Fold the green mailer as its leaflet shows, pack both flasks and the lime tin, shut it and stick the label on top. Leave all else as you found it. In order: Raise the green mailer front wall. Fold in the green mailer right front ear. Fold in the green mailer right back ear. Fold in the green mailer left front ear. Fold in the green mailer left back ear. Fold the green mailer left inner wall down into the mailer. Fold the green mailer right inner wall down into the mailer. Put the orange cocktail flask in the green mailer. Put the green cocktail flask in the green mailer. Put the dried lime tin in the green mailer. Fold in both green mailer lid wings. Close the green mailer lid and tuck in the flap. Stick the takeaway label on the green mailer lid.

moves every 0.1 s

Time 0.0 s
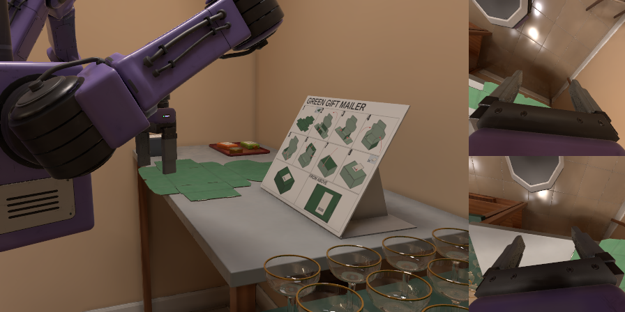C510 R459548477500600500434500575094e506475409 L383539556500600500434500575094e405449483

hold
R501500501
R503500505503500499500
R507501512507500497500
R513500521512500496500
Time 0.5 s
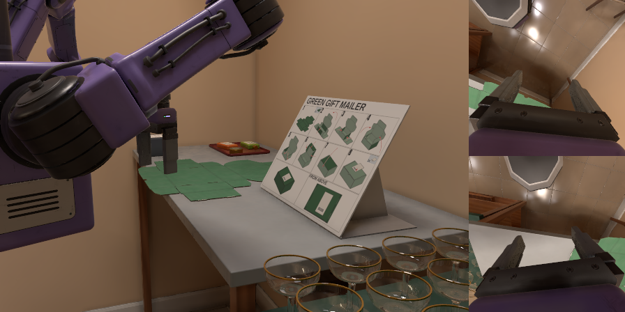C510 R460548478501600503434499575094e506475409 L383539556500600500434500575094e405449483

R519499532517500494500e500497496
R524496541522500492500e500495495
R528491549527498491500e499494494
R529484556531496490500e500494493
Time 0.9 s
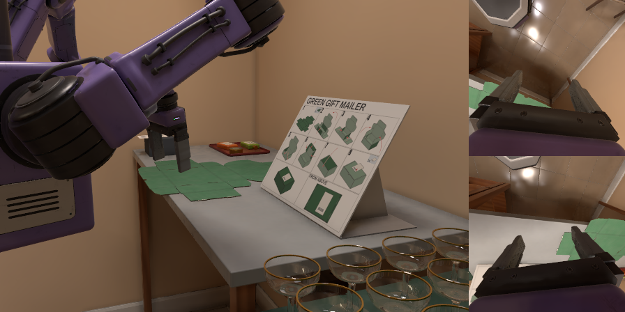C510 R467547490508597524433487573094e506474408 L383539556500600500434500575094e405449483

R529476560535493490500e500494492
R525468561538490490500e500493490
R519461558539485491500e500492489
R510455553538481491500e501492488
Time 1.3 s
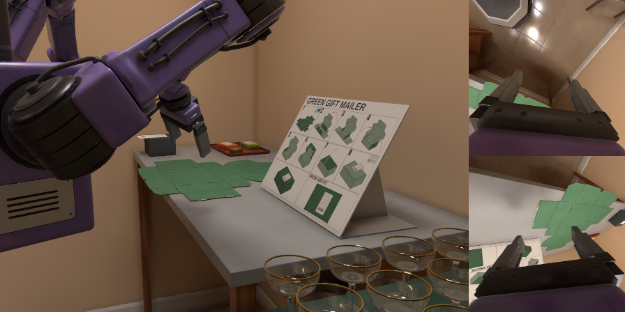C510 R475538510514578561424468557094e506472406 L383539556500600500434500575094e405449483

R500453544536476492500e501492488
R489455533533471493500e501492487
R479461519527466493500e500492486
R472471505520463493500e501493486
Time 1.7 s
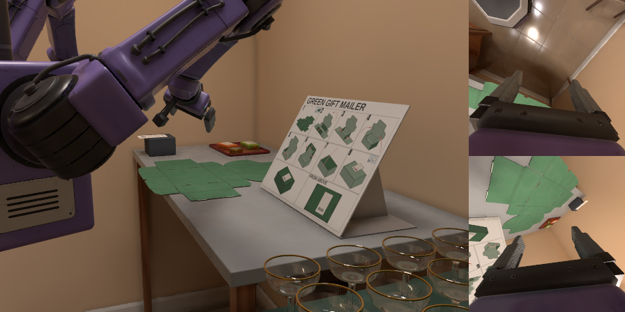C510 R474524523496549587410460518094e506469402 L383539556500600500434500575094e405449483

R469484490512461492500e501494486
R471500476504460491500e501494486
R476515463496460489500e501494486
R485529452488463487500e500494486
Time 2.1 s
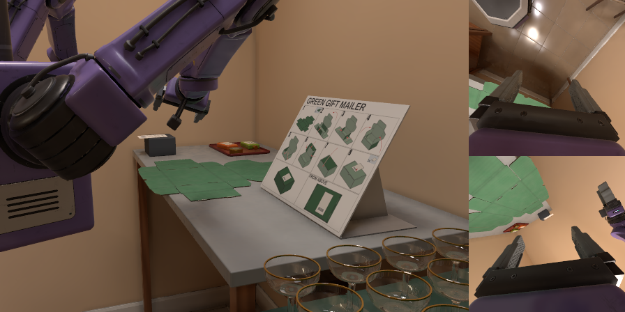C510 R464521518463542582408469474094e506467397 L383539556500600500434500575094e405449483

R497539444482466484500e499494487
R510545439477471481500e498494488
R522546436474475479500e498494489
R532545436473480478500e498494491
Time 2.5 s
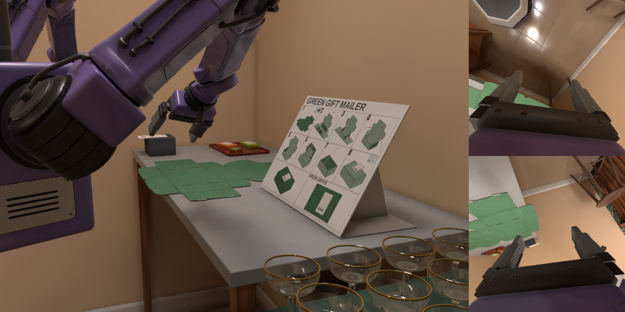C510 R465534499449566555417478449094e506465393 L383539556500600500434500575094e405449483

R540540439473484478500e498494492
R545534444475488478500e498495493
R545527450477492479500e498496494
R543520457480494481500e498497495
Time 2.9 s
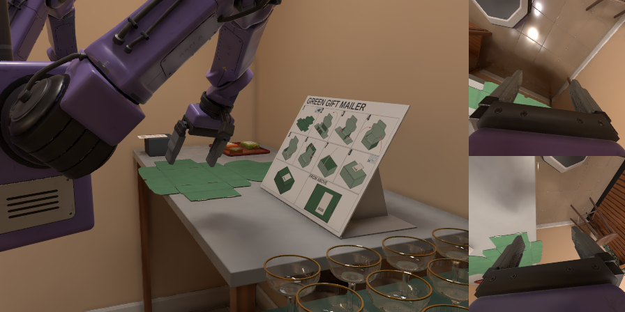C510 R479546481461588526421482442094e506464390 L383539556500600500434500575094e405449483

R536514465483496484500e498497497
R529509474487497487500e498497498
R519505483492499491500
R511503491
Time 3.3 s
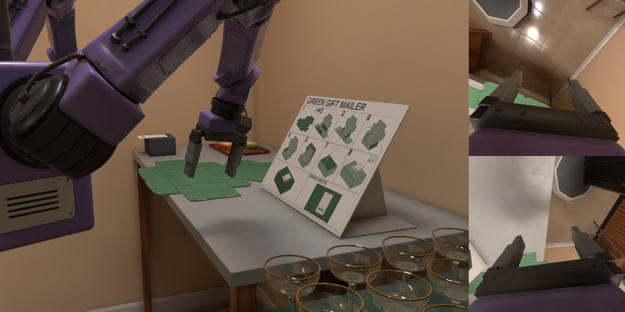C510 R488550471474596511421485441094e505463388 L383539556500600500434500575094e405449483

R504501496498500498500
hold
hold
hold
L500500499
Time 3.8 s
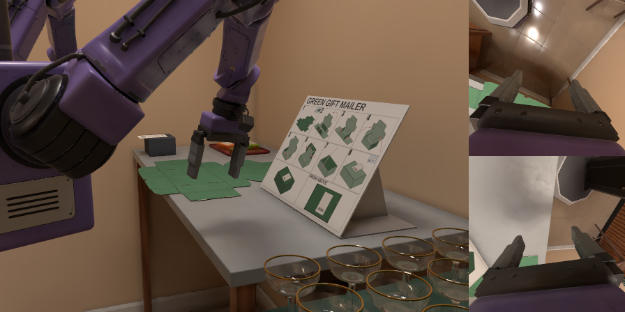C510 R490550470477597509420486441094e505463388 L383539556500600500434500575094e405449483

L502503497499501500500
L506509493496502501500e498500503
L511516488493504502500e496499506
L516524481490506503500e493499508
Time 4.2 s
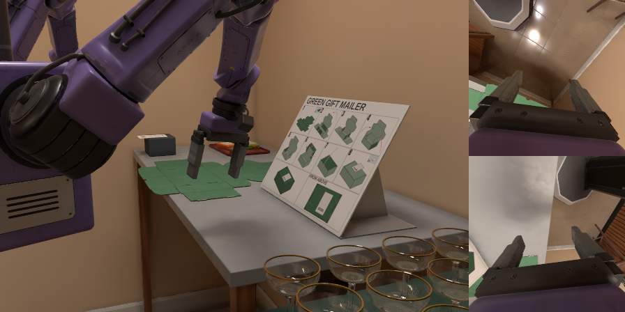C510 R490550470477597509420486441094e505463389 L384541554499600497435502576094e404449484

L522530474487509504500e492499510
L527534467485512505500e490499513
L532535461484516506500e488498515
L537534456484519506500e485498516
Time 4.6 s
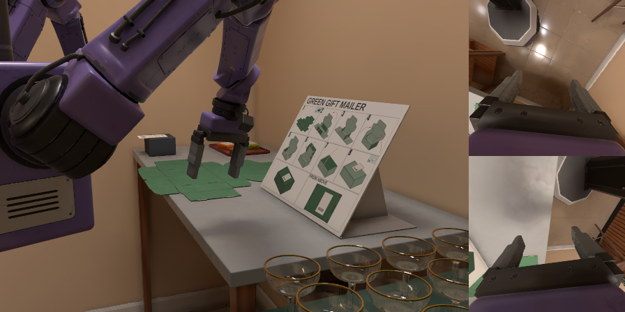C510 R490550470477597509420486441094e505463389 L391550546494598484443510581094e401448487

L541531451485522505500e483498516
L545526448487525504500e482499516
L548520447490528502500e480498517
L551513446493530499500e479499517
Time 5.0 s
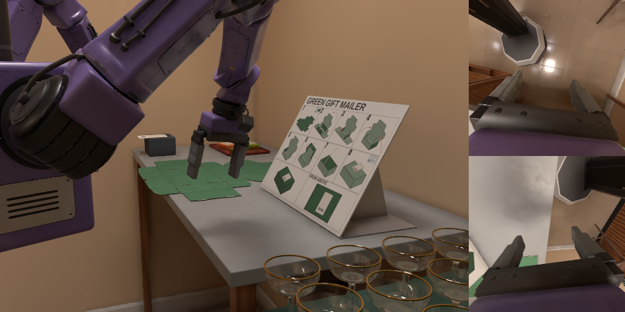C510 R490550470477597509420486441094e505463389 L405561531482594471464521591094e396448493

L553506447497532496500e479499516
L553501448500535493500e480500515
L552497449503539490500e482501513
L550494450504542488500e485502512
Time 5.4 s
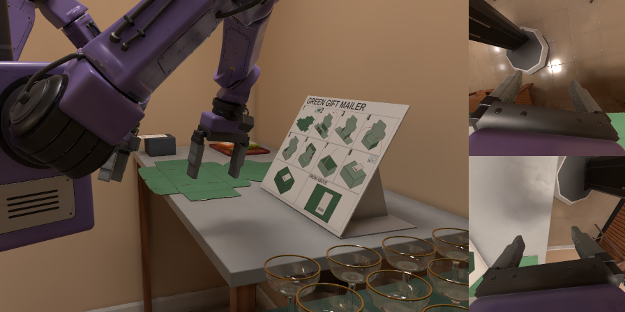C510 R490550470477597509420486442094e505463389 L424563512474594478507524597094e390448497

L548490451505543486500e487502511
L545486453506541484500e489501510
L542483455506538483500e489501508
L538481459505533482500e490501507
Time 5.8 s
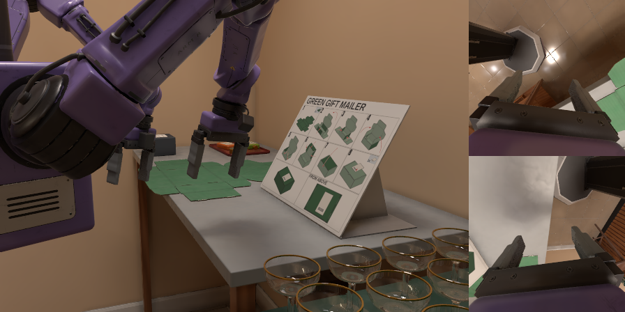C510 R490550470477597509420486442094e505463389 L438560498482598494549515586094e387448500

L533481463505529483500e491502507
L528482468504524485500e492501506
L521484474503518488500e494501505
L515488481502512491500e495501503
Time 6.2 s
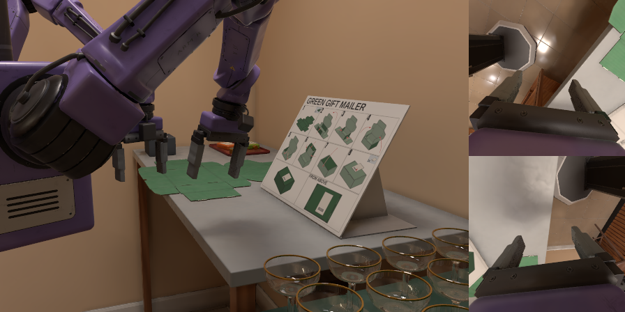C510 R490550470477597509420486441094e505463389 L450553485501600504577497564094e384448501

L509493489501507495500
L504497495
hold
hold
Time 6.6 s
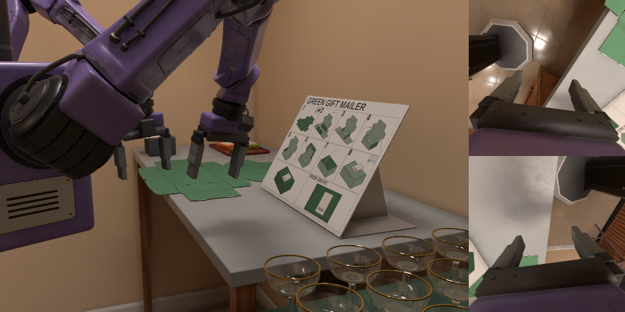C510 R490550470477597509420486441094e505463389 L452551482505600504580493559094e384449502

hold
B500500504
B500500511
B500500521
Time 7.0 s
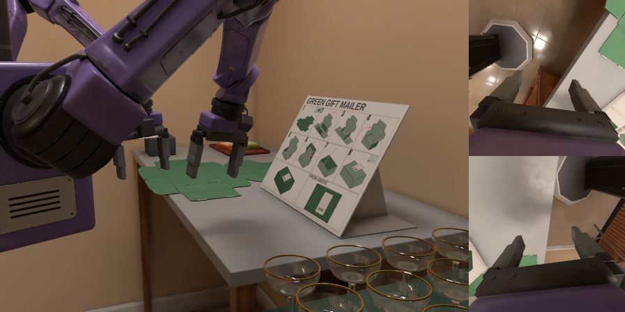C510 R489550472476597508421486440094e505463390 L451551483505600504579493561094e382449502

B500500530
B500500538
R499500501 B500500546
L499500500 B500500554
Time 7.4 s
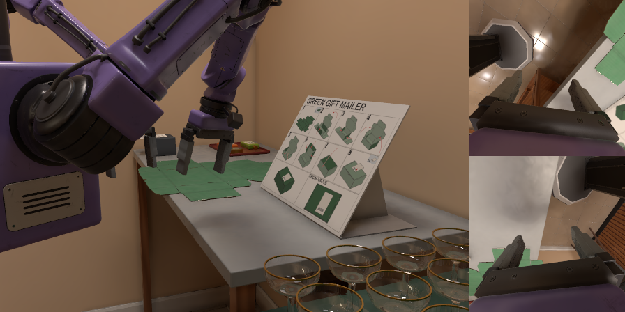C510 R481550482476597506429486431094e507463401 L442551489505600505571493570094e373449500

R499500501500499500500 B500500561
B500500567
B500500572
B500500577
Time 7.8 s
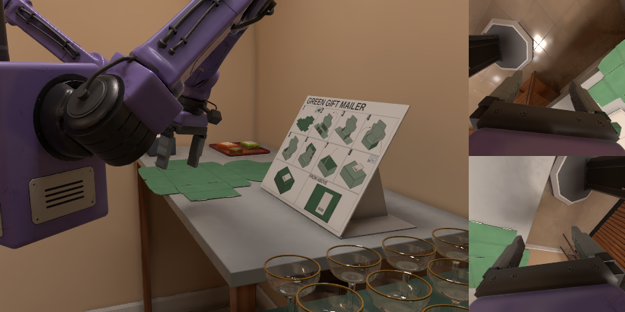C510 R465550497475597500444486418094e507463422 L425551496504600506556493582094e357449493

L499499500 B500500580
B500500583
B500500585
B500500587
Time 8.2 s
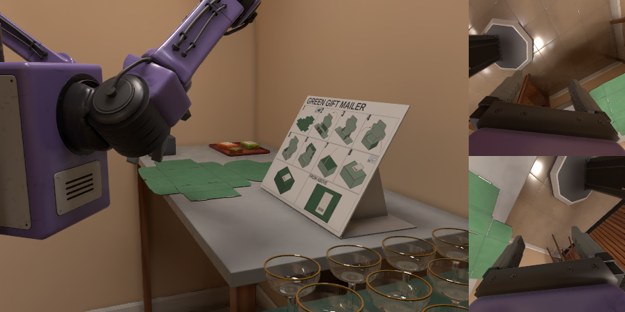C510 R443550510476597494466486407094e501463447 L404551499502600506535493593094e338449480

B500500587
B500500586
B500500583
B500500580
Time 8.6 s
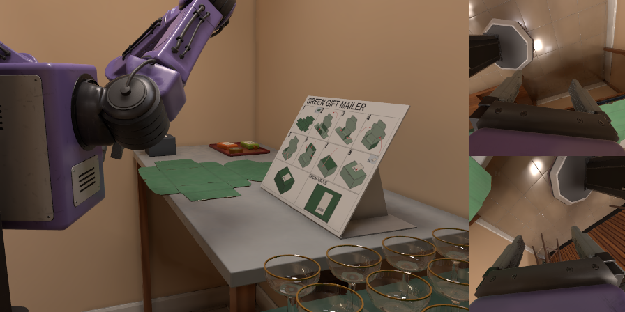C510 R417550518478597489489486402094e489463471 L382551498501600507511493599094e322449463

B500500576
B500500572
B500500567
B500500560
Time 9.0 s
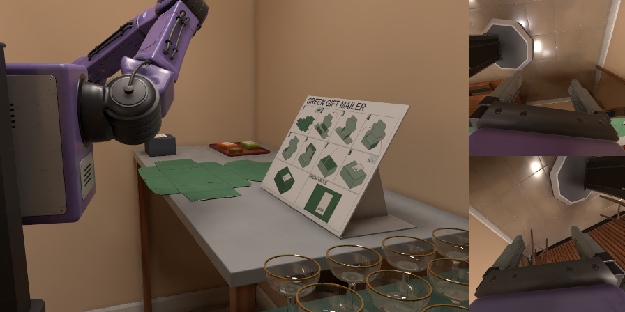C510 R395550519481597484509486401094e474463488 L364551492499600507491493599094e313449446

B500500553
L501500500 B500500545
R501500500 B500500537
B500500528
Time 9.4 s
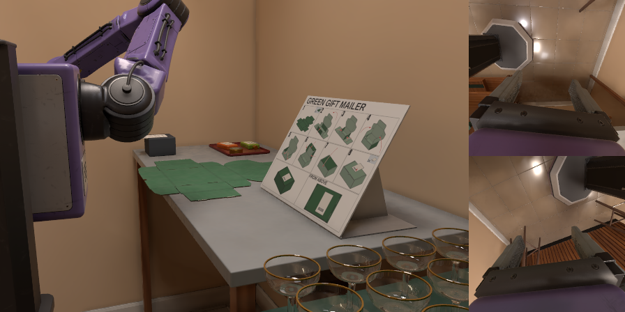C510 R381550518483597482522486403094e463463498 L355551487498600507479493597094e309449434

B500500520
R501500500 B500500511
R502500500500501500500 L501500501 B502500503
B507500499
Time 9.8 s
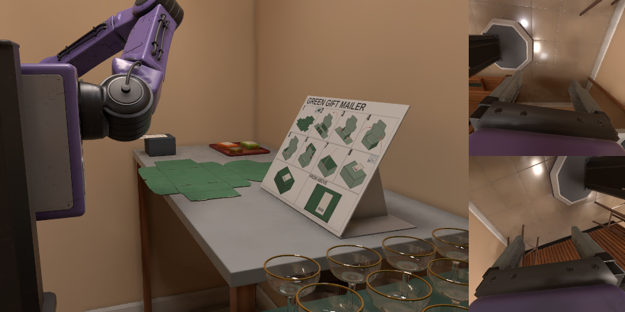C510 R379550517483597482524486404094e459463500 L352551487498600507476493597094e308449431

B515500499
B523500500
B532500500
B539500500
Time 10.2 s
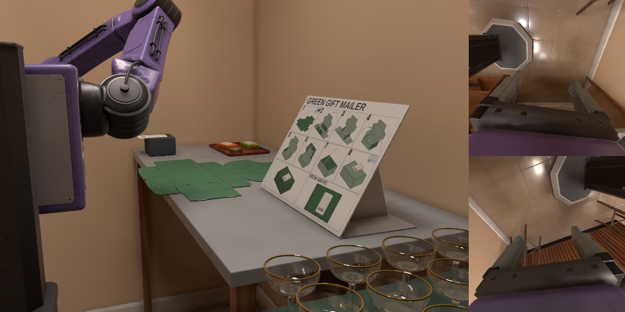C510 R375550527483597482523486404094e457463508 L349551497498600507476493597094e306449439

B546500500
B552500500
B559500499
B564500499
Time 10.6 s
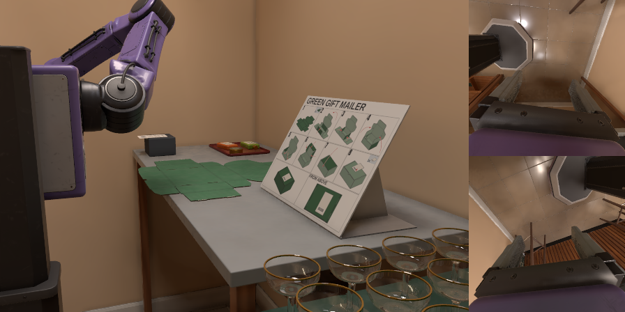C510 R368550549483597482523486404094e450463528 L342551518498600507476493597094e299449459

B567500500
B570500500
B573500500
B575500500
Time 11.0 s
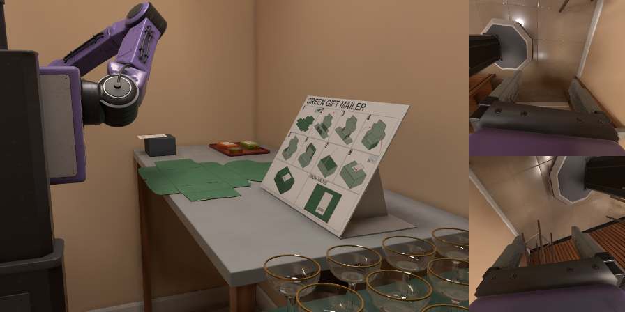C510 R359550577483597482523486404094e441463556 L333551546498600507476493597094e289449487

B575500500
B574500500
B573500500
B571500500
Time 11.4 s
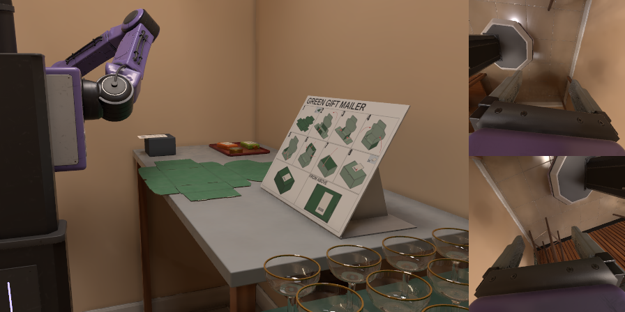C510 R349550606483597482523486404094e431463585 L323551575498600506476493597094e279449516

B568500500
B563500500
B558500500
B552500500
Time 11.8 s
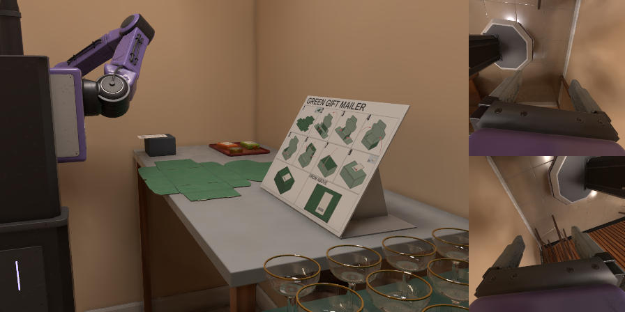C510 R340550631483597482523486404094e422463610 L314551600498600506476493597094e271449541

B546500500
B539500500
B532500500
B524500500
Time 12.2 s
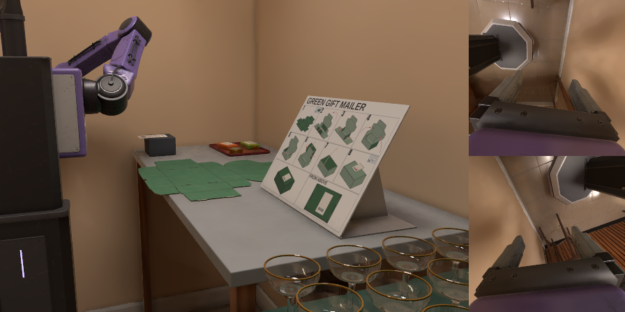C510 R335550645483597482523486404094e417463626 L309551615498600506476493597094e265449558

B516500500
B507500499
B502500497
B500500491
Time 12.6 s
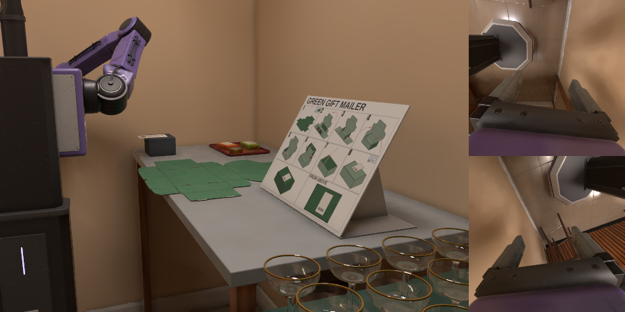C510 R335550648483597482523486404094e416463630 L308551617498600506476493597094e264449562

B500500483
B499500474
L501500501 B500500467
B500500460
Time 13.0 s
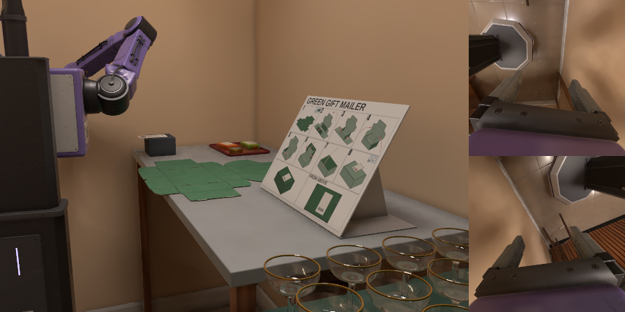C510 R344550649482597483515486402094e421463626 L315551621499600507484493599094e266449568

B500500453
R501500500 B500500446
L501500500 B500500440
B500500434
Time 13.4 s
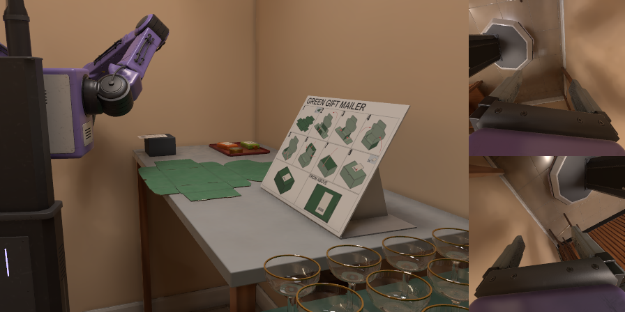C510 R361550649479597486499486401094e434463615 L328551626500600507500493600094e271449581

B500500429
B500500425
L500500500500501500500 B500500421
B500500418
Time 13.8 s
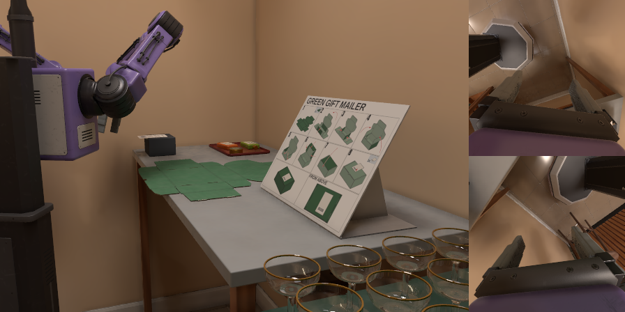C510 R385550645477597491478486404094e448463596 L348551630501600507522493597094e281449598

R501499499 B500500416
B500500414
B500500412
B500500412
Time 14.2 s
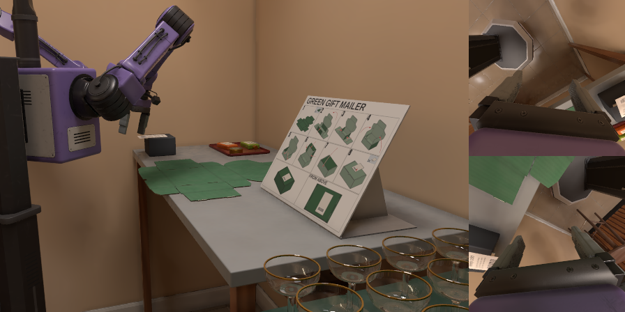C510 R410550634475597497455486412094e459463571 L370551629503600506546493588094e298449614

R500500500 L500500499 B500500413
B500500414
B500500415
B500500418
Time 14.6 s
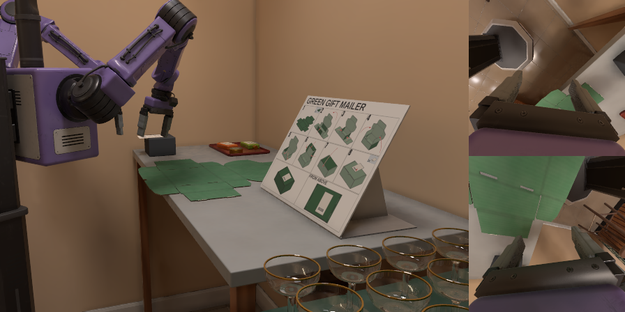C510 R431550618475597504434486426094e463463545 L391551622504600505567493574094e318449626

B500500421
B500500426
B500500430
B500500436
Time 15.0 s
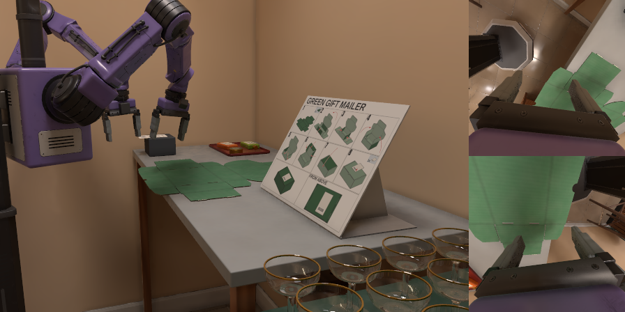C510 R446550600477597509420486441094e461463521 L408551613505600504581493559094e337449632

B500500441
B500500448
R499500501 B500500454
B500500461
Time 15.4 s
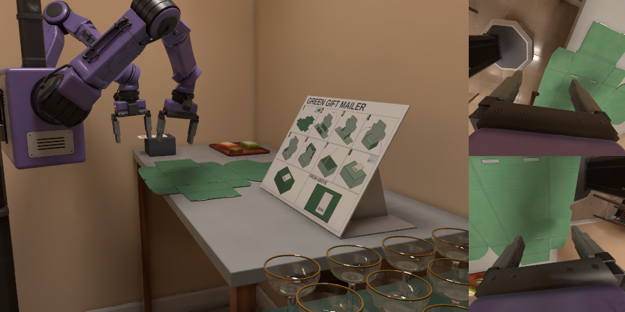C510 R454550586478597512412486454094e457463505 L418551604506600503588493546094e352449634

B500500469
L499499501 B500500477
B500500484
R499500501 L499500501500499500500
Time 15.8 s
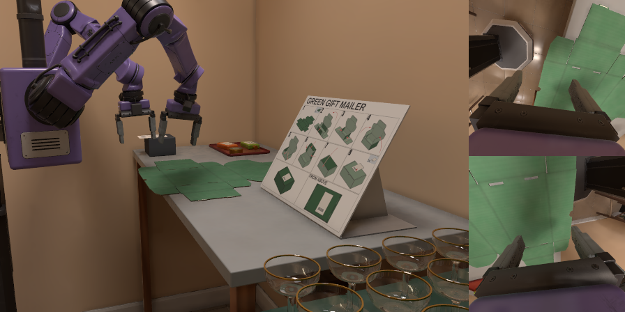C510 R456550580479597513410486459094e454463498 L421551600506600503591493541094e358449634

hold
hold
hold
hold
hold
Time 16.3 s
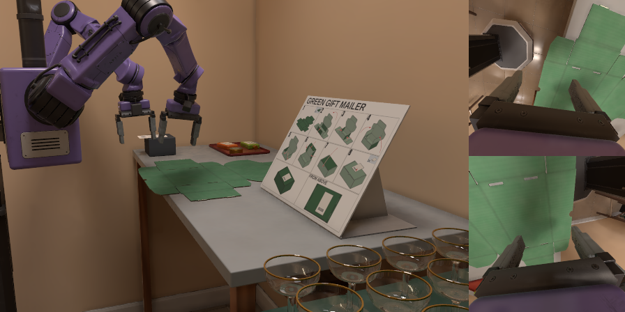C510 R456550580479597513410486459094e454463497 L421551600506600503591493541094e358449634

R512508503500501500474 L507509492500501500497
R524517506500502500460 L514518484500502500494
R534524508500502500460 L521526477500503500500
R539527508500503500460 L524528474499503500497
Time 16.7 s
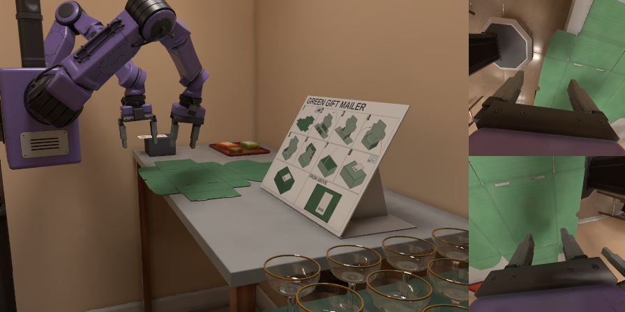C510 R460553581479597513409486460054e456466500 L423555598506600503591493540088e365450630

R539527508500503500463 L523529474499503500500
R537528508500503499460 L521530475499503499500
R533533508500502499479 L518533480499503499500
R528539507501502499500 L515536485
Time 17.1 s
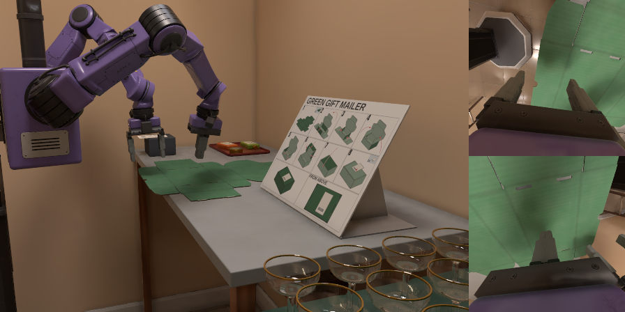C510 R473562584479597514408485463000e461473506 L431564589506600503593494537085e379454623

R519540505 L510534491
R510537502 L506529496
R503529501 L502518499
R500521500
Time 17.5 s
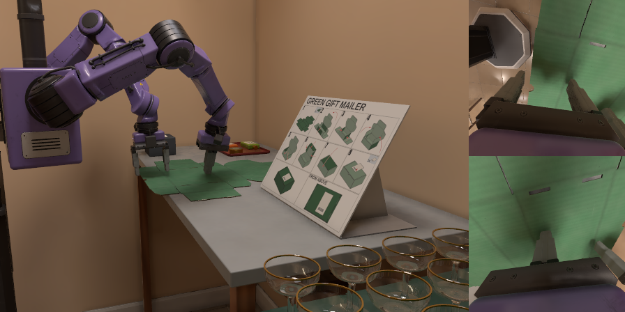C510 R479575586479597515408486464000e464480510 L435575586506600502593494536085e386459619

R499512500
hold
hold
hold
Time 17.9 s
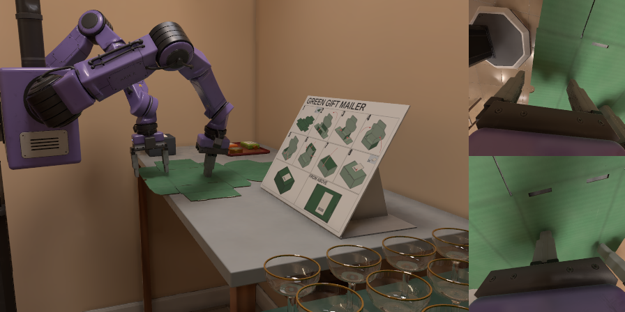C510 R479578586481597515407487464000e464481511 L434576586507600502593493536085e387459619

hold
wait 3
L502501501
hold
hold
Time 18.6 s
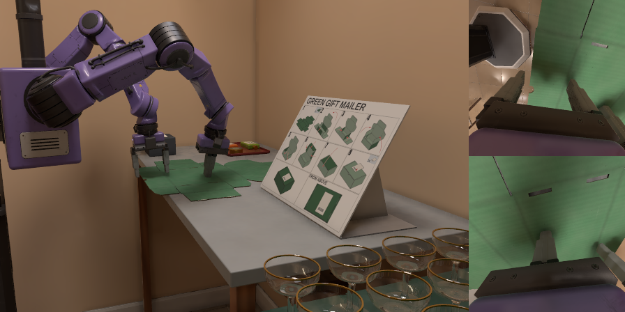C510 R479578586481597515407487465000e464481511 L435576586507600502593493536085e387459619

hold
L501500500
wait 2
L503505501
L505509502
L508509503
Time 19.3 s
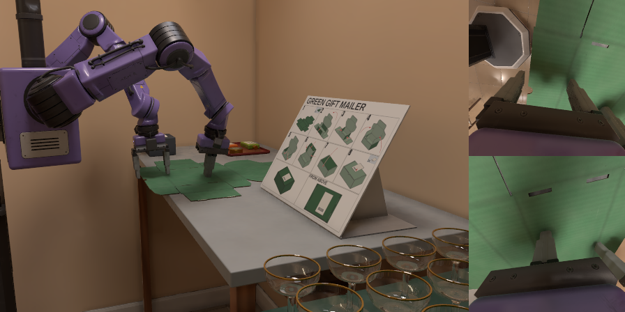C510 R479578586481597515407487465000e464481511 L435578587507600502593493536085e388460619

L510505504
L509501504
L506498503
L504495502501500499497
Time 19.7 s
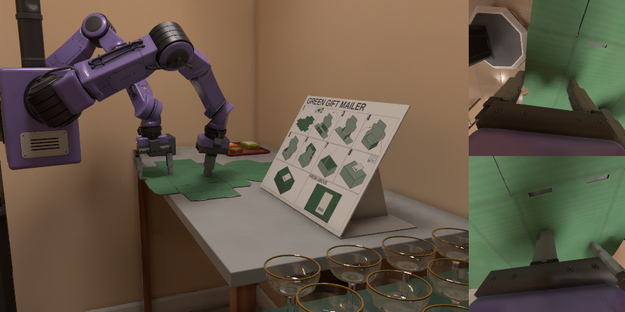C510 R479578586481597515407487465000e464481511 L437578588506600502593494536086e389461619

R499506500 L504491501501500497500
L506484501503500492500e486485492
L507477501504500487500
L510471502504500483500
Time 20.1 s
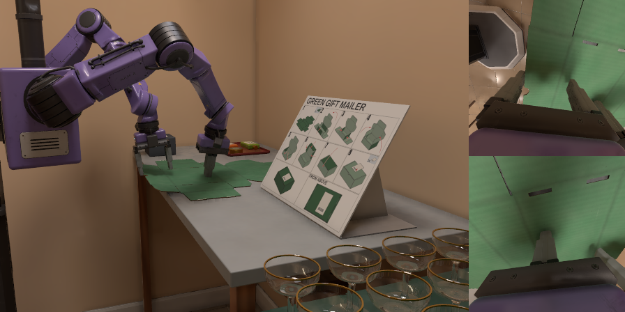C510 R479578586481597515407487465000e464481511 L437574588512599505593487535085e386457617

L512468504502500482500
L518469505500501483500
L522472507498501486500
L524481507495501494497
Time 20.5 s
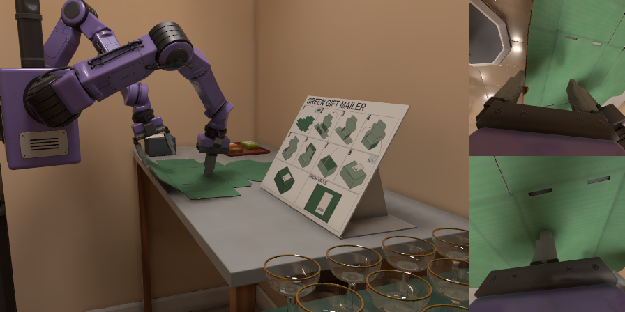C510 R479578586482597515407488465000e464481511 L441564589530595505589470533085e376450613

R497507499499500502500 L522490506492501502495
L520500506490500509500
L521507508489500514477
L522510509489500518500
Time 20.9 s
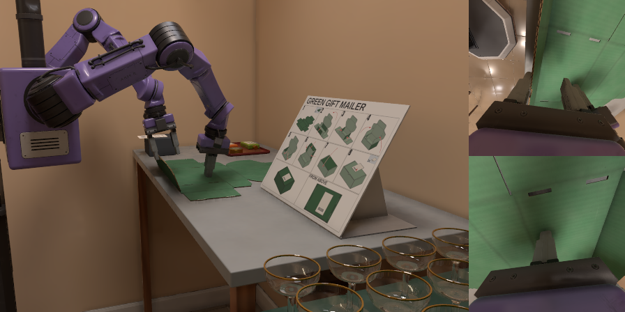C510 R479578586481597515407487465000e464481511 L448563591520598495592483535059e380456627

L520510508490500519477
L504507502493500514500
L487503496496500508483
L480501493
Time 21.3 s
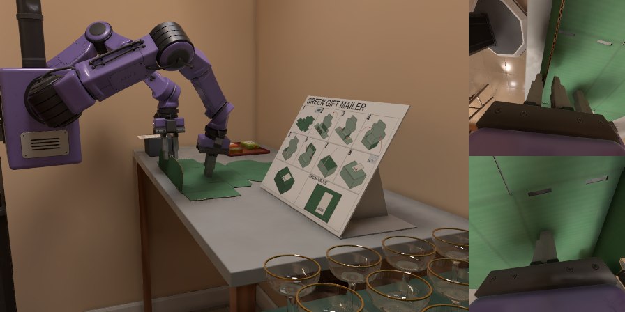C510 R479578586481597515407487465000e464481511 L448565592505599487593500536021e386466635

L483500494
L491500497
hold
hold
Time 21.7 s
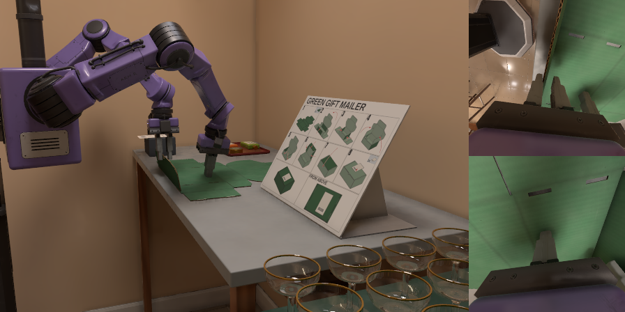C510 R479578586481597515407487465000e464481511 L444565590505599487593500536020e384464635

L501499500500500500494
L501500500
hold
hold
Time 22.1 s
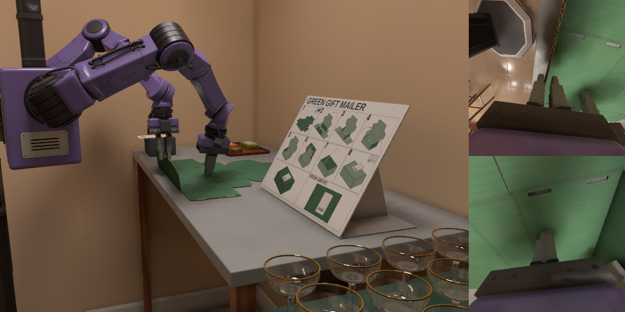C510 R479578586481597515407487465000e464481511 L444565590505599487593500536015e384464635

L501501500500500500485
hold
R498502499
R497484497e498493492 L500505500
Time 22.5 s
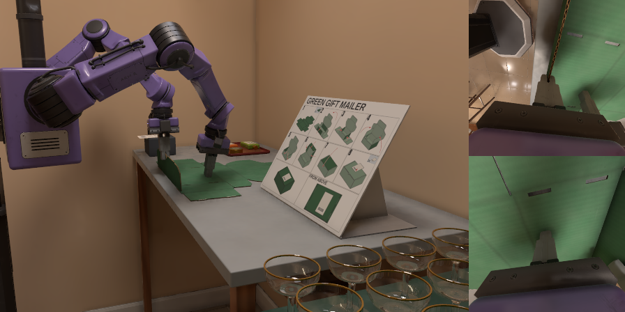C510 R479578586481597515407487465000e464481511 L445565590506599487594499535003e384464635

R495463493499500500500e493481484 L500508500
R491451479498500498500 L499509500
R485452462497499496500
R481462448496499495500
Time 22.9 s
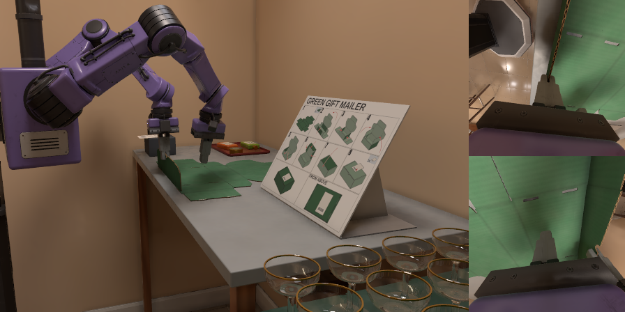C510 R476563578484598513407489465000e461473503 L445565590506599487594499535003e384464635

R478469441495499495500
R475476439495499495500
R471482438495499496500
R466492439495499497500e471484447
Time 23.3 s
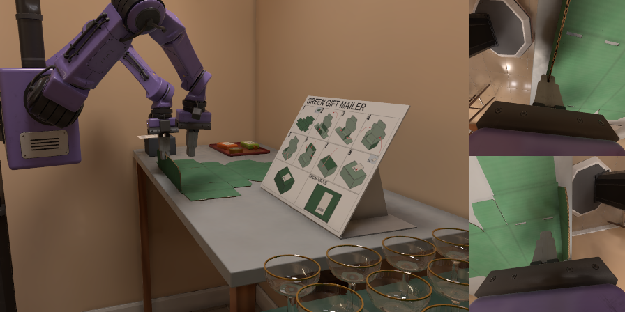C510 R467555558490599509407493464000e452462486 L445565590506599487594499535003e384464635

R463500441495500498500e473491449
R466504449e476496456
R472505459497500500500
R482504474
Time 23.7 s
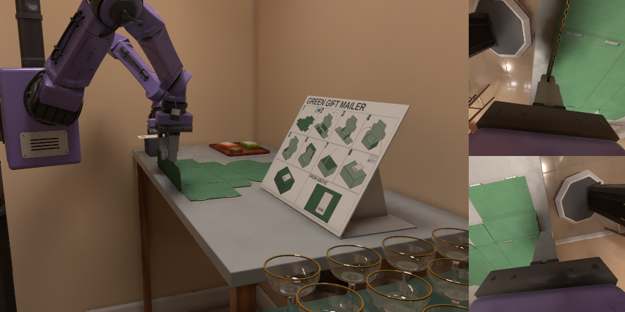C510 R457556542491599506407494465000e444460470 L445565590506599487594499535003e384464635

hold
hold
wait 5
R502501501
hold
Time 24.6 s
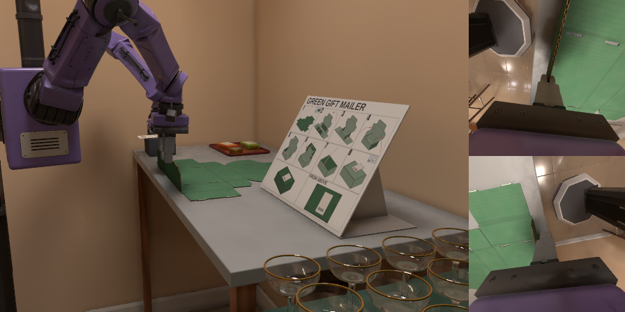C510 R455557540491599504407493465000e442460467 L445565590506599487594499535003e384464635

hold
hold
R501510502500501500500 L501509502500500502500
R501520503 L502509503
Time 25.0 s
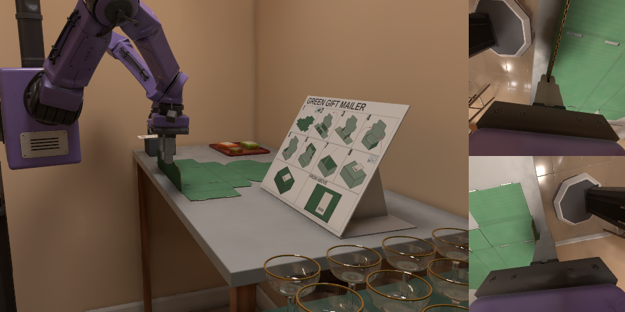C510 R455558540491599505407493465000e442460468 L445565590506599487594499535003e384464635

R501530504499502500500 L502509503500501502500
R505532505500501500500
R521525512502501499500
R537515521505500498500e521515512
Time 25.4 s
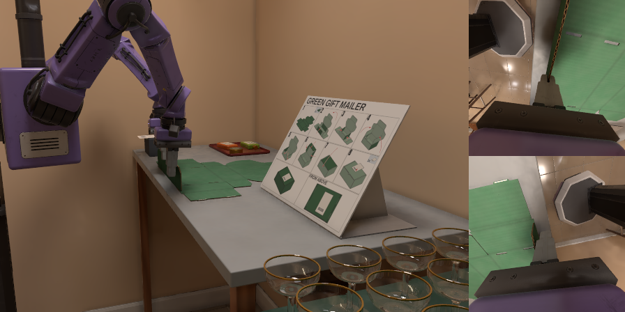C510 R458567542492600505406494466000e447461474 L445565590505599486594500534003e384464636

R543507532508500497500e521516513
R536503541510500497500e519515515
R521502549511501499500e517512520
R506500554511501501500e515510523
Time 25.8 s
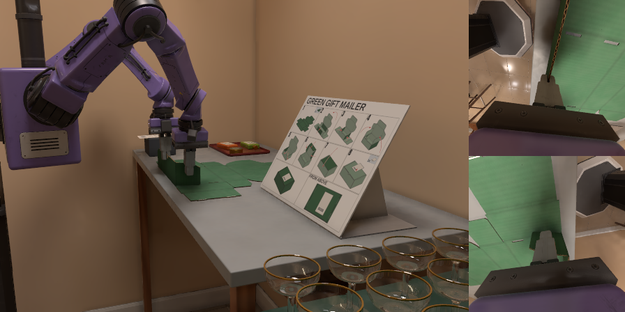C510 R468568555493599515406499466000e454466479 L445565590505599486594500534003e384464636

R487500551511501502500
R472500544510500503500
R467500529508500502500
R470497515505500502500
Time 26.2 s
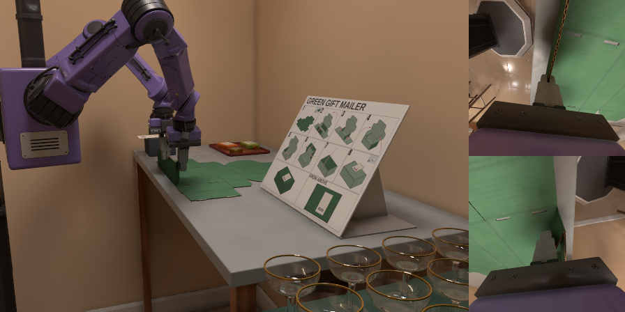C510 R460568568491596525406500466000e456467487 L445565590505599486594500534003e384464636

R484481505501500500500
R500465500497500499500
R524465494493500498500
R546476488491500498500
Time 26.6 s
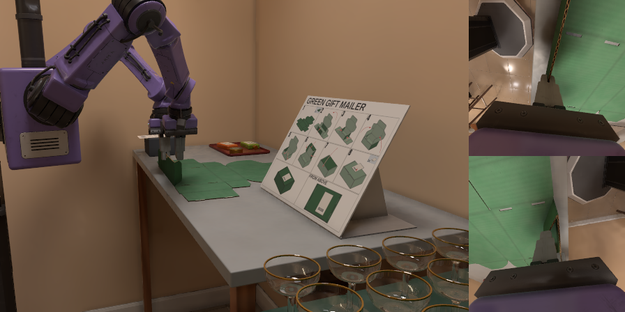C510 R459560568493597523406501466000e452462485 L445565591504599486594500533003e384465636

R562490483491500498500
R569498481491500498500e513514502
R569505479491500497500e514516504
R567512476491500497500
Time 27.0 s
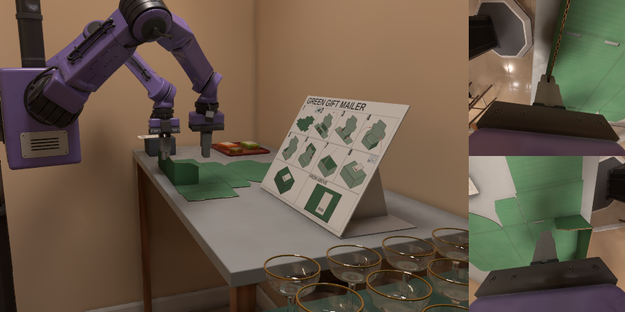C510 R482558562495599513406500466000e456466485 L445565591504599486594500533003e384465636

R565519473491500497500
R563524472491500497500
R559531472492500497500
R552537474493500497500
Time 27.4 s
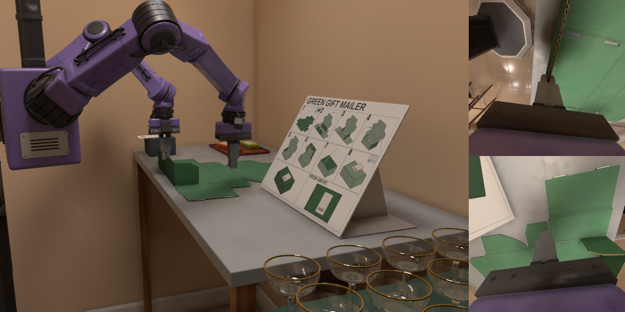C510 R502565553498600503406499466000e461472488 L445565591504599486594500533003e384465636

R537540482
R521538490497500498500
R509528497
hold
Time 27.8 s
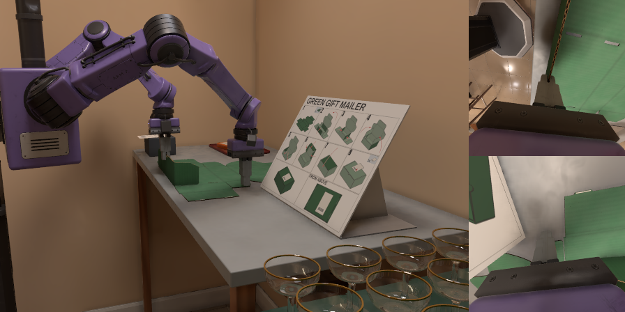C510 R509576549499600500406500466000e465479492 L445565591504599486594500533003e384465636

hold
hold
hold
hold
R499506501500501500500
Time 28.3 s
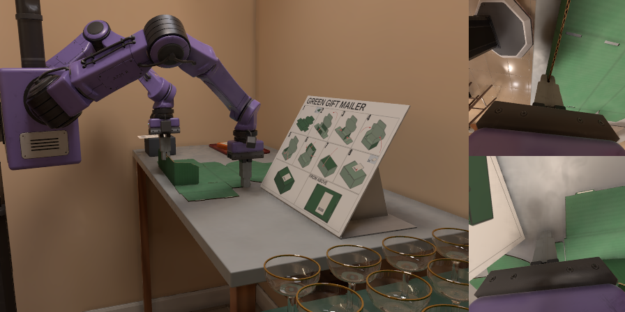C510 R509577549500600500406500466000e465479493 L445565591505599486594500533003e384465636

R498510502
R496510506500502500500e503504503
R497506509
R497502509
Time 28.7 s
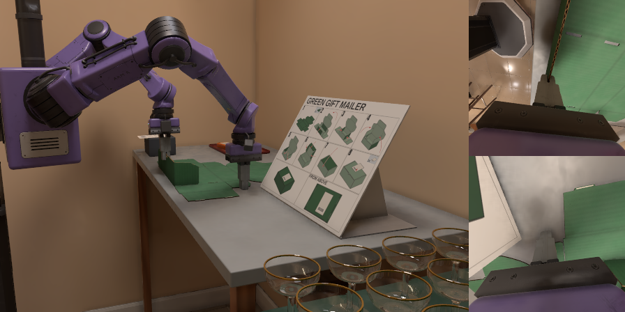C510 R508579551501600500405501468000e466480493 L445565591505599486594500533003e384465636

R499500507
R499498506501500501500
R500494505503499502500
R499489505507499503500
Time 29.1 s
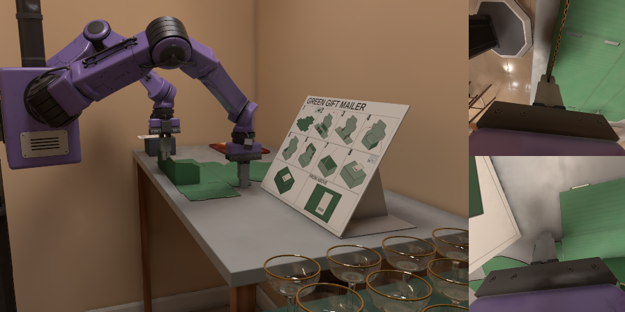C510 R507578552500600501405500468000e466480494 L445565591505599486594500534003e384464636

R499485506512500504500
R499483507517500506500
R498483509519500507500
R497484513519500507500
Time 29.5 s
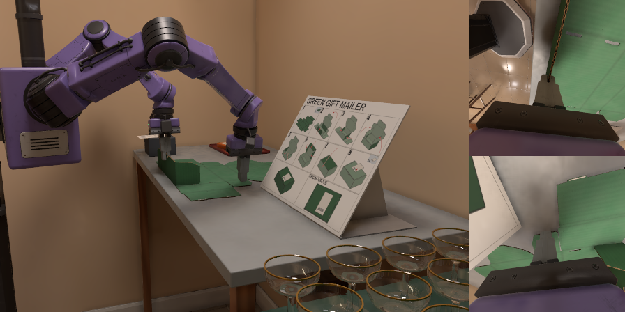C510 R506572554493598519405500468000e465481485 L445565591505599486594500534003e384464636

R495484519517500506500
R493484526506500502500
R490485533494500498500
R487490542485500495500
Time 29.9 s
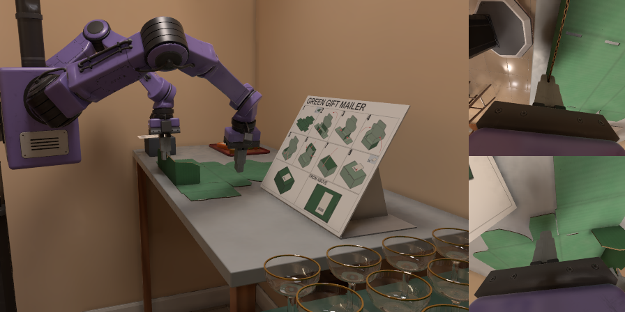C510 R504567563492597524405500468000e465481484 L445565591505599487594500534003e384464636

R485498548481500494500
R486510546481500494500e494493574
R488520541482500494500e494505569
R491528530488500496500e497513552
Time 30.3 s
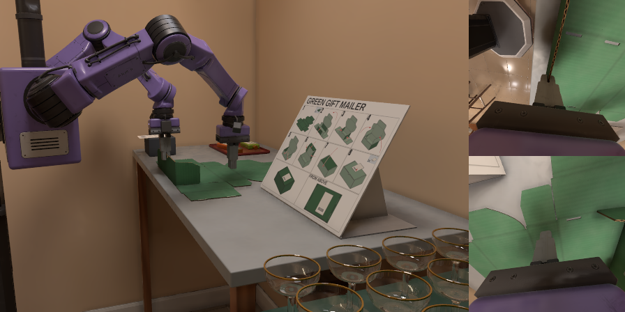C510 R499570577498600503405500468000e463478507 L445565591505599487594500534003e384464635

R495529521
R498522511498500499500
R500512504500500499532
R501499501
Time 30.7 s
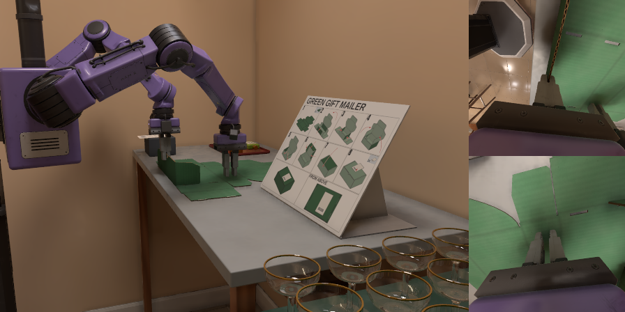C510 R497576581500600500405500468029e463481516 L445565591505599487594500534003e384464636

R503490497500500500540
R506485492500500500532
R508484485500500500539
R509489478
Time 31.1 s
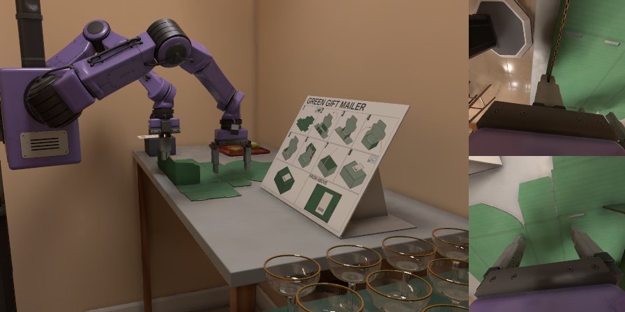C510 R499572578500600500405500468093e463479513 L445565591505599487594500534003e384464635

R509494475
R505501478
R502504483
R498505490
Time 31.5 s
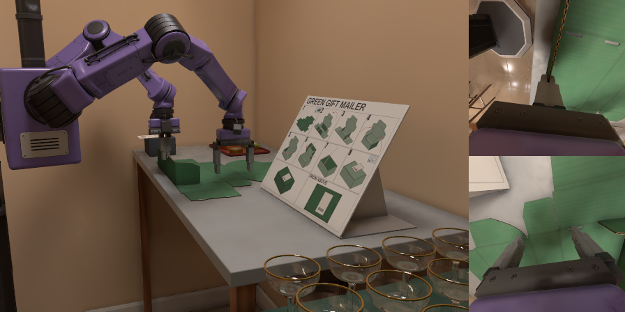C510 R500571571501600500405501468094e463477507 L445565591505599487594500534003e384464636

R496502495
R494496497
R492488497
R488482496
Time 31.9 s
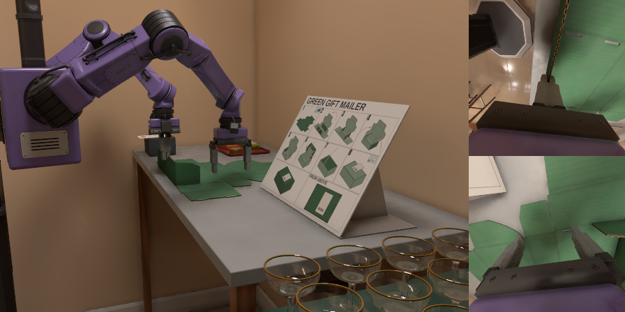C510 R498569569501600500405501468094e462475506 L445565591505599487594500534003e384464636

R484478495e492484486
R479478493
R475479492
R471483490
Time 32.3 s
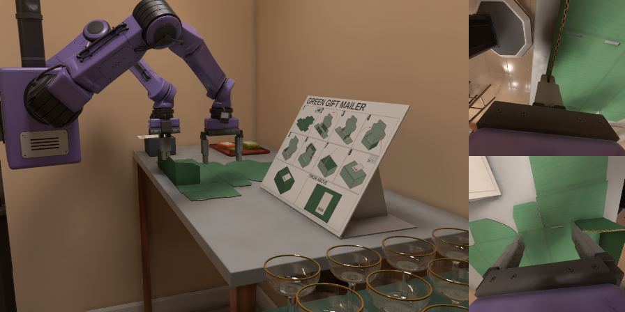C510 R491562567501600500405501468094e459469500 L445565591505599487594500534003e384464636

R469487490
R468493490
R470498490499500501491
R475503491
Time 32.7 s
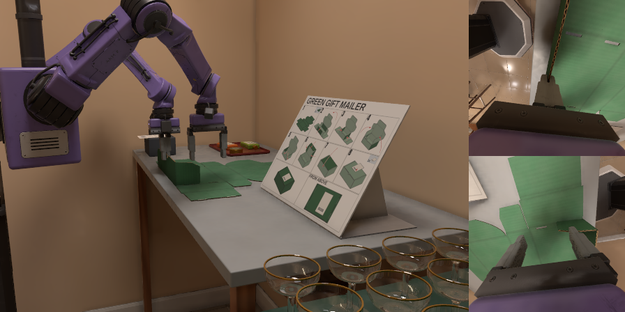C510 R481559563501600500405501468085e454463496 L445565591505599487594500534003e384464636

R480506493500500501480
R488507496500500501500
R495508499
R499510500
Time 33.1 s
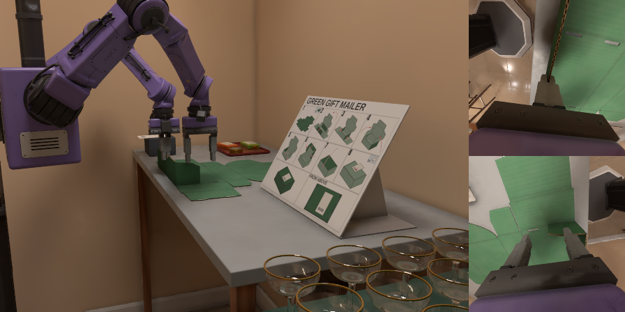C510 R476561562500600500405500468065e453461494 L445565591505599487594500534003e384464636

R501512501
R501511500
hold
R500510500
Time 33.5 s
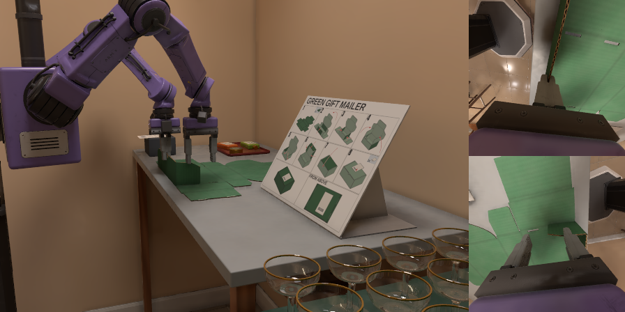C510 R476561562499600500405499468064e453462495 L446565591505599486594500534003e385464636

hold
hold
R500496500e498499496 L500509501
R503485499500500499474 L500510501500500500500
R516484496501500499500
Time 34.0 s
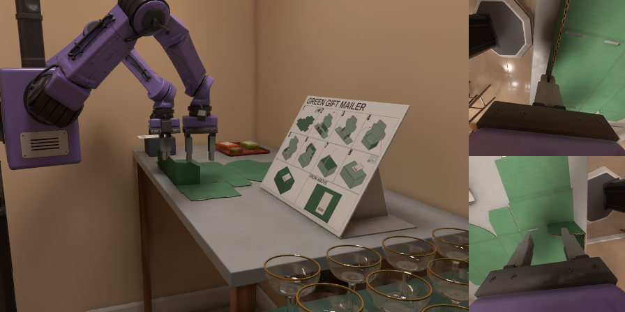C510 R476559561499600500405499468042e453462494 L445565591505599486594500534003e384465636

R532488493502499500460
R545499490503499501474
R551505488503499501483
R553512485502499500500
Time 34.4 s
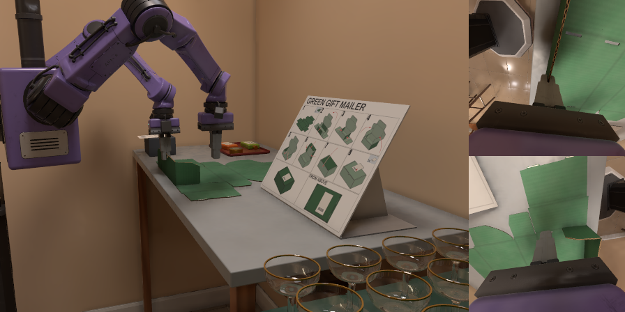C510 R489558558498600503406500466000e456465490 L445566591505599486594500534003e384464636

R552518483
R550527480498499499500
R546534480497500499500
R535544485497500499500e518528508
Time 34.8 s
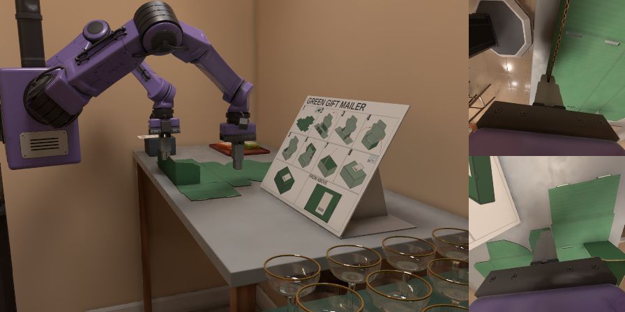C510 R505566552499600502406499466000e461473490 L445566591505599486594500534003e384465636

R523549492498500499500e516527510
R511542499e512521510
R504529504e507513510
R499515510e503506510
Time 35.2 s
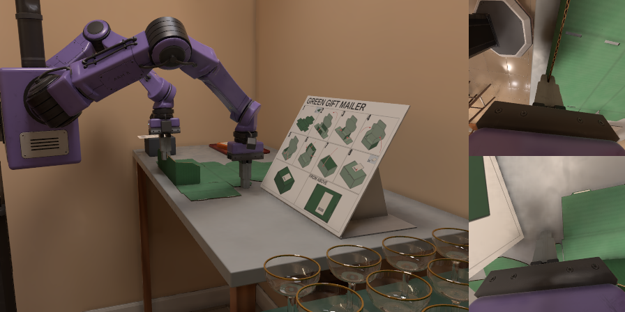C510 R509578551499600500406499466000e466480493 L445566591505599486594500534003e384464636

R497507513e501502510
R497502512e500500508
R498500509e500499504
R498498508
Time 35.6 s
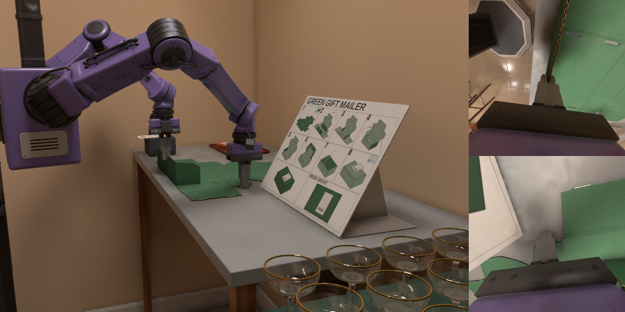C510 R508579553500600500406500466000e466481496 L445566591505599486594500535003e384465636

R498494507503500501500
R497490507508500503500
R496486508513500505500
R496484511518499507500
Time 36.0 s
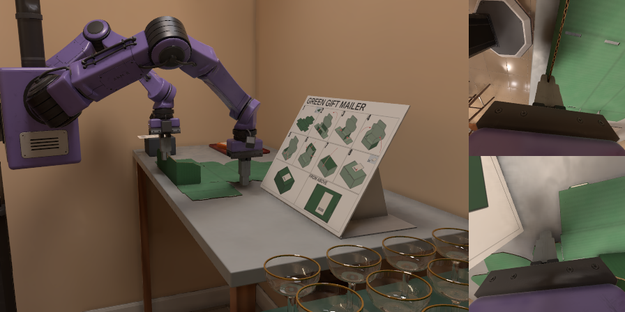C510 R508576554498600507406501466000e466480492 L445566591505599487594500535003e384464636

R495483514520499508500
R494484518520500508500
R493485521517500507500
R492485527507500503500
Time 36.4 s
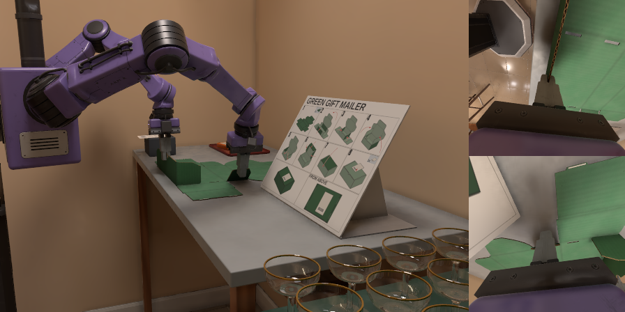C510 R506570559490596527406500466000e466483483 L445566591505599487593500536003e384464636

R491485530496500499500
R493488525492500497500
L501509500
hold
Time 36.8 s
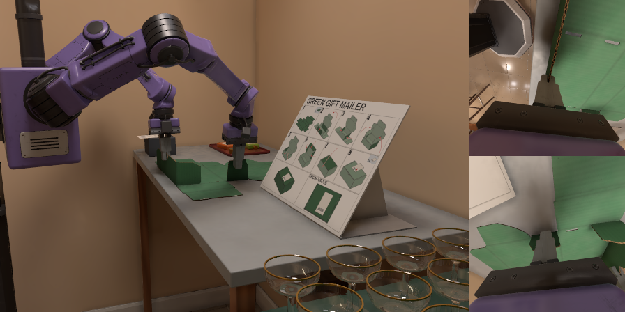C510 R503566566493597521406500466000e465479490 L445566591505599487593500536003e384464635

hold
hold
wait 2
R502502502
hold
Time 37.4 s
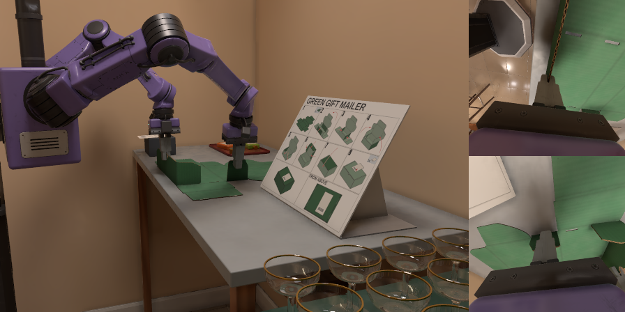C510 R503566566493597521406500466000e465479490 L445566591505599487593500536003e384464635

L501509500
hold
hold
R497502521493499498500 L501509501500500501500
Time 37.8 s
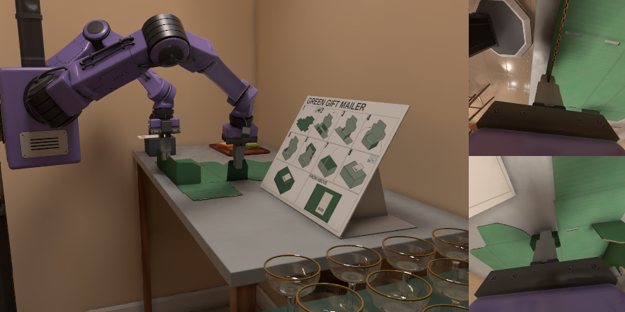C510 R503566566493597521406500466000e465479491 L445566591505599487593500536003e384464635

R493504540487498496500e497498556 L502508502
R489512550483498494500 L502508502500499500500
R488521545483499494500
R490528532488499495500 L502508502
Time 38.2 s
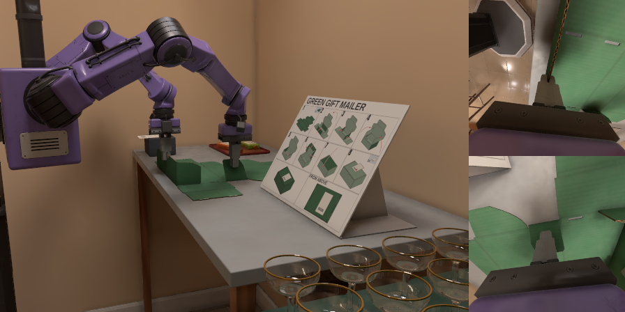C510 R500569579498600506407500464000e464479510 L446566591505599487593500536003e384465635

R494530520 L502508502500500500500
R498523511
R500513505500500500532
R502500501
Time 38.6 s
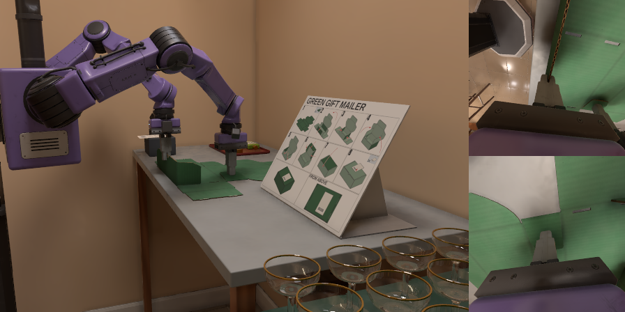C510 R498576583500600500407500464000e463483519 L446566591505599486593501536003e384465636

R503491498500500500540
R506485492500500500532
R509484486500500500540
R511489479500500500530
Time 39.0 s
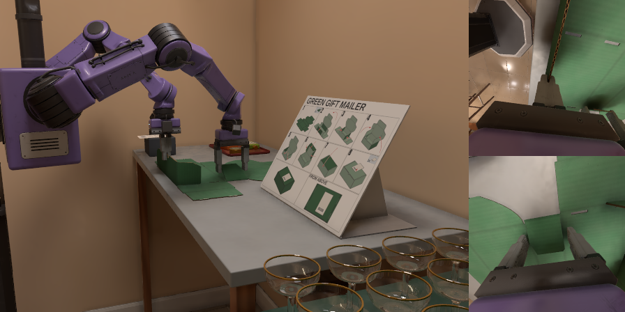C510 R499572581500600500407500464086e462480516 L446566591505599486593501536003e384465636

R511495476
R507501479
R503504484
R498505490
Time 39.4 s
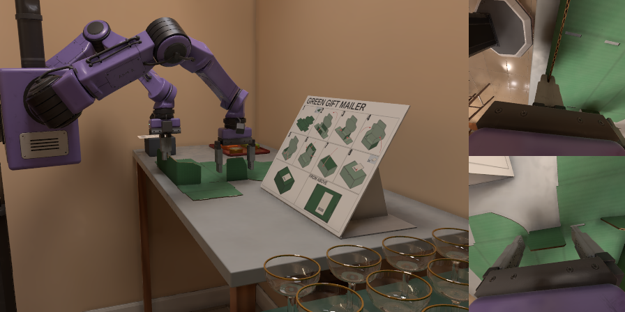C510 R502571574500600501407501464094e463478510 L446566591505599486593501536003e384465636

R496503495
R494496497
R492489498e497491492
R489482496e495487489
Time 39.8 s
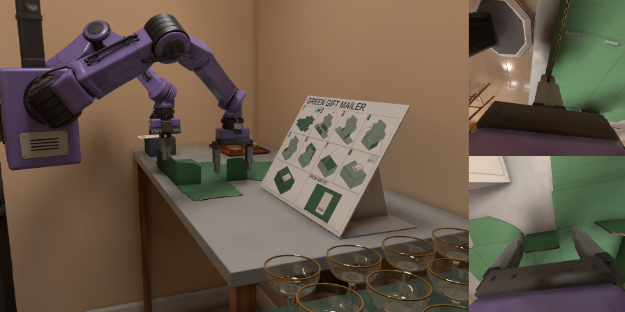C510 R500570572501600501407501464094e462476508 L446566591505599486593501536003e384465636

R484478495e493484486
R478478492499500501500
R472480490
R468485488
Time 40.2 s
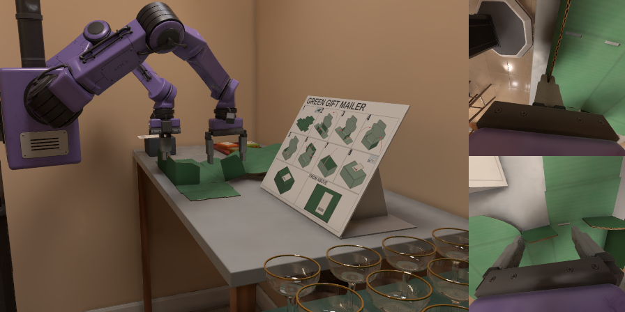C510 R495563571502600501407502464094e459470503 L445566591504599486594501535003e384465636

R465491487
R464499487
R466504487498500504491
R471509489498500504500
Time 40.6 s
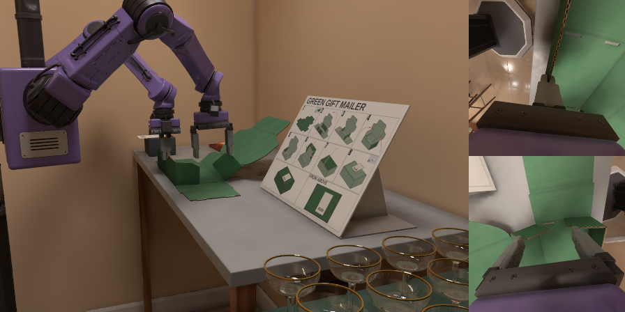C510 R485558567504600501407504464094e454463498 L445566591504599486594501535003e384465636

R477513491498500504472
R486515494
R494515497
R498517499
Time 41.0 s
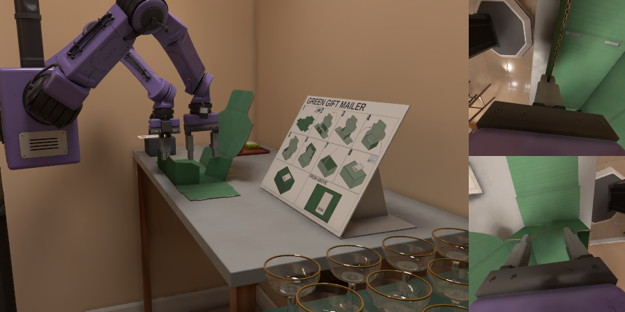C510 R477559564503600501407503464064e452461496 L445566591505599486594500535003e384465636

R501519500
R502519500
R504519500499500504500
hold
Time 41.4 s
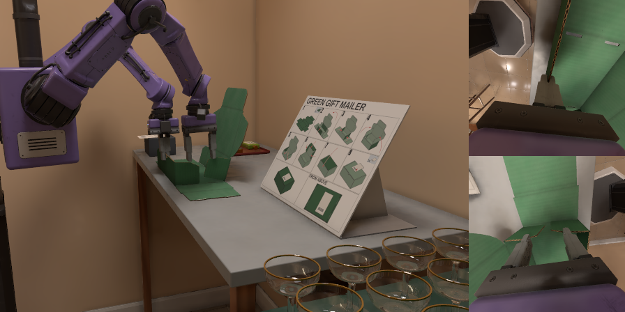C510 R476560564504600501407504464063e452461497 L445566591506599487594499535003e385465636

hold
hold
R502514499498501505492 L503508501500500501500
R500512498498502505471 L501507500500501501500
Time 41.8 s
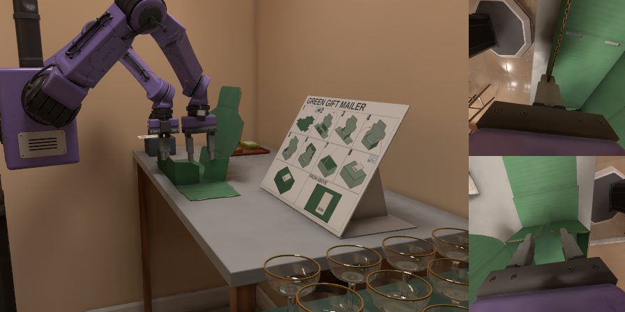C510 R476561564503600501407503465038e452461497 L445566591505599487594499535003e384465636

R498511498
R498509498 L500507500
R499511499
R500512499e506506500
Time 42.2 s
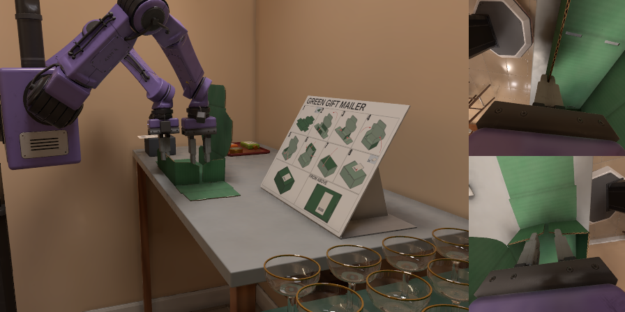C510 R475562563501600500406501466032e453461497 L445566591506599487594499534003e384464636

R501512499
hold
hold
hold
L502501500
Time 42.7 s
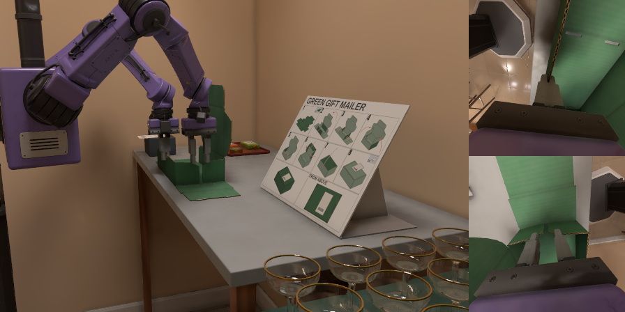C510 R475562563501600500406501466032e453462496 L445566591506599487594499534003e384464635

hold
L502501500500500500500
R501511499
L502501500500500500523
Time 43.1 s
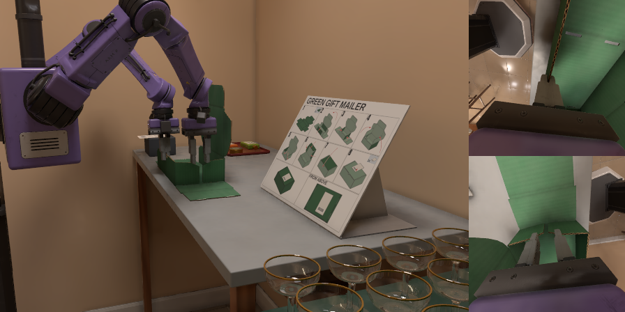C510 R475562563501600500406501466031e453462496 L445566591505599487594499534003e384464635

hold
hold
hold
L501495501500498501500
L499479503500492502500
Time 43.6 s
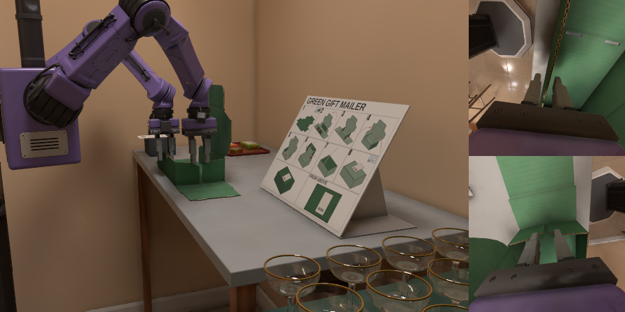C510 R475562563501600500406501466031e453462496 L445565591505599487594500535026e384464635

L495468509500485503500
L486471521500481505500
L477481534500480506500
L471490542500480508500
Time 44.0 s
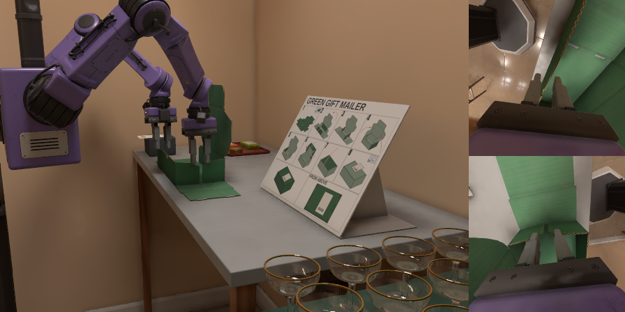C510 R475562563501600500406501466031e453462496 L441556596504599488586503551026e376458636

L470494545501480508489
L472499546502480508500
L475503545502480507474e474495512
L477506546503479506500e477497511
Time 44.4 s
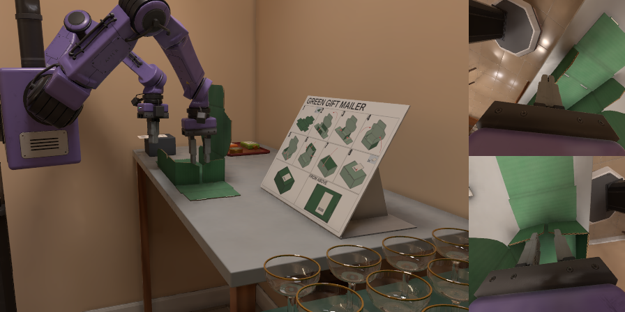C510 R475562563501600500406501466031e453462496 L431555611499599489572509569000e366455641

L481515540503479505500
L490534527503479505500
L505544514501479503500
L528537509500479500500
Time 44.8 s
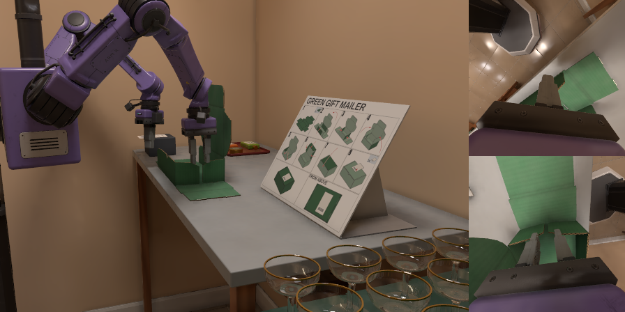C510 R475562563501600500406501466031e453462496 L426561621496599490555510583000e365456642

L546521507498478497500
L554508500496478495500
L552503487493479495500
L546502471491479496500
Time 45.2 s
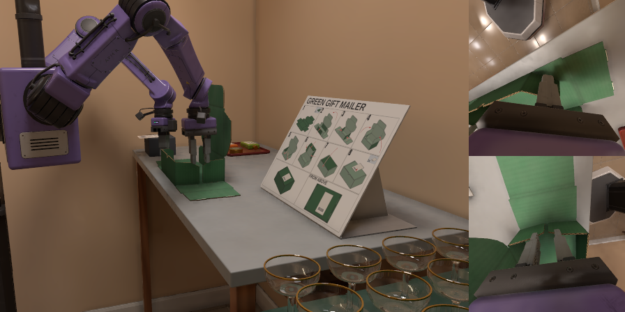C510 R475562563501600500406501466031e453462496 L439568622501599487534512593000e376461640

L536501458489479498500
L521500451489479500500
L507500452490479501500
L494500462492479502500
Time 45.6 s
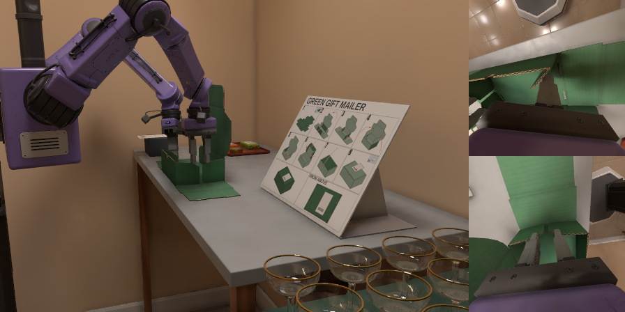C510 R475562563501600500406501466031e453462496 L449568607508597476508523597000e382463636

L489493476494480504500
L493475491499481505500
L502463508501483504500e481481490
L512466529500485500500e479489506
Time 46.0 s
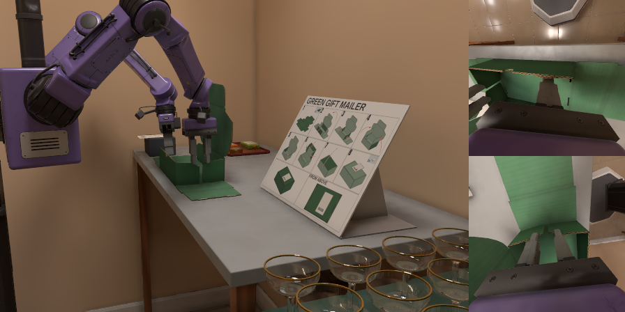C510 R476562563501600500406501466031e453462496 L447562602510596475485526596000e378457631

L518478549497488495500
L522489562495490491500
L525494567494492489500
L528498565493494488500
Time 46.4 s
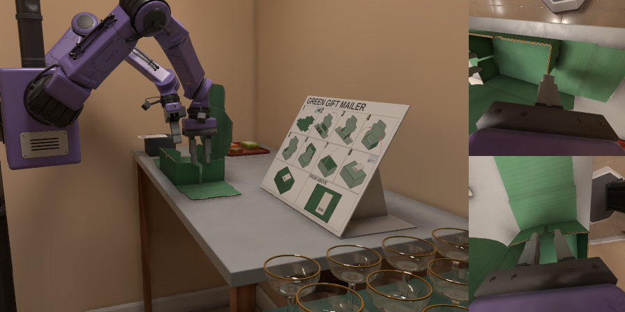C510 R475562563501600500406501466031e453462496 L453556619520594473476532592000e372458640

L531503562493497487500
L534509559492500486500
L536519553491502485500
L537532538489503486500
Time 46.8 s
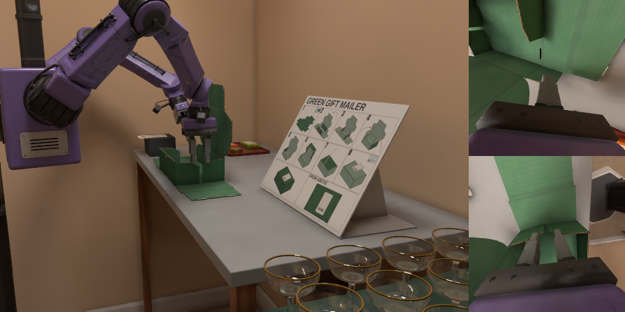C510 R475562563501600500406501466031e453462496 L463557638535587465480543588000e370471655

L534540520489503487500
L525535500491503489500
L514524488494502491500
R502501499500500500500 L503503499500500500510
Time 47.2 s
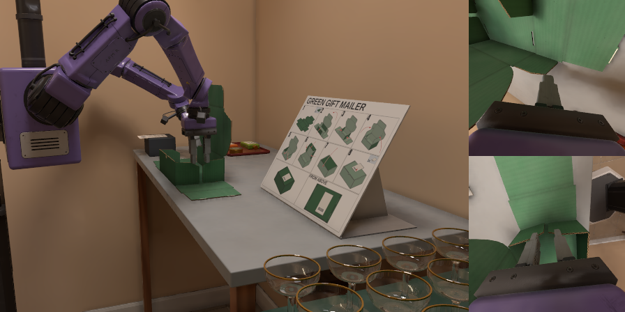C510 R475562563501600500406501466031e453462496 L469564644541581458486551585000e372482661

L503502501500500500505
hold
hold
hold
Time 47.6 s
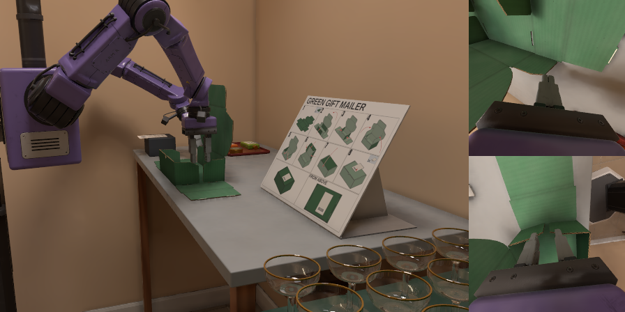C510 R476562563501600500406501466033e453462496 L469564644541581458486551585000e372482661

L501501499
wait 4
R501509501501499501500 L506505507497500498500
R500514501501498502500 L511510513494500496500
R500515501 L512515504493500494500
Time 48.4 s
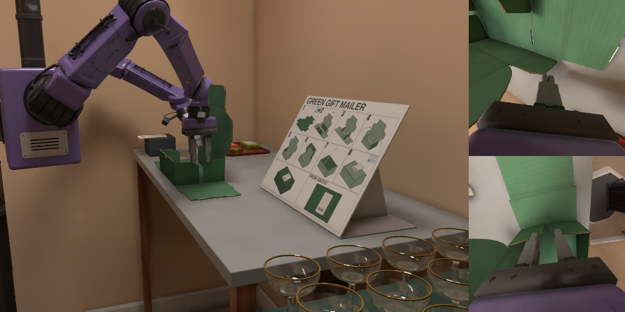C510 R476562563501600500406501465032e453462496 L470565644542580457487553584000e373485662

L507517487494501493500
L490511470502499495500
R501513500 L472504461510496498500
L465499455516494501500
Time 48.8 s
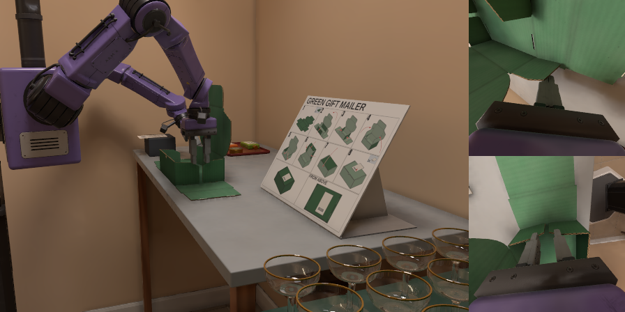C510 R475562564501600501407501464030e453462496 L470569640547575454490556582000e371485663

L469498451518493502500
L483499448518493502500
L497501448518493502500
L517502453517493501500
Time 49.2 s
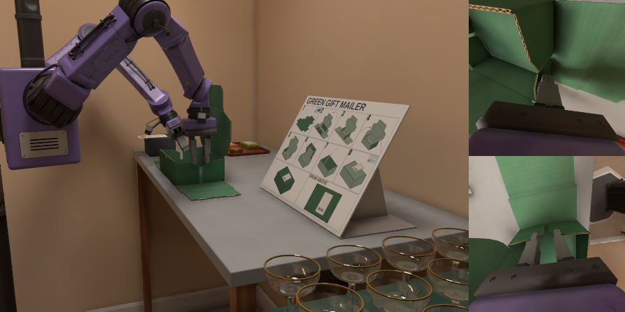C510 R475562564501600501407501464029e454463496 L461568622549584476482536591000e375464645

L533502461515493501500
L539502475512495501500
L534498486508496502500
L518481497505497506500
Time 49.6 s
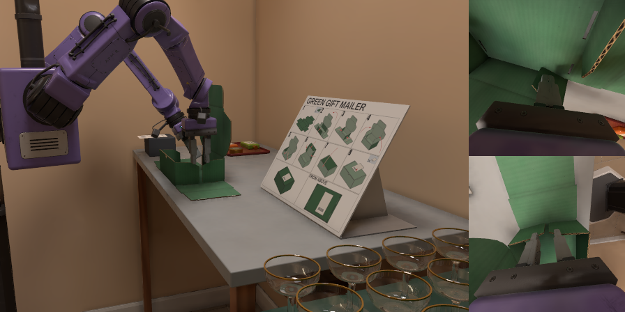C510 R475562564501600501407501464030e454463496 L471568612549587493475522594000e387459619

L501464504502498511500
L483464518501498514500
L469476532500498516500
L461489543500498517500
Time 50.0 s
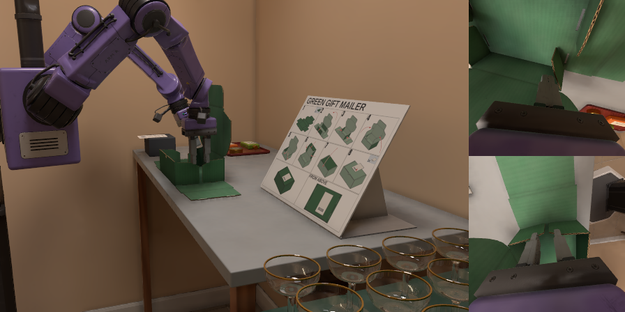C510 R475562564501600501407501464030e454463496 L467557615538592496470516594000e382454616

L458496549500499517500
L460501551500499516500
L462508553501499516500
L467515554502499515500
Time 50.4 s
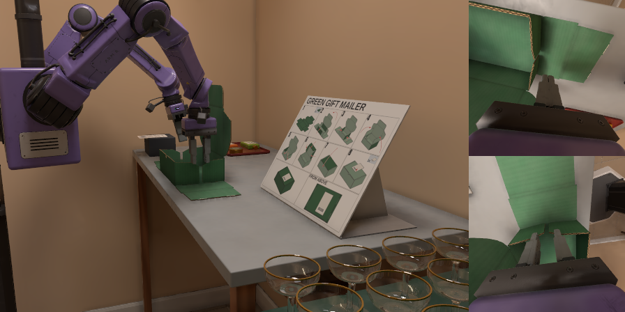C510 R475562564501600501407501464030e454463496 L453556631521598497466511594000e376453624

L471521556502499514500
L474525556503499513500
L476525555503499512500
L479523548503500511500
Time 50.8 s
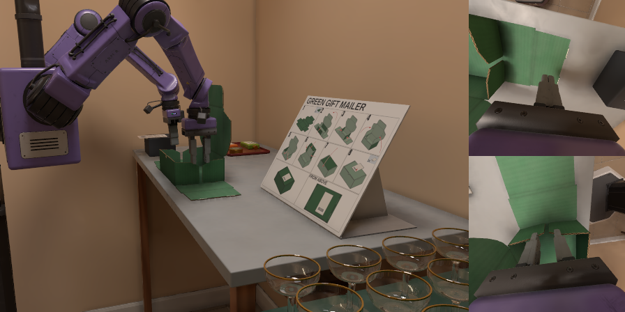C510 R475562564501600501407501464030e454462496 L444563649507600499464503593000e378456630

L483519538502500509500
L490512524
L496507513
hold
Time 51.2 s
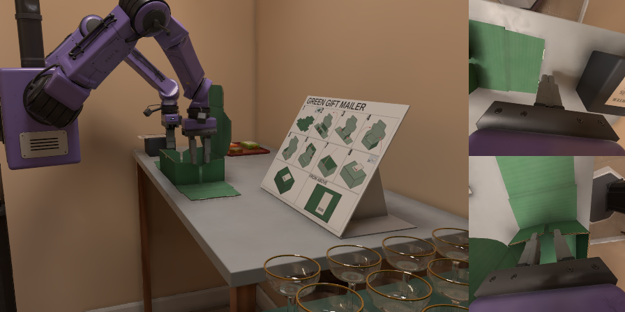C510 R475562564501600501407501464030e454462496 L439568659500600501464499593000e379460634

hold
hold
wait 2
L504502501
hold
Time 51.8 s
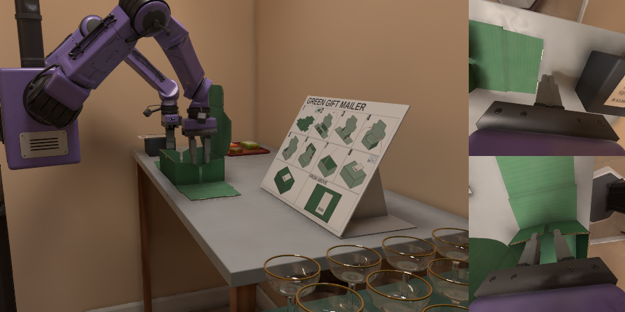C510 R475562564501600501407501464030e454463496 L439568659499600501464499593000e379460634

hold
hold
hold
L503519501
L503534501
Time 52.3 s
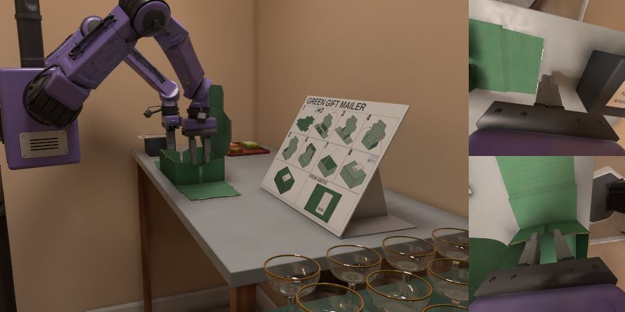C510 R475562564501600501407501464030e454463496 L439570659499600501464499593000e380460635

L503539498
L505530495
L506517491501500500500
L506508489
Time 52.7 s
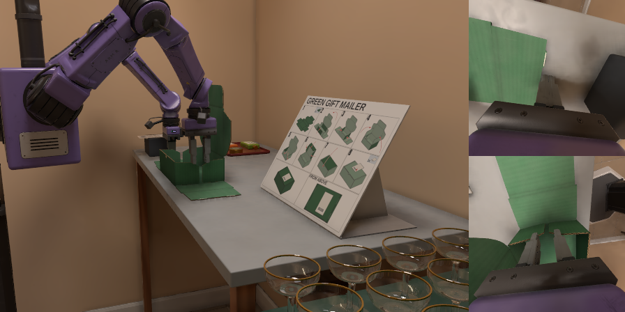C510 R475562564501600501407501464030e454462496 L440579657499600502464498593000e385465635

L506503491
L505502493
L504499494
L504495494498500500500
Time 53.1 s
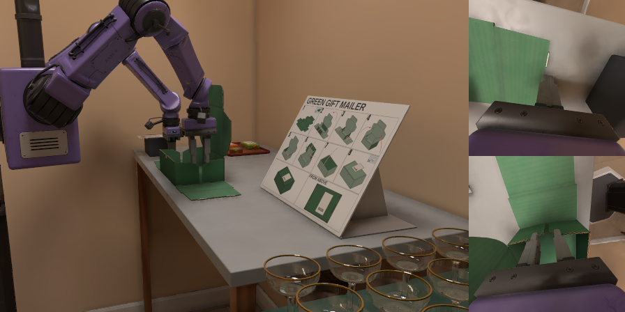C510 R475562564501600501407501464030e454463496 L440579657499600503464497593000e386465633

L505489493494500498500
L506484492489500497500
L507482489483500494500
L508481488479500493500
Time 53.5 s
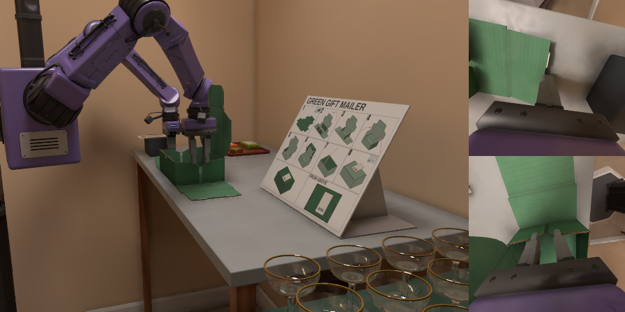C510 R475562564501600501407501464030e454463496 L440574655503600492464509593000e381464638

L509481484477500491500
L511481479476500491500
L516483466476500491500
L519487456476500491500
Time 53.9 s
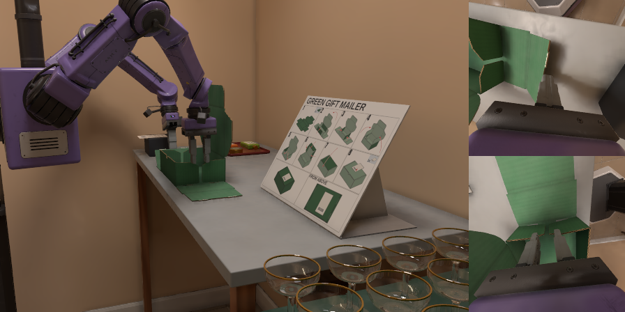C510 R475562564501600501407501464030e454463496 L443567649513594467466535587000e372466649

L517505461476500492500
L511524475478500492500
L506536488
L504536497
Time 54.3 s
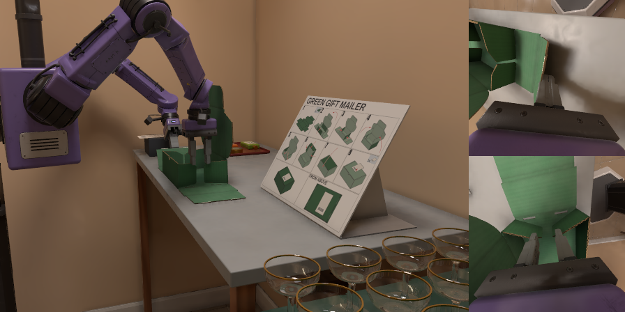C510 R475563563500600500407500464034e454463496 L446573641519583448470555578000e370475658

L503522499499500500500
L502511496502500501500
L504499492505500502500
L505488488507499503500
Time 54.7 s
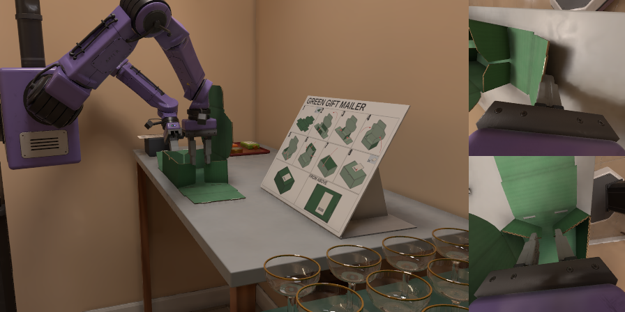C510 R475563564500600500407500464034e454463497 L446576642519584449470554578000e371478659

L507478483510499504500
L509470479513500505500
L511466474515500506500
L512465470516500506500
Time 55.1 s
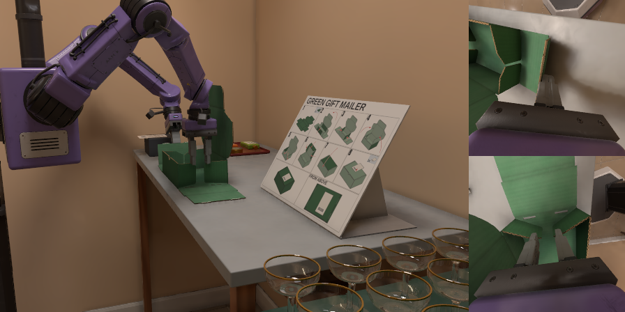C510 R475563564500600501407501464034e454463497 L449565635515591462467541585000e374467649

L512471467515500504500
L511478466513500502500
L509484467512500501500
L508487467511500500510
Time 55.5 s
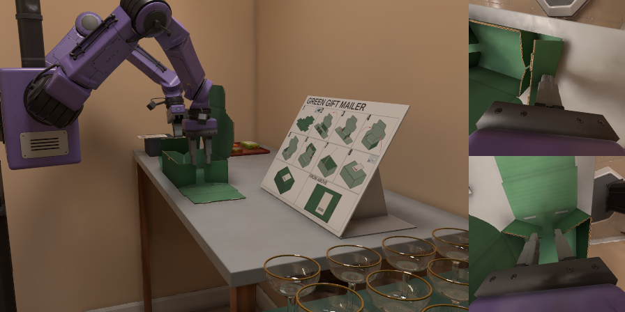C510 R476563564500600501407501464032e454463496 L452558624512596476466526590000e377458634

L509490467512499502500
L511493468512499503529
L509498475511499504500
L507502484509500503529
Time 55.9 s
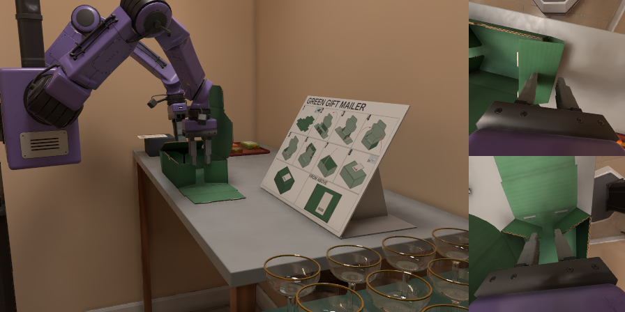C510 R475563564500600501407501464033e454463497 L455556615510599489465514593053e380454619

L504504491507500503500
L503505494505500502500
L503504497504500502500
hold
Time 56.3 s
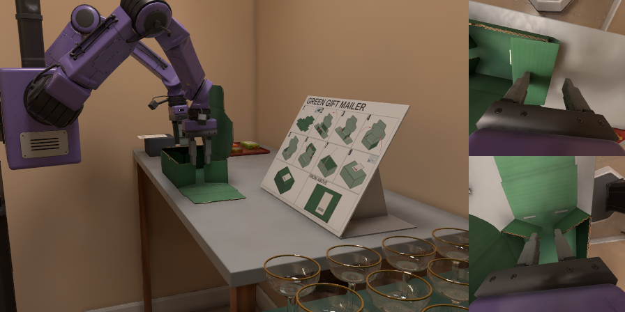C510 R475563564500600501407501464033e454463496 L455557613507600495464507593066e383454613

hold
hold
L503508497496501494500
L504513494493501488500
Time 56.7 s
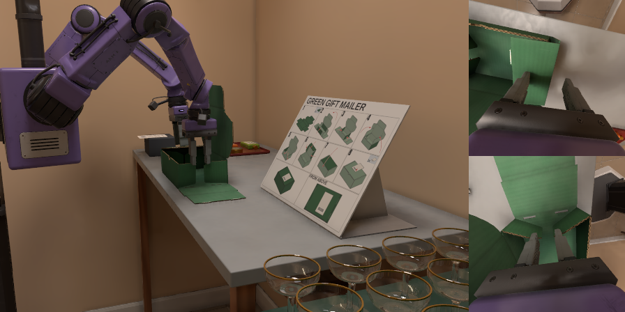C510 R475563564500600501407501464033e454463496 L456557612510599494465510593066e383454613

L506515488493501485500
L507512483496501487496
L508509479500500491500
L509506479502500495500
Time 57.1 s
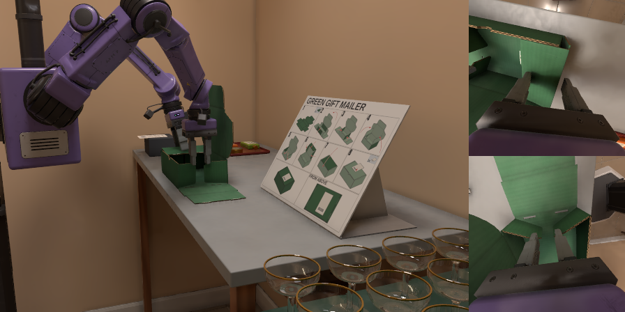C510 R475563564501600501407501464033e454463496 L457561608523597489468518593062e381453616

L507504484503500498500
hold
hold
hold
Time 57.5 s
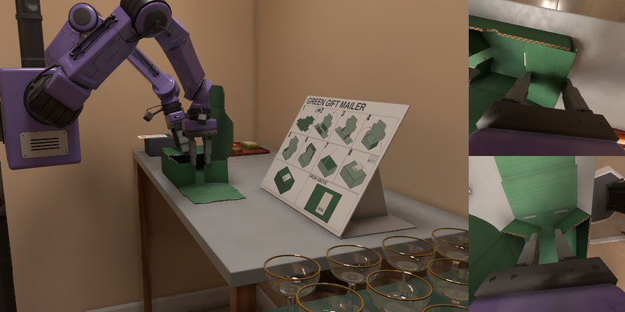C510 R475563564501600501407501464033e454463496 L458561605525596492468516593063e382453611

hold
L504506501506499497500
R500508499 L505509503511498494500e501499473
L505509503511498493500e501500481
Le501501502
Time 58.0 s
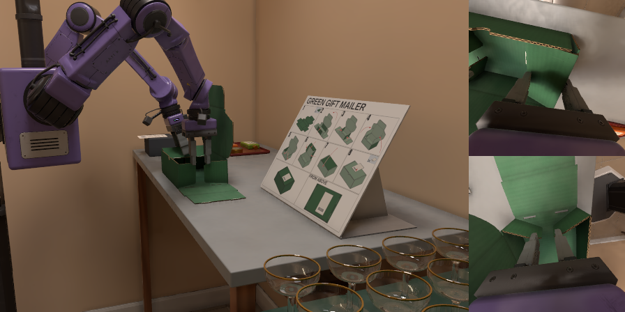C510 R475563564501600501407501464033e454463496 L459563605530595501467510594062e382453605

Le500501518
Le501503526
Le501504530
Le501506532
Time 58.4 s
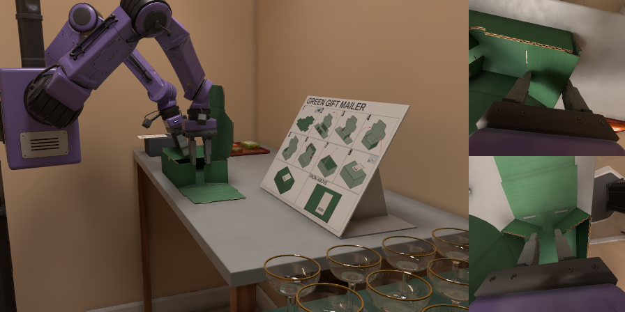C510 R475563564500600501407501464033e454463496 L459563605532595503467509594062e382454612

L502501501501500500500e501507530
R501508499 L503504502503499497500e501504510
L504508503506499494496
L505511503507498492500
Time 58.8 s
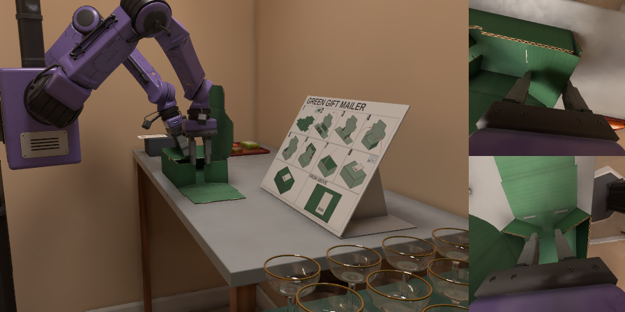C510 R475563564500600501407501464033e454463496 L460564606534594505466507594060e382455617

L505511503508498491500
L504509502e504499471
Le503501497
L502503501501500499500e502503522
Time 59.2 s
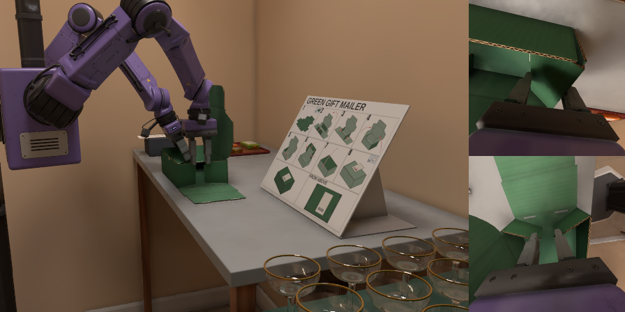C510 R475563564500600501407501464033e454463497 L461567606541590512465503594059e384454607

Le502506535
Le501510543
Le501515549
L502505503502500498495e503516540
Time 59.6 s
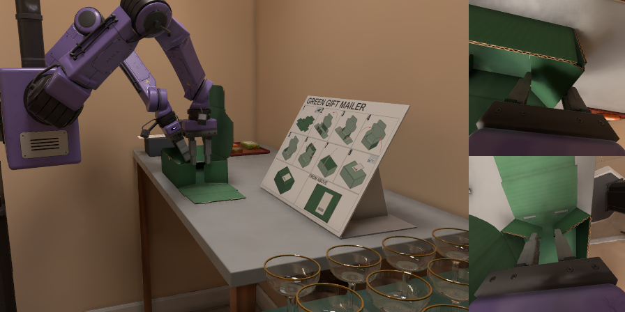C510 R475563564500600501407501464033e454463496 L461567606542590512465503594059e384457620

L503516509505498495500e509511510
R501507499 L503523512507498493487
R501505499 L501520512508497495500
R501504499 L499513510507497499481
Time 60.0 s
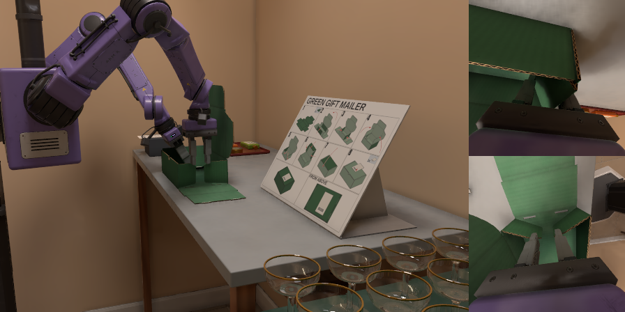C510 R475563564500600501407501464033e454463496 L461571609546587518464500593043e387460620

R500503499 L499506508
L499503506503498501500
L500502504
R500504499 L500501503502499500490
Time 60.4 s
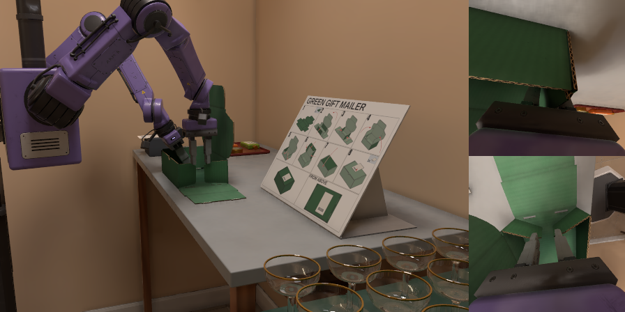C510 R476563564500600501407500464032e454463496 L461573610546586522462497592026e388460618

L501501503502499500490
L501500502502499501490
L501500502502499501490
L501500501502499501491
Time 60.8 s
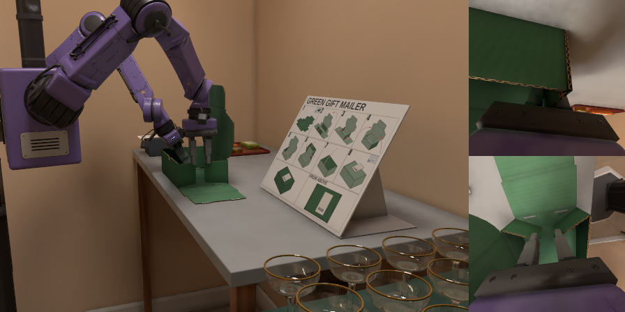C510 R476563564500600501407501464033e454463496 L460573611546586521462497593018e387460619

L501501501502499500491
L501501501503499500492
L501501500503498501492
L501501500503498501493
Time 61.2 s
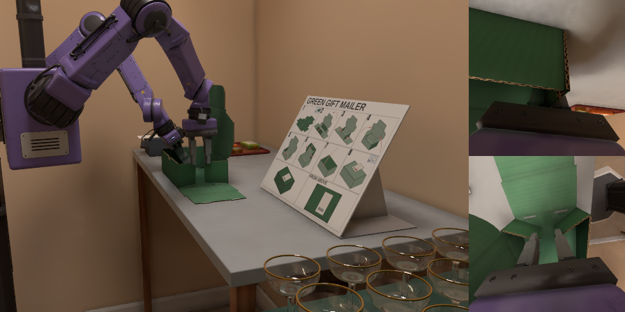C510 R476563564500600501407500464033e454463496 L460573611547586521463498593015e387459619

L501501500503498501493
L502501500
hold
hold
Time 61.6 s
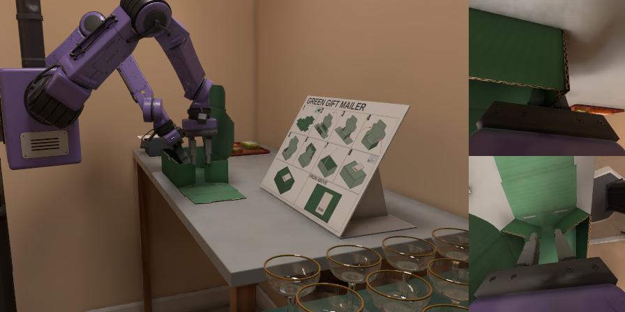C510 R476563564500600501407501464033e454463496 L460573611546586522462497593015e387460619

hold
hold
L502505500
L501508500
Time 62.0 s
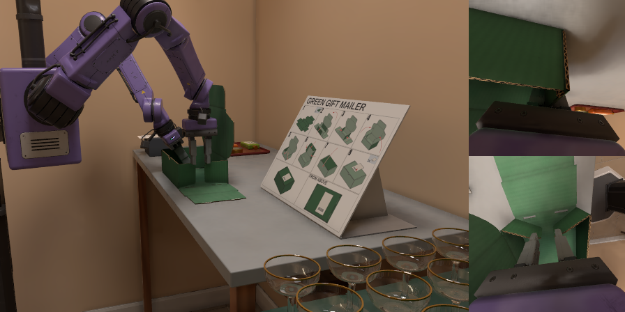C510 R476563564500600501407501464033e454463496 L460573611546586522462497593014e388460618

L501511500
L501513500
L501516500502498500504
L501517500
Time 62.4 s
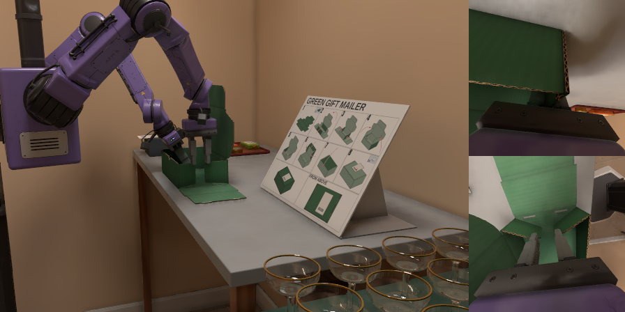C510 R475563564501600501407501464033e454463496 L460574611547586521463497593015e388460618

L501517500
L501516501
L502516500
L502515500503499499500
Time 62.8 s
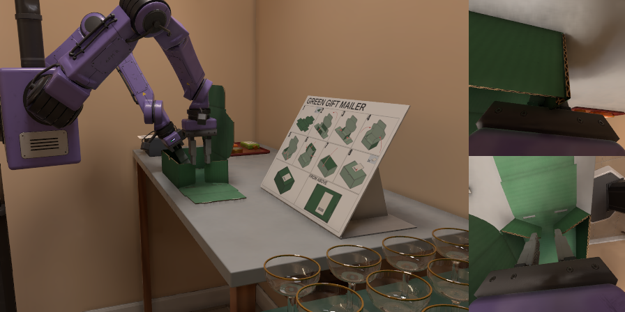C510 R475563564501600501407501464033e454463496 L460575611545587521462497592015e389461618

hold
hold
hold
L503514500
L503514499
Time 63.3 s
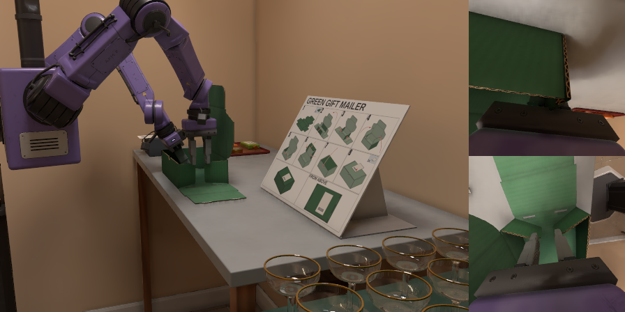C510 R475563564501600501407501464033e454463496 L460575611544587521462498592014e389461618

hold
hold
hold
L503514500
L503514501
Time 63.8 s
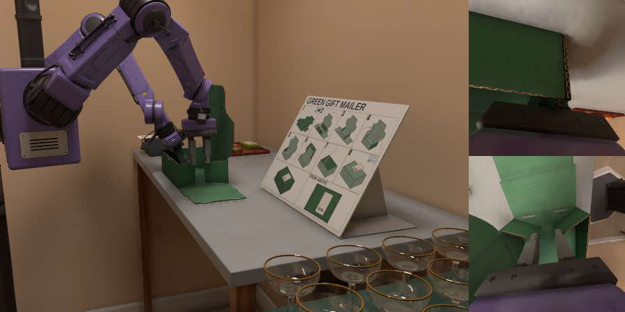C510 R475563564500600501407501464033e454463496 L460575611544587520461498592014e389461618

hold
hold
hold
L503502500500500500500
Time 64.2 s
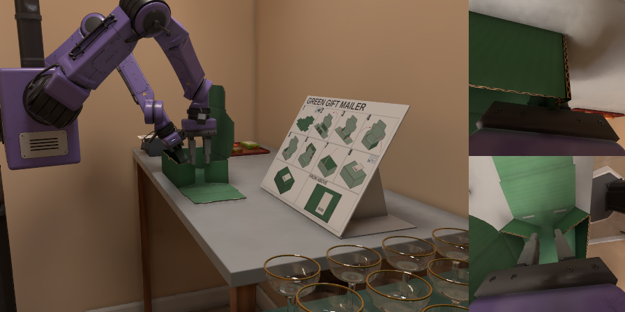C510 R475563564500600501407500464033e454463496 L460575611544587520461498592014e389461618

hold
hold
L503501501
L501501500500500500500
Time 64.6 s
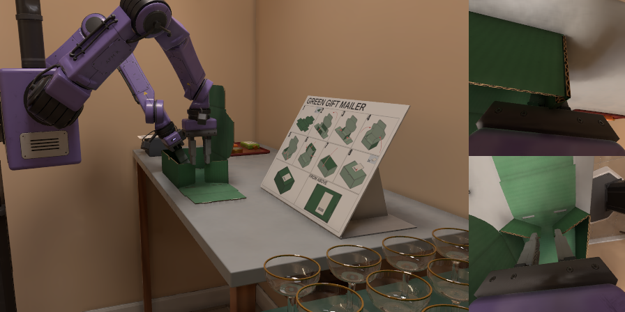C510 R475563564499600501407500464033e454463496 L460575611543588519462499592014e388461620

hold
L501501500
hold
L501500500500500500500
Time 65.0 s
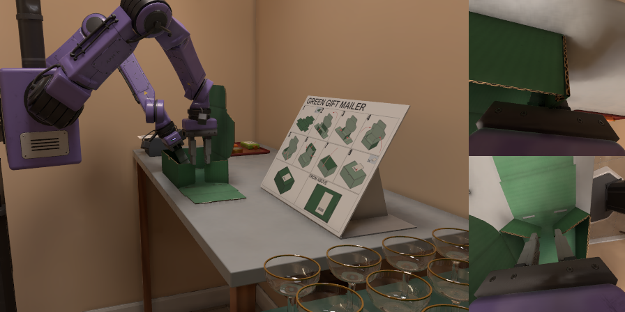C510 R475563564499600501407500464033e454463496 L460575611543588518462500592014e388461620

hold
hold
hold
L501501501501500499510
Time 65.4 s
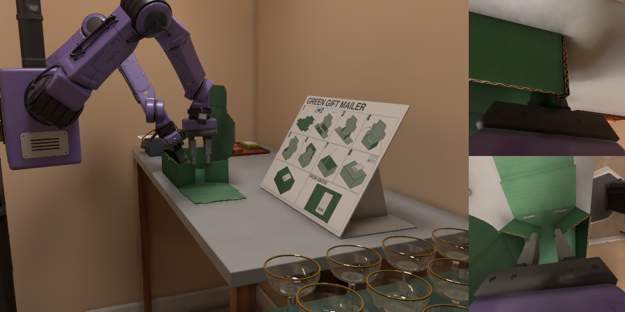C510 R475563564500600501407500464033e454463496 L460575611543589518462500593014e388461621

L502507502504499498505e506503489
L503515502506499497500e512507482
L503517502506499497500e513509485
Le511509493
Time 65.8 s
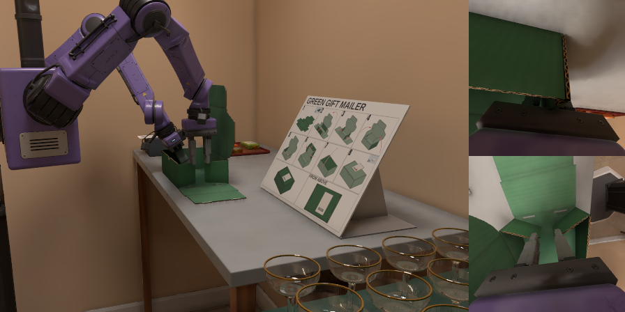C510 R475563564500600501407500464033e454463496 L460575611545587520463498593021e389461619

L502515501
hold
hold
hold
hold
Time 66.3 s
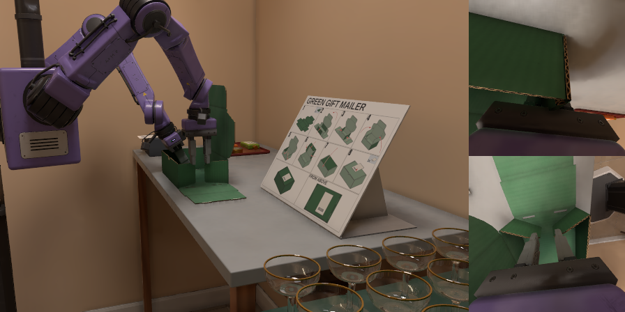C510 R475563564500600501407500464033e454463496 L460576611545587519462499593020e389462621

hold
R502502500499500501507 L502503501505498498503
R502500500 L502494501
R502500500 L503492500
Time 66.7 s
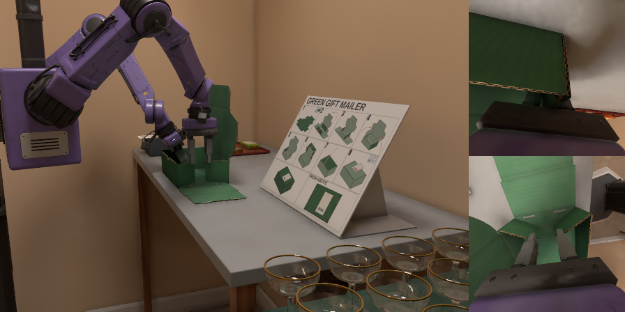C510 R475562564499600500407500464040e453463496 L460575611544588521462497592023e389461620

R501501500500500500500 L503493500
hold
hold
L501499501501500499497
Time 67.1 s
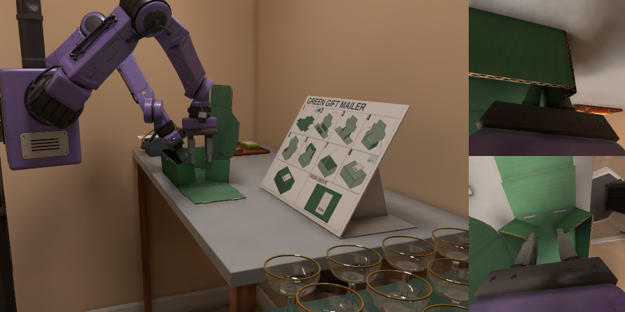C510 R476562564500600500407500464040e453462496 L460574611545586523461496592024e388460618

hold
hold
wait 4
L499500499
L498500499
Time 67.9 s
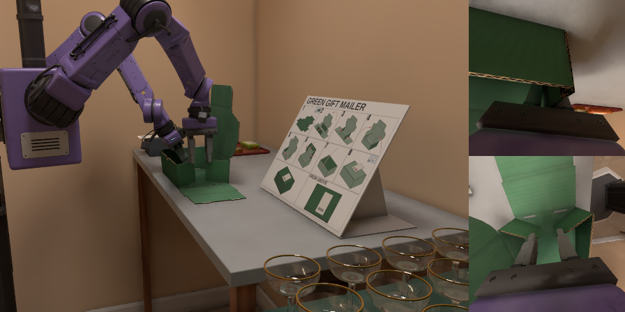C510 R476562564500600500407500464040e453462496 L460573611546586523461496592021e388460618

hold
L499500500
hold
hold
L500500500500500501490
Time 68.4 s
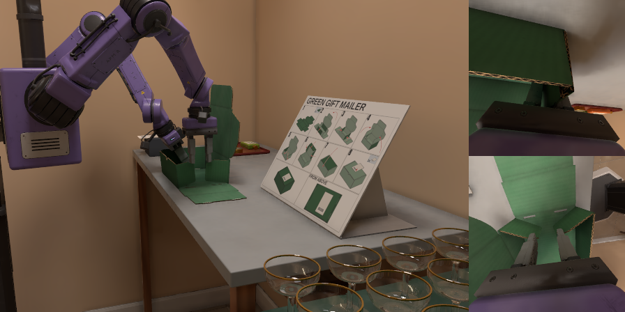C510 R476562564500600500407500464040e453462496 L460573611546586523461496592021e388460618

L500499500500500500490
L500499500500499500492
L500500500501499500493
L500501501502499501493
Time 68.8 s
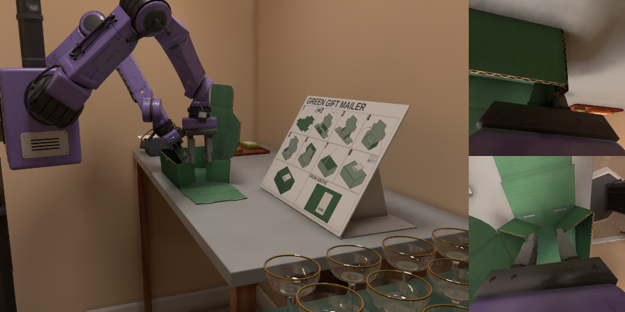C510 R475562564500600500407500464040e453462496 L460573611547586522462497592013e387459618

L501501501502499501493
L501501501502499501493
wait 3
L500505501502498501504
L500509501
L500512501e508507496
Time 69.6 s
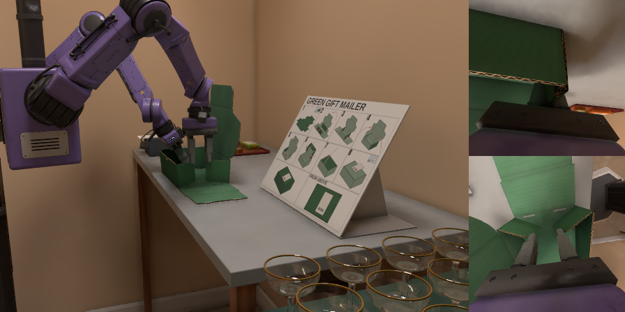C510 R475562564500600500407500464040e453462496 L460573611547586522462497592014e388459618

L500513501501499501504
L500515501
L500515501
L501515501
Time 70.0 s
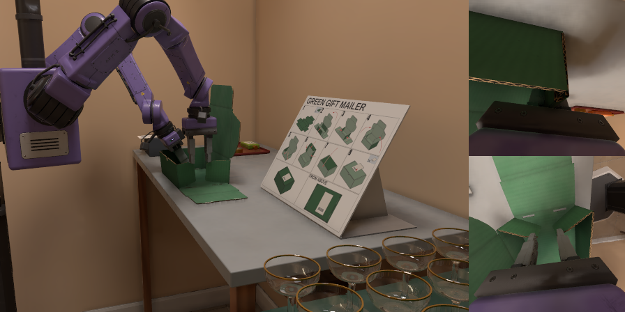C510 R475562564500600501407500464040e453462496 L460575611546586521462497592015e388461619

L501515501
L501514501503499500500
hold
hold
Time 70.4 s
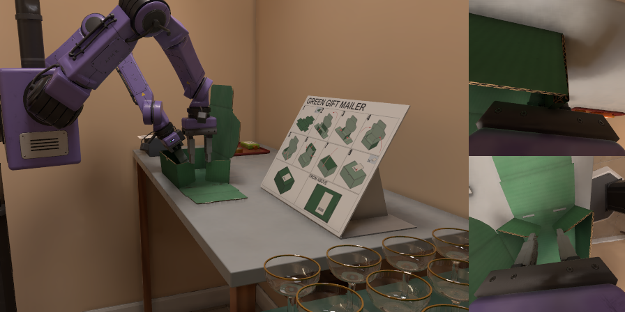C510 R475562564500600501407500464039e453463496 L460575610545587521462498592014e389461619

hold
R507487488500508501496 L501510500502499499490
R513474474500517501484 L501508498500499498500
R520472458500529500500 L501507498
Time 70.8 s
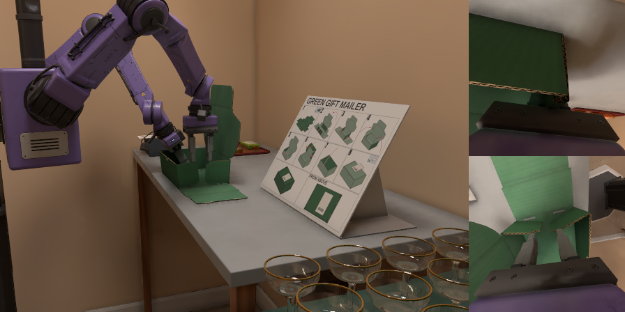C510 R477559561500600501404500471040e452461493 L460575610545587520462498592014e389461619

R523481447499537500472
R525493441499542501500
R525499440499544501480e483493471
R523507444499545500500e487495479
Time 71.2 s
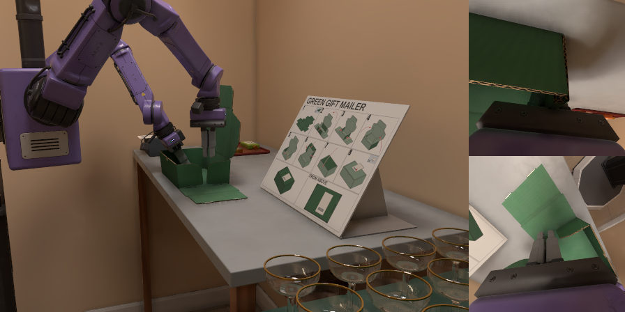C510 R484554543500600501401500514007e445457482 L460575610546587520462499592014e388461620

R521514450499545500500
R519521456499545500500
R517526459499544500493
R516527460498544499500
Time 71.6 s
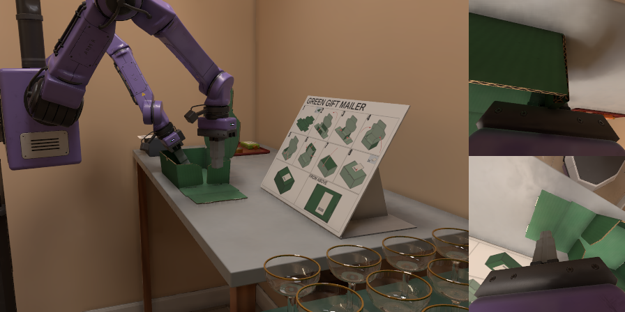C510 R490558529500600501417499556000e443456479 L460575610546587520462499592013e388461620

R516527462498543499500
R514523466498538499500
R512519473499531500500
R508512483500519500500
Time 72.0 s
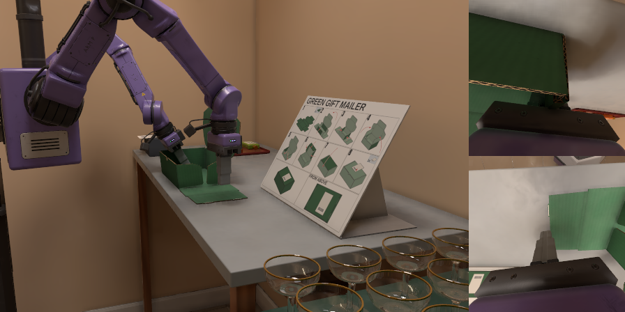C510 R495567516500600499455501589000e444456483 L460575610546587520462499592013e388461620

hold
hold
hold
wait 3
R500501499
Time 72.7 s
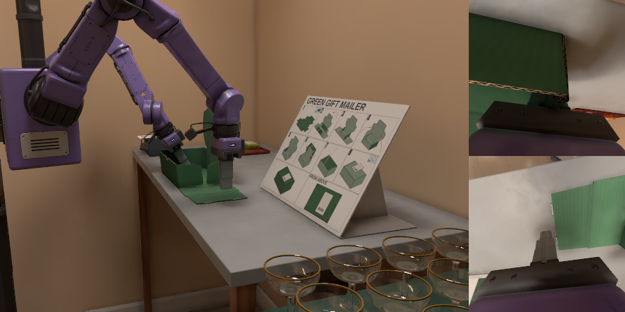C510 R496569514500600499462501593000e444456483 L460575610546587520462499592013e388461620

hold
hold
hold
hold
R500516501499500500500e508506504
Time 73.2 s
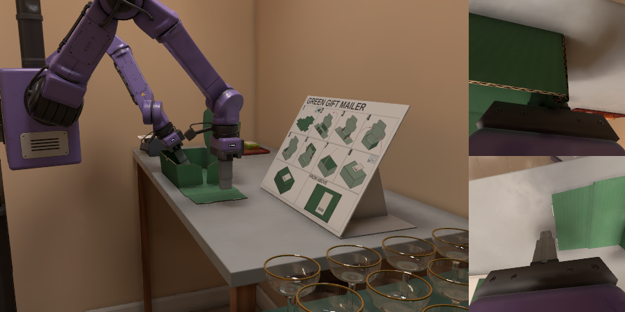C510 R496569514500600499462501593000e444456483 L460575610546587519462499592013e388461620

R499530501499500499500e516511509
R498535503
R498527506
R497515510
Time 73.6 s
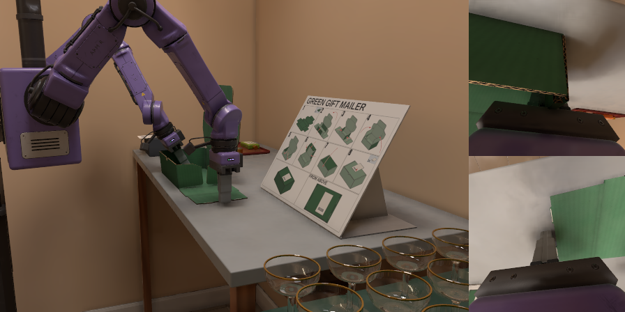C510 R495579515501600498462502593000e449459486 L460575610546587519462499593013e388461620

R496507512
R497502510
R498501507
R499498506
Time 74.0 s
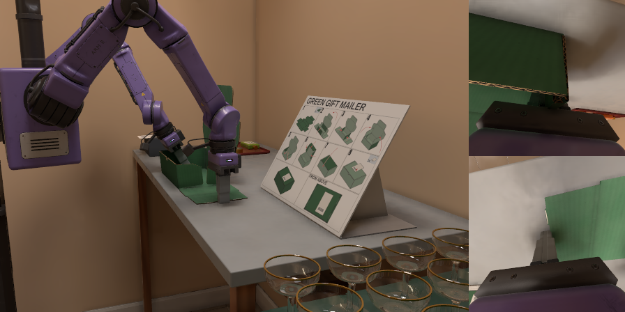C510 R494579517501600497462503593000e450459489 L460575610546587519462499593013e389461620

R499494506
R498488507505500503500
R497484508511500505500
R496481511517500507500
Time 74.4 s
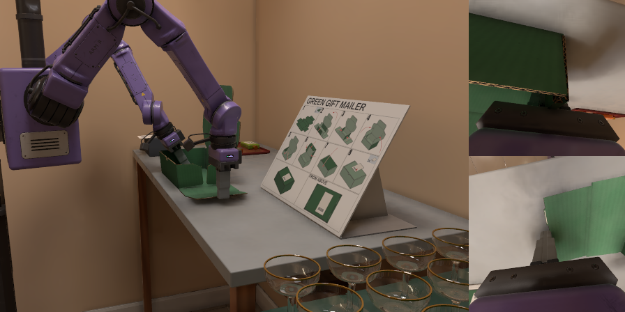C510 R494575518499600503463497593000e448459485 L460575610546587519462499592013e388461620

R496481512521500508500
R494481516523500509500
R492481521524500509500
R487482534524500510500e499527456
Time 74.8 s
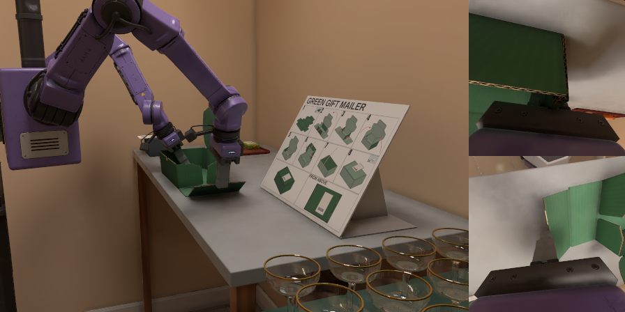C510 R493569520491597523464475590000e446463468 L460575610546587520462499592013e389461620

R483488544524499510500
R487505538523499509500
R493522522521500508500
R498532508515500506500
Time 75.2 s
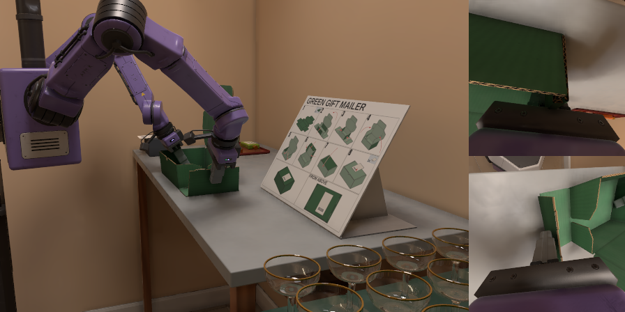C510 R488570532480585549468448579000e449474458 L459575610545587520462499592013e388461620

R500533502507500503500
R500523502501500500500 L502507499
R499511503498500499500
R498496505496500498500
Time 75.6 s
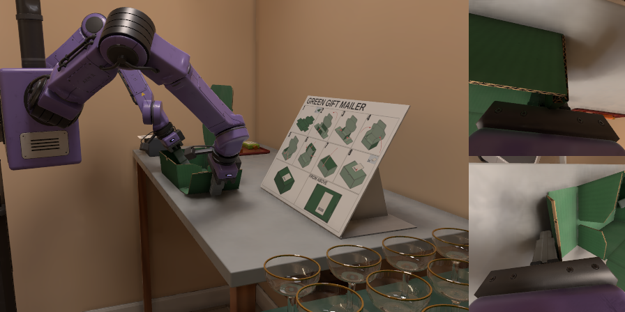C510 R488577533480584551468445578000e453481456 L459575610545587520462499592013e388461620

R498484507493500498500
R497474512490500496500
R495467517487500495500
R492464524486500494500
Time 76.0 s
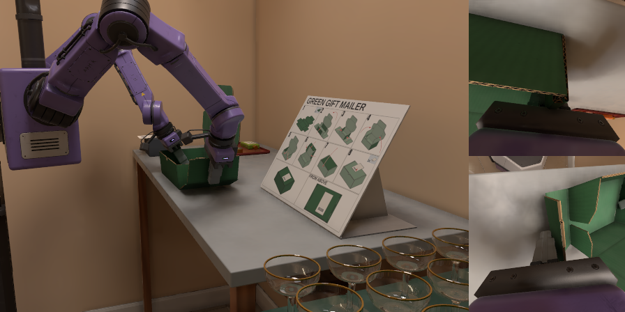C510 R486568536484590541466456583000e450471463 L459575610545587520462499592013e388461620

R489465530485500494500
R487472533487500494500
R486480532490500493500e484471541
R485485530492500493500e484476536
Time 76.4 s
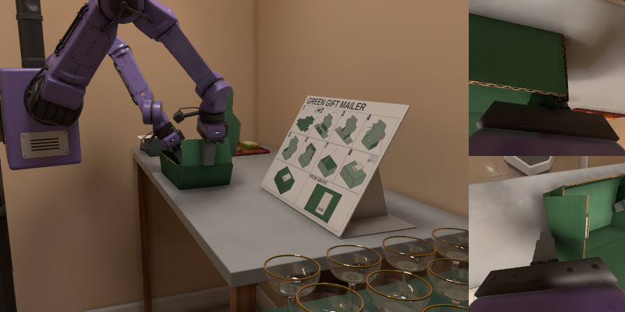C510 R482559546491596527463472589000e445457478 L459575610545587520462499592013e388461619

R485488529493500493510e483479535
R485491530491500494500e483481542
R487494530489501494538e483484547
R491498524490501496500e487489542
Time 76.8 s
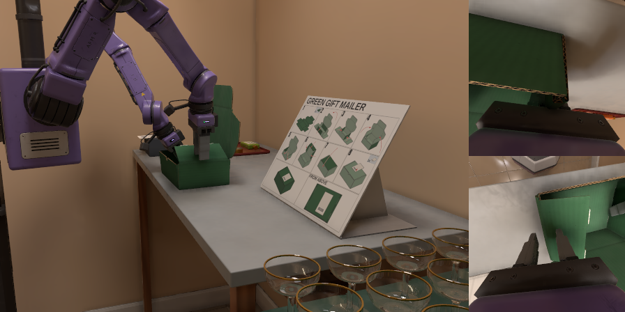C510 R477555555499599516462484591037e439451491 L459575610546587519462499593013e388461620

R495502517492500497529e491494532 L502507500
R498504510494500498500
R499505505495500498500
R500504504
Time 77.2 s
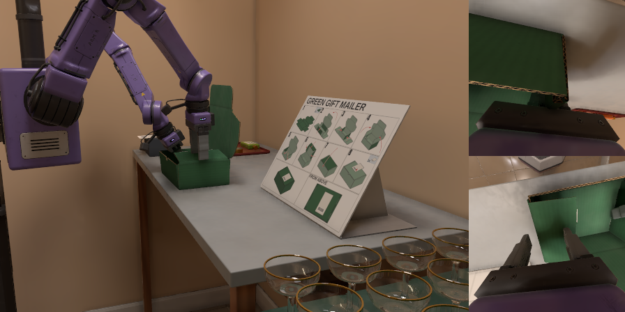C510 R475556559502600509462492592065e436449501 L459575610545587519462499593013e388461620

R500503502498500499500
R501502501
hold
hold
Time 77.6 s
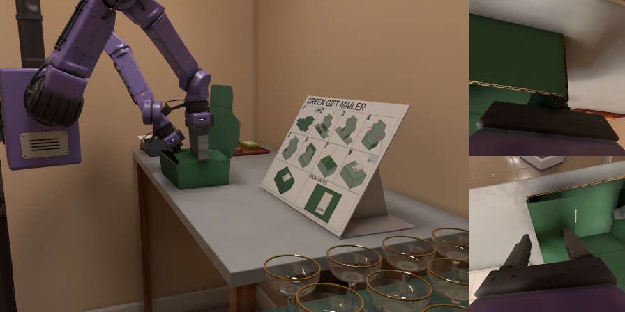C510 R475557559503600508462493592065e435449503 L459575610545587519462499593013e388461620

R505508502503500493500
R508515503505501486503
R510520503508501480500
R509520503508500478500
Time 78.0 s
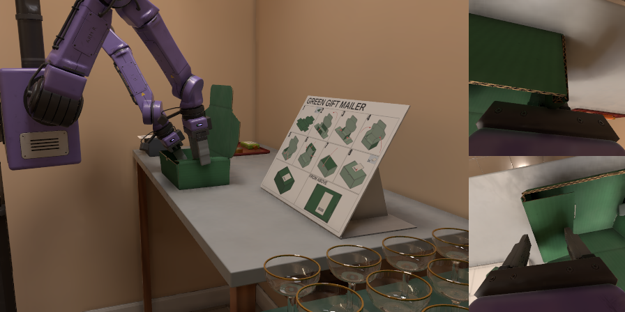C510 R477561560517597514462494592069e432448506 L459575610545587519462499593013e388461620

R509521503507500477500
R508520502505501478500
R506515501503501485500
R504509500501501492500e485504525
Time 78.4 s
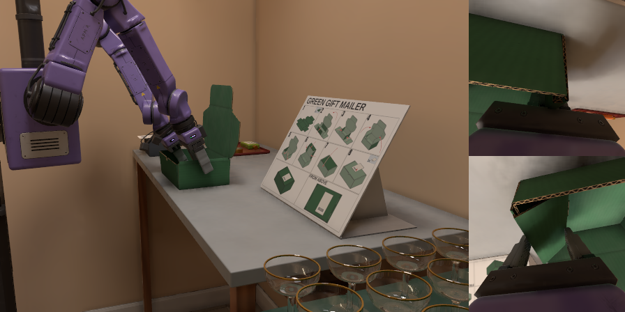C510 R479566561538590519461497592069e421447522 L459575610545587519462499593013e389461620

Re498502506
hold
Re506500495
Re508499492
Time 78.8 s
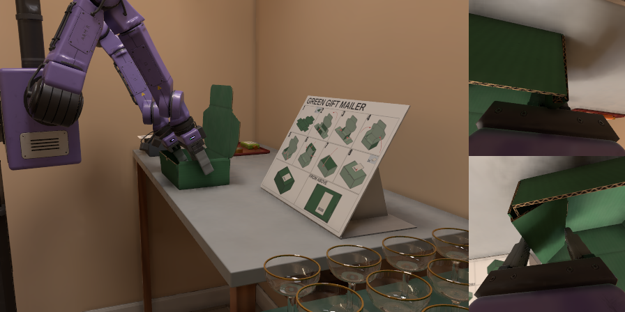C510 R479567560539590519462497592069e420448523 L459575610545587519462499593013e388461620

Re510499490
Re512500488
Re515500485
Re520501479
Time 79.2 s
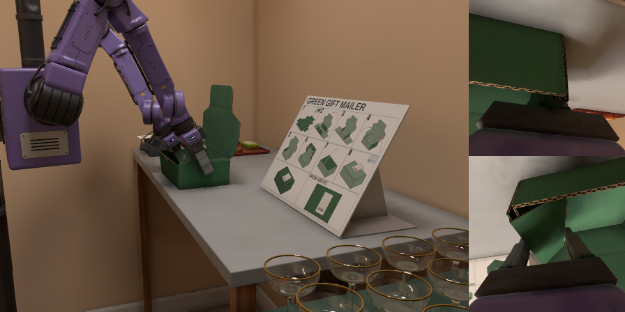C510 R479567560539590519462497592069e424447519 L459575610545587519462499593013e389461620

Re526503472
Re532506465
Re538511459
R502502500500500499489e540516457
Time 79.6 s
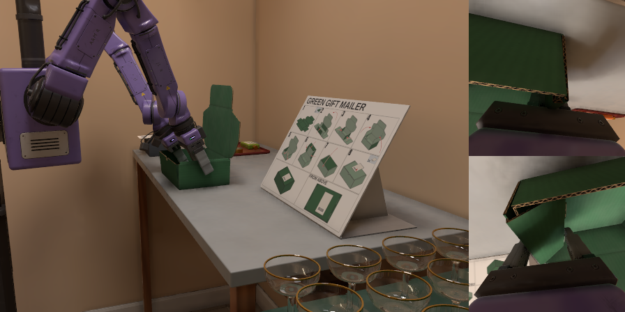C510 R479567560539590519462497592068e434449508 L459575610545587519462499593013e388461620

R506512496500501495500e536519474
R510522492500502491484e529519495
R511523491498503490500e517514513
R508516492496503492481
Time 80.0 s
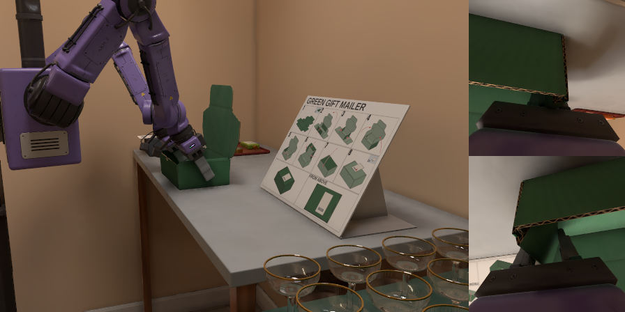C510 R482572559547586518463501593032e444455503 L459575610545587519462499592013e388461620

R505507494
R503503496497502498490
R503502497498501499490
R502501498498501500490
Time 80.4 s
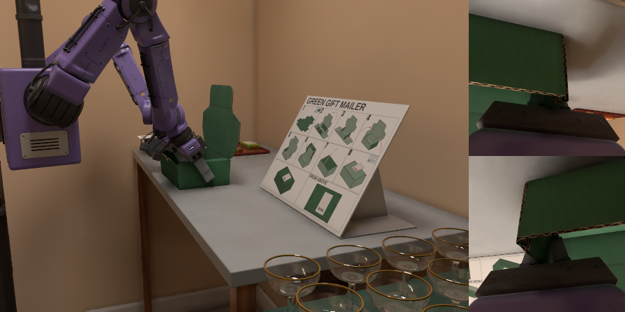C510 R482573557549586516464503593022e444455505 L459575610545587519462499592013e389461619

R502501499498501500490
R502501500498501499491
R502501500498502499491
R501501501498502499492
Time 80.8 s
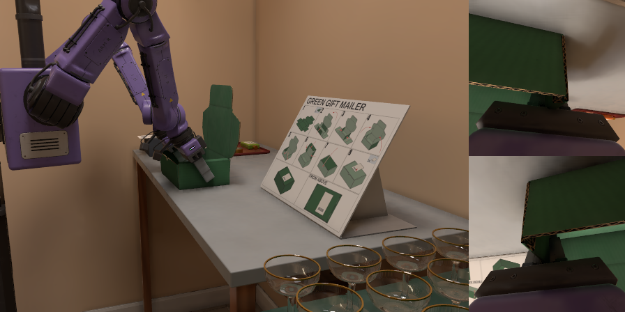C510 R482573557549586517464502593015e444455504 L459575610545587519462499592013e389461620

R501501501497502499492
R501501501497501499492
R501501501497501499493
hold
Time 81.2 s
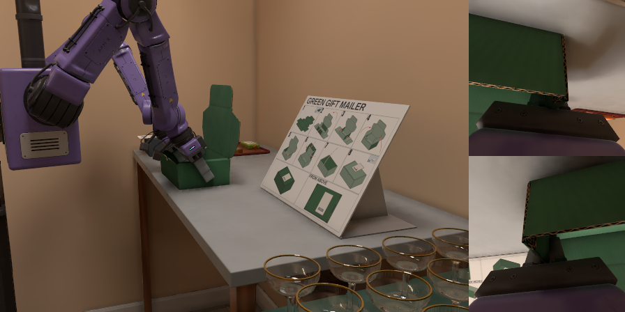C510 R482573556549586516464503593014e444455504 L459575610545587519462499593013e388461620

hold
R501501502
hold
R501504502
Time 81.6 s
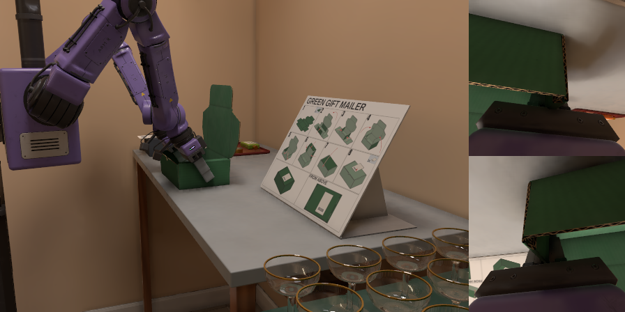C510 R482573556549586516464503593014e444455505 L459575610545587519462499593013e388461620

R501507502499502499504
R501510502
R501514502
R501516501
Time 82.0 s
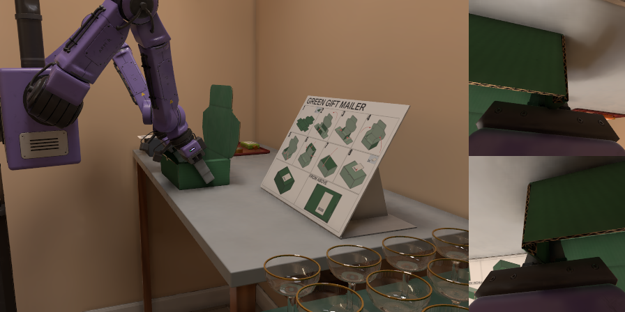C510 R482574556549586516464503593015e445456505 L459575610545587520462499592013e389461620

R501515502
R501515501
R502515502498501498500
R502514502
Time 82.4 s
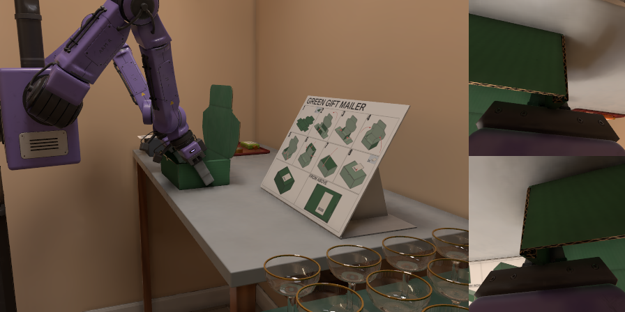C510 R482575556547587515465503594015e446456506 L459575610545587519462499592013e389461620

R502513502
hold
hold
R503513501499501497510 L503510501502500498511
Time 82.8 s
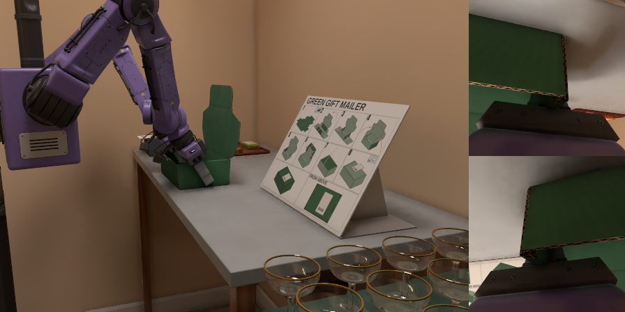C510 R482576556547587515465503594015e446456506 L459575610545587519462499592013e389461620

R503513501499501496509 L503513501
R503513501499501496500 L502514501
R503511501499501496508 L503513501502499498508
R503506502501499497500 L504506502501500497500
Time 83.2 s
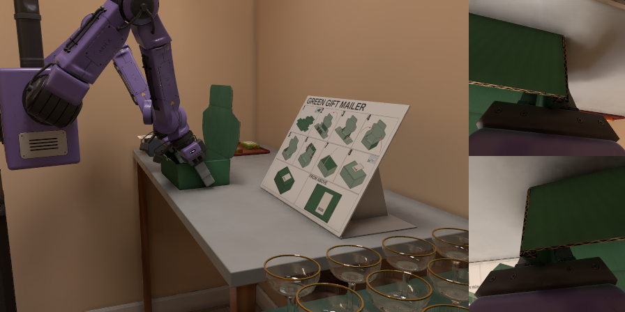C510 R482576556546587515464503593032e446456506 L459576610545588519460501592032e389461619

R502497502503498498500 L504496501
R495480500502499500500 L498478499502502500500e484487505
R488462494500500503500e465473481 L489459497500500503500e470481518
R479448489497501506500e460470464 L479445499498501506500e458478533
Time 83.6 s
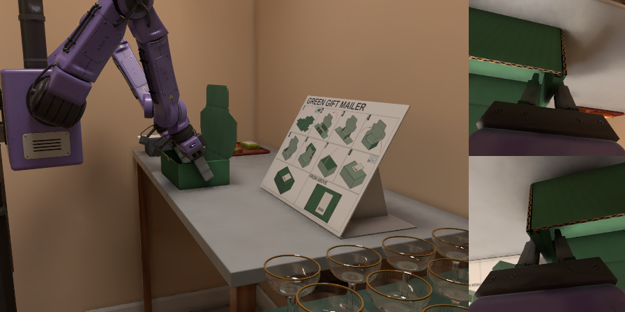C510 R480569556543589517463501593032e441453502 L458569609543589518462500592032e384459622

R471446483496501510500e470481444 L470444505497504508504e452483541
R466457474494500514500e483495432 L467457521498509508500e449492549
R464471465492500519500e492507430 L468471538499512507504e447502555
R463482459491500521500e505524425 L468483550500514506500e445512558
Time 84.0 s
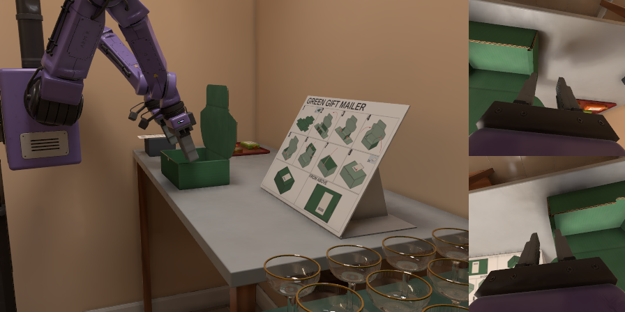C510 R470555546530595510464501593032e434449482 L447554617537592512471499596040e368455637

R461486456490500522500e518545419 L467488556501515505503e443519556
R460488455490500521500e526564418 L466489557501515505500e442525551
R461489454490500521500e525574427 L466490557501515505504e441530545
R468491459491500518500e518570444 L467490556501515505500e441534539
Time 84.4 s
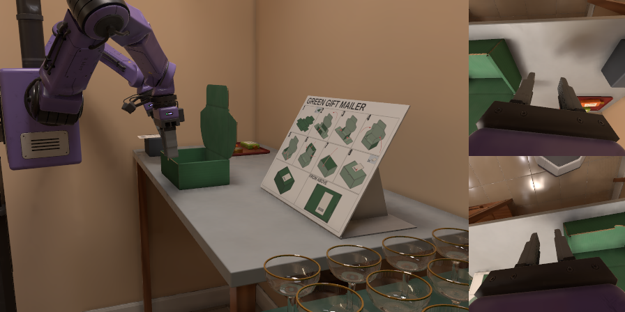C510 R459551533510600501464502593032e440467455 L438551633534594508485497599047e349462655

R475493467493500514500e511557462 L466491557501515505503e442537532
R484495480495500509500e506535479 L466491557501515505500e445540527
L466491556500515505500e450549525
L471492549500514504500e460551521
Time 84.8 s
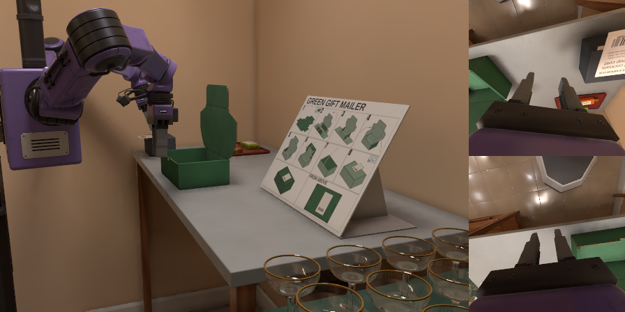C510 R452549525497600496463503593032e443482445 L425547653531595502505496600050e330475665

L477494540500511504500e470545516
L485497525e483529509
L492499513501503502503
hold
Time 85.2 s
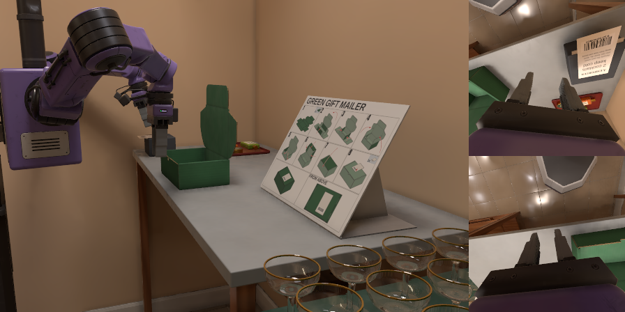C510 R452549525497600495463504593032e443482445 L421545661528596500512497599053e322487669

hold
hold
hold
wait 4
R499500499
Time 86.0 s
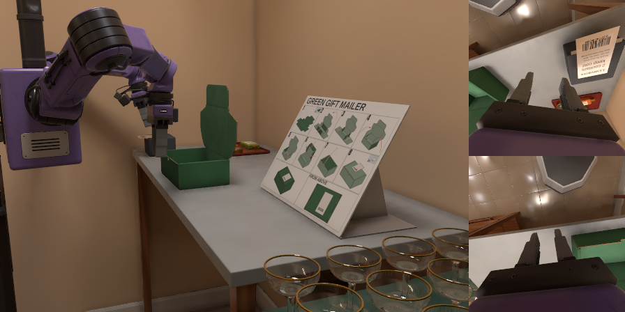C510 R452549525497600495463504593032e443482445 L420545662528596500513496599053e322487669

R498499499
hold
hold
hold
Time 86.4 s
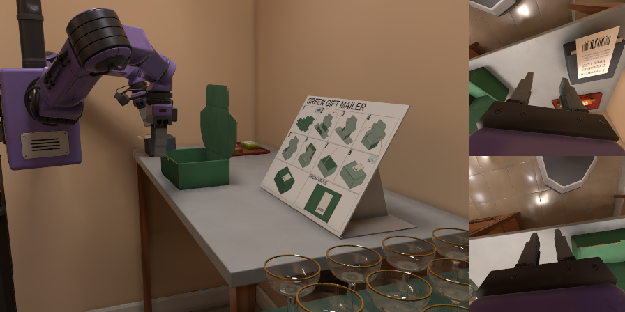C510 R452549524497600495463504593032e443482445 L420545662528596500513496599053e322487669

hold
B503500496
B513500487
B528499473
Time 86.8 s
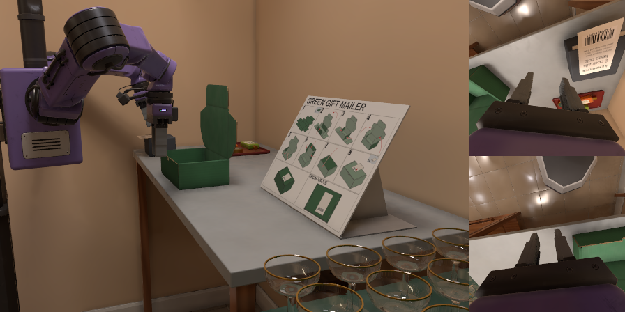C510 R453549523497600495465504594032e443482445 L425545661528596500515496599053e325488670

L505502500 B542499459
R505503501 B553498449
R504502500e502504499 B559497443
Re502505499 B562497439
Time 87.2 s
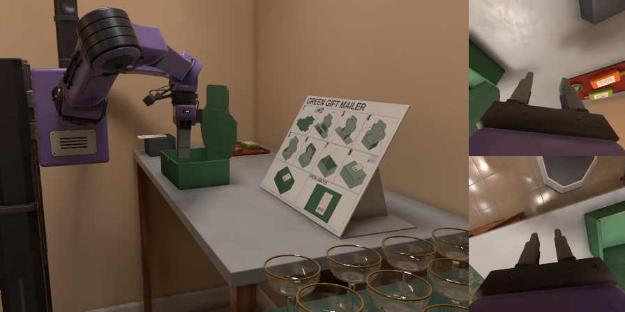C510 R471549519496600495480504598032e447482442 L464546659527596495530496595053e362487682

L500499498500501500500 B561497442
B555497447
B546498455
L498499500 B534499468
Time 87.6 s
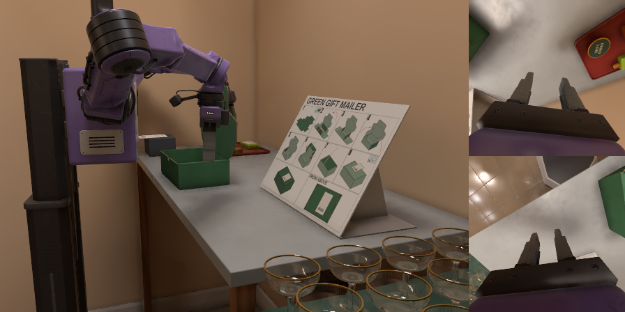C510 R486550511495600496494504600032e452483438 L500546651526596491544496590053e405487689

B519499483
L495498501
L495498501500499499500
R497499501 L496498501
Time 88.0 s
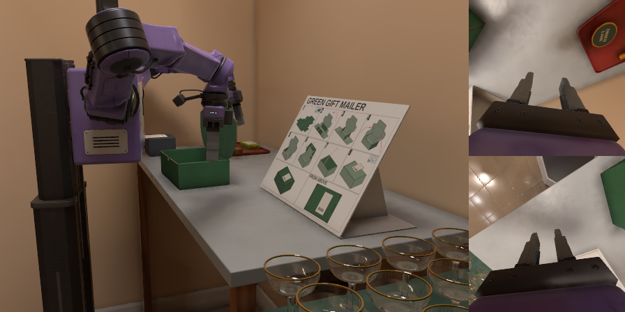C510 R487549510495600496496504600032e453483438 L503545650526596491545496589053e413487690

hold
hold
hold
hold
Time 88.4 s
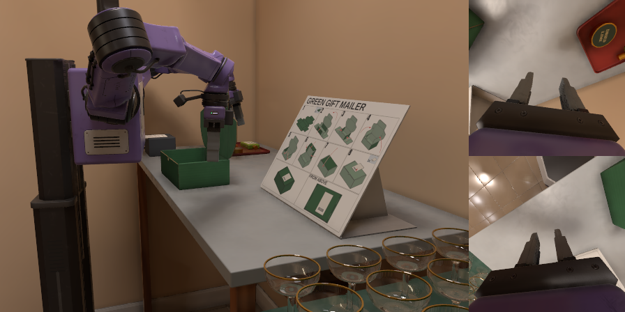C510 R488549510495600496496504600032e453483438 L504546650526596491545496589053e413487690

hold
L497499519500505502508e496519506
L494498538499509505511e491532510
L491501554499513506500e487538511
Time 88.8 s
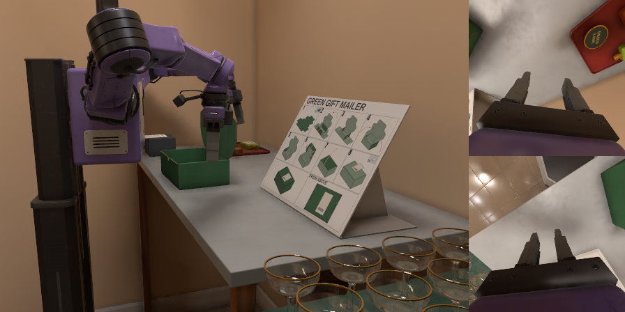C510 R488549510495600496496503600032e453483438 L503545656523597489550498587064e412492691

L490506561499514505503e487533508
L489511562500514505500
L489513562501513505500
L489514561502513505500
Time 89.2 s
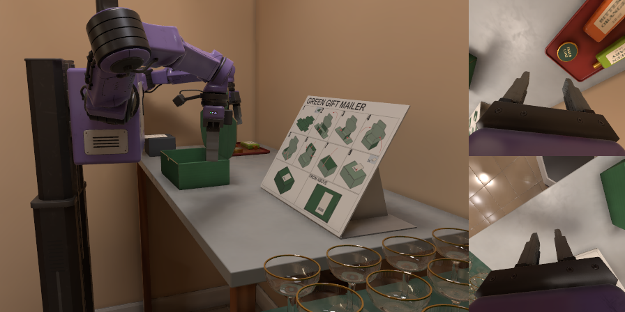C510 R487549510495600496496503600032e453483438 L499548676516598485563501578067e407502693

L489515561503513504504
L488516561503513504500
L487516562504514503500
L486515562504514502500
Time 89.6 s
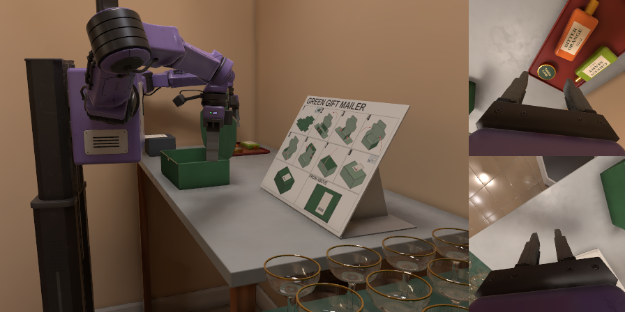C510 R487549510495600496496504600032e453483438 L495553696510599486574502567071e406504694

L485515560504515501503
L486513552504514501500
L489510542503512500500
L493506527
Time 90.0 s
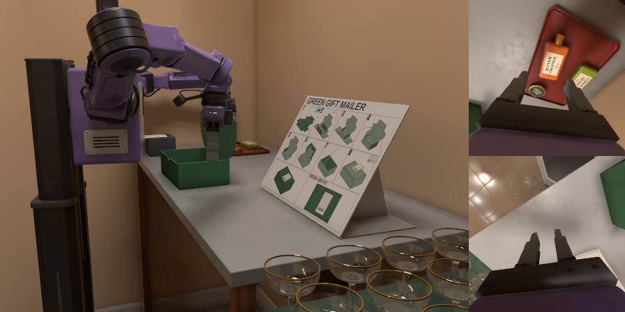C510 R487549510495600496496504600032e453483438 L491557713507599487583501555074e407505694

hold
hold
hold
hold
L504512500506501504493
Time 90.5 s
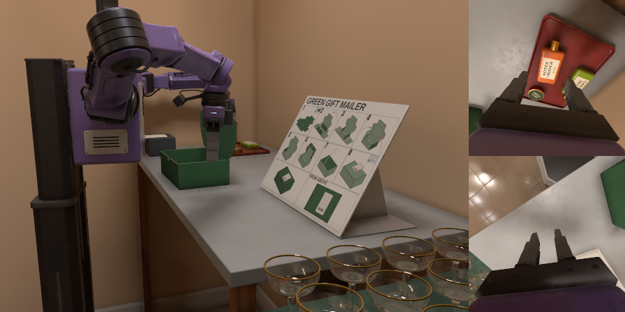C510 R487549510495600496496504600032e453483438 L490558715507599488584500554074e407505694

L507524499511502507492
L507538499512502507500
L505544499508501504500
L502543500504500502500
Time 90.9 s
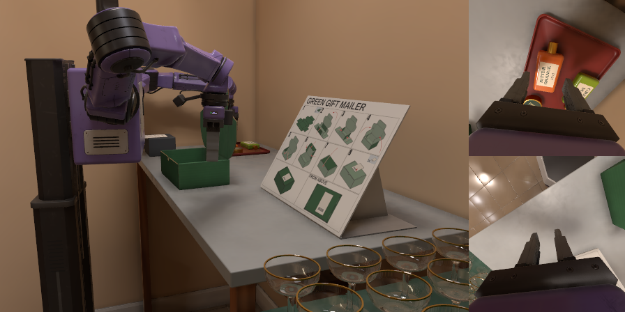C510 R488549510495600496496504600032e453483438 L492567714500600499585501553066e411502693

L500536500
L499523500
hold
L500503500
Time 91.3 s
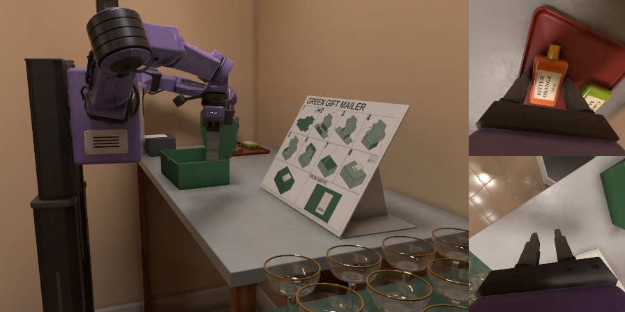C510 R488549510495600496496504600032e453483438 L492577714499600500585501553066e413502693

hold
hold
L500500500500500500479
hold
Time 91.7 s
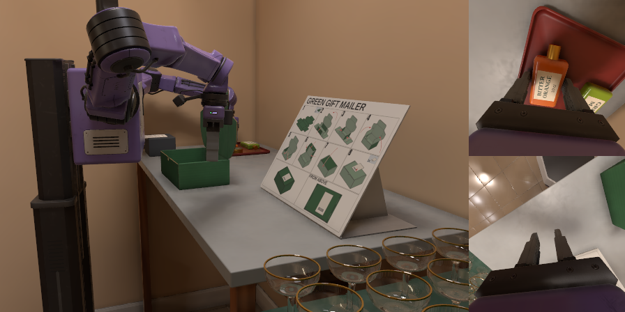C510 R487549510495600496496504600032e453483438 L492577715500600500585500553056e413502693

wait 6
L500499500
hold
hold
L499477498
L498456493501498500500e488502501
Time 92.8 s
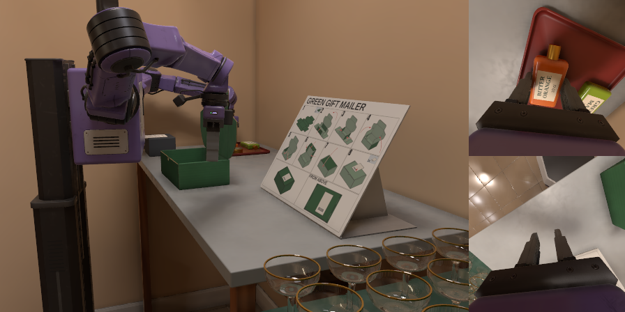C510 R488549510495600496496504600032e453483438 L492576714499600500585501553056e413502693

L495443480502495501500
L491444465503491502500
L488450454503488503500
L486455448502486503500e490505501
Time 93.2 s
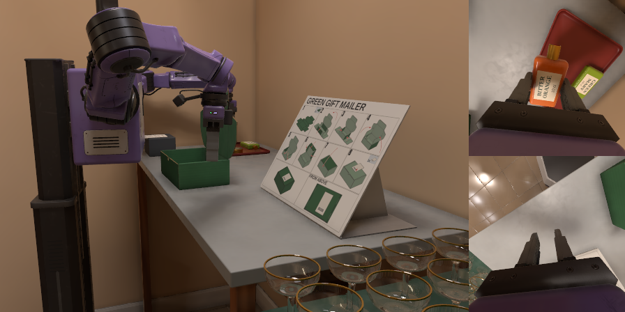C510 R487549510495600496496504600032e453483438 L489557703498600503579500561056e407504694

L485458446502485504500e494504501
L483460445501484504500e497500500
L481462444501484503500e498498500
L480462443501484502500
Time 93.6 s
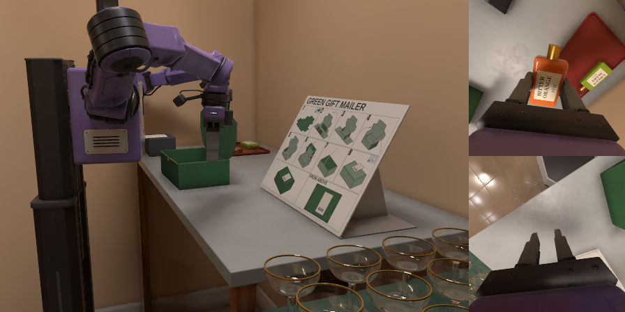C510 R487549510495600496496504600032e453483438 L485545688495600504569501573056e406505694

L479464442501484502500
L478465442500484502500e504487498
L477468441500484502500e505486498
L476469441499484501500e505487498
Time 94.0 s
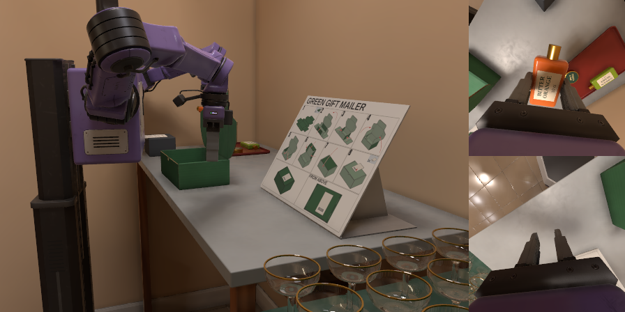C510 R487549510495600496496504600032e453483438 L478534669493600504554501584056e406502693

L475471440499484500500
L474474439499484500500
L473477438499483500500e507478495
L473479436498483500500e510477494
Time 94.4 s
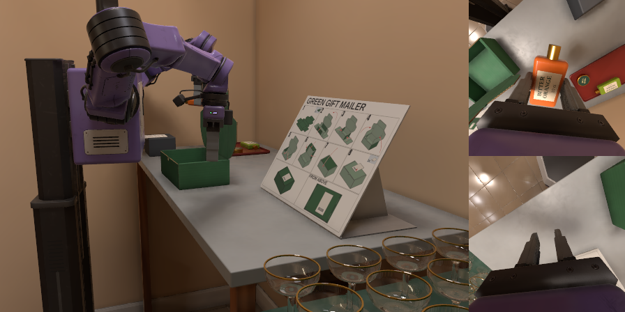C510 R487549510495600496496504600032e453483438 L469524647493600502536501593056e408495692

L474483435497482500500e512476493
L476487434496481500500e515474491
L478494433496480501500e519472489
L481500431496479501500e522470487
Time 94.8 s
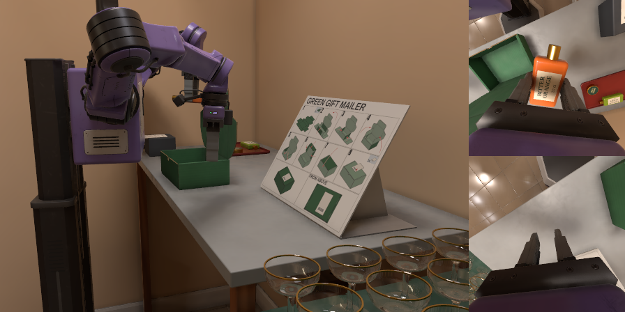C510 R487549510495600496496504600032e453483438 L462520625493600497515504599056e412487689

L485509431495478502500
L491517432495477502500
L499527436496478502500
L507534440497478501500e542471470
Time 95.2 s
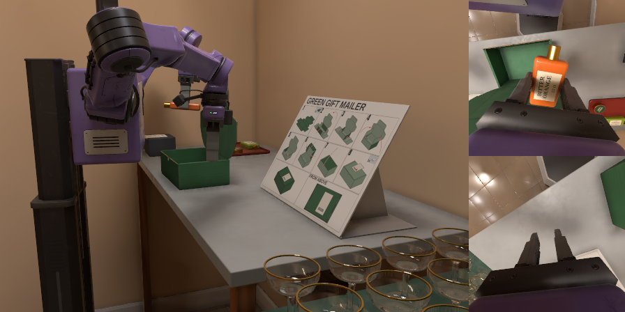C510 R487549510495600496496504600032e453483438 L460525606492599493493507600056e422475683

L514541446499480501500e548475465
L520545451501482500500e552480460
L525548457503485498500e552482454
L528548462505487496500e550486449
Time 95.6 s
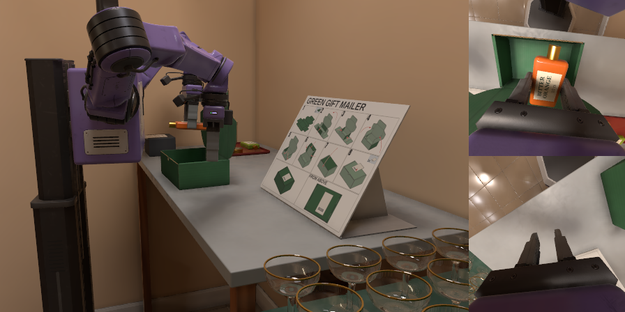C510 R488549510495600496496504600032e453483438 L467541588493600494470504595056e439467670

L527543470506490494500e542489451
L522535477506493494500e533493457
L514522486504496495500e519496472
L507511493
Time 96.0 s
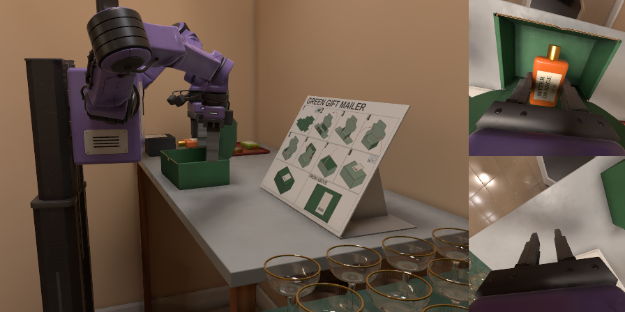C510 R488549510495600496496504600032e453483438 L474552581499600500463500593056e451464655

hold
hold
hold
hold
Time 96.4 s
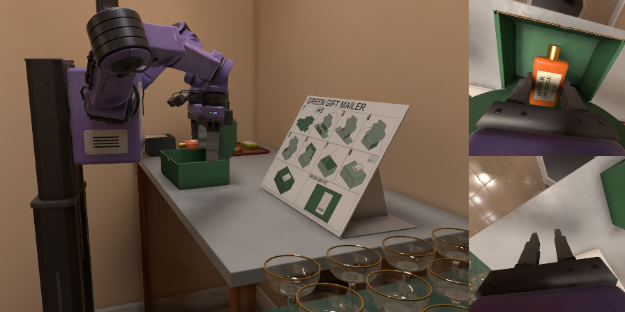C510 R487549510495600496496504600032e453483438 L474553581500600500463500593056e452464654

Le497494495
Le489483488
Le482474480
Le477470474
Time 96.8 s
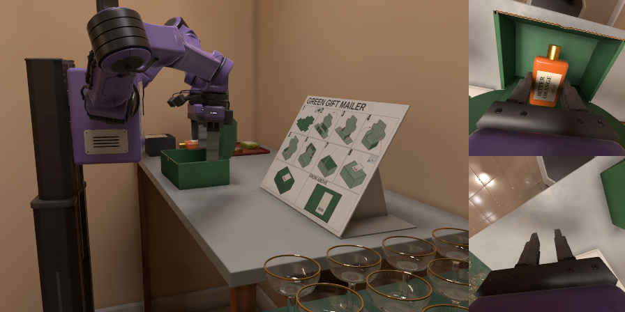C510 R488549510495600496496504600032e453483438 L474553581500600500463500593056e449460651

Le475470471
Le479476475
L501499501500499500500
hold
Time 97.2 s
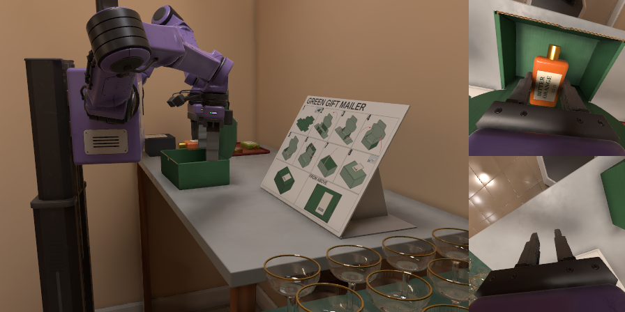C510 R487549510495600496496504600032e453483438 L474553580500600500462500593056e442452643

hold
hold
hold
L499502499
L497514499
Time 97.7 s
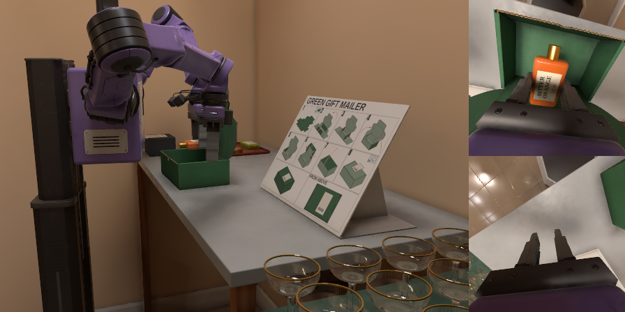C510 R487549510495600496496504600032e453483438 L474553581500600500462500592056e442452643

L495528498
L494539498
L495543498
L496544499e522510475
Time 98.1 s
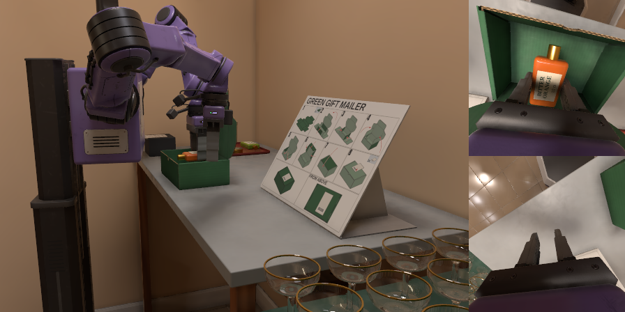C510 R488549510495600496496504600032e453483438 L473564580500600500462500592056e447453637

L497543500e522512475
L498534500e518511480
L499523500
L500511500
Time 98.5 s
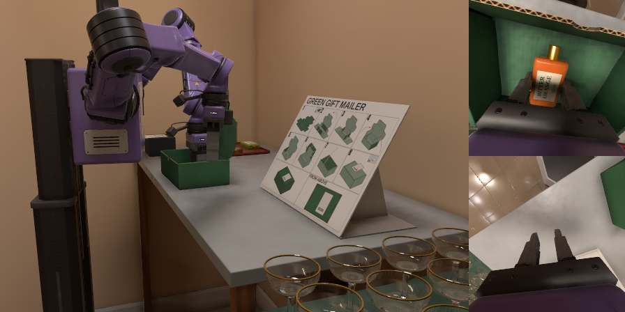C510 R488549510495600496496504600032e453483438 L472576580500600500462500592056e453456630

hold
hold
hold
L502498494
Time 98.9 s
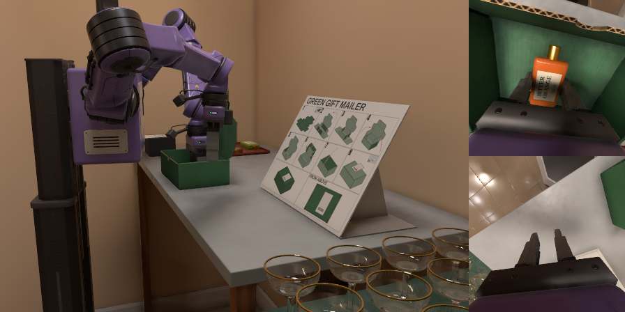C510 R487549510495600496496504600032e453483438 L472577580500600500462500592056e454456629

L505496486
L510497473
L513499465
L511502471
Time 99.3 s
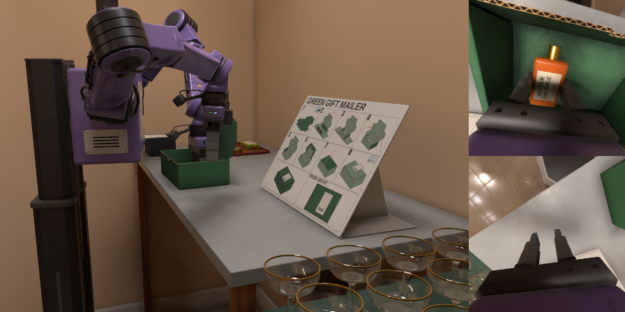C510 R487549510495600496496504600032e453483438 L475577572500600500462500592056e456458624

L507503483
hold
hold
hold
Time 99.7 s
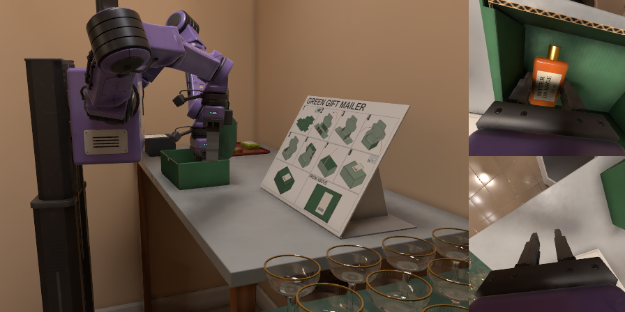C510 R487549510495600496496504600032e453483438 L476577569500600500462500592056e458459621

hold
hold
L500501500500500500510
L500501500500500500508
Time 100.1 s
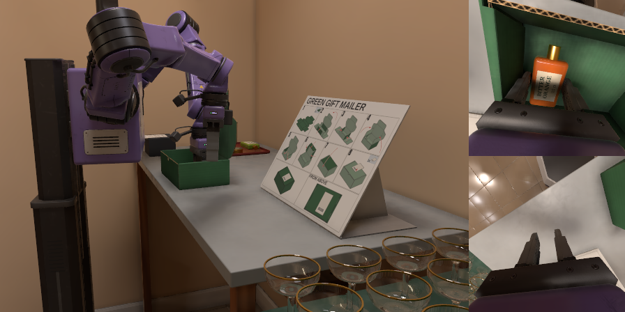C510 R487549510495600496496504600032e453483438 L476577569500600500462500592066e458459621

hold
hold
L500494500e500500505
L500484500e495496511
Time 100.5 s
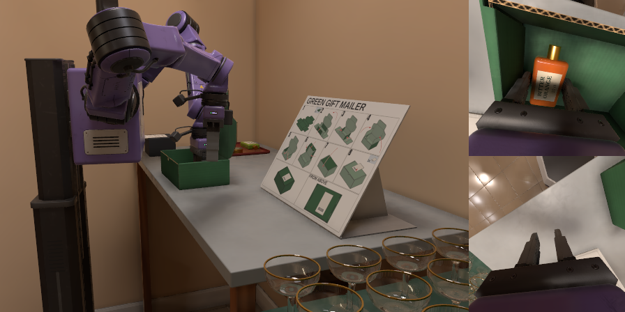C510 R487549510495600496496504600032e453483438 L477577569500600500462500592064e458459621

L500468500e488490519
L500451500e480485526
L499439502e473482532
L497433506499500499500e468482537
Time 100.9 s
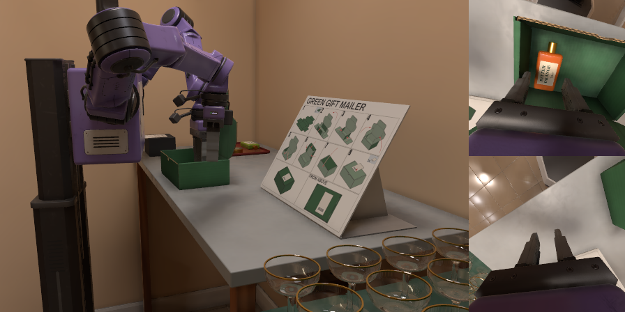C510 R487549510495600496496504600032e453483438 L477561569500600499462501592064e452455629

L495433512498500499500e463484543
L492435521496498498500e458488550
L490437527495496499500e456494555
L488438532494494499500e461506561
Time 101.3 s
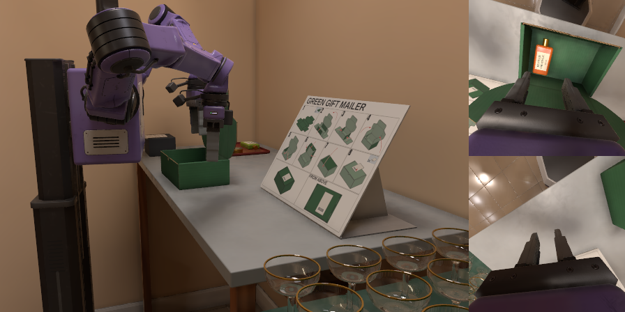C510 R487549510495600496496503600032e453483438 L474540575503600495459506591064e439451644

L489440534495492500503e469517563
L490441537496490501500e476527561
L493443540497488501500e480532555
L496445543497487501500e479531547
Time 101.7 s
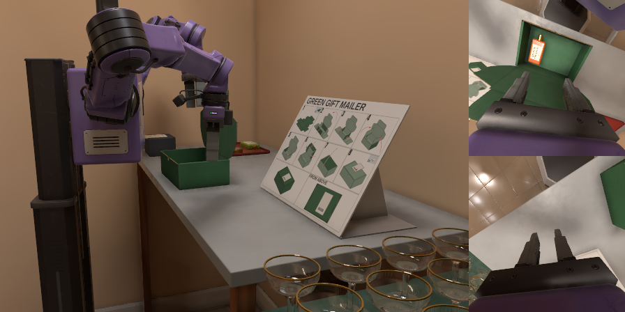C510 R487549510495600496496503600032e453483438 L471520587504599489450511586067e429458664

L499449547497485501500e480531541
L502453552498482501500e479529535
L507461557498480501500e480530531
L513471562499478500500e481530528
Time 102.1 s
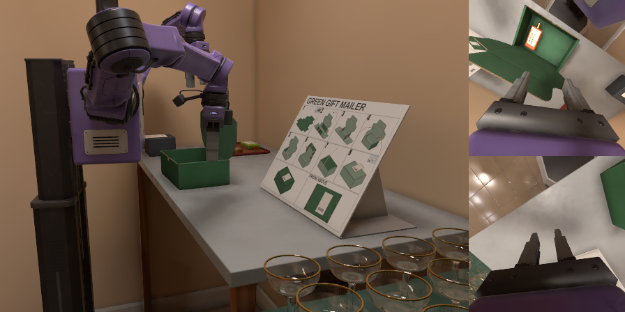C510 R487549510495600496496503600032e453483438 L472505604506599486434514574067e422468677

L518483564499478500500e482530524
L523496565499477500500e483529521
L526508565500477500503e485529518
L529518563501478500500e489528516
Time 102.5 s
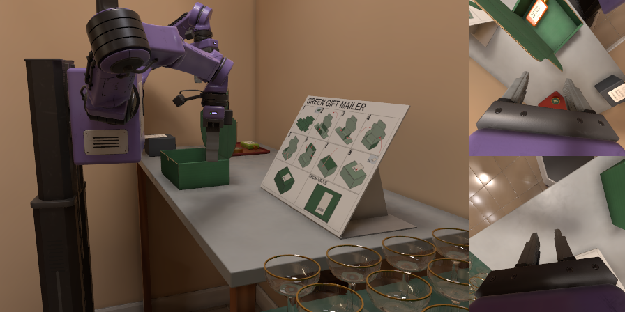C510 R487549510495600496496503600032e453483438 L479504625510599486417516554070e416478685

L531525560501479500500
L531531558502480500500
L531535556502480501500
L531538555502480502500
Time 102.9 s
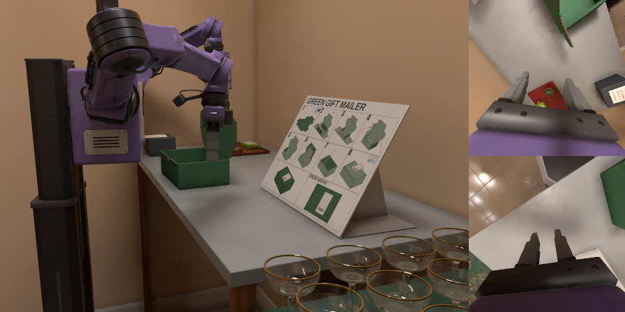C510 R487549510495600496496504600032e453483438 L489513644512599490407514534070e414486689

L530539554502481503500
L530540553503481503500
L529540553503481504500
L528540553504481504500e512509501
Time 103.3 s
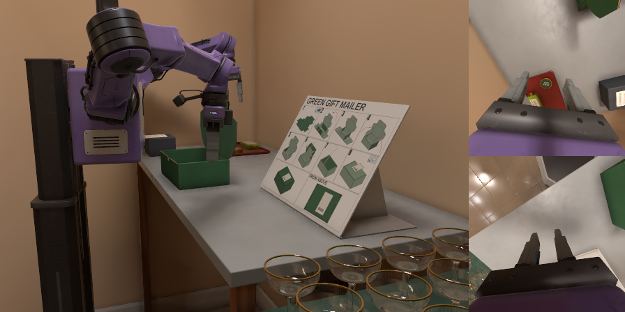C510 R487549510495600496496504600032e453483438 L498526661509599494401510514070e415491690

L527539554504481505503e516507500
L526539555504480506500
L525537557504479507500
L524536558504479507500
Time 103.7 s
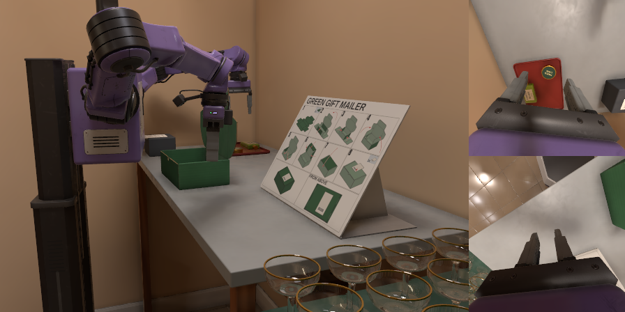C510 R487549510495600496496504600032e453483438 L505537677503600498400503495073e421492690

L523534560504478506500
L521532561504478505500
L521532561503478503500e532506491
L520533561502479501500e532512491
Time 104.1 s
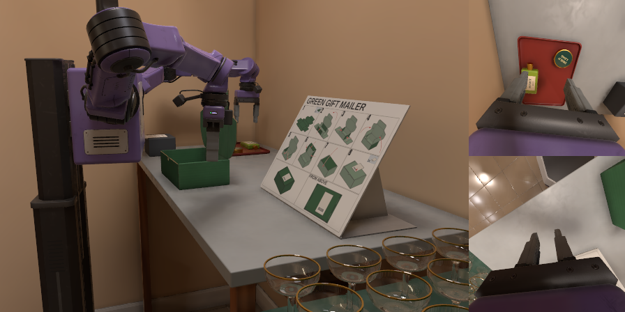C510 R487549510495600496496504600032e453483438 L513549699496600501405496468073e431491687

L519532555501481498500
L516529546500484496500
L512522533500489495500
hold
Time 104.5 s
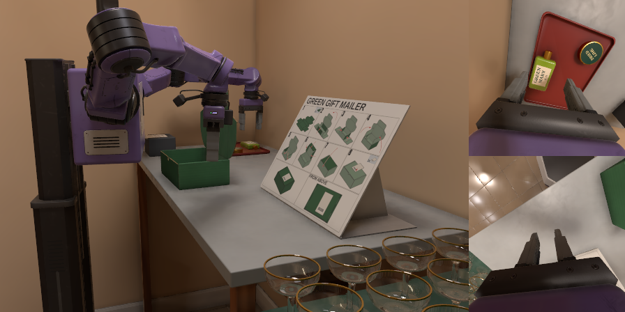C510 R488549510495600496496504600032e453483438 L518558713499600499412498452073e440496685

hold
hold
hold
hold
hold
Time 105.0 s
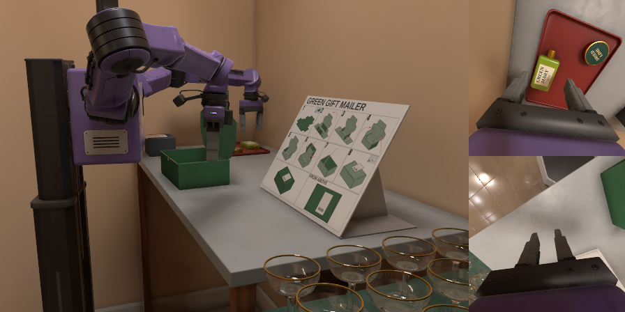C510 R487549510495600496496504600032e453483438 L518558714500600500413500451073e440497685

L501513500500505500500
L502526500500510500500
L502538500500513500500
L502540500500511500500
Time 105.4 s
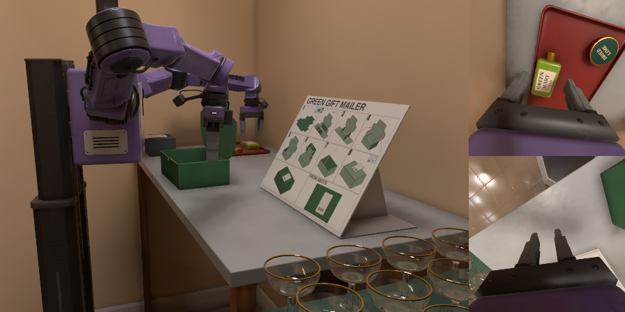C510 R487549510495600496496504600032e453483438 L519566714500600500408500460073e441499685

L501536500500507500500
L500529500
L500518500
hold
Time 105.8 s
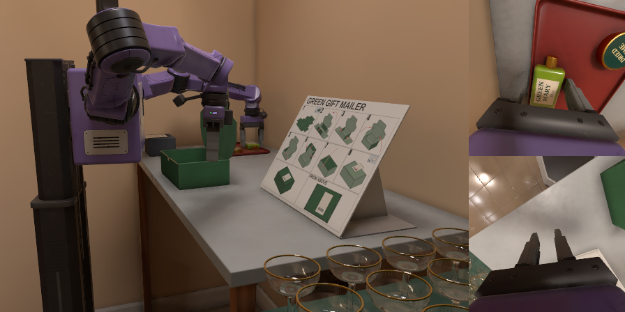C510 R487549510495600496496504600032e453483438 L519576714500600500407500464073e443503684

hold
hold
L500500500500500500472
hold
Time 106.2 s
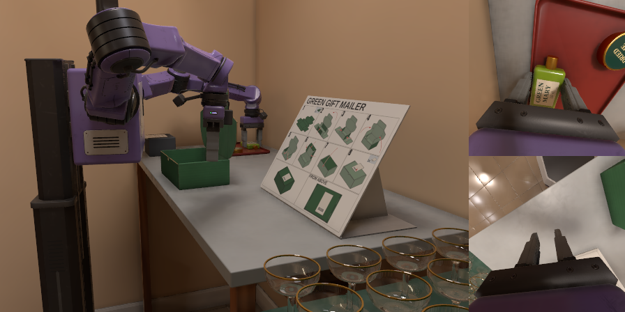C510 R487549510495600496496504600032e453483438 L519576714500600500407500464056e443503684

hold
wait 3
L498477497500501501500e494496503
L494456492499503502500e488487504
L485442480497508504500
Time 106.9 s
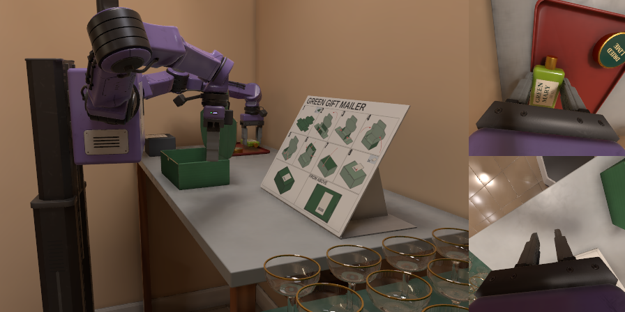C510 R488549510495600496496504600032e453483438 L519571714499600500406499465056e441502685

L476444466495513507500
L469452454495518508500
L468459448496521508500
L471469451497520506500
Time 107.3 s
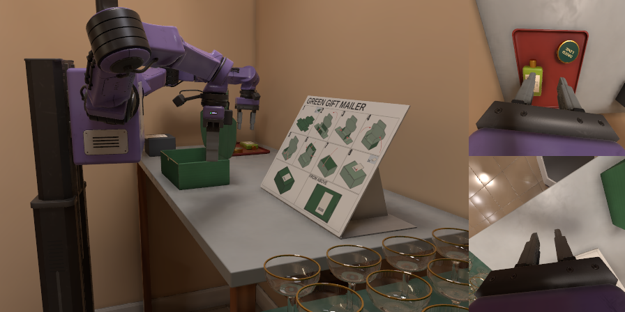C510 R487549510495600496496504600032e453483438 L511554701492600496402492482045e433495688

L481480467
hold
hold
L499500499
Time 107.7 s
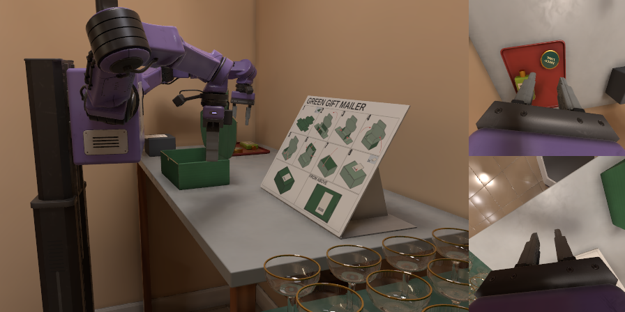C510 R487549510495600496496504600032e453483438 L506549692489599496401489493045e429493688

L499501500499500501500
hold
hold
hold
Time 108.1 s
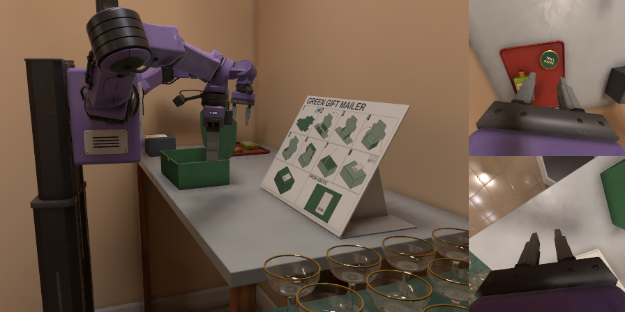C510 R487549510495600496496504600032e453483438 L506549692488599495401488494045e429493688

B500500500
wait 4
L509511517502494497511
L518522534503488495521
L525532548504484493500
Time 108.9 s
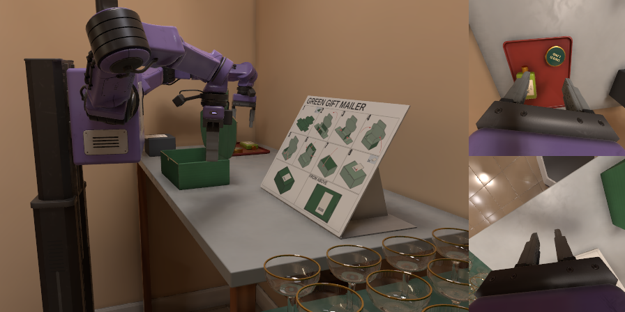C510 R487549510495600496496504600032e453483438 L509553698491600496401491486066e430494688

L527535551504483493506
L524531546504485493500
L519524538504488494500
L512515524503492495500
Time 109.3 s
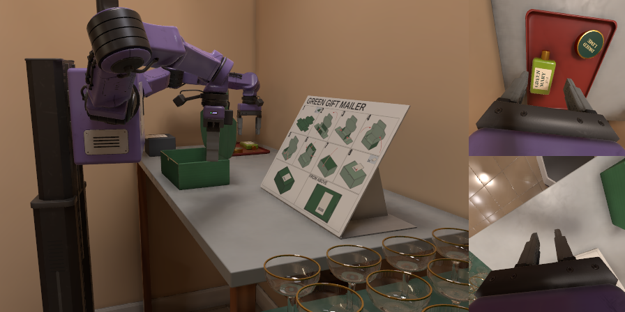C510 R488549510495600496496504600032e453483438 L516563713498600499405498470072e438497686

hold
hold
hold
hold
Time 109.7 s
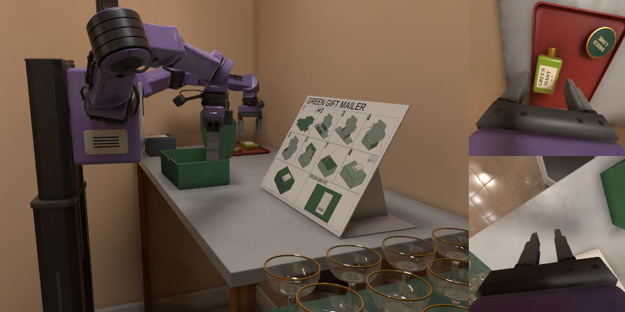C510 R487549510495600496496504600032e453483438 L517564715500600500405500467072e439498686

L502511502504501501495
L503521503507501503500e507507497
L502529502507501503500e508510498
L501529501
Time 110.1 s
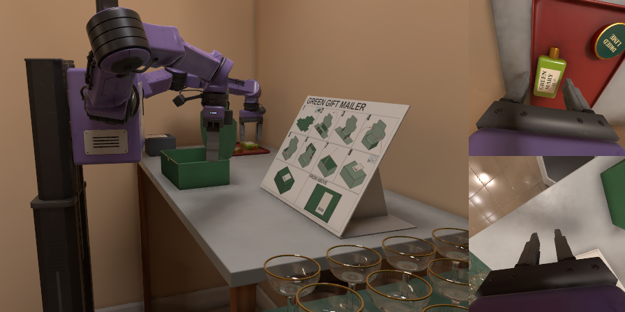C510 R488549510495600496496504600032e453483438 L518571715498600506405500468067e441500685

L500522500
L499513500
L495505498
L492502497
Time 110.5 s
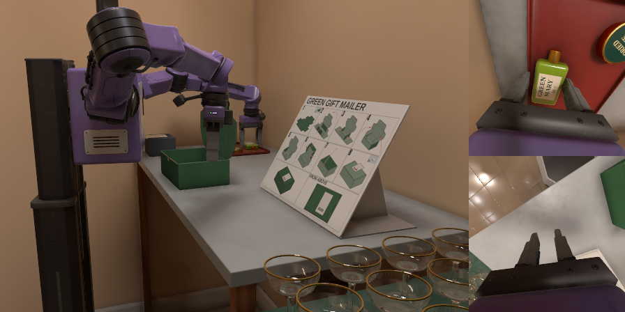C510 R487549510495600496496504600032e453483438 L517575715497600507405500468067e441502685

L491501497
L493502498
L496504499
L498505499
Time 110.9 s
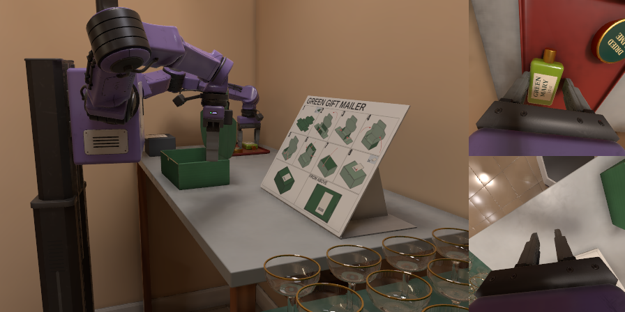C510 R487549510495600496496504600032e453483438 L515576715498600507405500468067e438501686

hold
hold
L500501500
L500501500500500500477
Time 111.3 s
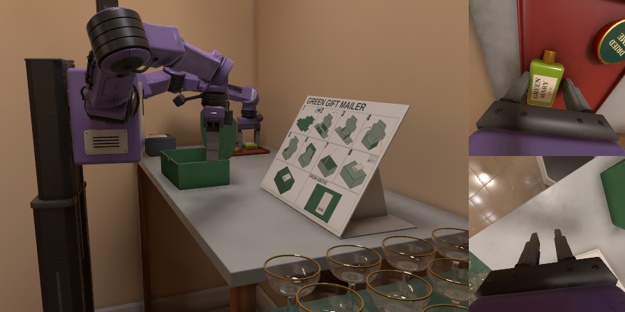C510 R487549510495600496496504600032e453483438 L515577714498600507405500468067e438502687

hold
hold
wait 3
L498477498500501501500
L495456494501502502500
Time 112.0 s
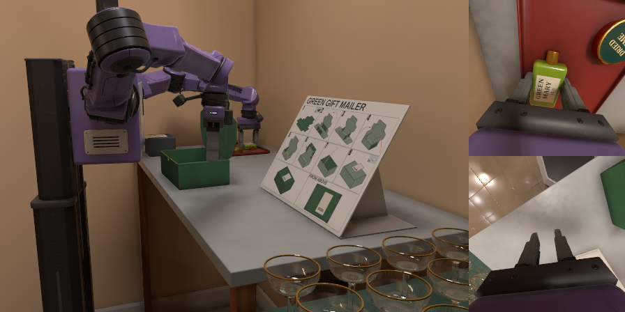C510 R488549510495600496496504600032e453483438 L515576714497600507405499469056e438501687

L487442481501507505500e483481504
L478444467502512508500
L471453454501518508500
L469461447499521507500
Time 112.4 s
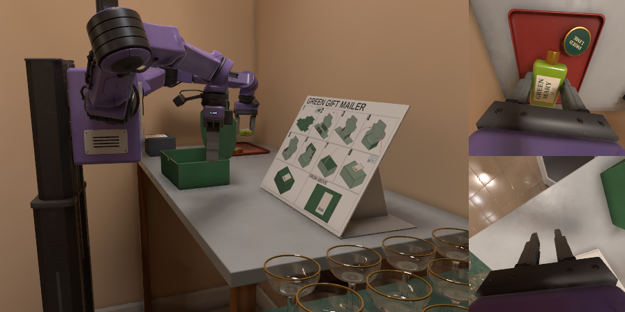C510 R487549510495600496496504600032e453483438 L509558706492599509402494479056e431495688

L467466444497522505500
L466468443495523504500
L464468443493522502500
L463468443492522502500e471508507
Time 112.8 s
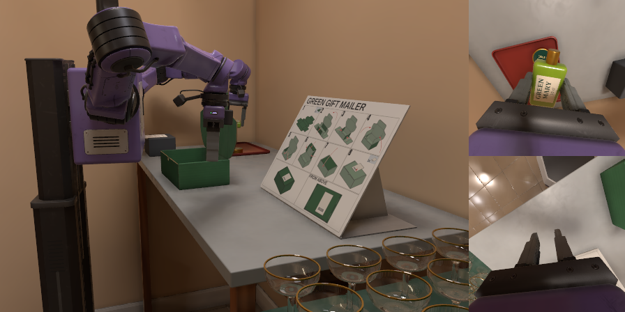C510 R488549510495600496496504600032e453483438 L500549690490599508400490502056e420494691

L462468444491522501500e473509506
L461467445490522501500
L461466446490521501500
L460466446489520501500
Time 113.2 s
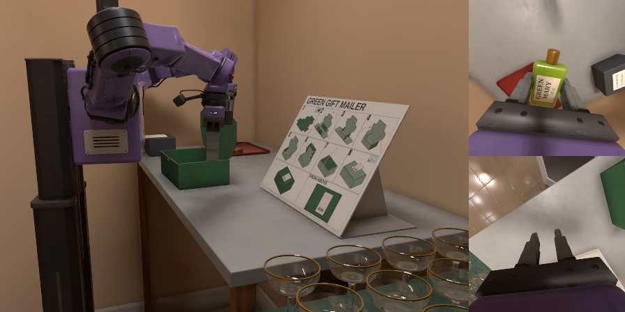C510 R488549510495600496496504600032e453483438 L486538669491600499405492530056e412497692

L460466445489520500500
L460466445489520500500
L460467444489520500500e492502501
L460469443488520500500
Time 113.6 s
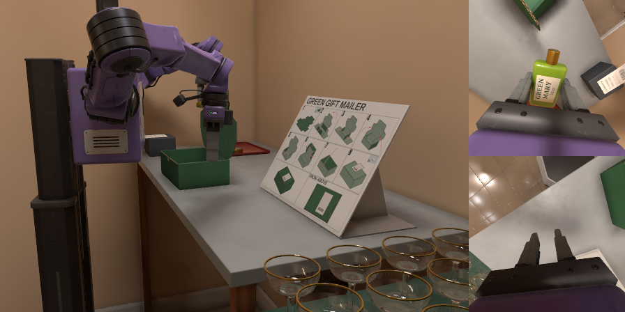C510 R487549510495600496496504600032e453483438 L474527651491599490414498551056e407498693

L462472441488520500500
L464475439488520499500
L467480436489521499500e508486497
L471486433490521498500
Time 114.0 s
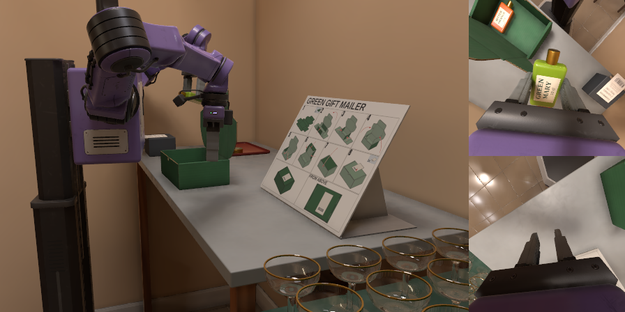C510 R487549510495600496496504600032e453483438 L462518632489597480428506569056e407495692

L477497431492521497500
L485509431494521495500
L495522434498519494500
L503533438501517492500
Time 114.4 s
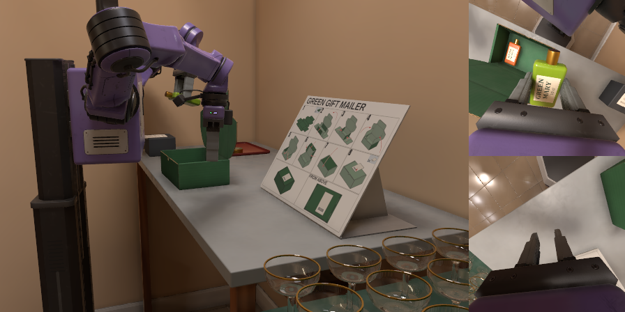C510 R487549510495600496496504600032e453483438 L457520610488597477446513583056e415485688

L511542445505514491500
L516548451508511490500
L521553458511508489500e558468456
L523555464514506488500e559472449
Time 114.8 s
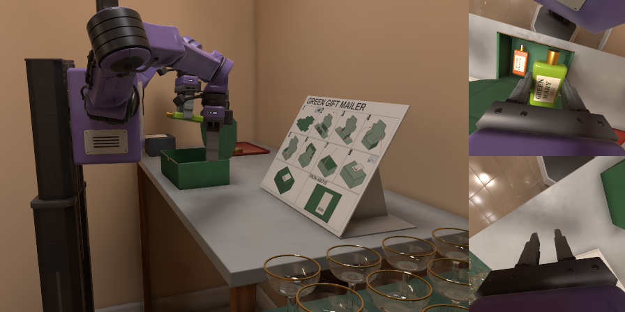C510 R487549510495600496496504600032e453483438 L461535593494599487459509591056e432472677

L521550472514504488500
L517541480512502490500
L511525488507501493500
L505512495
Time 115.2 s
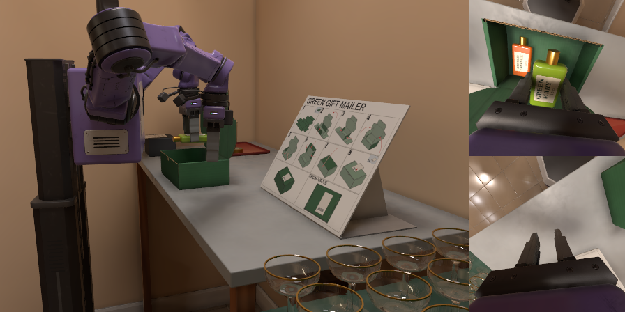C510 R488549510495600496496504600032e453483438 L468550585505600502462500593056e447466661

hold
hold
hold
hold
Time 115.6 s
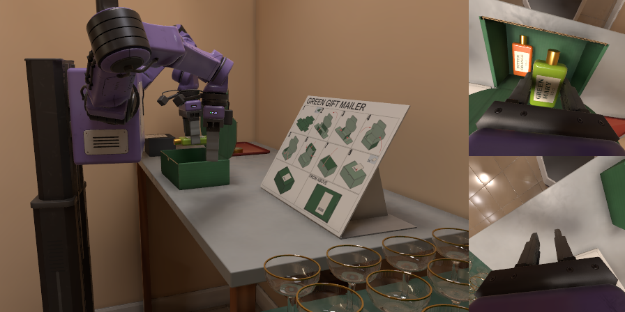C510 R487549510495600496496504600032e453483438 L468550585506600502462500593056e448466660

L500516499
L499532499e517509491
L498545500e524515488
L498549500500500500500e526517487
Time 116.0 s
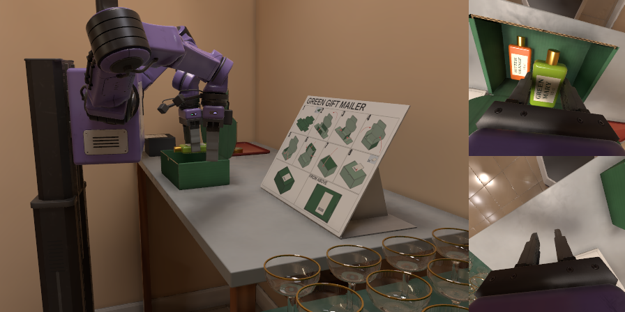C510 R487549510495600496496504600032e453483438 L468558585506600503462500593056e452468658

L498550500e526518485
L498548500e525519484
L498537500e520516488
L499525500e513511492
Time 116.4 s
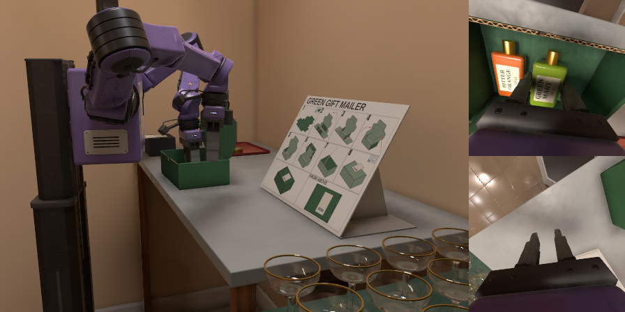C510 R487549510495600496496504600032e453483438 L468574585506600503462499593056e460474654

Le506506496
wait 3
L500499500
hold
hold
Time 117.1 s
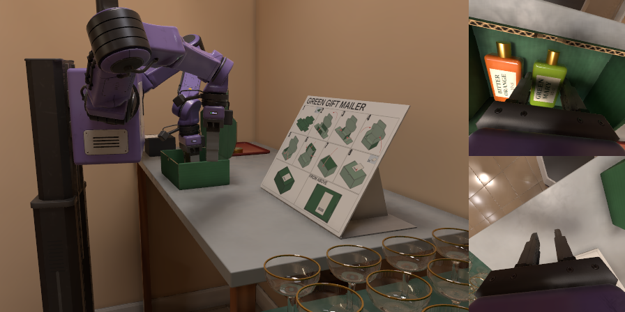C510 R488549510495600496496504600032e453483438 L468577585506600503462500593056e462475653

hold
L500500500500500500510
L500500500500500500508
hold
hold
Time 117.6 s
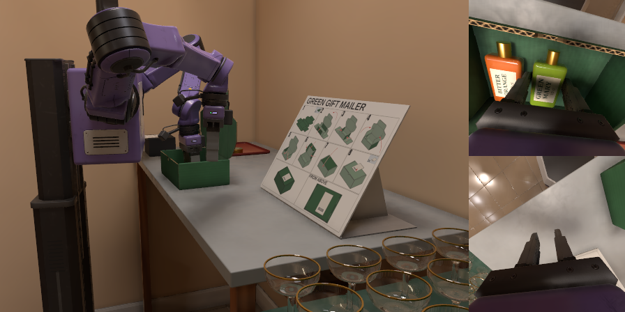C510 R487549510495600496496504600032e453483438 L468577585506600503462500593064e462475653

hold
L500492500
L499482500
L500464500e481484511
L499448500e473480516
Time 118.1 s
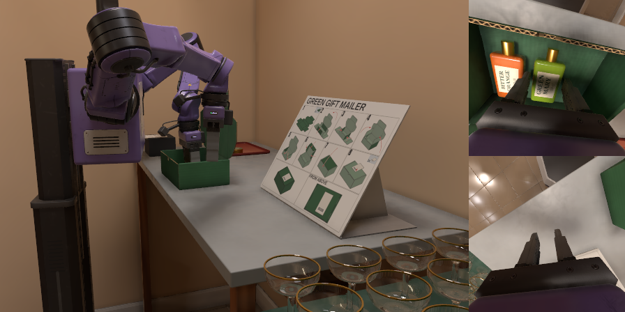C510 R488549510495600496496504600032e453483438 L468572585506600503462500593064e459472654

L499437503501501501500e466479521
L497432508501503502500e462482524
L494434518501507503500e458490531
L491438528501511503500e455498537
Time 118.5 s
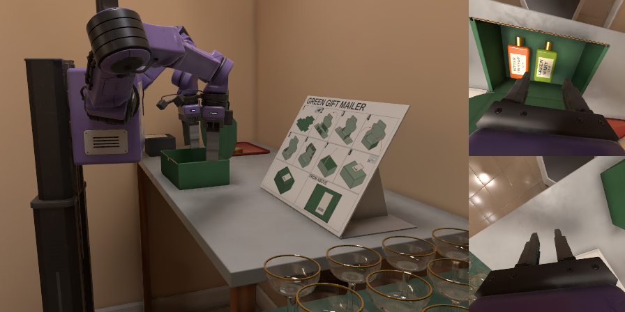C510 R487549510495600496496503600032e453483438 L467551587506600503465499594064e447466662

L491443538501514503500e452507542
L492447545501515501500e450515542
L496452551501515500500e450523542
L500457555501515498500e451530539
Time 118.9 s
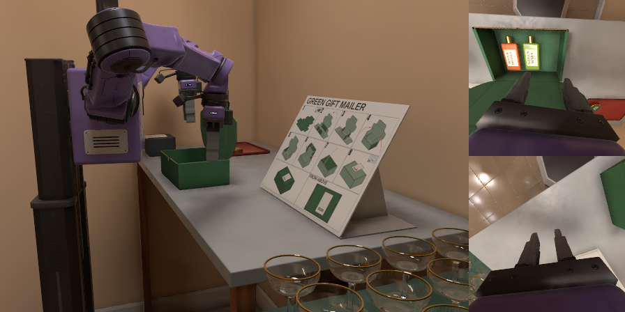C510 R487549510495600496496503600032e453483438 L464533600505600502480499598064e430470677

L507465559501515496500e455537536
L514473562501515495503e460543532
L520483564501514495500
L525491565501513495500
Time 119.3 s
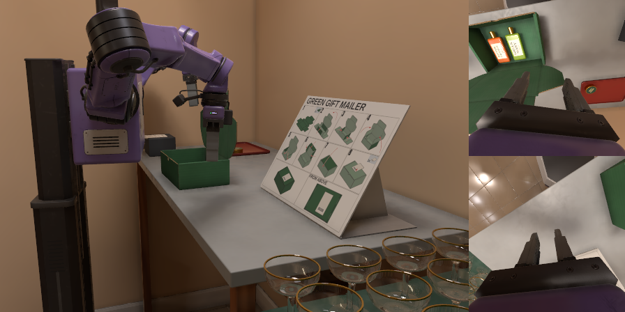C510 R487549510495600496496503600032e453483438 L467523620510599500497500600067e416484688

L529501565501512496500
L532509563502512497500
L534518561502511498500
L534524559503510499500
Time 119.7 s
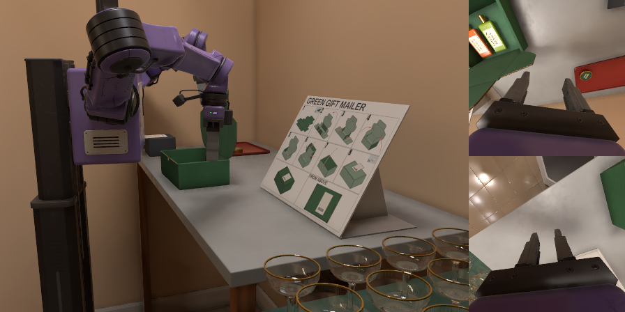C510 R487549510495600496496503600032e453483438 L477524640514599499511500599067e409497692

L534529557503510499500
L533533555503510500500
L532537553503510501500
L530541551503509503500
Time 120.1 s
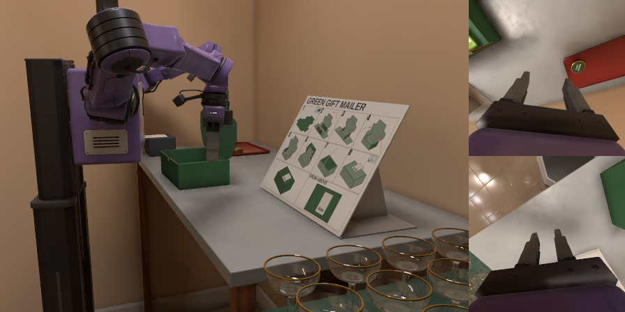C510 R487549510495600496496504600032e453483438 L488534658514599499523498597067e408503694

L529544550503509504500
L527546549503509505500
L525547549503510506500
L523547548502510507500
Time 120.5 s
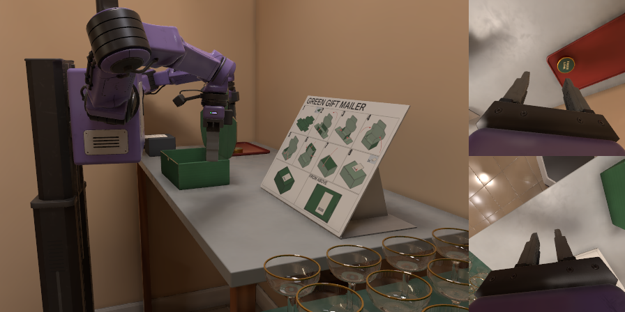C510 R487549510495600496496504600032e453483438 L497548674508600500533497594067e411503693

L520542543501509507500
L516535536501507506500
L510524524501505504500
L505513513
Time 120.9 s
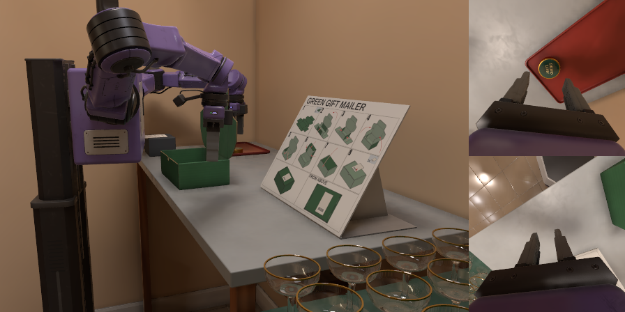C510 R488549510495600496496504600032e453483438 L503560686500600500541500591067e419502693

hold
hold
hold
hold
hold
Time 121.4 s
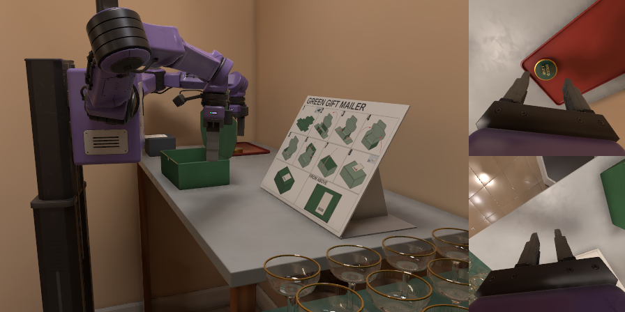C510 R487549510495600496496504600032e453483438 L503561688500600501542499591067e419502692

L499512500500500500504
L498524499e501508501
L498534499e502510501
L499536499e502510501
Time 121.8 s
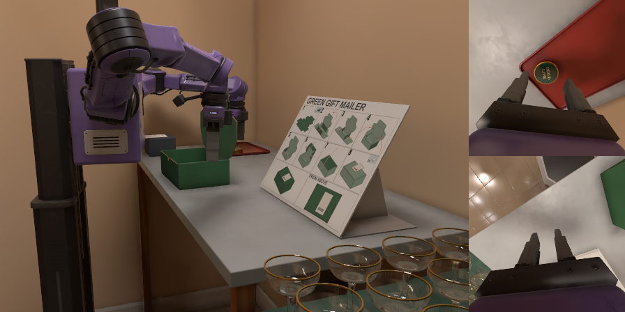C510 R487549510495600496496504600032e453483438 L503567687500600501542500591071e420504693

L500532499
L500525499
L500515500
hold
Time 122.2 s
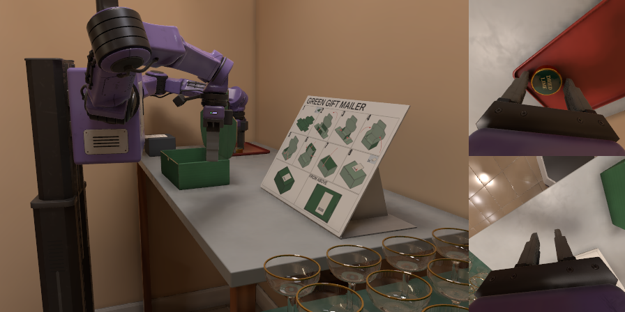C510 R487549510495600496496504600032e453483438 L502577687500600501542500591071e421506693

hold
hold
L500500500500500500474
hold
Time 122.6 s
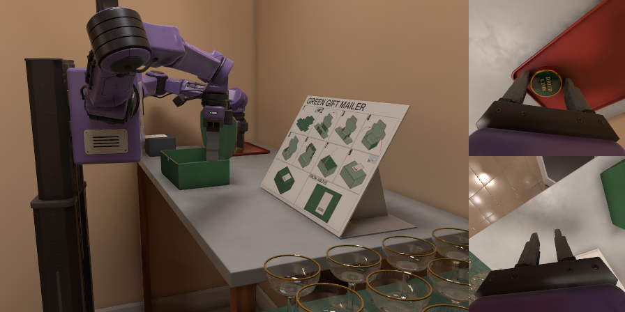C510 R487549510495600496496504600032e453483438 L502577687500600501542499591057e420506693

hold
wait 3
L500482498
L501464495500502500500
L505453486500506500500
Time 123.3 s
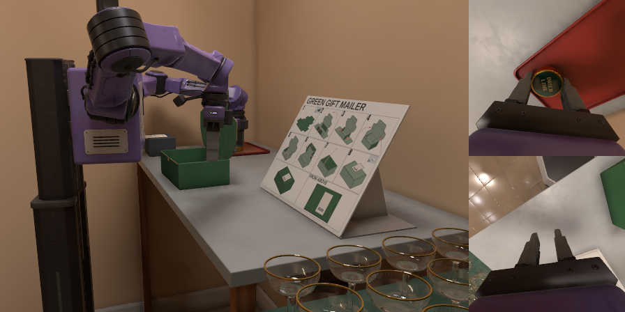C510 R488549510495600496496504600032e453483438 L503573687500600501543499590056e420505693

L508454475500510500500
L513461464500514500500
L515467457500517500500
L516471454500518501500e524485491
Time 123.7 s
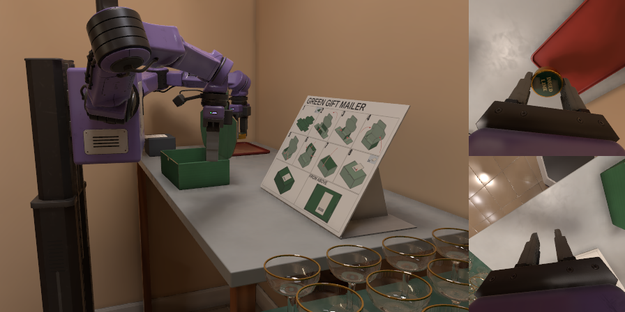C510 R487549510495600496496504600032e453483438 L506559677500600501555499584056e423500691

L516473453499518501500
L514477459499516500500
L512482467499513500500
L507489479500508500500
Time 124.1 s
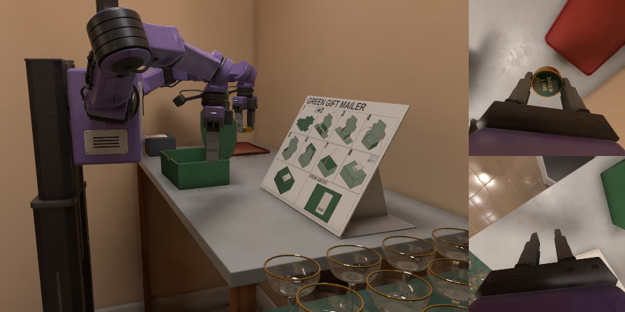C510 R488549510495600496496504600032e453483438 L511551663500600500569500572056e431495688

L503494490500504500500
L501498497
hold
hold
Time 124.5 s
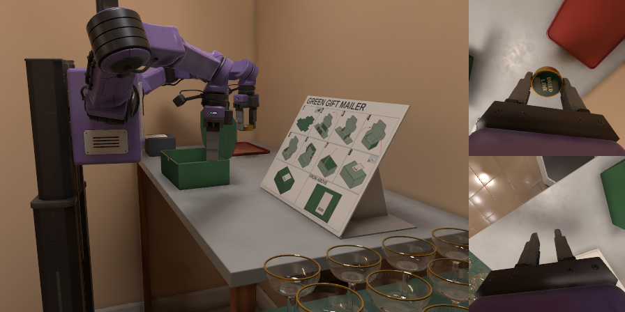C510 R487549510495600496496504600032e453483438 L512550661500600500572500570056e433494687

B497500501
B489500504
B477500509
B465500514
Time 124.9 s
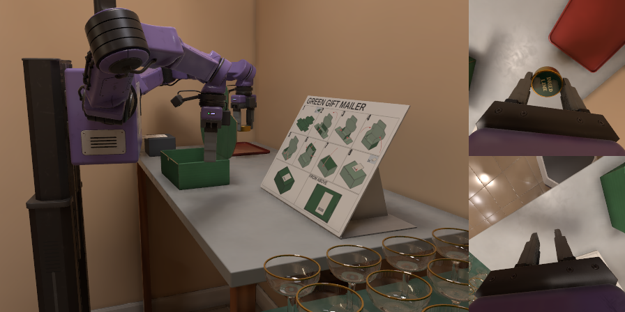C510 R485550511494600496495504600032e450483438 L508550661499600500571500570056e427494687

B454499518
B445499521
L498499500 B439499523
B434499524
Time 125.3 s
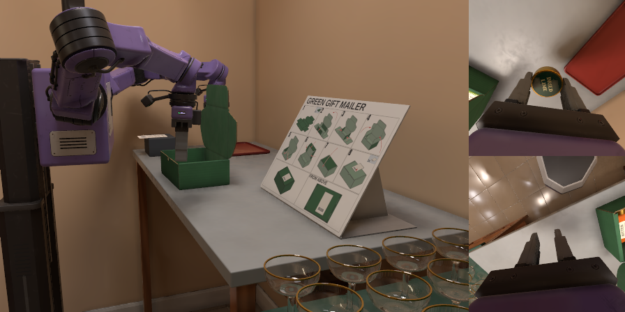C510 R465549511495600496489504599032e436483436 L479550663500600500567500574056e398494684

B432498527
B432498527
L499499500 B435498525
B440499522
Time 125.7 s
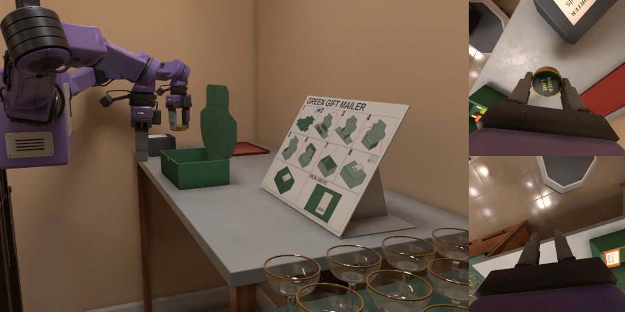C510 R441549510496600495481504598032e418483434 L443550663500600500561500579056e361494677

B447499520
B457499516
L502501500 B468499513
B480500507
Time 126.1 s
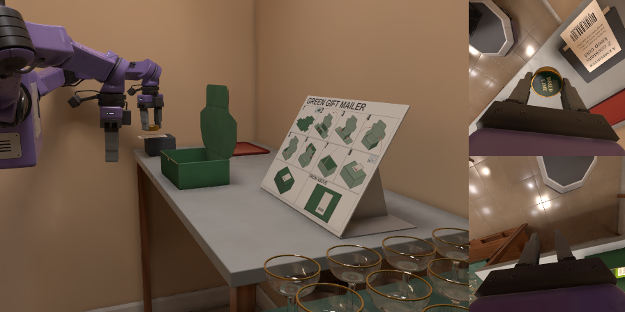C510 R425549508496600495476504597032e406483431 L419549661500600501557499582056e336494671

hold
hold
hold
hold
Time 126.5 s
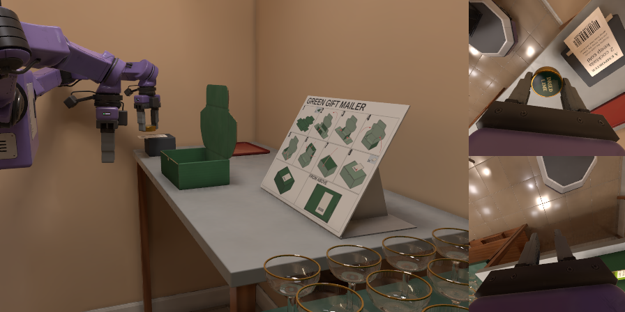C510 R424550508496600495476504597032e404483430 L418550660500600500557500582056e334494671

hold
hold
hold
hold
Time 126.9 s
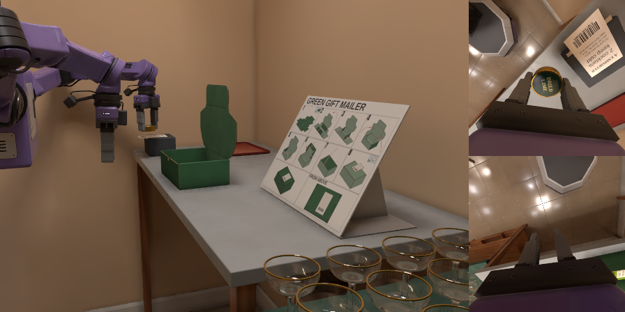C510 R423549508496600495476504597032e404483430 L417550661500600500556500583056e334494671

L513500482500505500500
L525500463500510500500
L536500448500514500500
L540501442500515500500e547491482
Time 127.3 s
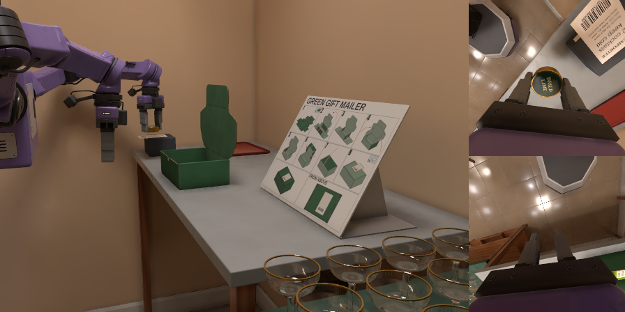C510 R423549508496600495476504597032e404483430 L423550652499600501563500578056e342491668

L541501441500516500500e548494479
L540501442500516499500e549495475
L540501442499516499500e549496471
L540501442499516499500e548499468
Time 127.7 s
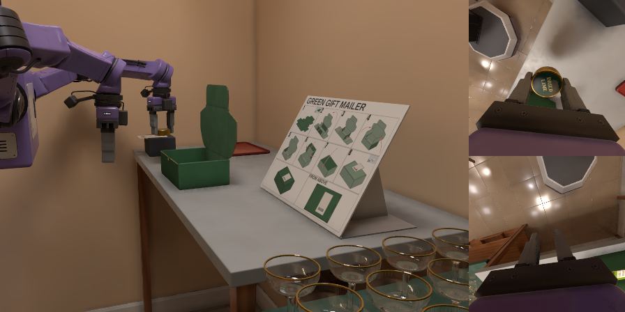C510 R424549508496600495476504597032e404483430 L437550633499600501576500565056e358489660

L540501441499515500500e548502464
L540501441500515499500e546504461
L540501442500516499500e545506457
L539501443500516499500e541507454
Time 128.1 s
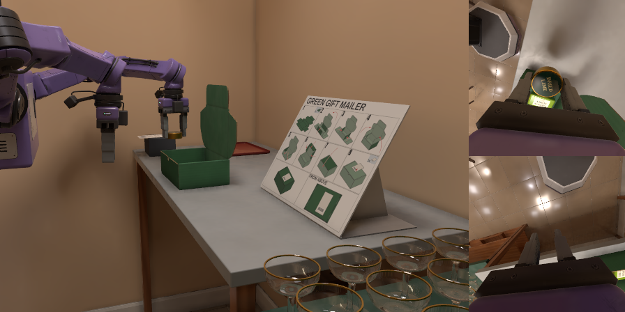C510 R424549508496600495476504597032e404483430 L450551614499600501586500551056e374490648

L534501450499514499500e535508457
L528501460500511499500e527509463
L518500475e516506476
L509500488500503499500e508504488
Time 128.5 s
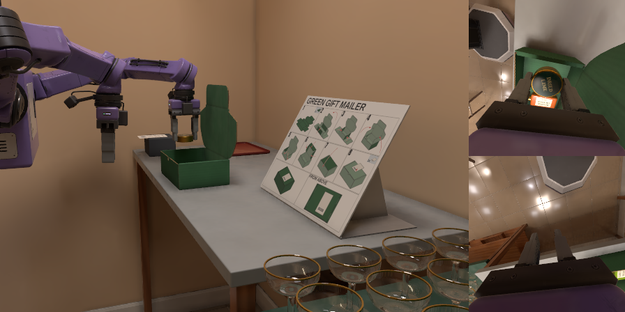C510 R424549508496600495476504597032e404483430 L460551600499600501592500538056e385493635

Le502500496
hold
hold
hold
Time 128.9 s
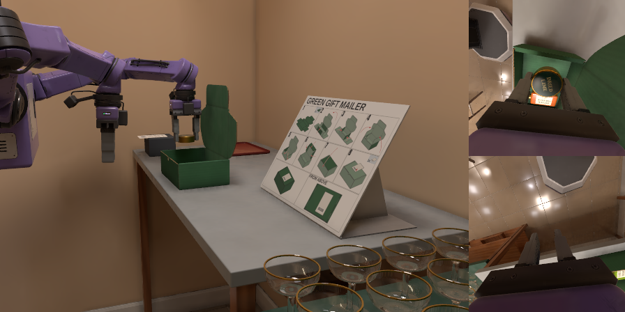C510 R424549508496600495476504597032e404483430 L461551599500600500593500538056e385493634

L499516500
L499532500
L498545501
L499549501e503524505
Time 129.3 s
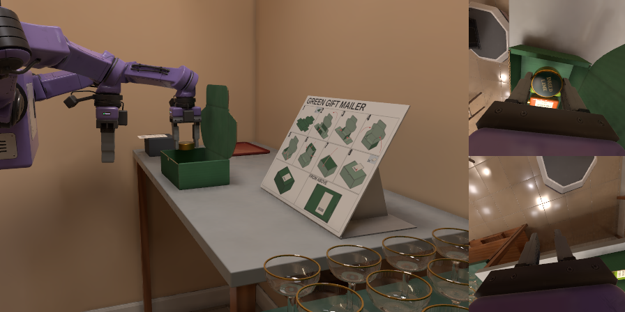C510 R424549508496600495476504597032e404483430 L461559599500600501593500538056e386496634

L499549500e503525504
L499548500e504526502
L499537500
L499525500
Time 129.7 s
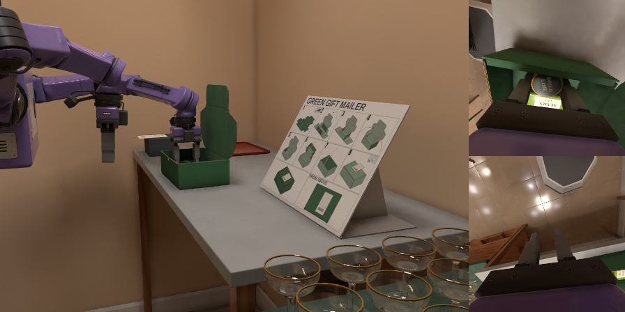C510 R424549508496600495476504597032e404483430 L461574599500600501593500538056e387504635

L500513500
hold
hold
hold
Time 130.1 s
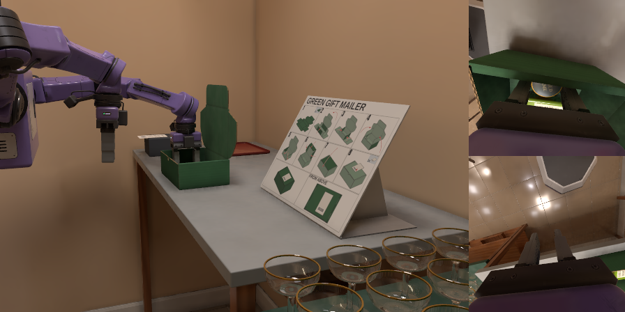C510 R424549508496600495476504597032e404483430 L461577599500600501593500538056e387505635

hold
R514484509502490499508e507501504 L500500500500499500510
R529469518505480497518e515502509 L500498500500499500508
R544459526507472496500e522502514 L500490500
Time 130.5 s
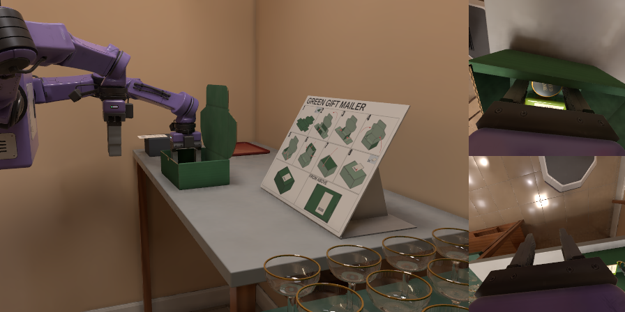C510 R427545510497600497468502595050e406483432 L461577599500600501592500538066e387505635

R552461530508470495509e523497519 L500478500
R556466531508471495500e523491524 L500463500
R558471533508472495506e523488528 L500450500
R560475534507474496500e525489532 L500443500
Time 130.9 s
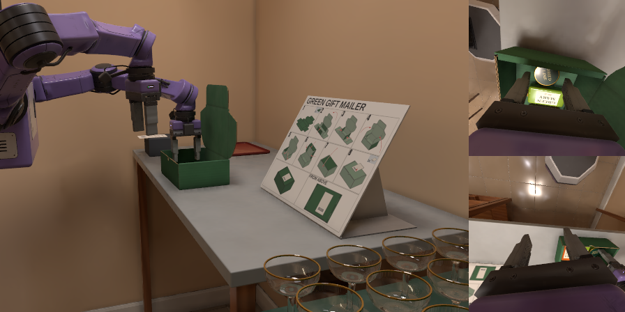C510 R447532522502600506436496577065e414481439 L461565599500600500592500539064e386500635

R561479534507475496506 L498442501499499501500
R563482535507475496500 L487444508496490502500
R563485535508475495505 L477448514493478504504
R563488536508475494500e527504539 L472457518489468507500e475477526
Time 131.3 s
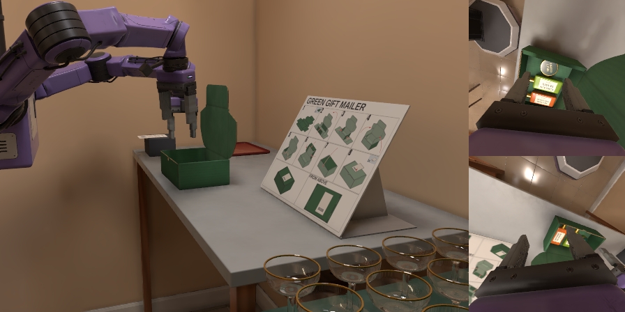C510 R465527531502599513419494558076e422478451 L458549601499600497588502547064e382490638

R563490536508476493505e527508541 L474466516486463509505e477485524
R564492536508475493500e527512545 L481476512484461511500
R563494535508476493503e525514547 L488483508483460512500
R555496531507478494500 L493489505483460513500
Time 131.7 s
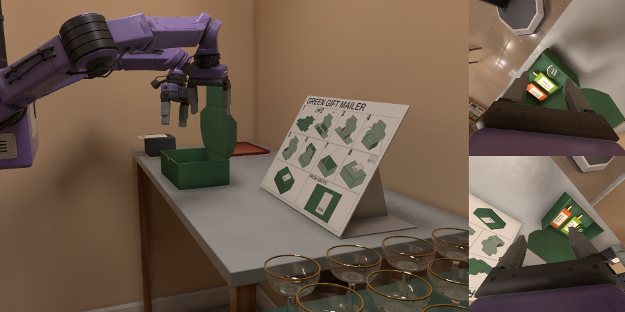C510 R487524545503597524405496529084e431481466 L450539605494597476555523580069e375486645

R544497525506483494500 L495491504484460513500
R528498516504489495500 L496493502485460514500
L497493501485460514504
L499495500485460515500e488504514
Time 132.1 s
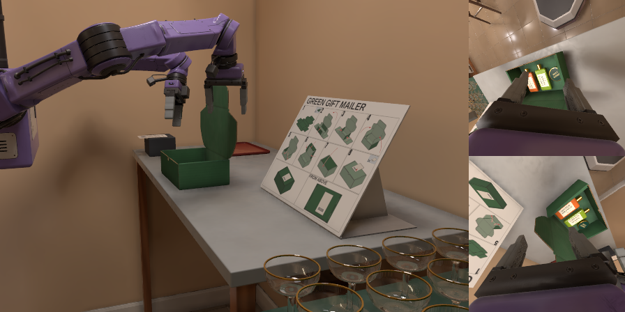C510 R496523550503596528401499517084e435484477 L449536606495590457510543589073e371485649

L500495501486461514504
L501495502486461515500
R500500501500500500500 L502495503486461515500
L503495503486461515500
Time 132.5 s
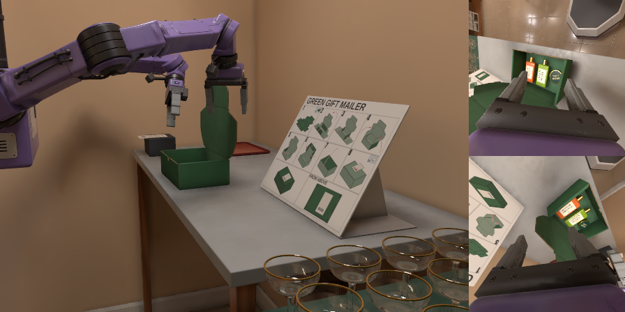C510 R497523550504596528401499517084e435484476 L450535607504582442464555575075e366486653

L503495503485461515500
L504495505485461515500e479500515
L505495506485461515503e479500514
L506495508484462515500
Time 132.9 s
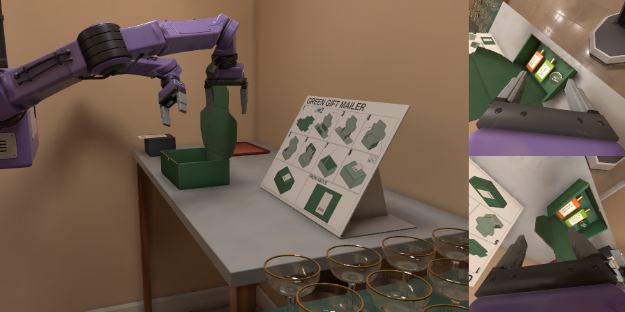C510 R497523550504596528401499517084e435484477 L451533608518573434427555541078e360485658

L507495509484462515500
L508494511483462515500
L509495513483462515503
L511496515482462515500
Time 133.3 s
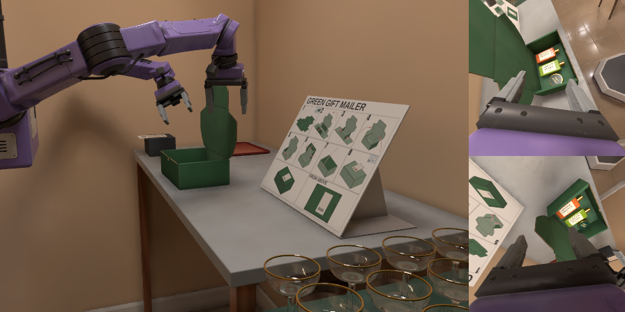C510 R497523550504596528401499517084e435484477 L454532612536565433411544495081e353484661

L512497517482463515500
L514498519482463515500e486495504
L515499520482463515500
L517500522482463515500
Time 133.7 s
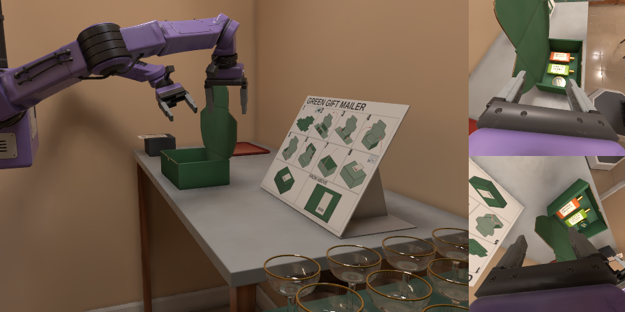C510 R497523550504596528401499517084e435484477 L458531618553559439417523450081e348482662

L517502523483463515503
L516502522486467513500
L513502519489474510500
L509501512493483506500
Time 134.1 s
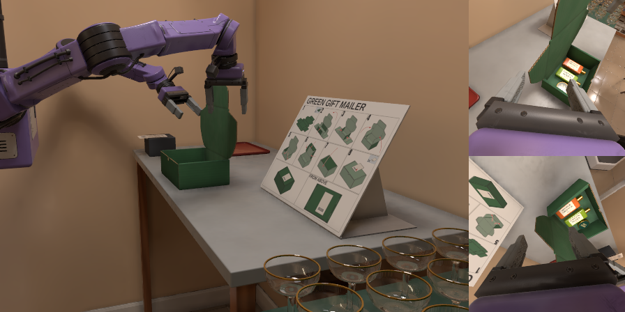C510 R497523550504596528401499517084e435484477 L463532625565558450438502422084e348477660

hold
hold
hold
hold
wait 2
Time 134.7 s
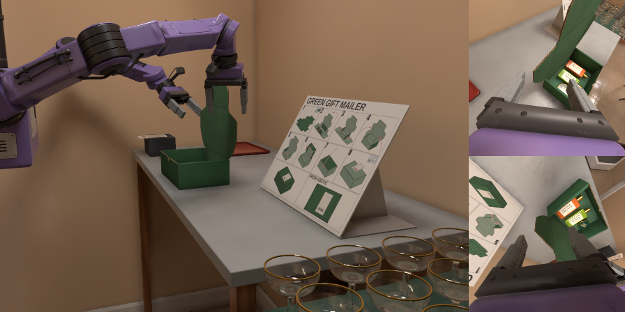C510 R497523550504596528401499517084e435484477 L464532626566558452442499419084e348476659

R502517506 L509508494
R503533511 L518515489
R503539513 L521519485500500501500
R501533511500500501486 L518517485500500501486
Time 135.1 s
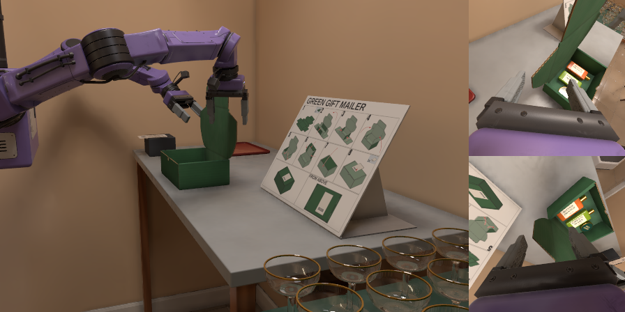C510 R497532553504596528401499517084e436487478 L469536623566558452442499419081e353477658

R496518507e503508500 L508510487
R491507504500500500460 L500504490500500499472
R492500502500500499472 L496500493
L497499496
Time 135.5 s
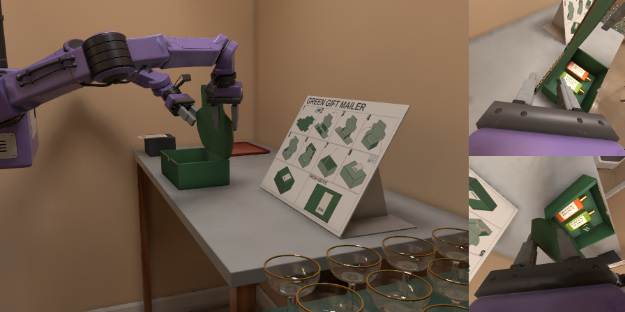C510 R495535555504596528401499517042e437488478 L470538620566558452442499419042e356478656

R499500500
R500501499500500500472 L500500499500500500472
R500500499 L500500499
hold
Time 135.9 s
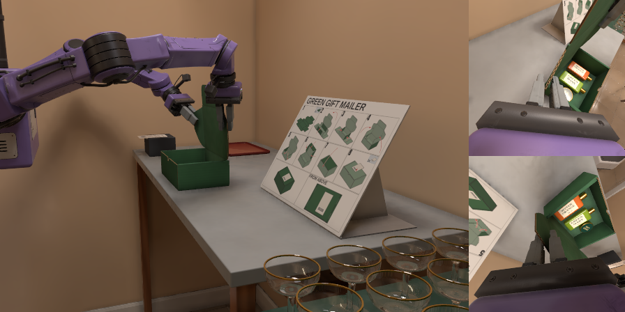C510 R495536555504596528401499517015e437488477 L470538619566558452442499419016e355478657

hold
R500500500500500500492 L500500500500500500492
R500500500500500500492 L500500500500500500492
hold
hold
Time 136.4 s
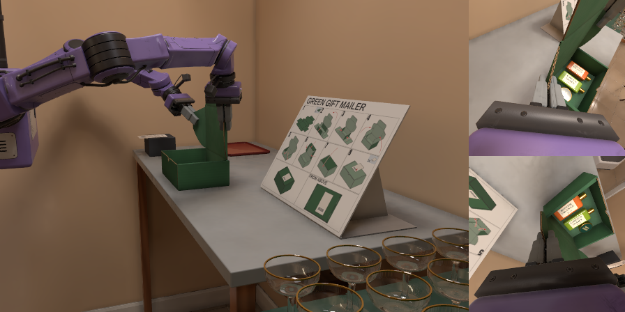C510 R495536555504596528401499516008e437488477 L470538619565558452441499419008e356478656

hold
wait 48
L500501502e502490493
Le504484487
Le505479482
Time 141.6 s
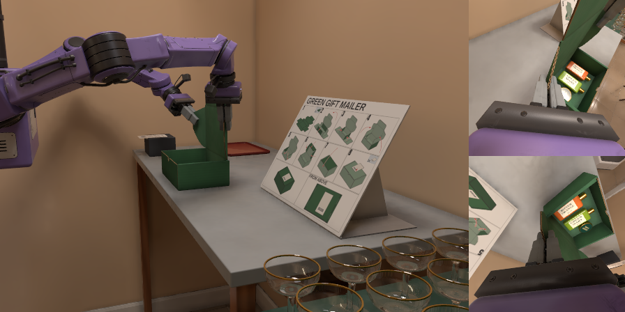C510 R495536555504596528401499516008e437488477 L470538619565558451441499419008e356476655

Le506479479
Le507479477
Le508479476
Le509480474
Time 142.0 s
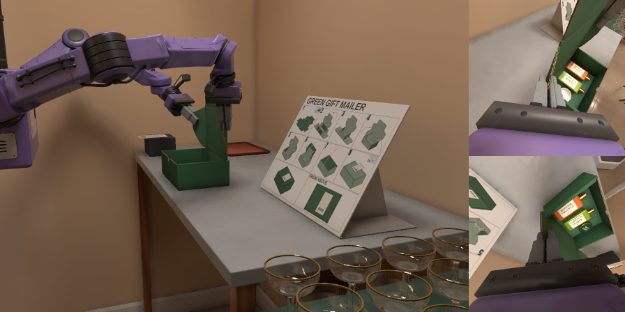C510 R495536555504596528401499516008e437488477 L470538619565558451441499419008e358470648

Le510480472
Le511481469
R500501499500503501500 L501501501501496501500e509482469
R497501500500511500500 L500501499501488500500e501482475
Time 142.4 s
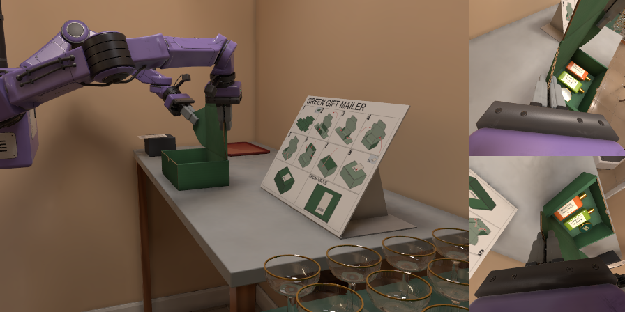C510 R495536555504596528401499517008e437488477 L470538619566558452442499418008e362464639

R494501501500520500500 L499501497501480500500
R492501502500526500500 L498501496501474500500
R491500503500528500500 L497502494501472501500
R491500505500529500500e494487498 L496503493501471501500e483519539
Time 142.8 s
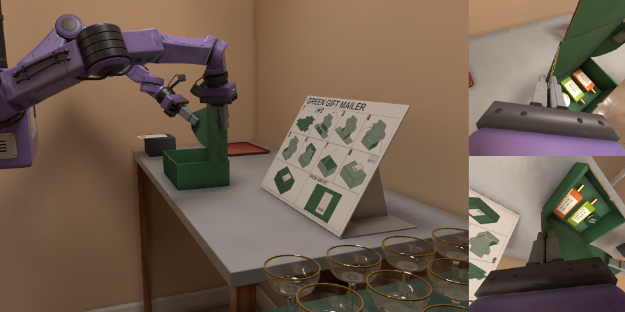C510 R493536555512596526410499544007e435484475 L470538617577558473467499406008e358460637

R490500506500530500500 L496502492501470502500e489531546
R490500508500532501500 L497501493501467501500e500529532
R490500511500536501500 L501499493501463500500e515513502
R491500512500539500500 L502498491501460499500e527497474
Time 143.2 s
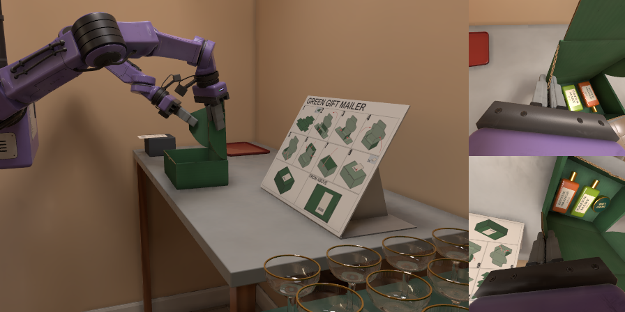C510 R490536557519596520429499570007e433480476 L468539615580560499498500400008e357467647

R491500511500539499500 L503499489501460498500e534489456
R489501510502536496500 L500500487502464495500e534490452
R486504507505530490500 L495503488504470488500e530494454
R482509503509522482500 L489507488507478480500
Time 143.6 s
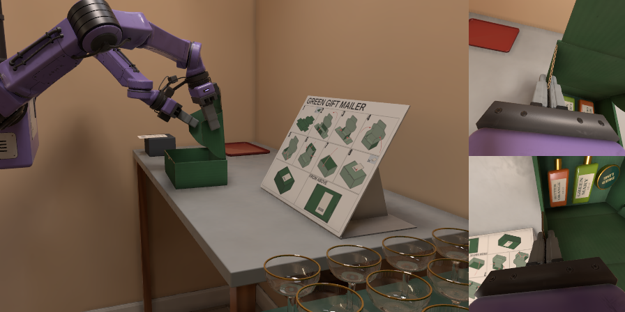C510 R486536561533594511467500594007e429472482 L468539611576554536542501409008e367464634

R477516497513512473500 L482512489510487470500
R474521492514504467500e475474478 L479516489513495465500
R475526489513498466500e482482483 L480519490514501464500
R478527490511495470500 L483519491514505468500
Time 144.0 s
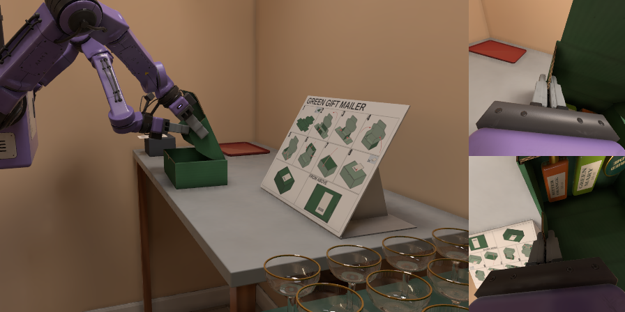C510 R478542558565573521473497596008e422463476 L461544608587517547548497412008e376465617

R484524493509493476500 L488516494512506475500e527525452
R489518496506494483500 L493512496509506483500e520523470
R494510498503495490500 L497507498e511516487
R491500497500497495516 Le505507495
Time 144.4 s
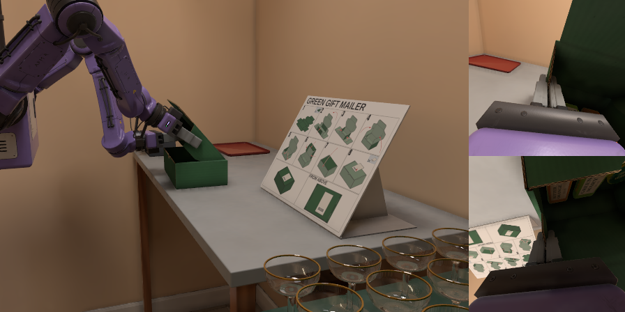C510 R475547556576558530466497594008e422465474 L458548607591495542542497409007e384472605

R478486491499498498500 L500501500501500499500
R467472485498496501516
R466461480494488506500
R473455479490479511506
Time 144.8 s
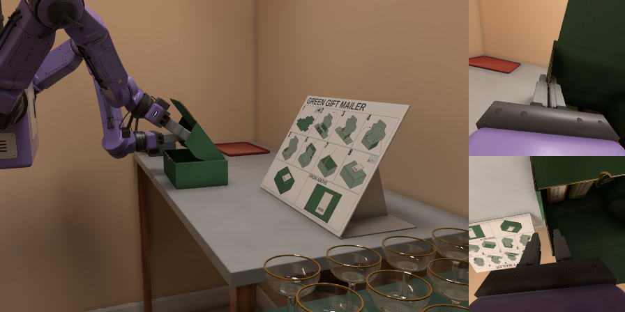C510 R466538551572561533459500591034e416461466 L458548607591495542542497409007e384473604

R479445489487473512500e466505441
R482435503485469511504e488520453
R497431521483467508500e516526481
R517433536482465507506e532518515
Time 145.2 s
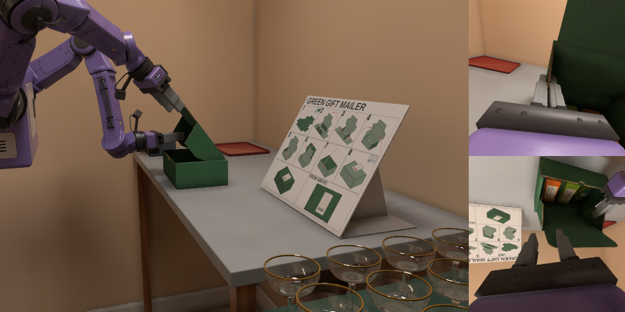C510 R462518552552575541431508572044e409464450 L458548606591495542542497409007e384473604

R535451544481466505500e539508543
R543474547480467503508e538504560
R535502540480469500500e534507557
R521524531481469498508
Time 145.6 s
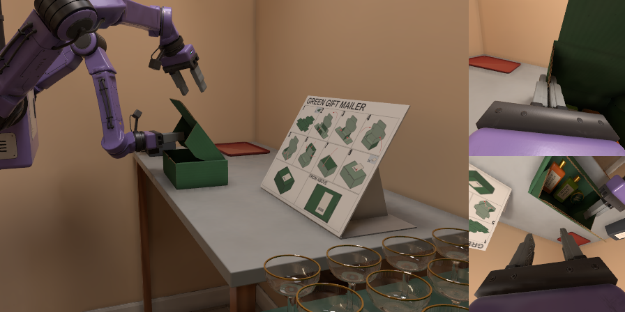C510 R474510566535586538410519540060e421466466 L458548607591495542542497409007e384473604

R501533518482469497500
R485534506484468497510
R479533501486467498500
R481535501487468500500
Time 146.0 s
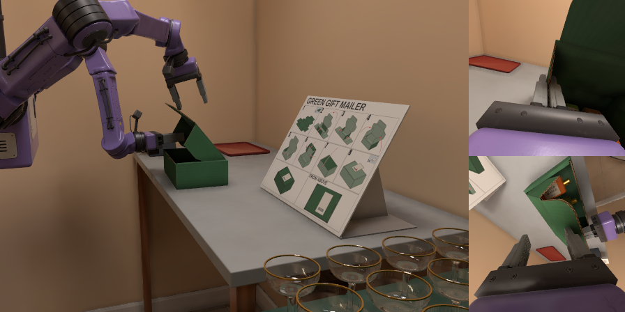C510 R470521569524591533403525501070e426470472 L458548606591495542542497409008e385473604

R488537505489470501500e516520510
R496539508490473501500e517522514
R501536508493479501500
R504531507494484501484
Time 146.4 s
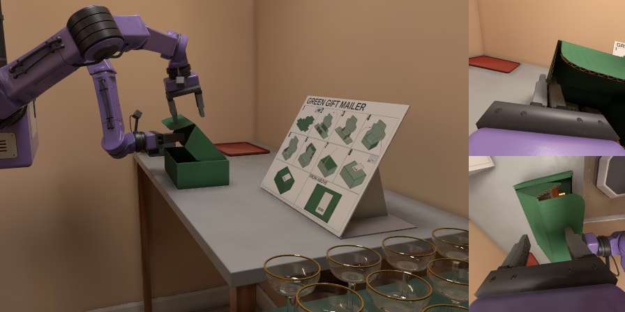C510 R467530571514595529406522473070e431476476 L458548606591495542542497409008e385473604

R503524504494490501500
R502519502491495501500
R501514501492498500500
hold
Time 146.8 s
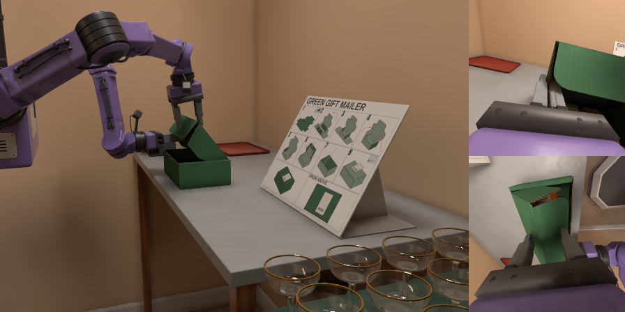C510 R468537572510597521409517462054e433478482 L458548607591495542542497409007e385473604

hold
R501502499499501499500
hold
R501502500500501499497
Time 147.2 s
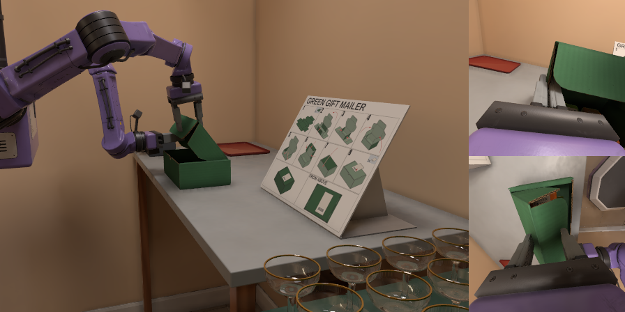C510 R468537572510598520409517462055e433478483 L458548607591495542542497409007e385473604

R501502500500500500509
hold
hold
hold
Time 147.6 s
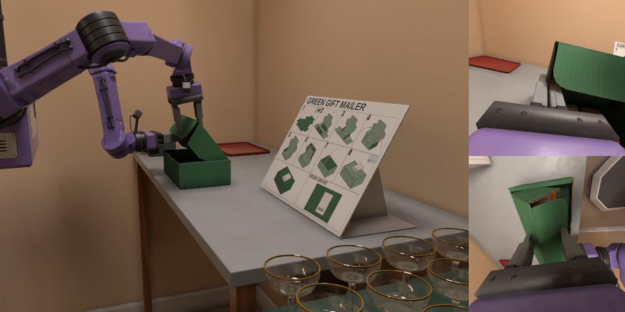C510 R468537572510598520409517462054e433478483 L458548607591495542542497409007e385473604

L501500500500502500511e499500505
L499500499501504500500e499500510
L487500495502504501500e498498509
L473502490502504501500e498497506
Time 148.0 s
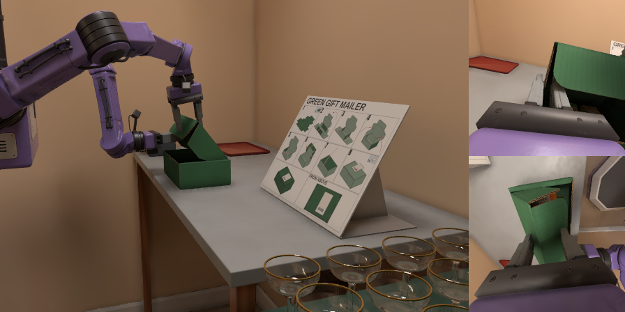C510 R467537572510598519409517462055e433478483 L456548606592495539539499408018e384473606

L463502486502503501500e498496501
L462503488501504502500e497496505
L471503499499508507500e489491530
L480504510497514514500e475484556
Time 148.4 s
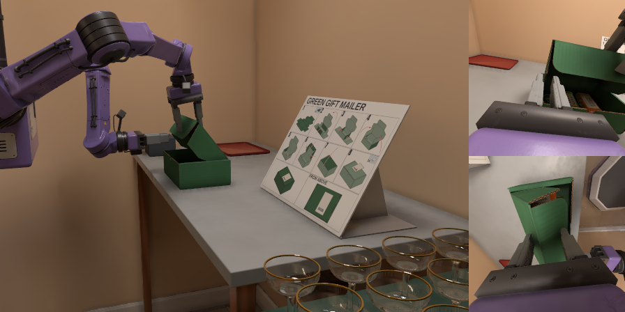C510 R467537572510598520409517462055e433478483 L445549603594499533533501406018e383471609

L487504519496518519500
L491506520495520520500
L501512515496515515500
L511518508
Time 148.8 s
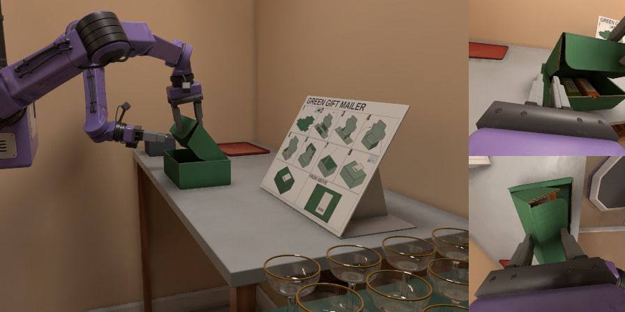C510 R467537572510598519409517462055e433478483 L443551609597519514514501401018e370465631

L515523503499503504500
L512523500
L506517499
hold
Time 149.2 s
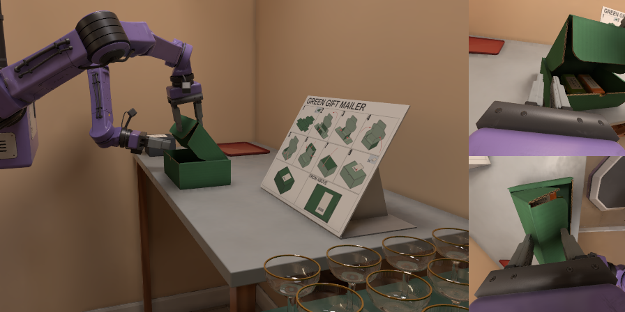C510 R467537572510598520409517462055e433478483 L446557609597520513513500401018e373470633

hold
hold
R505503501500502500500
R507505501500503500500
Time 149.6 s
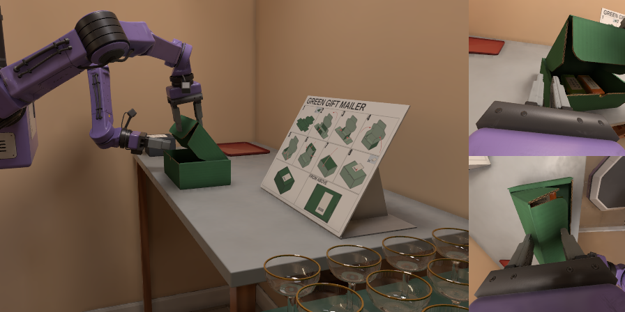C510 R467537572510598519409517463055e433478483 L446557609597519513513500401018e374471632

R506511501
R503518500500501501500
R499527499500500499500
R497534498502500496500e504509492
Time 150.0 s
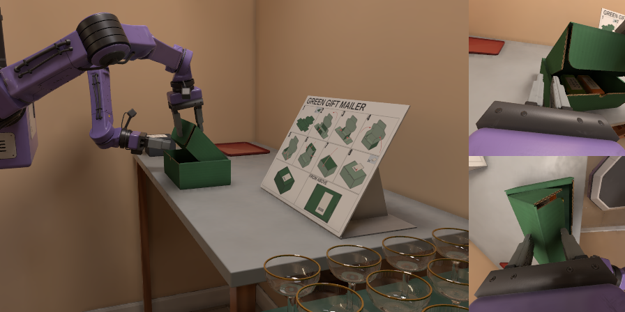C510 R468542572511597519408518464055e433479484 L446557609597519513513500401018e374471632

R496533498503500493500e503508489
R495530497503500493503e502507488
R494524497502500495500e501504491
R493521497e501503493
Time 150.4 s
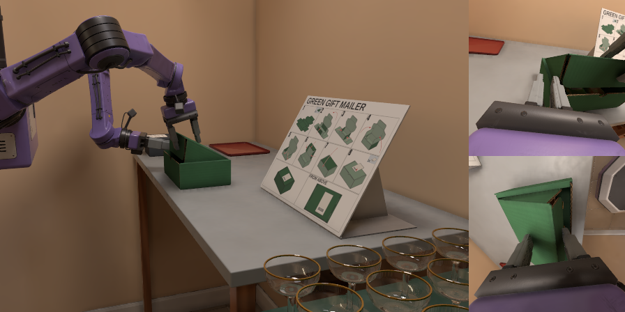C510 R465551571519596522410526465059e434481480 L446557609597519513513500401018e374471632

R489520496e501503494
R487522495500501501507
R487523495
R491522496500500501506
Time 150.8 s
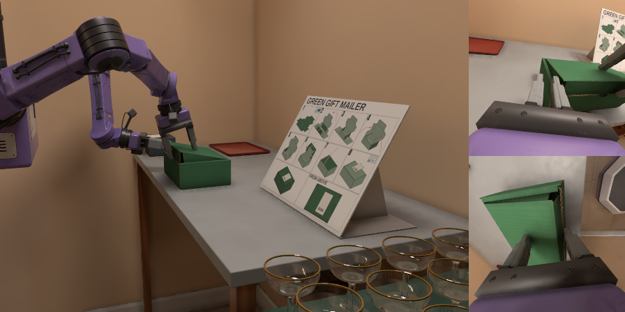C510 R461557570519595523410526465073e434482479 L447557609597519513513500401018e374471632

R494521498
R497519499
R499514500
R500509500
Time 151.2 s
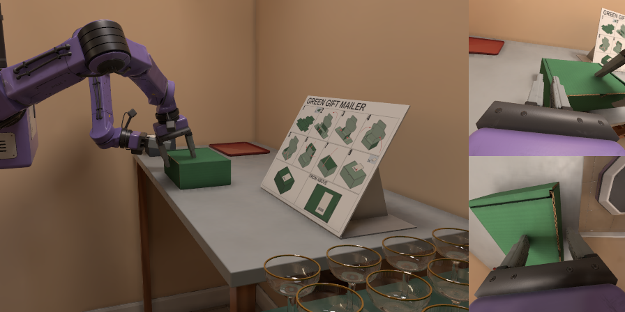C510 R460562569519595523410527465074e435483479 L447557609597519513513500401018e374471632

hold
hold
hold
R501485500 L494494513507502504500e486485500
R504470499499500502474 L487484526514504505503e471472502
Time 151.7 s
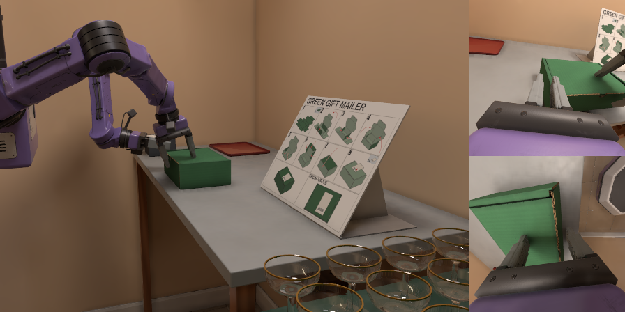C510 R460562569519595523410526465073e435483479 L446557609597520512512501401018e373470632

R518466497496501505500 L479480543523507506500e462465503
R531474493493501509460 L472483552528508506500e462468502
R544484490491501512475 L468491558532509506500e467473500
R549490489491500513478 L468496560533509506500e472479497
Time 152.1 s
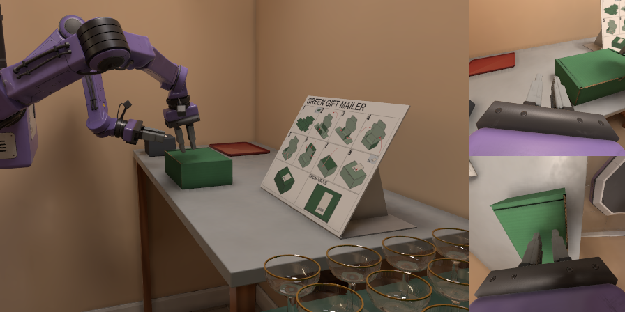C510 R468553567512598516408517465023e435482481 L438551624597523510503530405021e361459633

R546493490492500512500 L467498560533509507500e477483496
R536494491493500509500 L464499558533509507503e482487496
R521495494 L459500556534510507500e486490497
R510497497 L456502554534510506500e490495500
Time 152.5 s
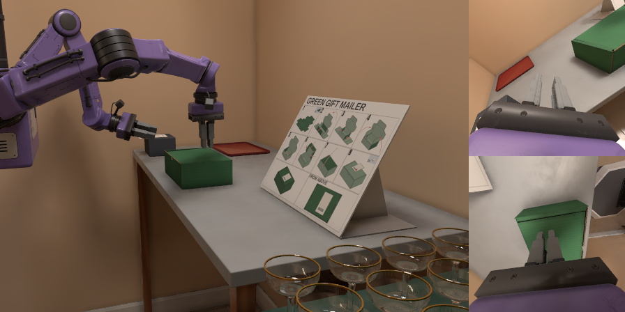C510 R481550564500600508407503464010e437486489 L426551643596527509489563423024e354454632

L454504552534510506500
L454505551534510506500
L454506551533509506500
L455507553532509506504
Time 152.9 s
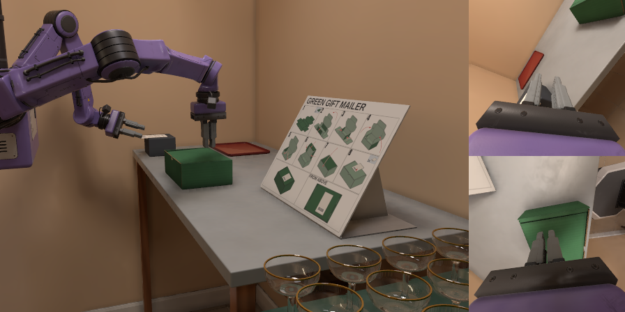C510 R482550564500600508407503464010e437486490 L411552660595531509477586454024e351454634

L457509554530508506500
L460510554528508505500
L466509548524507505500
L473508539519505504500
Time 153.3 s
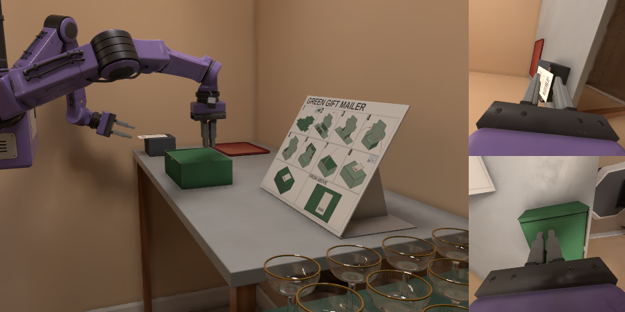C510 R482550564500600508407503464010e437486490 L397555677594533510468594486028e348458642

L483505524512503503500
L491502512
hold
hold
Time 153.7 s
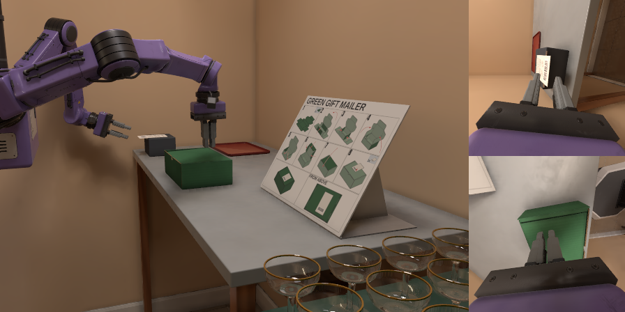C510 R482550564500600508407503464010e437486490 L393556684593535511466594496028e346459645

hold
hold
L518506503500500496500
L533511505501500492497
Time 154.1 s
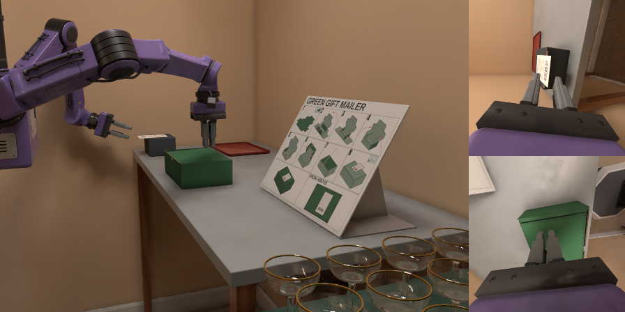C510 R482550564500600508407503464010e437486490 L395557684594533511467594497028e347460646

L538512506501500491500
L530509505501500492497
L517504503
L507501500500500497478
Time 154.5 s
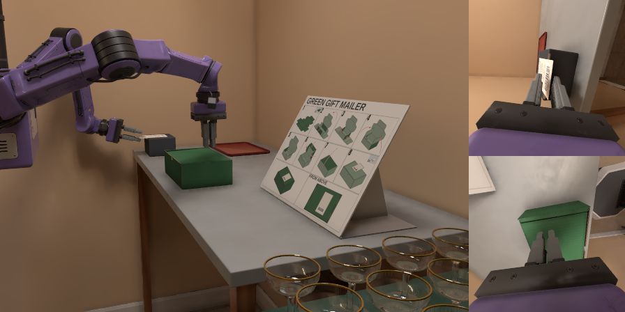C510 R482550564500600508407503464010e437486490 L405560686596525511475597498008e348466652

hold
hold
hold
hold
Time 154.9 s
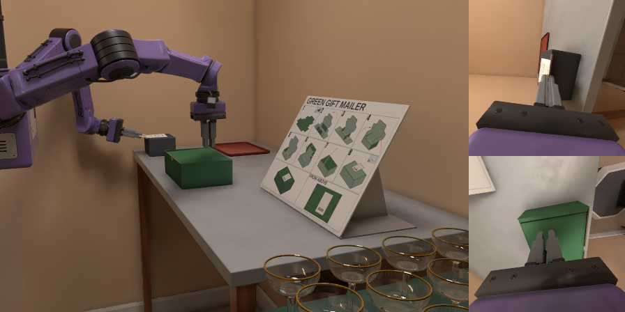C510 R482550564500600508407503464010e437486490 L405559686597523512477597497000e347467653

hold
L498498498
L496493496501500501500
L494480487501500498500
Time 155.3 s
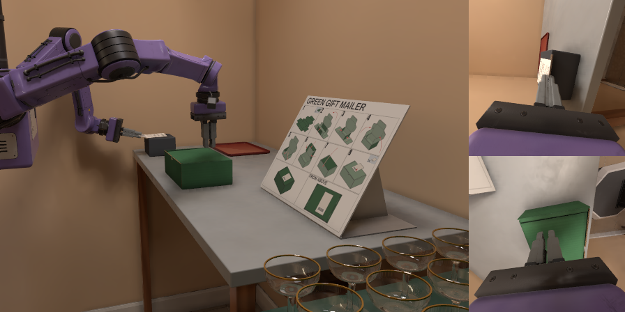C510 R482550564500600508407503464010e437486490 L404558685597523512477597497000e347466652

L495470476501500494500
L507472462
L523482451
L536492445
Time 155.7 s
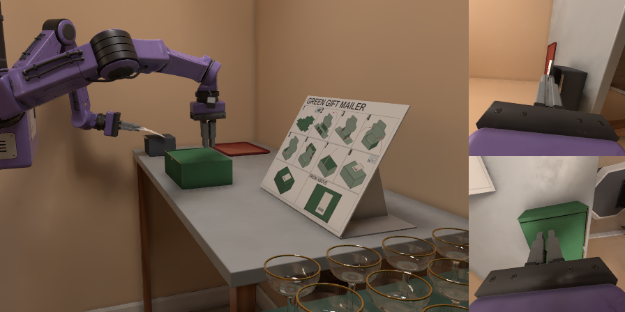C510 R482550564500600508407503464010e437486490 L406550675598518512482598498000e345460646

L541497443
L541498443
L540498442
L538498441
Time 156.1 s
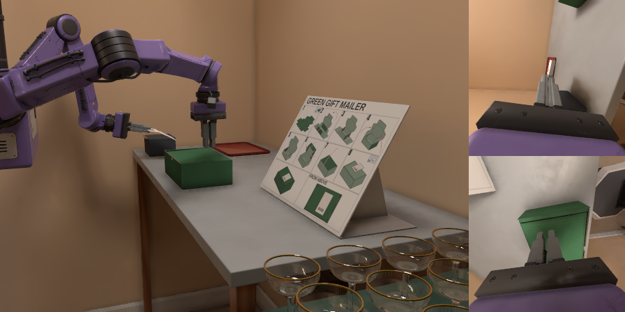C510 R482550564500600508407503464010e437486490 L420549657598518512482598498000e351457639

L537499440500500501500
L536499439
L534499438
L532500437
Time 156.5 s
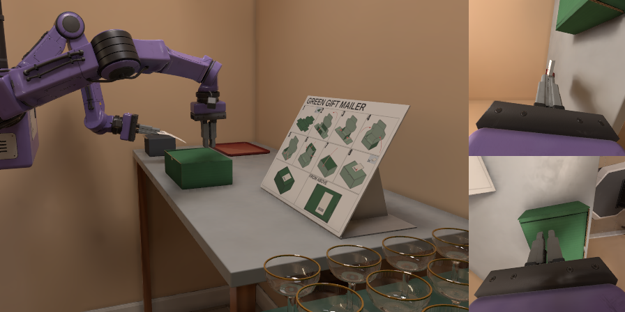C510 R482550564500600508407503464010e437486490 L434549635597519513481598498000e359457632

L530500437500500501500e525503470
L530500437e525503468
L530500436e523505467
L530500436e522507469
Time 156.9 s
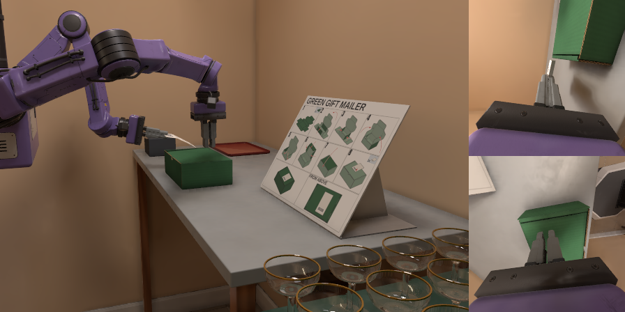C510 R482550564500600508407503464010e437486490 L444549614597520513480598498000e367458622

L530500436e520509469
L530500436e520510470
L530500436e519511470
R500500500 L530500436500501501500e518513470
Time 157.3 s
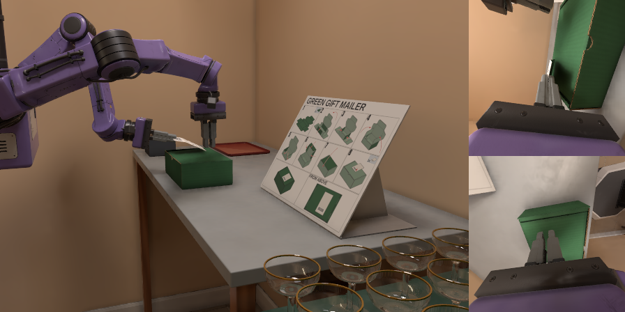C510 R482550564500600508407503464010e437486490 L455549593597520513480598498000e374461612

L529500437
L525500445499500501500
L520500456e515516492
L512500473e511513502
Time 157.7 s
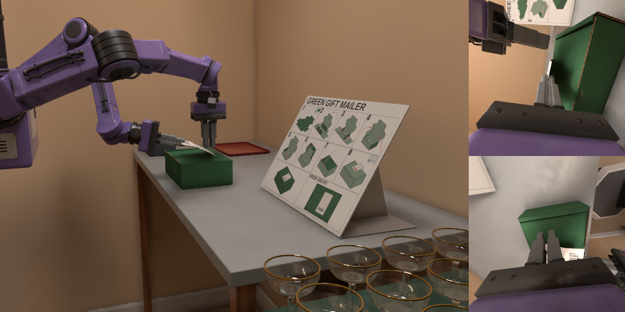C510 R482550564500600508407503464010e437486490 L463549576597521513479598498000e379466603

L506499487
hold
hold
hold
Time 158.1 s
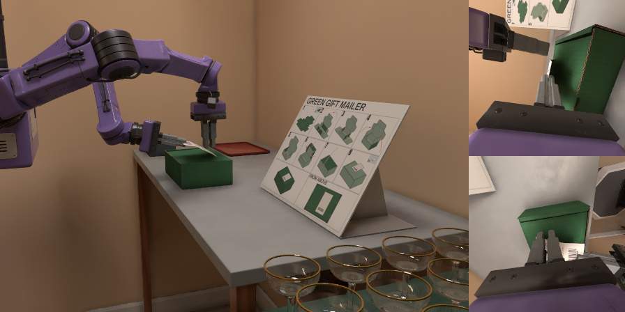C510 R482550564500600508407503464010e437486490 L464549574597521513479598497000e381468605

hold
R501503520 L499511502500501506500
R500508539500501501500 L498520504499501511500
R496515552 L498524504499501511500
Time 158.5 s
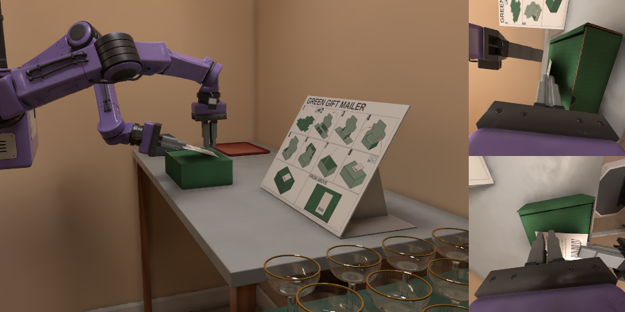C510 R482552571500600508407502464010e437487495 L464552574595527512473596497000e381469606

R493522551e497520546 L499521504
R493526537 L499514502
R495527521
R498520508
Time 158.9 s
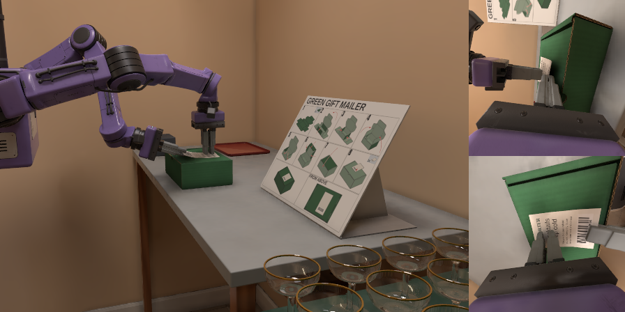C510 R480559582499600507406502465010e436494508 L463557575594531512469595497000e383471608

L500500499500500500511
R499509502 L500499499
L500498500
L497497500
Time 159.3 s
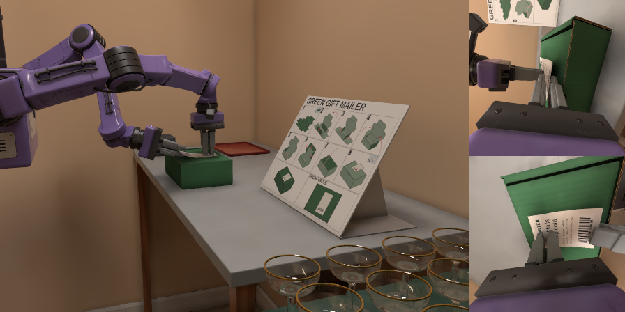C510 R480560582500600507406503465010e436494509 L463556575594531512469595497011e383471608

L491498500
L475497498
R500507502 L461496499500500500513
R500499502 L454491510
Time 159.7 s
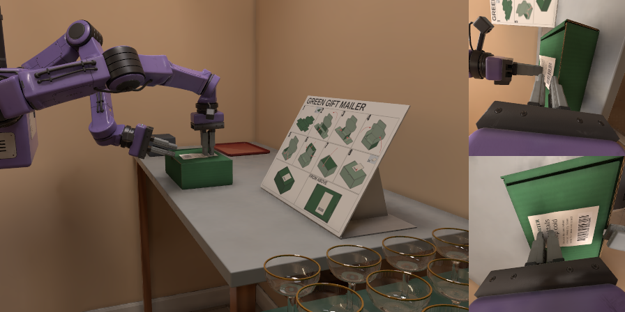C510 R480560582500600507406503465010e436494509 L454555574594531511469595497024e381468607

R497492501 L455487524500500500524
R485489496 L458483536
R473491491 L460482540500499500507
R471503489 L464483535501495500500
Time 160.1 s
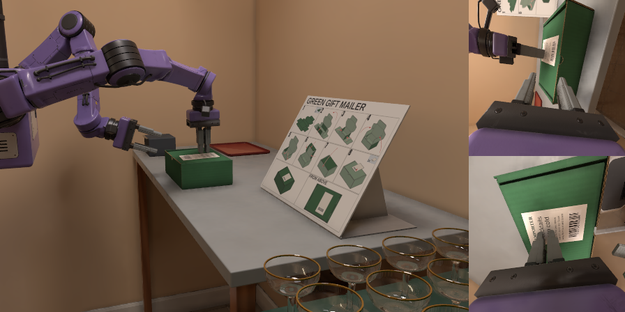C510 R475557582500600508406503465010e436490505 L440550585594531512469595497044e372460613

R480515492e503499484 L471486527502492500500
R492518496500500500500 L482492518502492500500e486489497
hold
R499500499 L498499504501498500500
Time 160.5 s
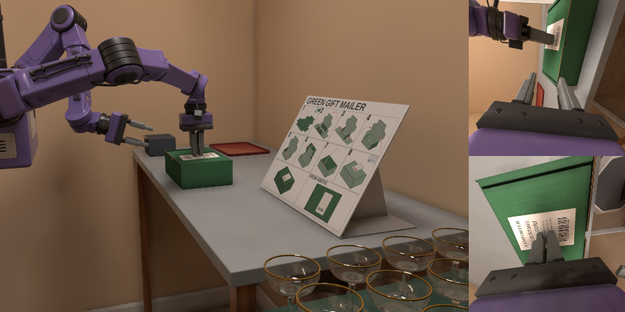C510 R472560580501600508406503465010e436490501 L434547590593531519469595496044e366455614

R497492498
R484489493
R472491489
R471503489
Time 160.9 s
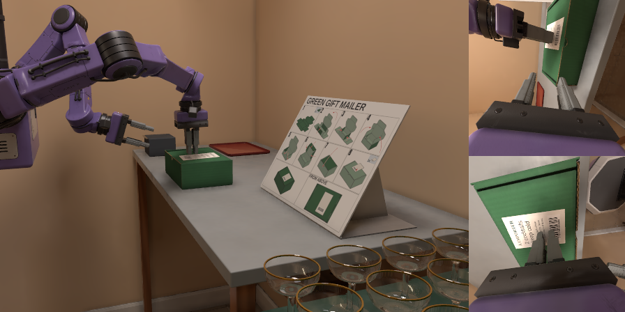C510 R468558578500600508407503465010e436486498 L434547590593531519469595497044e366455614

R481515493
R492517497
Re503507499 L502501501
hold
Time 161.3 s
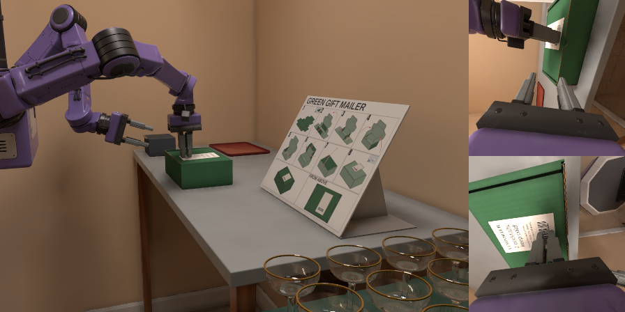C510 R463560577501600508406504465010e436485496 L434547590593531519469595497044e366455614

hold
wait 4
L502501500
hold
hold
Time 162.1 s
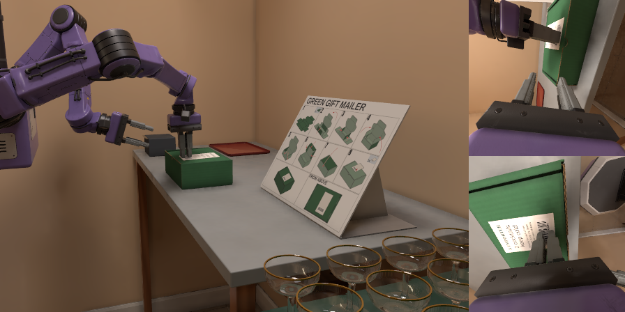C510 R463560576501600508406504465010e436486495 L434547590593531519469595497044e366455614

hold
R501489497
R502473494500500501520
R503462488
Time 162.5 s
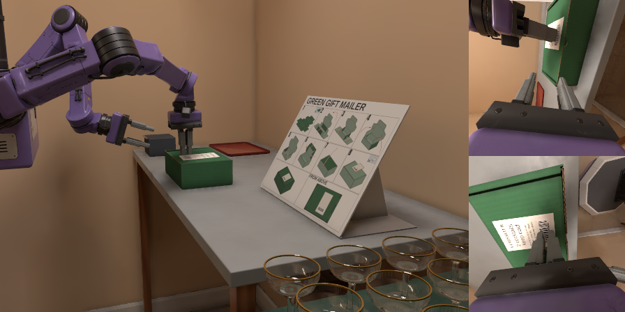C510 R464556575500600507406503465024e435485495 L435547591593531519469595497044e366455614

R503462483500500500540
R502469479
R503475479
R503483485e498495485
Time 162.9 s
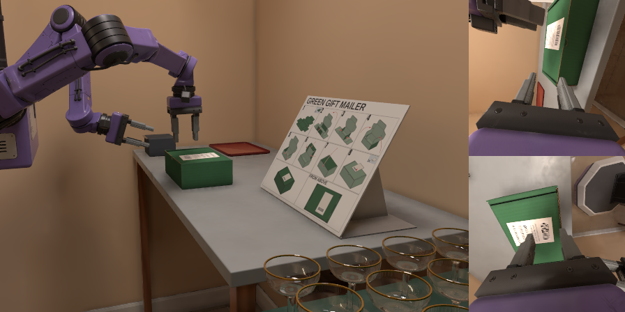C510 R465546569500600508406503465050e433479489 L434547590593531519469595497044e366455614

hold
hold
hold
hold
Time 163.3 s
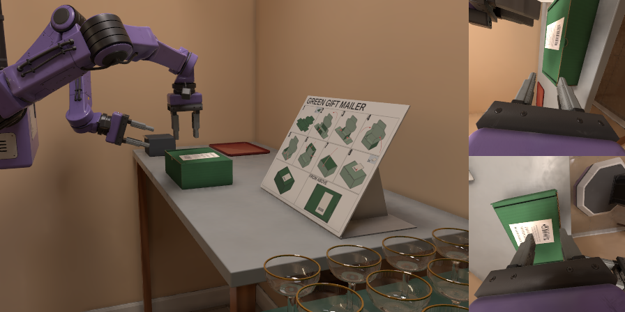C510 R465544568500600507406503465050e433479487 L434547590593531519469595497044e366455614

hold
hold
hold
hold
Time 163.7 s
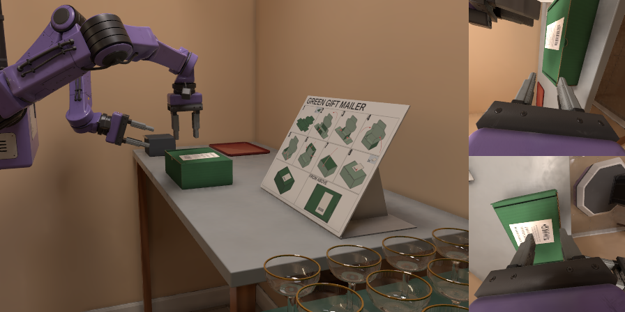C510 R465544568500600507406503465050e433479487 L434547590593531519469595497044e366455614

hold
hold
hold
hold
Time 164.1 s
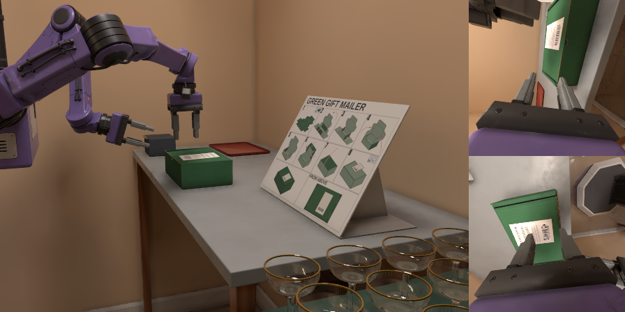C510 R465544568500600507406503465050e433479487 L434547590593531519469595497044e366455614

done
